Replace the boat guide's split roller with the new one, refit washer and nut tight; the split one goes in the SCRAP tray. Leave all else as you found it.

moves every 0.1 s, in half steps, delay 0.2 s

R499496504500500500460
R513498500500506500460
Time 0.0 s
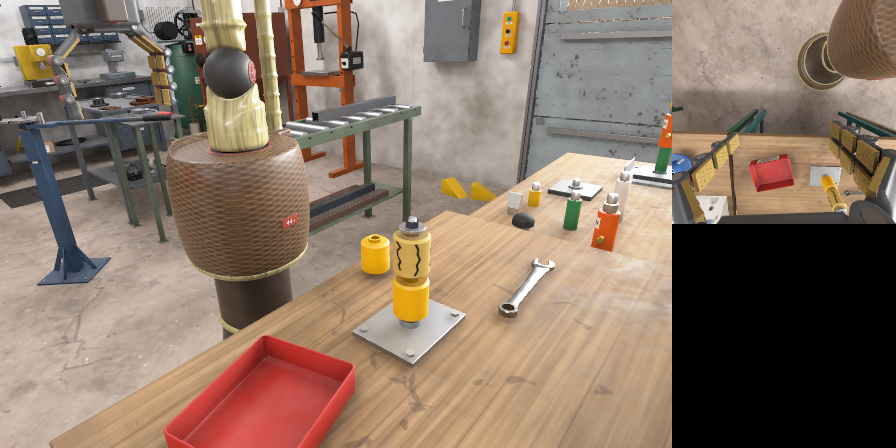C524 R415525427500600500563500577132e426415521

R534500494500516500460
R565504487500530500500
R589506483500542500500
R605510480498550501460
R610510476498552499460
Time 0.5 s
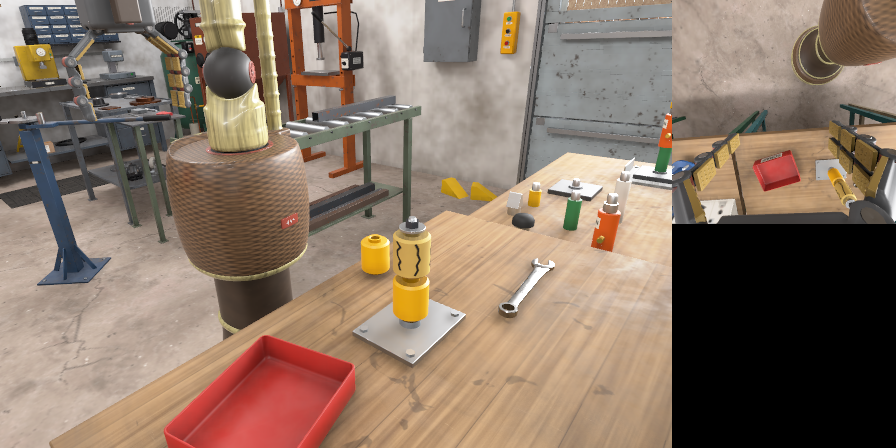C524 R424525425500600500574500567128e428415520

R612508476499554498460
R610508476499554498460
R610510478499554498460
R612510478498554499460
R612508478498554499466
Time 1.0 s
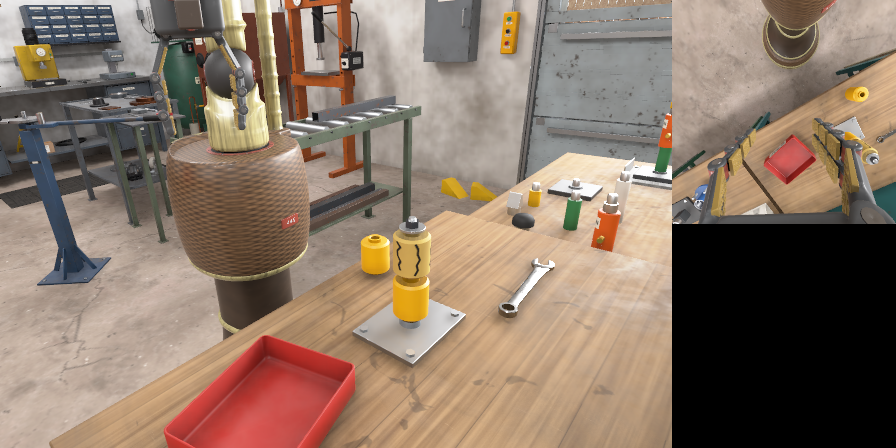C524 R451529418499600500596501527085e434417512

R612508478499554496500
R610508476499554496500
R610510476499554498500
R612510476499552498500
R612510476498552499500
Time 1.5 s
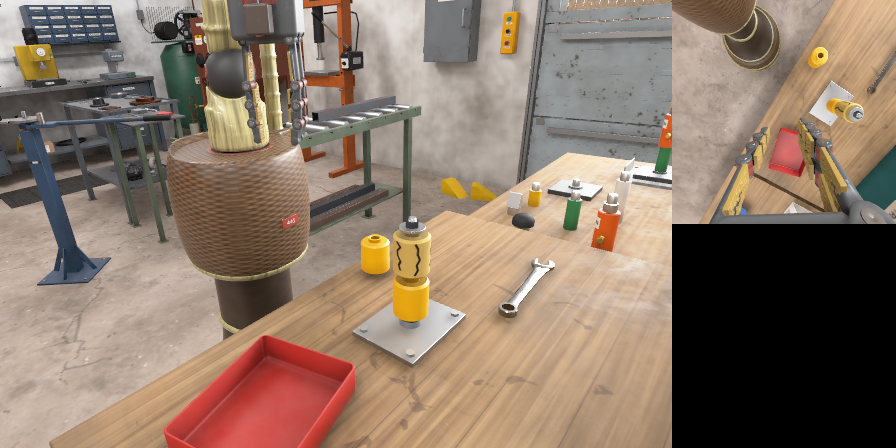C524 R479531412499600500598501480046e444422503

R610512476498552499500
R610516478498552499500
R606526477499554496500
R602538479499558496500
R589554483499564498500
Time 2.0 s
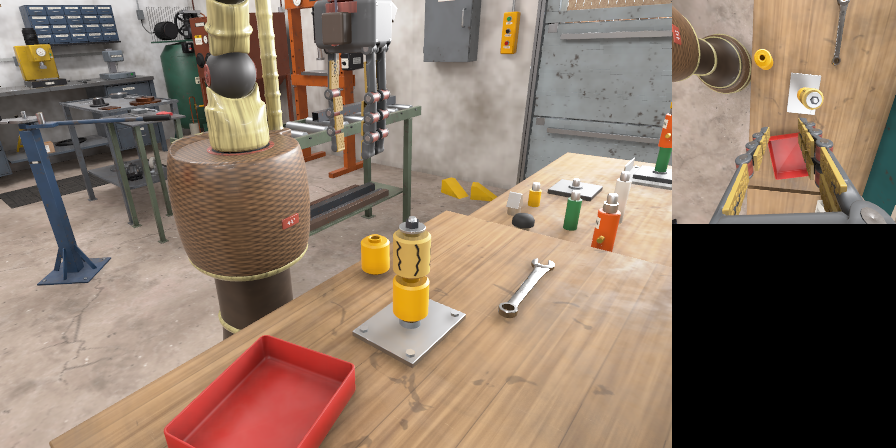C524 R510536405499600500576501435046e461432489

R571568486498568499500
R545570491498560499500
R522558498498546499500
R504534501498528499500
hold
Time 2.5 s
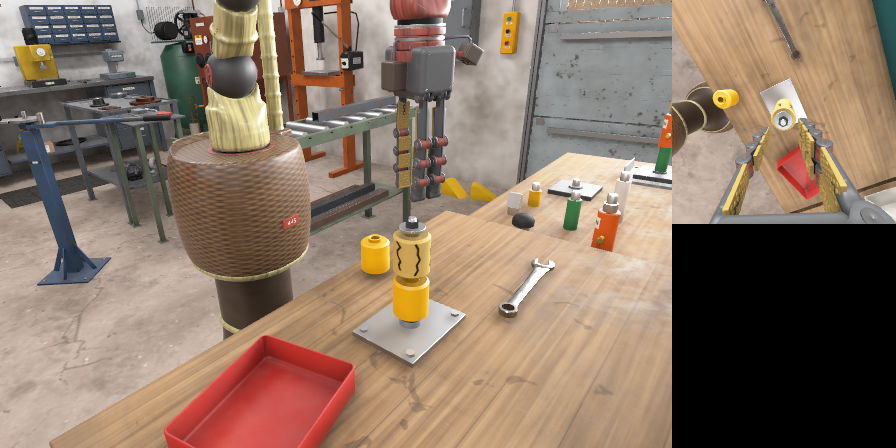C524 R526551401499600501537501407046e471442482

R497500503499502498500
R499496502499500498500
hold
R499500502500500500486
R497510505
R495522506
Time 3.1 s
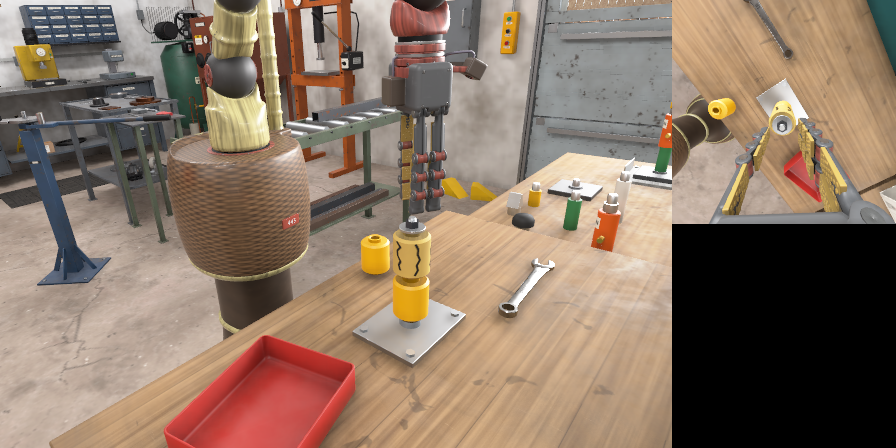C524 R526554401500600500529500404046e472443481

R495528506
R497528505
R499524504
R499518502
R499508502
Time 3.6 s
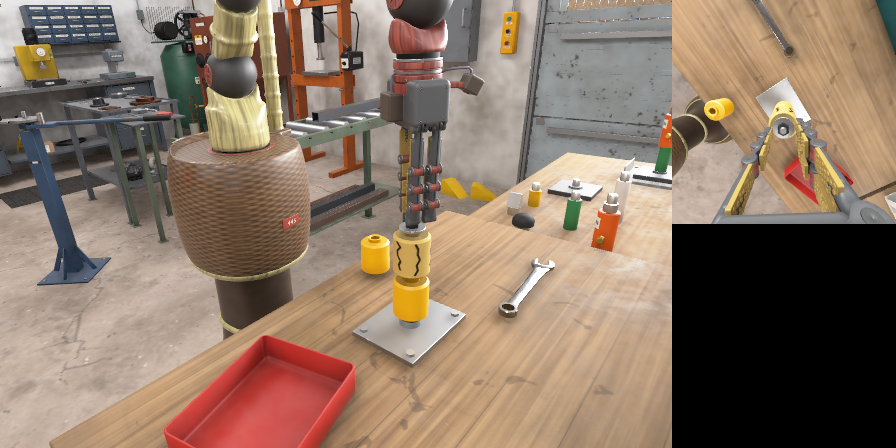C524 R525560401500600500529500404032e473445480

hold
hold
R499496504500498500477
hold
R499498502500500500500
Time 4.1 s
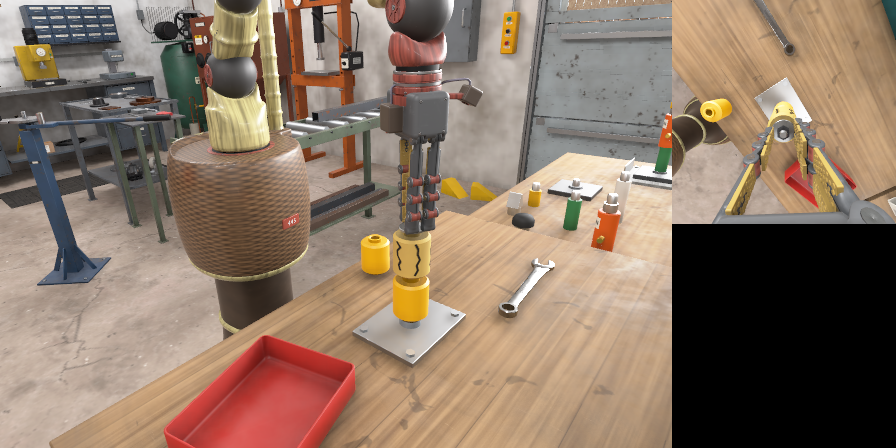C524 R525563401500600500529500404032e473446479

hold
R499496502
hold
hold
hold
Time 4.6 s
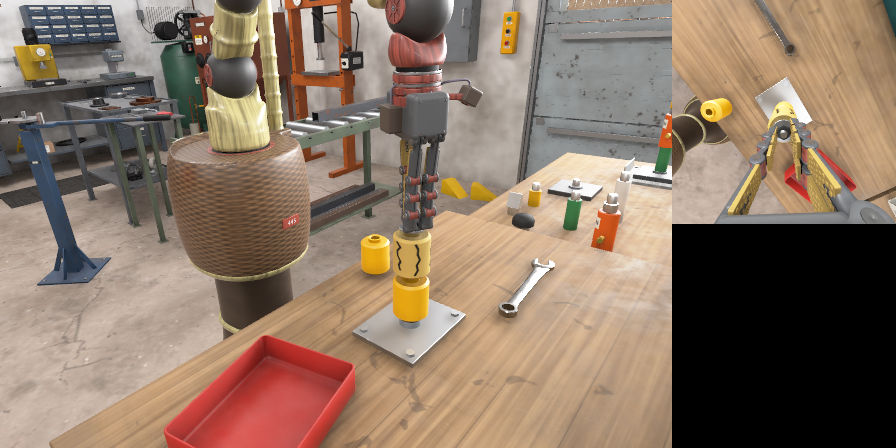C524 R525563402500600500529501404019e473446479

hold
hold
hold
hold
R501494502499456498500
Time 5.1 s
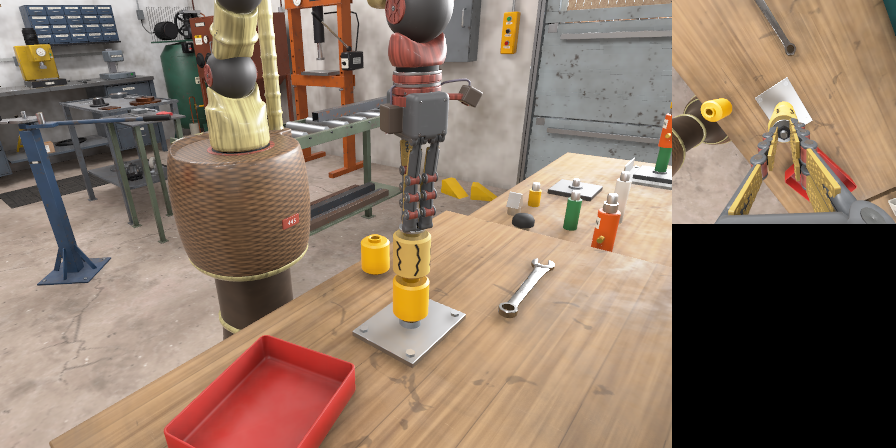C524 R525563402500600500529500404018e473446479

R501494502499412498500
R501494502500388500500
R501494502500386500500
R501494502500386500500
R501494502500386500500
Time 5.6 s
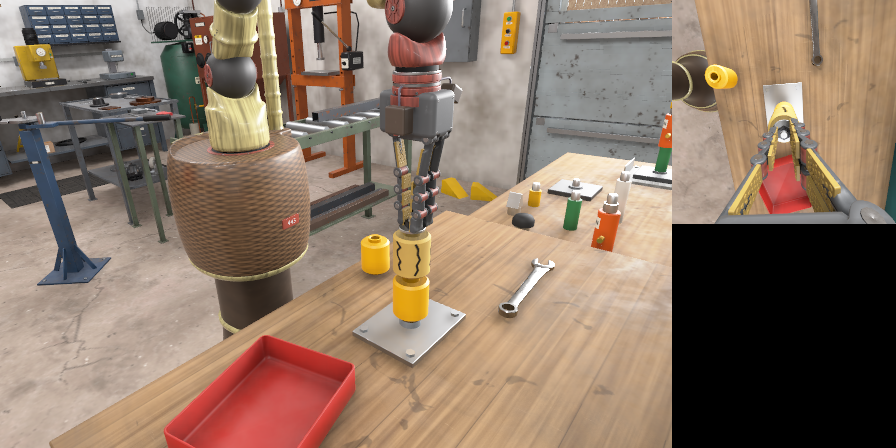C524 R525563402500600500583500444018e473446479

R500494500500386500500
R500494500500386500500
R500494500500386500500
R500494500500386500500
R501494502500386500500
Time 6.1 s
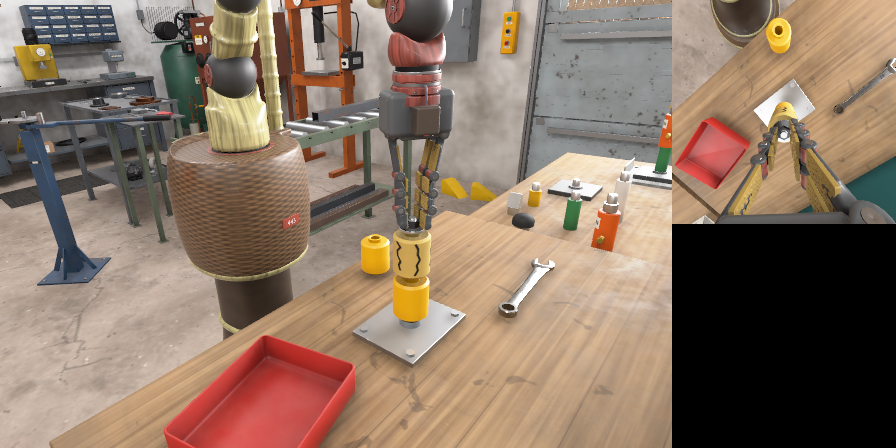C524 R525563402500600500592500538018e473446479

R501494502500386500500
R501494502500386500500
R501494502502386499500
R502494501502386499500
R502494501500386500500
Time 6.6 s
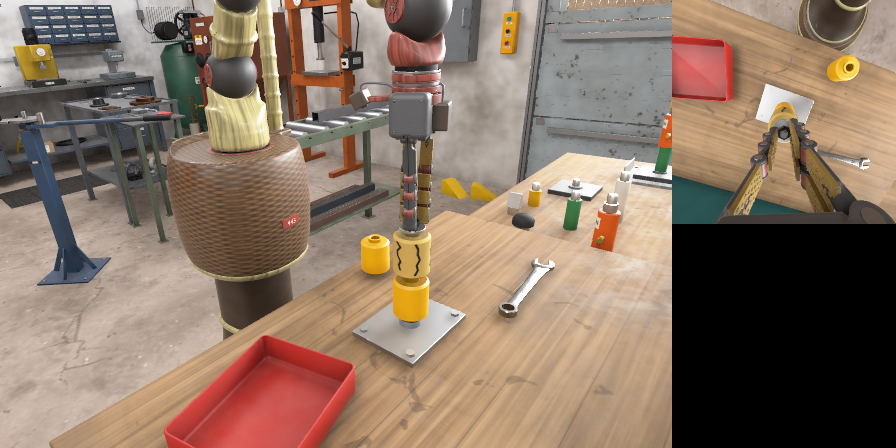C524 R525563402500600500528500596018e473446479

R501494502500386500500
R501494502500386500500
R501494502500386500500
R501494502500386500500
R501494502500386500500
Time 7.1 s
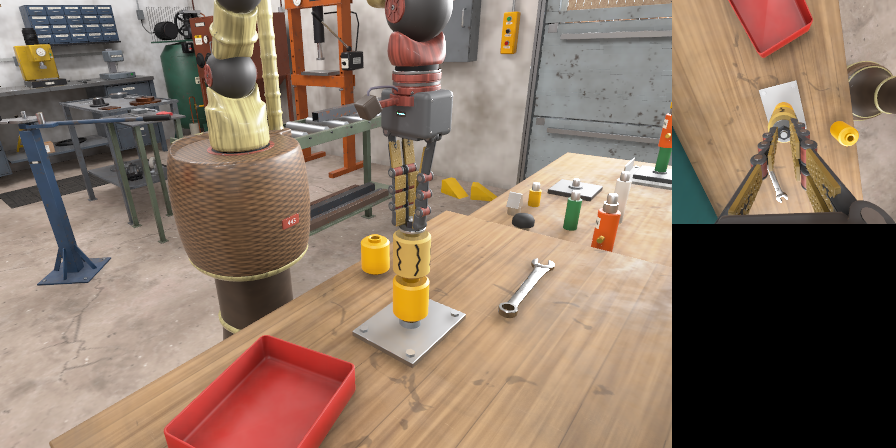C524 R525563402500600500428500570018e473446479

R501494502500386500500
R501494502502386499500
R501494502502392499500
R501494502500428500500
hold
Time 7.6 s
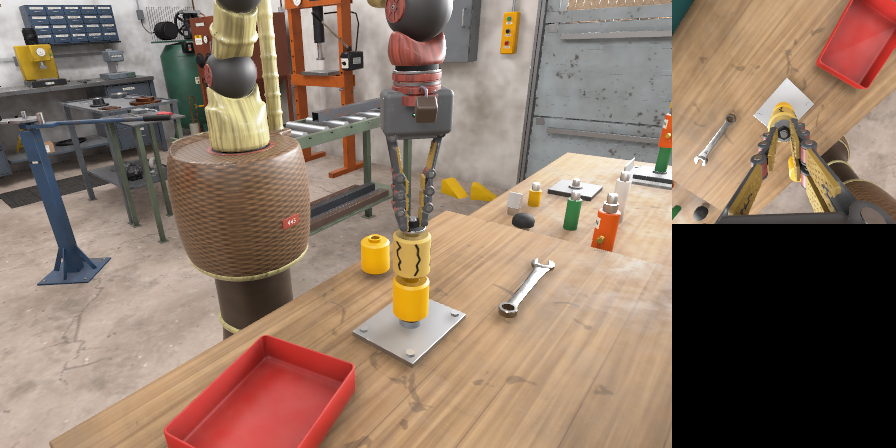C524 R525563402500600500401500488018e473446479

hold
hold
R501496502499500498510
R501496502499500498509
hold
hold
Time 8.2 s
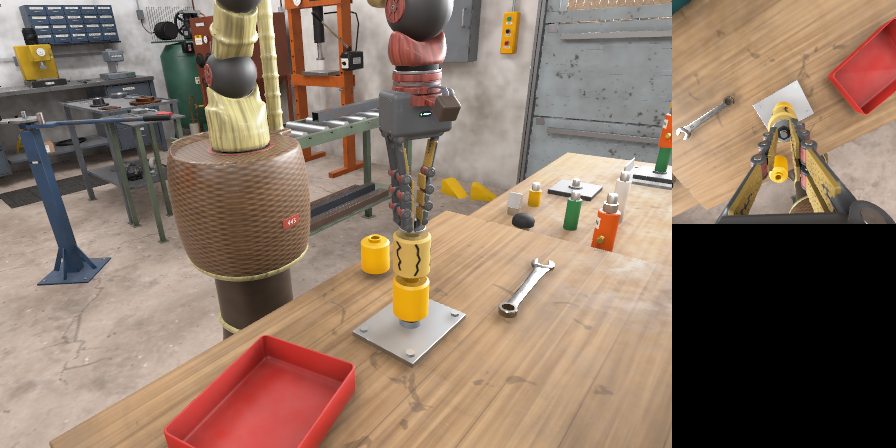C524 R525563402500600500406500466018e473446479

hold
hold
hold
hold
R499496504500524500500
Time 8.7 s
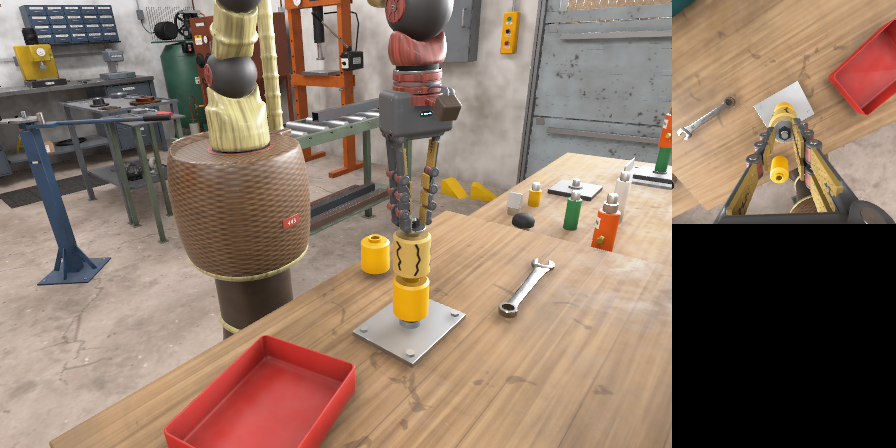C524 R526563401500600500406500467027e473446479

R499496504500568500500
R499496502500602500500
R499496502498614501500
R499496502498616501500
R499496504500616500500
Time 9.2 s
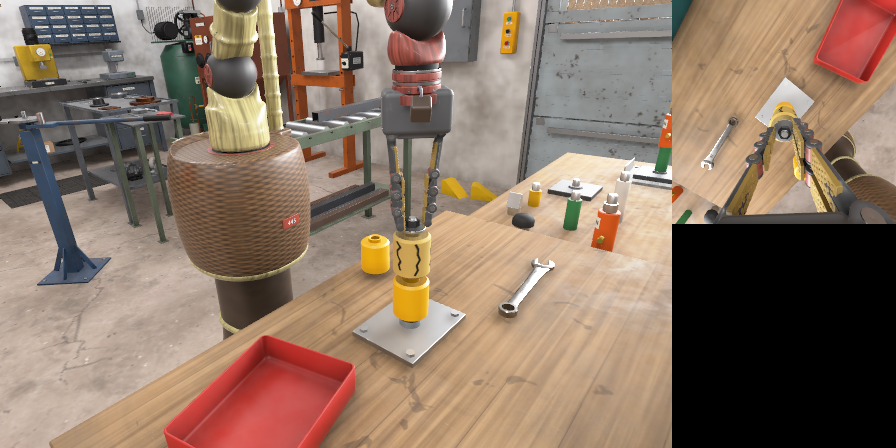C524 R525563401500600500401500515027e473446479

R499496502500616500500
R499498502500616500500
R501498502500616500500
R499496502500616500500
R499496502500616500500
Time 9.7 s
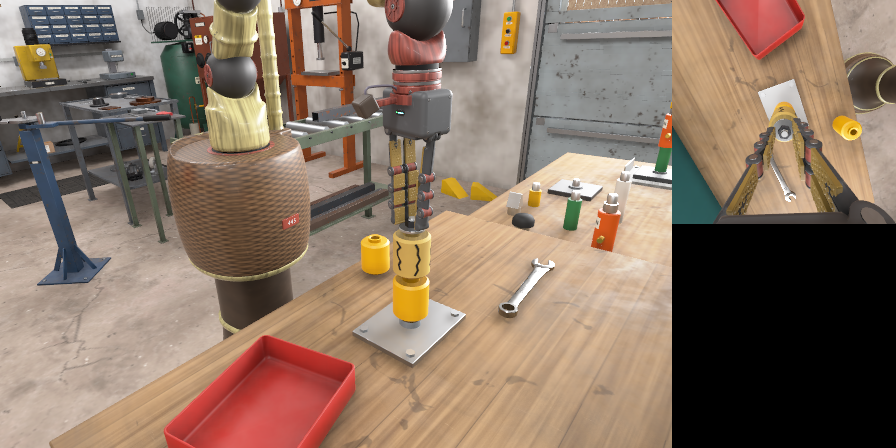C524 R525563402500600500460500592027e473446479

R499496502500616500500
R499496502500616500500
R499496502498616501500
R499496504498616501500
R499496504500614500500
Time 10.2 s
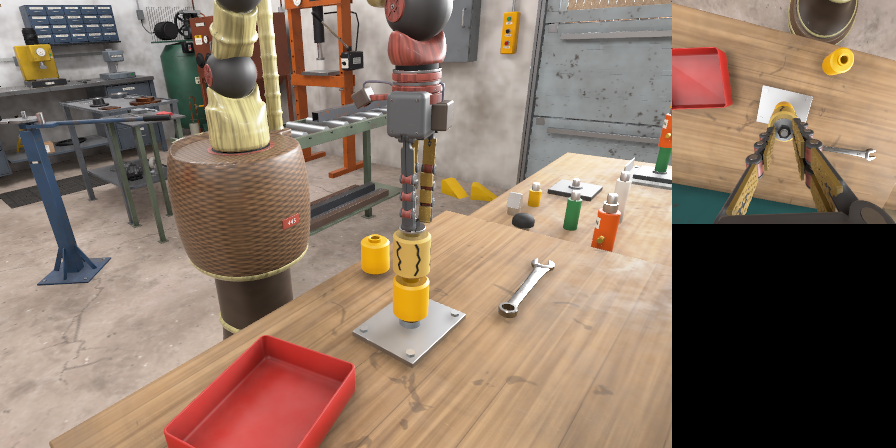C524 R525563401500600500564500577027e473446479

R499496502500616500500
R499498502500616500500
R499498502500616500500
R499496502500616500500
R499496502498616501500
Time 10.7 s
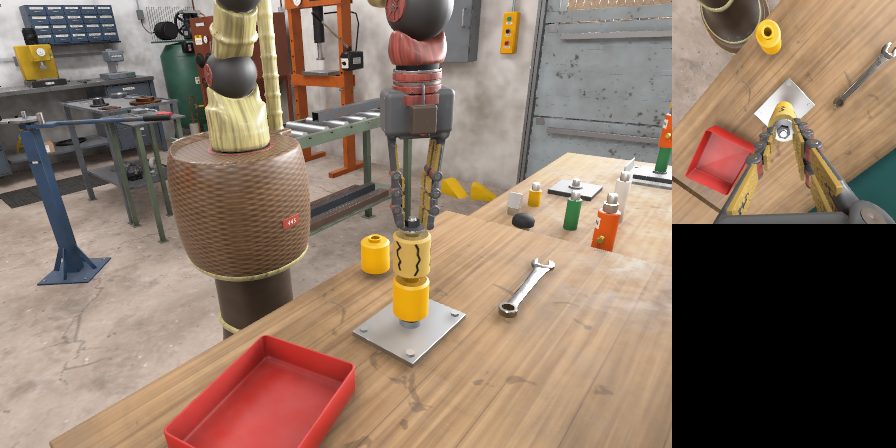C524 R525563402500600500600500497027e473446479

R501496504498616501500
R501496504498616499500
R499496502499616498500
R497496503500616500500
R499496502500616500500
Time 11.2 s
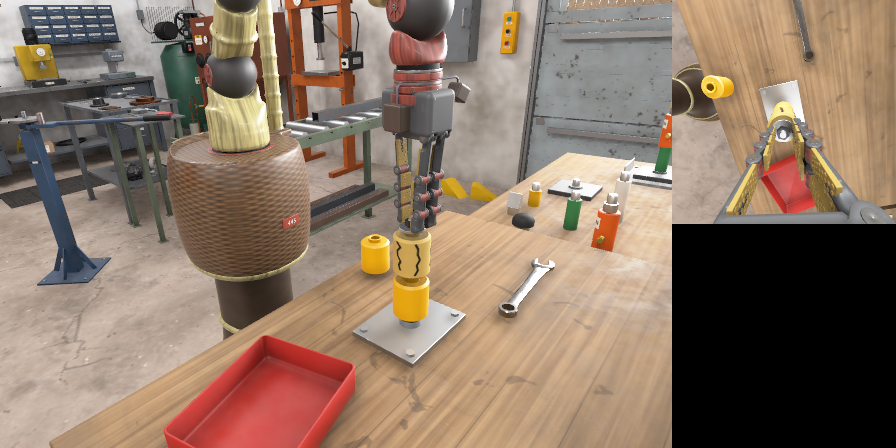C524 R525563402500600500542500409027e473446479

R501496502500592500500
R501498502500548500500
R499496502
hold
R499496504498500501482
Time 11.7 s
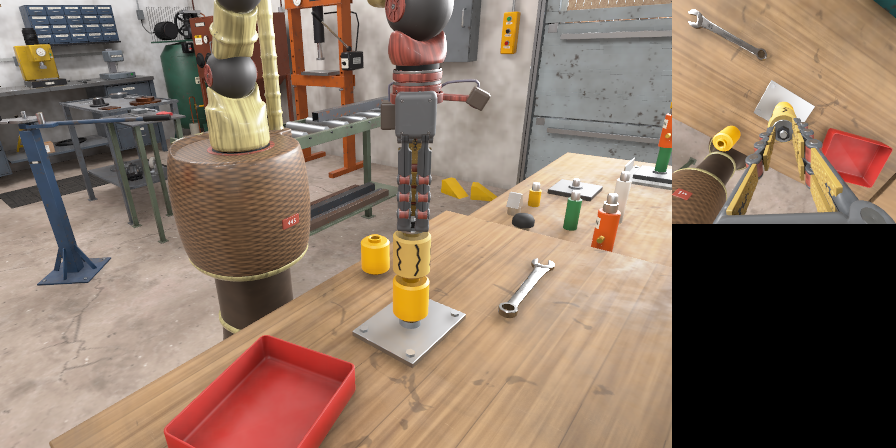C524 R525563401500600500481500402027e473447479

hold
hold
hold
hold
hold
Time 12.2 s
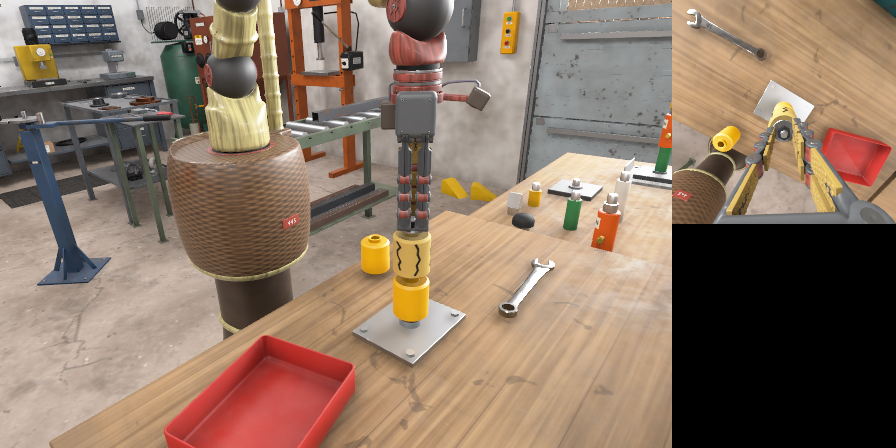C524 R525563402500600500481500402027e473446479

hold
hold
hold
hold
R499496502500476500500
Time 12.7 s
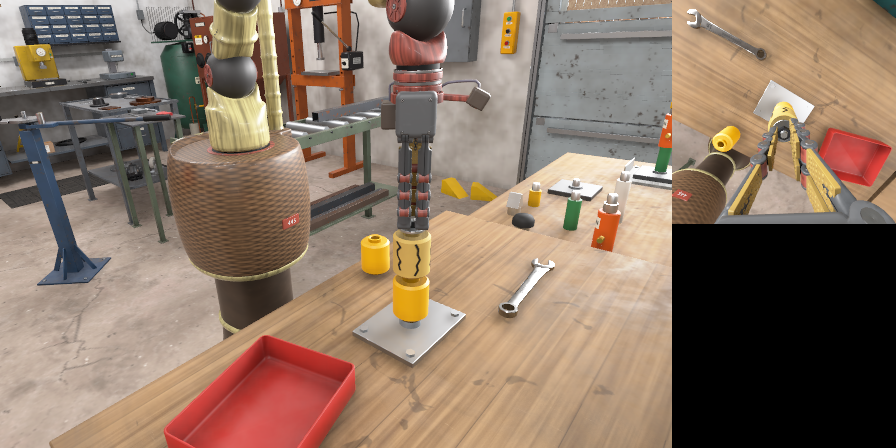C524 R525563402500600500481500402018e473446479

R499496502500432500500
R499496502500398500500
R499496502502386499500
R498496501502386499500
R498496501500384500500
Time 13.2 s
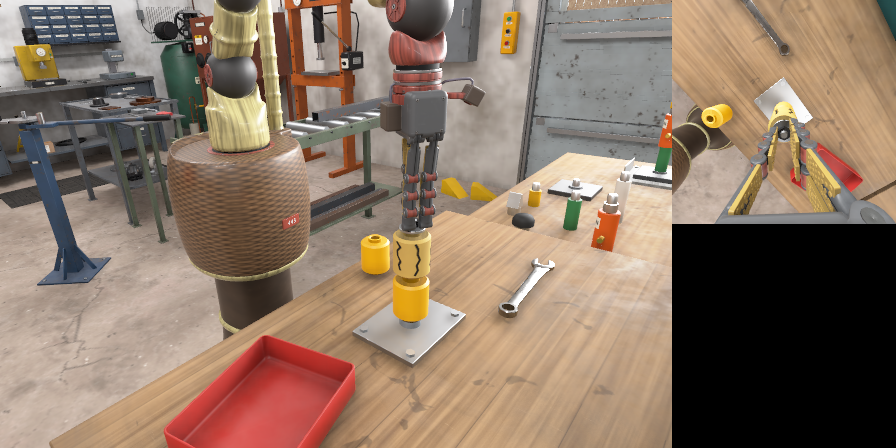C524 R525563402500600500539500408018e473446479

R498496501500384500500
R500496500500384500500
R500496500500384500500
R500496500500384500500
R500496500500384500500
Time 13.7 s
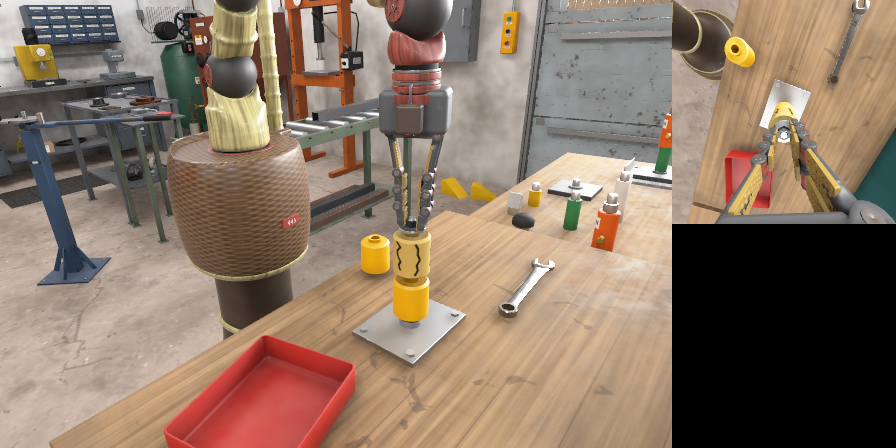C524 R525563402500600500597500474018e473446479

R502496499500384500500
R502496499500384500500
R502496499500384500500
R502496499499384498500
R502496499499384498500
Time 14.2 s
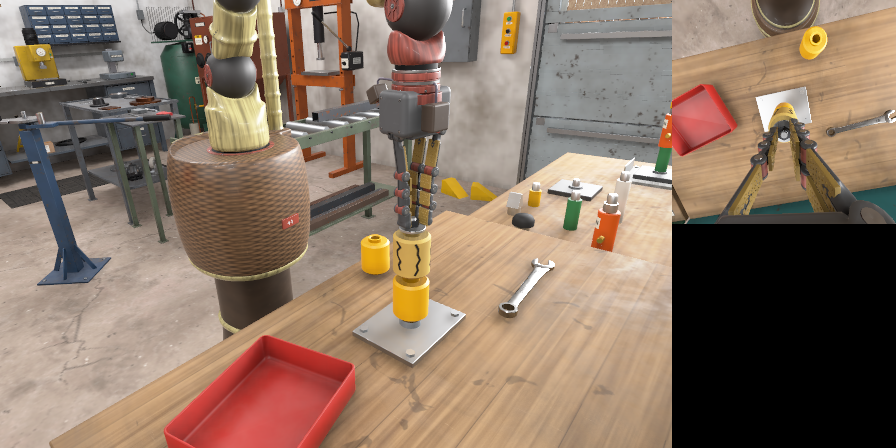C524 R525562402500600500574500568018e473447479

R502496501499384498500
R502496501500384500500
R502496501500384500500
R502496501500384500500
R503496503499384498500
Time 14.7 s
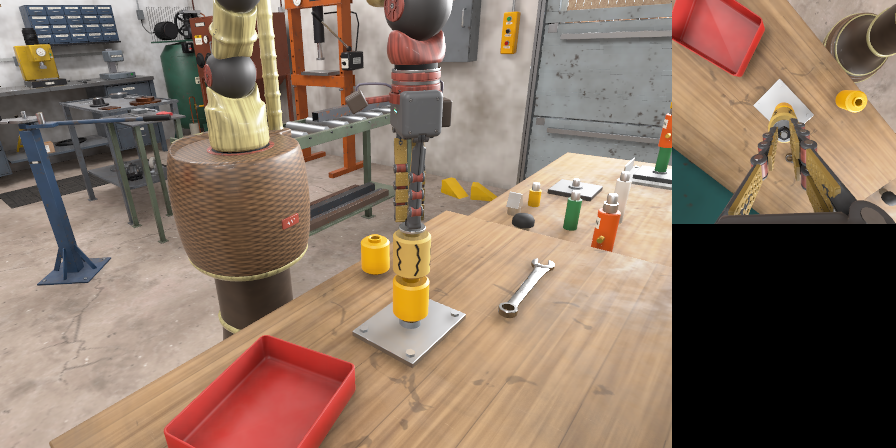C524 R525562402499600500482500598018e473447479

R503496503499384498500
R503496503502384499500
R503496503500384500500
R501496504500384500500
R501496504500384500500
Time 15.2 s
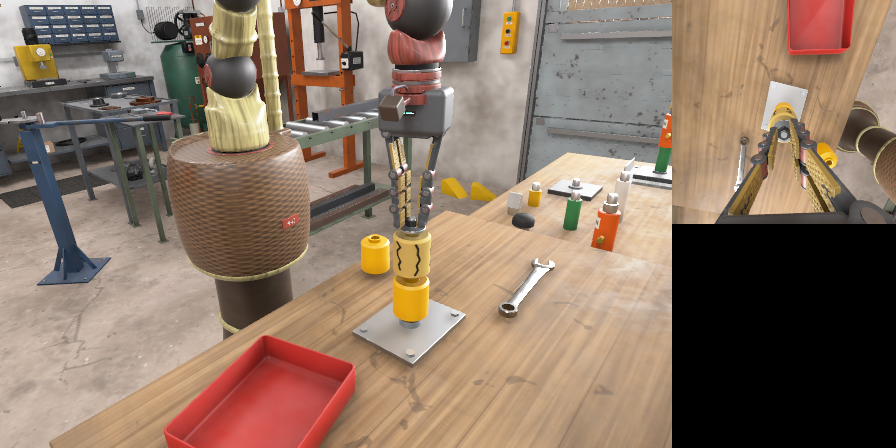C524 R525562401500600500407500538018e473447479

R501496504500408500500
R501496504500450500500
hold
hold
hold
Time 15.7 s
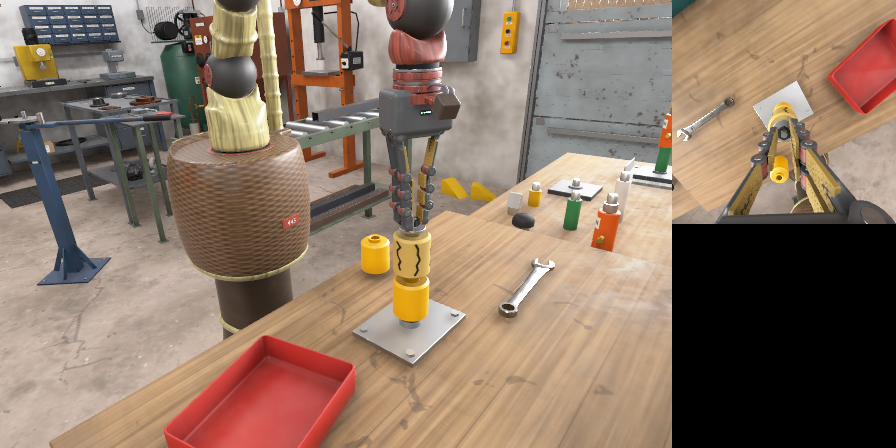C524 R525562401500600500406499467018e473446479

R499496504500500500510
R499496504500500500509
hold
hold
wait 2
R499496502499524498500
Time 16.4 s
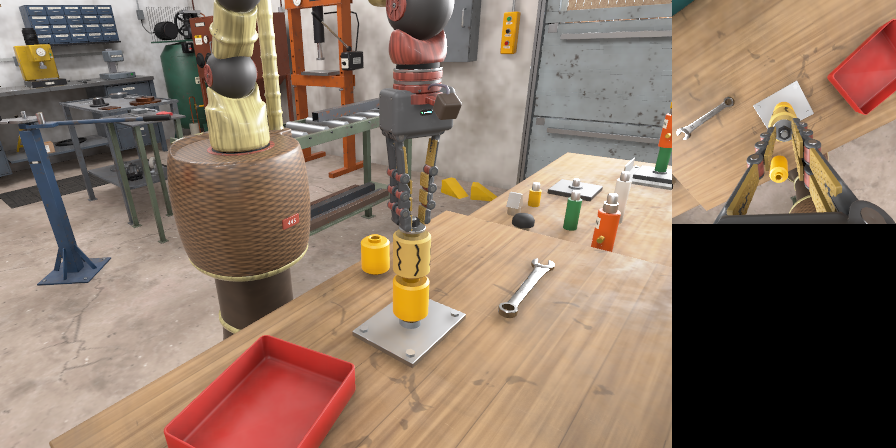C524 R525562402500600500406499467027e473446480

R499496502499568498500
R499496502500602500500
R501496502500614500500
R501496502500616500500
R499496502500616500500
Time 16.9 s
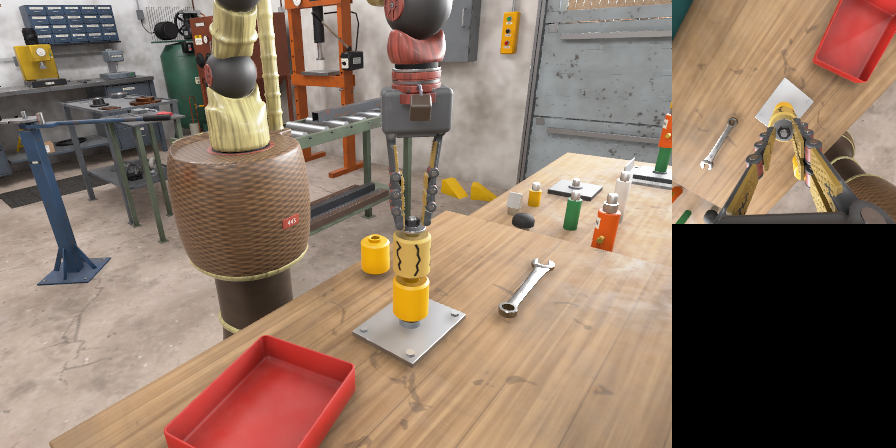C524 R525562402500600500401500515027e473446480

R499496502500616500500
R499496502498616501500
R499498502498616501500
R499496502500616500500
R499496502500616500500
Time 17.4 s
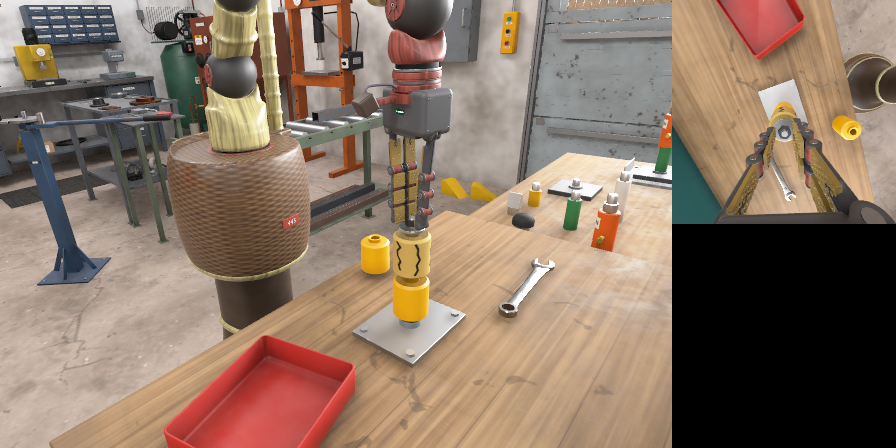C524 R525562401500600500460500592027e473446479

R501496502500616500500
R501498504500616500500
R499496504500616500500
R499496502498616501500
R499496502498616501500
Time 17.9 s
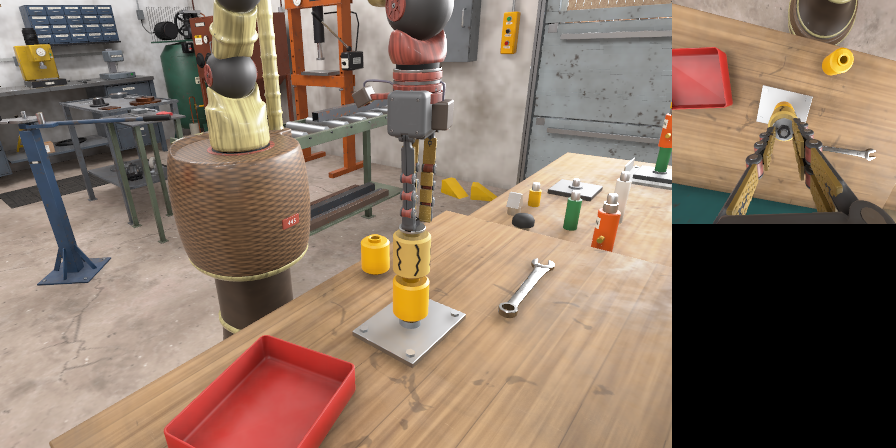C524 R525562402500600500564500577027e473447479

R499496502500616500500
R499496502499614498500
R499496502498614501500
R499496502498616501500
R499496504500616500500
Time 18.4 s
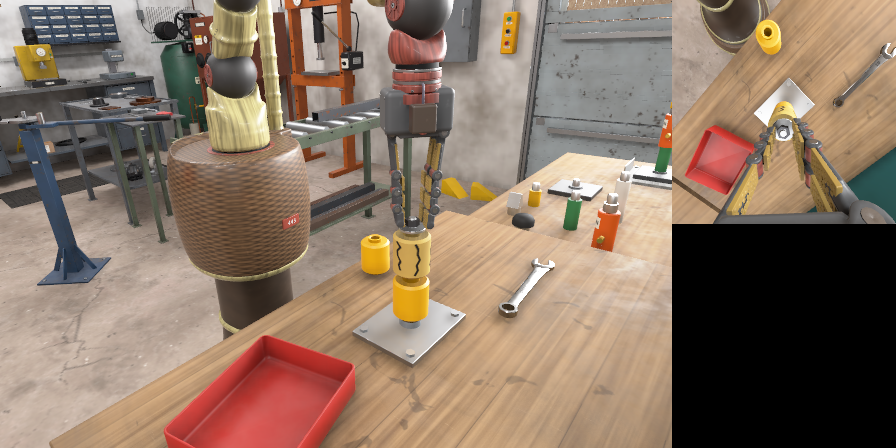C524 R525562401500600500599500487027e473446480

R499496502499616498500
R499496502500616500500
R499496502500616500500
R501498502500616500500
R501496502498616501500
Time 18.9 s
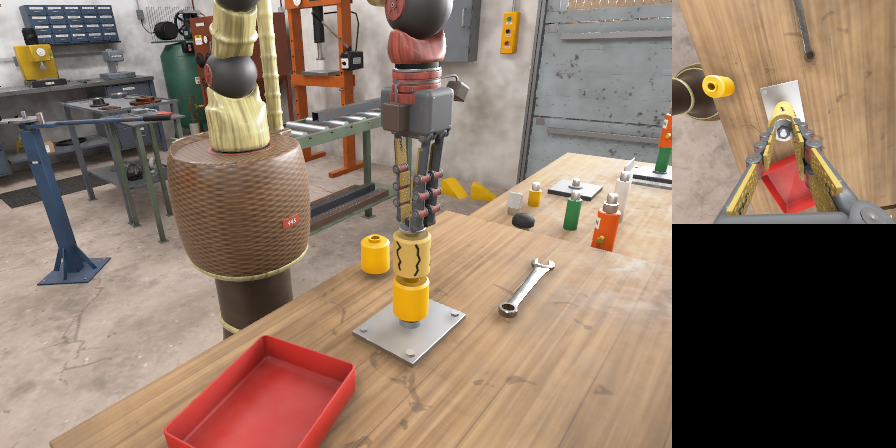C524 R525562402500600500542501409027e473447479

R499496502498592501500
R499496504498550501500
hold
hold
R499496502499498498482
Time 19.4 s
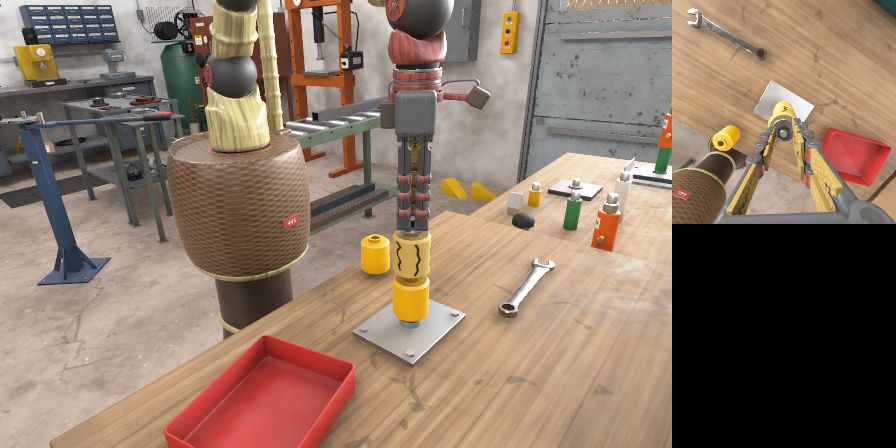C524 R525562402500600500481500402027e473447479

Re509500489
R499496502500500500500
hold
hold
hold
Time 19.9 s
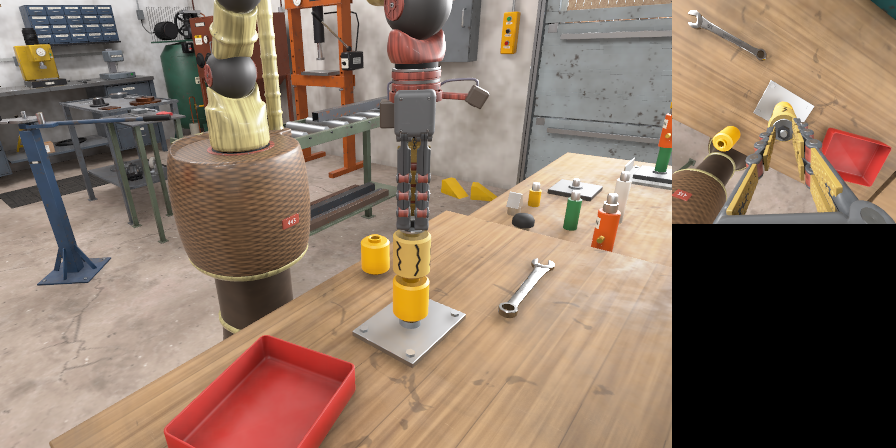C524 R525562401500600500481500402027e473446479

hold
hold
hold
hold
R499496502500476500500
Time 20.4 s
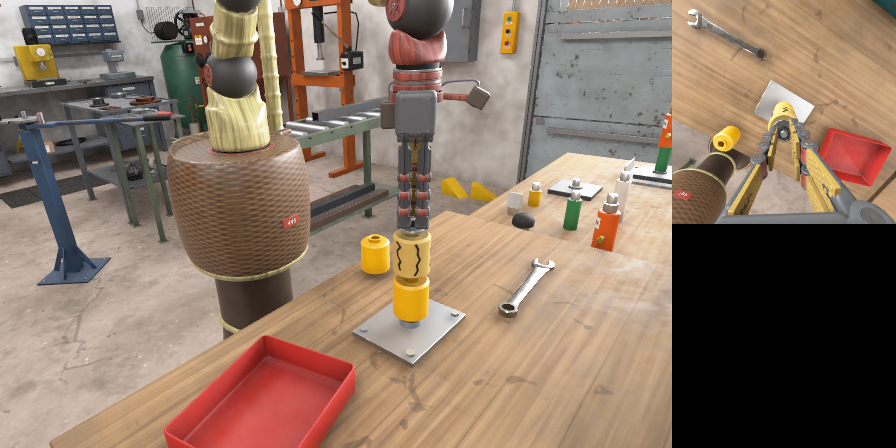C524 R525562402500600500481500402018e473446479

R499496502500432500500
R499496502500398500500
R499496502500386500500
R498496501500384500500
R498496501500384500500
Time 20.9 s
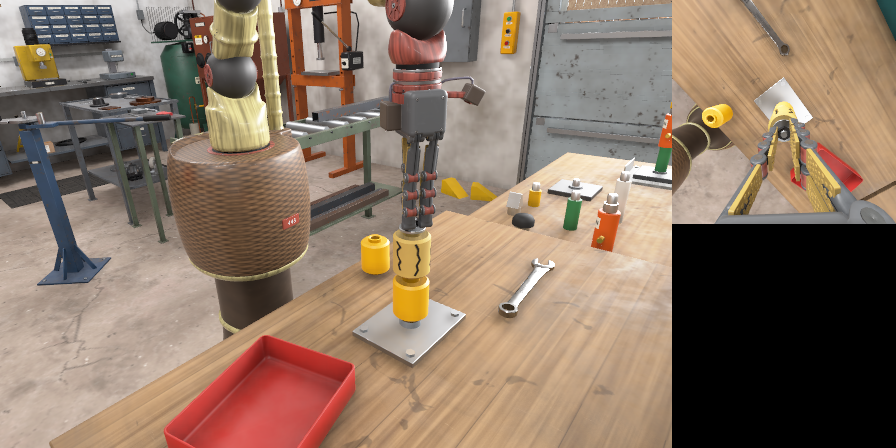C524 R525562402500600500530500405018e473446479

R498496501500384500500
R500496500500384500500
R500496500500384500500
R500496500500384500500
R500496500500384500500
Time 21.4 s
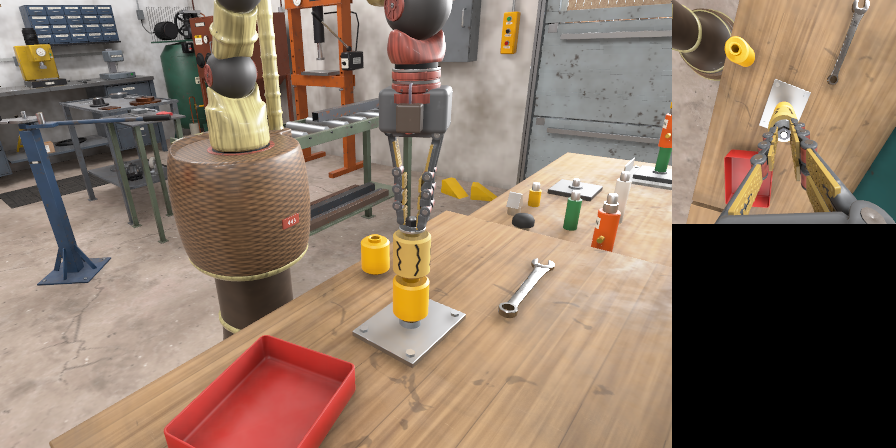C524 R525562402500600500597500474018e473446480

R500496500500384500500
R502496499500384500500
R502496499500384500500
R502496499500384500500
R502496499500384500500
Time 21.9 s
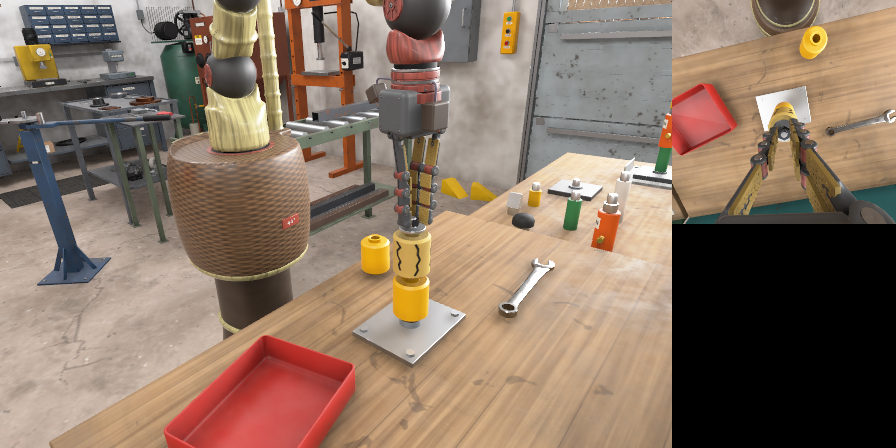C524 R525562402500600500566500575018e473446479

R502496499500384500500
R502496501500384500500
R502496501500384500500
R502496501500384500500
R502496501499384498500
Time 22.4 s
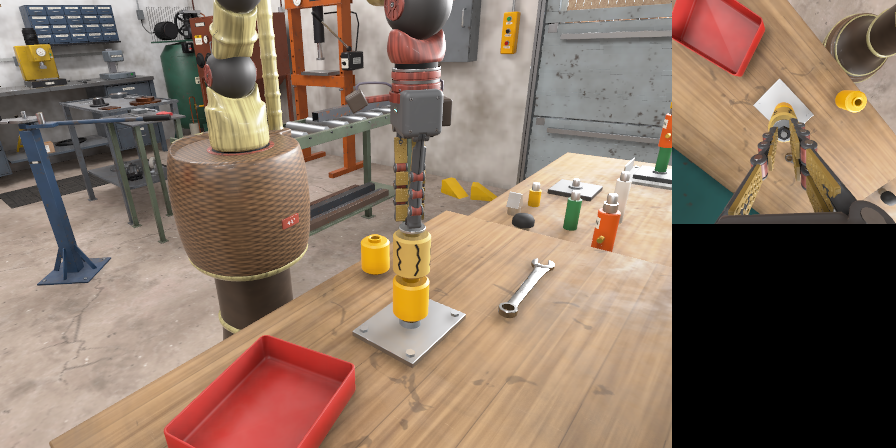C524 R525562402500600500482500598018e473446479

R502496501499384498500
R503496503500384500500
R503496503500384500500
R501496504500384500500
R501496504500384500500
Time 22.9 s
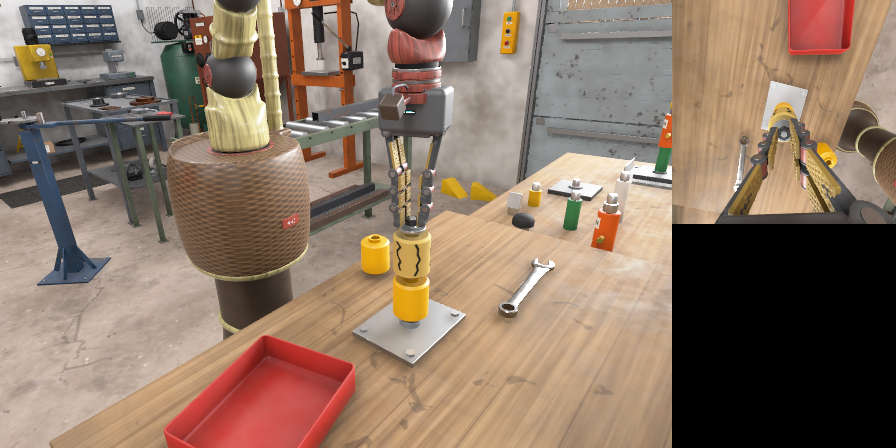C524 R525562401500600500407500537018e473446479

R501496504502408499500
R501496504502452499500
R501496504500486500500
hold
hold
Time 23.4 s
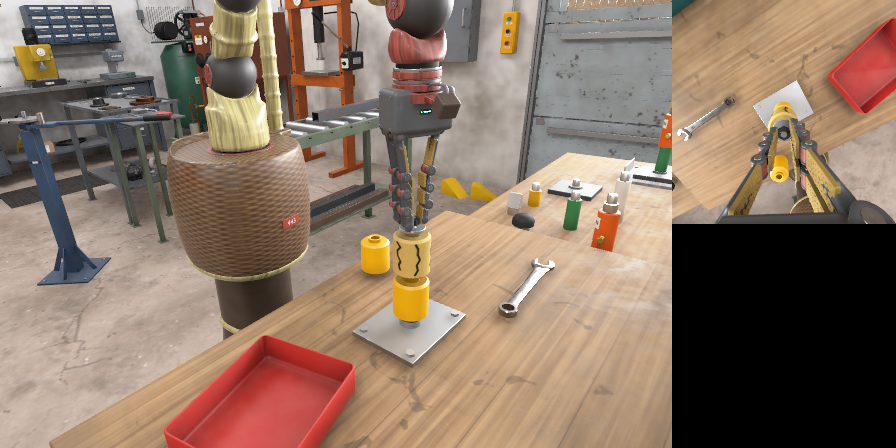C524 R525562401500600500406500467018e473446479

R501496504500500500510
R501496504500500500509
hold
hold
R499496502
hold
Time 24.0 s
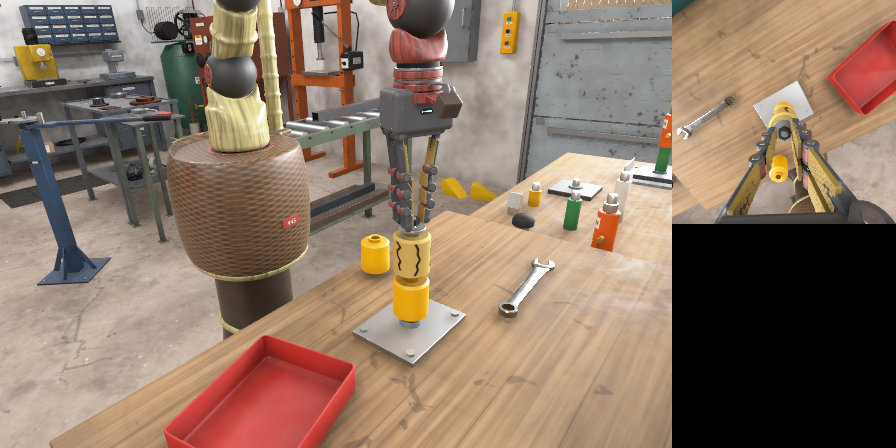C524 R526562402500600500406500466025e473446479

R497496503499508498500
R499496502499546498500
R499496502500586500500
R499496502500610500500
R499498504500616500500
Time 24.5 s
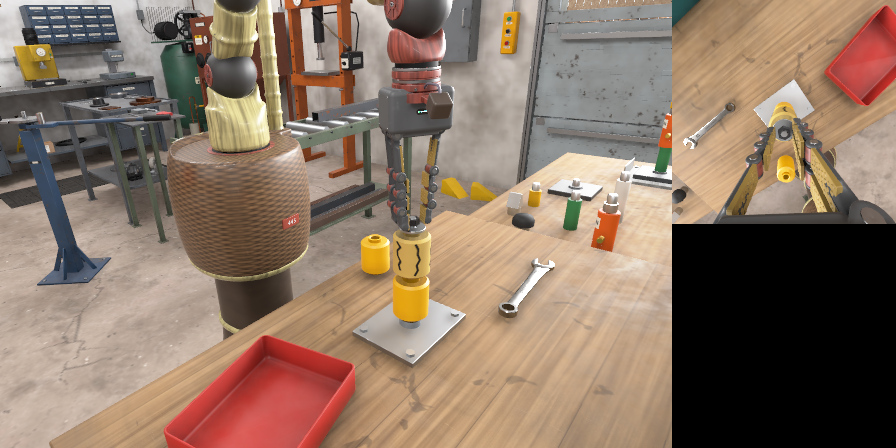C524 R525562401500600500401500486027e473446480

R499498504498616501500
R499496502498616501500
R501496502500616500500
R499496502500616500500
R499496502500616500500
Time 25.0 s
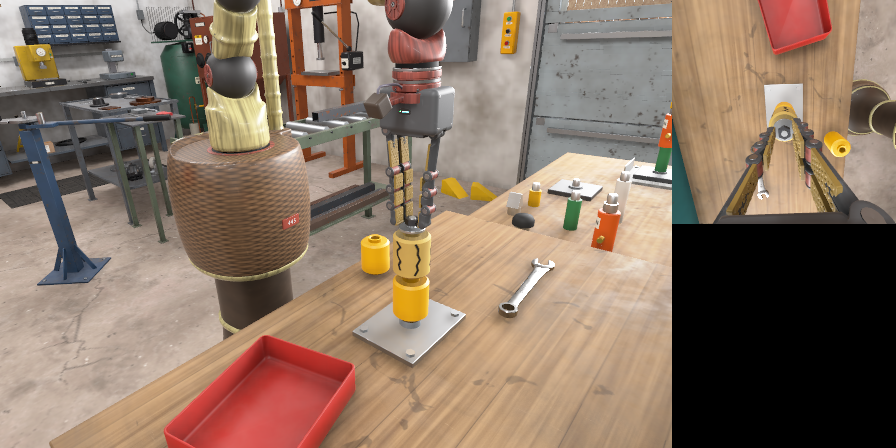C524 R525562402500600500434500575027e473446480

R499496502500616500500
R499496502500616500500
R499496502500616500500
R499496502498616501500
R499496504498616501500
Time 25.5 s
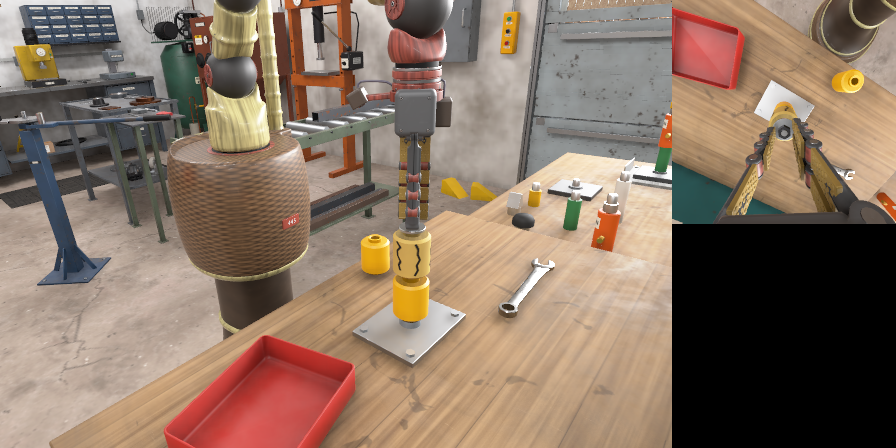C524 R525562401500600500529500596027e473446479

R501496504500616500500
R501496502500616500500
R499498502500616500500
R499498502500616500500
R499496502498616499500
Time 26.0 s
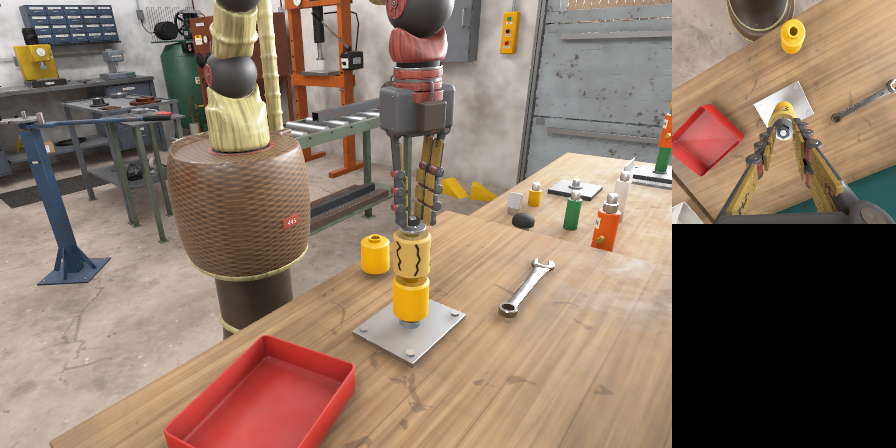C524 R525562401500600500596500527027e473446479

R499496502498616501500
R499496504500616500500
R499496502500616500500
R499496502498616499500
R499496502498616501500
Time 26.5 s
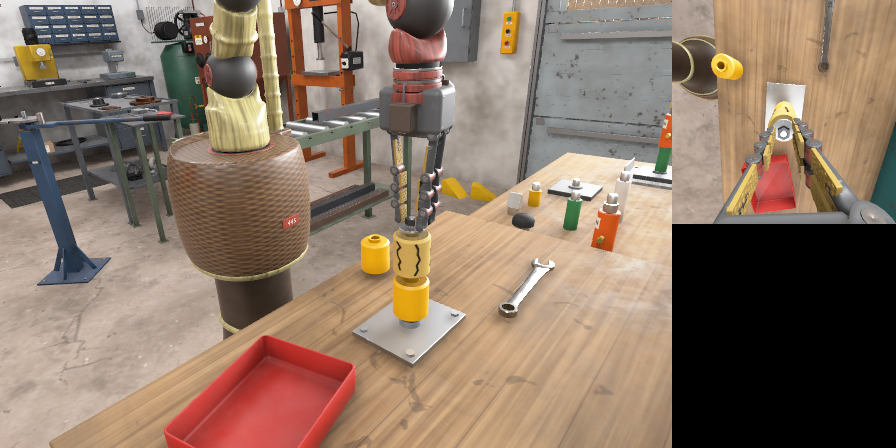C524 R525562401500600500567500426027e473446479

R499496504500616500500
R501496502500608500500
R499498502500570500500
R499496502500530500500
hold
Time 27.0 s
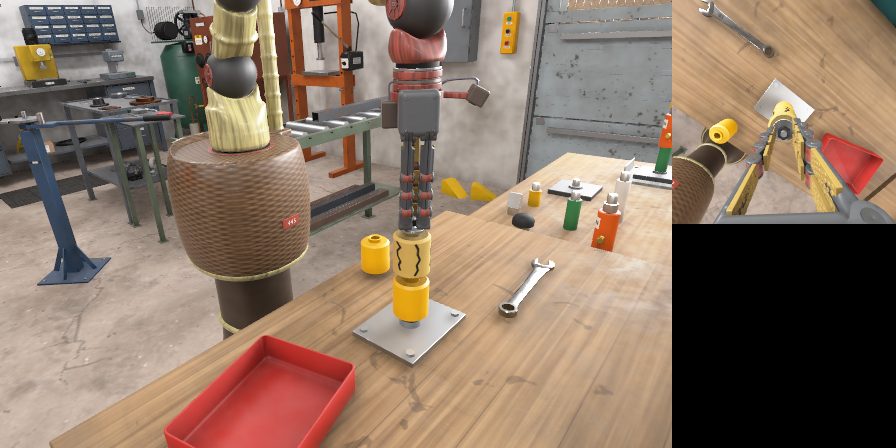C524 R525562401500600500487500401027e473446479

R499496502498500499482
hold
hold
hold
R501496502
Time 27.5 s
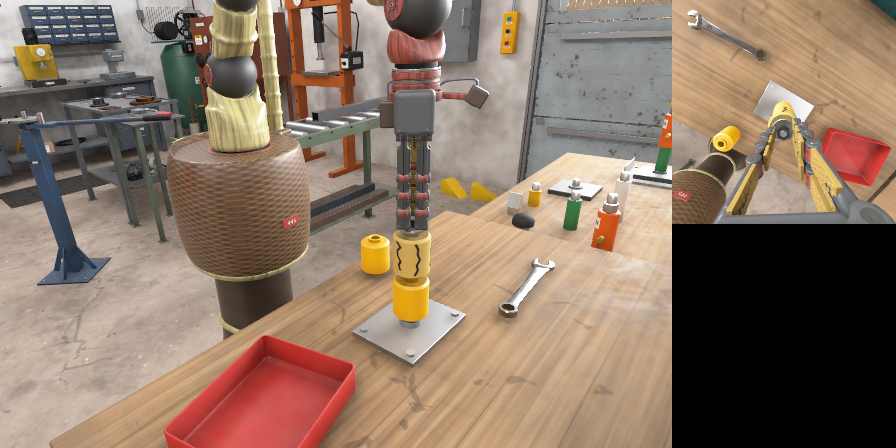C524 R525562401500600500481500402027e473446480

hold
hold
hold
R501496502500500500500
hold
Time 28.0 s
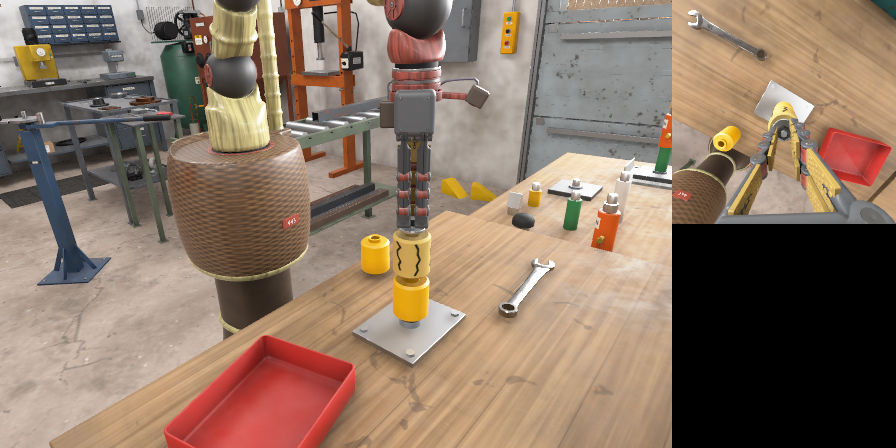C524 R525562402500600500481500402018e473446480

R501496502500492500500
R501496502500454500500
R501494502500414500500
R501494502500390500500
R501494502500384500500
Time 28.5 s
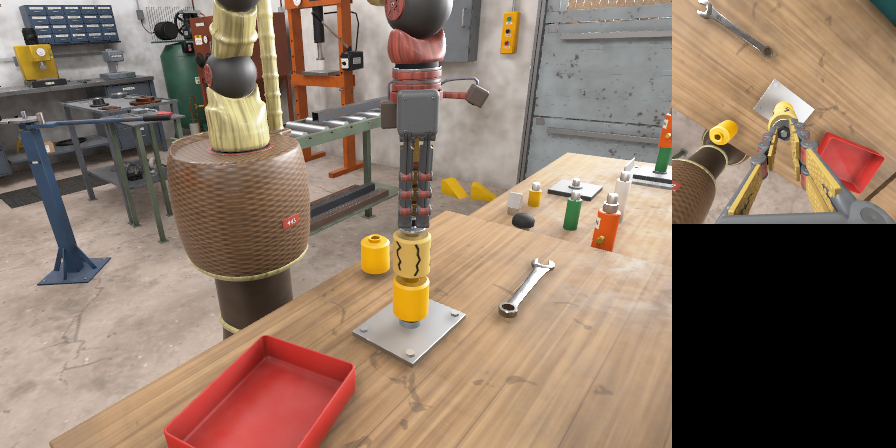C524 R525562402500600500501500400018e473446479

R501494502500382500500
R501494502500382500500
R500494500500382500500
R500494500500382500500
R500494500500382500500
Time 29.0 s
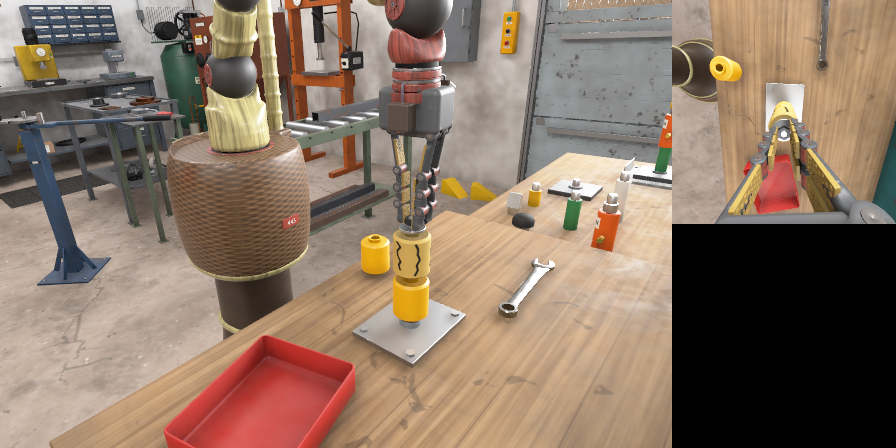C524 R525562402500600500584500446018e473446480

R500496500500384500500
R500496500500384500500
R500496500500382500500
R500496500500382500500
R502496499500382500500
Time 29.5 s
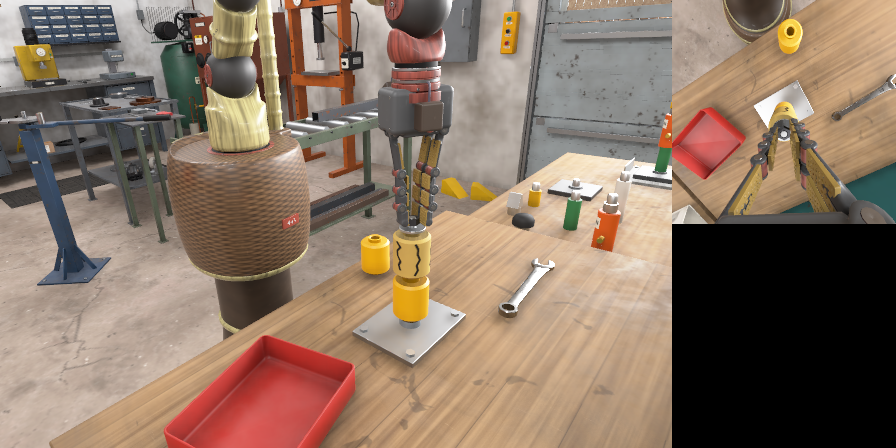C524 R525562402500600500586500551018e473446480

R502496501500382500500
R502496501500382500500
R502496501500384500500
R502496501500384500500
R502496501500382500500
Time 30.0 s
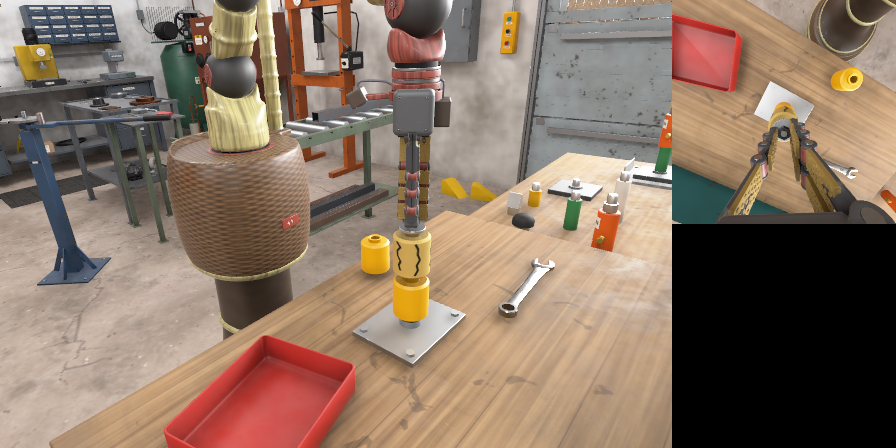C524 R525562402500600500512500599018e473446479

R501496502500382500500
R501496502500382500500
R501496502500382500500
R501496502500382500500
R501496502502384499500
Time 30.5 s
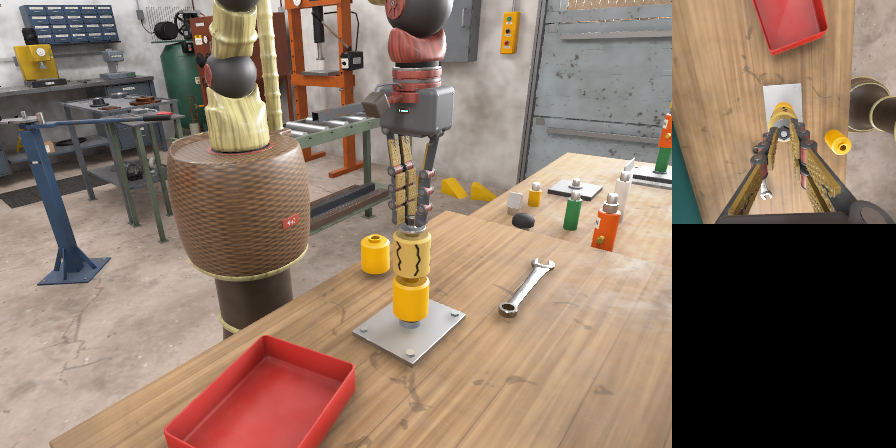C524 R525562402500600500423500564018e473446480

R501496502502384499500
R501496502500390500500
R501496502499428498500
R501496502499470498500
hold
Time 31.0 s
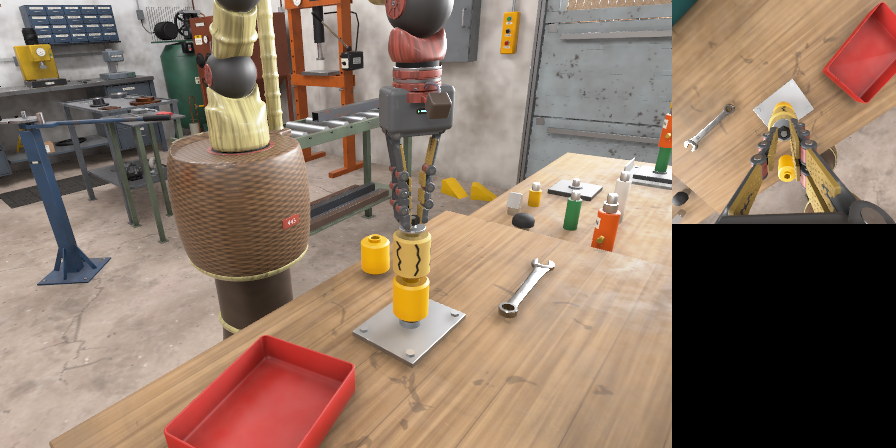C524 R525562402500600500404500472018e473446479

hold
R501496502500500500510
R501496502500500500509
hold
hold
hold
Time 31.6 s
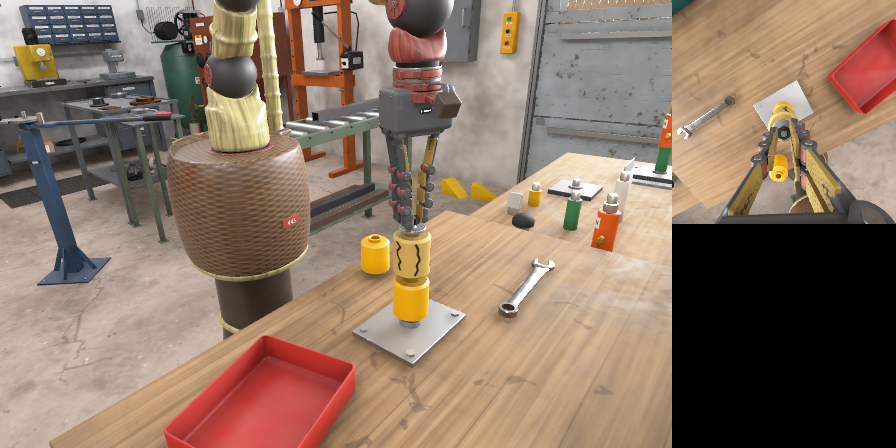C524 R525562401500600500406500467018e473447479

hold
R499496504500508500500
R499496504498544501500
R499496502498586501500
R499496502500610500500
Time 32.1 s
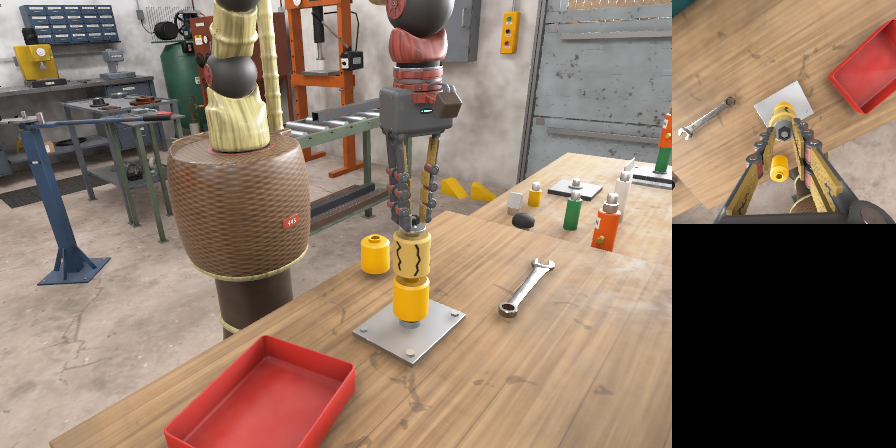C524 R525562401500600500405500468027e473446479

R499496502499616498500
R499496502498616501500
R499496502498616501500
R499496504500616500500
R499496502500616500500
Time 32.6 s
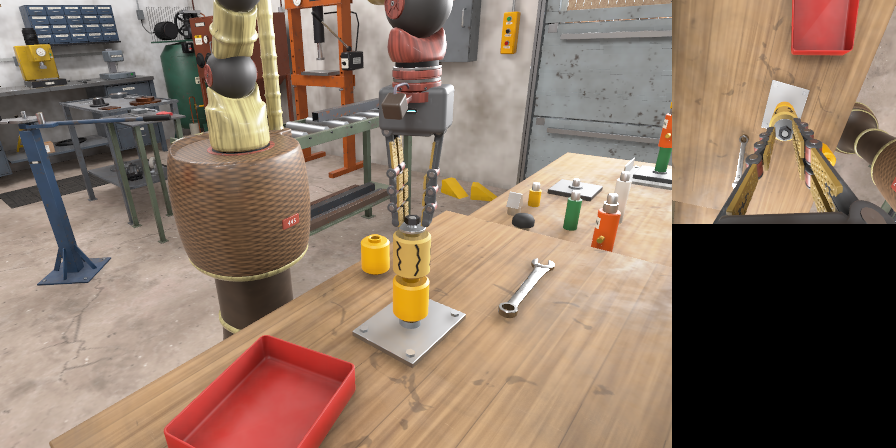C524 R525562401500600500415500552027e473446480

R499496502500616500500
R499496502500616500500
R499496502500616500500
R499496502498616501500
R501498502498616501500
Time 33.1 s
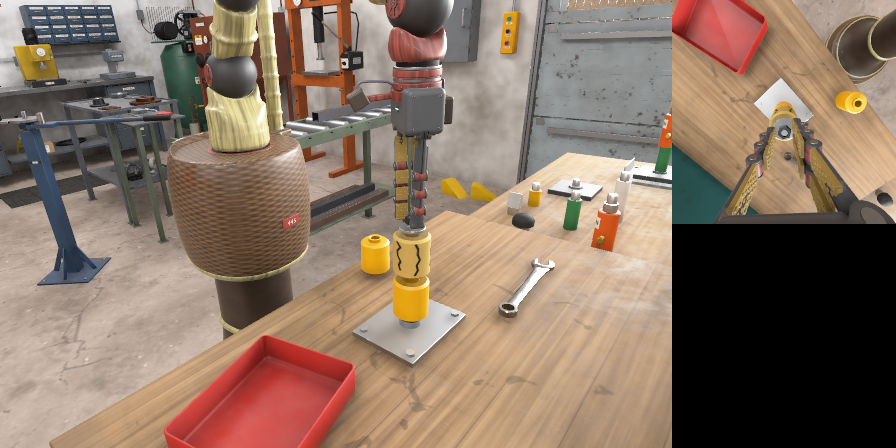C524 R525562401500600500499500600027e473446480

R501498504500616500500
R499496504500616500500
R499496502500616500500
R499496502498616501500
R499496502498616501500
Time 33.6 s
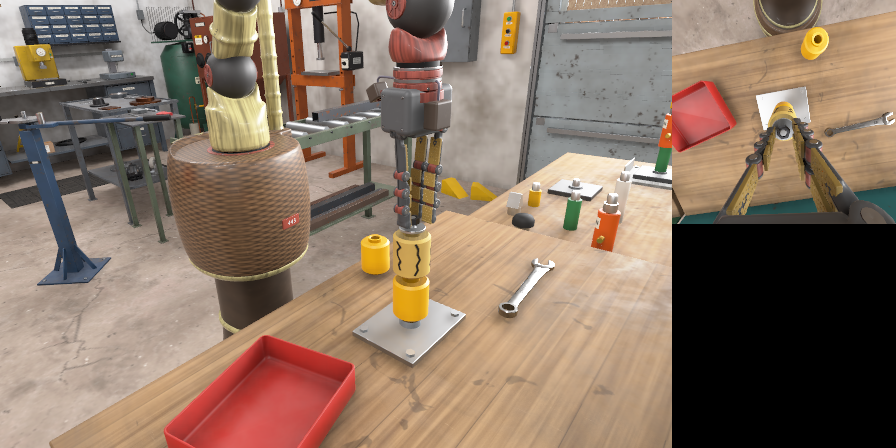C524 R525562402500600500584500554027e473447479

R499496502498616499500
R499496502499616498500
R499496502500616500500
R499496502500616500500
R501498504500616500500
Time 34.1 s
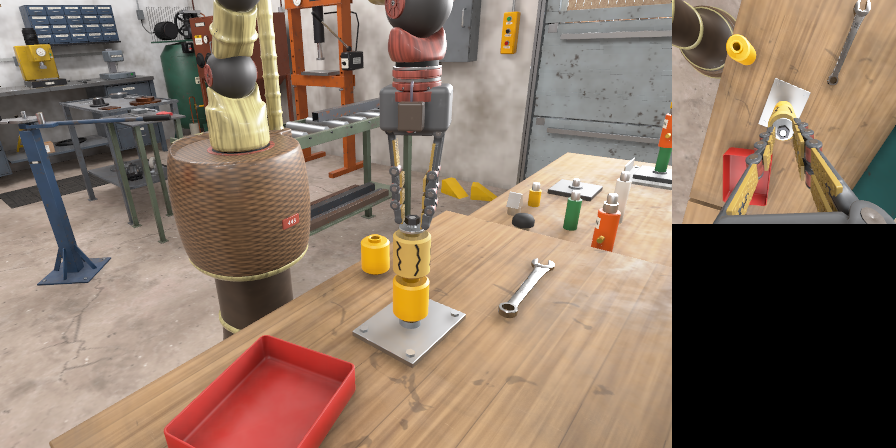C524 R525562401500600500591500458027e473446480

R499496504500616500500
R499496502500616500500
R499496502498608501500
R499496502498570501500
R499496504498530501500
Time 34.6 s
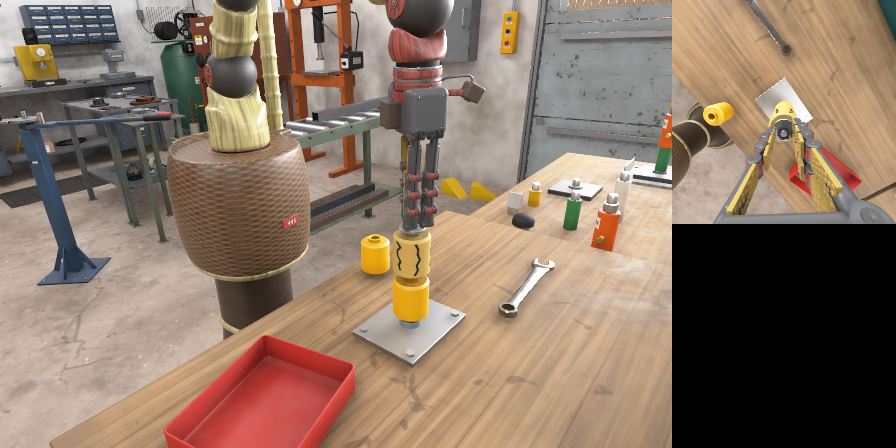C524 R525562401500600500503500400027e473447480

hold
R499496502500500500482
hold
hold
hold
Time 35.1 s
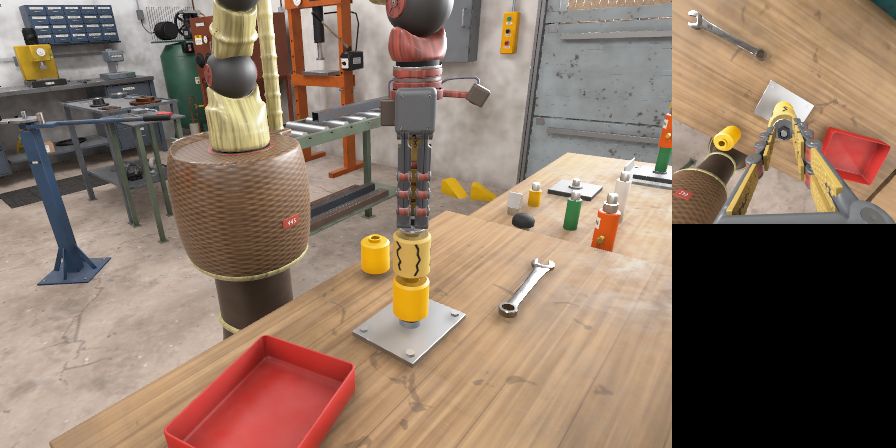C524 R525561402500600500481500402027e473446480

hold
hold
R501496502
hold
hold
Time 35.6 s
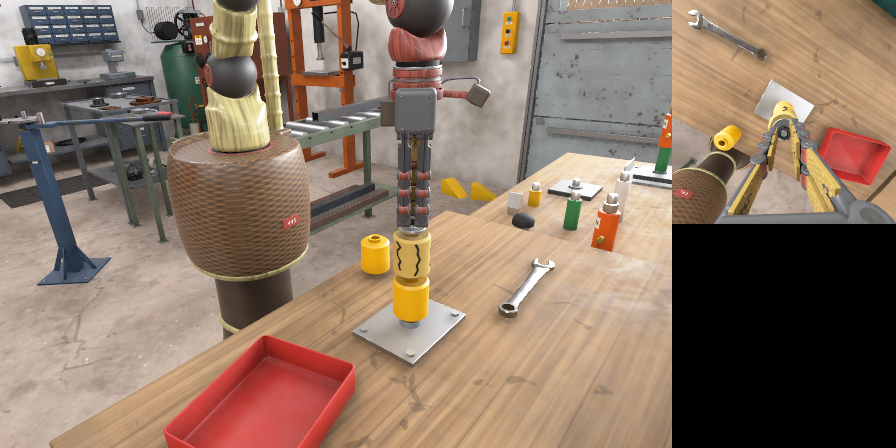C524 R525562402500600500481500402019e473446480

hold
R501496502499492498500
R501496502499454498500
R501496502500414500500
R501496502500390500500
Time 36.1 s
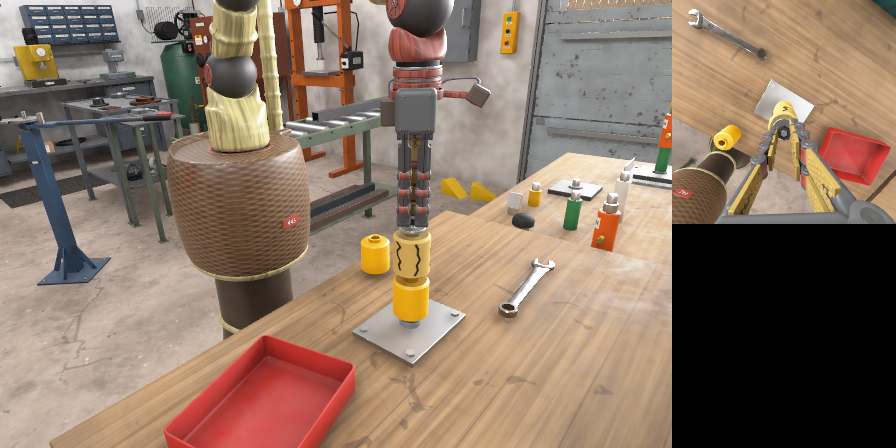C524 R525562402500600500483500401018e473446480

R501496502500384500500
R501496502500382500500
R501496502500382500500
R500494500502384499500
R500494500502384499500
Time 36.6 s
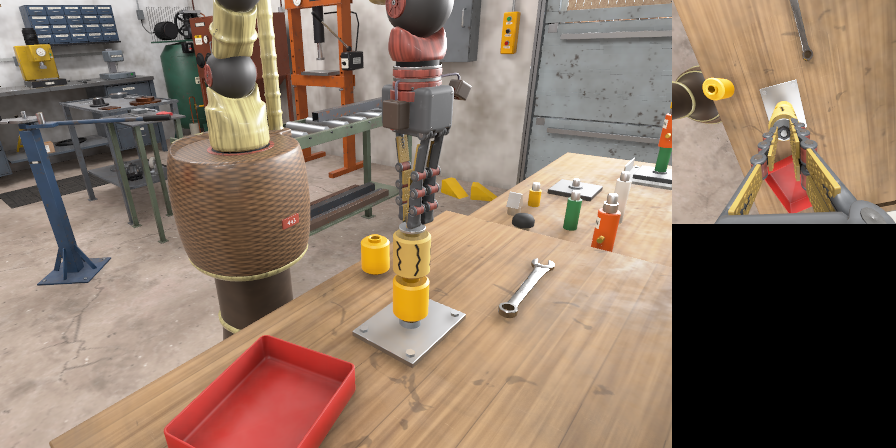C524 R525562402500600500572500431018e473446480

R500494500500382500500
R500494500499382498500
R501494502499384498500
R500494500500384500500
R501494502500382500500
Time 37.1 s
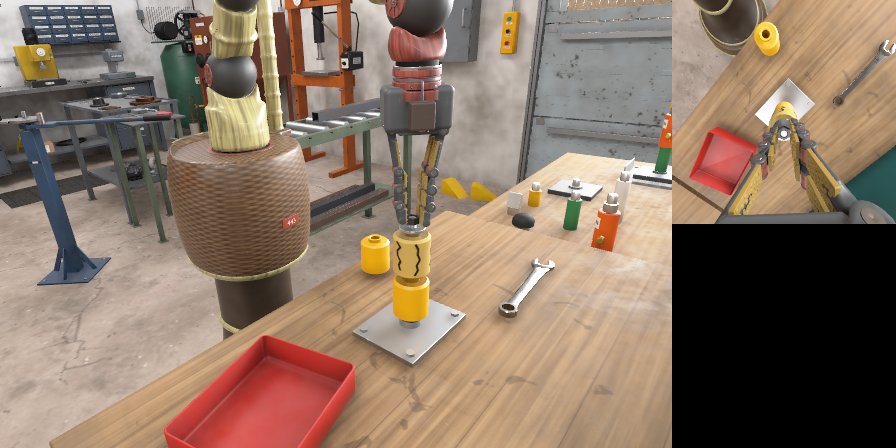C524 R525561402500600500599500514018e473446480

R501494502500382500500
R501494502499384498500
R501494502499384498500
R502494501500382500500
R502492501500382500500
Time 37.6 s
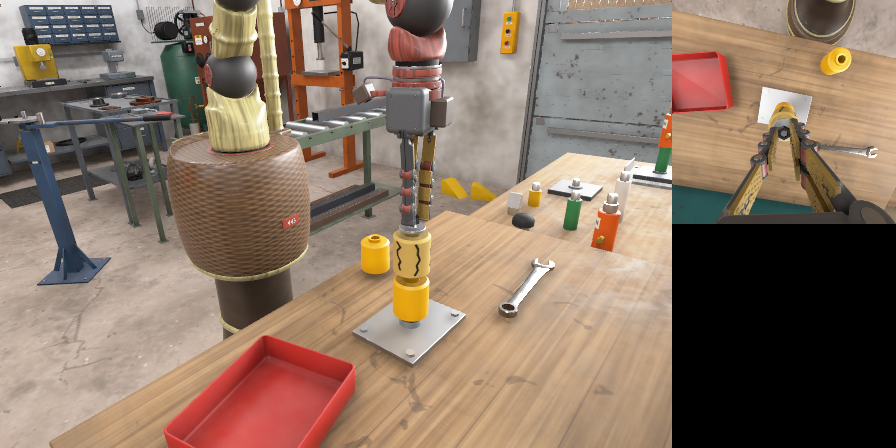C524 R525561402500600500542500591018e473446480

R502492501500384500500
R501492502499384498500
R501492502499382498500
R501492502500382500500
R501492502500384500500
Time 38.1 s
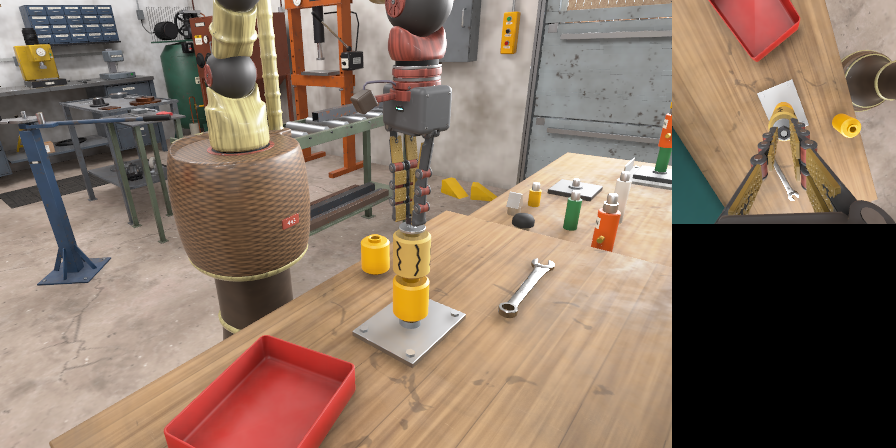C524 R525561402500600500445500584018e473446480

R501492502500384500500
R501492502500384500500
R501496504500392500500
R499496502500428500500
R499496502e509502487
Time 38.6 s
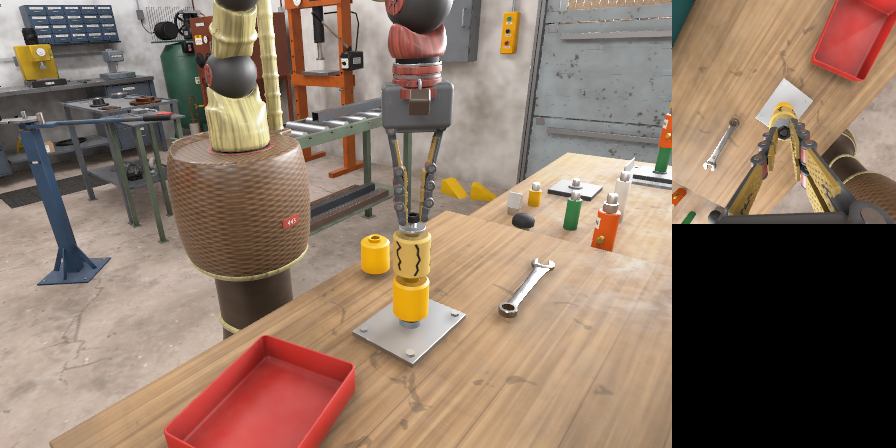C524 R525561401500600500400500498018e473446480

Re509502487
R499498502500500500500
hold
hold
R497476505500504500500
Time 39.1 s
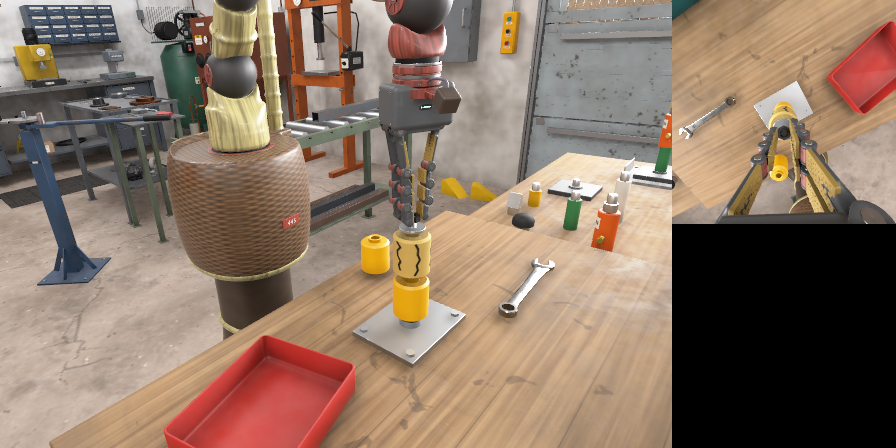C524 R525561401500600500406500467018e473446480

R490458509500510500500
R464452525499514498500
R433468542500516500500
R412482555500520500500
R410500555501524502500
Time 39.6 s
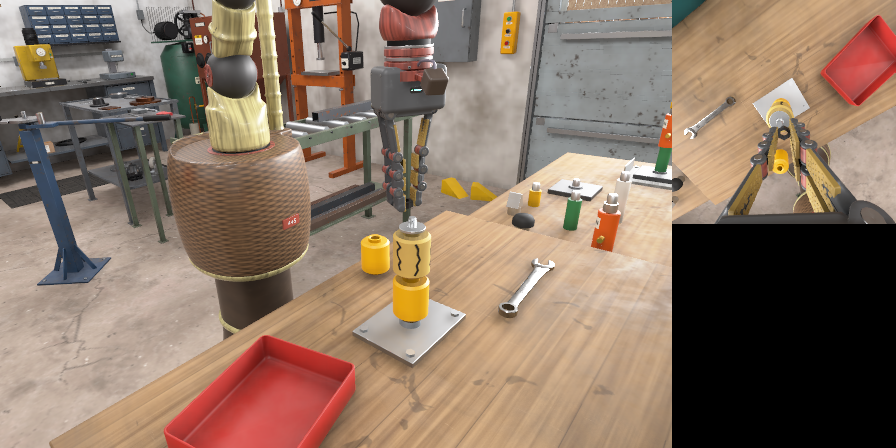C524 R521555404500600500404500473018e470442483

R422532548502528501500
R438566539502530501500
R456590529502528501500
R471600521500524500500
R479602514498520501500
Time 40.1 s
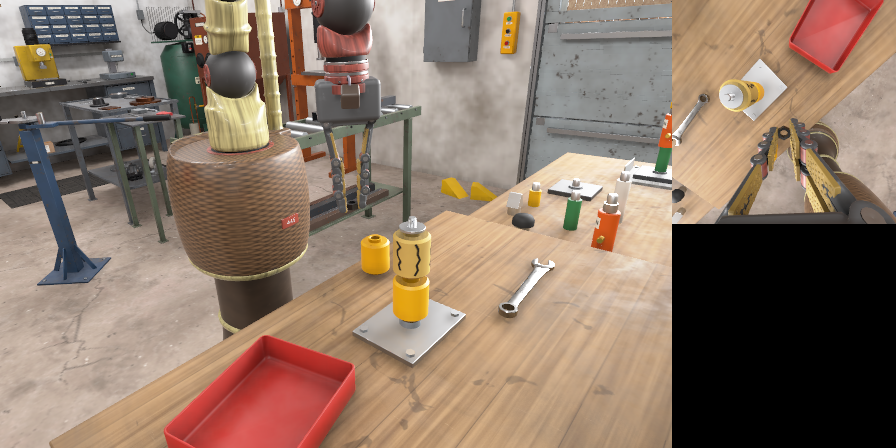C524 R502562416500600500400500496018e460434491

R483604513498518501500
R488602510498514501500
R492604509498514501500
R495598506500512500500
R497586505499510498500
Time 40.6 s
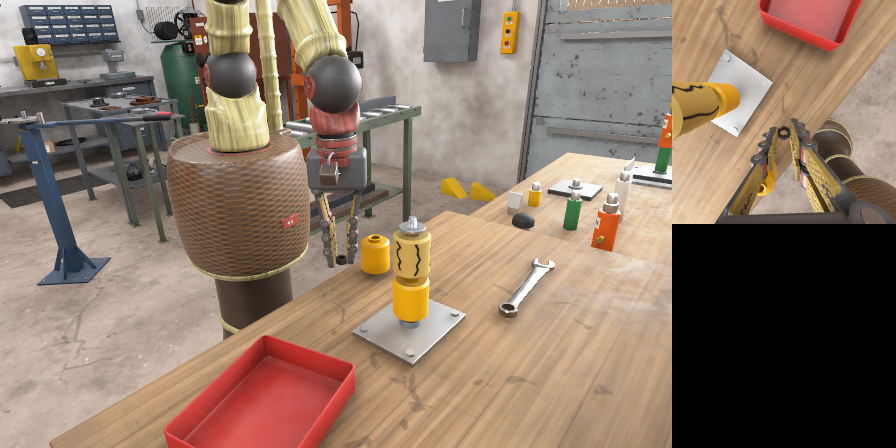C524 R497589418500600500401500512018e462444483

R499564502498506499500
R499544502498504499500
R501528504
R499522504500500500518
R501512502
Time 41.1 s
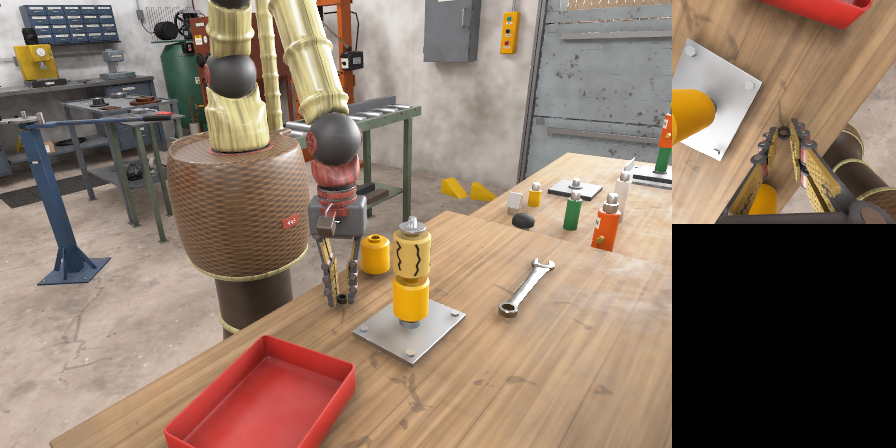C524 R497608418500600500402500519018e467456474

hold
hold
Re509496487
hold
hold
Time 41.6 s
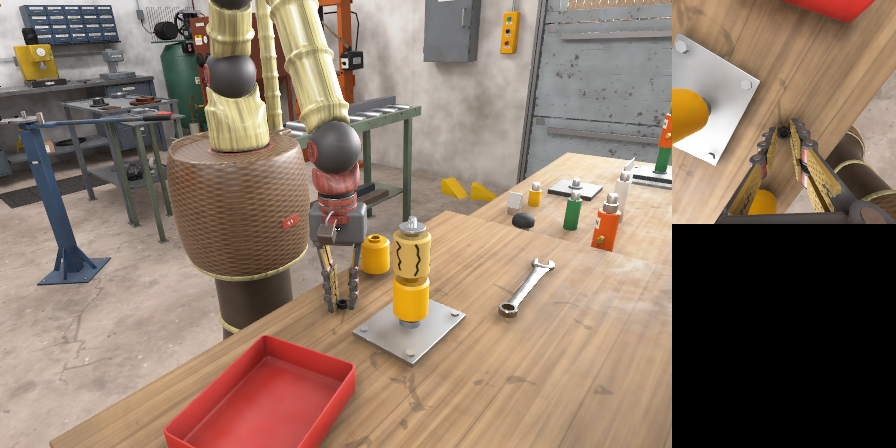C524 R497610418500600500402500518022e467457473

hold
hold
hold
R497478505
R499452502
R500418500500498500500
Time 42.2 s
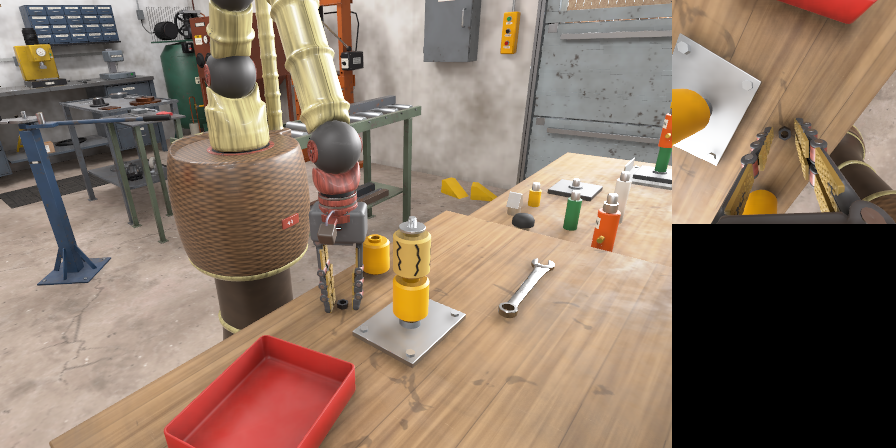C524 R497610418500600500402500518036e468457473

R501398502500496500500
R504386501500494500500
R506382498
R509384495501494502500
R514384492501494502500
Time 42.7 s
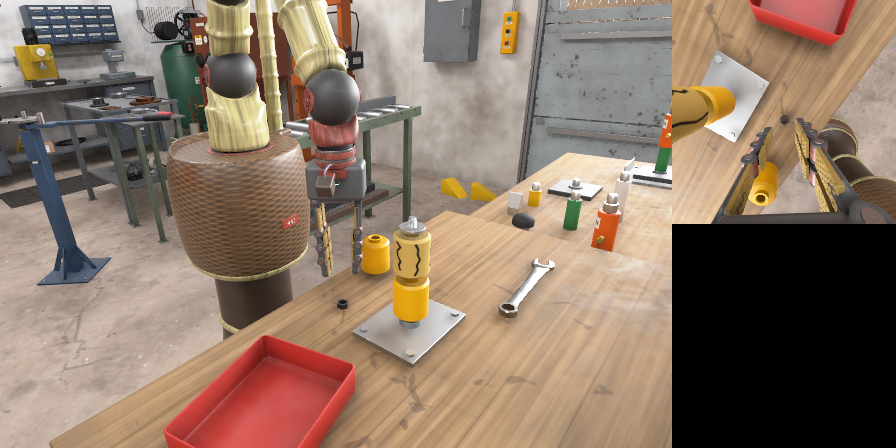C524 R497588418500600500401500515036e463445481

R522386489500492500500
R528390483502492499520
R547406474502490499500
R566428462500488500500
R584462453500490500500
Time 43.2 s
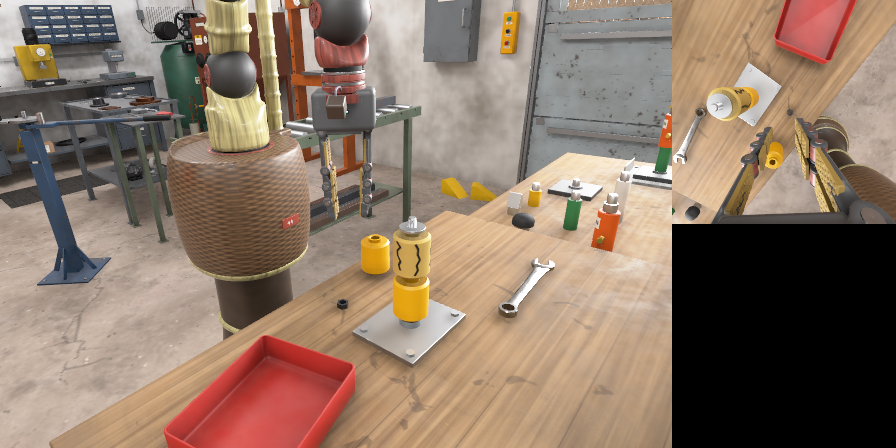C524 R502561415500600500400500510036e459434490

R591488448500492500500
R581514456500494500500
R561526468500496500500
R531532485
R512532497499498498500
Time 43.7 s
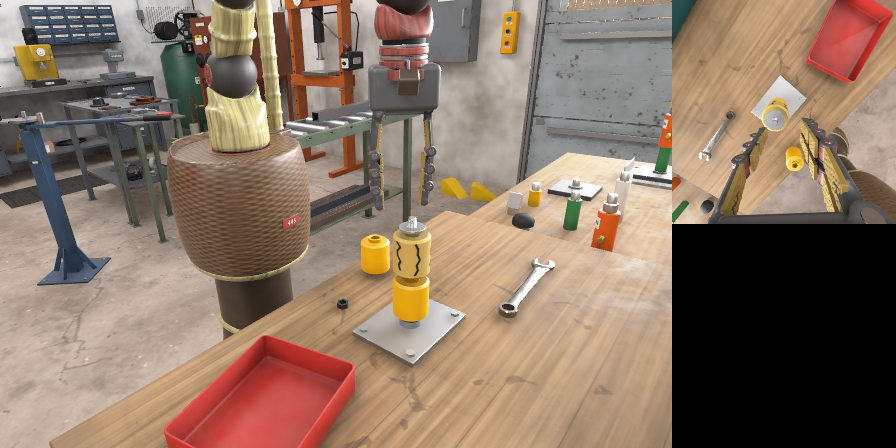C524 R523556403499600500400499502056e469441483

R499530502
R497528503
R499518502
hold
hold
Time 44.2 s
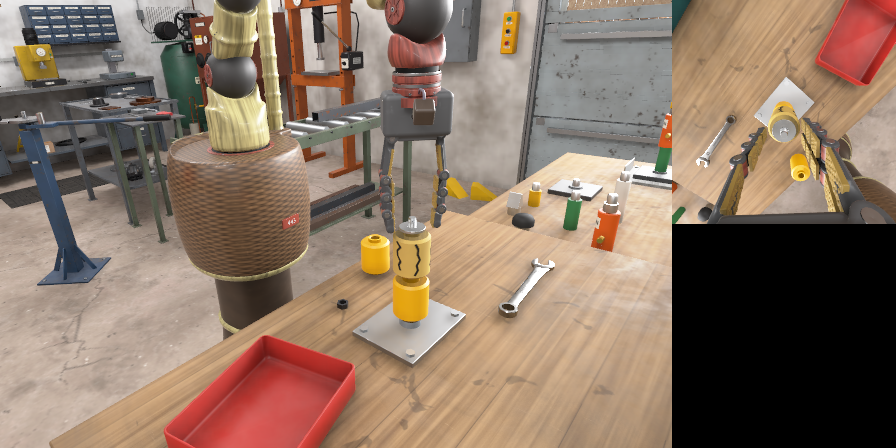C524 R525564402500600501400500501056e473447479

R499496502498500501475
hold
hold
hold
hold
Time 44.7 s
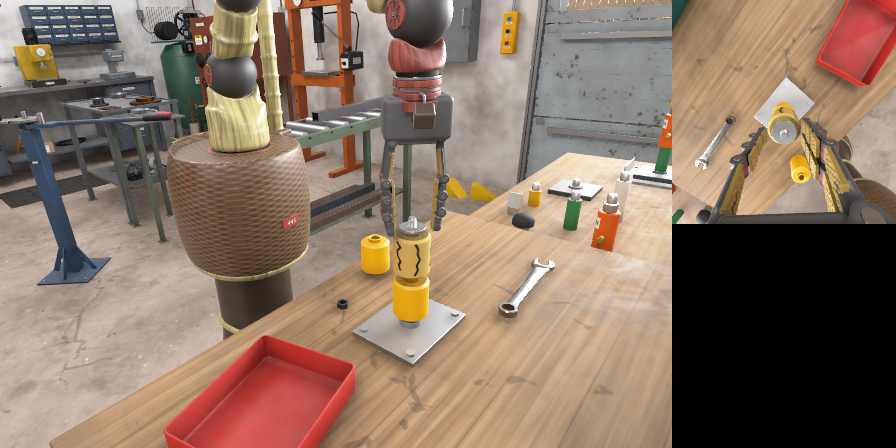C524 R525565402500600500400500501053e473447479

hold
hold
hold
R499496504500500500492
hold
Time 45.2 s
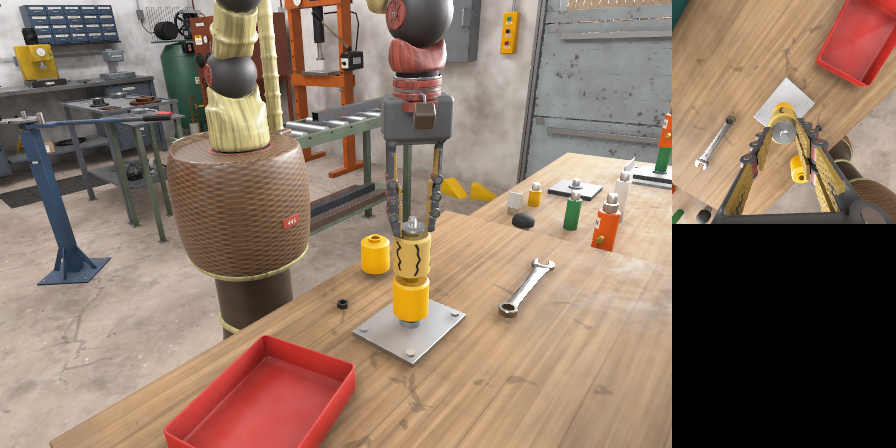C524 R525565402500600500400500501038e473447479

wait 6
R499494504
hold
R499494504
R499494504
hold
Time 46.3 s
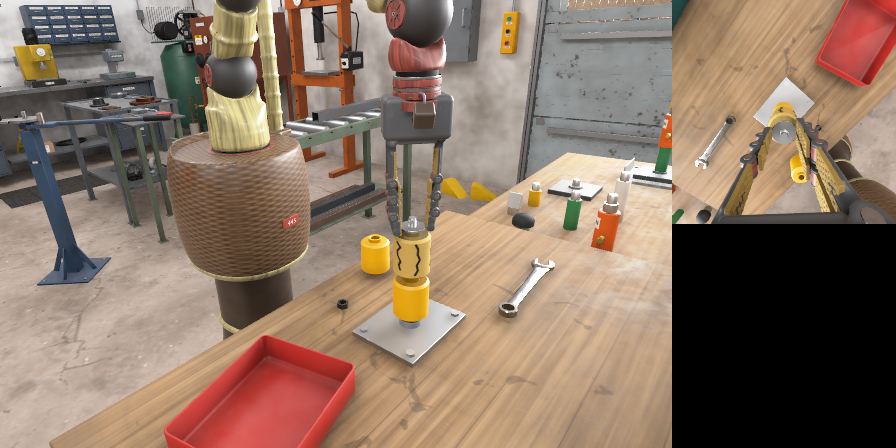C524 R525564402500600500400500501038e473447479

hold
R499474504
R502450508
R522436525
R547442549
R571464567500500500500
R581488572
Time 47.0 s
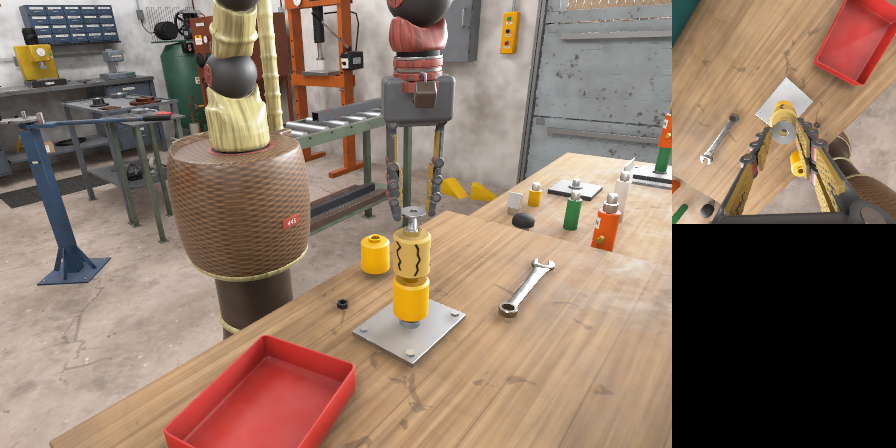C524 R526557403500600500400500501038e472444482

R574528568
R560562557
R541590542
R527604528
R514612519
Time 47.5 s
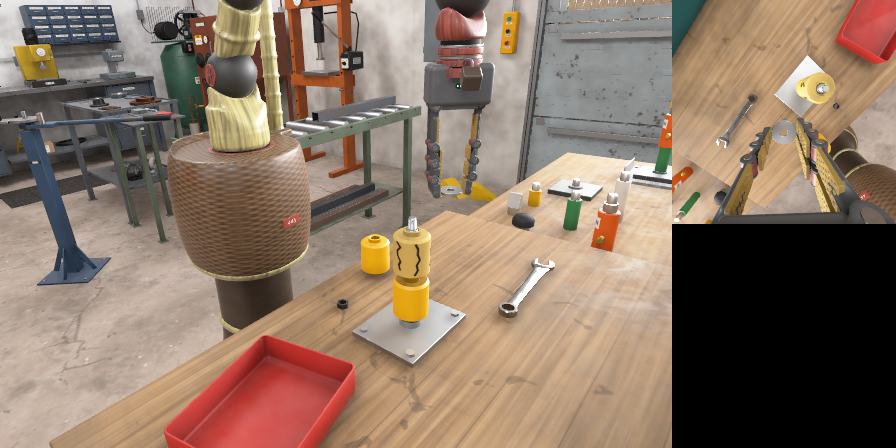C524 R544559419499600500400499501038e481444489

R508614512
R503612510
R502610506
R499602504
R499588502
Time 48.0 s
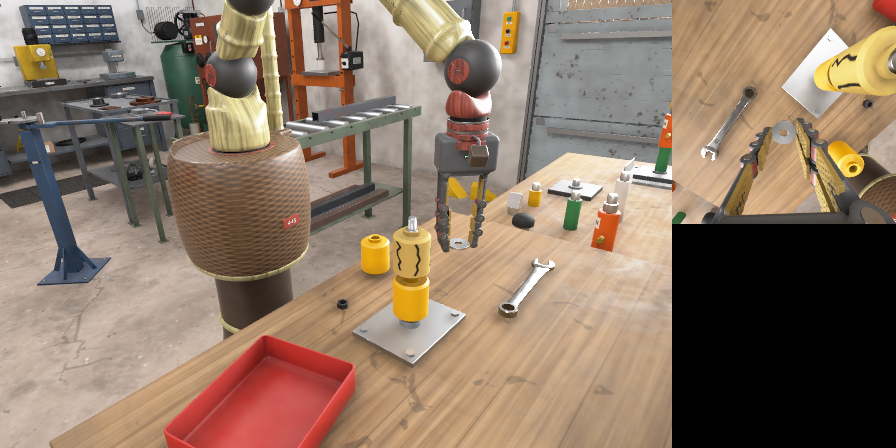C524 R549587424499600500400499501038e489456484

R497562503
R498538501
R498522501
R496520501
R498510501
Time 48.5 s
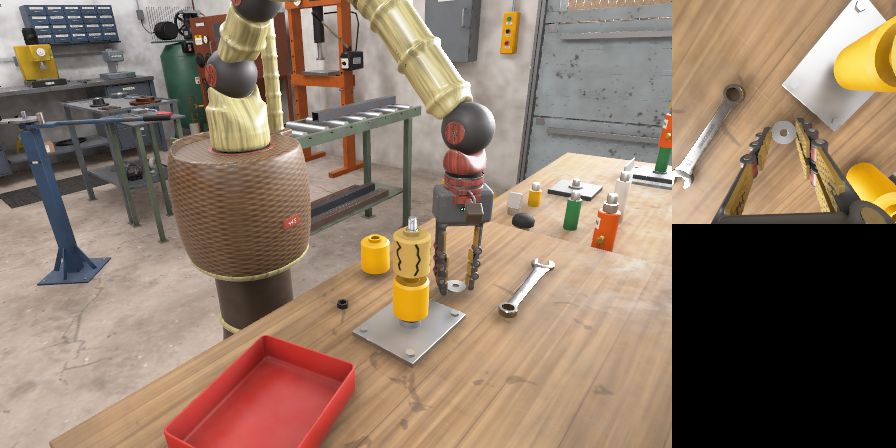C524 R550607424500600500400500501038e494468479

R498502501
hold
hold
R498500501500500500517
hold
hold
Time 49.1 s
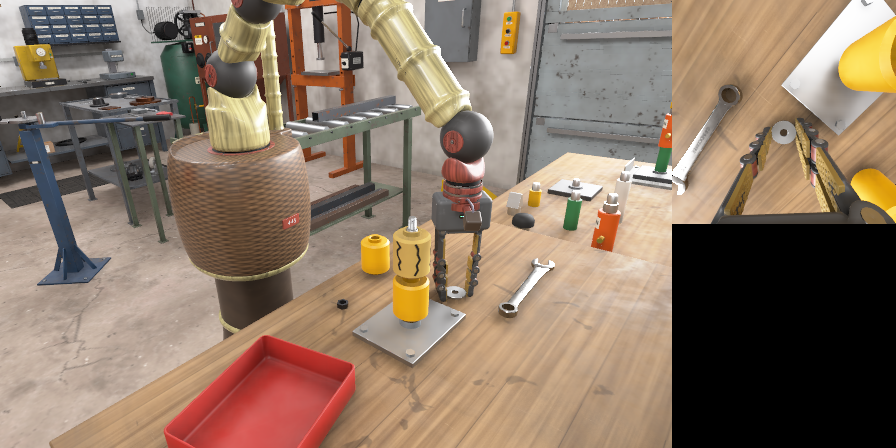C524 R550610424500600500400500501038e495469479

hold
hold
hold
R497498503
hold
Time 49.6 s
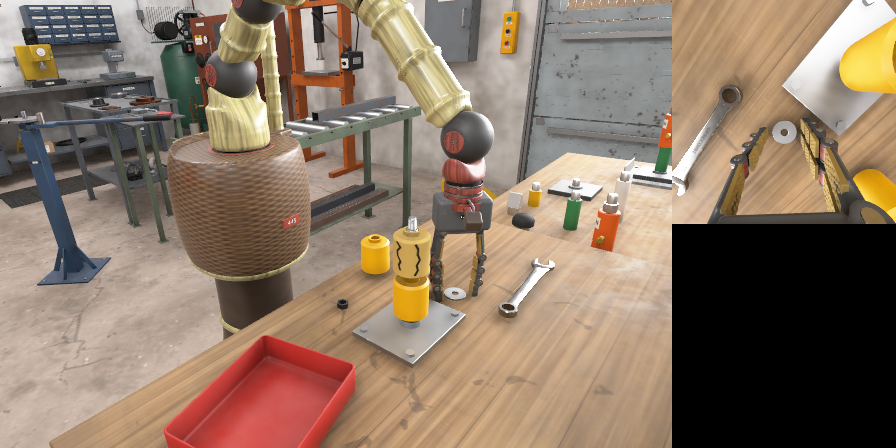C524 R550610424500600500400500501054e495470479

R497488503
R497468503
R498436501
R499408498
R497394497
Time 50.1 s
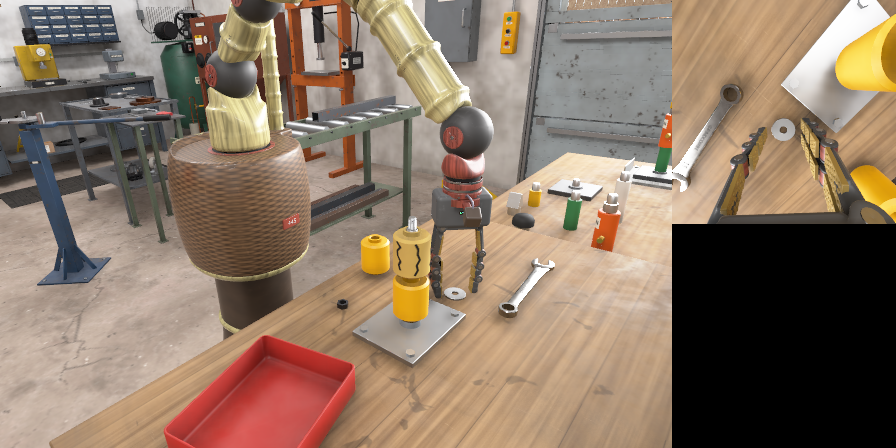C524 R549607424500600500400500501055e494468479

R494388495
R492386494
R490386493
R486388489
R483388484
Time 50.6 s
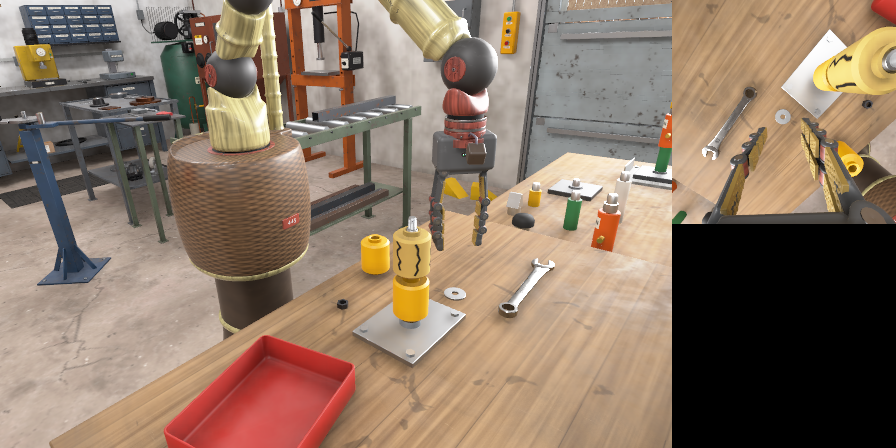C524 R548580424500600500400500501055e488454485

R472396475502500501523
R458406462
R439436447
R427466434500500500500
R422500431
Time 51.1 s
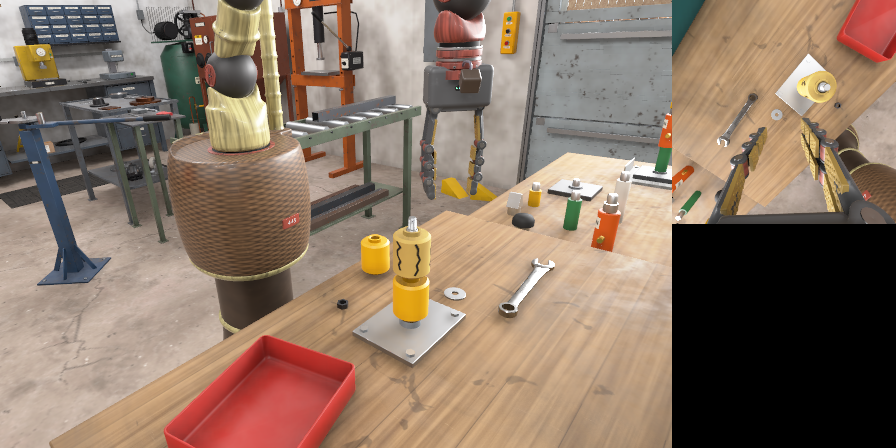C524 R542555417500600500400500501055e480443489

R425520436
R445538454
R471556479
R493562498
R500556506
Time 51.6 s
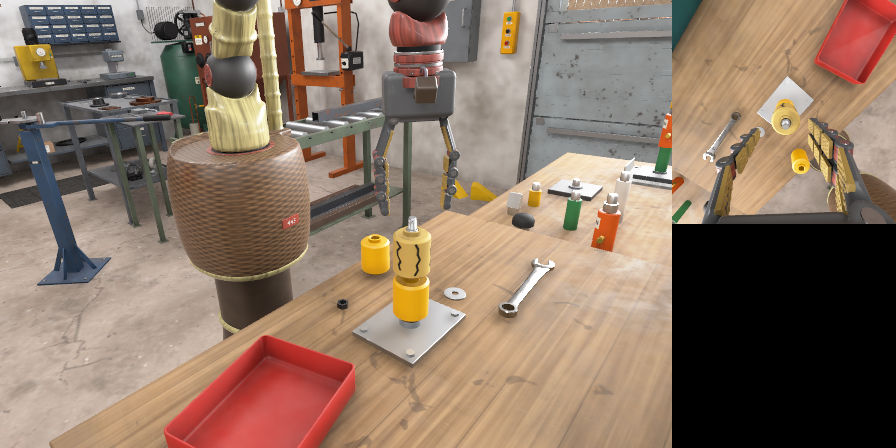C524 R525559402501600501400501501078e472444481

R501542504
R499534504
R499522504
R499510502
R499500502
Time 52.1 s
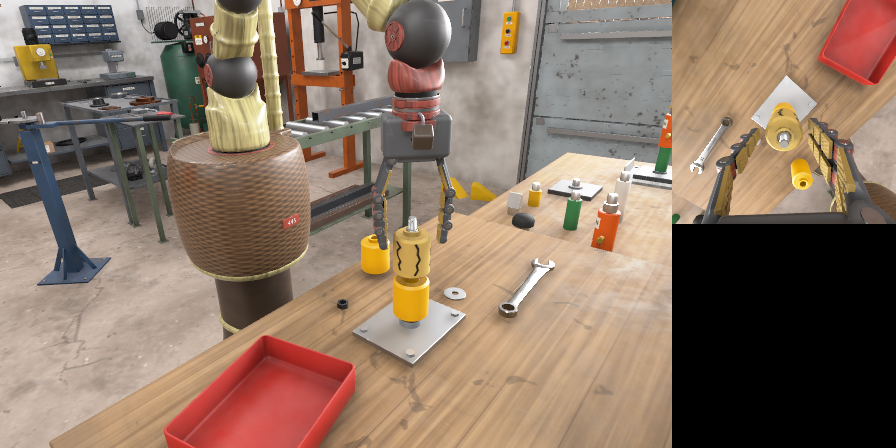C524 R525571402500600501400500501078e474450477

hold
R499494504500500500472
hold
R501496502
hold
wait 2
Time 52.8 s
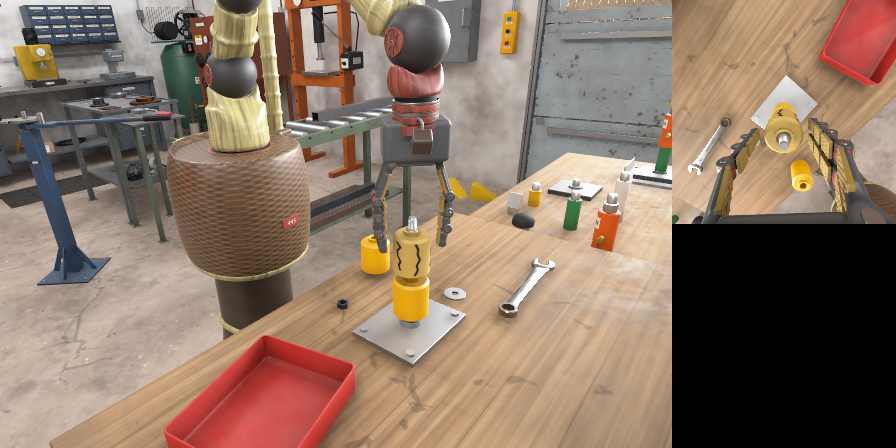C524 R525572402500600501400500501077e475450477

hold
hold
hold
R499496502500500500492
hold
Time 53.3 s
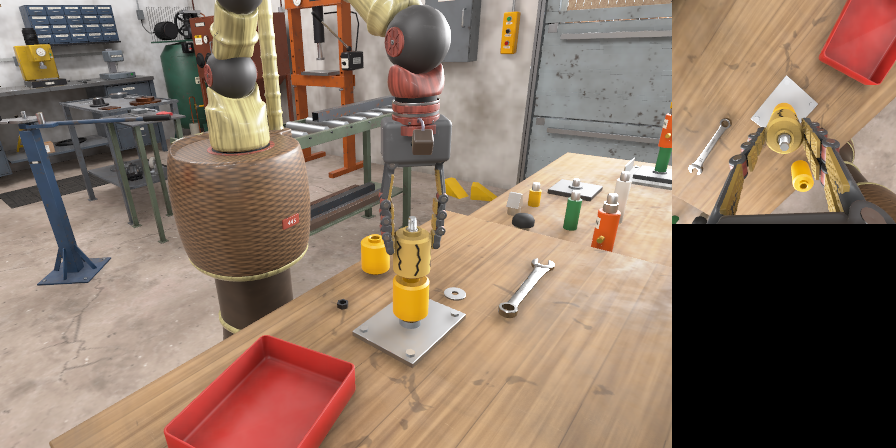C524 R525572402500600500400500501057e475450477

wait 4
R499474502498502501500
R499448502
R501414502498502501500
R499394504500504500500
R501382502
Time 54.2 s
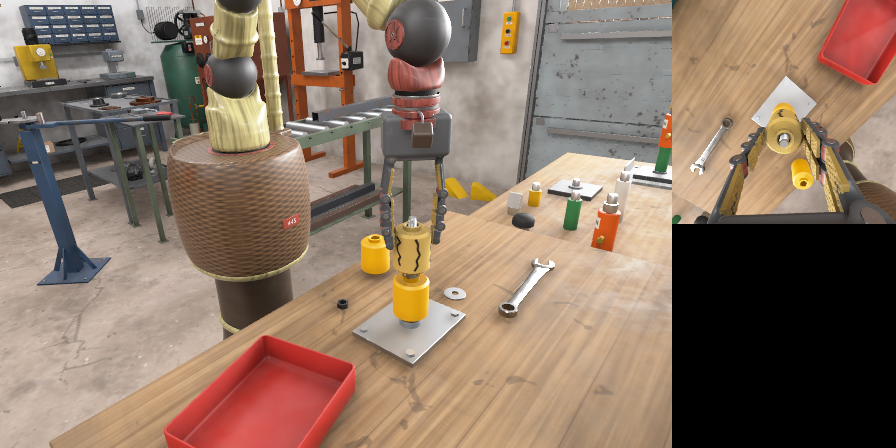C524 R525569402500600500400500502056e474448478

R494386495500504500500
R467416474500504500500
R437448449500506500500
R414478433
R410490426500504500500
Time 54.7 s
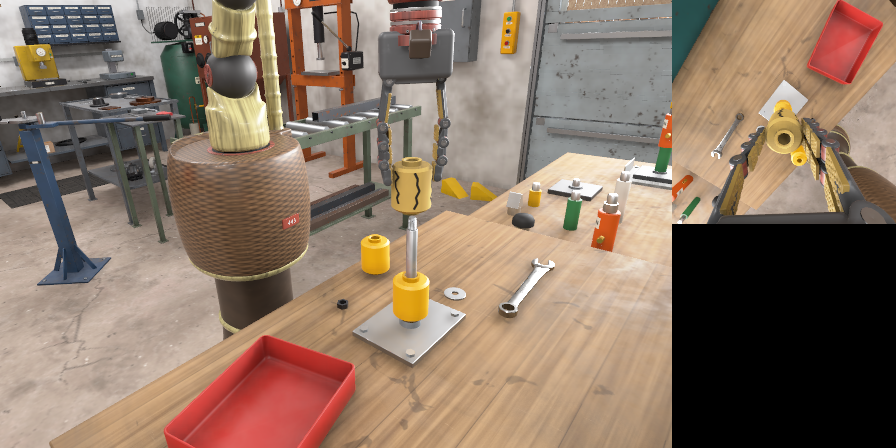C524 R523543400500600499400500505056e469440484

R408496429500504500500
R411500430500504500500
R411504432498504501500
R413512431499504502500
R416526435498506501500
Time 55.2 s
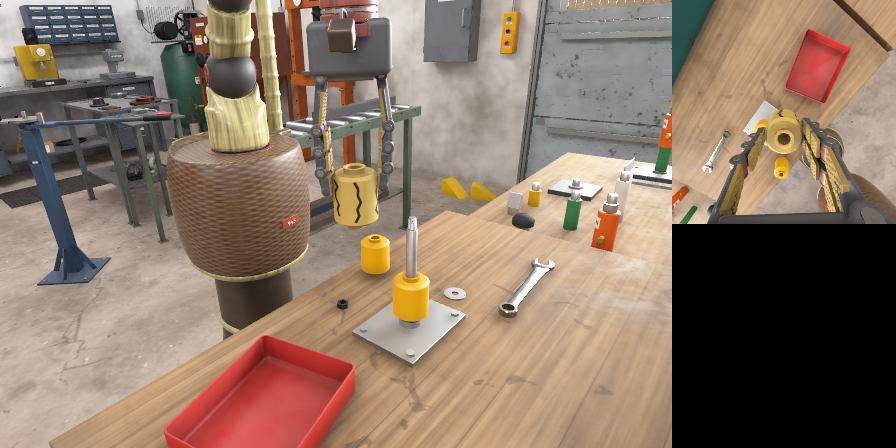C524 R502541382501600501400501509056e460443474

R419542438498506501500
R427558444498506501500
R435570450498506501500
R450586463498506501500
R462596471498504501500
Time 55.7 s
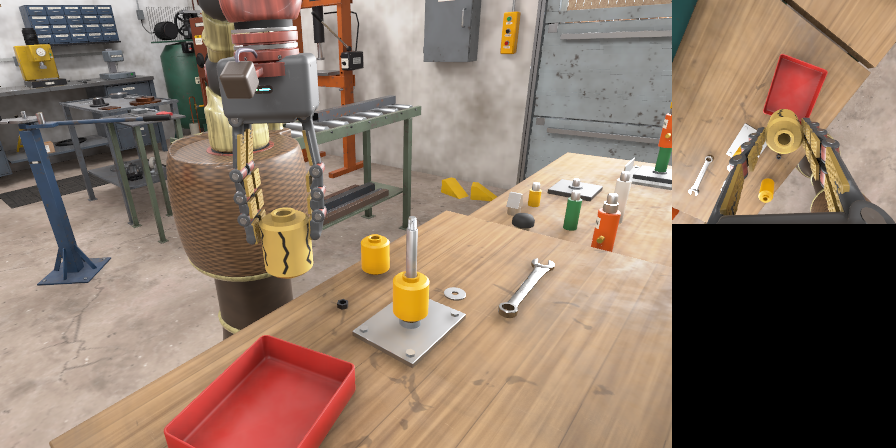C524 R481550365500600501401500513056e453453462

R475600484498504501500
R485596492498504501500
R493576498498504501500
R498552501
R501522504
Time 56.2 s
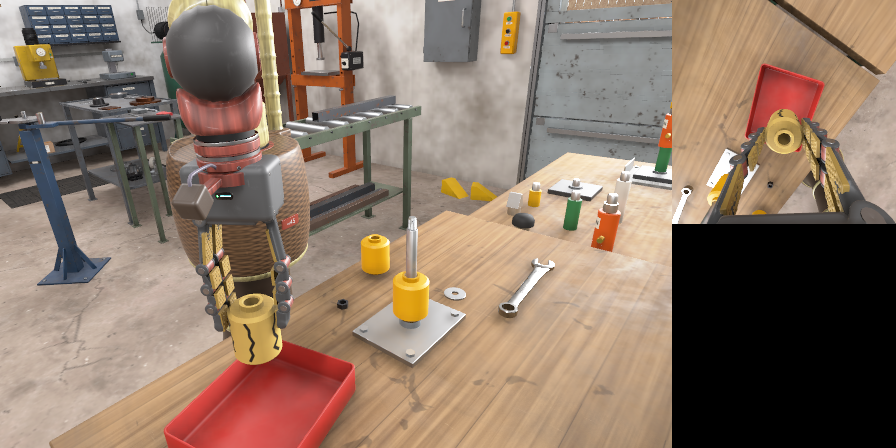C524 R472574357500600501402500518056e450467452

R500506506
hold
hold
hold
R501512502
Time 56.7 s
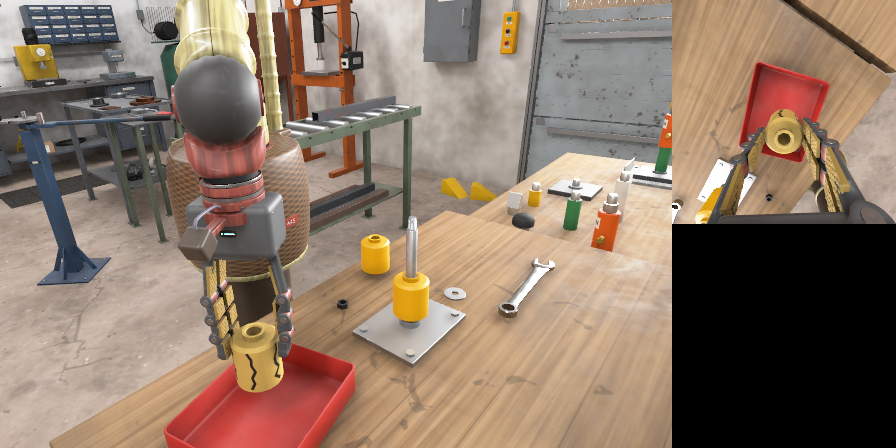C524 R471582357500600500402500518056e450470451

R501530504
R500548506
R499550504
R499540502
R501526502
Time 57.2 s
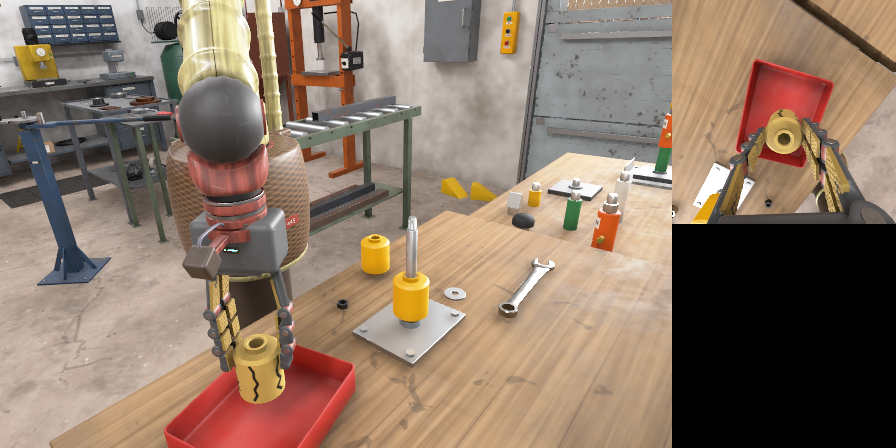C524 R472588357500600500402500518056e450473449

R499516504
R499514504
hold
hold
hold
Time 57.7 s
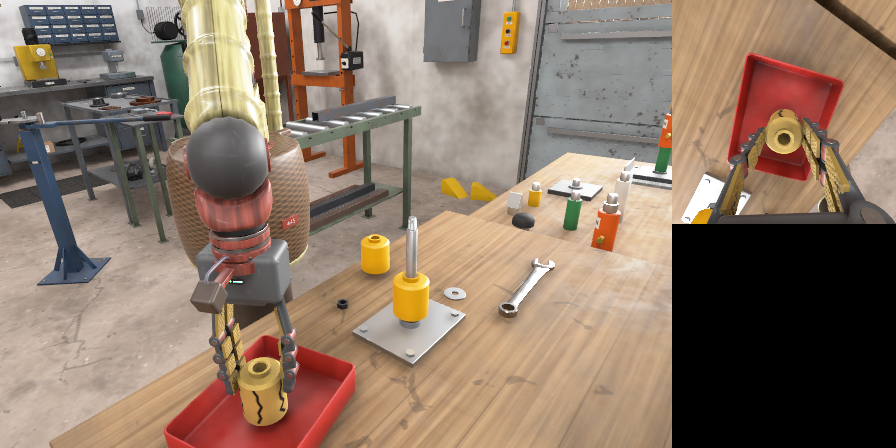C524 R472596357500600500402500518056e451478447

R501498504500500500521
hold
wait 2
R499498504
hold
hold
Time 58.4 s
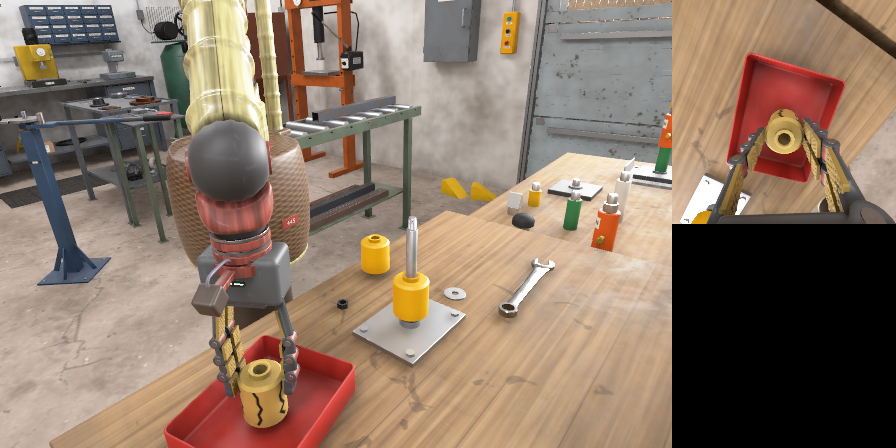C524 R472597357500600500402500519060e451478447

hold
hold
hold
R501484502
R501464502
R501436504
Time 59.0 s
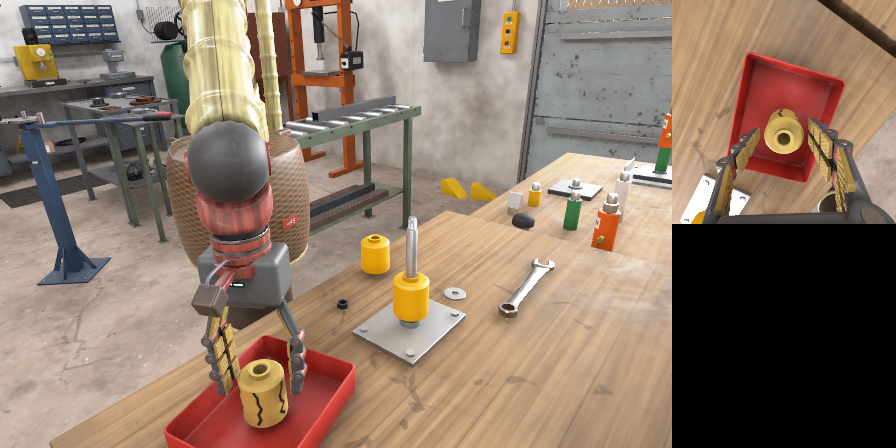C524 R472597357500600500402500519077e451478447

R503410510
R511408532
R528426561
R540456588
R548476601
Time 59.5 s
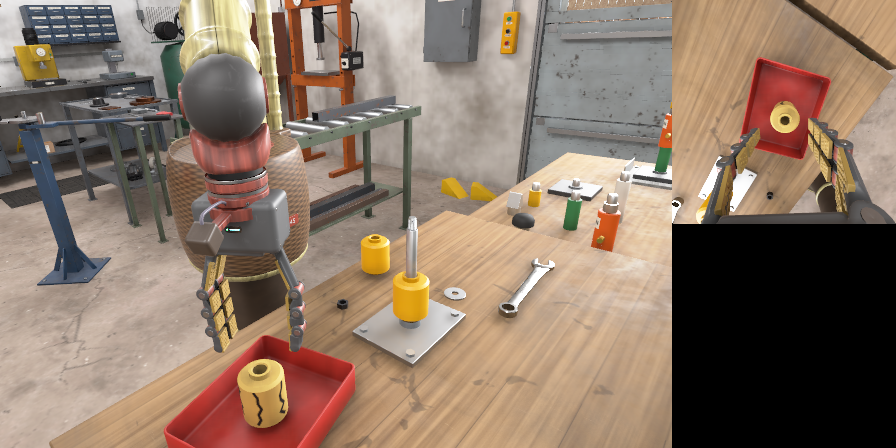C524 R473580360500600500402500519077e450468452

R549490603
R549496603
R547496603
R547496605
R547494605
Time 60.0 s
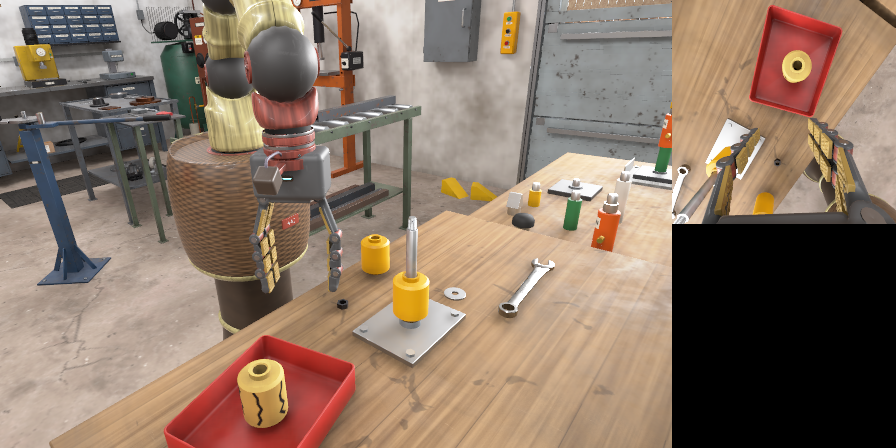C524 R485577385500600499402500519077e455452467

R547496605
R549496603
R549496603
R549496603
R547496603
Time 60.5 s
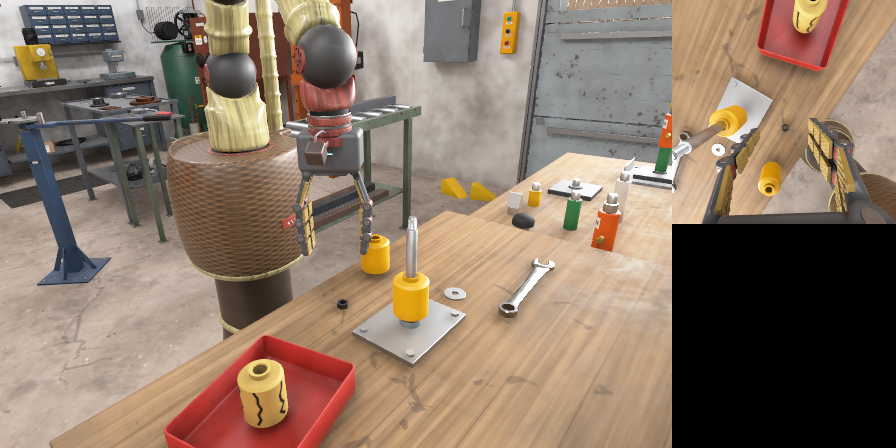C524 R498576413500600499402500519077e461440485

R547496605
R547496605
R548500601
R544510593
R534522575
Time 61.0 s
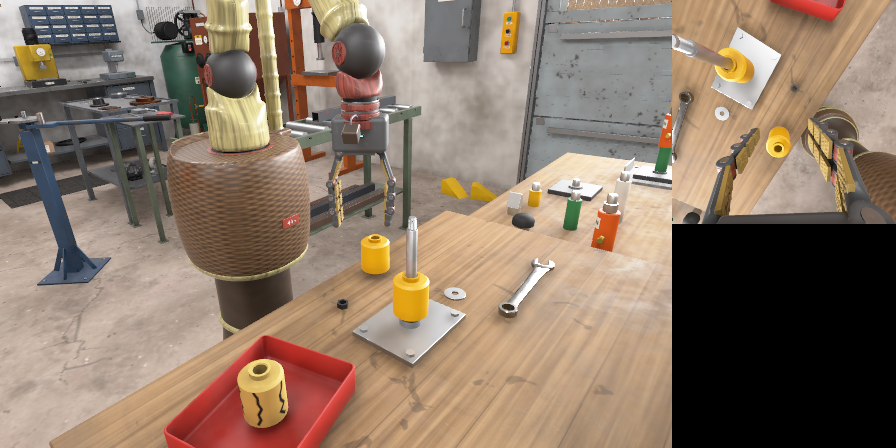C524 R509576436500600499402500519077e464435496

R520530548
R508526521
R502514506
hold
hold
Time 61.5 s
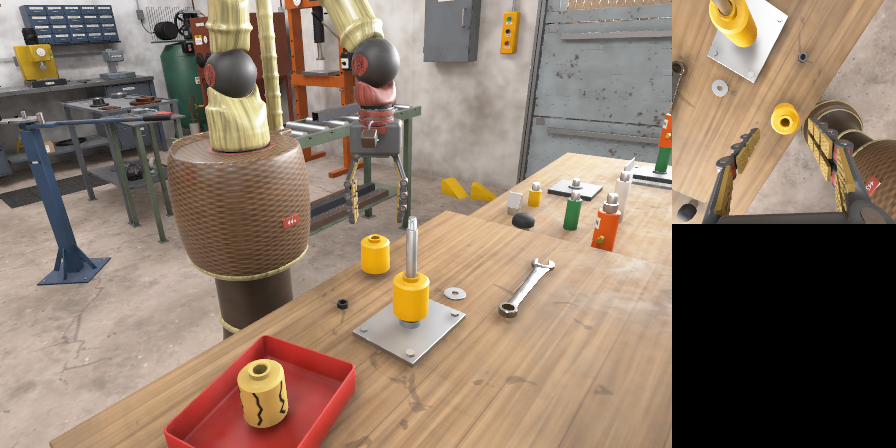C524 R515583450499600500402500519078e469435501

hold
hold
R498498501
R498498499
hold
hold
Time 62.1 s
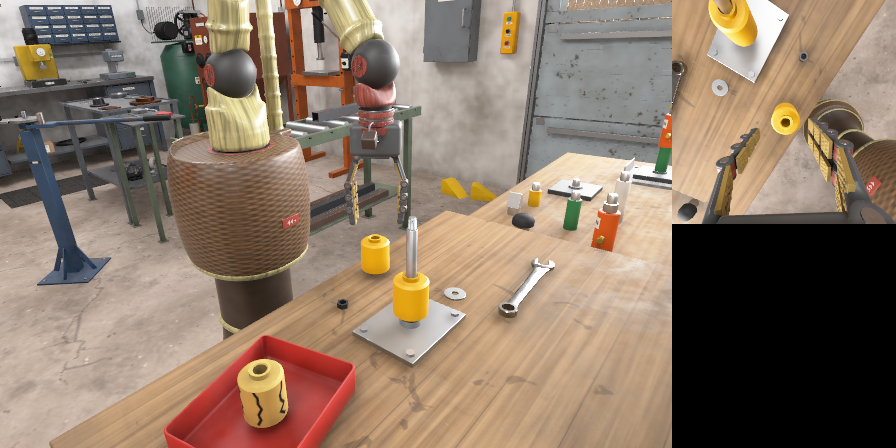C524 R515583450500600500402500519077e469436501

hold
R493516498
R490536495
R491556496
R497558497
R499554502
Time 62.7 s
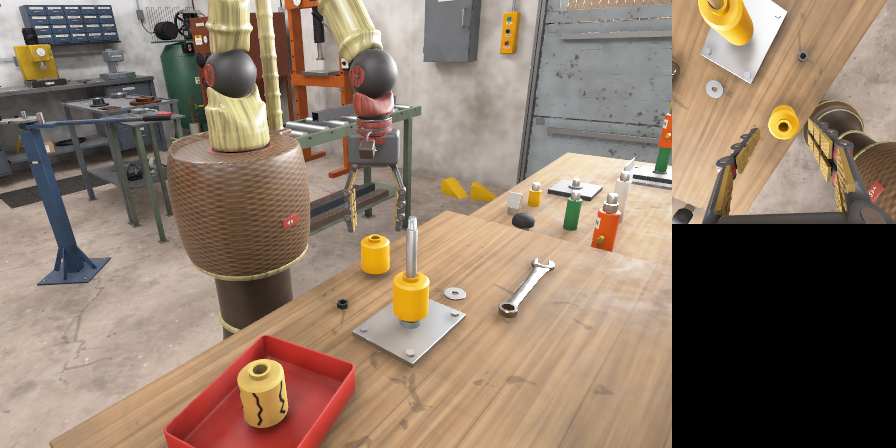C524 R514588449500600500402500519077e470438499

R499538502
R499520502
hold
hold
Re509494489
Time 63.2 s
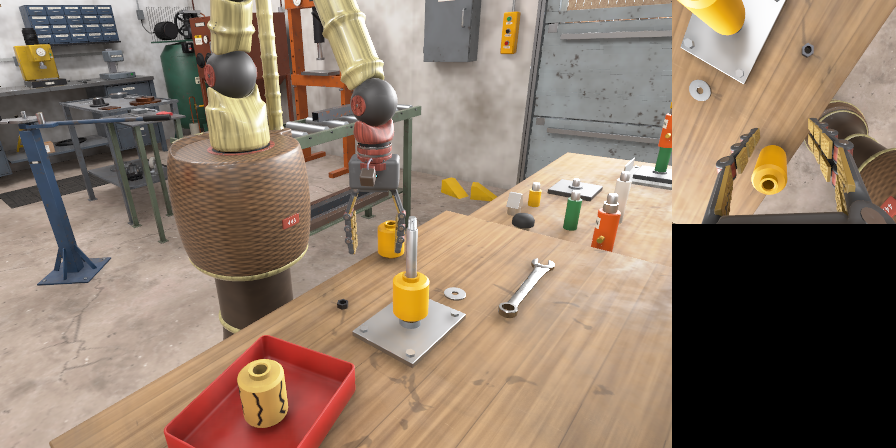C524 R514598449500600500402500519078e474444494

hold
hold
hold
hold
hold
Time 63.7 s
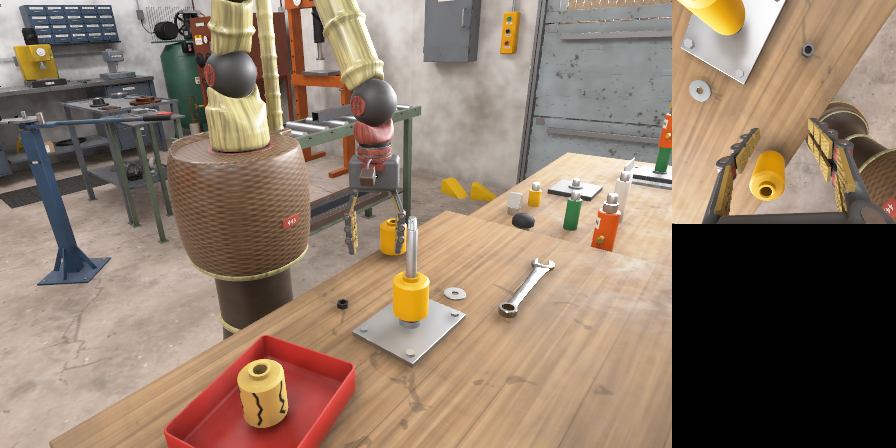C524 R514598449500600500402500519078e475444493

hold
R498478501
R499458502
R505436511
R513432530
R533450555
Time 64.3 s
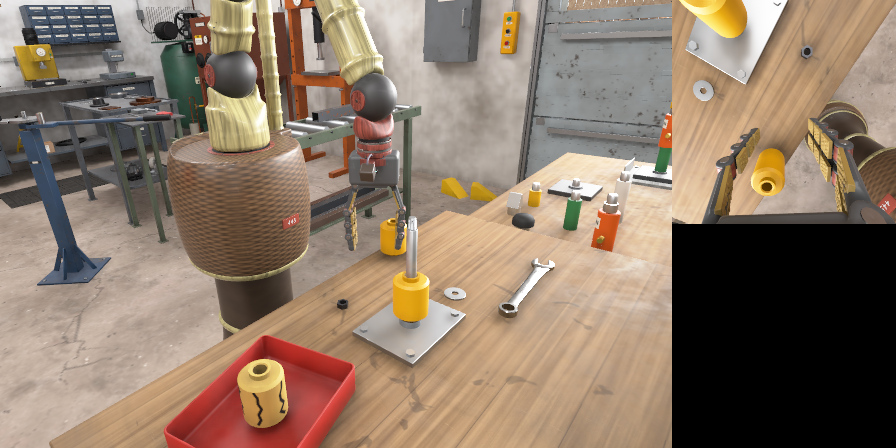C524 R514593449500600500402500519077e472440497

R545480576
R547506584
R542518571
R524538545
R507554517e538530479
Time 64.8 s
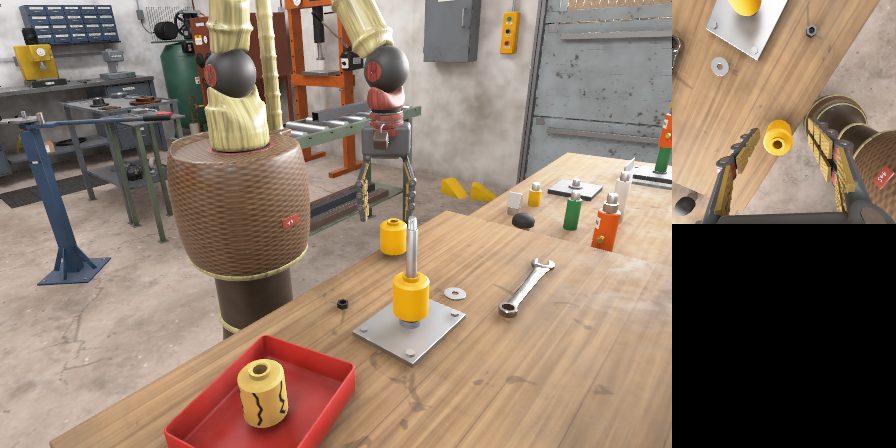C524 R522586463500600500402500519077e474435506

R498552501e533532472
R497540497e522526477
R496520501e513518488
Re507508494
hold
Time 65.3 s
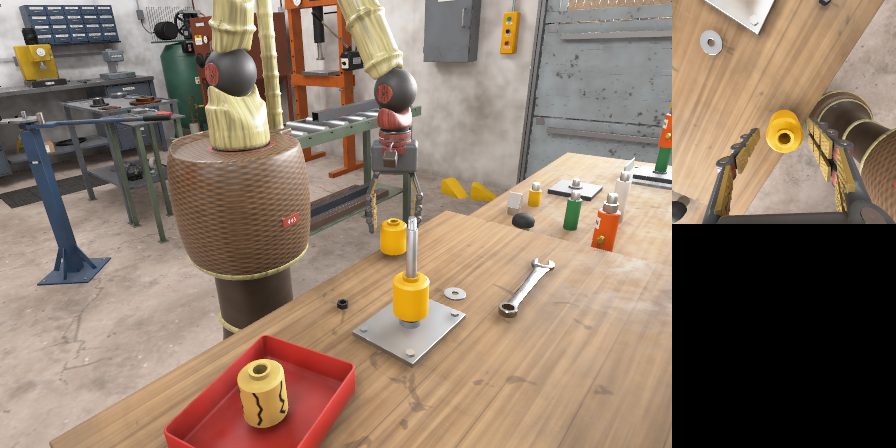C524 R526597468499600500402499519077e481441504

hold
hold
R498498499500500500472
hold
hold
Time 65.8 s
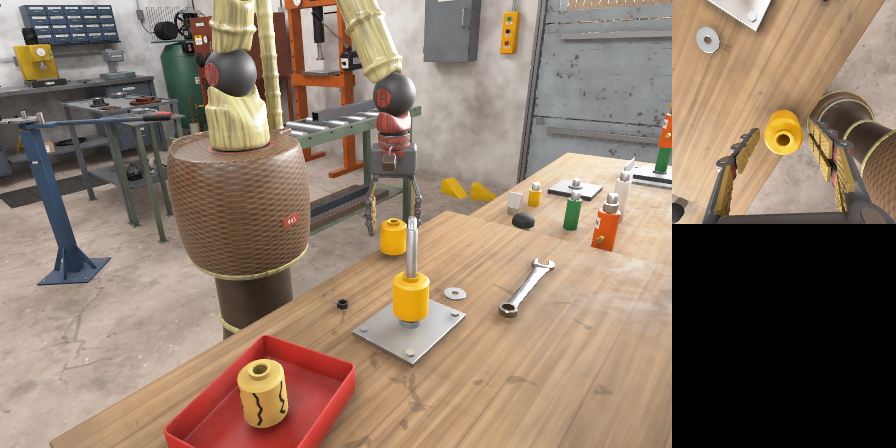C524 R526598468500600500402500519077e481441503

hold
hold
hold
hold
hold
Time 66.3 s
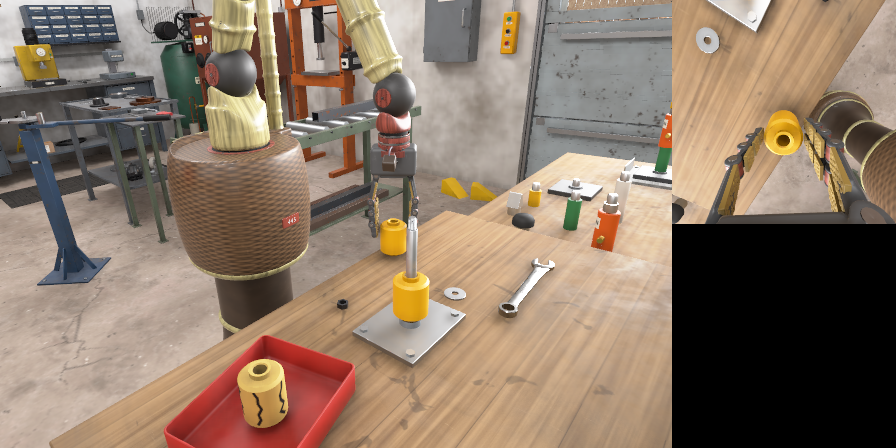C524 R525598468500600500402500519060e481442503

hold
hold
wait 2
R498476501
R498452501
R499420496499500498500
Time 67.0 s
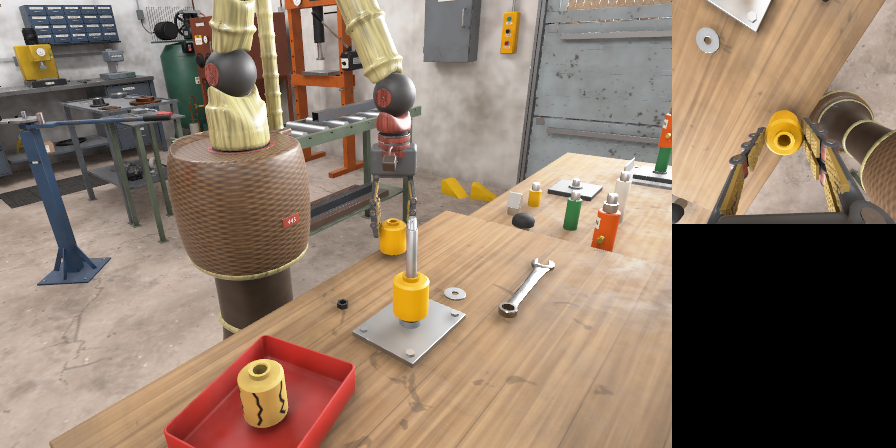C524 R525598468500600500402500519056e481441504

R496402495
R499388488
R499386482
R498388473
R498392463
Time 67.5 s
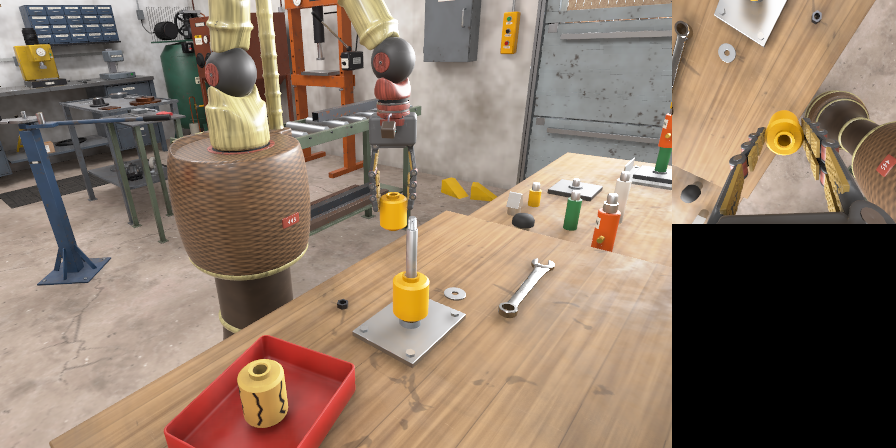C524 R525580467501600500402501519056e472431510

R499396452
R497402440
R498414428
R496426416
R497442405
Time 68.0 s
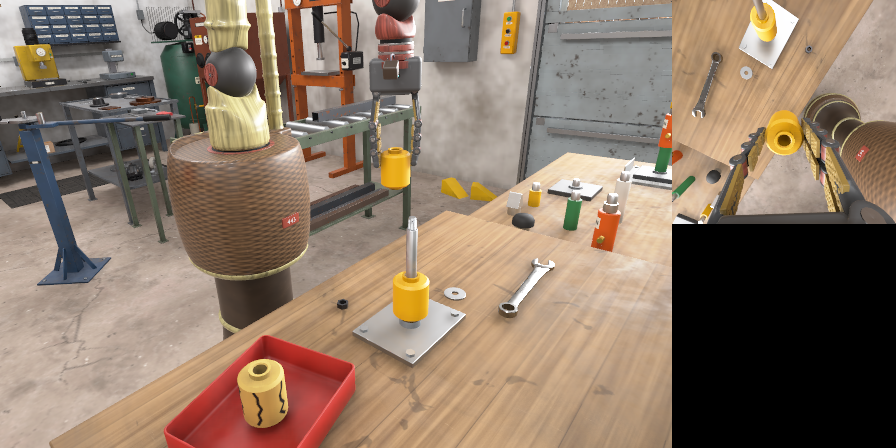C524 R525554458500600500402500519056e463424515

R495458397
R496474393
R495484391
R495492391
R496498393
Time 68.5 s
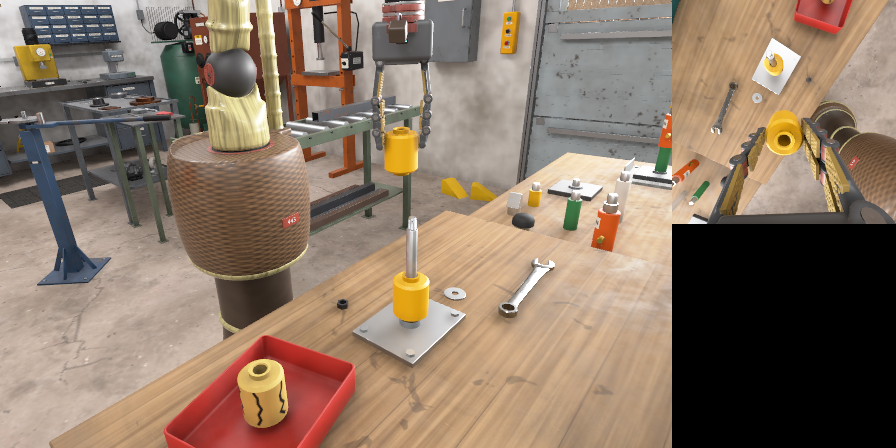C524 R525541434500600501402500518056e464426504

R497500397
R498504407
R497514432
R497520461
R499514488
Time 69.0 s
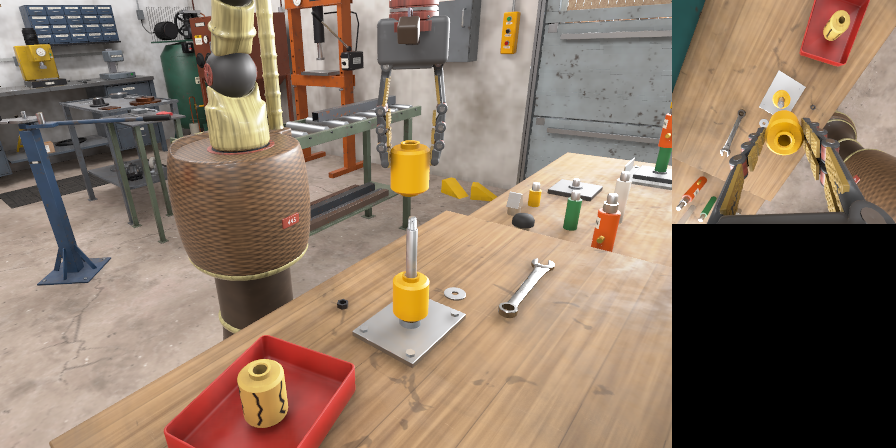C524 R525541407500600501402500518056e469436487

hold
hold
hold
hold
hold
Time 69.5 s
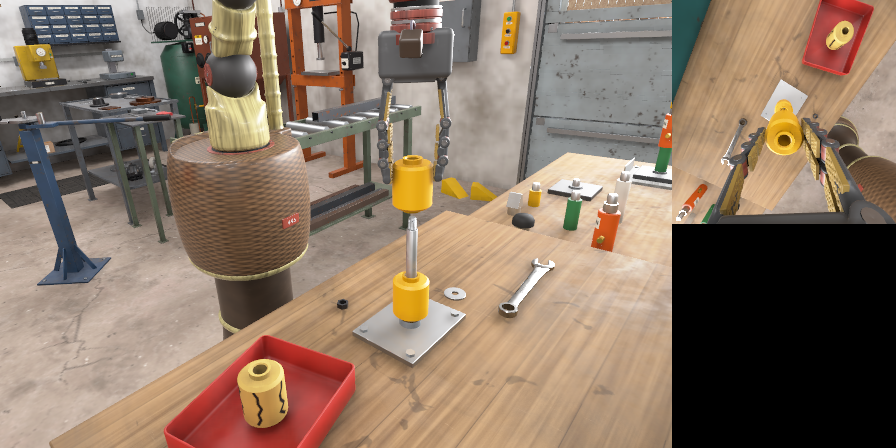C524 R525544402500600500402500518056e470439484

hold
hold
hold
R501506504
R501520504
R501528504
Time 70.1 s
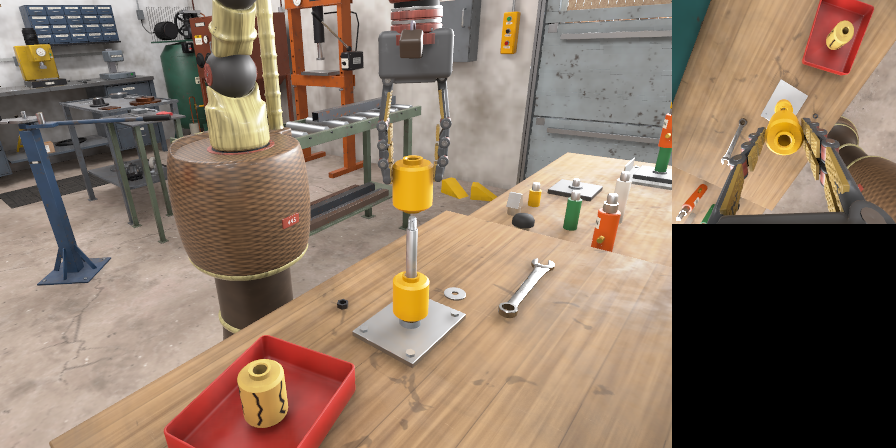C524 R525545401500600500402500518056e470439483

R501526502
R499524502
R499528502
R499538504
R499548504
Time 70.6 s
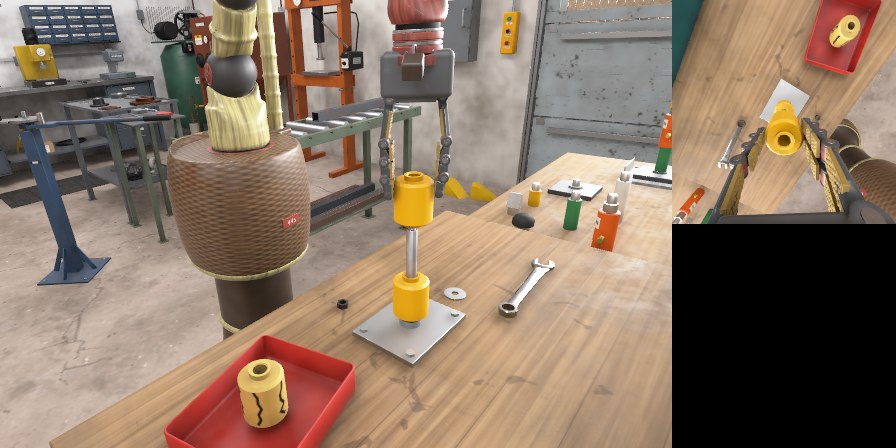C524 R525552401500600500402500518056e471442482

R499558504
R499558502
R499550502
R499540502
R499528504
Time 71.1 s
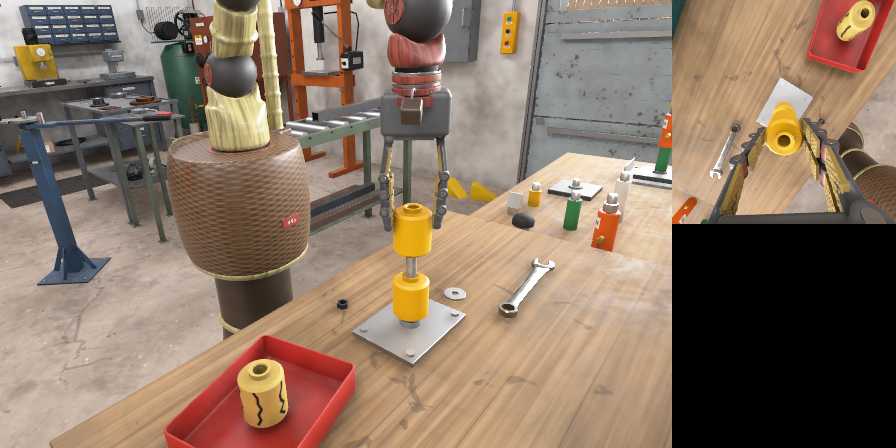C524 R525565402500600500402500518056e473447478

R499520504
R499508504
hold
hold
hold
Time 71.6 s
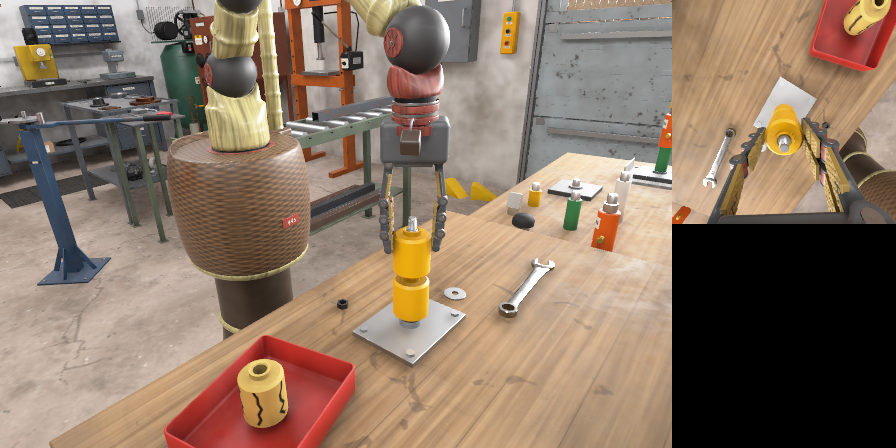C524 R525573401500600500402500519056e475450477

R499500502500500500517
hold
hold
hold
hold
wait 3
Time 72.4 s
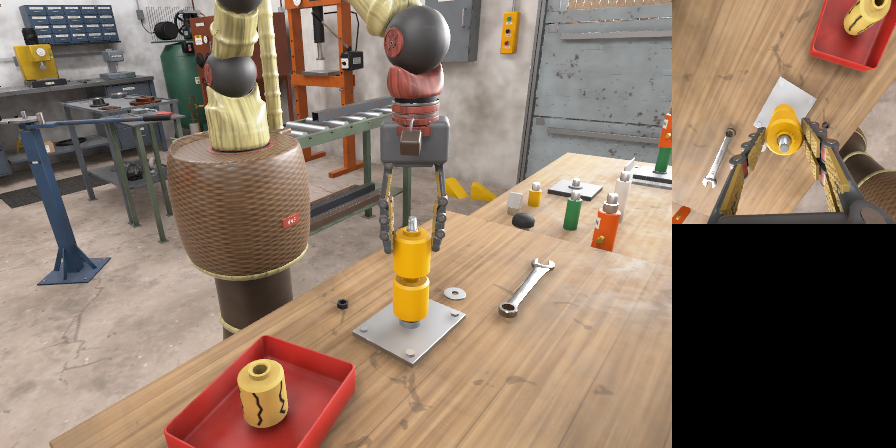C524 R525573401500600500402500518058e475450476

hold
hold
R501492502
R501474502500498500500
R501448502500496500500
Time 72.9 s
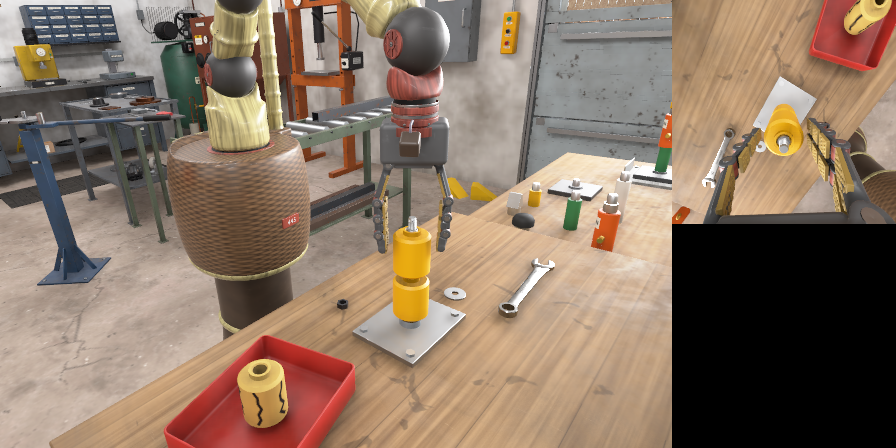C524 R525573402500600500402500519073e475450476

R499416504500492500500
R505402509498490501482
R532418532500488500500
R561452559500486500500
R581484578501486502500
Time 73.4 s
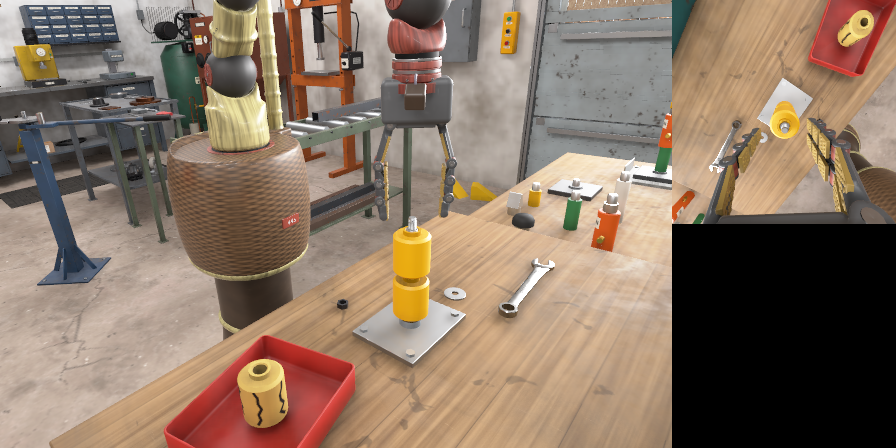C524 R527555403501600499401501512073e473443482

R584506580501484502500
R570540567500482500500
R552572551501482498500
R532598537501484498500
R519608524502486499500
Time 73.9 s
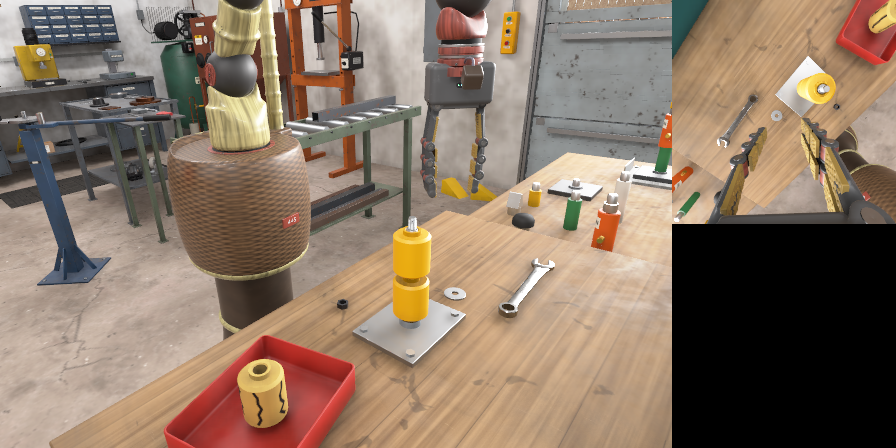C524 R544559419499600499400499499055e480442489

R511612516500488500500
R507612510499488498500
R502610508499490498500
R499602504499492498500
R499582502499494498500
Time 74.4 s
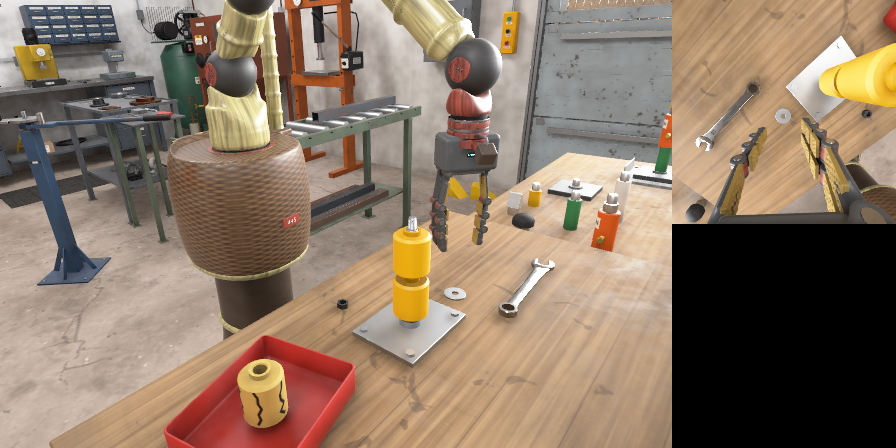C524 R550586424499600500401499487055e489454485

R498556501
R496526501
hold
hold
hold
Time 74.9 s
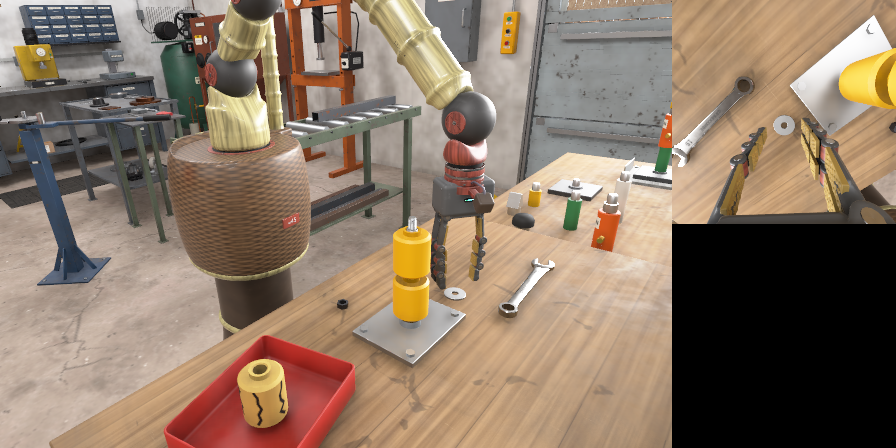C524 R550602424500600500401500484055e493464480

hold
hold
R498496499
hold
hold
hold
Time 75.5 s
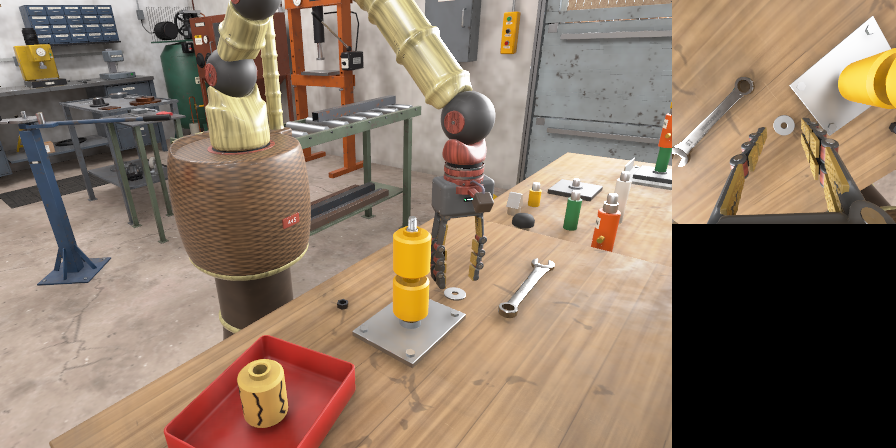C524 R550602424500600500401500484055e493464480

R498514501
R500532500
R499540502
R499530502
R498512501
hold
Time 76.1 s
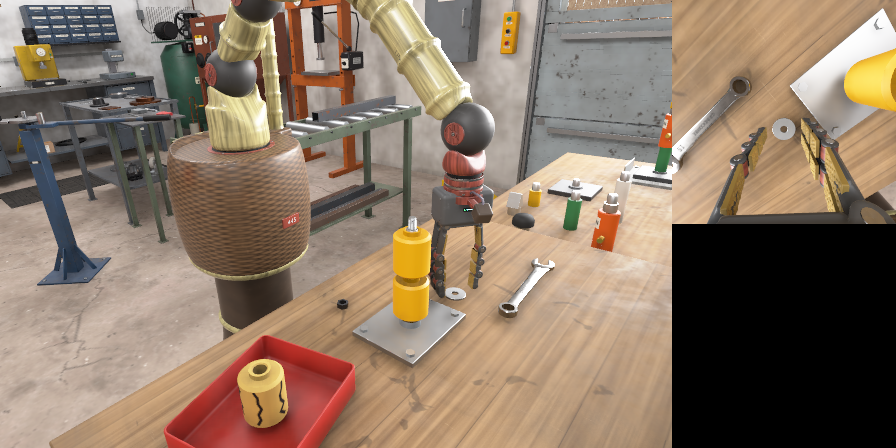C524 R550608424500600500401500484055e495468479

R498496501
hold
hold
R498498501500500500476
hold
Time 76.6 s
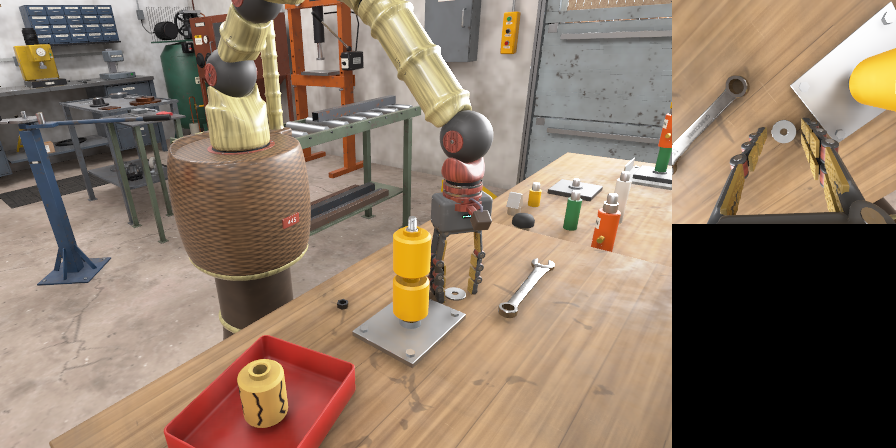C524 R550610424500600500401500484055e495469478

hold
hold
hold
hold
hold
hold
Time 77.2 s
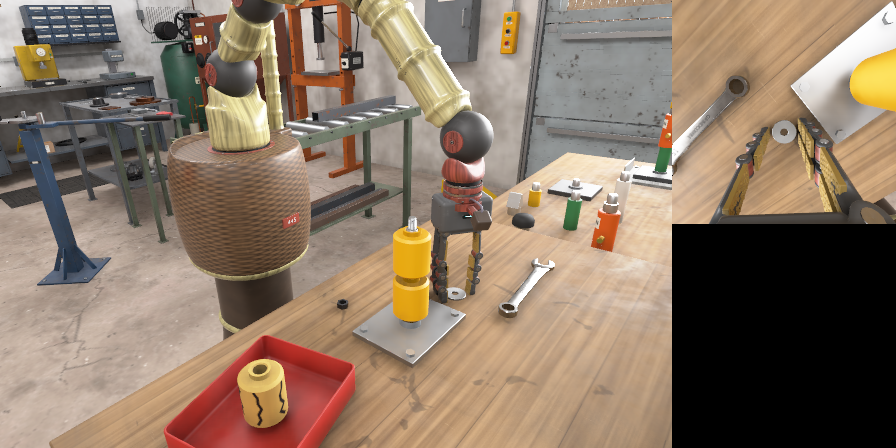C524 R550610424500600500401500484041e495469478

hold
R498498501500500500492
hold
hold
hold
hold
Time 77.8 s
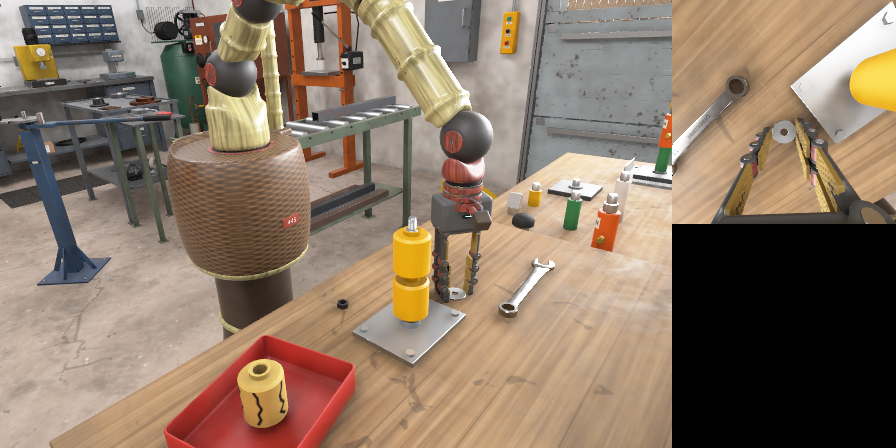C524 R550610424500600500401500484038e495469478

hold
R498478501
R498456501
R500424500
R496406501
R498392499
R494390495
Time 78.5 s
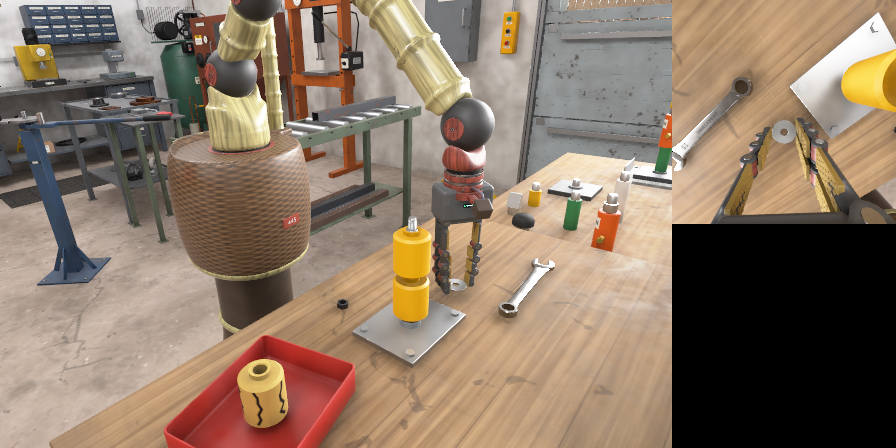C524 R550603424500600500401500484037e493464480

R492390494
R489392491
R486392487
R478394483
R469398474
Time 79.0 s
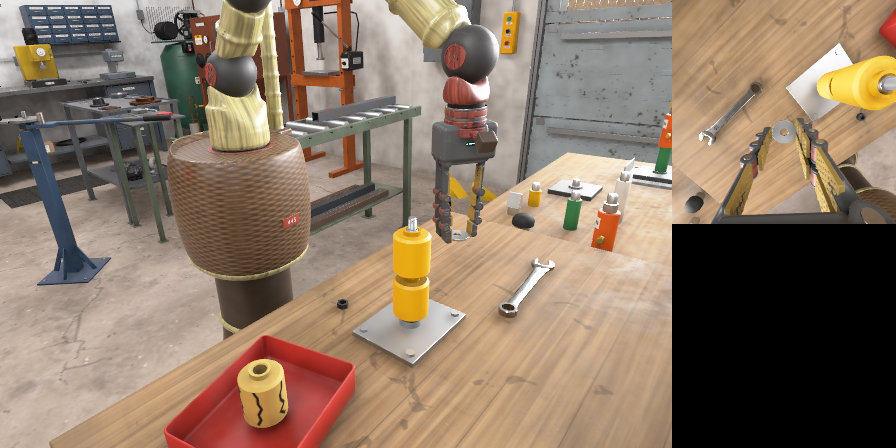C524 R548574423500600500401500484037e485448487

R458412462
R441442448
R430472437
R424496433
R430504437
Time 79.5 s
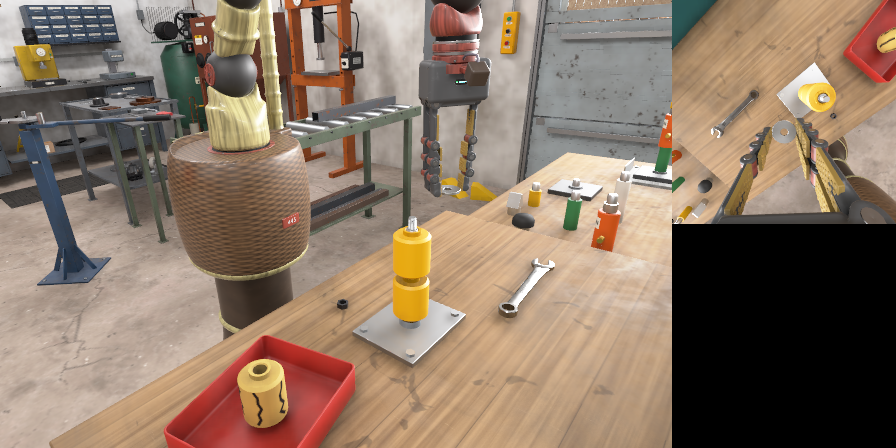C524 R540554415501600500401501484037e478441488

R448514457
R469520478
R488516495
R498504501
hold
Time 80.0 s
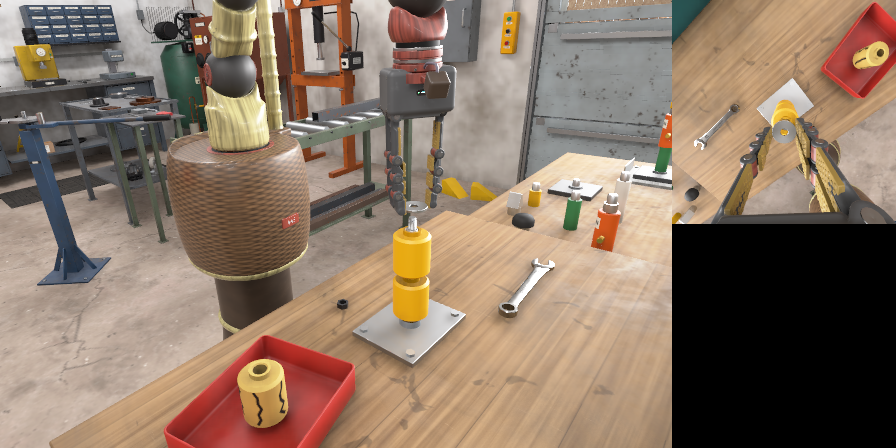C524 R525557402501600501401501484037e472444481

hold
hold
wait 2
R500496506
hold
hold
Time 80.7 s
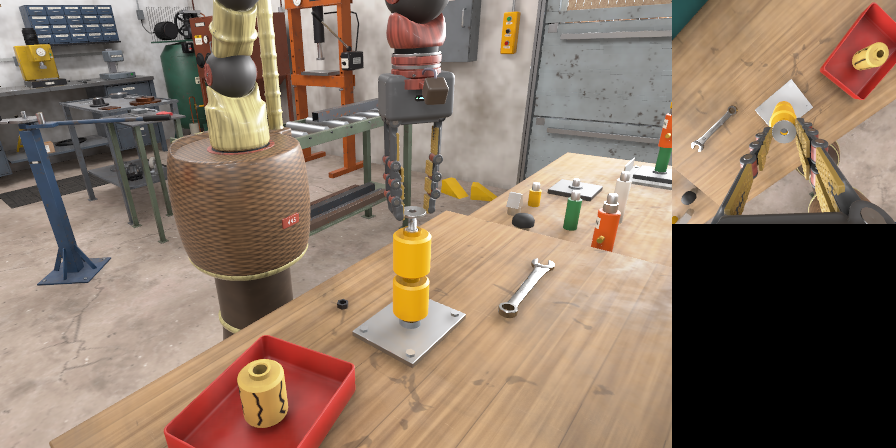C524 R525558401500600500401500484037e472444480

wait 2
R499498502
R499500502
R499504502
R499506502
R501506502
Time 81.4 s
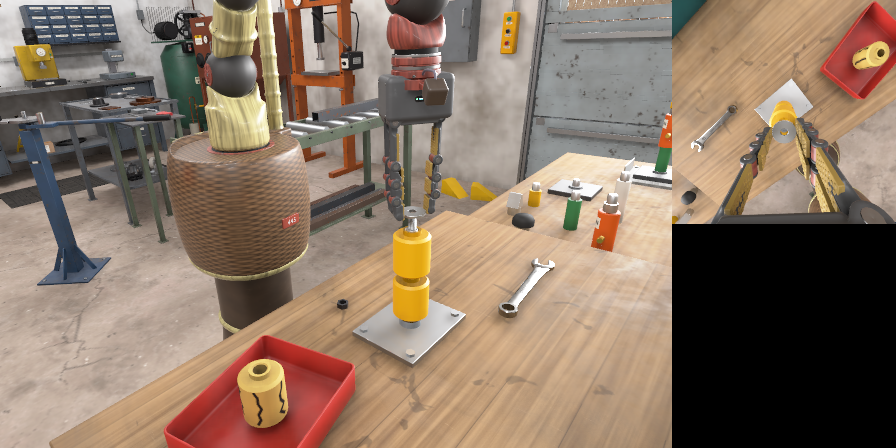C524 R525558402500600500401500484037e472444481

R501506502
R499506502
R499506502
R499506502
R499506504
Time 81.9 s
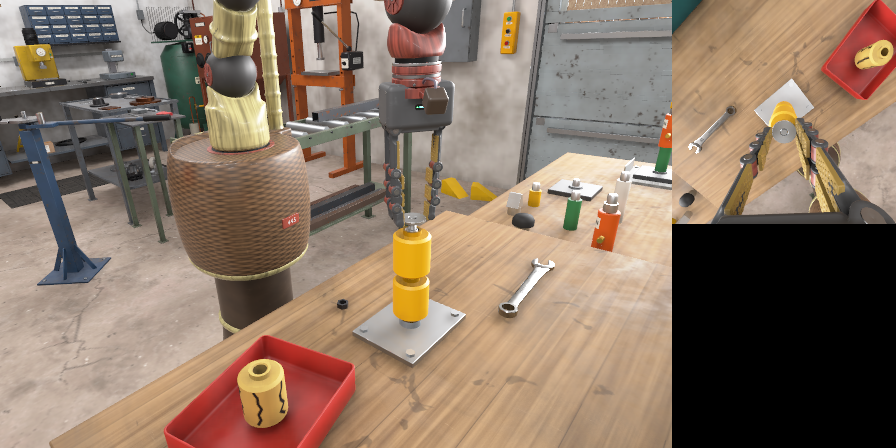C524 R525561402500600500401500484037e473445480

R499508504
R499506502
R499506502
R499506502
hold
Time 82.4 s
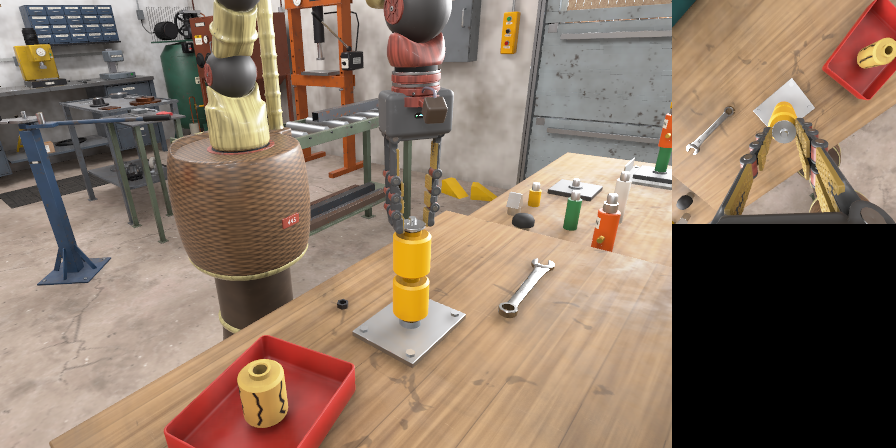C524 R525563402500600500401500484037e473446479

hold
hold
hold
R501498502500500500517
hold
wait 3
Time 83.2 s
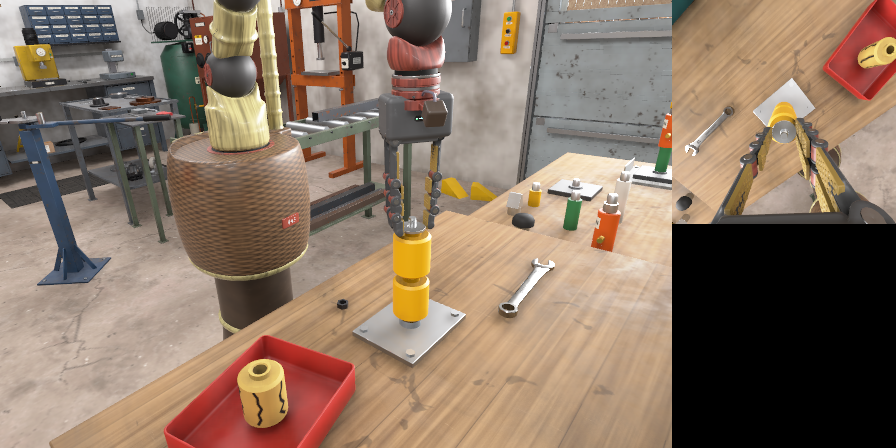C524 R525564402500600500401500484037e473447479

hold
hold
hold
R499484502
R499462502500504500500
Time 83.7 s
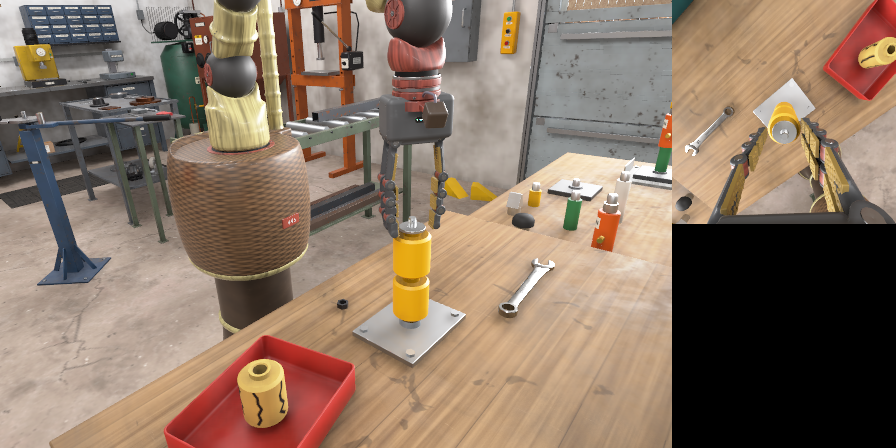C524 R525564402500600500401500484055e473447479

R484444511498508501481
R456440529500512500500
R426454547500514500500
R407474558500516500500
R407510558501516502500
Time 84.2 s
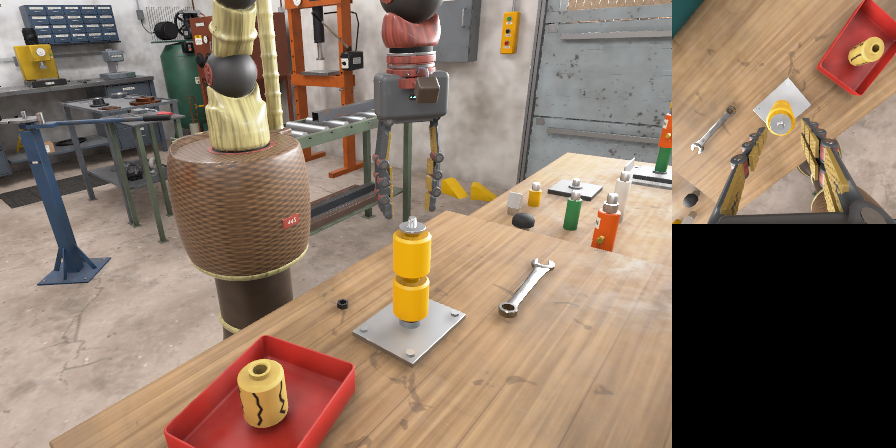C524 R522556404500600500401500488054e470441483

R421550550502520501500
R442584536502520501500
R461604524501518502500
R474612518501514502500
R483614513500514500500
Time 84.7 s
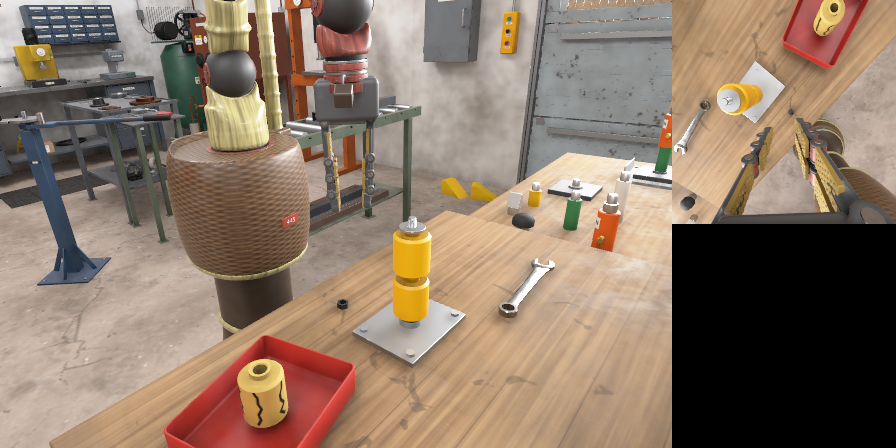C524 R501562416501600500400501504036e459434490

R488612510500512500500
R492610509498510501500
R495594506498508501500
R499570504
R499540502
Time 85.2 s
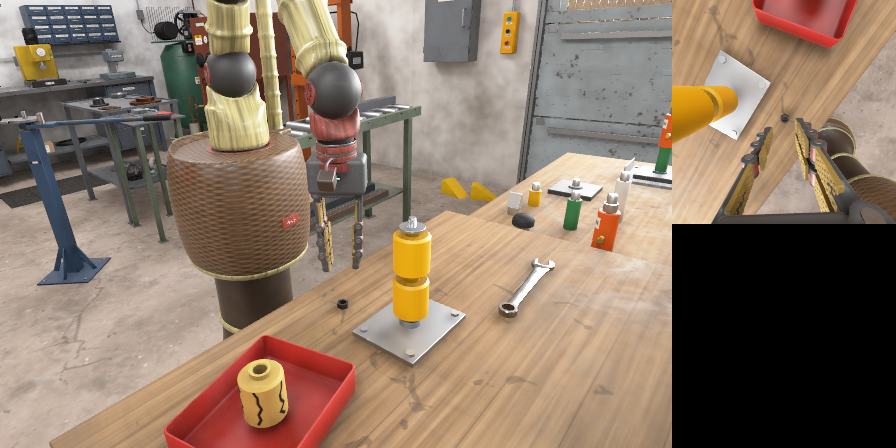C524 R497591418500600501401500515036e464446480

R499516502
hold
hold
R499512504500498500500
R499530504500496500500
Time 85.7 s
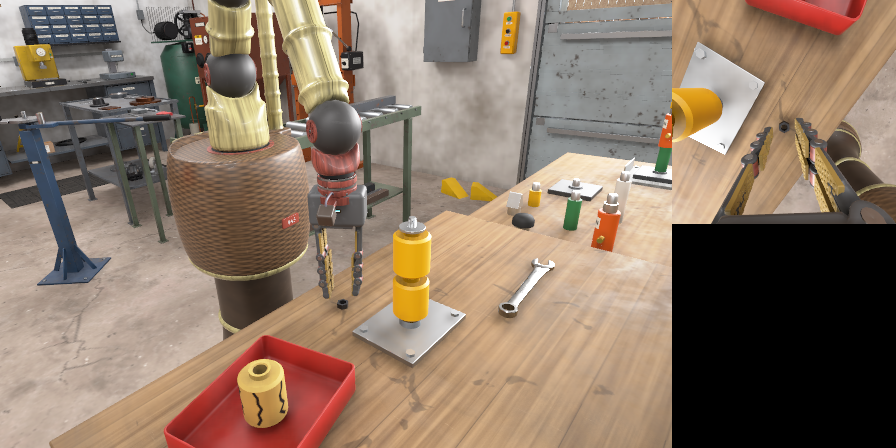C524 R497602418500600500402500517036e466452476

R499538504500496500500
R501528502
R499514502
hold
hold
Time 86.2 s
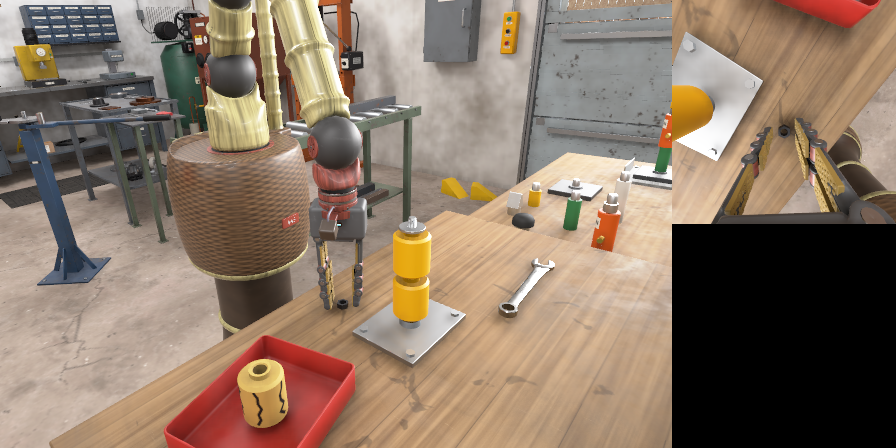C524 R497609418500600500401500515036e467456473

hold
hold
R501498502500500500473
hold
hold
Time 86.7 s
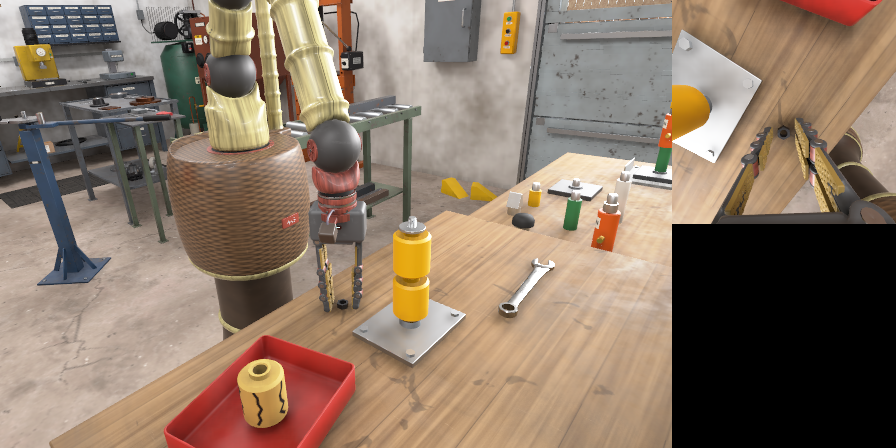C524 R497610418500600500401500515036e467456473

hold
hold
hold
hold
hold
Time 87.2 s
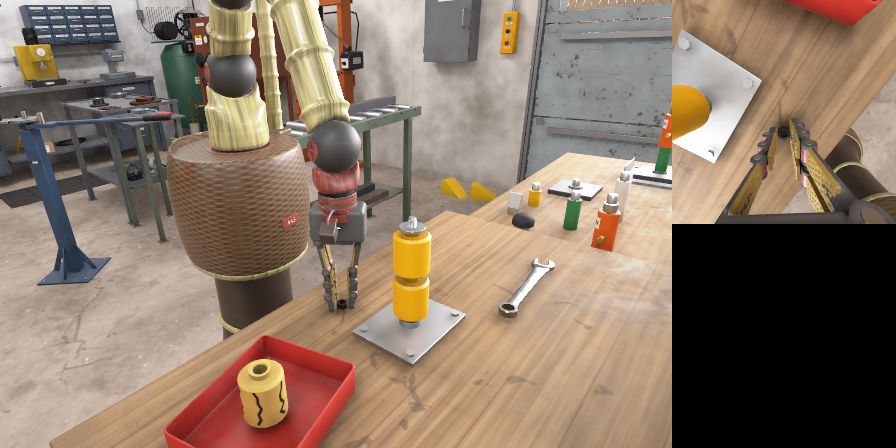C524 R497610418500600500401500515019e467456473

hold
hold
hold
hold
R501476502500498500500
R501454502500494500500
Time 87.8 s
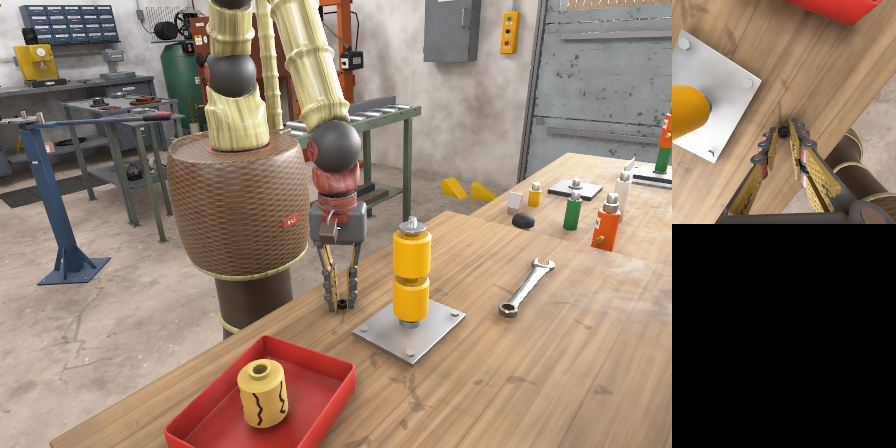C524 R497610418500600500401500515018e467457473

R501424502500492500500
R501408504500492500500
R502394499500490500500
R506392498500490500500
R507392496500488500500
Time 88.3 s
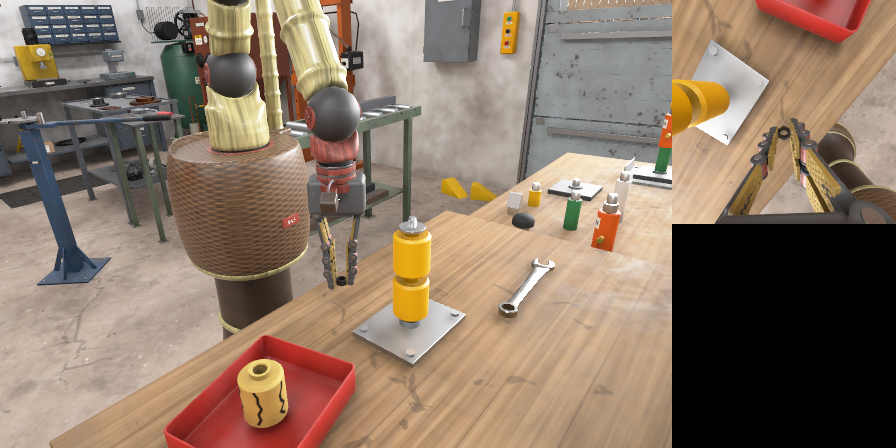C524 R497595419500600500400500510018e465449478

R511392495501486502500
R514392492502484501500
R522394489502482501500
R532400482500480500500
R547412474500476500500
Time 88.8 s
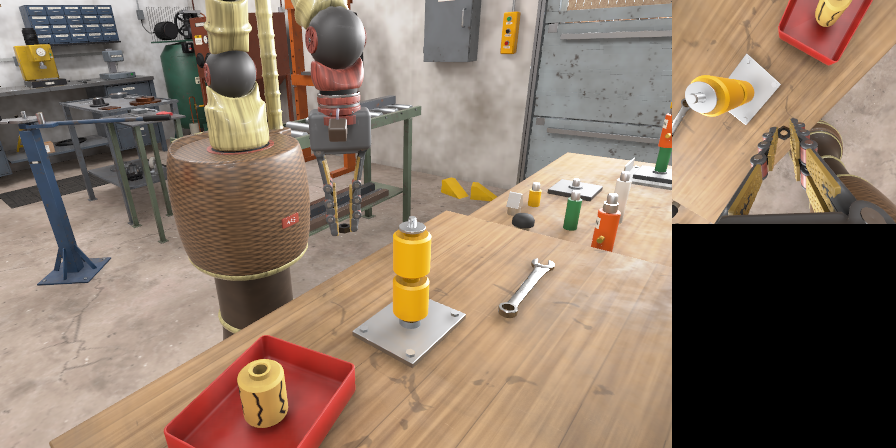C524 R500566416500600500400500496018e460435490

R565442465500474500500
R580474454500476500500
R585498450500482500500
R580508454499486498500
R556514469499488498500
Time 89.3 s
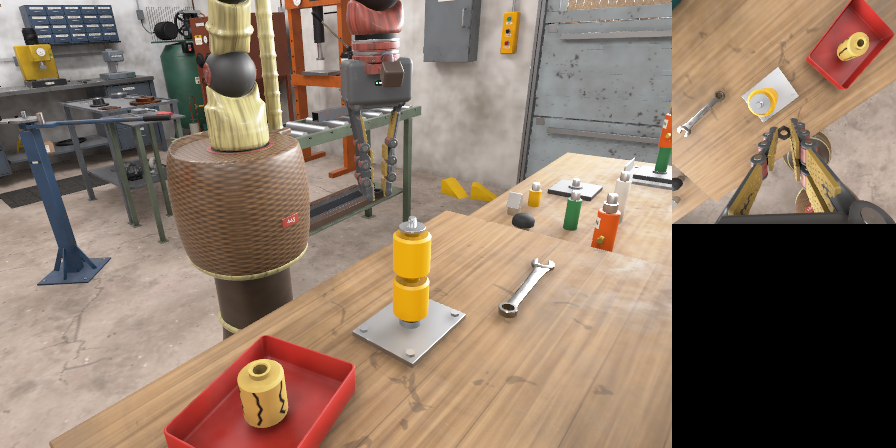C524 R515553408499600500402499478018e464436488

R531518485498490499500
R510514497
hold
R499498502499500498500
hold
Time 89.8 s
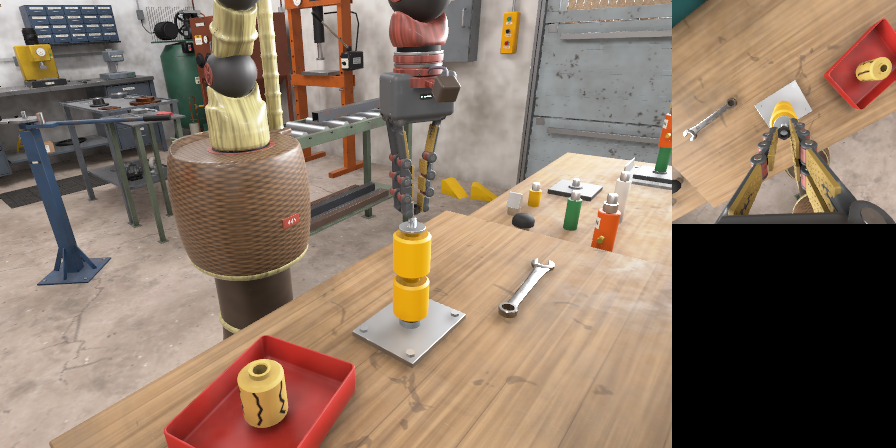C524 R525557402499600500404499470018e472444481

hold
R499498502
R499498502
R499500502
R499504502
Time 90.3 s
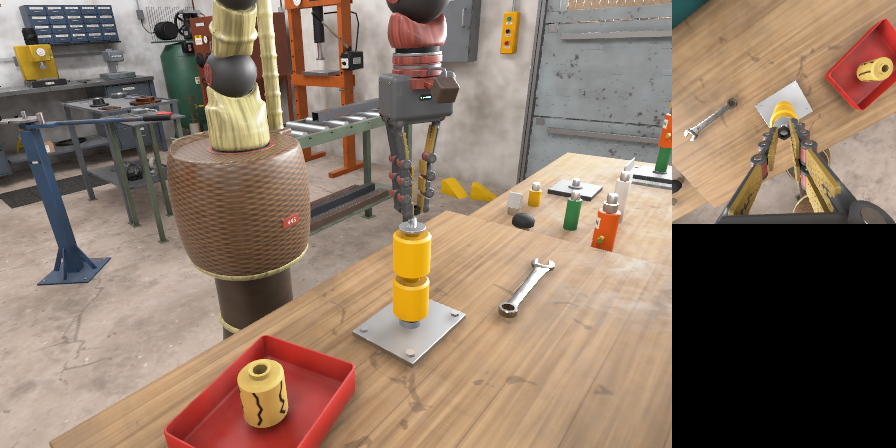C524 R525558402500600500405500470018e472444481

R499506502
R499508502
R499506502
R499506502
R499504502
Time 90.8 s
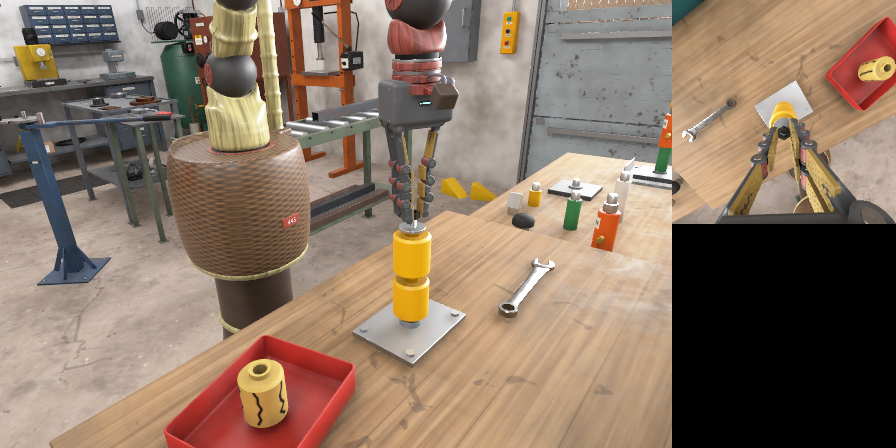C524 R525560402500600500405500470018e472445480

R499506504
hold
R499502504
hold
hold
R499502504500546500500
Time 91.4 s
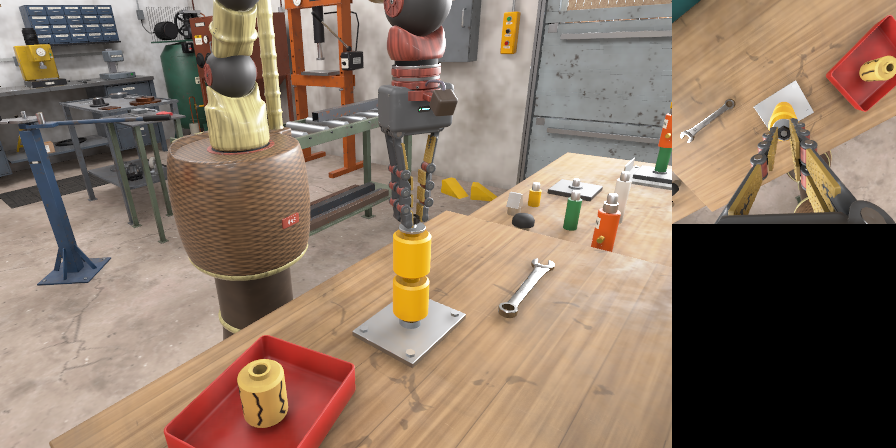C524 R525561401500600500404500470018e473445480

R499502504500592500500
R499502504500616500500
R501502504500618500500
R501500504500620500500
R501500504500620500500
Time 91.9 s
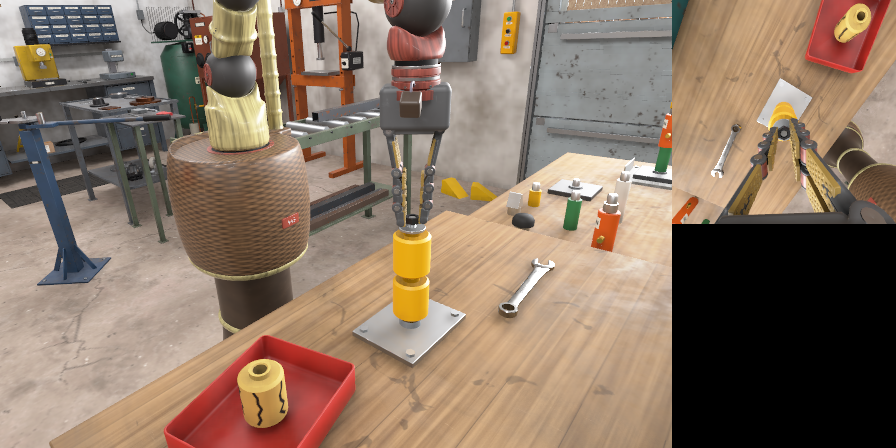C524 R525561401500600500404500529018e473446480

R501500504500620500500
R501500504500620500500
R501500502499620498500
R501500502498620499500
R501500502498620501500
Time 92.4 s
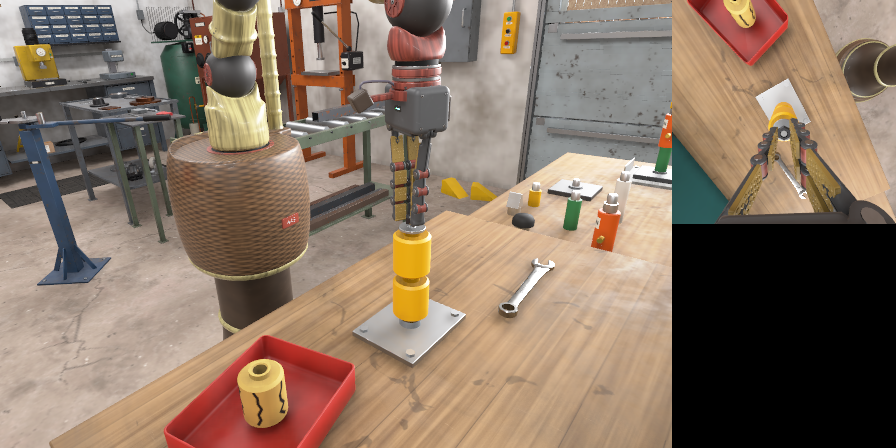C524 R525561402500600500475500597018e473446479

R502500501500618500500
R502500501500618500500
R502500501498620499500
R501500502498620499500
R501500502498620499500
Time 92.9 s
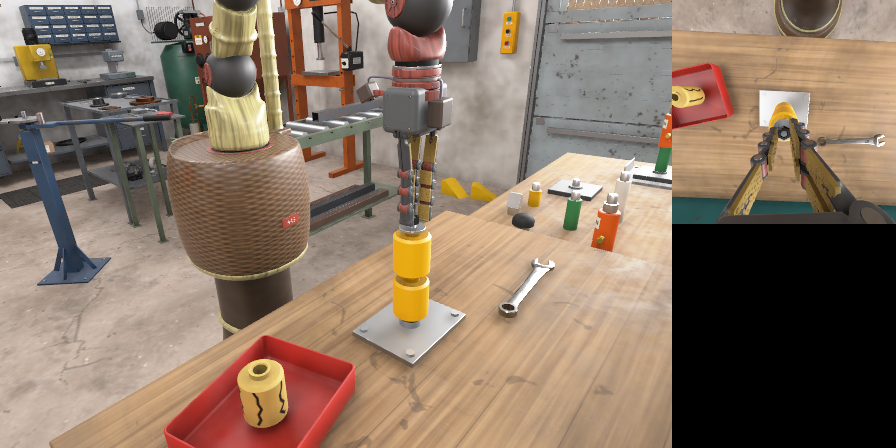C524 R525561402500600500570500572018e473446479

R500500500500620500500
R500500500500620500500
R500500500498620501500
R500500500498620501500
R500498500498620501500
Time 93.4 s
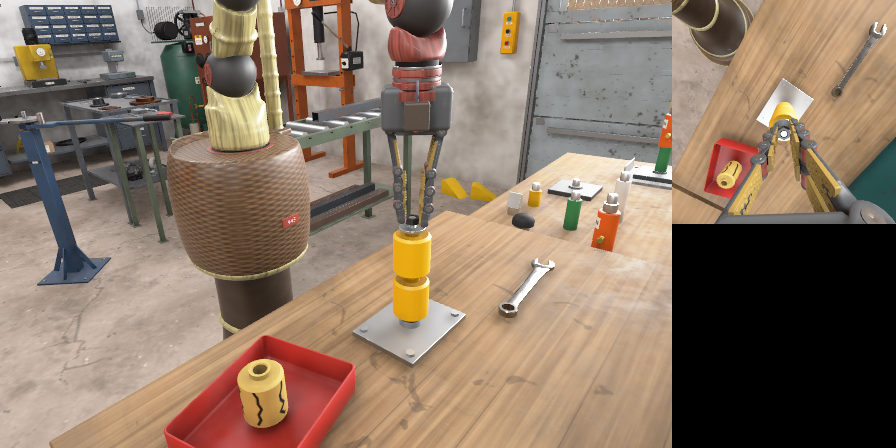C524 R525561402500600501597500477018e473446479

R500498500498620501500
R498498501498620501500
R499498502498620501500
R499498502498620501500
R499498502498618501500
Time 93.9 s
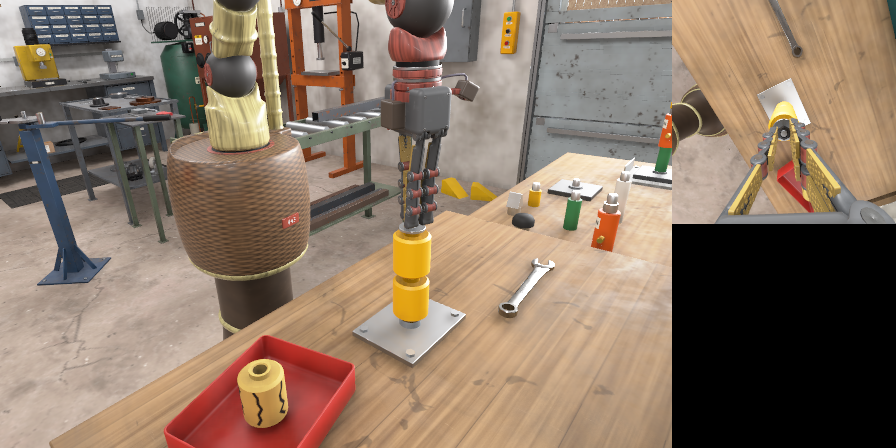C524 R525562402500600501530501405018e473446479

R499498502498618501500
R499498502498612501500
R499498502498574501500
hold
hold
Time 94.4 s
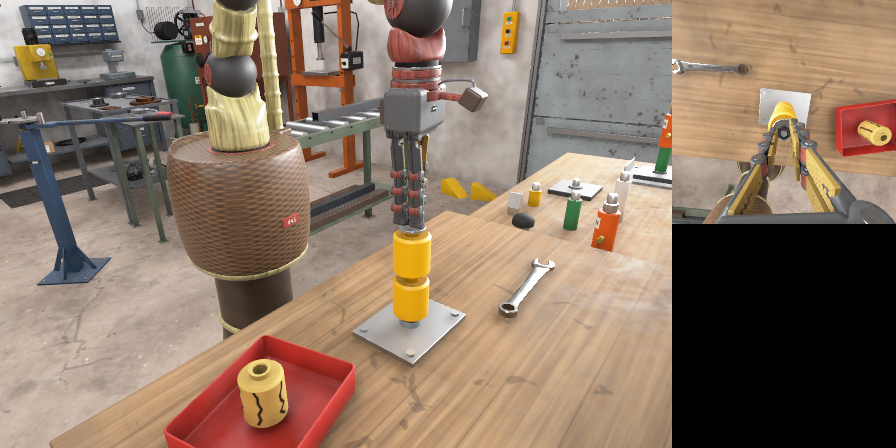C524 R525562401500600500437500423018e473446479

hold
R499498502500500500510
R499498502500500500509
hold
hold
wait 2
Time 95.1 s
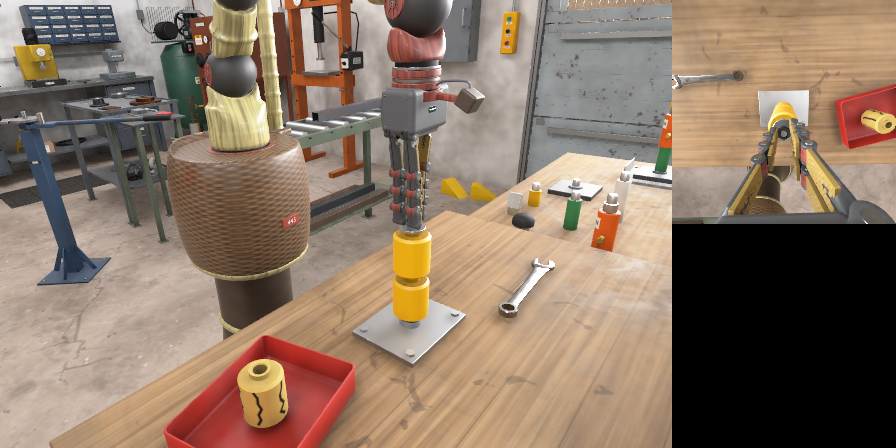C524 R525562402500600500433500426022e473446479

R499494504500476500500
R499496504500434500500
R501496502500400500500
R501496502500386500500
R499496502500384500500
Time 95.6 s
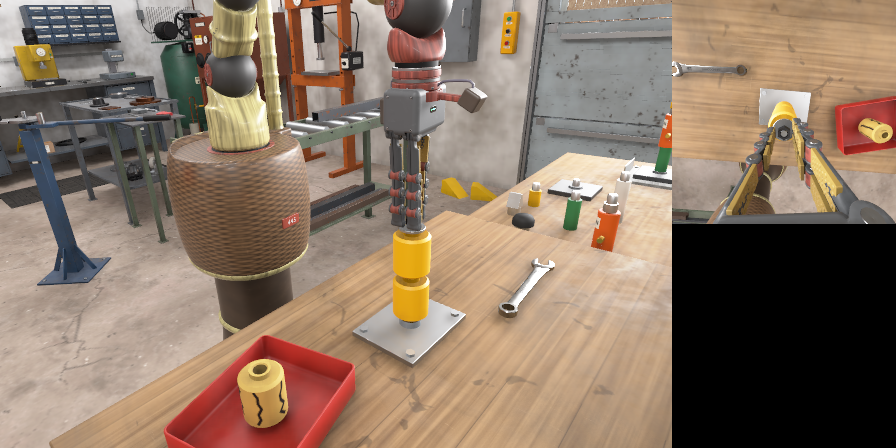C524 R525562402500600500448500415027e473446480

R499496502500384500500
R499496502500384500500
R499496502500384500500
R499496502500384500500
R499496502500384500500
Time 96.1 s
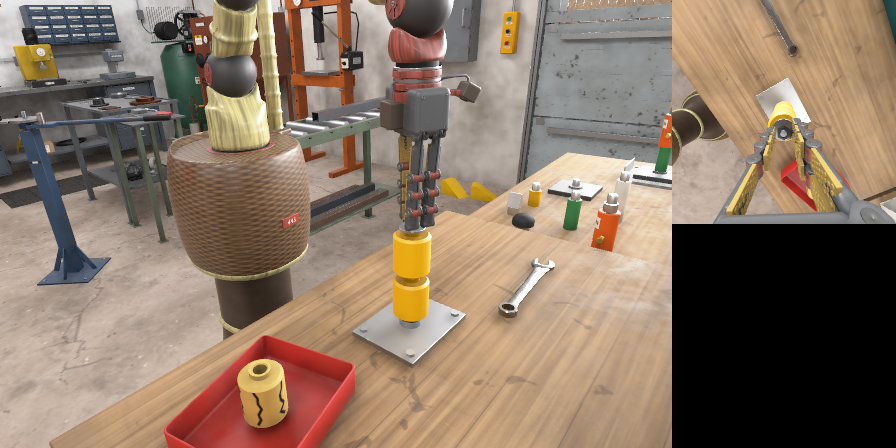C524 R525562401500600500544500410027e473446480

R499496502500384500500
R499498502500384500500
R499498502502384499500
R499498504502384499500
R499496502500384500500
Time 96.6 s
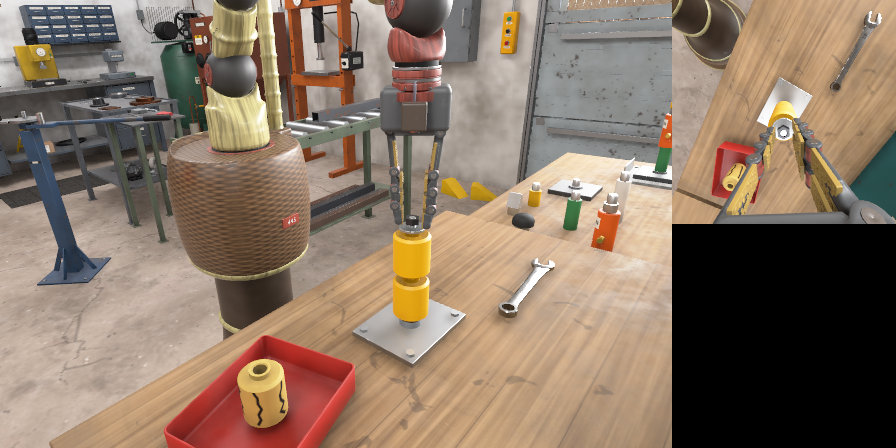C524 R525562401500600500599500489027e473446480

R499496502498384501500
R499496502500384500500
R501496504500384500500
R501496502500384500500
R499496502500384500500
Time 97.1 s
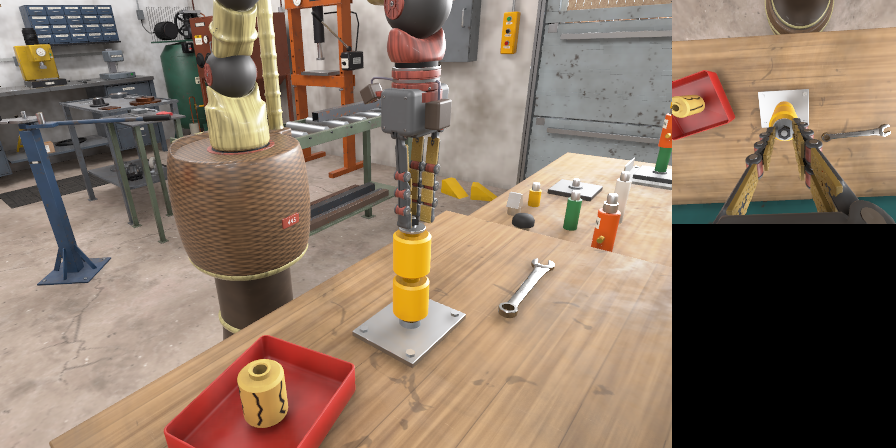C524 R525562402500600500562500578027e473446480

R499496502500384500500
R499496502500384500500
R499496502500384500500
R499496504500384500500
R501496502500384500500
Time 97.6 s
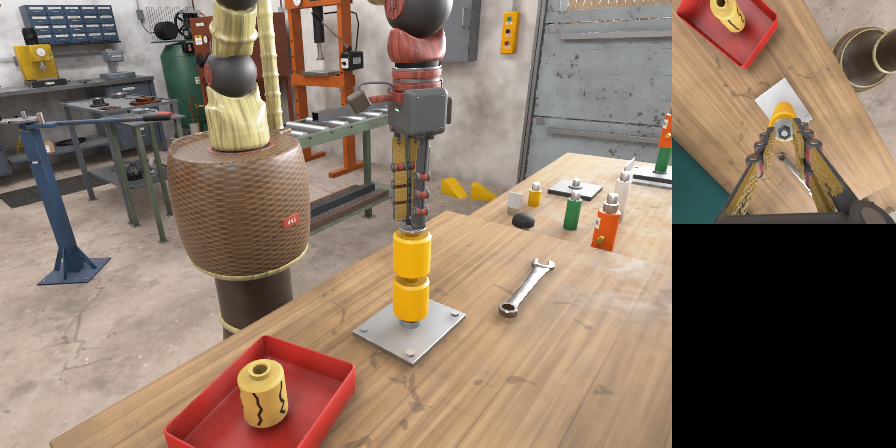C524 R525562401500600500467500594027e473446479

R501496502500384500500
R499498502500408500500
R499496502500452500500
hold
hold
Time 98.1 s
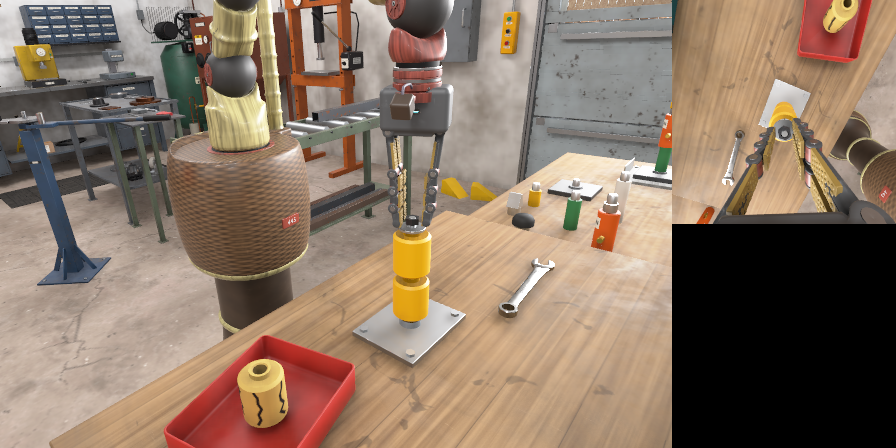C524 R525562401500600500404500527027e473446479

R499498504500500500482
hold
hold
hold
hold
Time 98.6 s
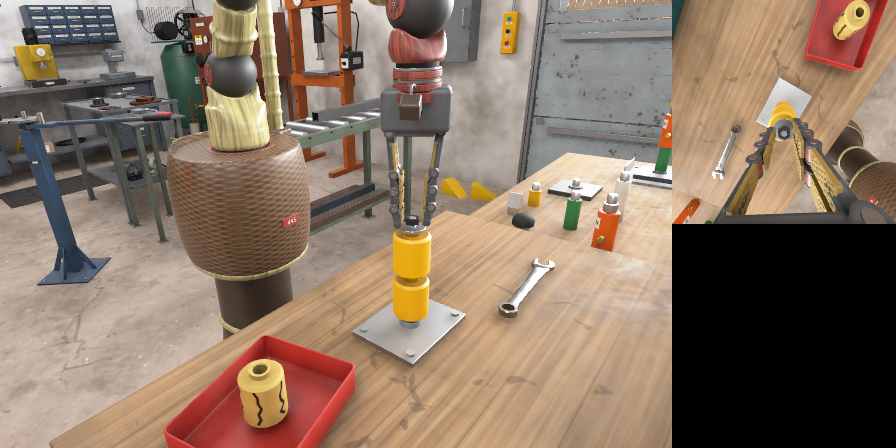C524 R525562402500600500402500521027e473446479

hold
hold
hold
hold
hold
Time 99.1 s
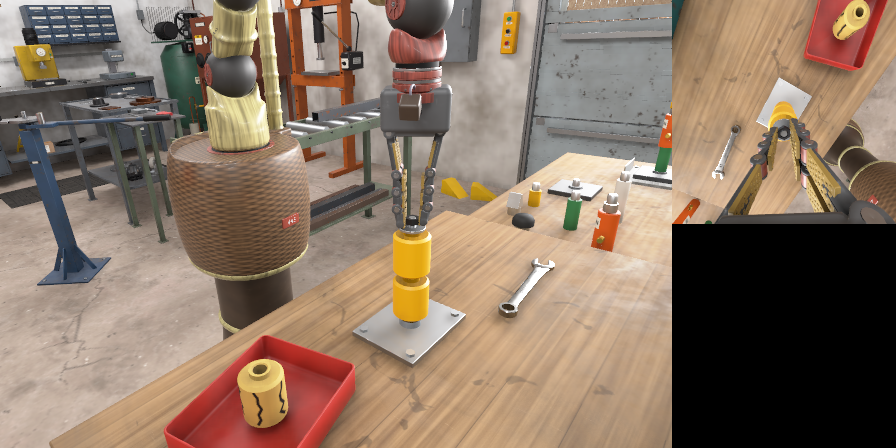C524 R525562402500600500402499521018e473446479

R501496502499524498500
R501496502498568499500
R501496502498602501500
R501496502498614501500
R501496502500616500500
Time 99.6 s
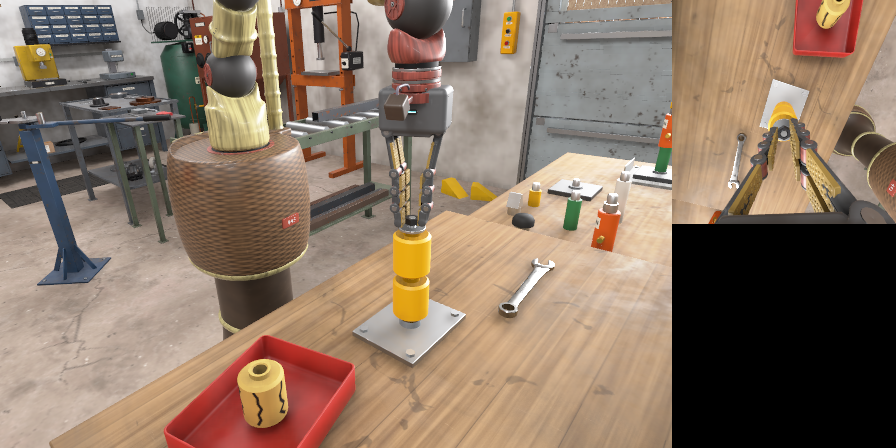C524 R525562402500600500413500548018e473446479

R501496502500616500500
R501496502498616501500
R501496502498616501500
R501496502498616499500
R499496502498616499500
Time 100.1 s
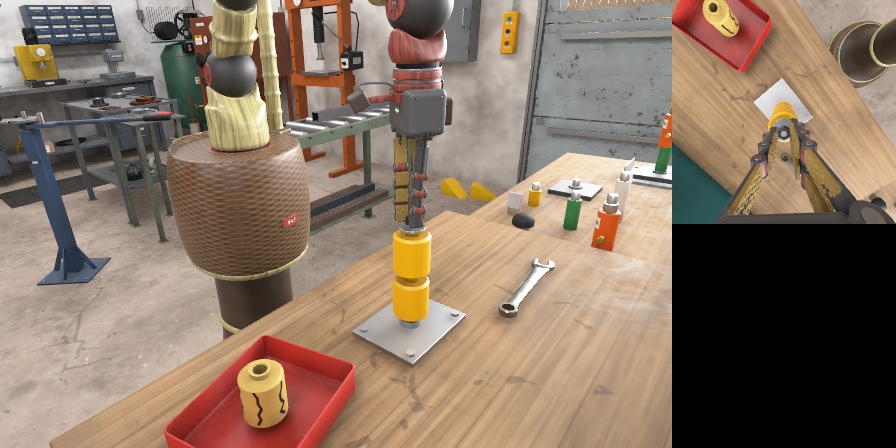C524 R525562402499600500493500600018e473446479

R499496502498618499500
R501496502500618500500
R501496502500616500500
R501496502498616501500
R501496502498616501500
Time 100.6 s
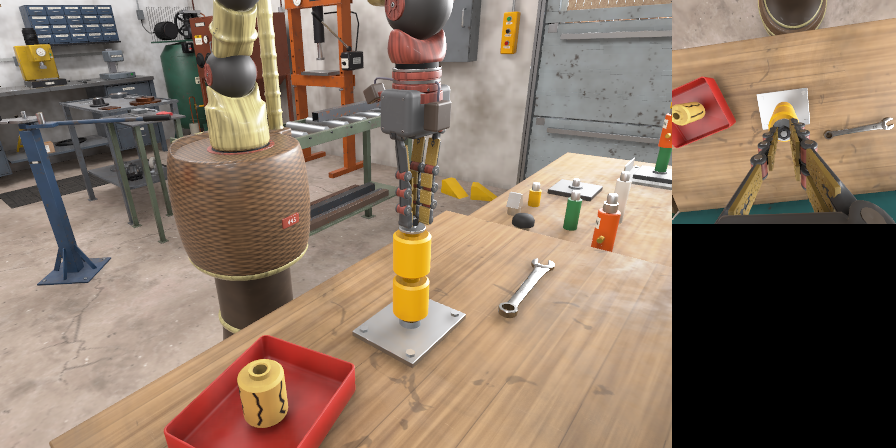C524 R525562402500600501587500550018e473447479

R501496502498616501500
R501496502498616501500
R501496502498616501500
R501496502498616501500
R501496502498616499500
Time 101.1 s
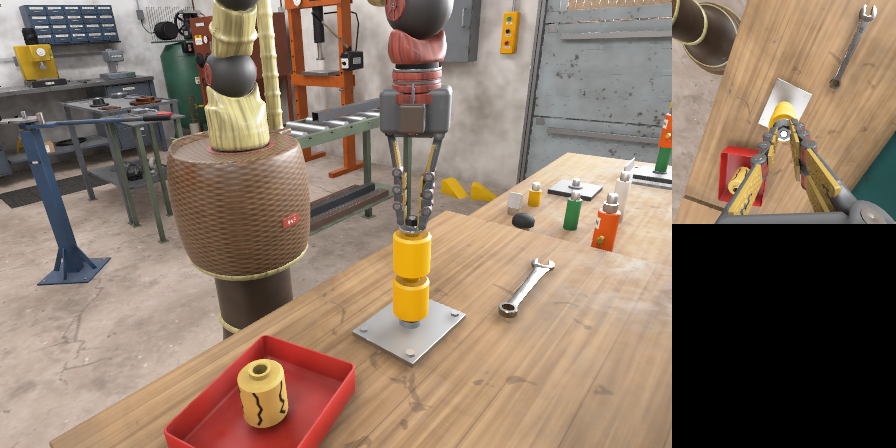C524 R525562402500600500593500463018e473447479

R501496502498616499500
R501496502498616501500
R501496502498616501500
R501496502498616501500
R501496502498616501500
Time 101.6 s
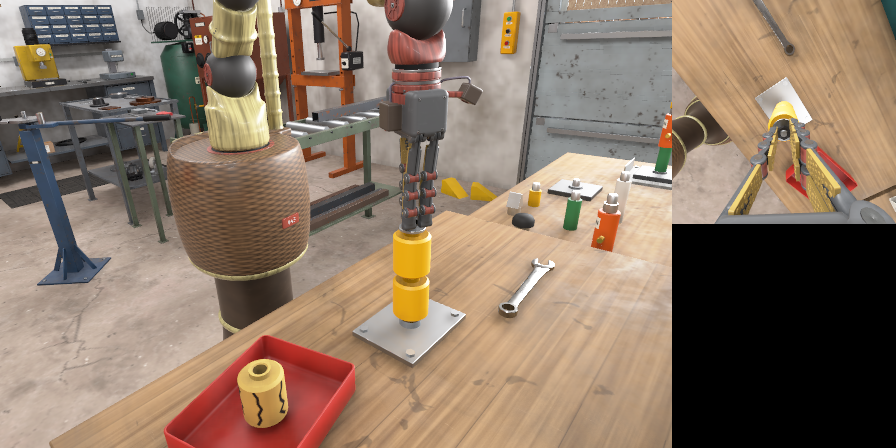C524 R525562402500600500518500402018e473447479

R501496502498616501500
R501494502498592499500
R501494502498548499500
R501494502498514501500
hold
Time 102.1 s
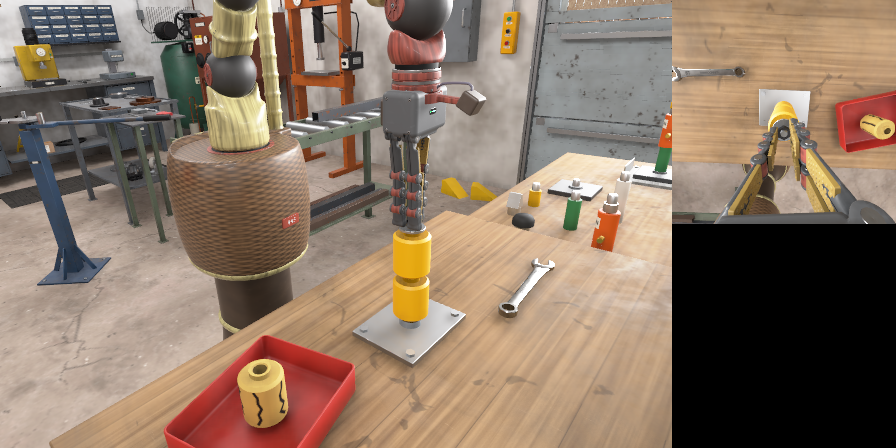C524 R525562402500600500434500425018e473447479

hold
R501494502499500498510
R501494502499500498509
hold
hold
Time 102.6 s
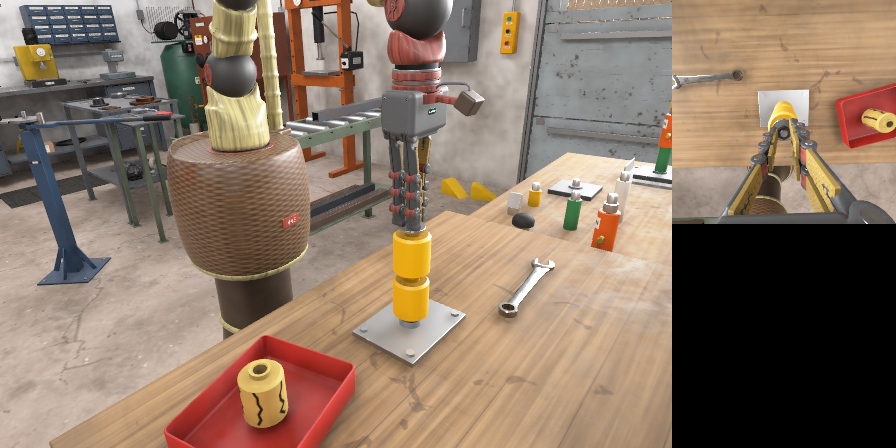C524 R525562402500600500432500427018e473446479

hold
hold
R499498502500492500500
R499498502500454500500
R499498502500414500500
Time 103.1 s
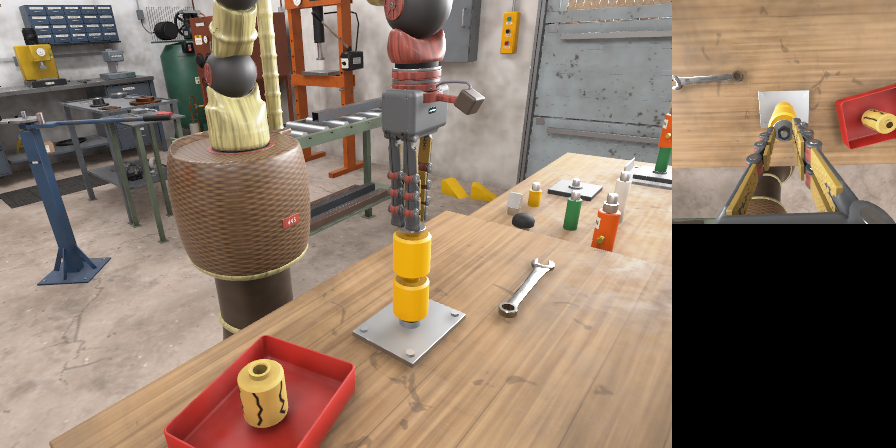C524 R525562401500600500432500426027e473446480

R499496502500390500500
R499496504500384500500
R499496504500384500500
R499496502500384500500
R499496502500384500500
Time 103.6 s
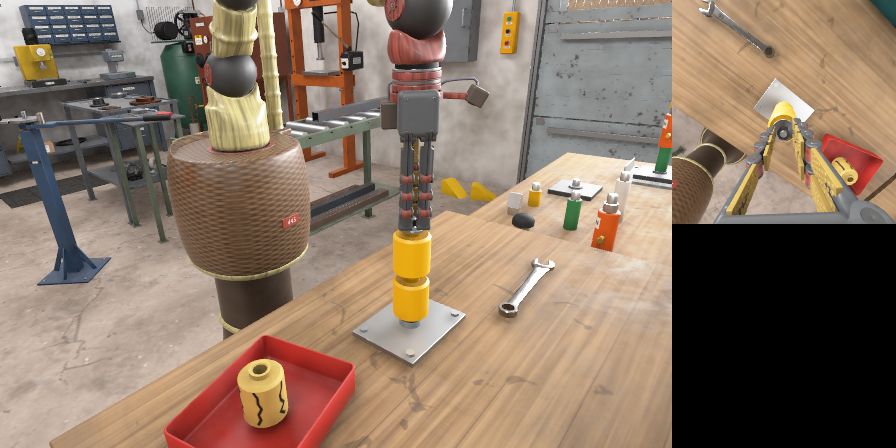C524 R525562402500600500515500401027e473446479

R499496502500384500500
R499496502500384500500
R499496502500384500500
R499496502500384500500
R499496502500384500500
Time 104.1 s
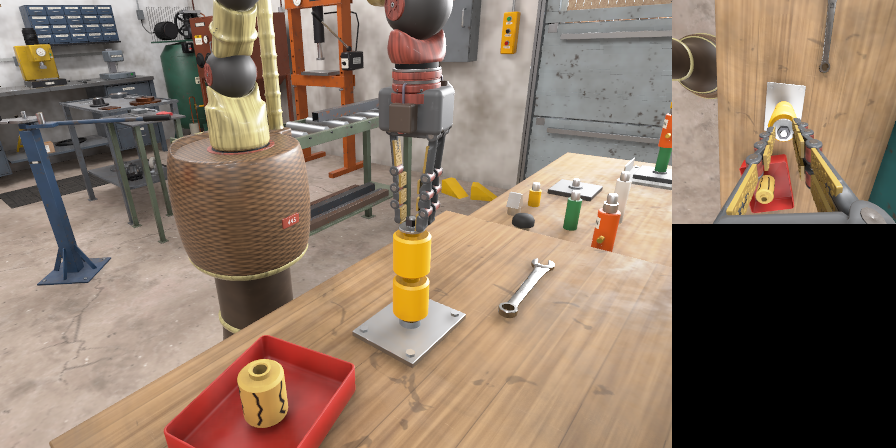C524 R525562401500600500592500460027e473446480

R499496502500384500500
R499496502500384500500
R501496502500384500500
R501496502500384500500
R499498504500384500500
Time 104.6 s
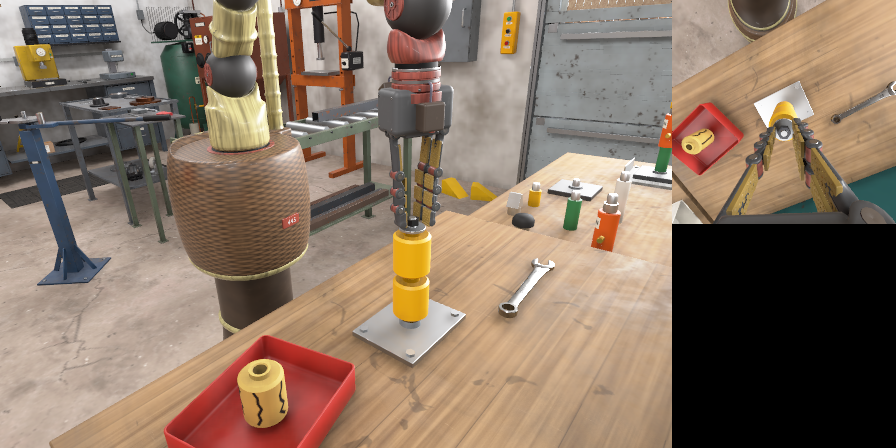C524 R525562401500600500588500547027e473446480

R499498504500384500500
R499496502500384500500
R499494502500384500500
R499496502500384500500
R499498502500384500500
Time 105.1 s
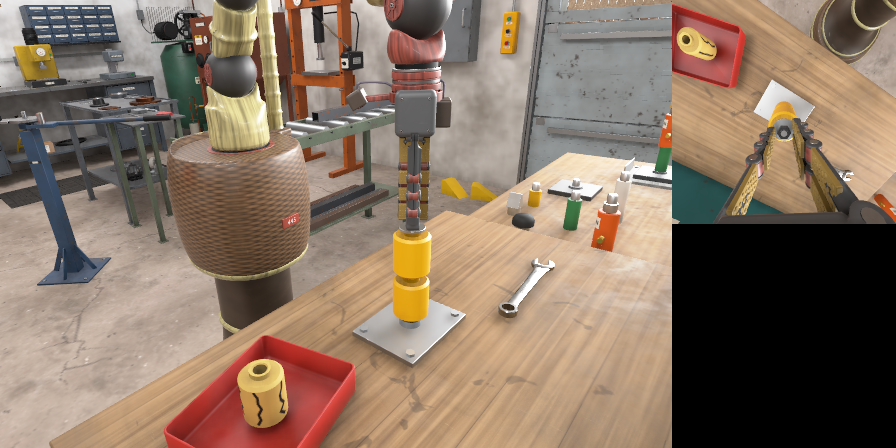C524 R525562401500600500507500600027e473446480

R501498502500384500500
R501496502500384500500
R499494502500384500500
R499496504500392500500
R499496504500430500500
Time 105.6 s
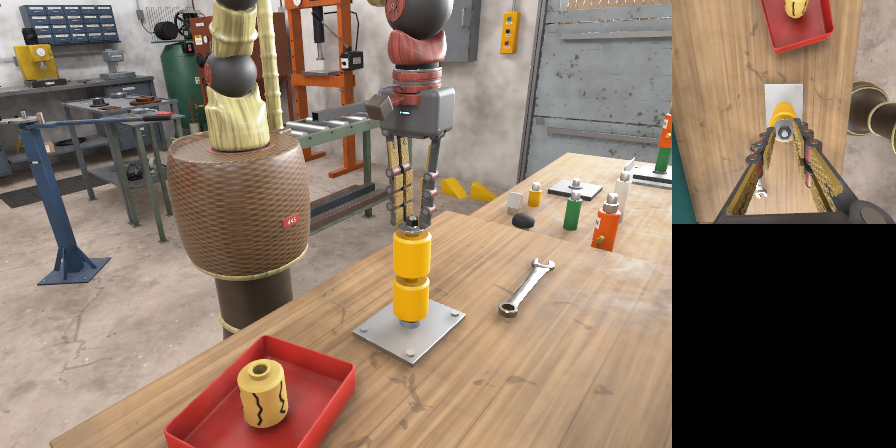C524 R525562401500600500419500559027e473447479

R499496502500470500500
R499496502
R499496502500500500482
hold
hold
hold
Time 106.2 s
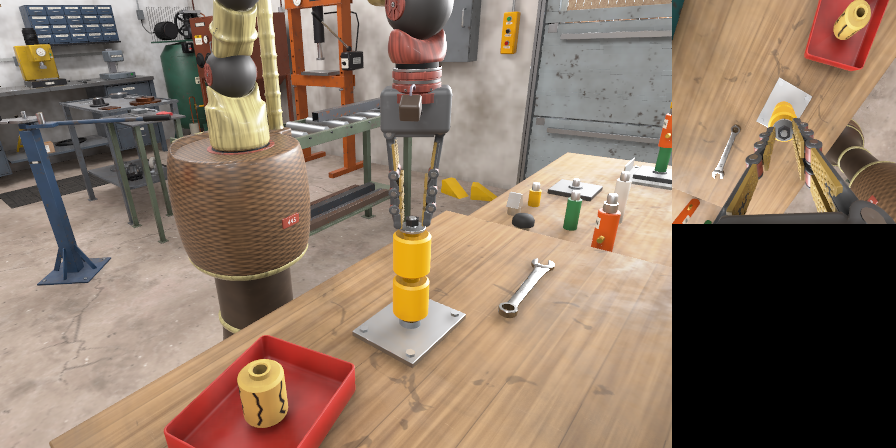C524 R525562402500600501402500521027e473447479

hold
hold
hold
hold
R501498502498508499500
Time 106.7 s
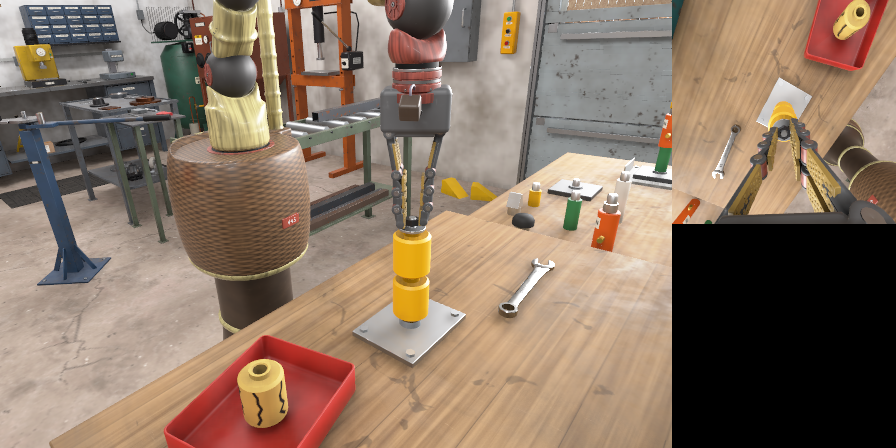C524 R525562402500600501402500521018e473447479

R501498502498546499500
R501498502500586500500
R501498502500610500500
R501498502500616500500
R501498502498616501500
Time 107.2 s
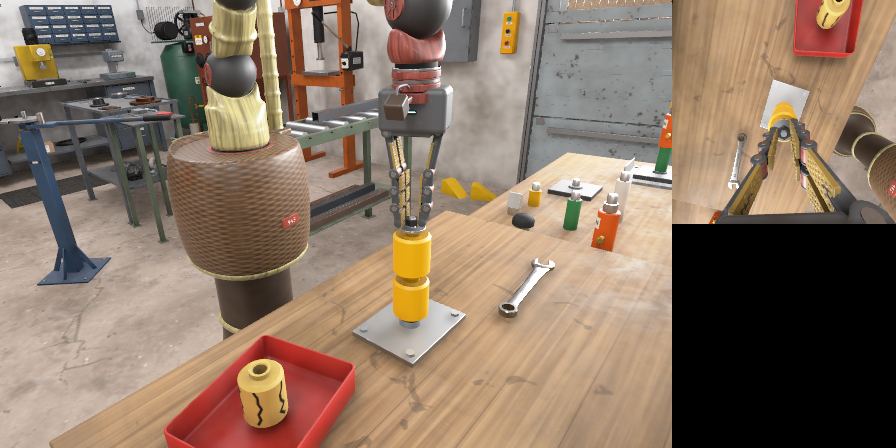C524 R525562402500600500412500548018e473447479

R501498502498616501500
R501498502498616501500
R501498502499616498500
R501498502499616498500
R501498502498616501500
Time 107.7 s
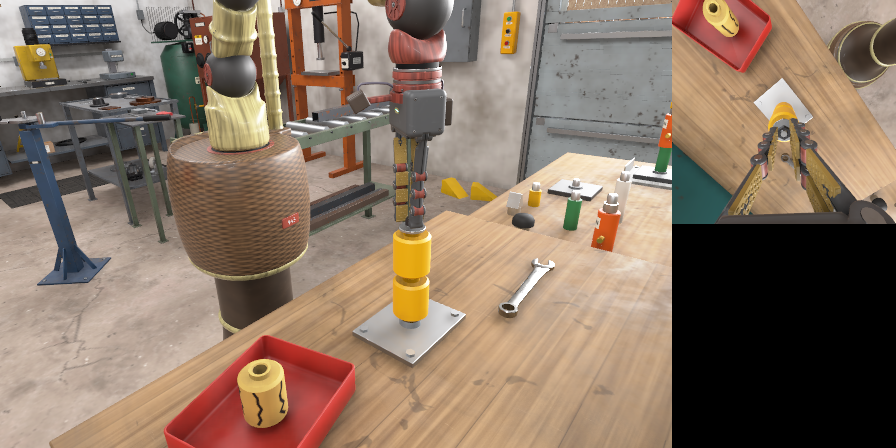C524 R525562402499600500494500600018e473447479

R501498502498616501500
R501498502498616499500
R501496502498618499500
R501496502498618499500
R501496502500616500500
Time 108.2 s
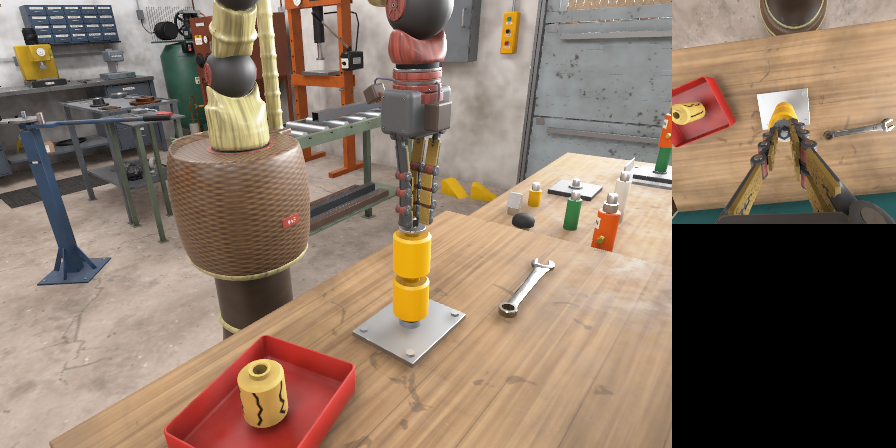C524 R525562402500600500581500559018e473447479

R501496502498616501500
R501496502498616501500
R501496502498616499500
R501496502498616499500
R501496502498616501500
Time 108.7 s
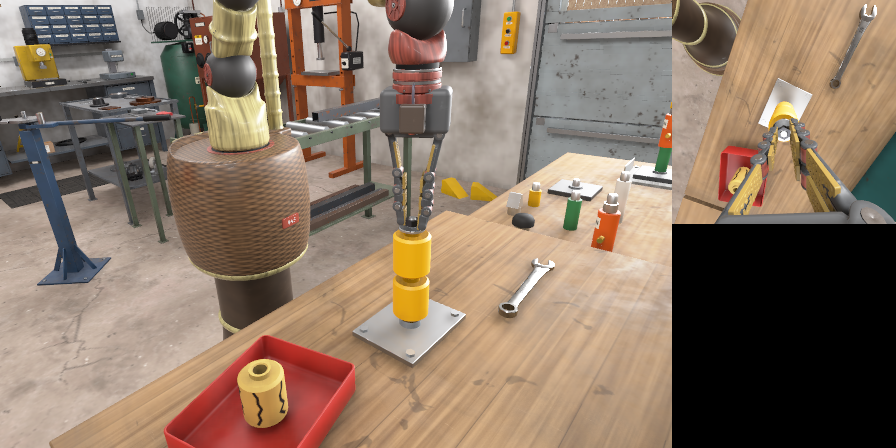C524 R525562402499600500593501463018e473447479

R501496502498616501500
R501496502498616499500
R501496502498616499500
R501496502498616501500
R501496502498616501500
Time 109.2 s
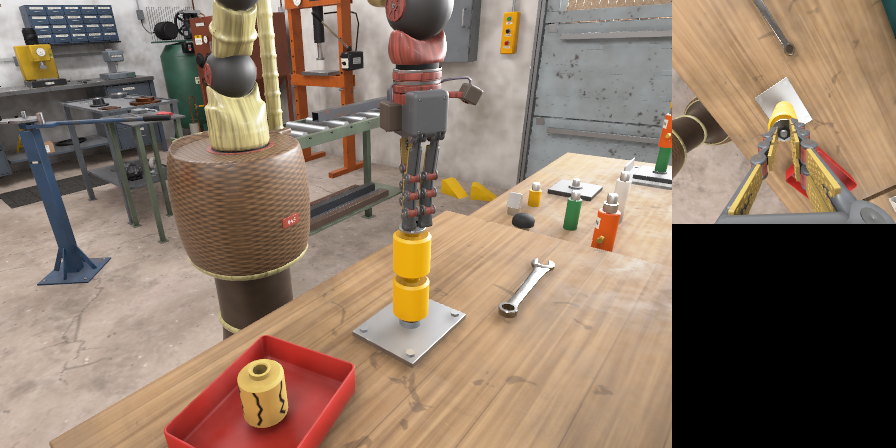C524 R525562402500600500518500402018e473447479

R501496502498608501500
R501496502498572499500
Re507500490
hold
R501496502500500500500
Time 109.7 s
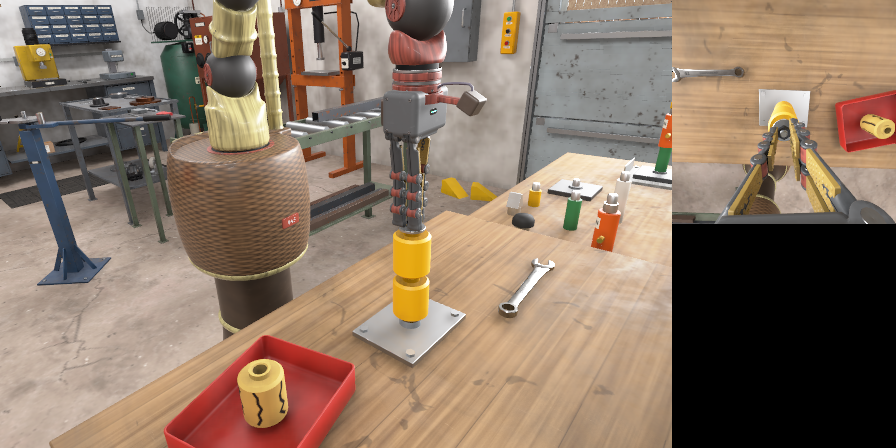C524 R525562402500600500434500425018e473447479

hold
hold
R499496502
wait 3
R499496502500500500510
R499496502500500500509
hold
hold
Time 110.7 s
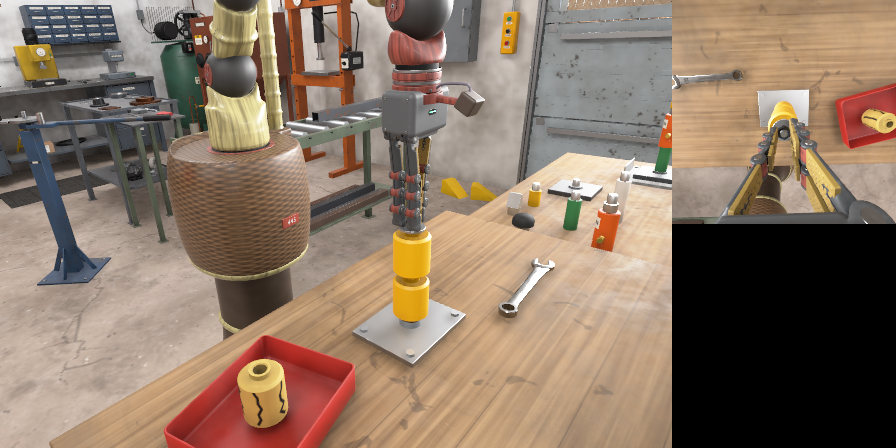C524 R525562402500600500432500427018e473446479

hold
hold
R499496504500482500500
R501496504500442500500
R501498502500404500500
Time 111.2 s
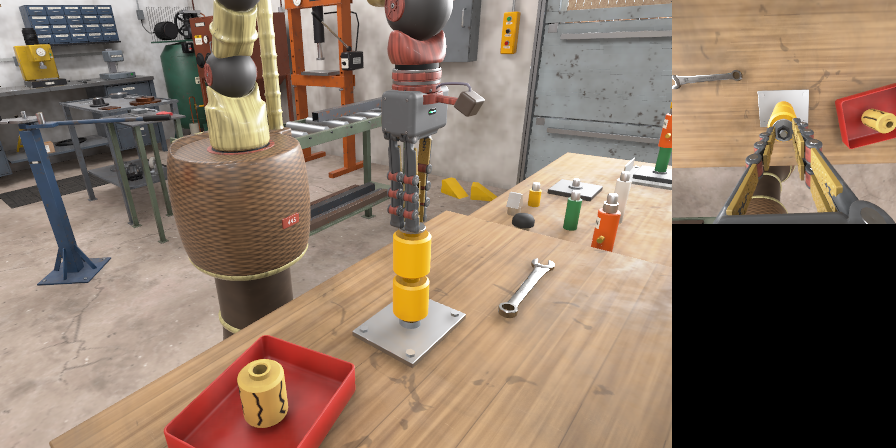C524 R525562401500600500433500426027e473446479

R501498502499386498500
R499496502499384498500
R499496502500384500500
R499496502500384500500
R499496502500384500500
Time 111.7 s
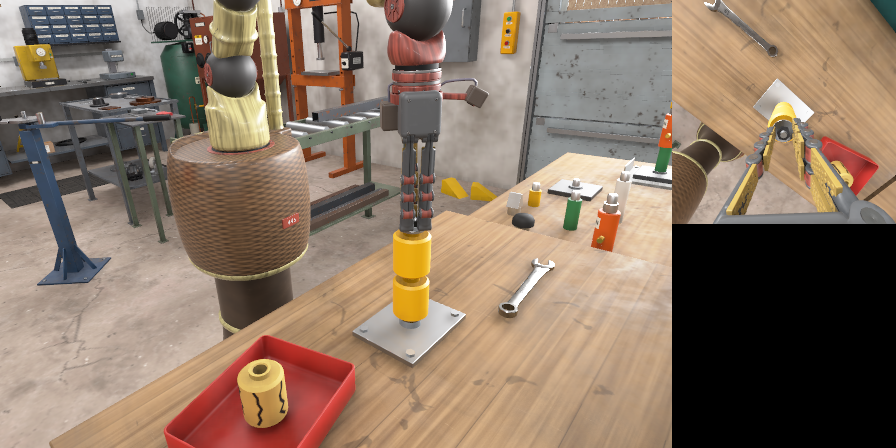C524 R525562401500600500511500401027e473446479

R499496502500384500500
R499496504500384500500
R499496504500384500500
R499496502500384500500
R499496502500384500500
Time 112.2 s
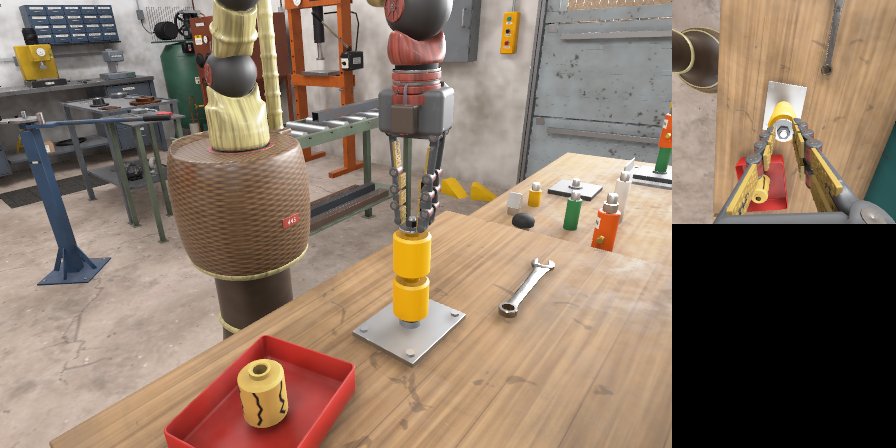C524 R525562402500600500594500466027e473446479

R499496502500384500500
R499496502500384500500
R499496502500384500500
R499498502500384500500
R501496502500386500500
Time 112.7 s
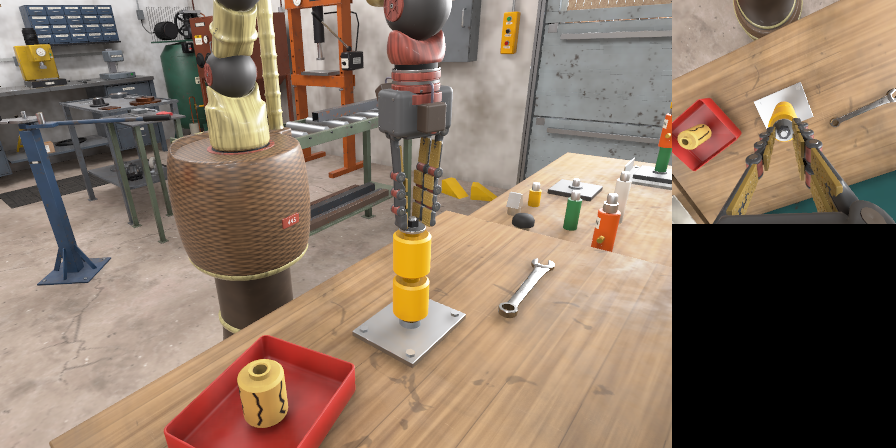C524 R525562402500600500585500553027e473446479

R501496502500386500500
R501496502500384500500
R499498504500384500500
R499496502500384500500
R499496502500384500500
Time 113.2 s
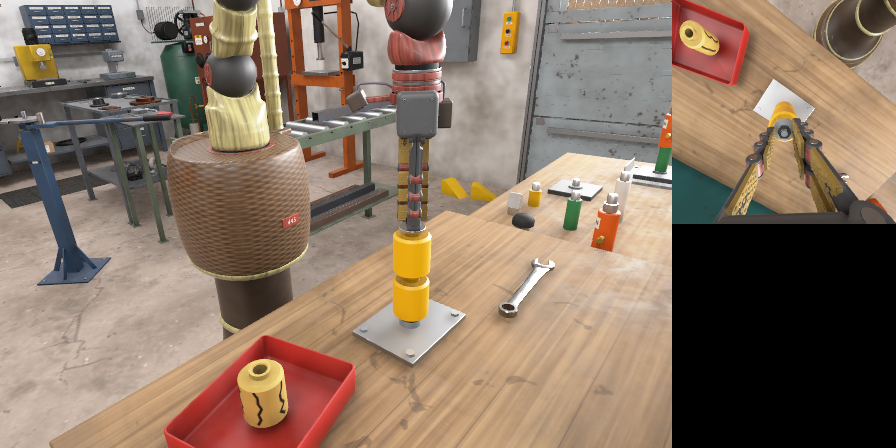C524 R525563401500600500501500600027e473446479

R499496502500384500500
R499496504500384500500
R499496502500384500500
R499496502500400500500
R499496502499442498500
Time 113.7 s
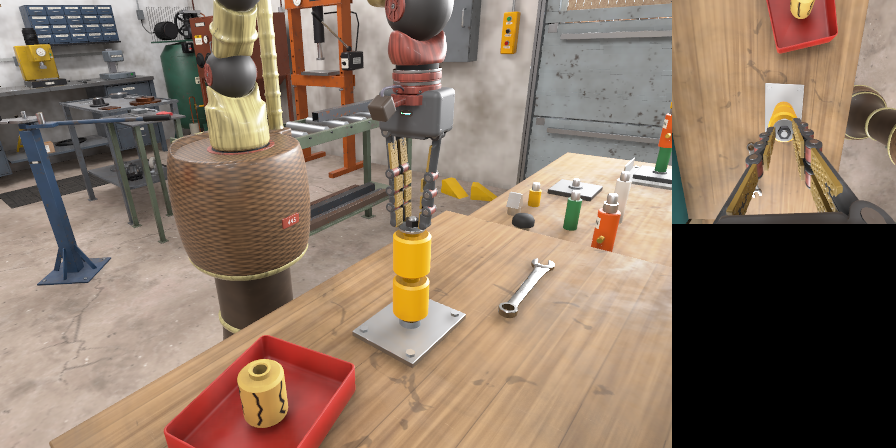C524 R525562402500600500416500554027e473446479

hold
R499496502500498500500
R499498502500500500482
hold
hold
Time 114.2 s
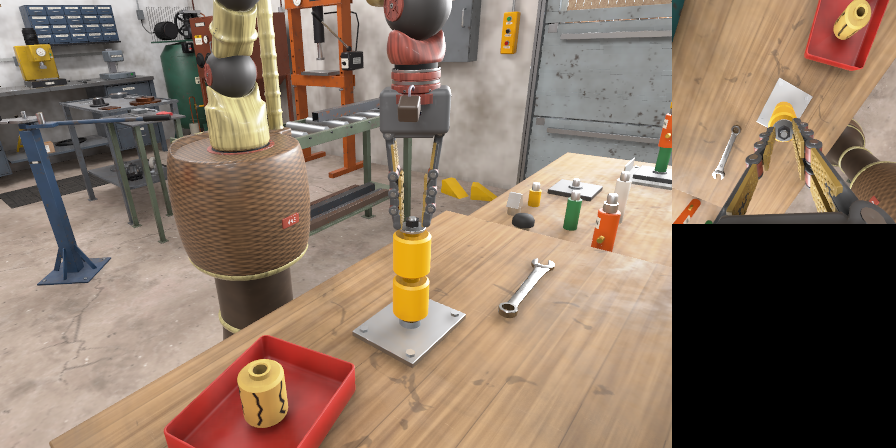C524 R525562402500600500402500521027e473446479

hold
hold
hold
hold
hold
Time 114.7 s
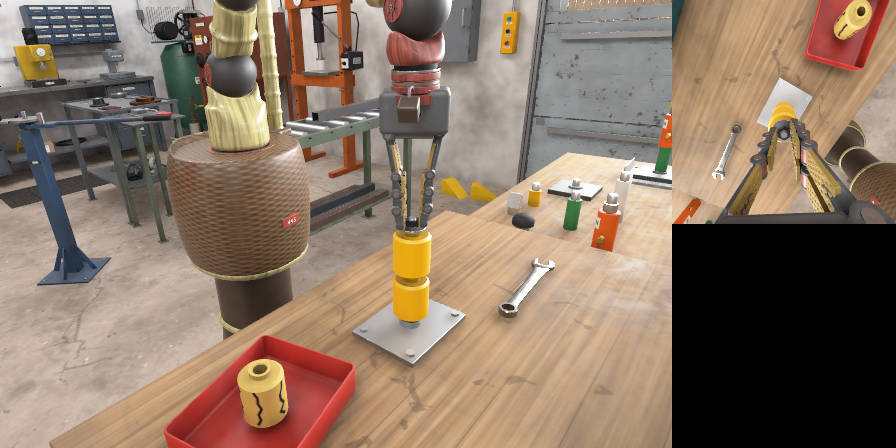C524 R525563401500600500402500521019e473446479

hold
hold
R501496504500516500500
R501496504500558500500
R501496504498596501500
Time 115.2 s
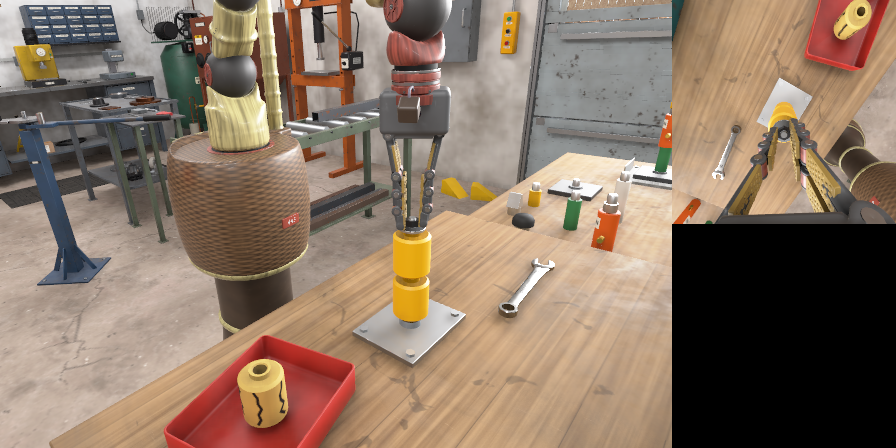C524 R525563401500600500402500522018e473446479

R501496504498614501500
R501496504500616500500
R501496502500618500500
R501496502500618500500
R501496502500618500500
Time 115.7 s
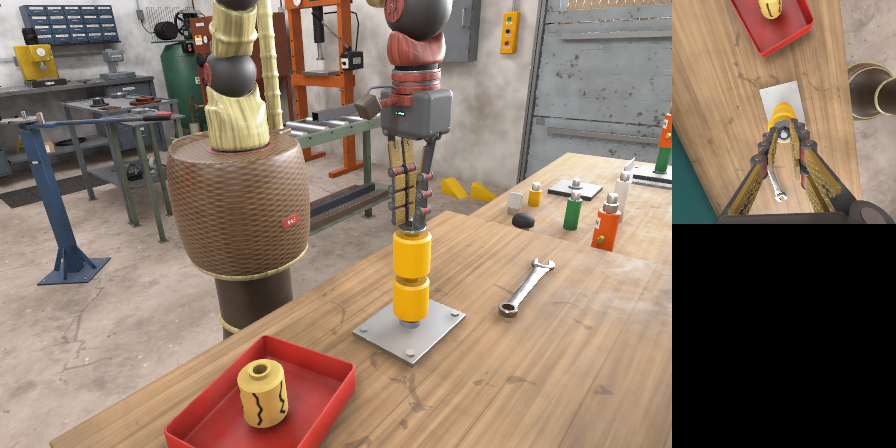C524 R525563402500600500451500587018e473446479

R501496502500616500500
R501496502498616501500
R501496502498618501500
R501496502498618499500
R501496502498618499500
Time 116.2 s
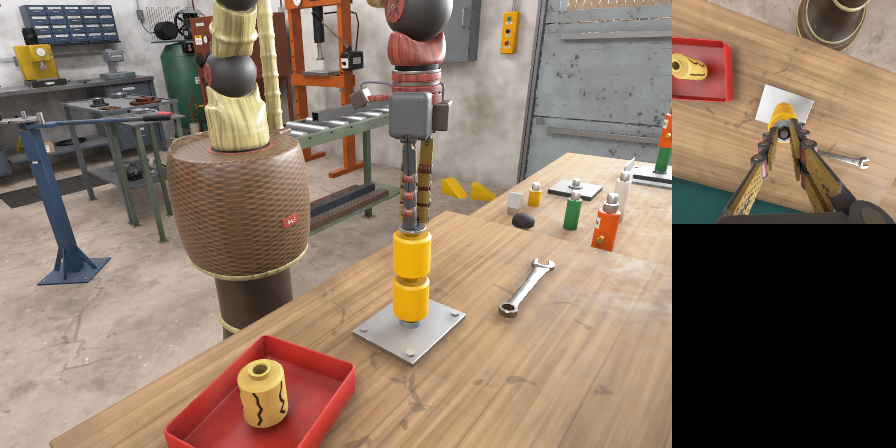C524 R525563402499600500547500588018e473447479

R501496502498616499500
R501496502498616501500
R500496500498616501500
R500496500498616501500
R500496500498616501500
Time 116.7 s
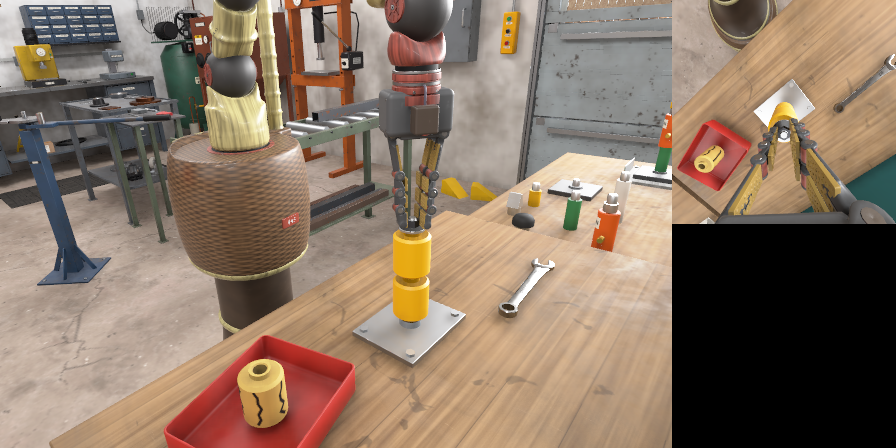C524 R525563402500600500600500506018e473446479

R500496500498616501500
R500496500498616501500
R498496501498616501500
R499496502498616501500
R499496502498616501500
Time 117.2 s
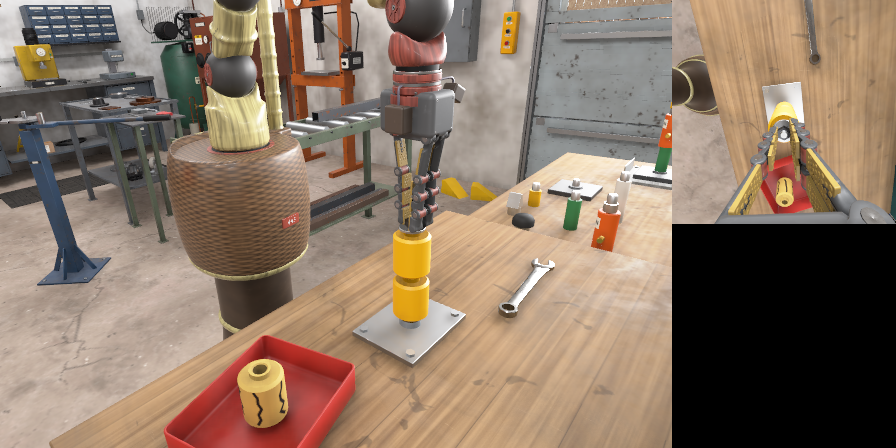C524 R525563402500600501559501419018e473447479

R499496502498616501500
R499496502498616501500
R499496502498616501500
R499496502498600501500
R499496502498558501500
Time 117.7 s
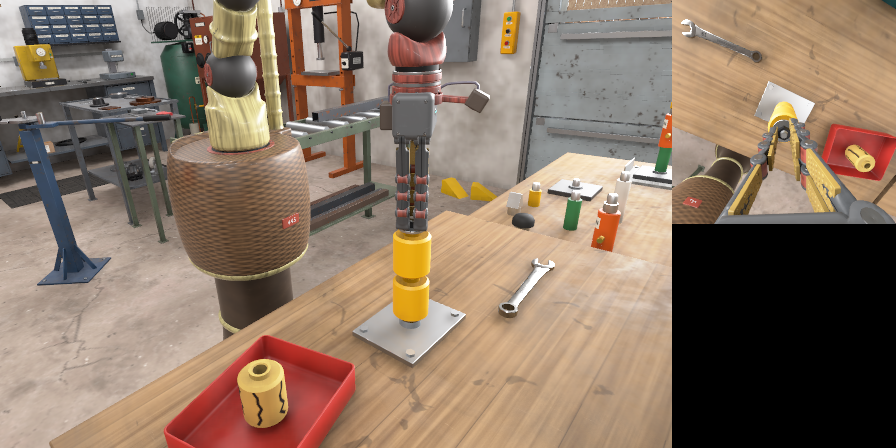C524 R525563402500600501463501407018e473447479

hold
hold
R499494502500500500510
R499494502500500500509
hold
hold
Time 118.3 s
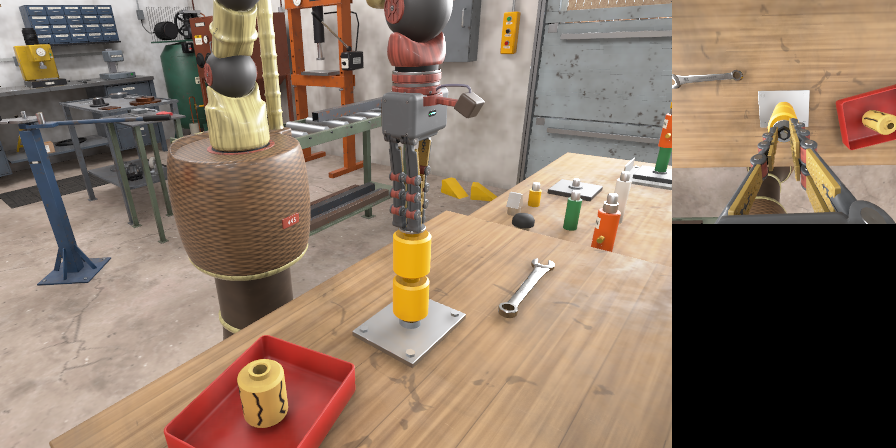C524 R525563401500600500433500426018e473447479

R499498504
hold
R501498502500498500500
R499496502498466501500
R499496502500426500500
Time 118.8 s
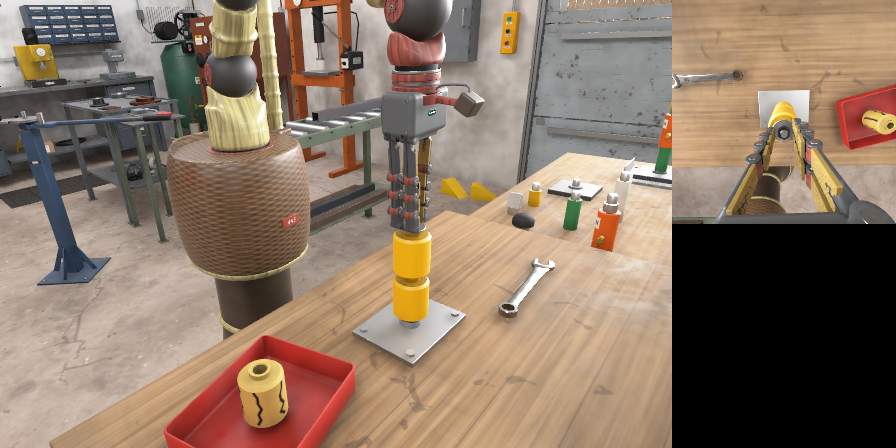C524 R525563402500600500433500426028e473447479

R499496504500398500500
R499496502500392500500
R499496502500390500500
R499496502500390500500
R499496502500390500500
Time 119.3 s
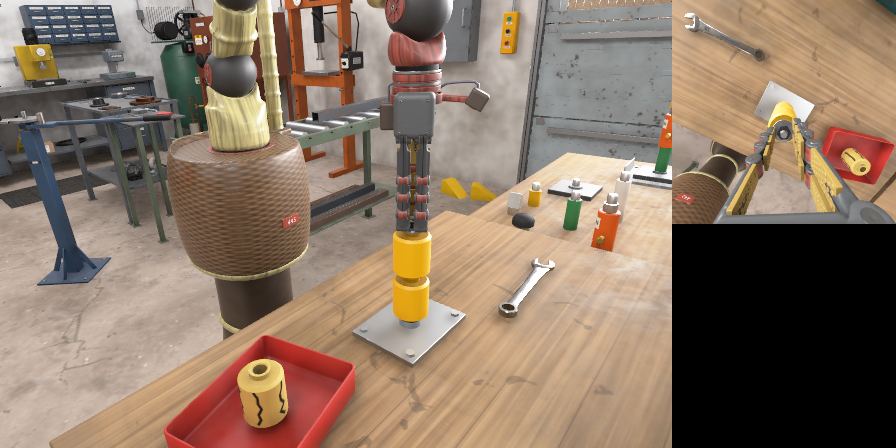C524 R525563402500600500487500401027e473446479

R499496502500390500500
R499496502500390500500
R499498502500392500500
R499498504500392500500
R499496504500390500500
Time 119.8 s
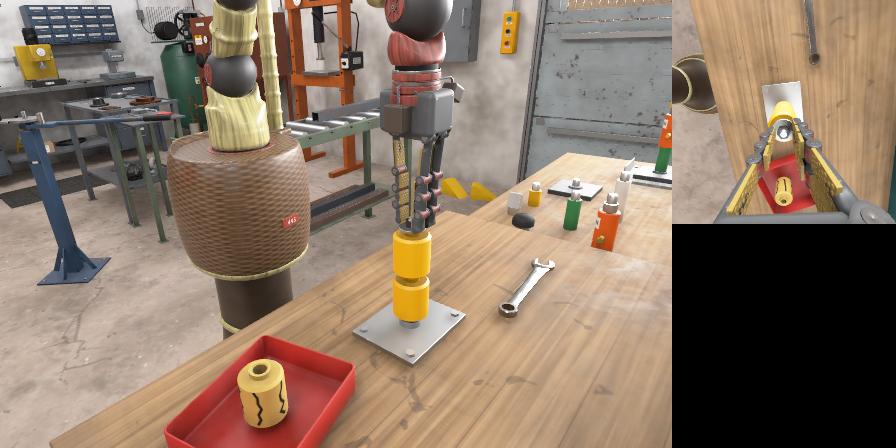C524 R525563401500600500574500433027e473446479

R501496502500390500500
R501496502500390500500
R499498502501390502500
R499496502500390500500
R499496502500392500500
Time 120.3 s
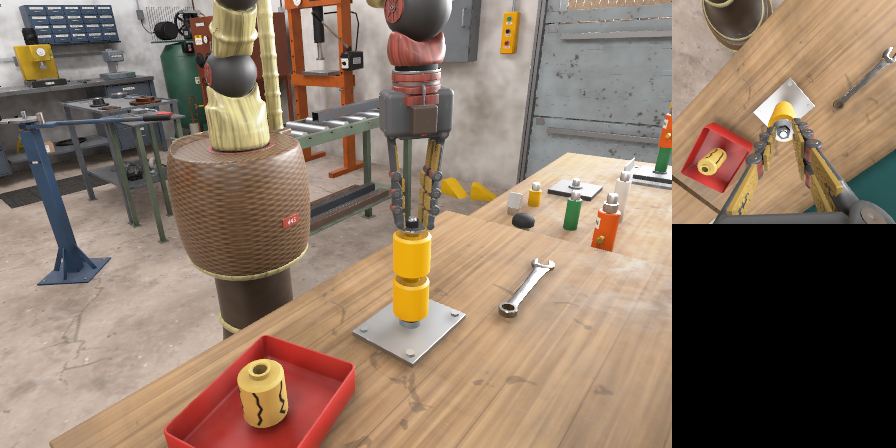C524 R525563402500600500595500530027e473446479

R499496502500392500500
R499496502500390500500
R499496502500390500500
R499496502500390500500
R499496504500394500500
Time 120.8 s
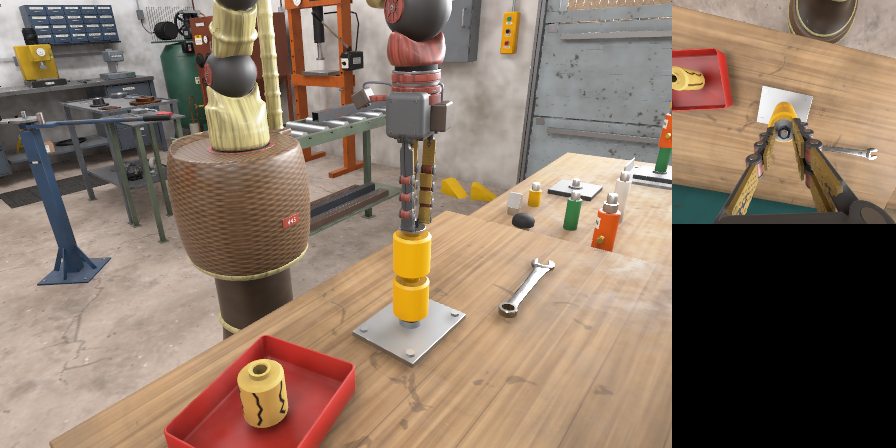C524 R525563402500600500540500592027e473446479

R501496504500424500500
hold
R499496502500492500500
R499496502500500500482
hold
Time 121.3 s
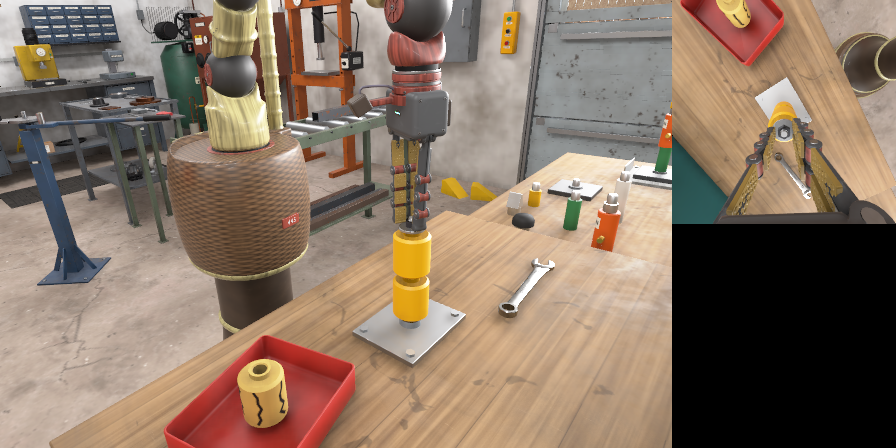C524 R525563402500600500470500595027e473446479

hold
hold
hold
hold
hold
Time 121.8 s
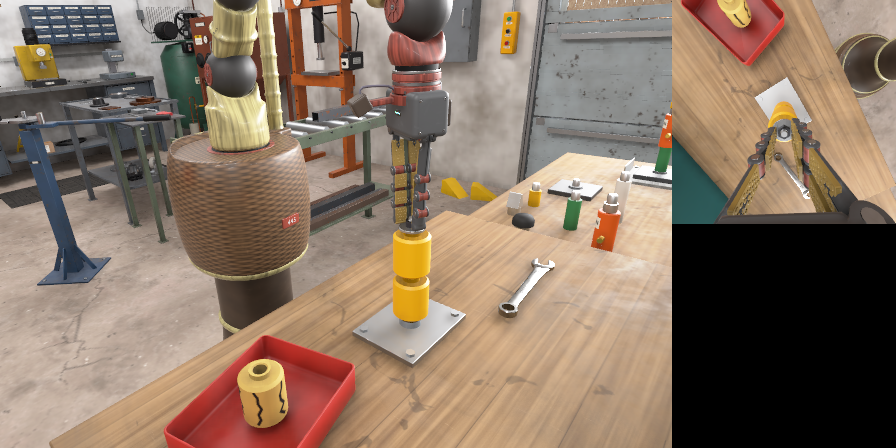C524 R525563402500600500470500595020e473446479

hold
hold
hold
R499496502500502500500
R499496502498532501500
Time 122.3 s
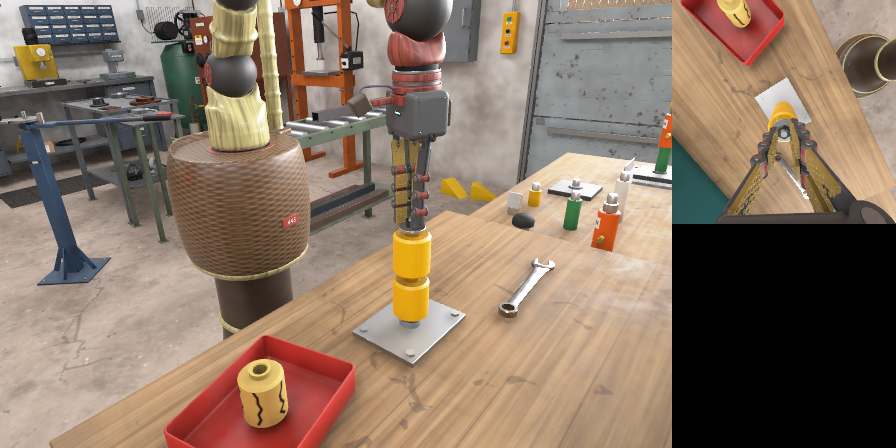C524 R525563402500600500470500595018e473447479

R499496502498572501500
R499496502500596500500
R499496502500602500500
R499496502500604500500
R499496502500604500500
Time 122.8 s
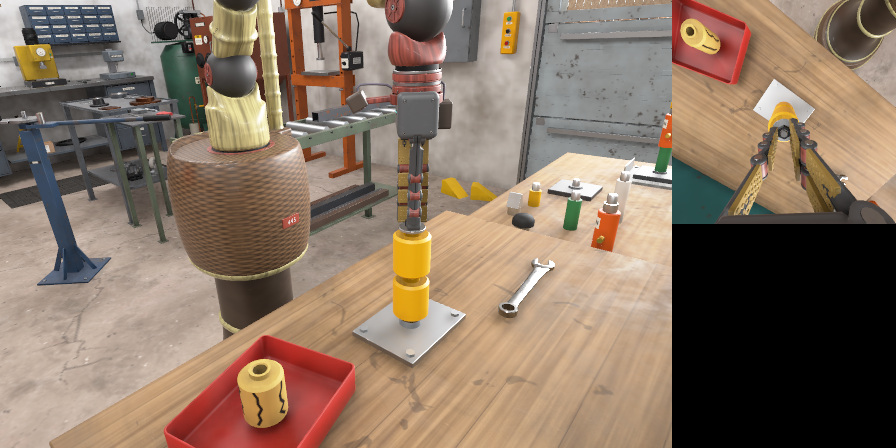C524 R525563402500600500518500598018e473446479

R499496502500604500500
R499496502498604501500
R499496502498604501500
R499496502498604501500
R499496502500604500500
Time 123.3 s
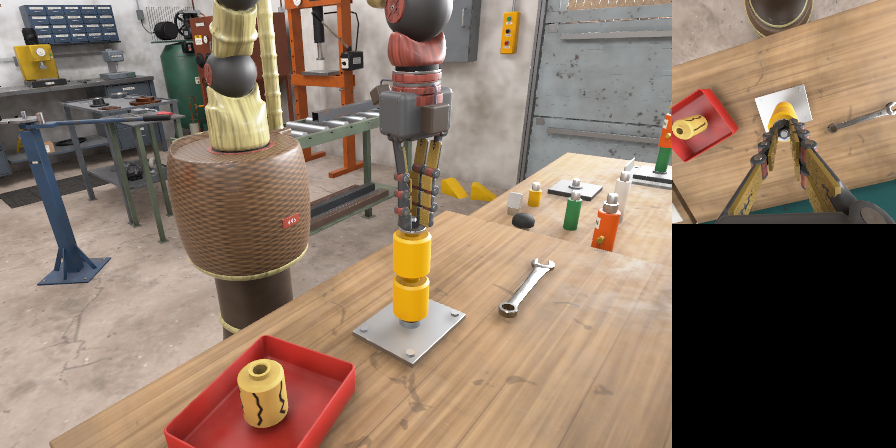C524 R525563401500600500588500547018e473447479

R499496504500604500500
R499496504500604500500
R501496504498604501500
R501496504498604501500
R501496504500602500500
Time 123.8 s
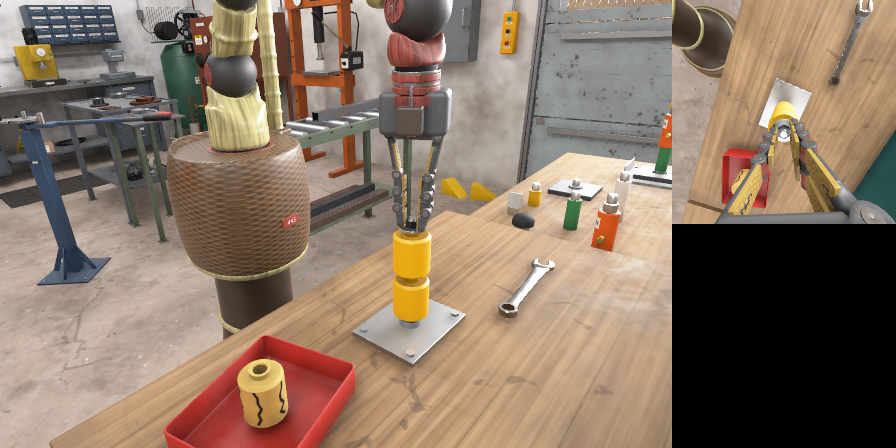C524 R525563401500600500591500459018e473447479

R501496504500588500500
R501496502500568500500
R501496502500556500500
R501496502498554501500
R501496504498554501500
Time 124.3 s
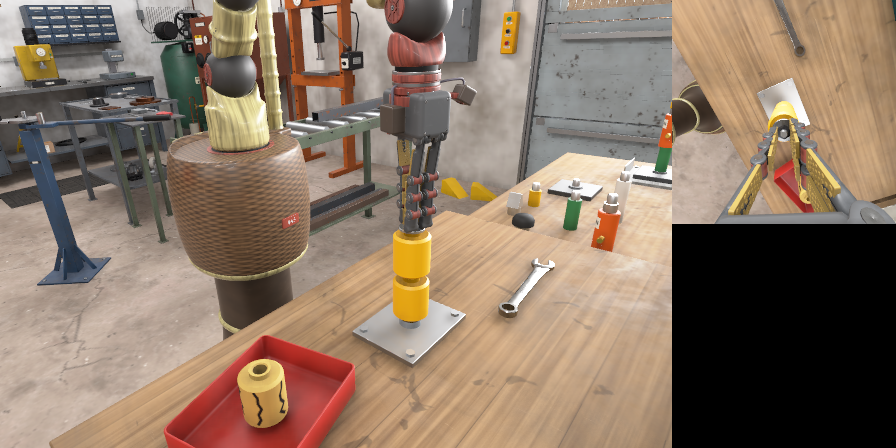C524 R525563402500600500539501408018e473447479

R501496504498554499500
R501496502499552498500
R501496502499552498500
R501496502500552500500
R501496502500554500500
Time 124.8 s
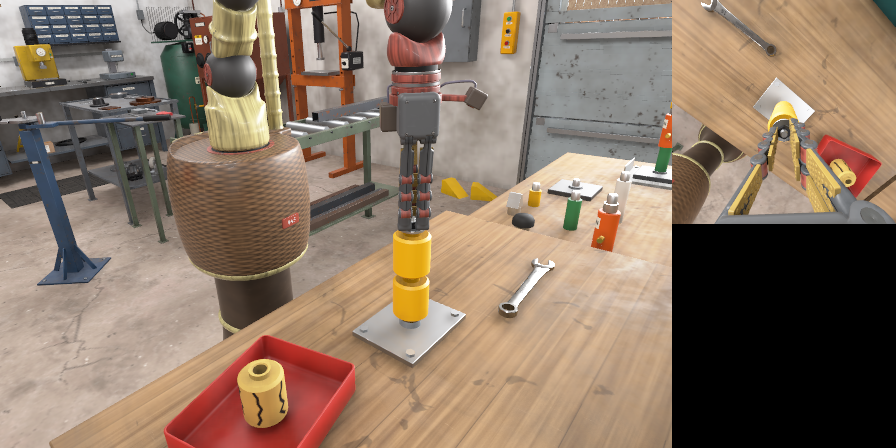C524 R525563402500600500494500400018e473447479

R499496502500490500500
hold
hold
hold
hold
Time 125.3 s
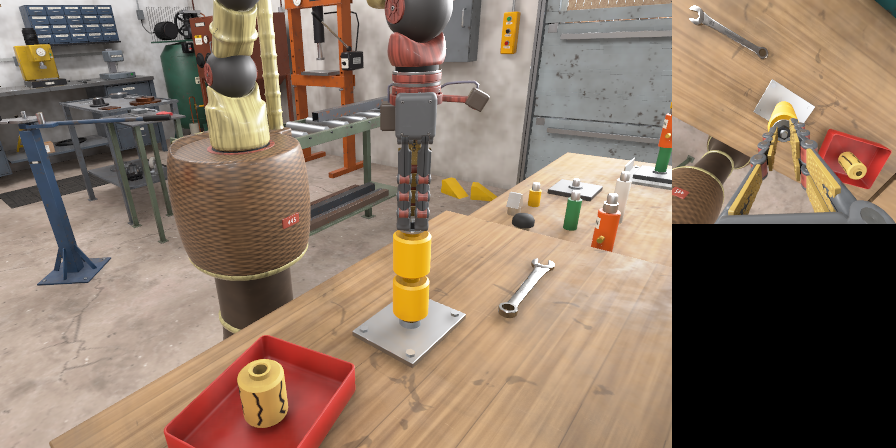C524 R525563402500600500484500401018e473447479

R499496502500498500518
hold
hold
hold
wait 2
R499492504
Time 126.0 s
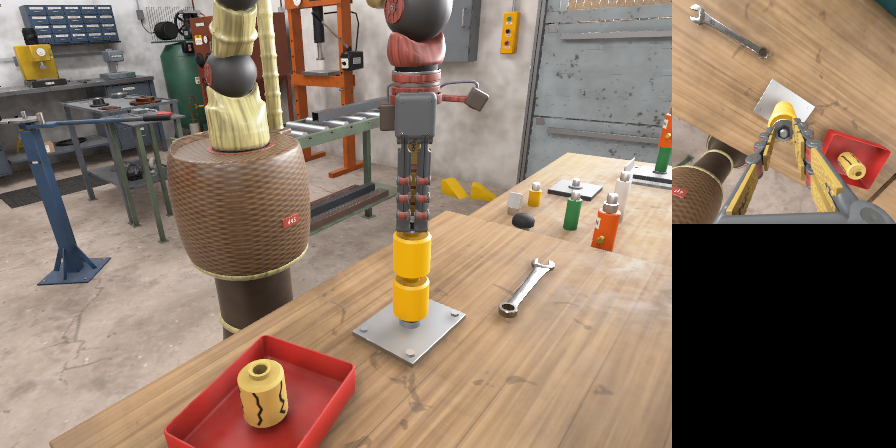C524 R525563402500600500485500401032e473447479

R499472504500494500500
R506452507500486500508
R537444519498476499500
R571458536500470500500
R599476546500468500500
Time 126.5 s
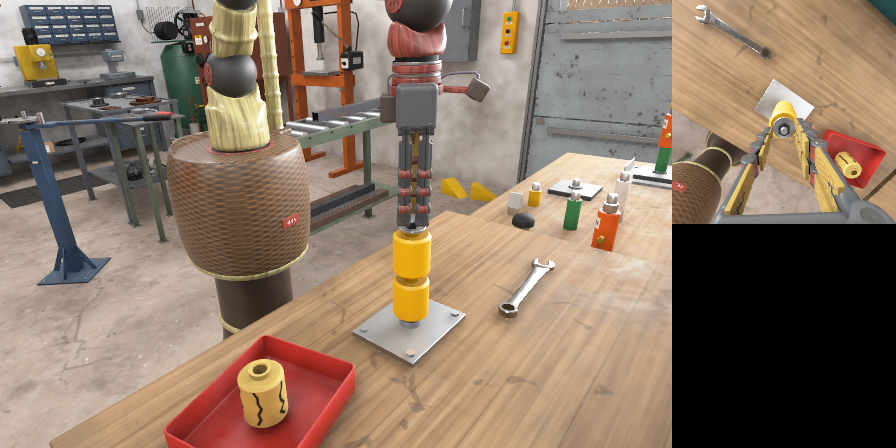C524 R525559402500600500489500401036e472445480

R608492550501470502500
R608500550500470500500
R604502551500468500500
R602512549499464498500
R599526548499462498500
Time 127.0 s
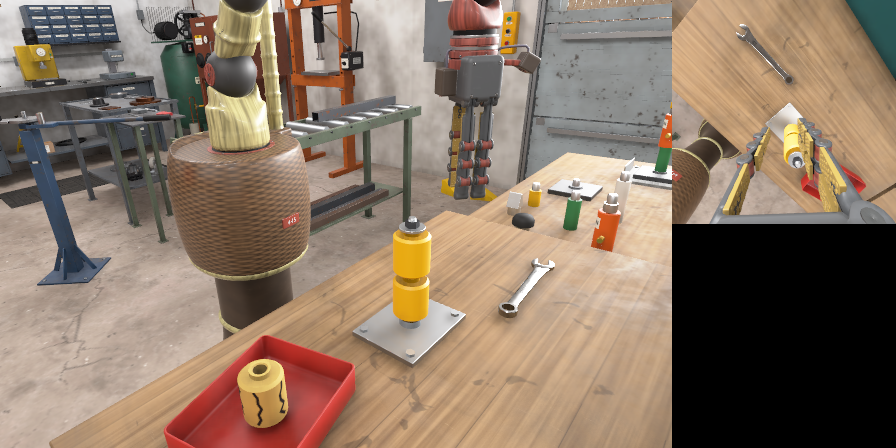C524 R551554413499600500518500402044e486448486

R592546544499460498500
R585562540499458498500
R570580534501458498500
R558592527501460498500
R541604519499462498500
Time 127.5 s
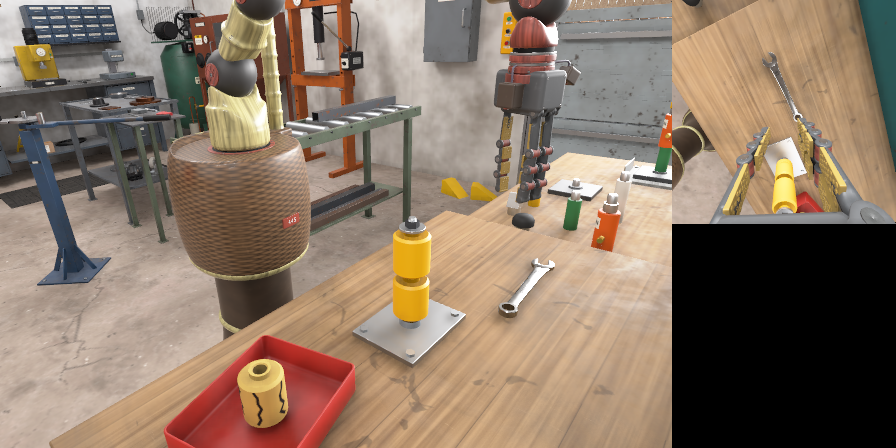C524 R575564424499600499551500414044e500461487

R529608514499464498500
R515610508499468498500
R507602504499472498500
R501582502499480498500
R498554501499486498500
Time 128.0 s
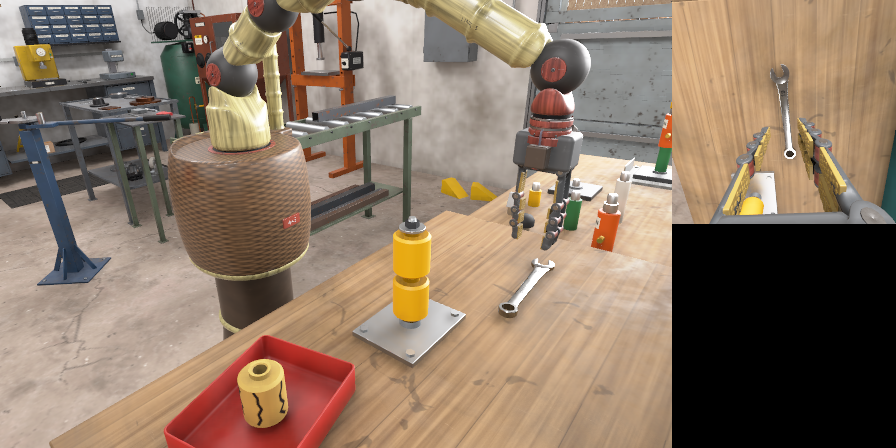C524 R585588428499600500573500432044e508474485

R496524499
hold
R496496499
hold
hold
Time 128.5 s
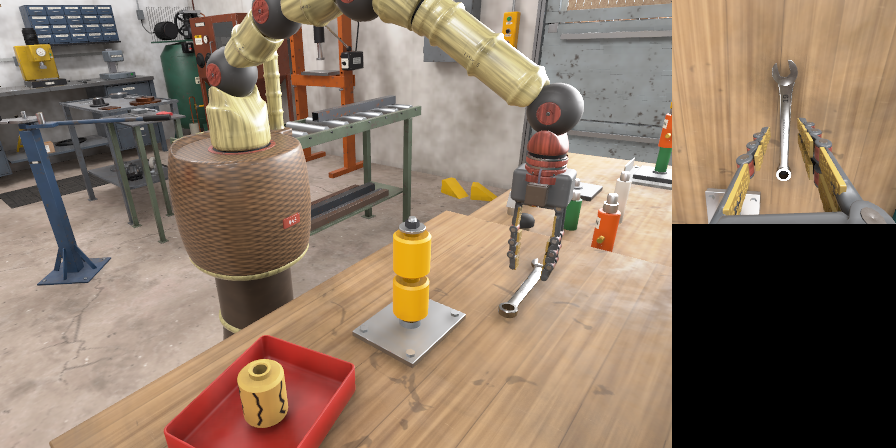C524 R585601429500600500580500440044e511482484

hold
hold
R495496497
hold
hold
hold
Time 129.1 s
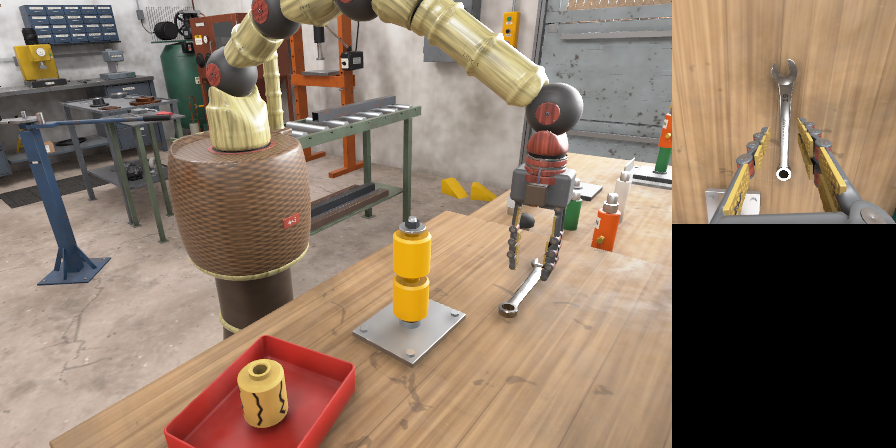C524 R585601428500600499580500440044e511482484

R498508499500504500490
R496518499500510500500
R496528499
R496528499
R496526499
R498518499
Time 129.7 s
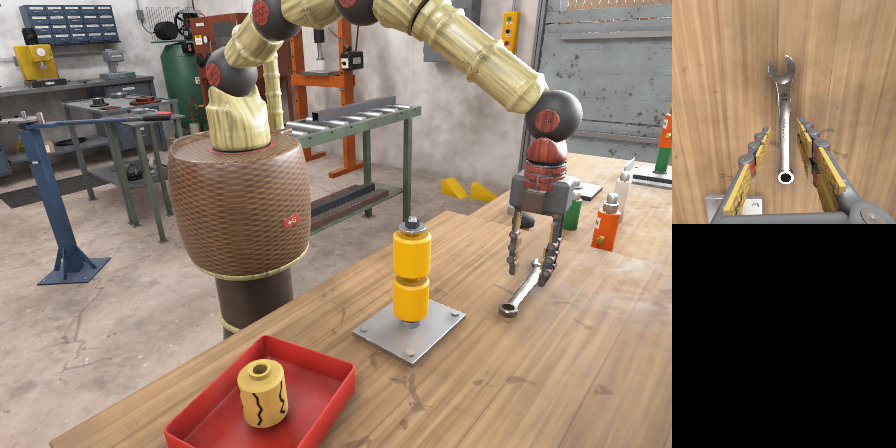C524 R585605428499600500577500437038e511484483

R498510501
hold
hold
R496498501502500499475
hold
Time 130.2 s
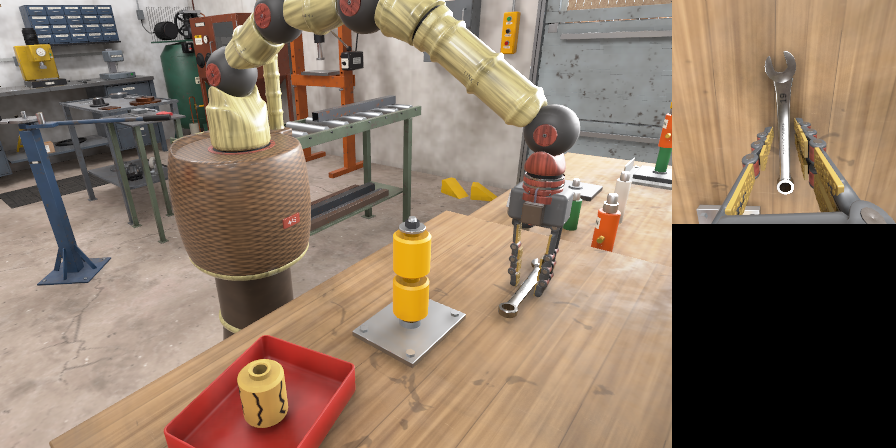C524 R585610428500600499577500437034e512487482

R496498501
hold
hold
hold
hold
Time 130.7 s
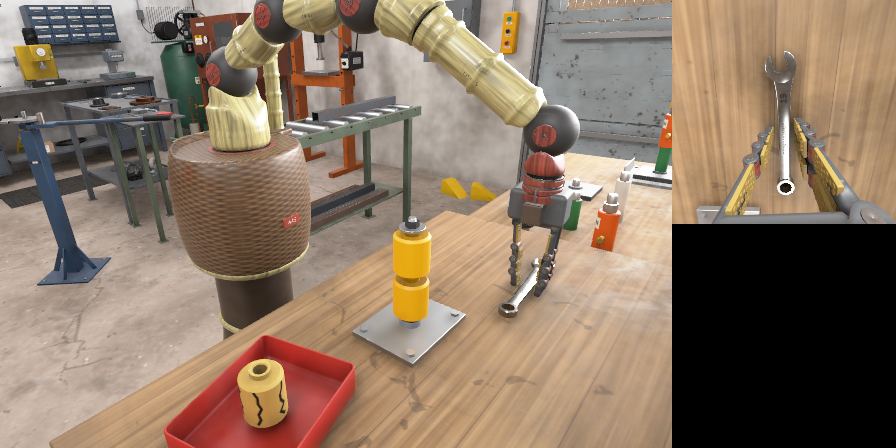C524 R585610428500600500577500437030e512487482

hold
hold
hold
hold
hold
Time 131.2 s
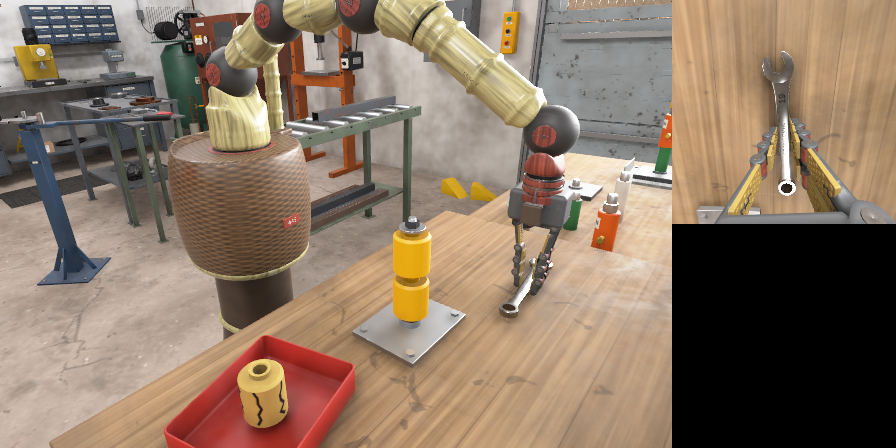C524 R585610428500600500577500436019e512487482

R498474501500490500500
R498446499500478500500
R497410497499464498500
R492390494500454500500
R488380489500446500500
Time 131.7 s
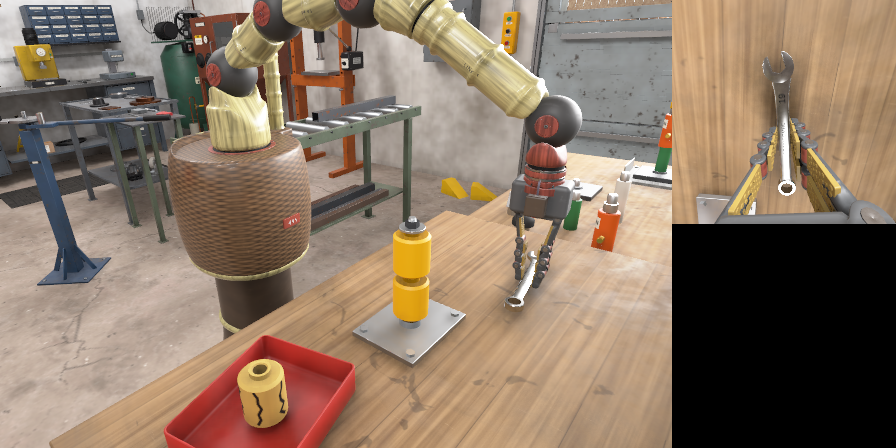C524 R585604428500600500583500444019e511485483

R485378484500442500500
R478384475501436502500
R472388467501432502500
R464396456501428502500
R456406448502426499500
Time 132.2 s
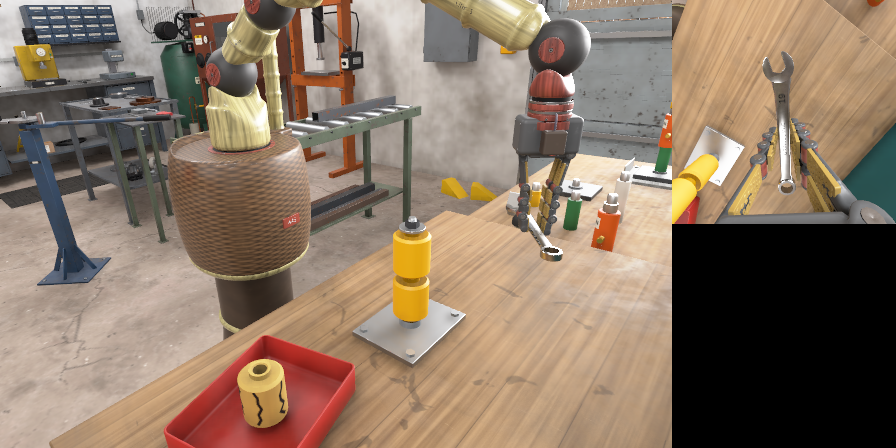C524 R581576424500600499600500492019e505469485

R449422438502424499500
R440438430500424500500
R433456421499424502500
R430468416498426501500
R430488416501434502500
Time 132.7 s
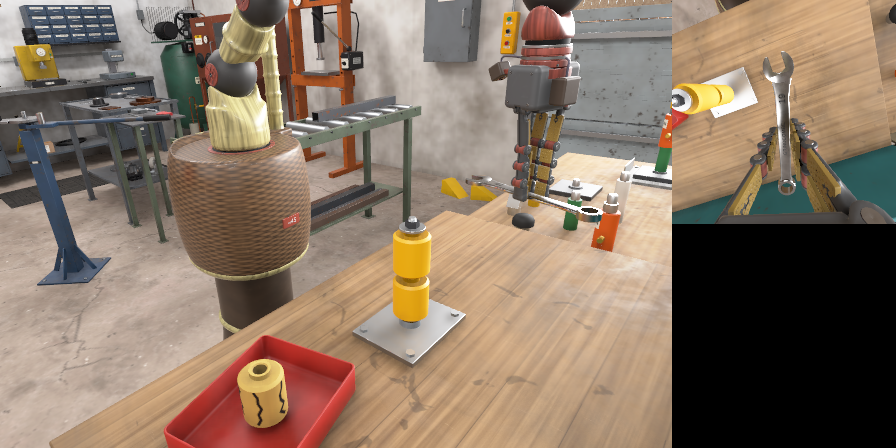C524 R570557409501600500584499554019e497461481

R433504421500442500500
R455520446500456500500
R476530474498468501500
R493532498498484501500
R497528505498494501500
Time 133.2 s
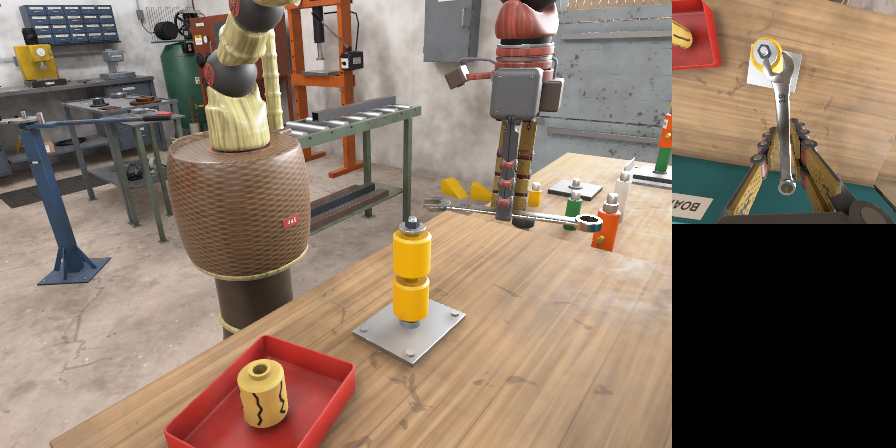C524 R556557391501600501548499588019e490465471

R499514504
R499502502
hold
hold
hold
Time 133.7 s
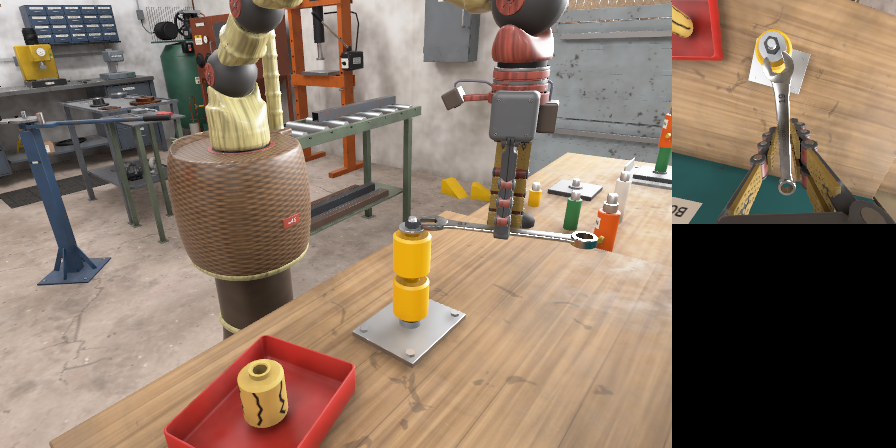C524 R555562390500600500543500590019e490467470

hold
R500496506
R500494508
R500494506
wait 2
R492496502
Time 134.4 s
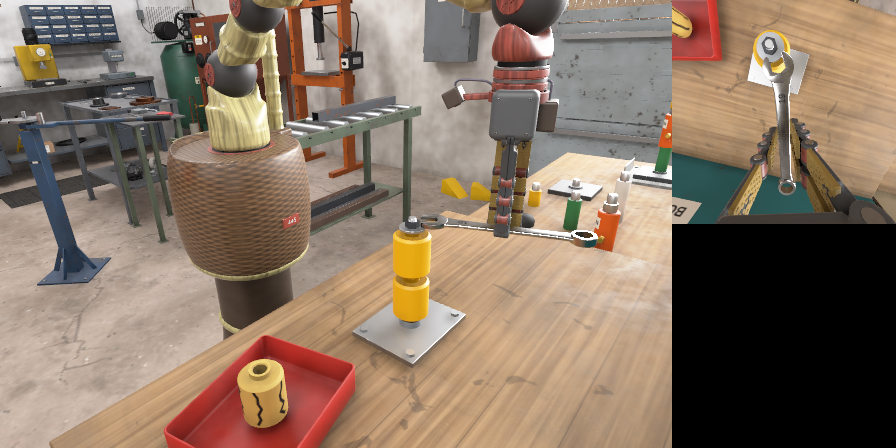C524 R555562391500600500544500590019e490467470

R486496502
R482496503
R483496505
R483496507
R485496504
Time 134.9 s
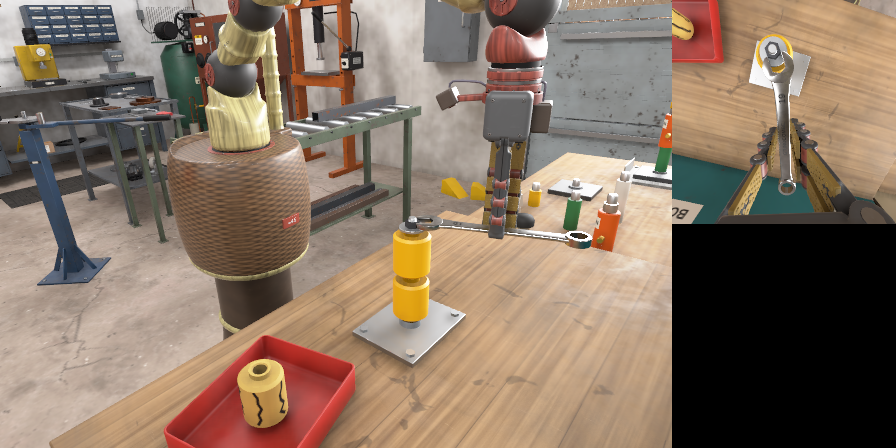C524 R553563391500600500544500590019e489465470

R487494504
R487494506
R485496506
R481496508
hold
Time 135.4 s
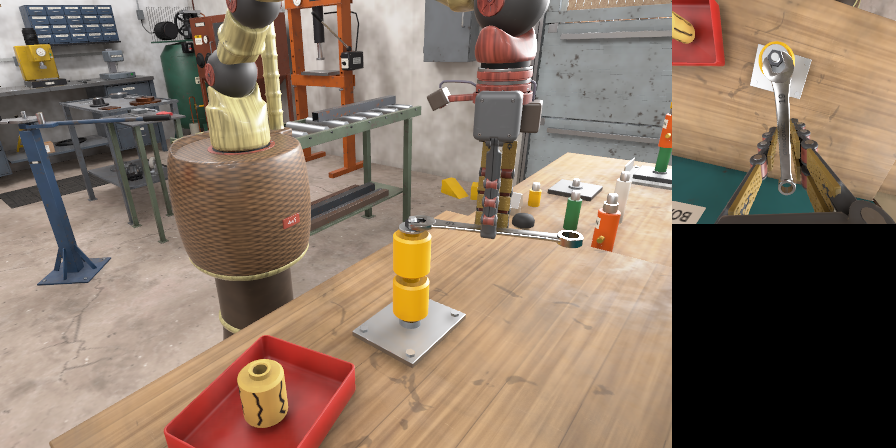C524 R551562391501600499544500590019e487463471

R479498508
hold
hold
hold
R493502506
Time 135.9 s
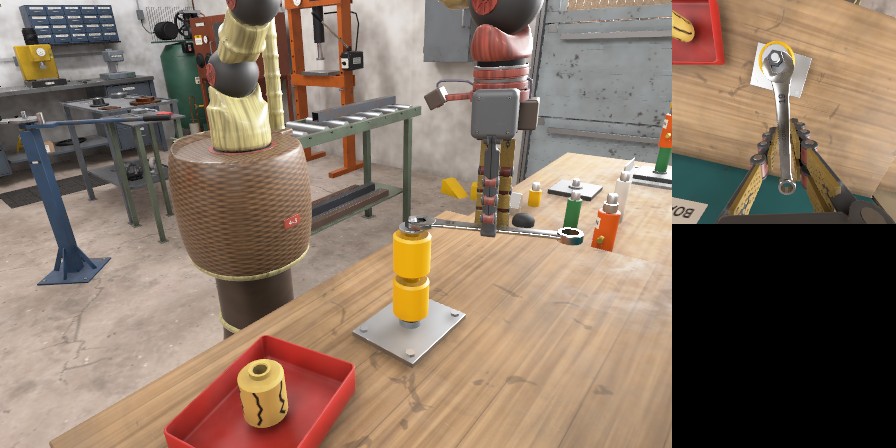C524 R551562391503600498544500590019e486461472

R505502503
R509500502
R516498499
hold
hold
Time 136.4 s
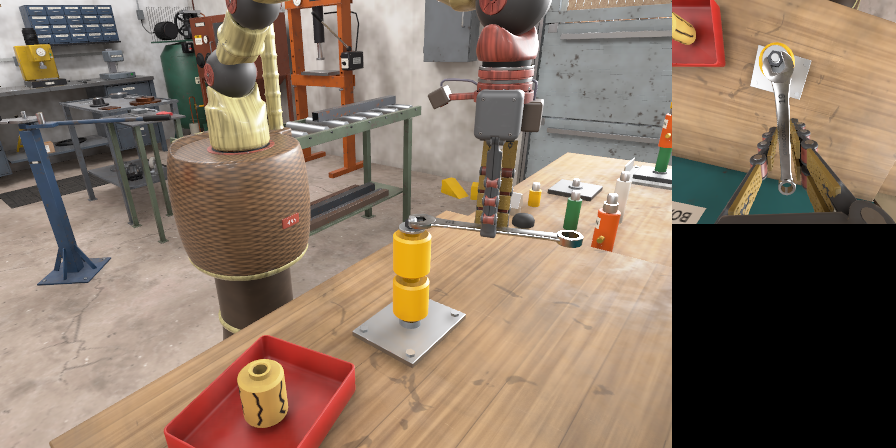C524 R551562391500600500544500590019e488464471

R499494502
hold
hold
R499496502
hold
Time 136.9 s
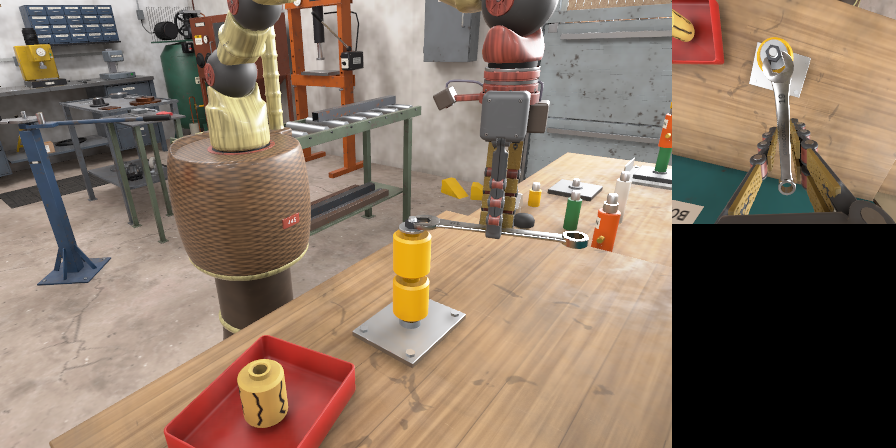C524 R553562391500600500543500590019e489465470

hold
R499496502
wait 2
R501494504500498500500
hold
R495494506
R487496506
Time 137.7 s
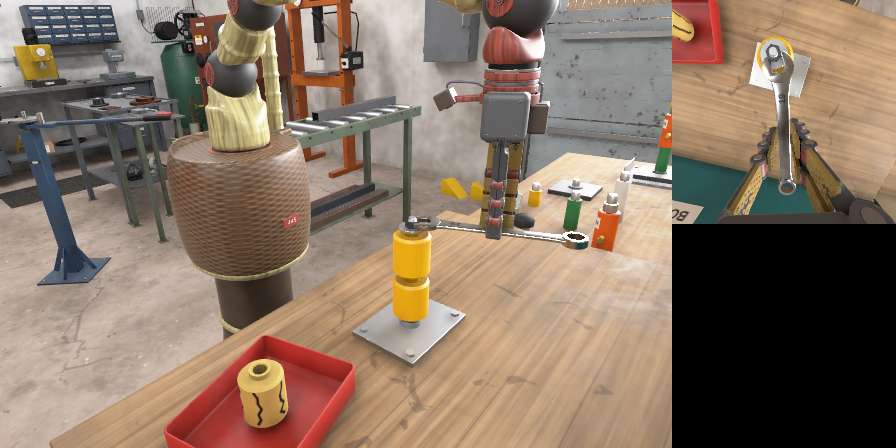C524 R553563391500600500543500590019e489465470

R483496505
R483494505
R487494504
R488494503
R491496505
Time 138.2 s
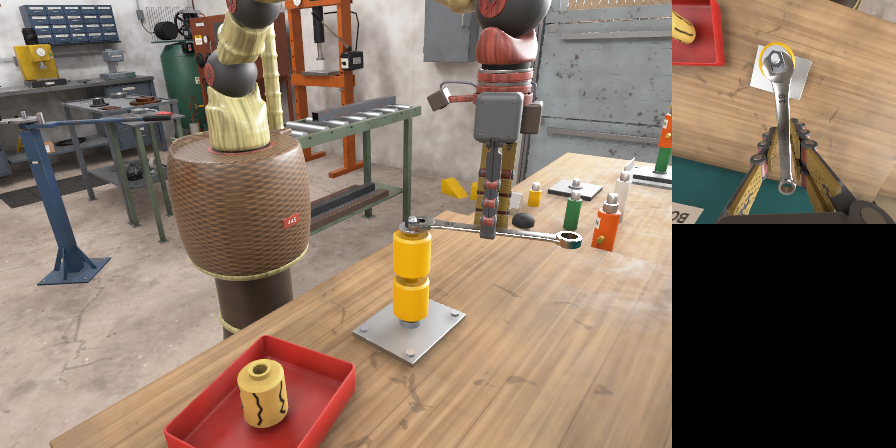C524 R550563392500600500543500590019e487463471

R493496504
hold
hold
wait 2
R497494503
R495494504
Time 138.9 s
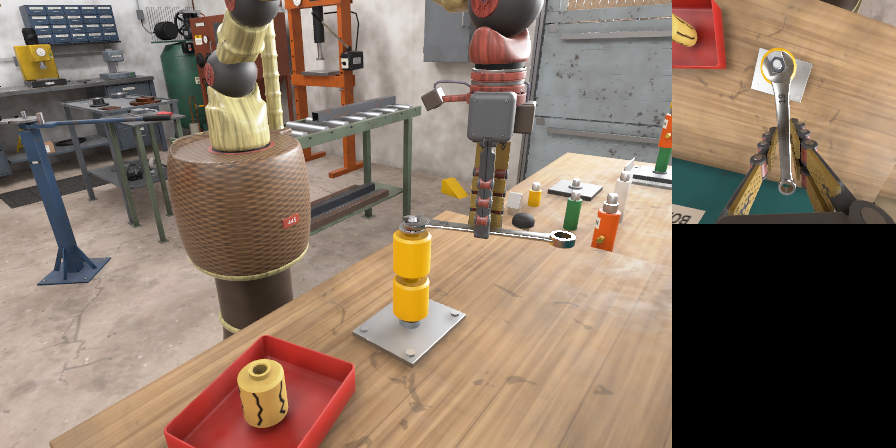C524 R549563392500600500543500590019e486462471

hold
hold
R489496491501514502500
R483496476501530502500
R476496469501540502500
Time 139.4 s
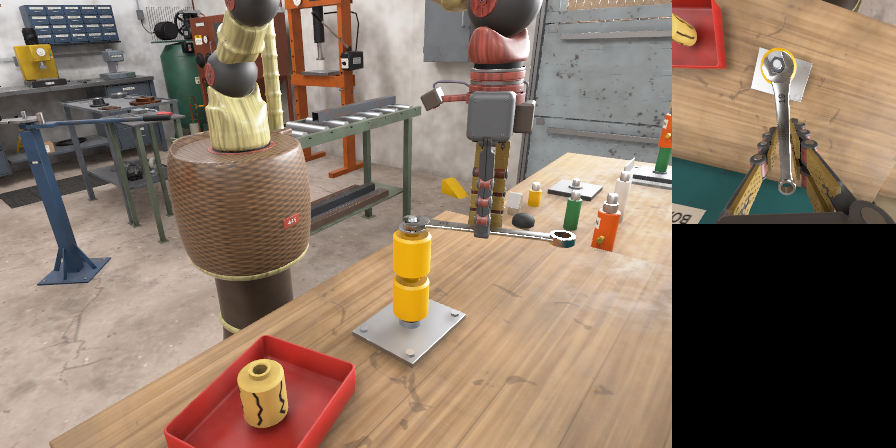C524 R549563392501600500543500590019e486462471

R472494469500540500500
R469494472498540501500
R467494472498540501500
R464496475499540502500
R462496476499540502500
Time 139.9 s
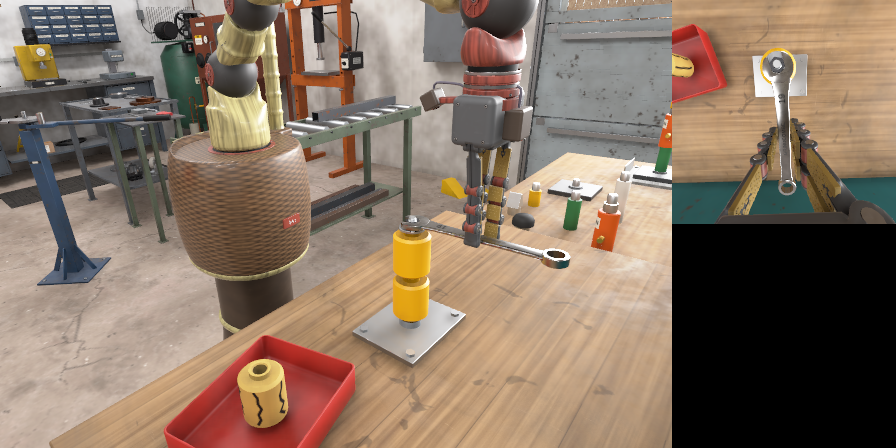C524 R544563385501600500570499571019e484465467

R458496479499540502500
R455496480499542502500
R451496483499542502500
R450496485501542502500
R449496488501542504500
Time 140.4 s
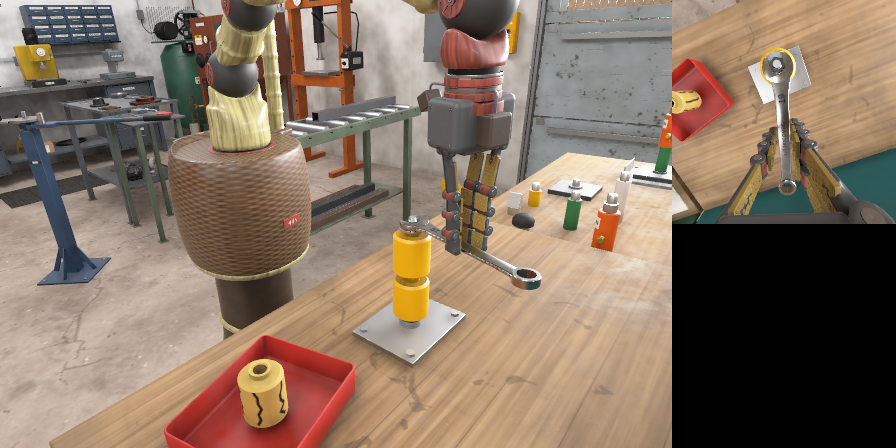C524 R538562379501600500590499543019e481465465

R445496491501542504500
R444496495501542504500
R446496499502538506500
R457498502502526506500
hold
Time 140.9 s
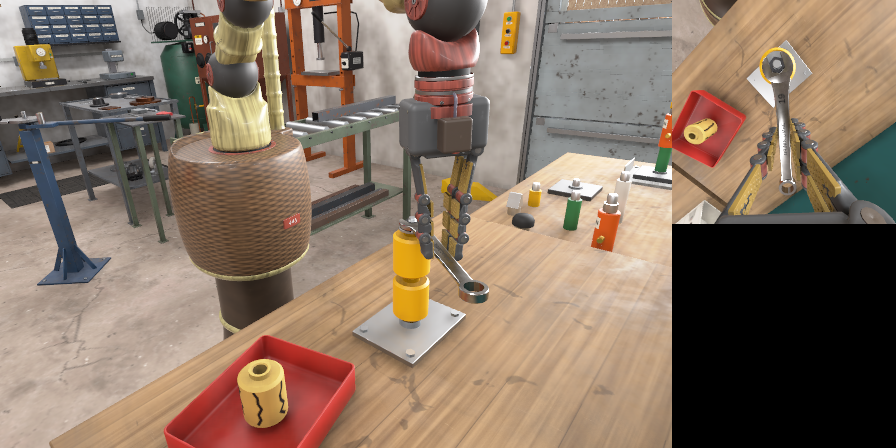C524 R529562376503600499599497510019e476462464

R476498505
hold
hold
R466498506504514505500
R456498507504526505500
R448498509504534505500
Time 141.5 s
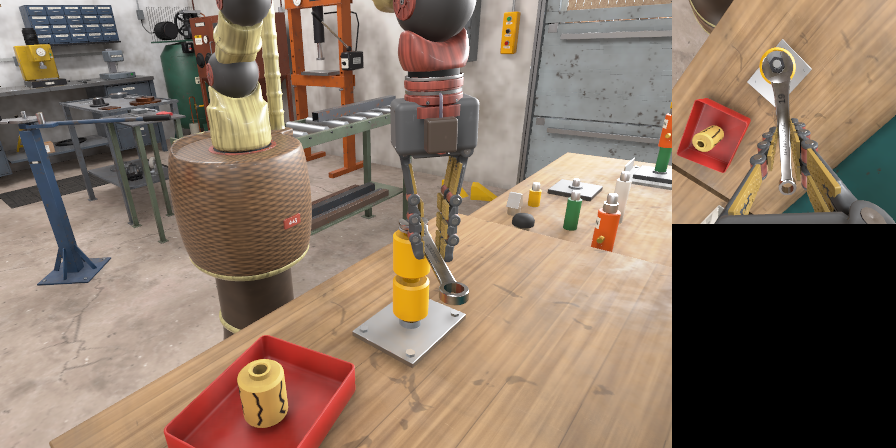C524 R527562376503600499600497502019e474460465

R447498511504532507500
R448498513504532507500
R449498517506532507500
R447498519506534507500
R448498523506534507500
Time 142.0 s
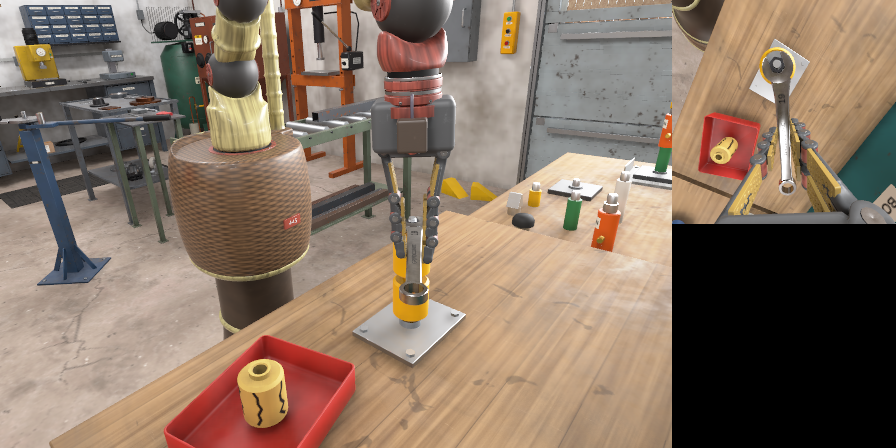C524 R520562377503600498597497476019e470456467

R449498525506534507500
R450500529508532506500
R451500531508532506500
R452500535508534506500
R453500539508534506500
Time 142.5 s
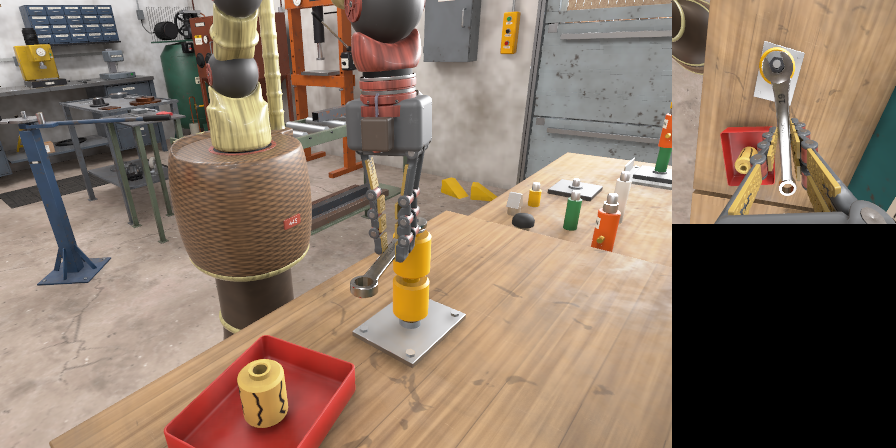C524 R515562378503600497588496453019e467452469

R453500541510534505500
R457500544510534507500
R457500546510534507500
R460500549512534505500
R461502551512534505500
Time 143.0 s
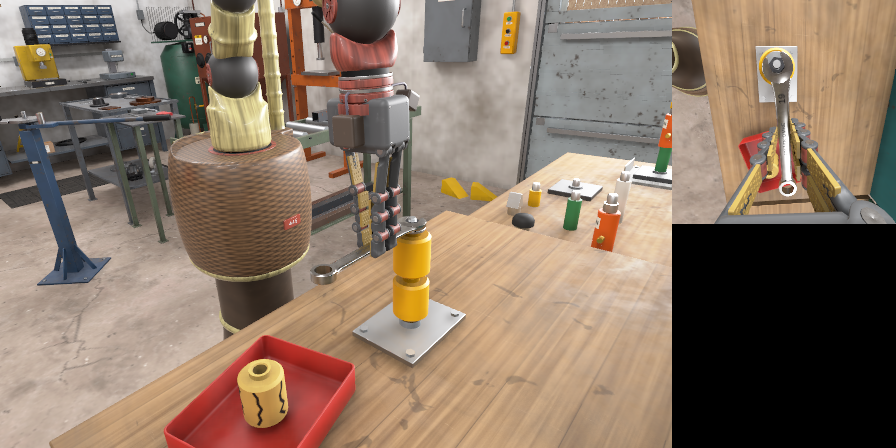C524 R509562382503600495572495431019e463447473

R466502549512528505500
R470502548512524505500
R474502545514518504500
R475502543514516504500
hold
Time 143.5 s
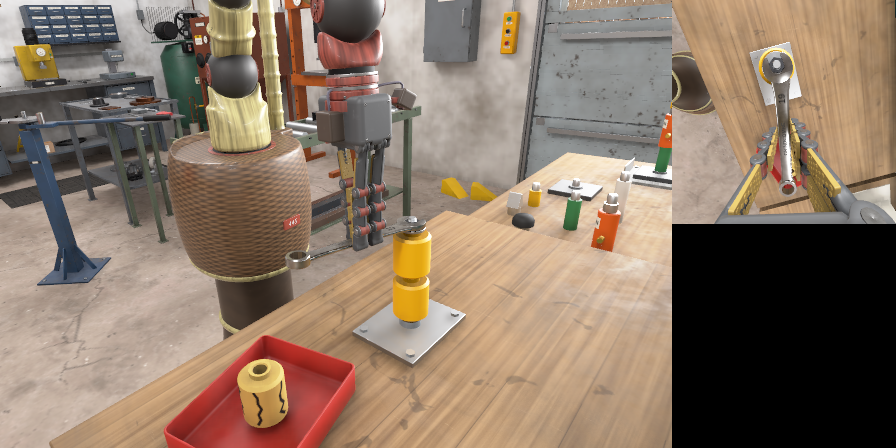C524 R505562387502600494555494417019e461443477

hold
hold
hold
hold
R482506532514506504500
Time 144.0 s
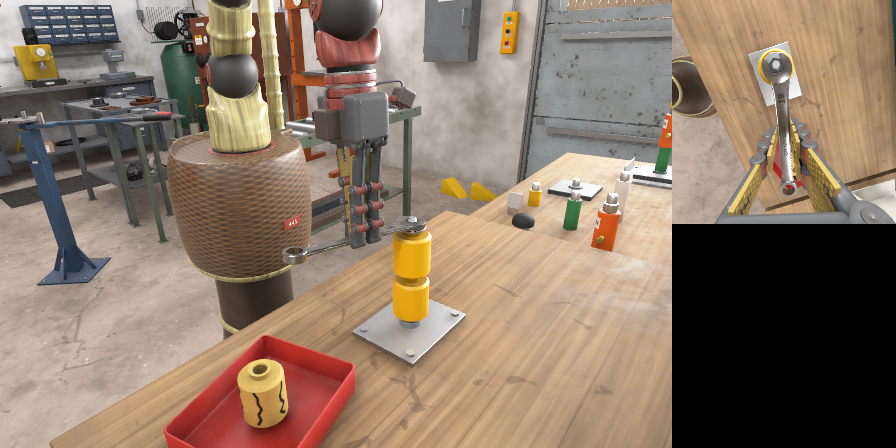C524 R504561387502600494552494415019e461442478

R486508525514504504500
R491508519514500504500
R493508512512500505500
R498508507512498505500
R501508502509496504500
hold
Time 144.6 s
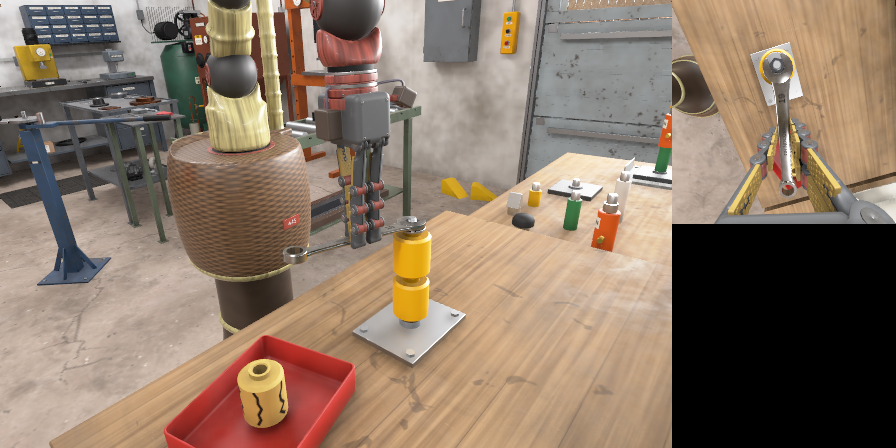C524 R505561387502600497554496416019e462445475

hold
R499504504
hold
hold
R501500504501498502500
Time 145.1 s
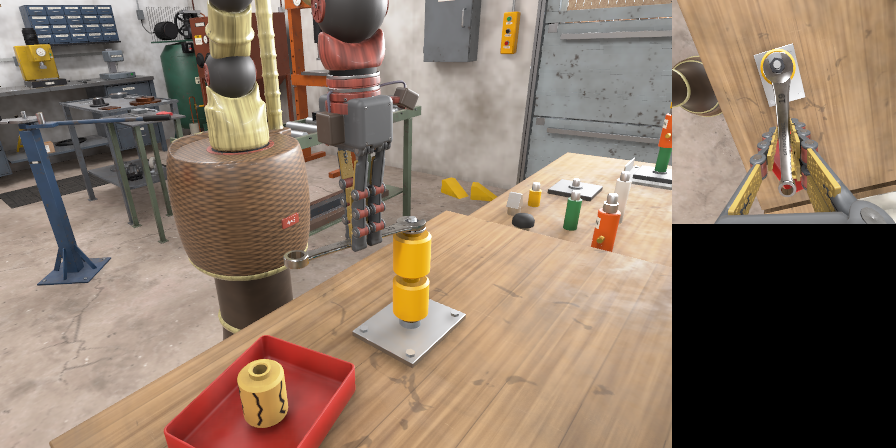C524 R505562386501600500555499416019e463448472

R502500501499494502500
hold
hold
hold
R498496501
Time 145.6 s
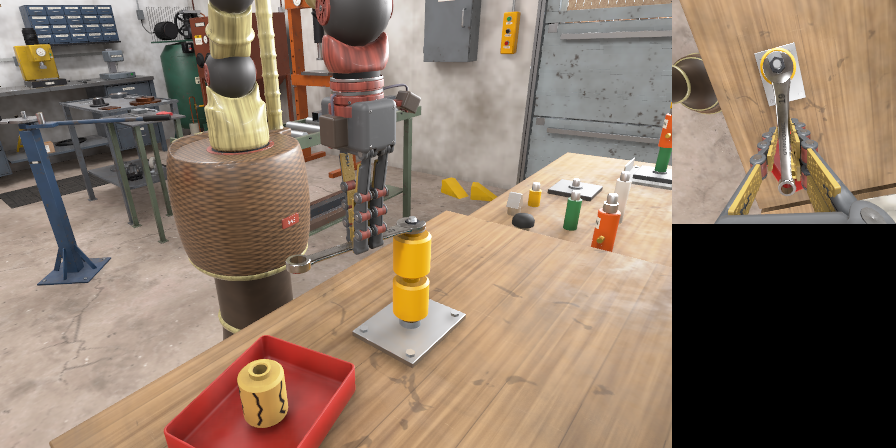C524 R505563386500600500557500418019e464449472

R494496495
R489496491
R485496486
R482496482
R482492480
R488472489500498500500
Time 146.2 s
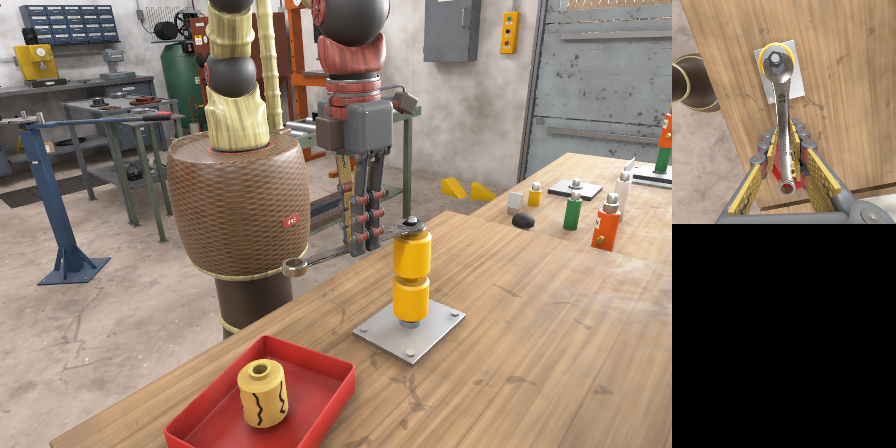C524 R504563384500600500557500418019e463450470

R504454501
R538448524498496501500
R571458544498494501500
R596476558500492500500
R603488560502494499500
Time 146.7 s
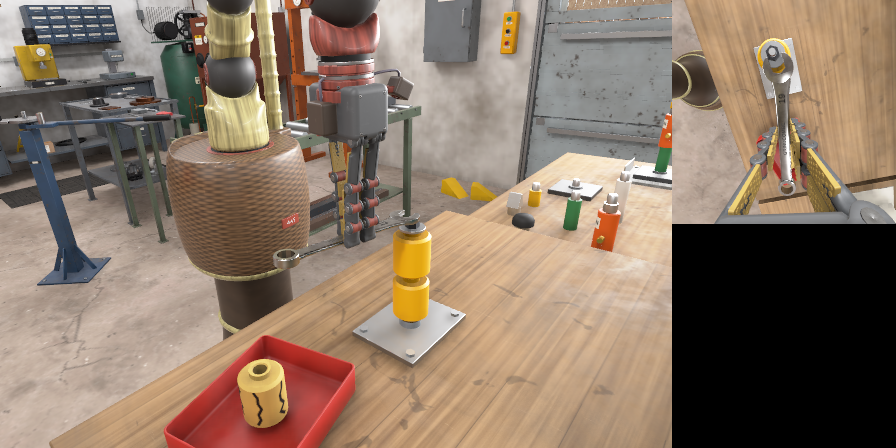C524 R504557382500600500558500419019e463448471

R602496558502494499500
R600496558499494498500
R599496561499494498500
R601494562499494498500
R603494560499494498500
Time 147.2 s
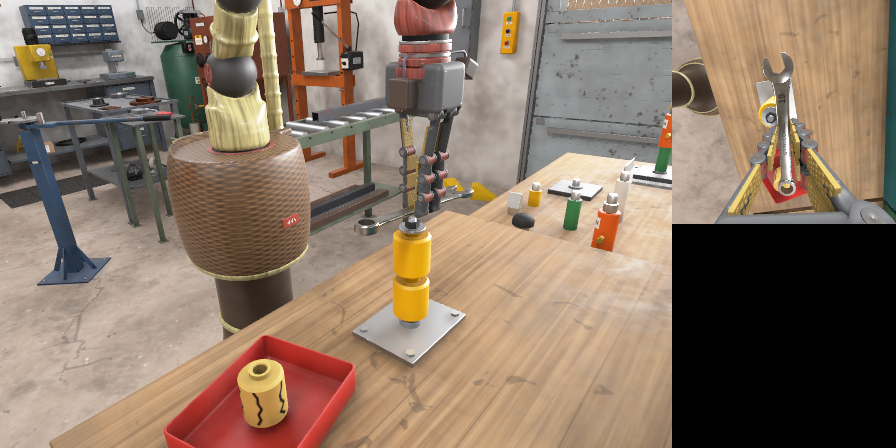C524 R529554396499600500563501422019e474448478

R601496560499494498500
R599502561502494499500
R598508559502494499500
R596526557502492499500
R590538553499492498500
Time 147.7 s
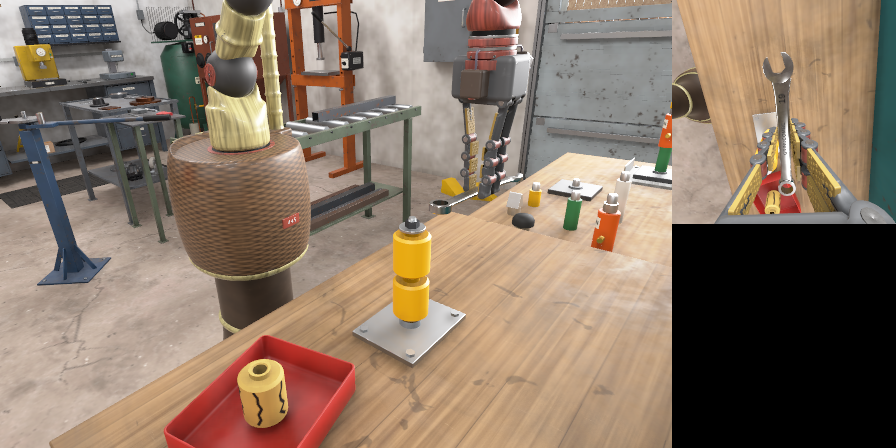C524 R554554411500600500567500426019e486450483

R581560549499492498500
R569574543499492498500
R554592534499492498500
R540600524499492498500
R526608517501492498500
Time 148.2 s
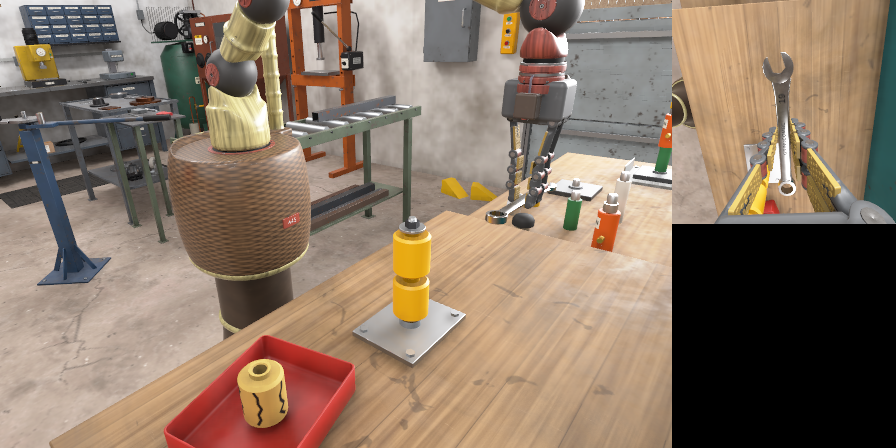C524 R578569424499600500572501431019e503464486

R516608512501494498500
R507606508499494498500
R501600504
R498578501499496498500
R496556499
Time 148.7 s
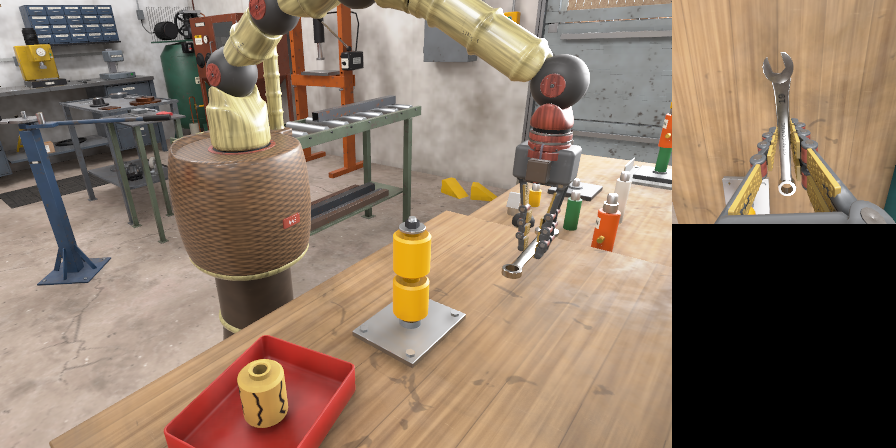C524 R585594428499600501576501435019e509477484

R496536499
R494528500499500498521
R498514499
hold
R496498501
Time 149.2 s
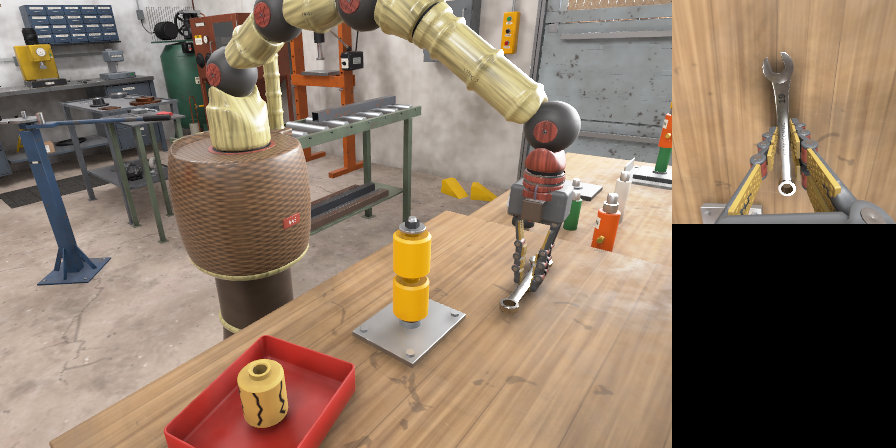C524 R585609428500600500577500436019e512486483

hold
hold
hold
hold
hold
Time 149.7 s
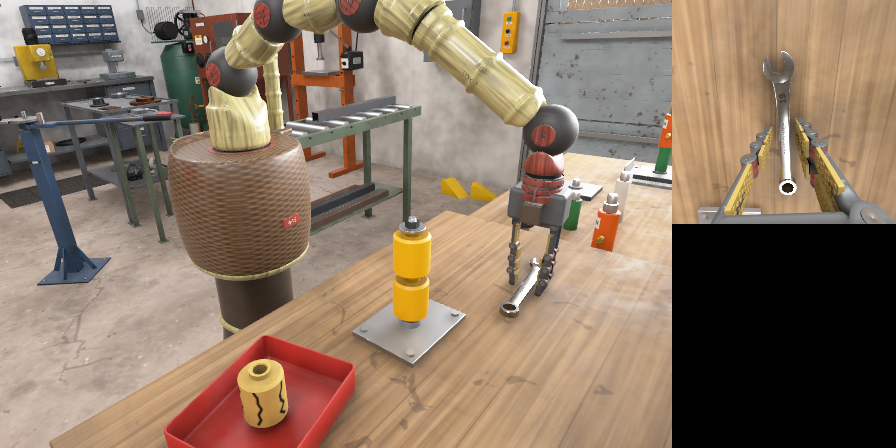C524 R585610428500600500577500436040e512487482

hold
hold
hold
R497498497
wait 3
R496478501
R496454499500500500540
R498422499500500500540
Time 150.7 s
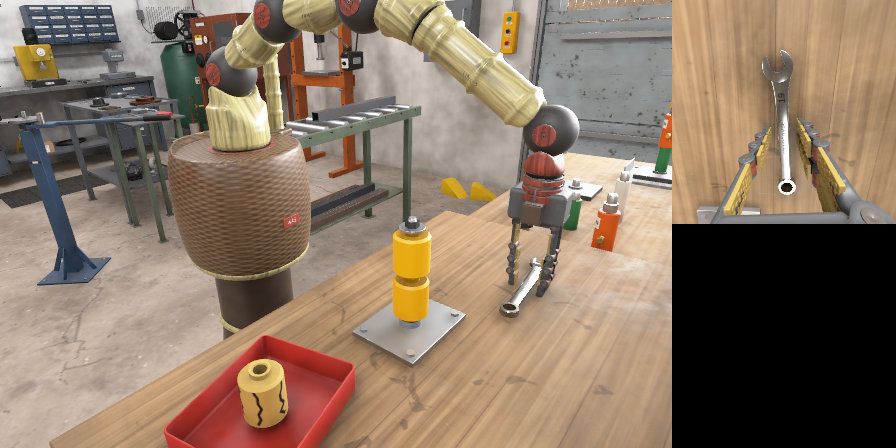C524 R585610428500600500577500436040e512487482

R496404501500500500540
R498392501500500500540
R498390501500500500540
R499394498500500500540
R498402499501500502540
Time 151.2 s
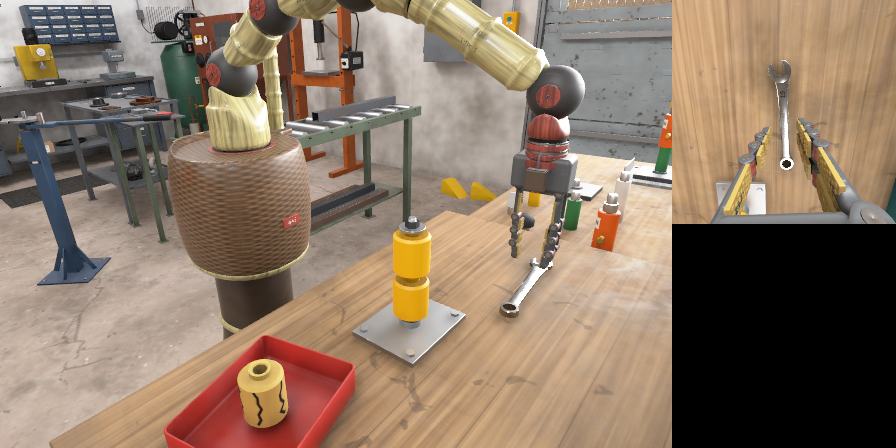C524 R584592428500600500577500436042e508476485

R498422499501500502533
R498444501
R496472501
hold
hold
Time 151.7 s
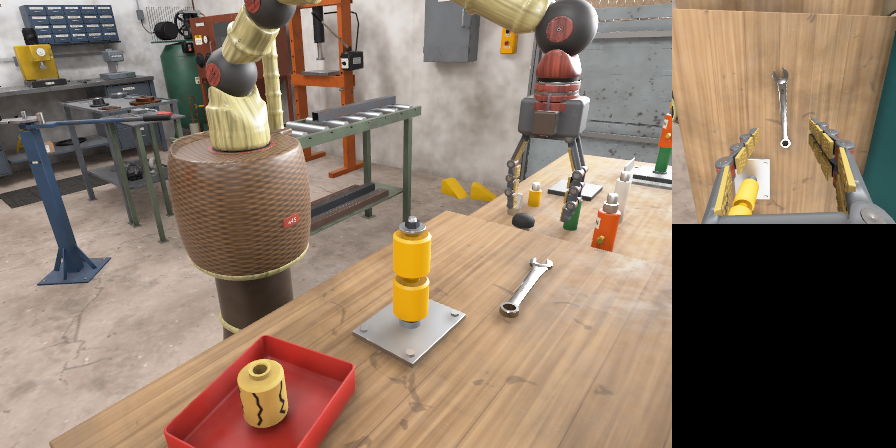C524 R585571428500600500577500436083e505466487

hold
hold
hold
hold
hold
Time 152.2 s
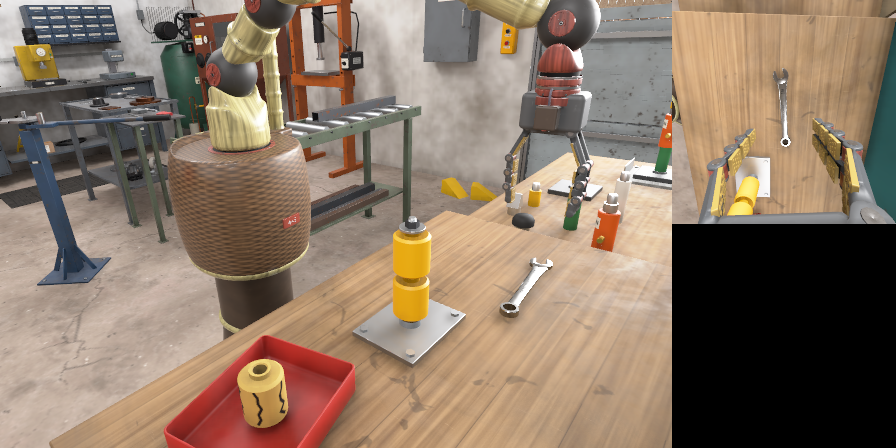C524 R585570428500600500577500436090e505466488

hold
hold
hold
hold
hold
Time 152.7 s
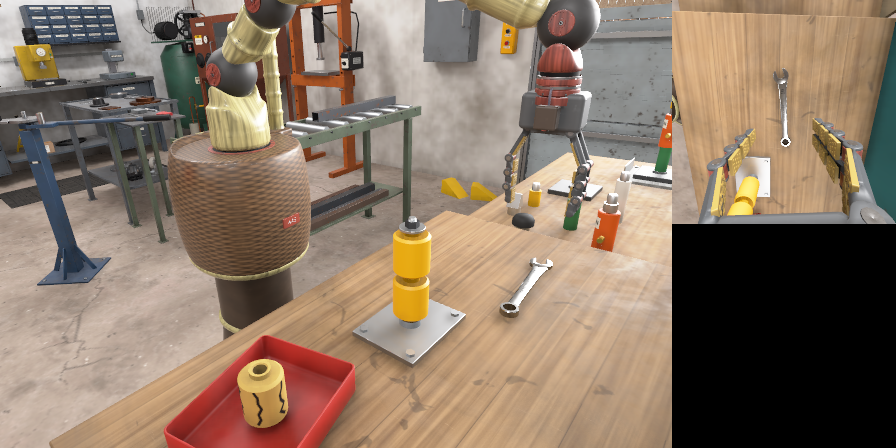C524 R585570428500600500577500436090e505466488

done
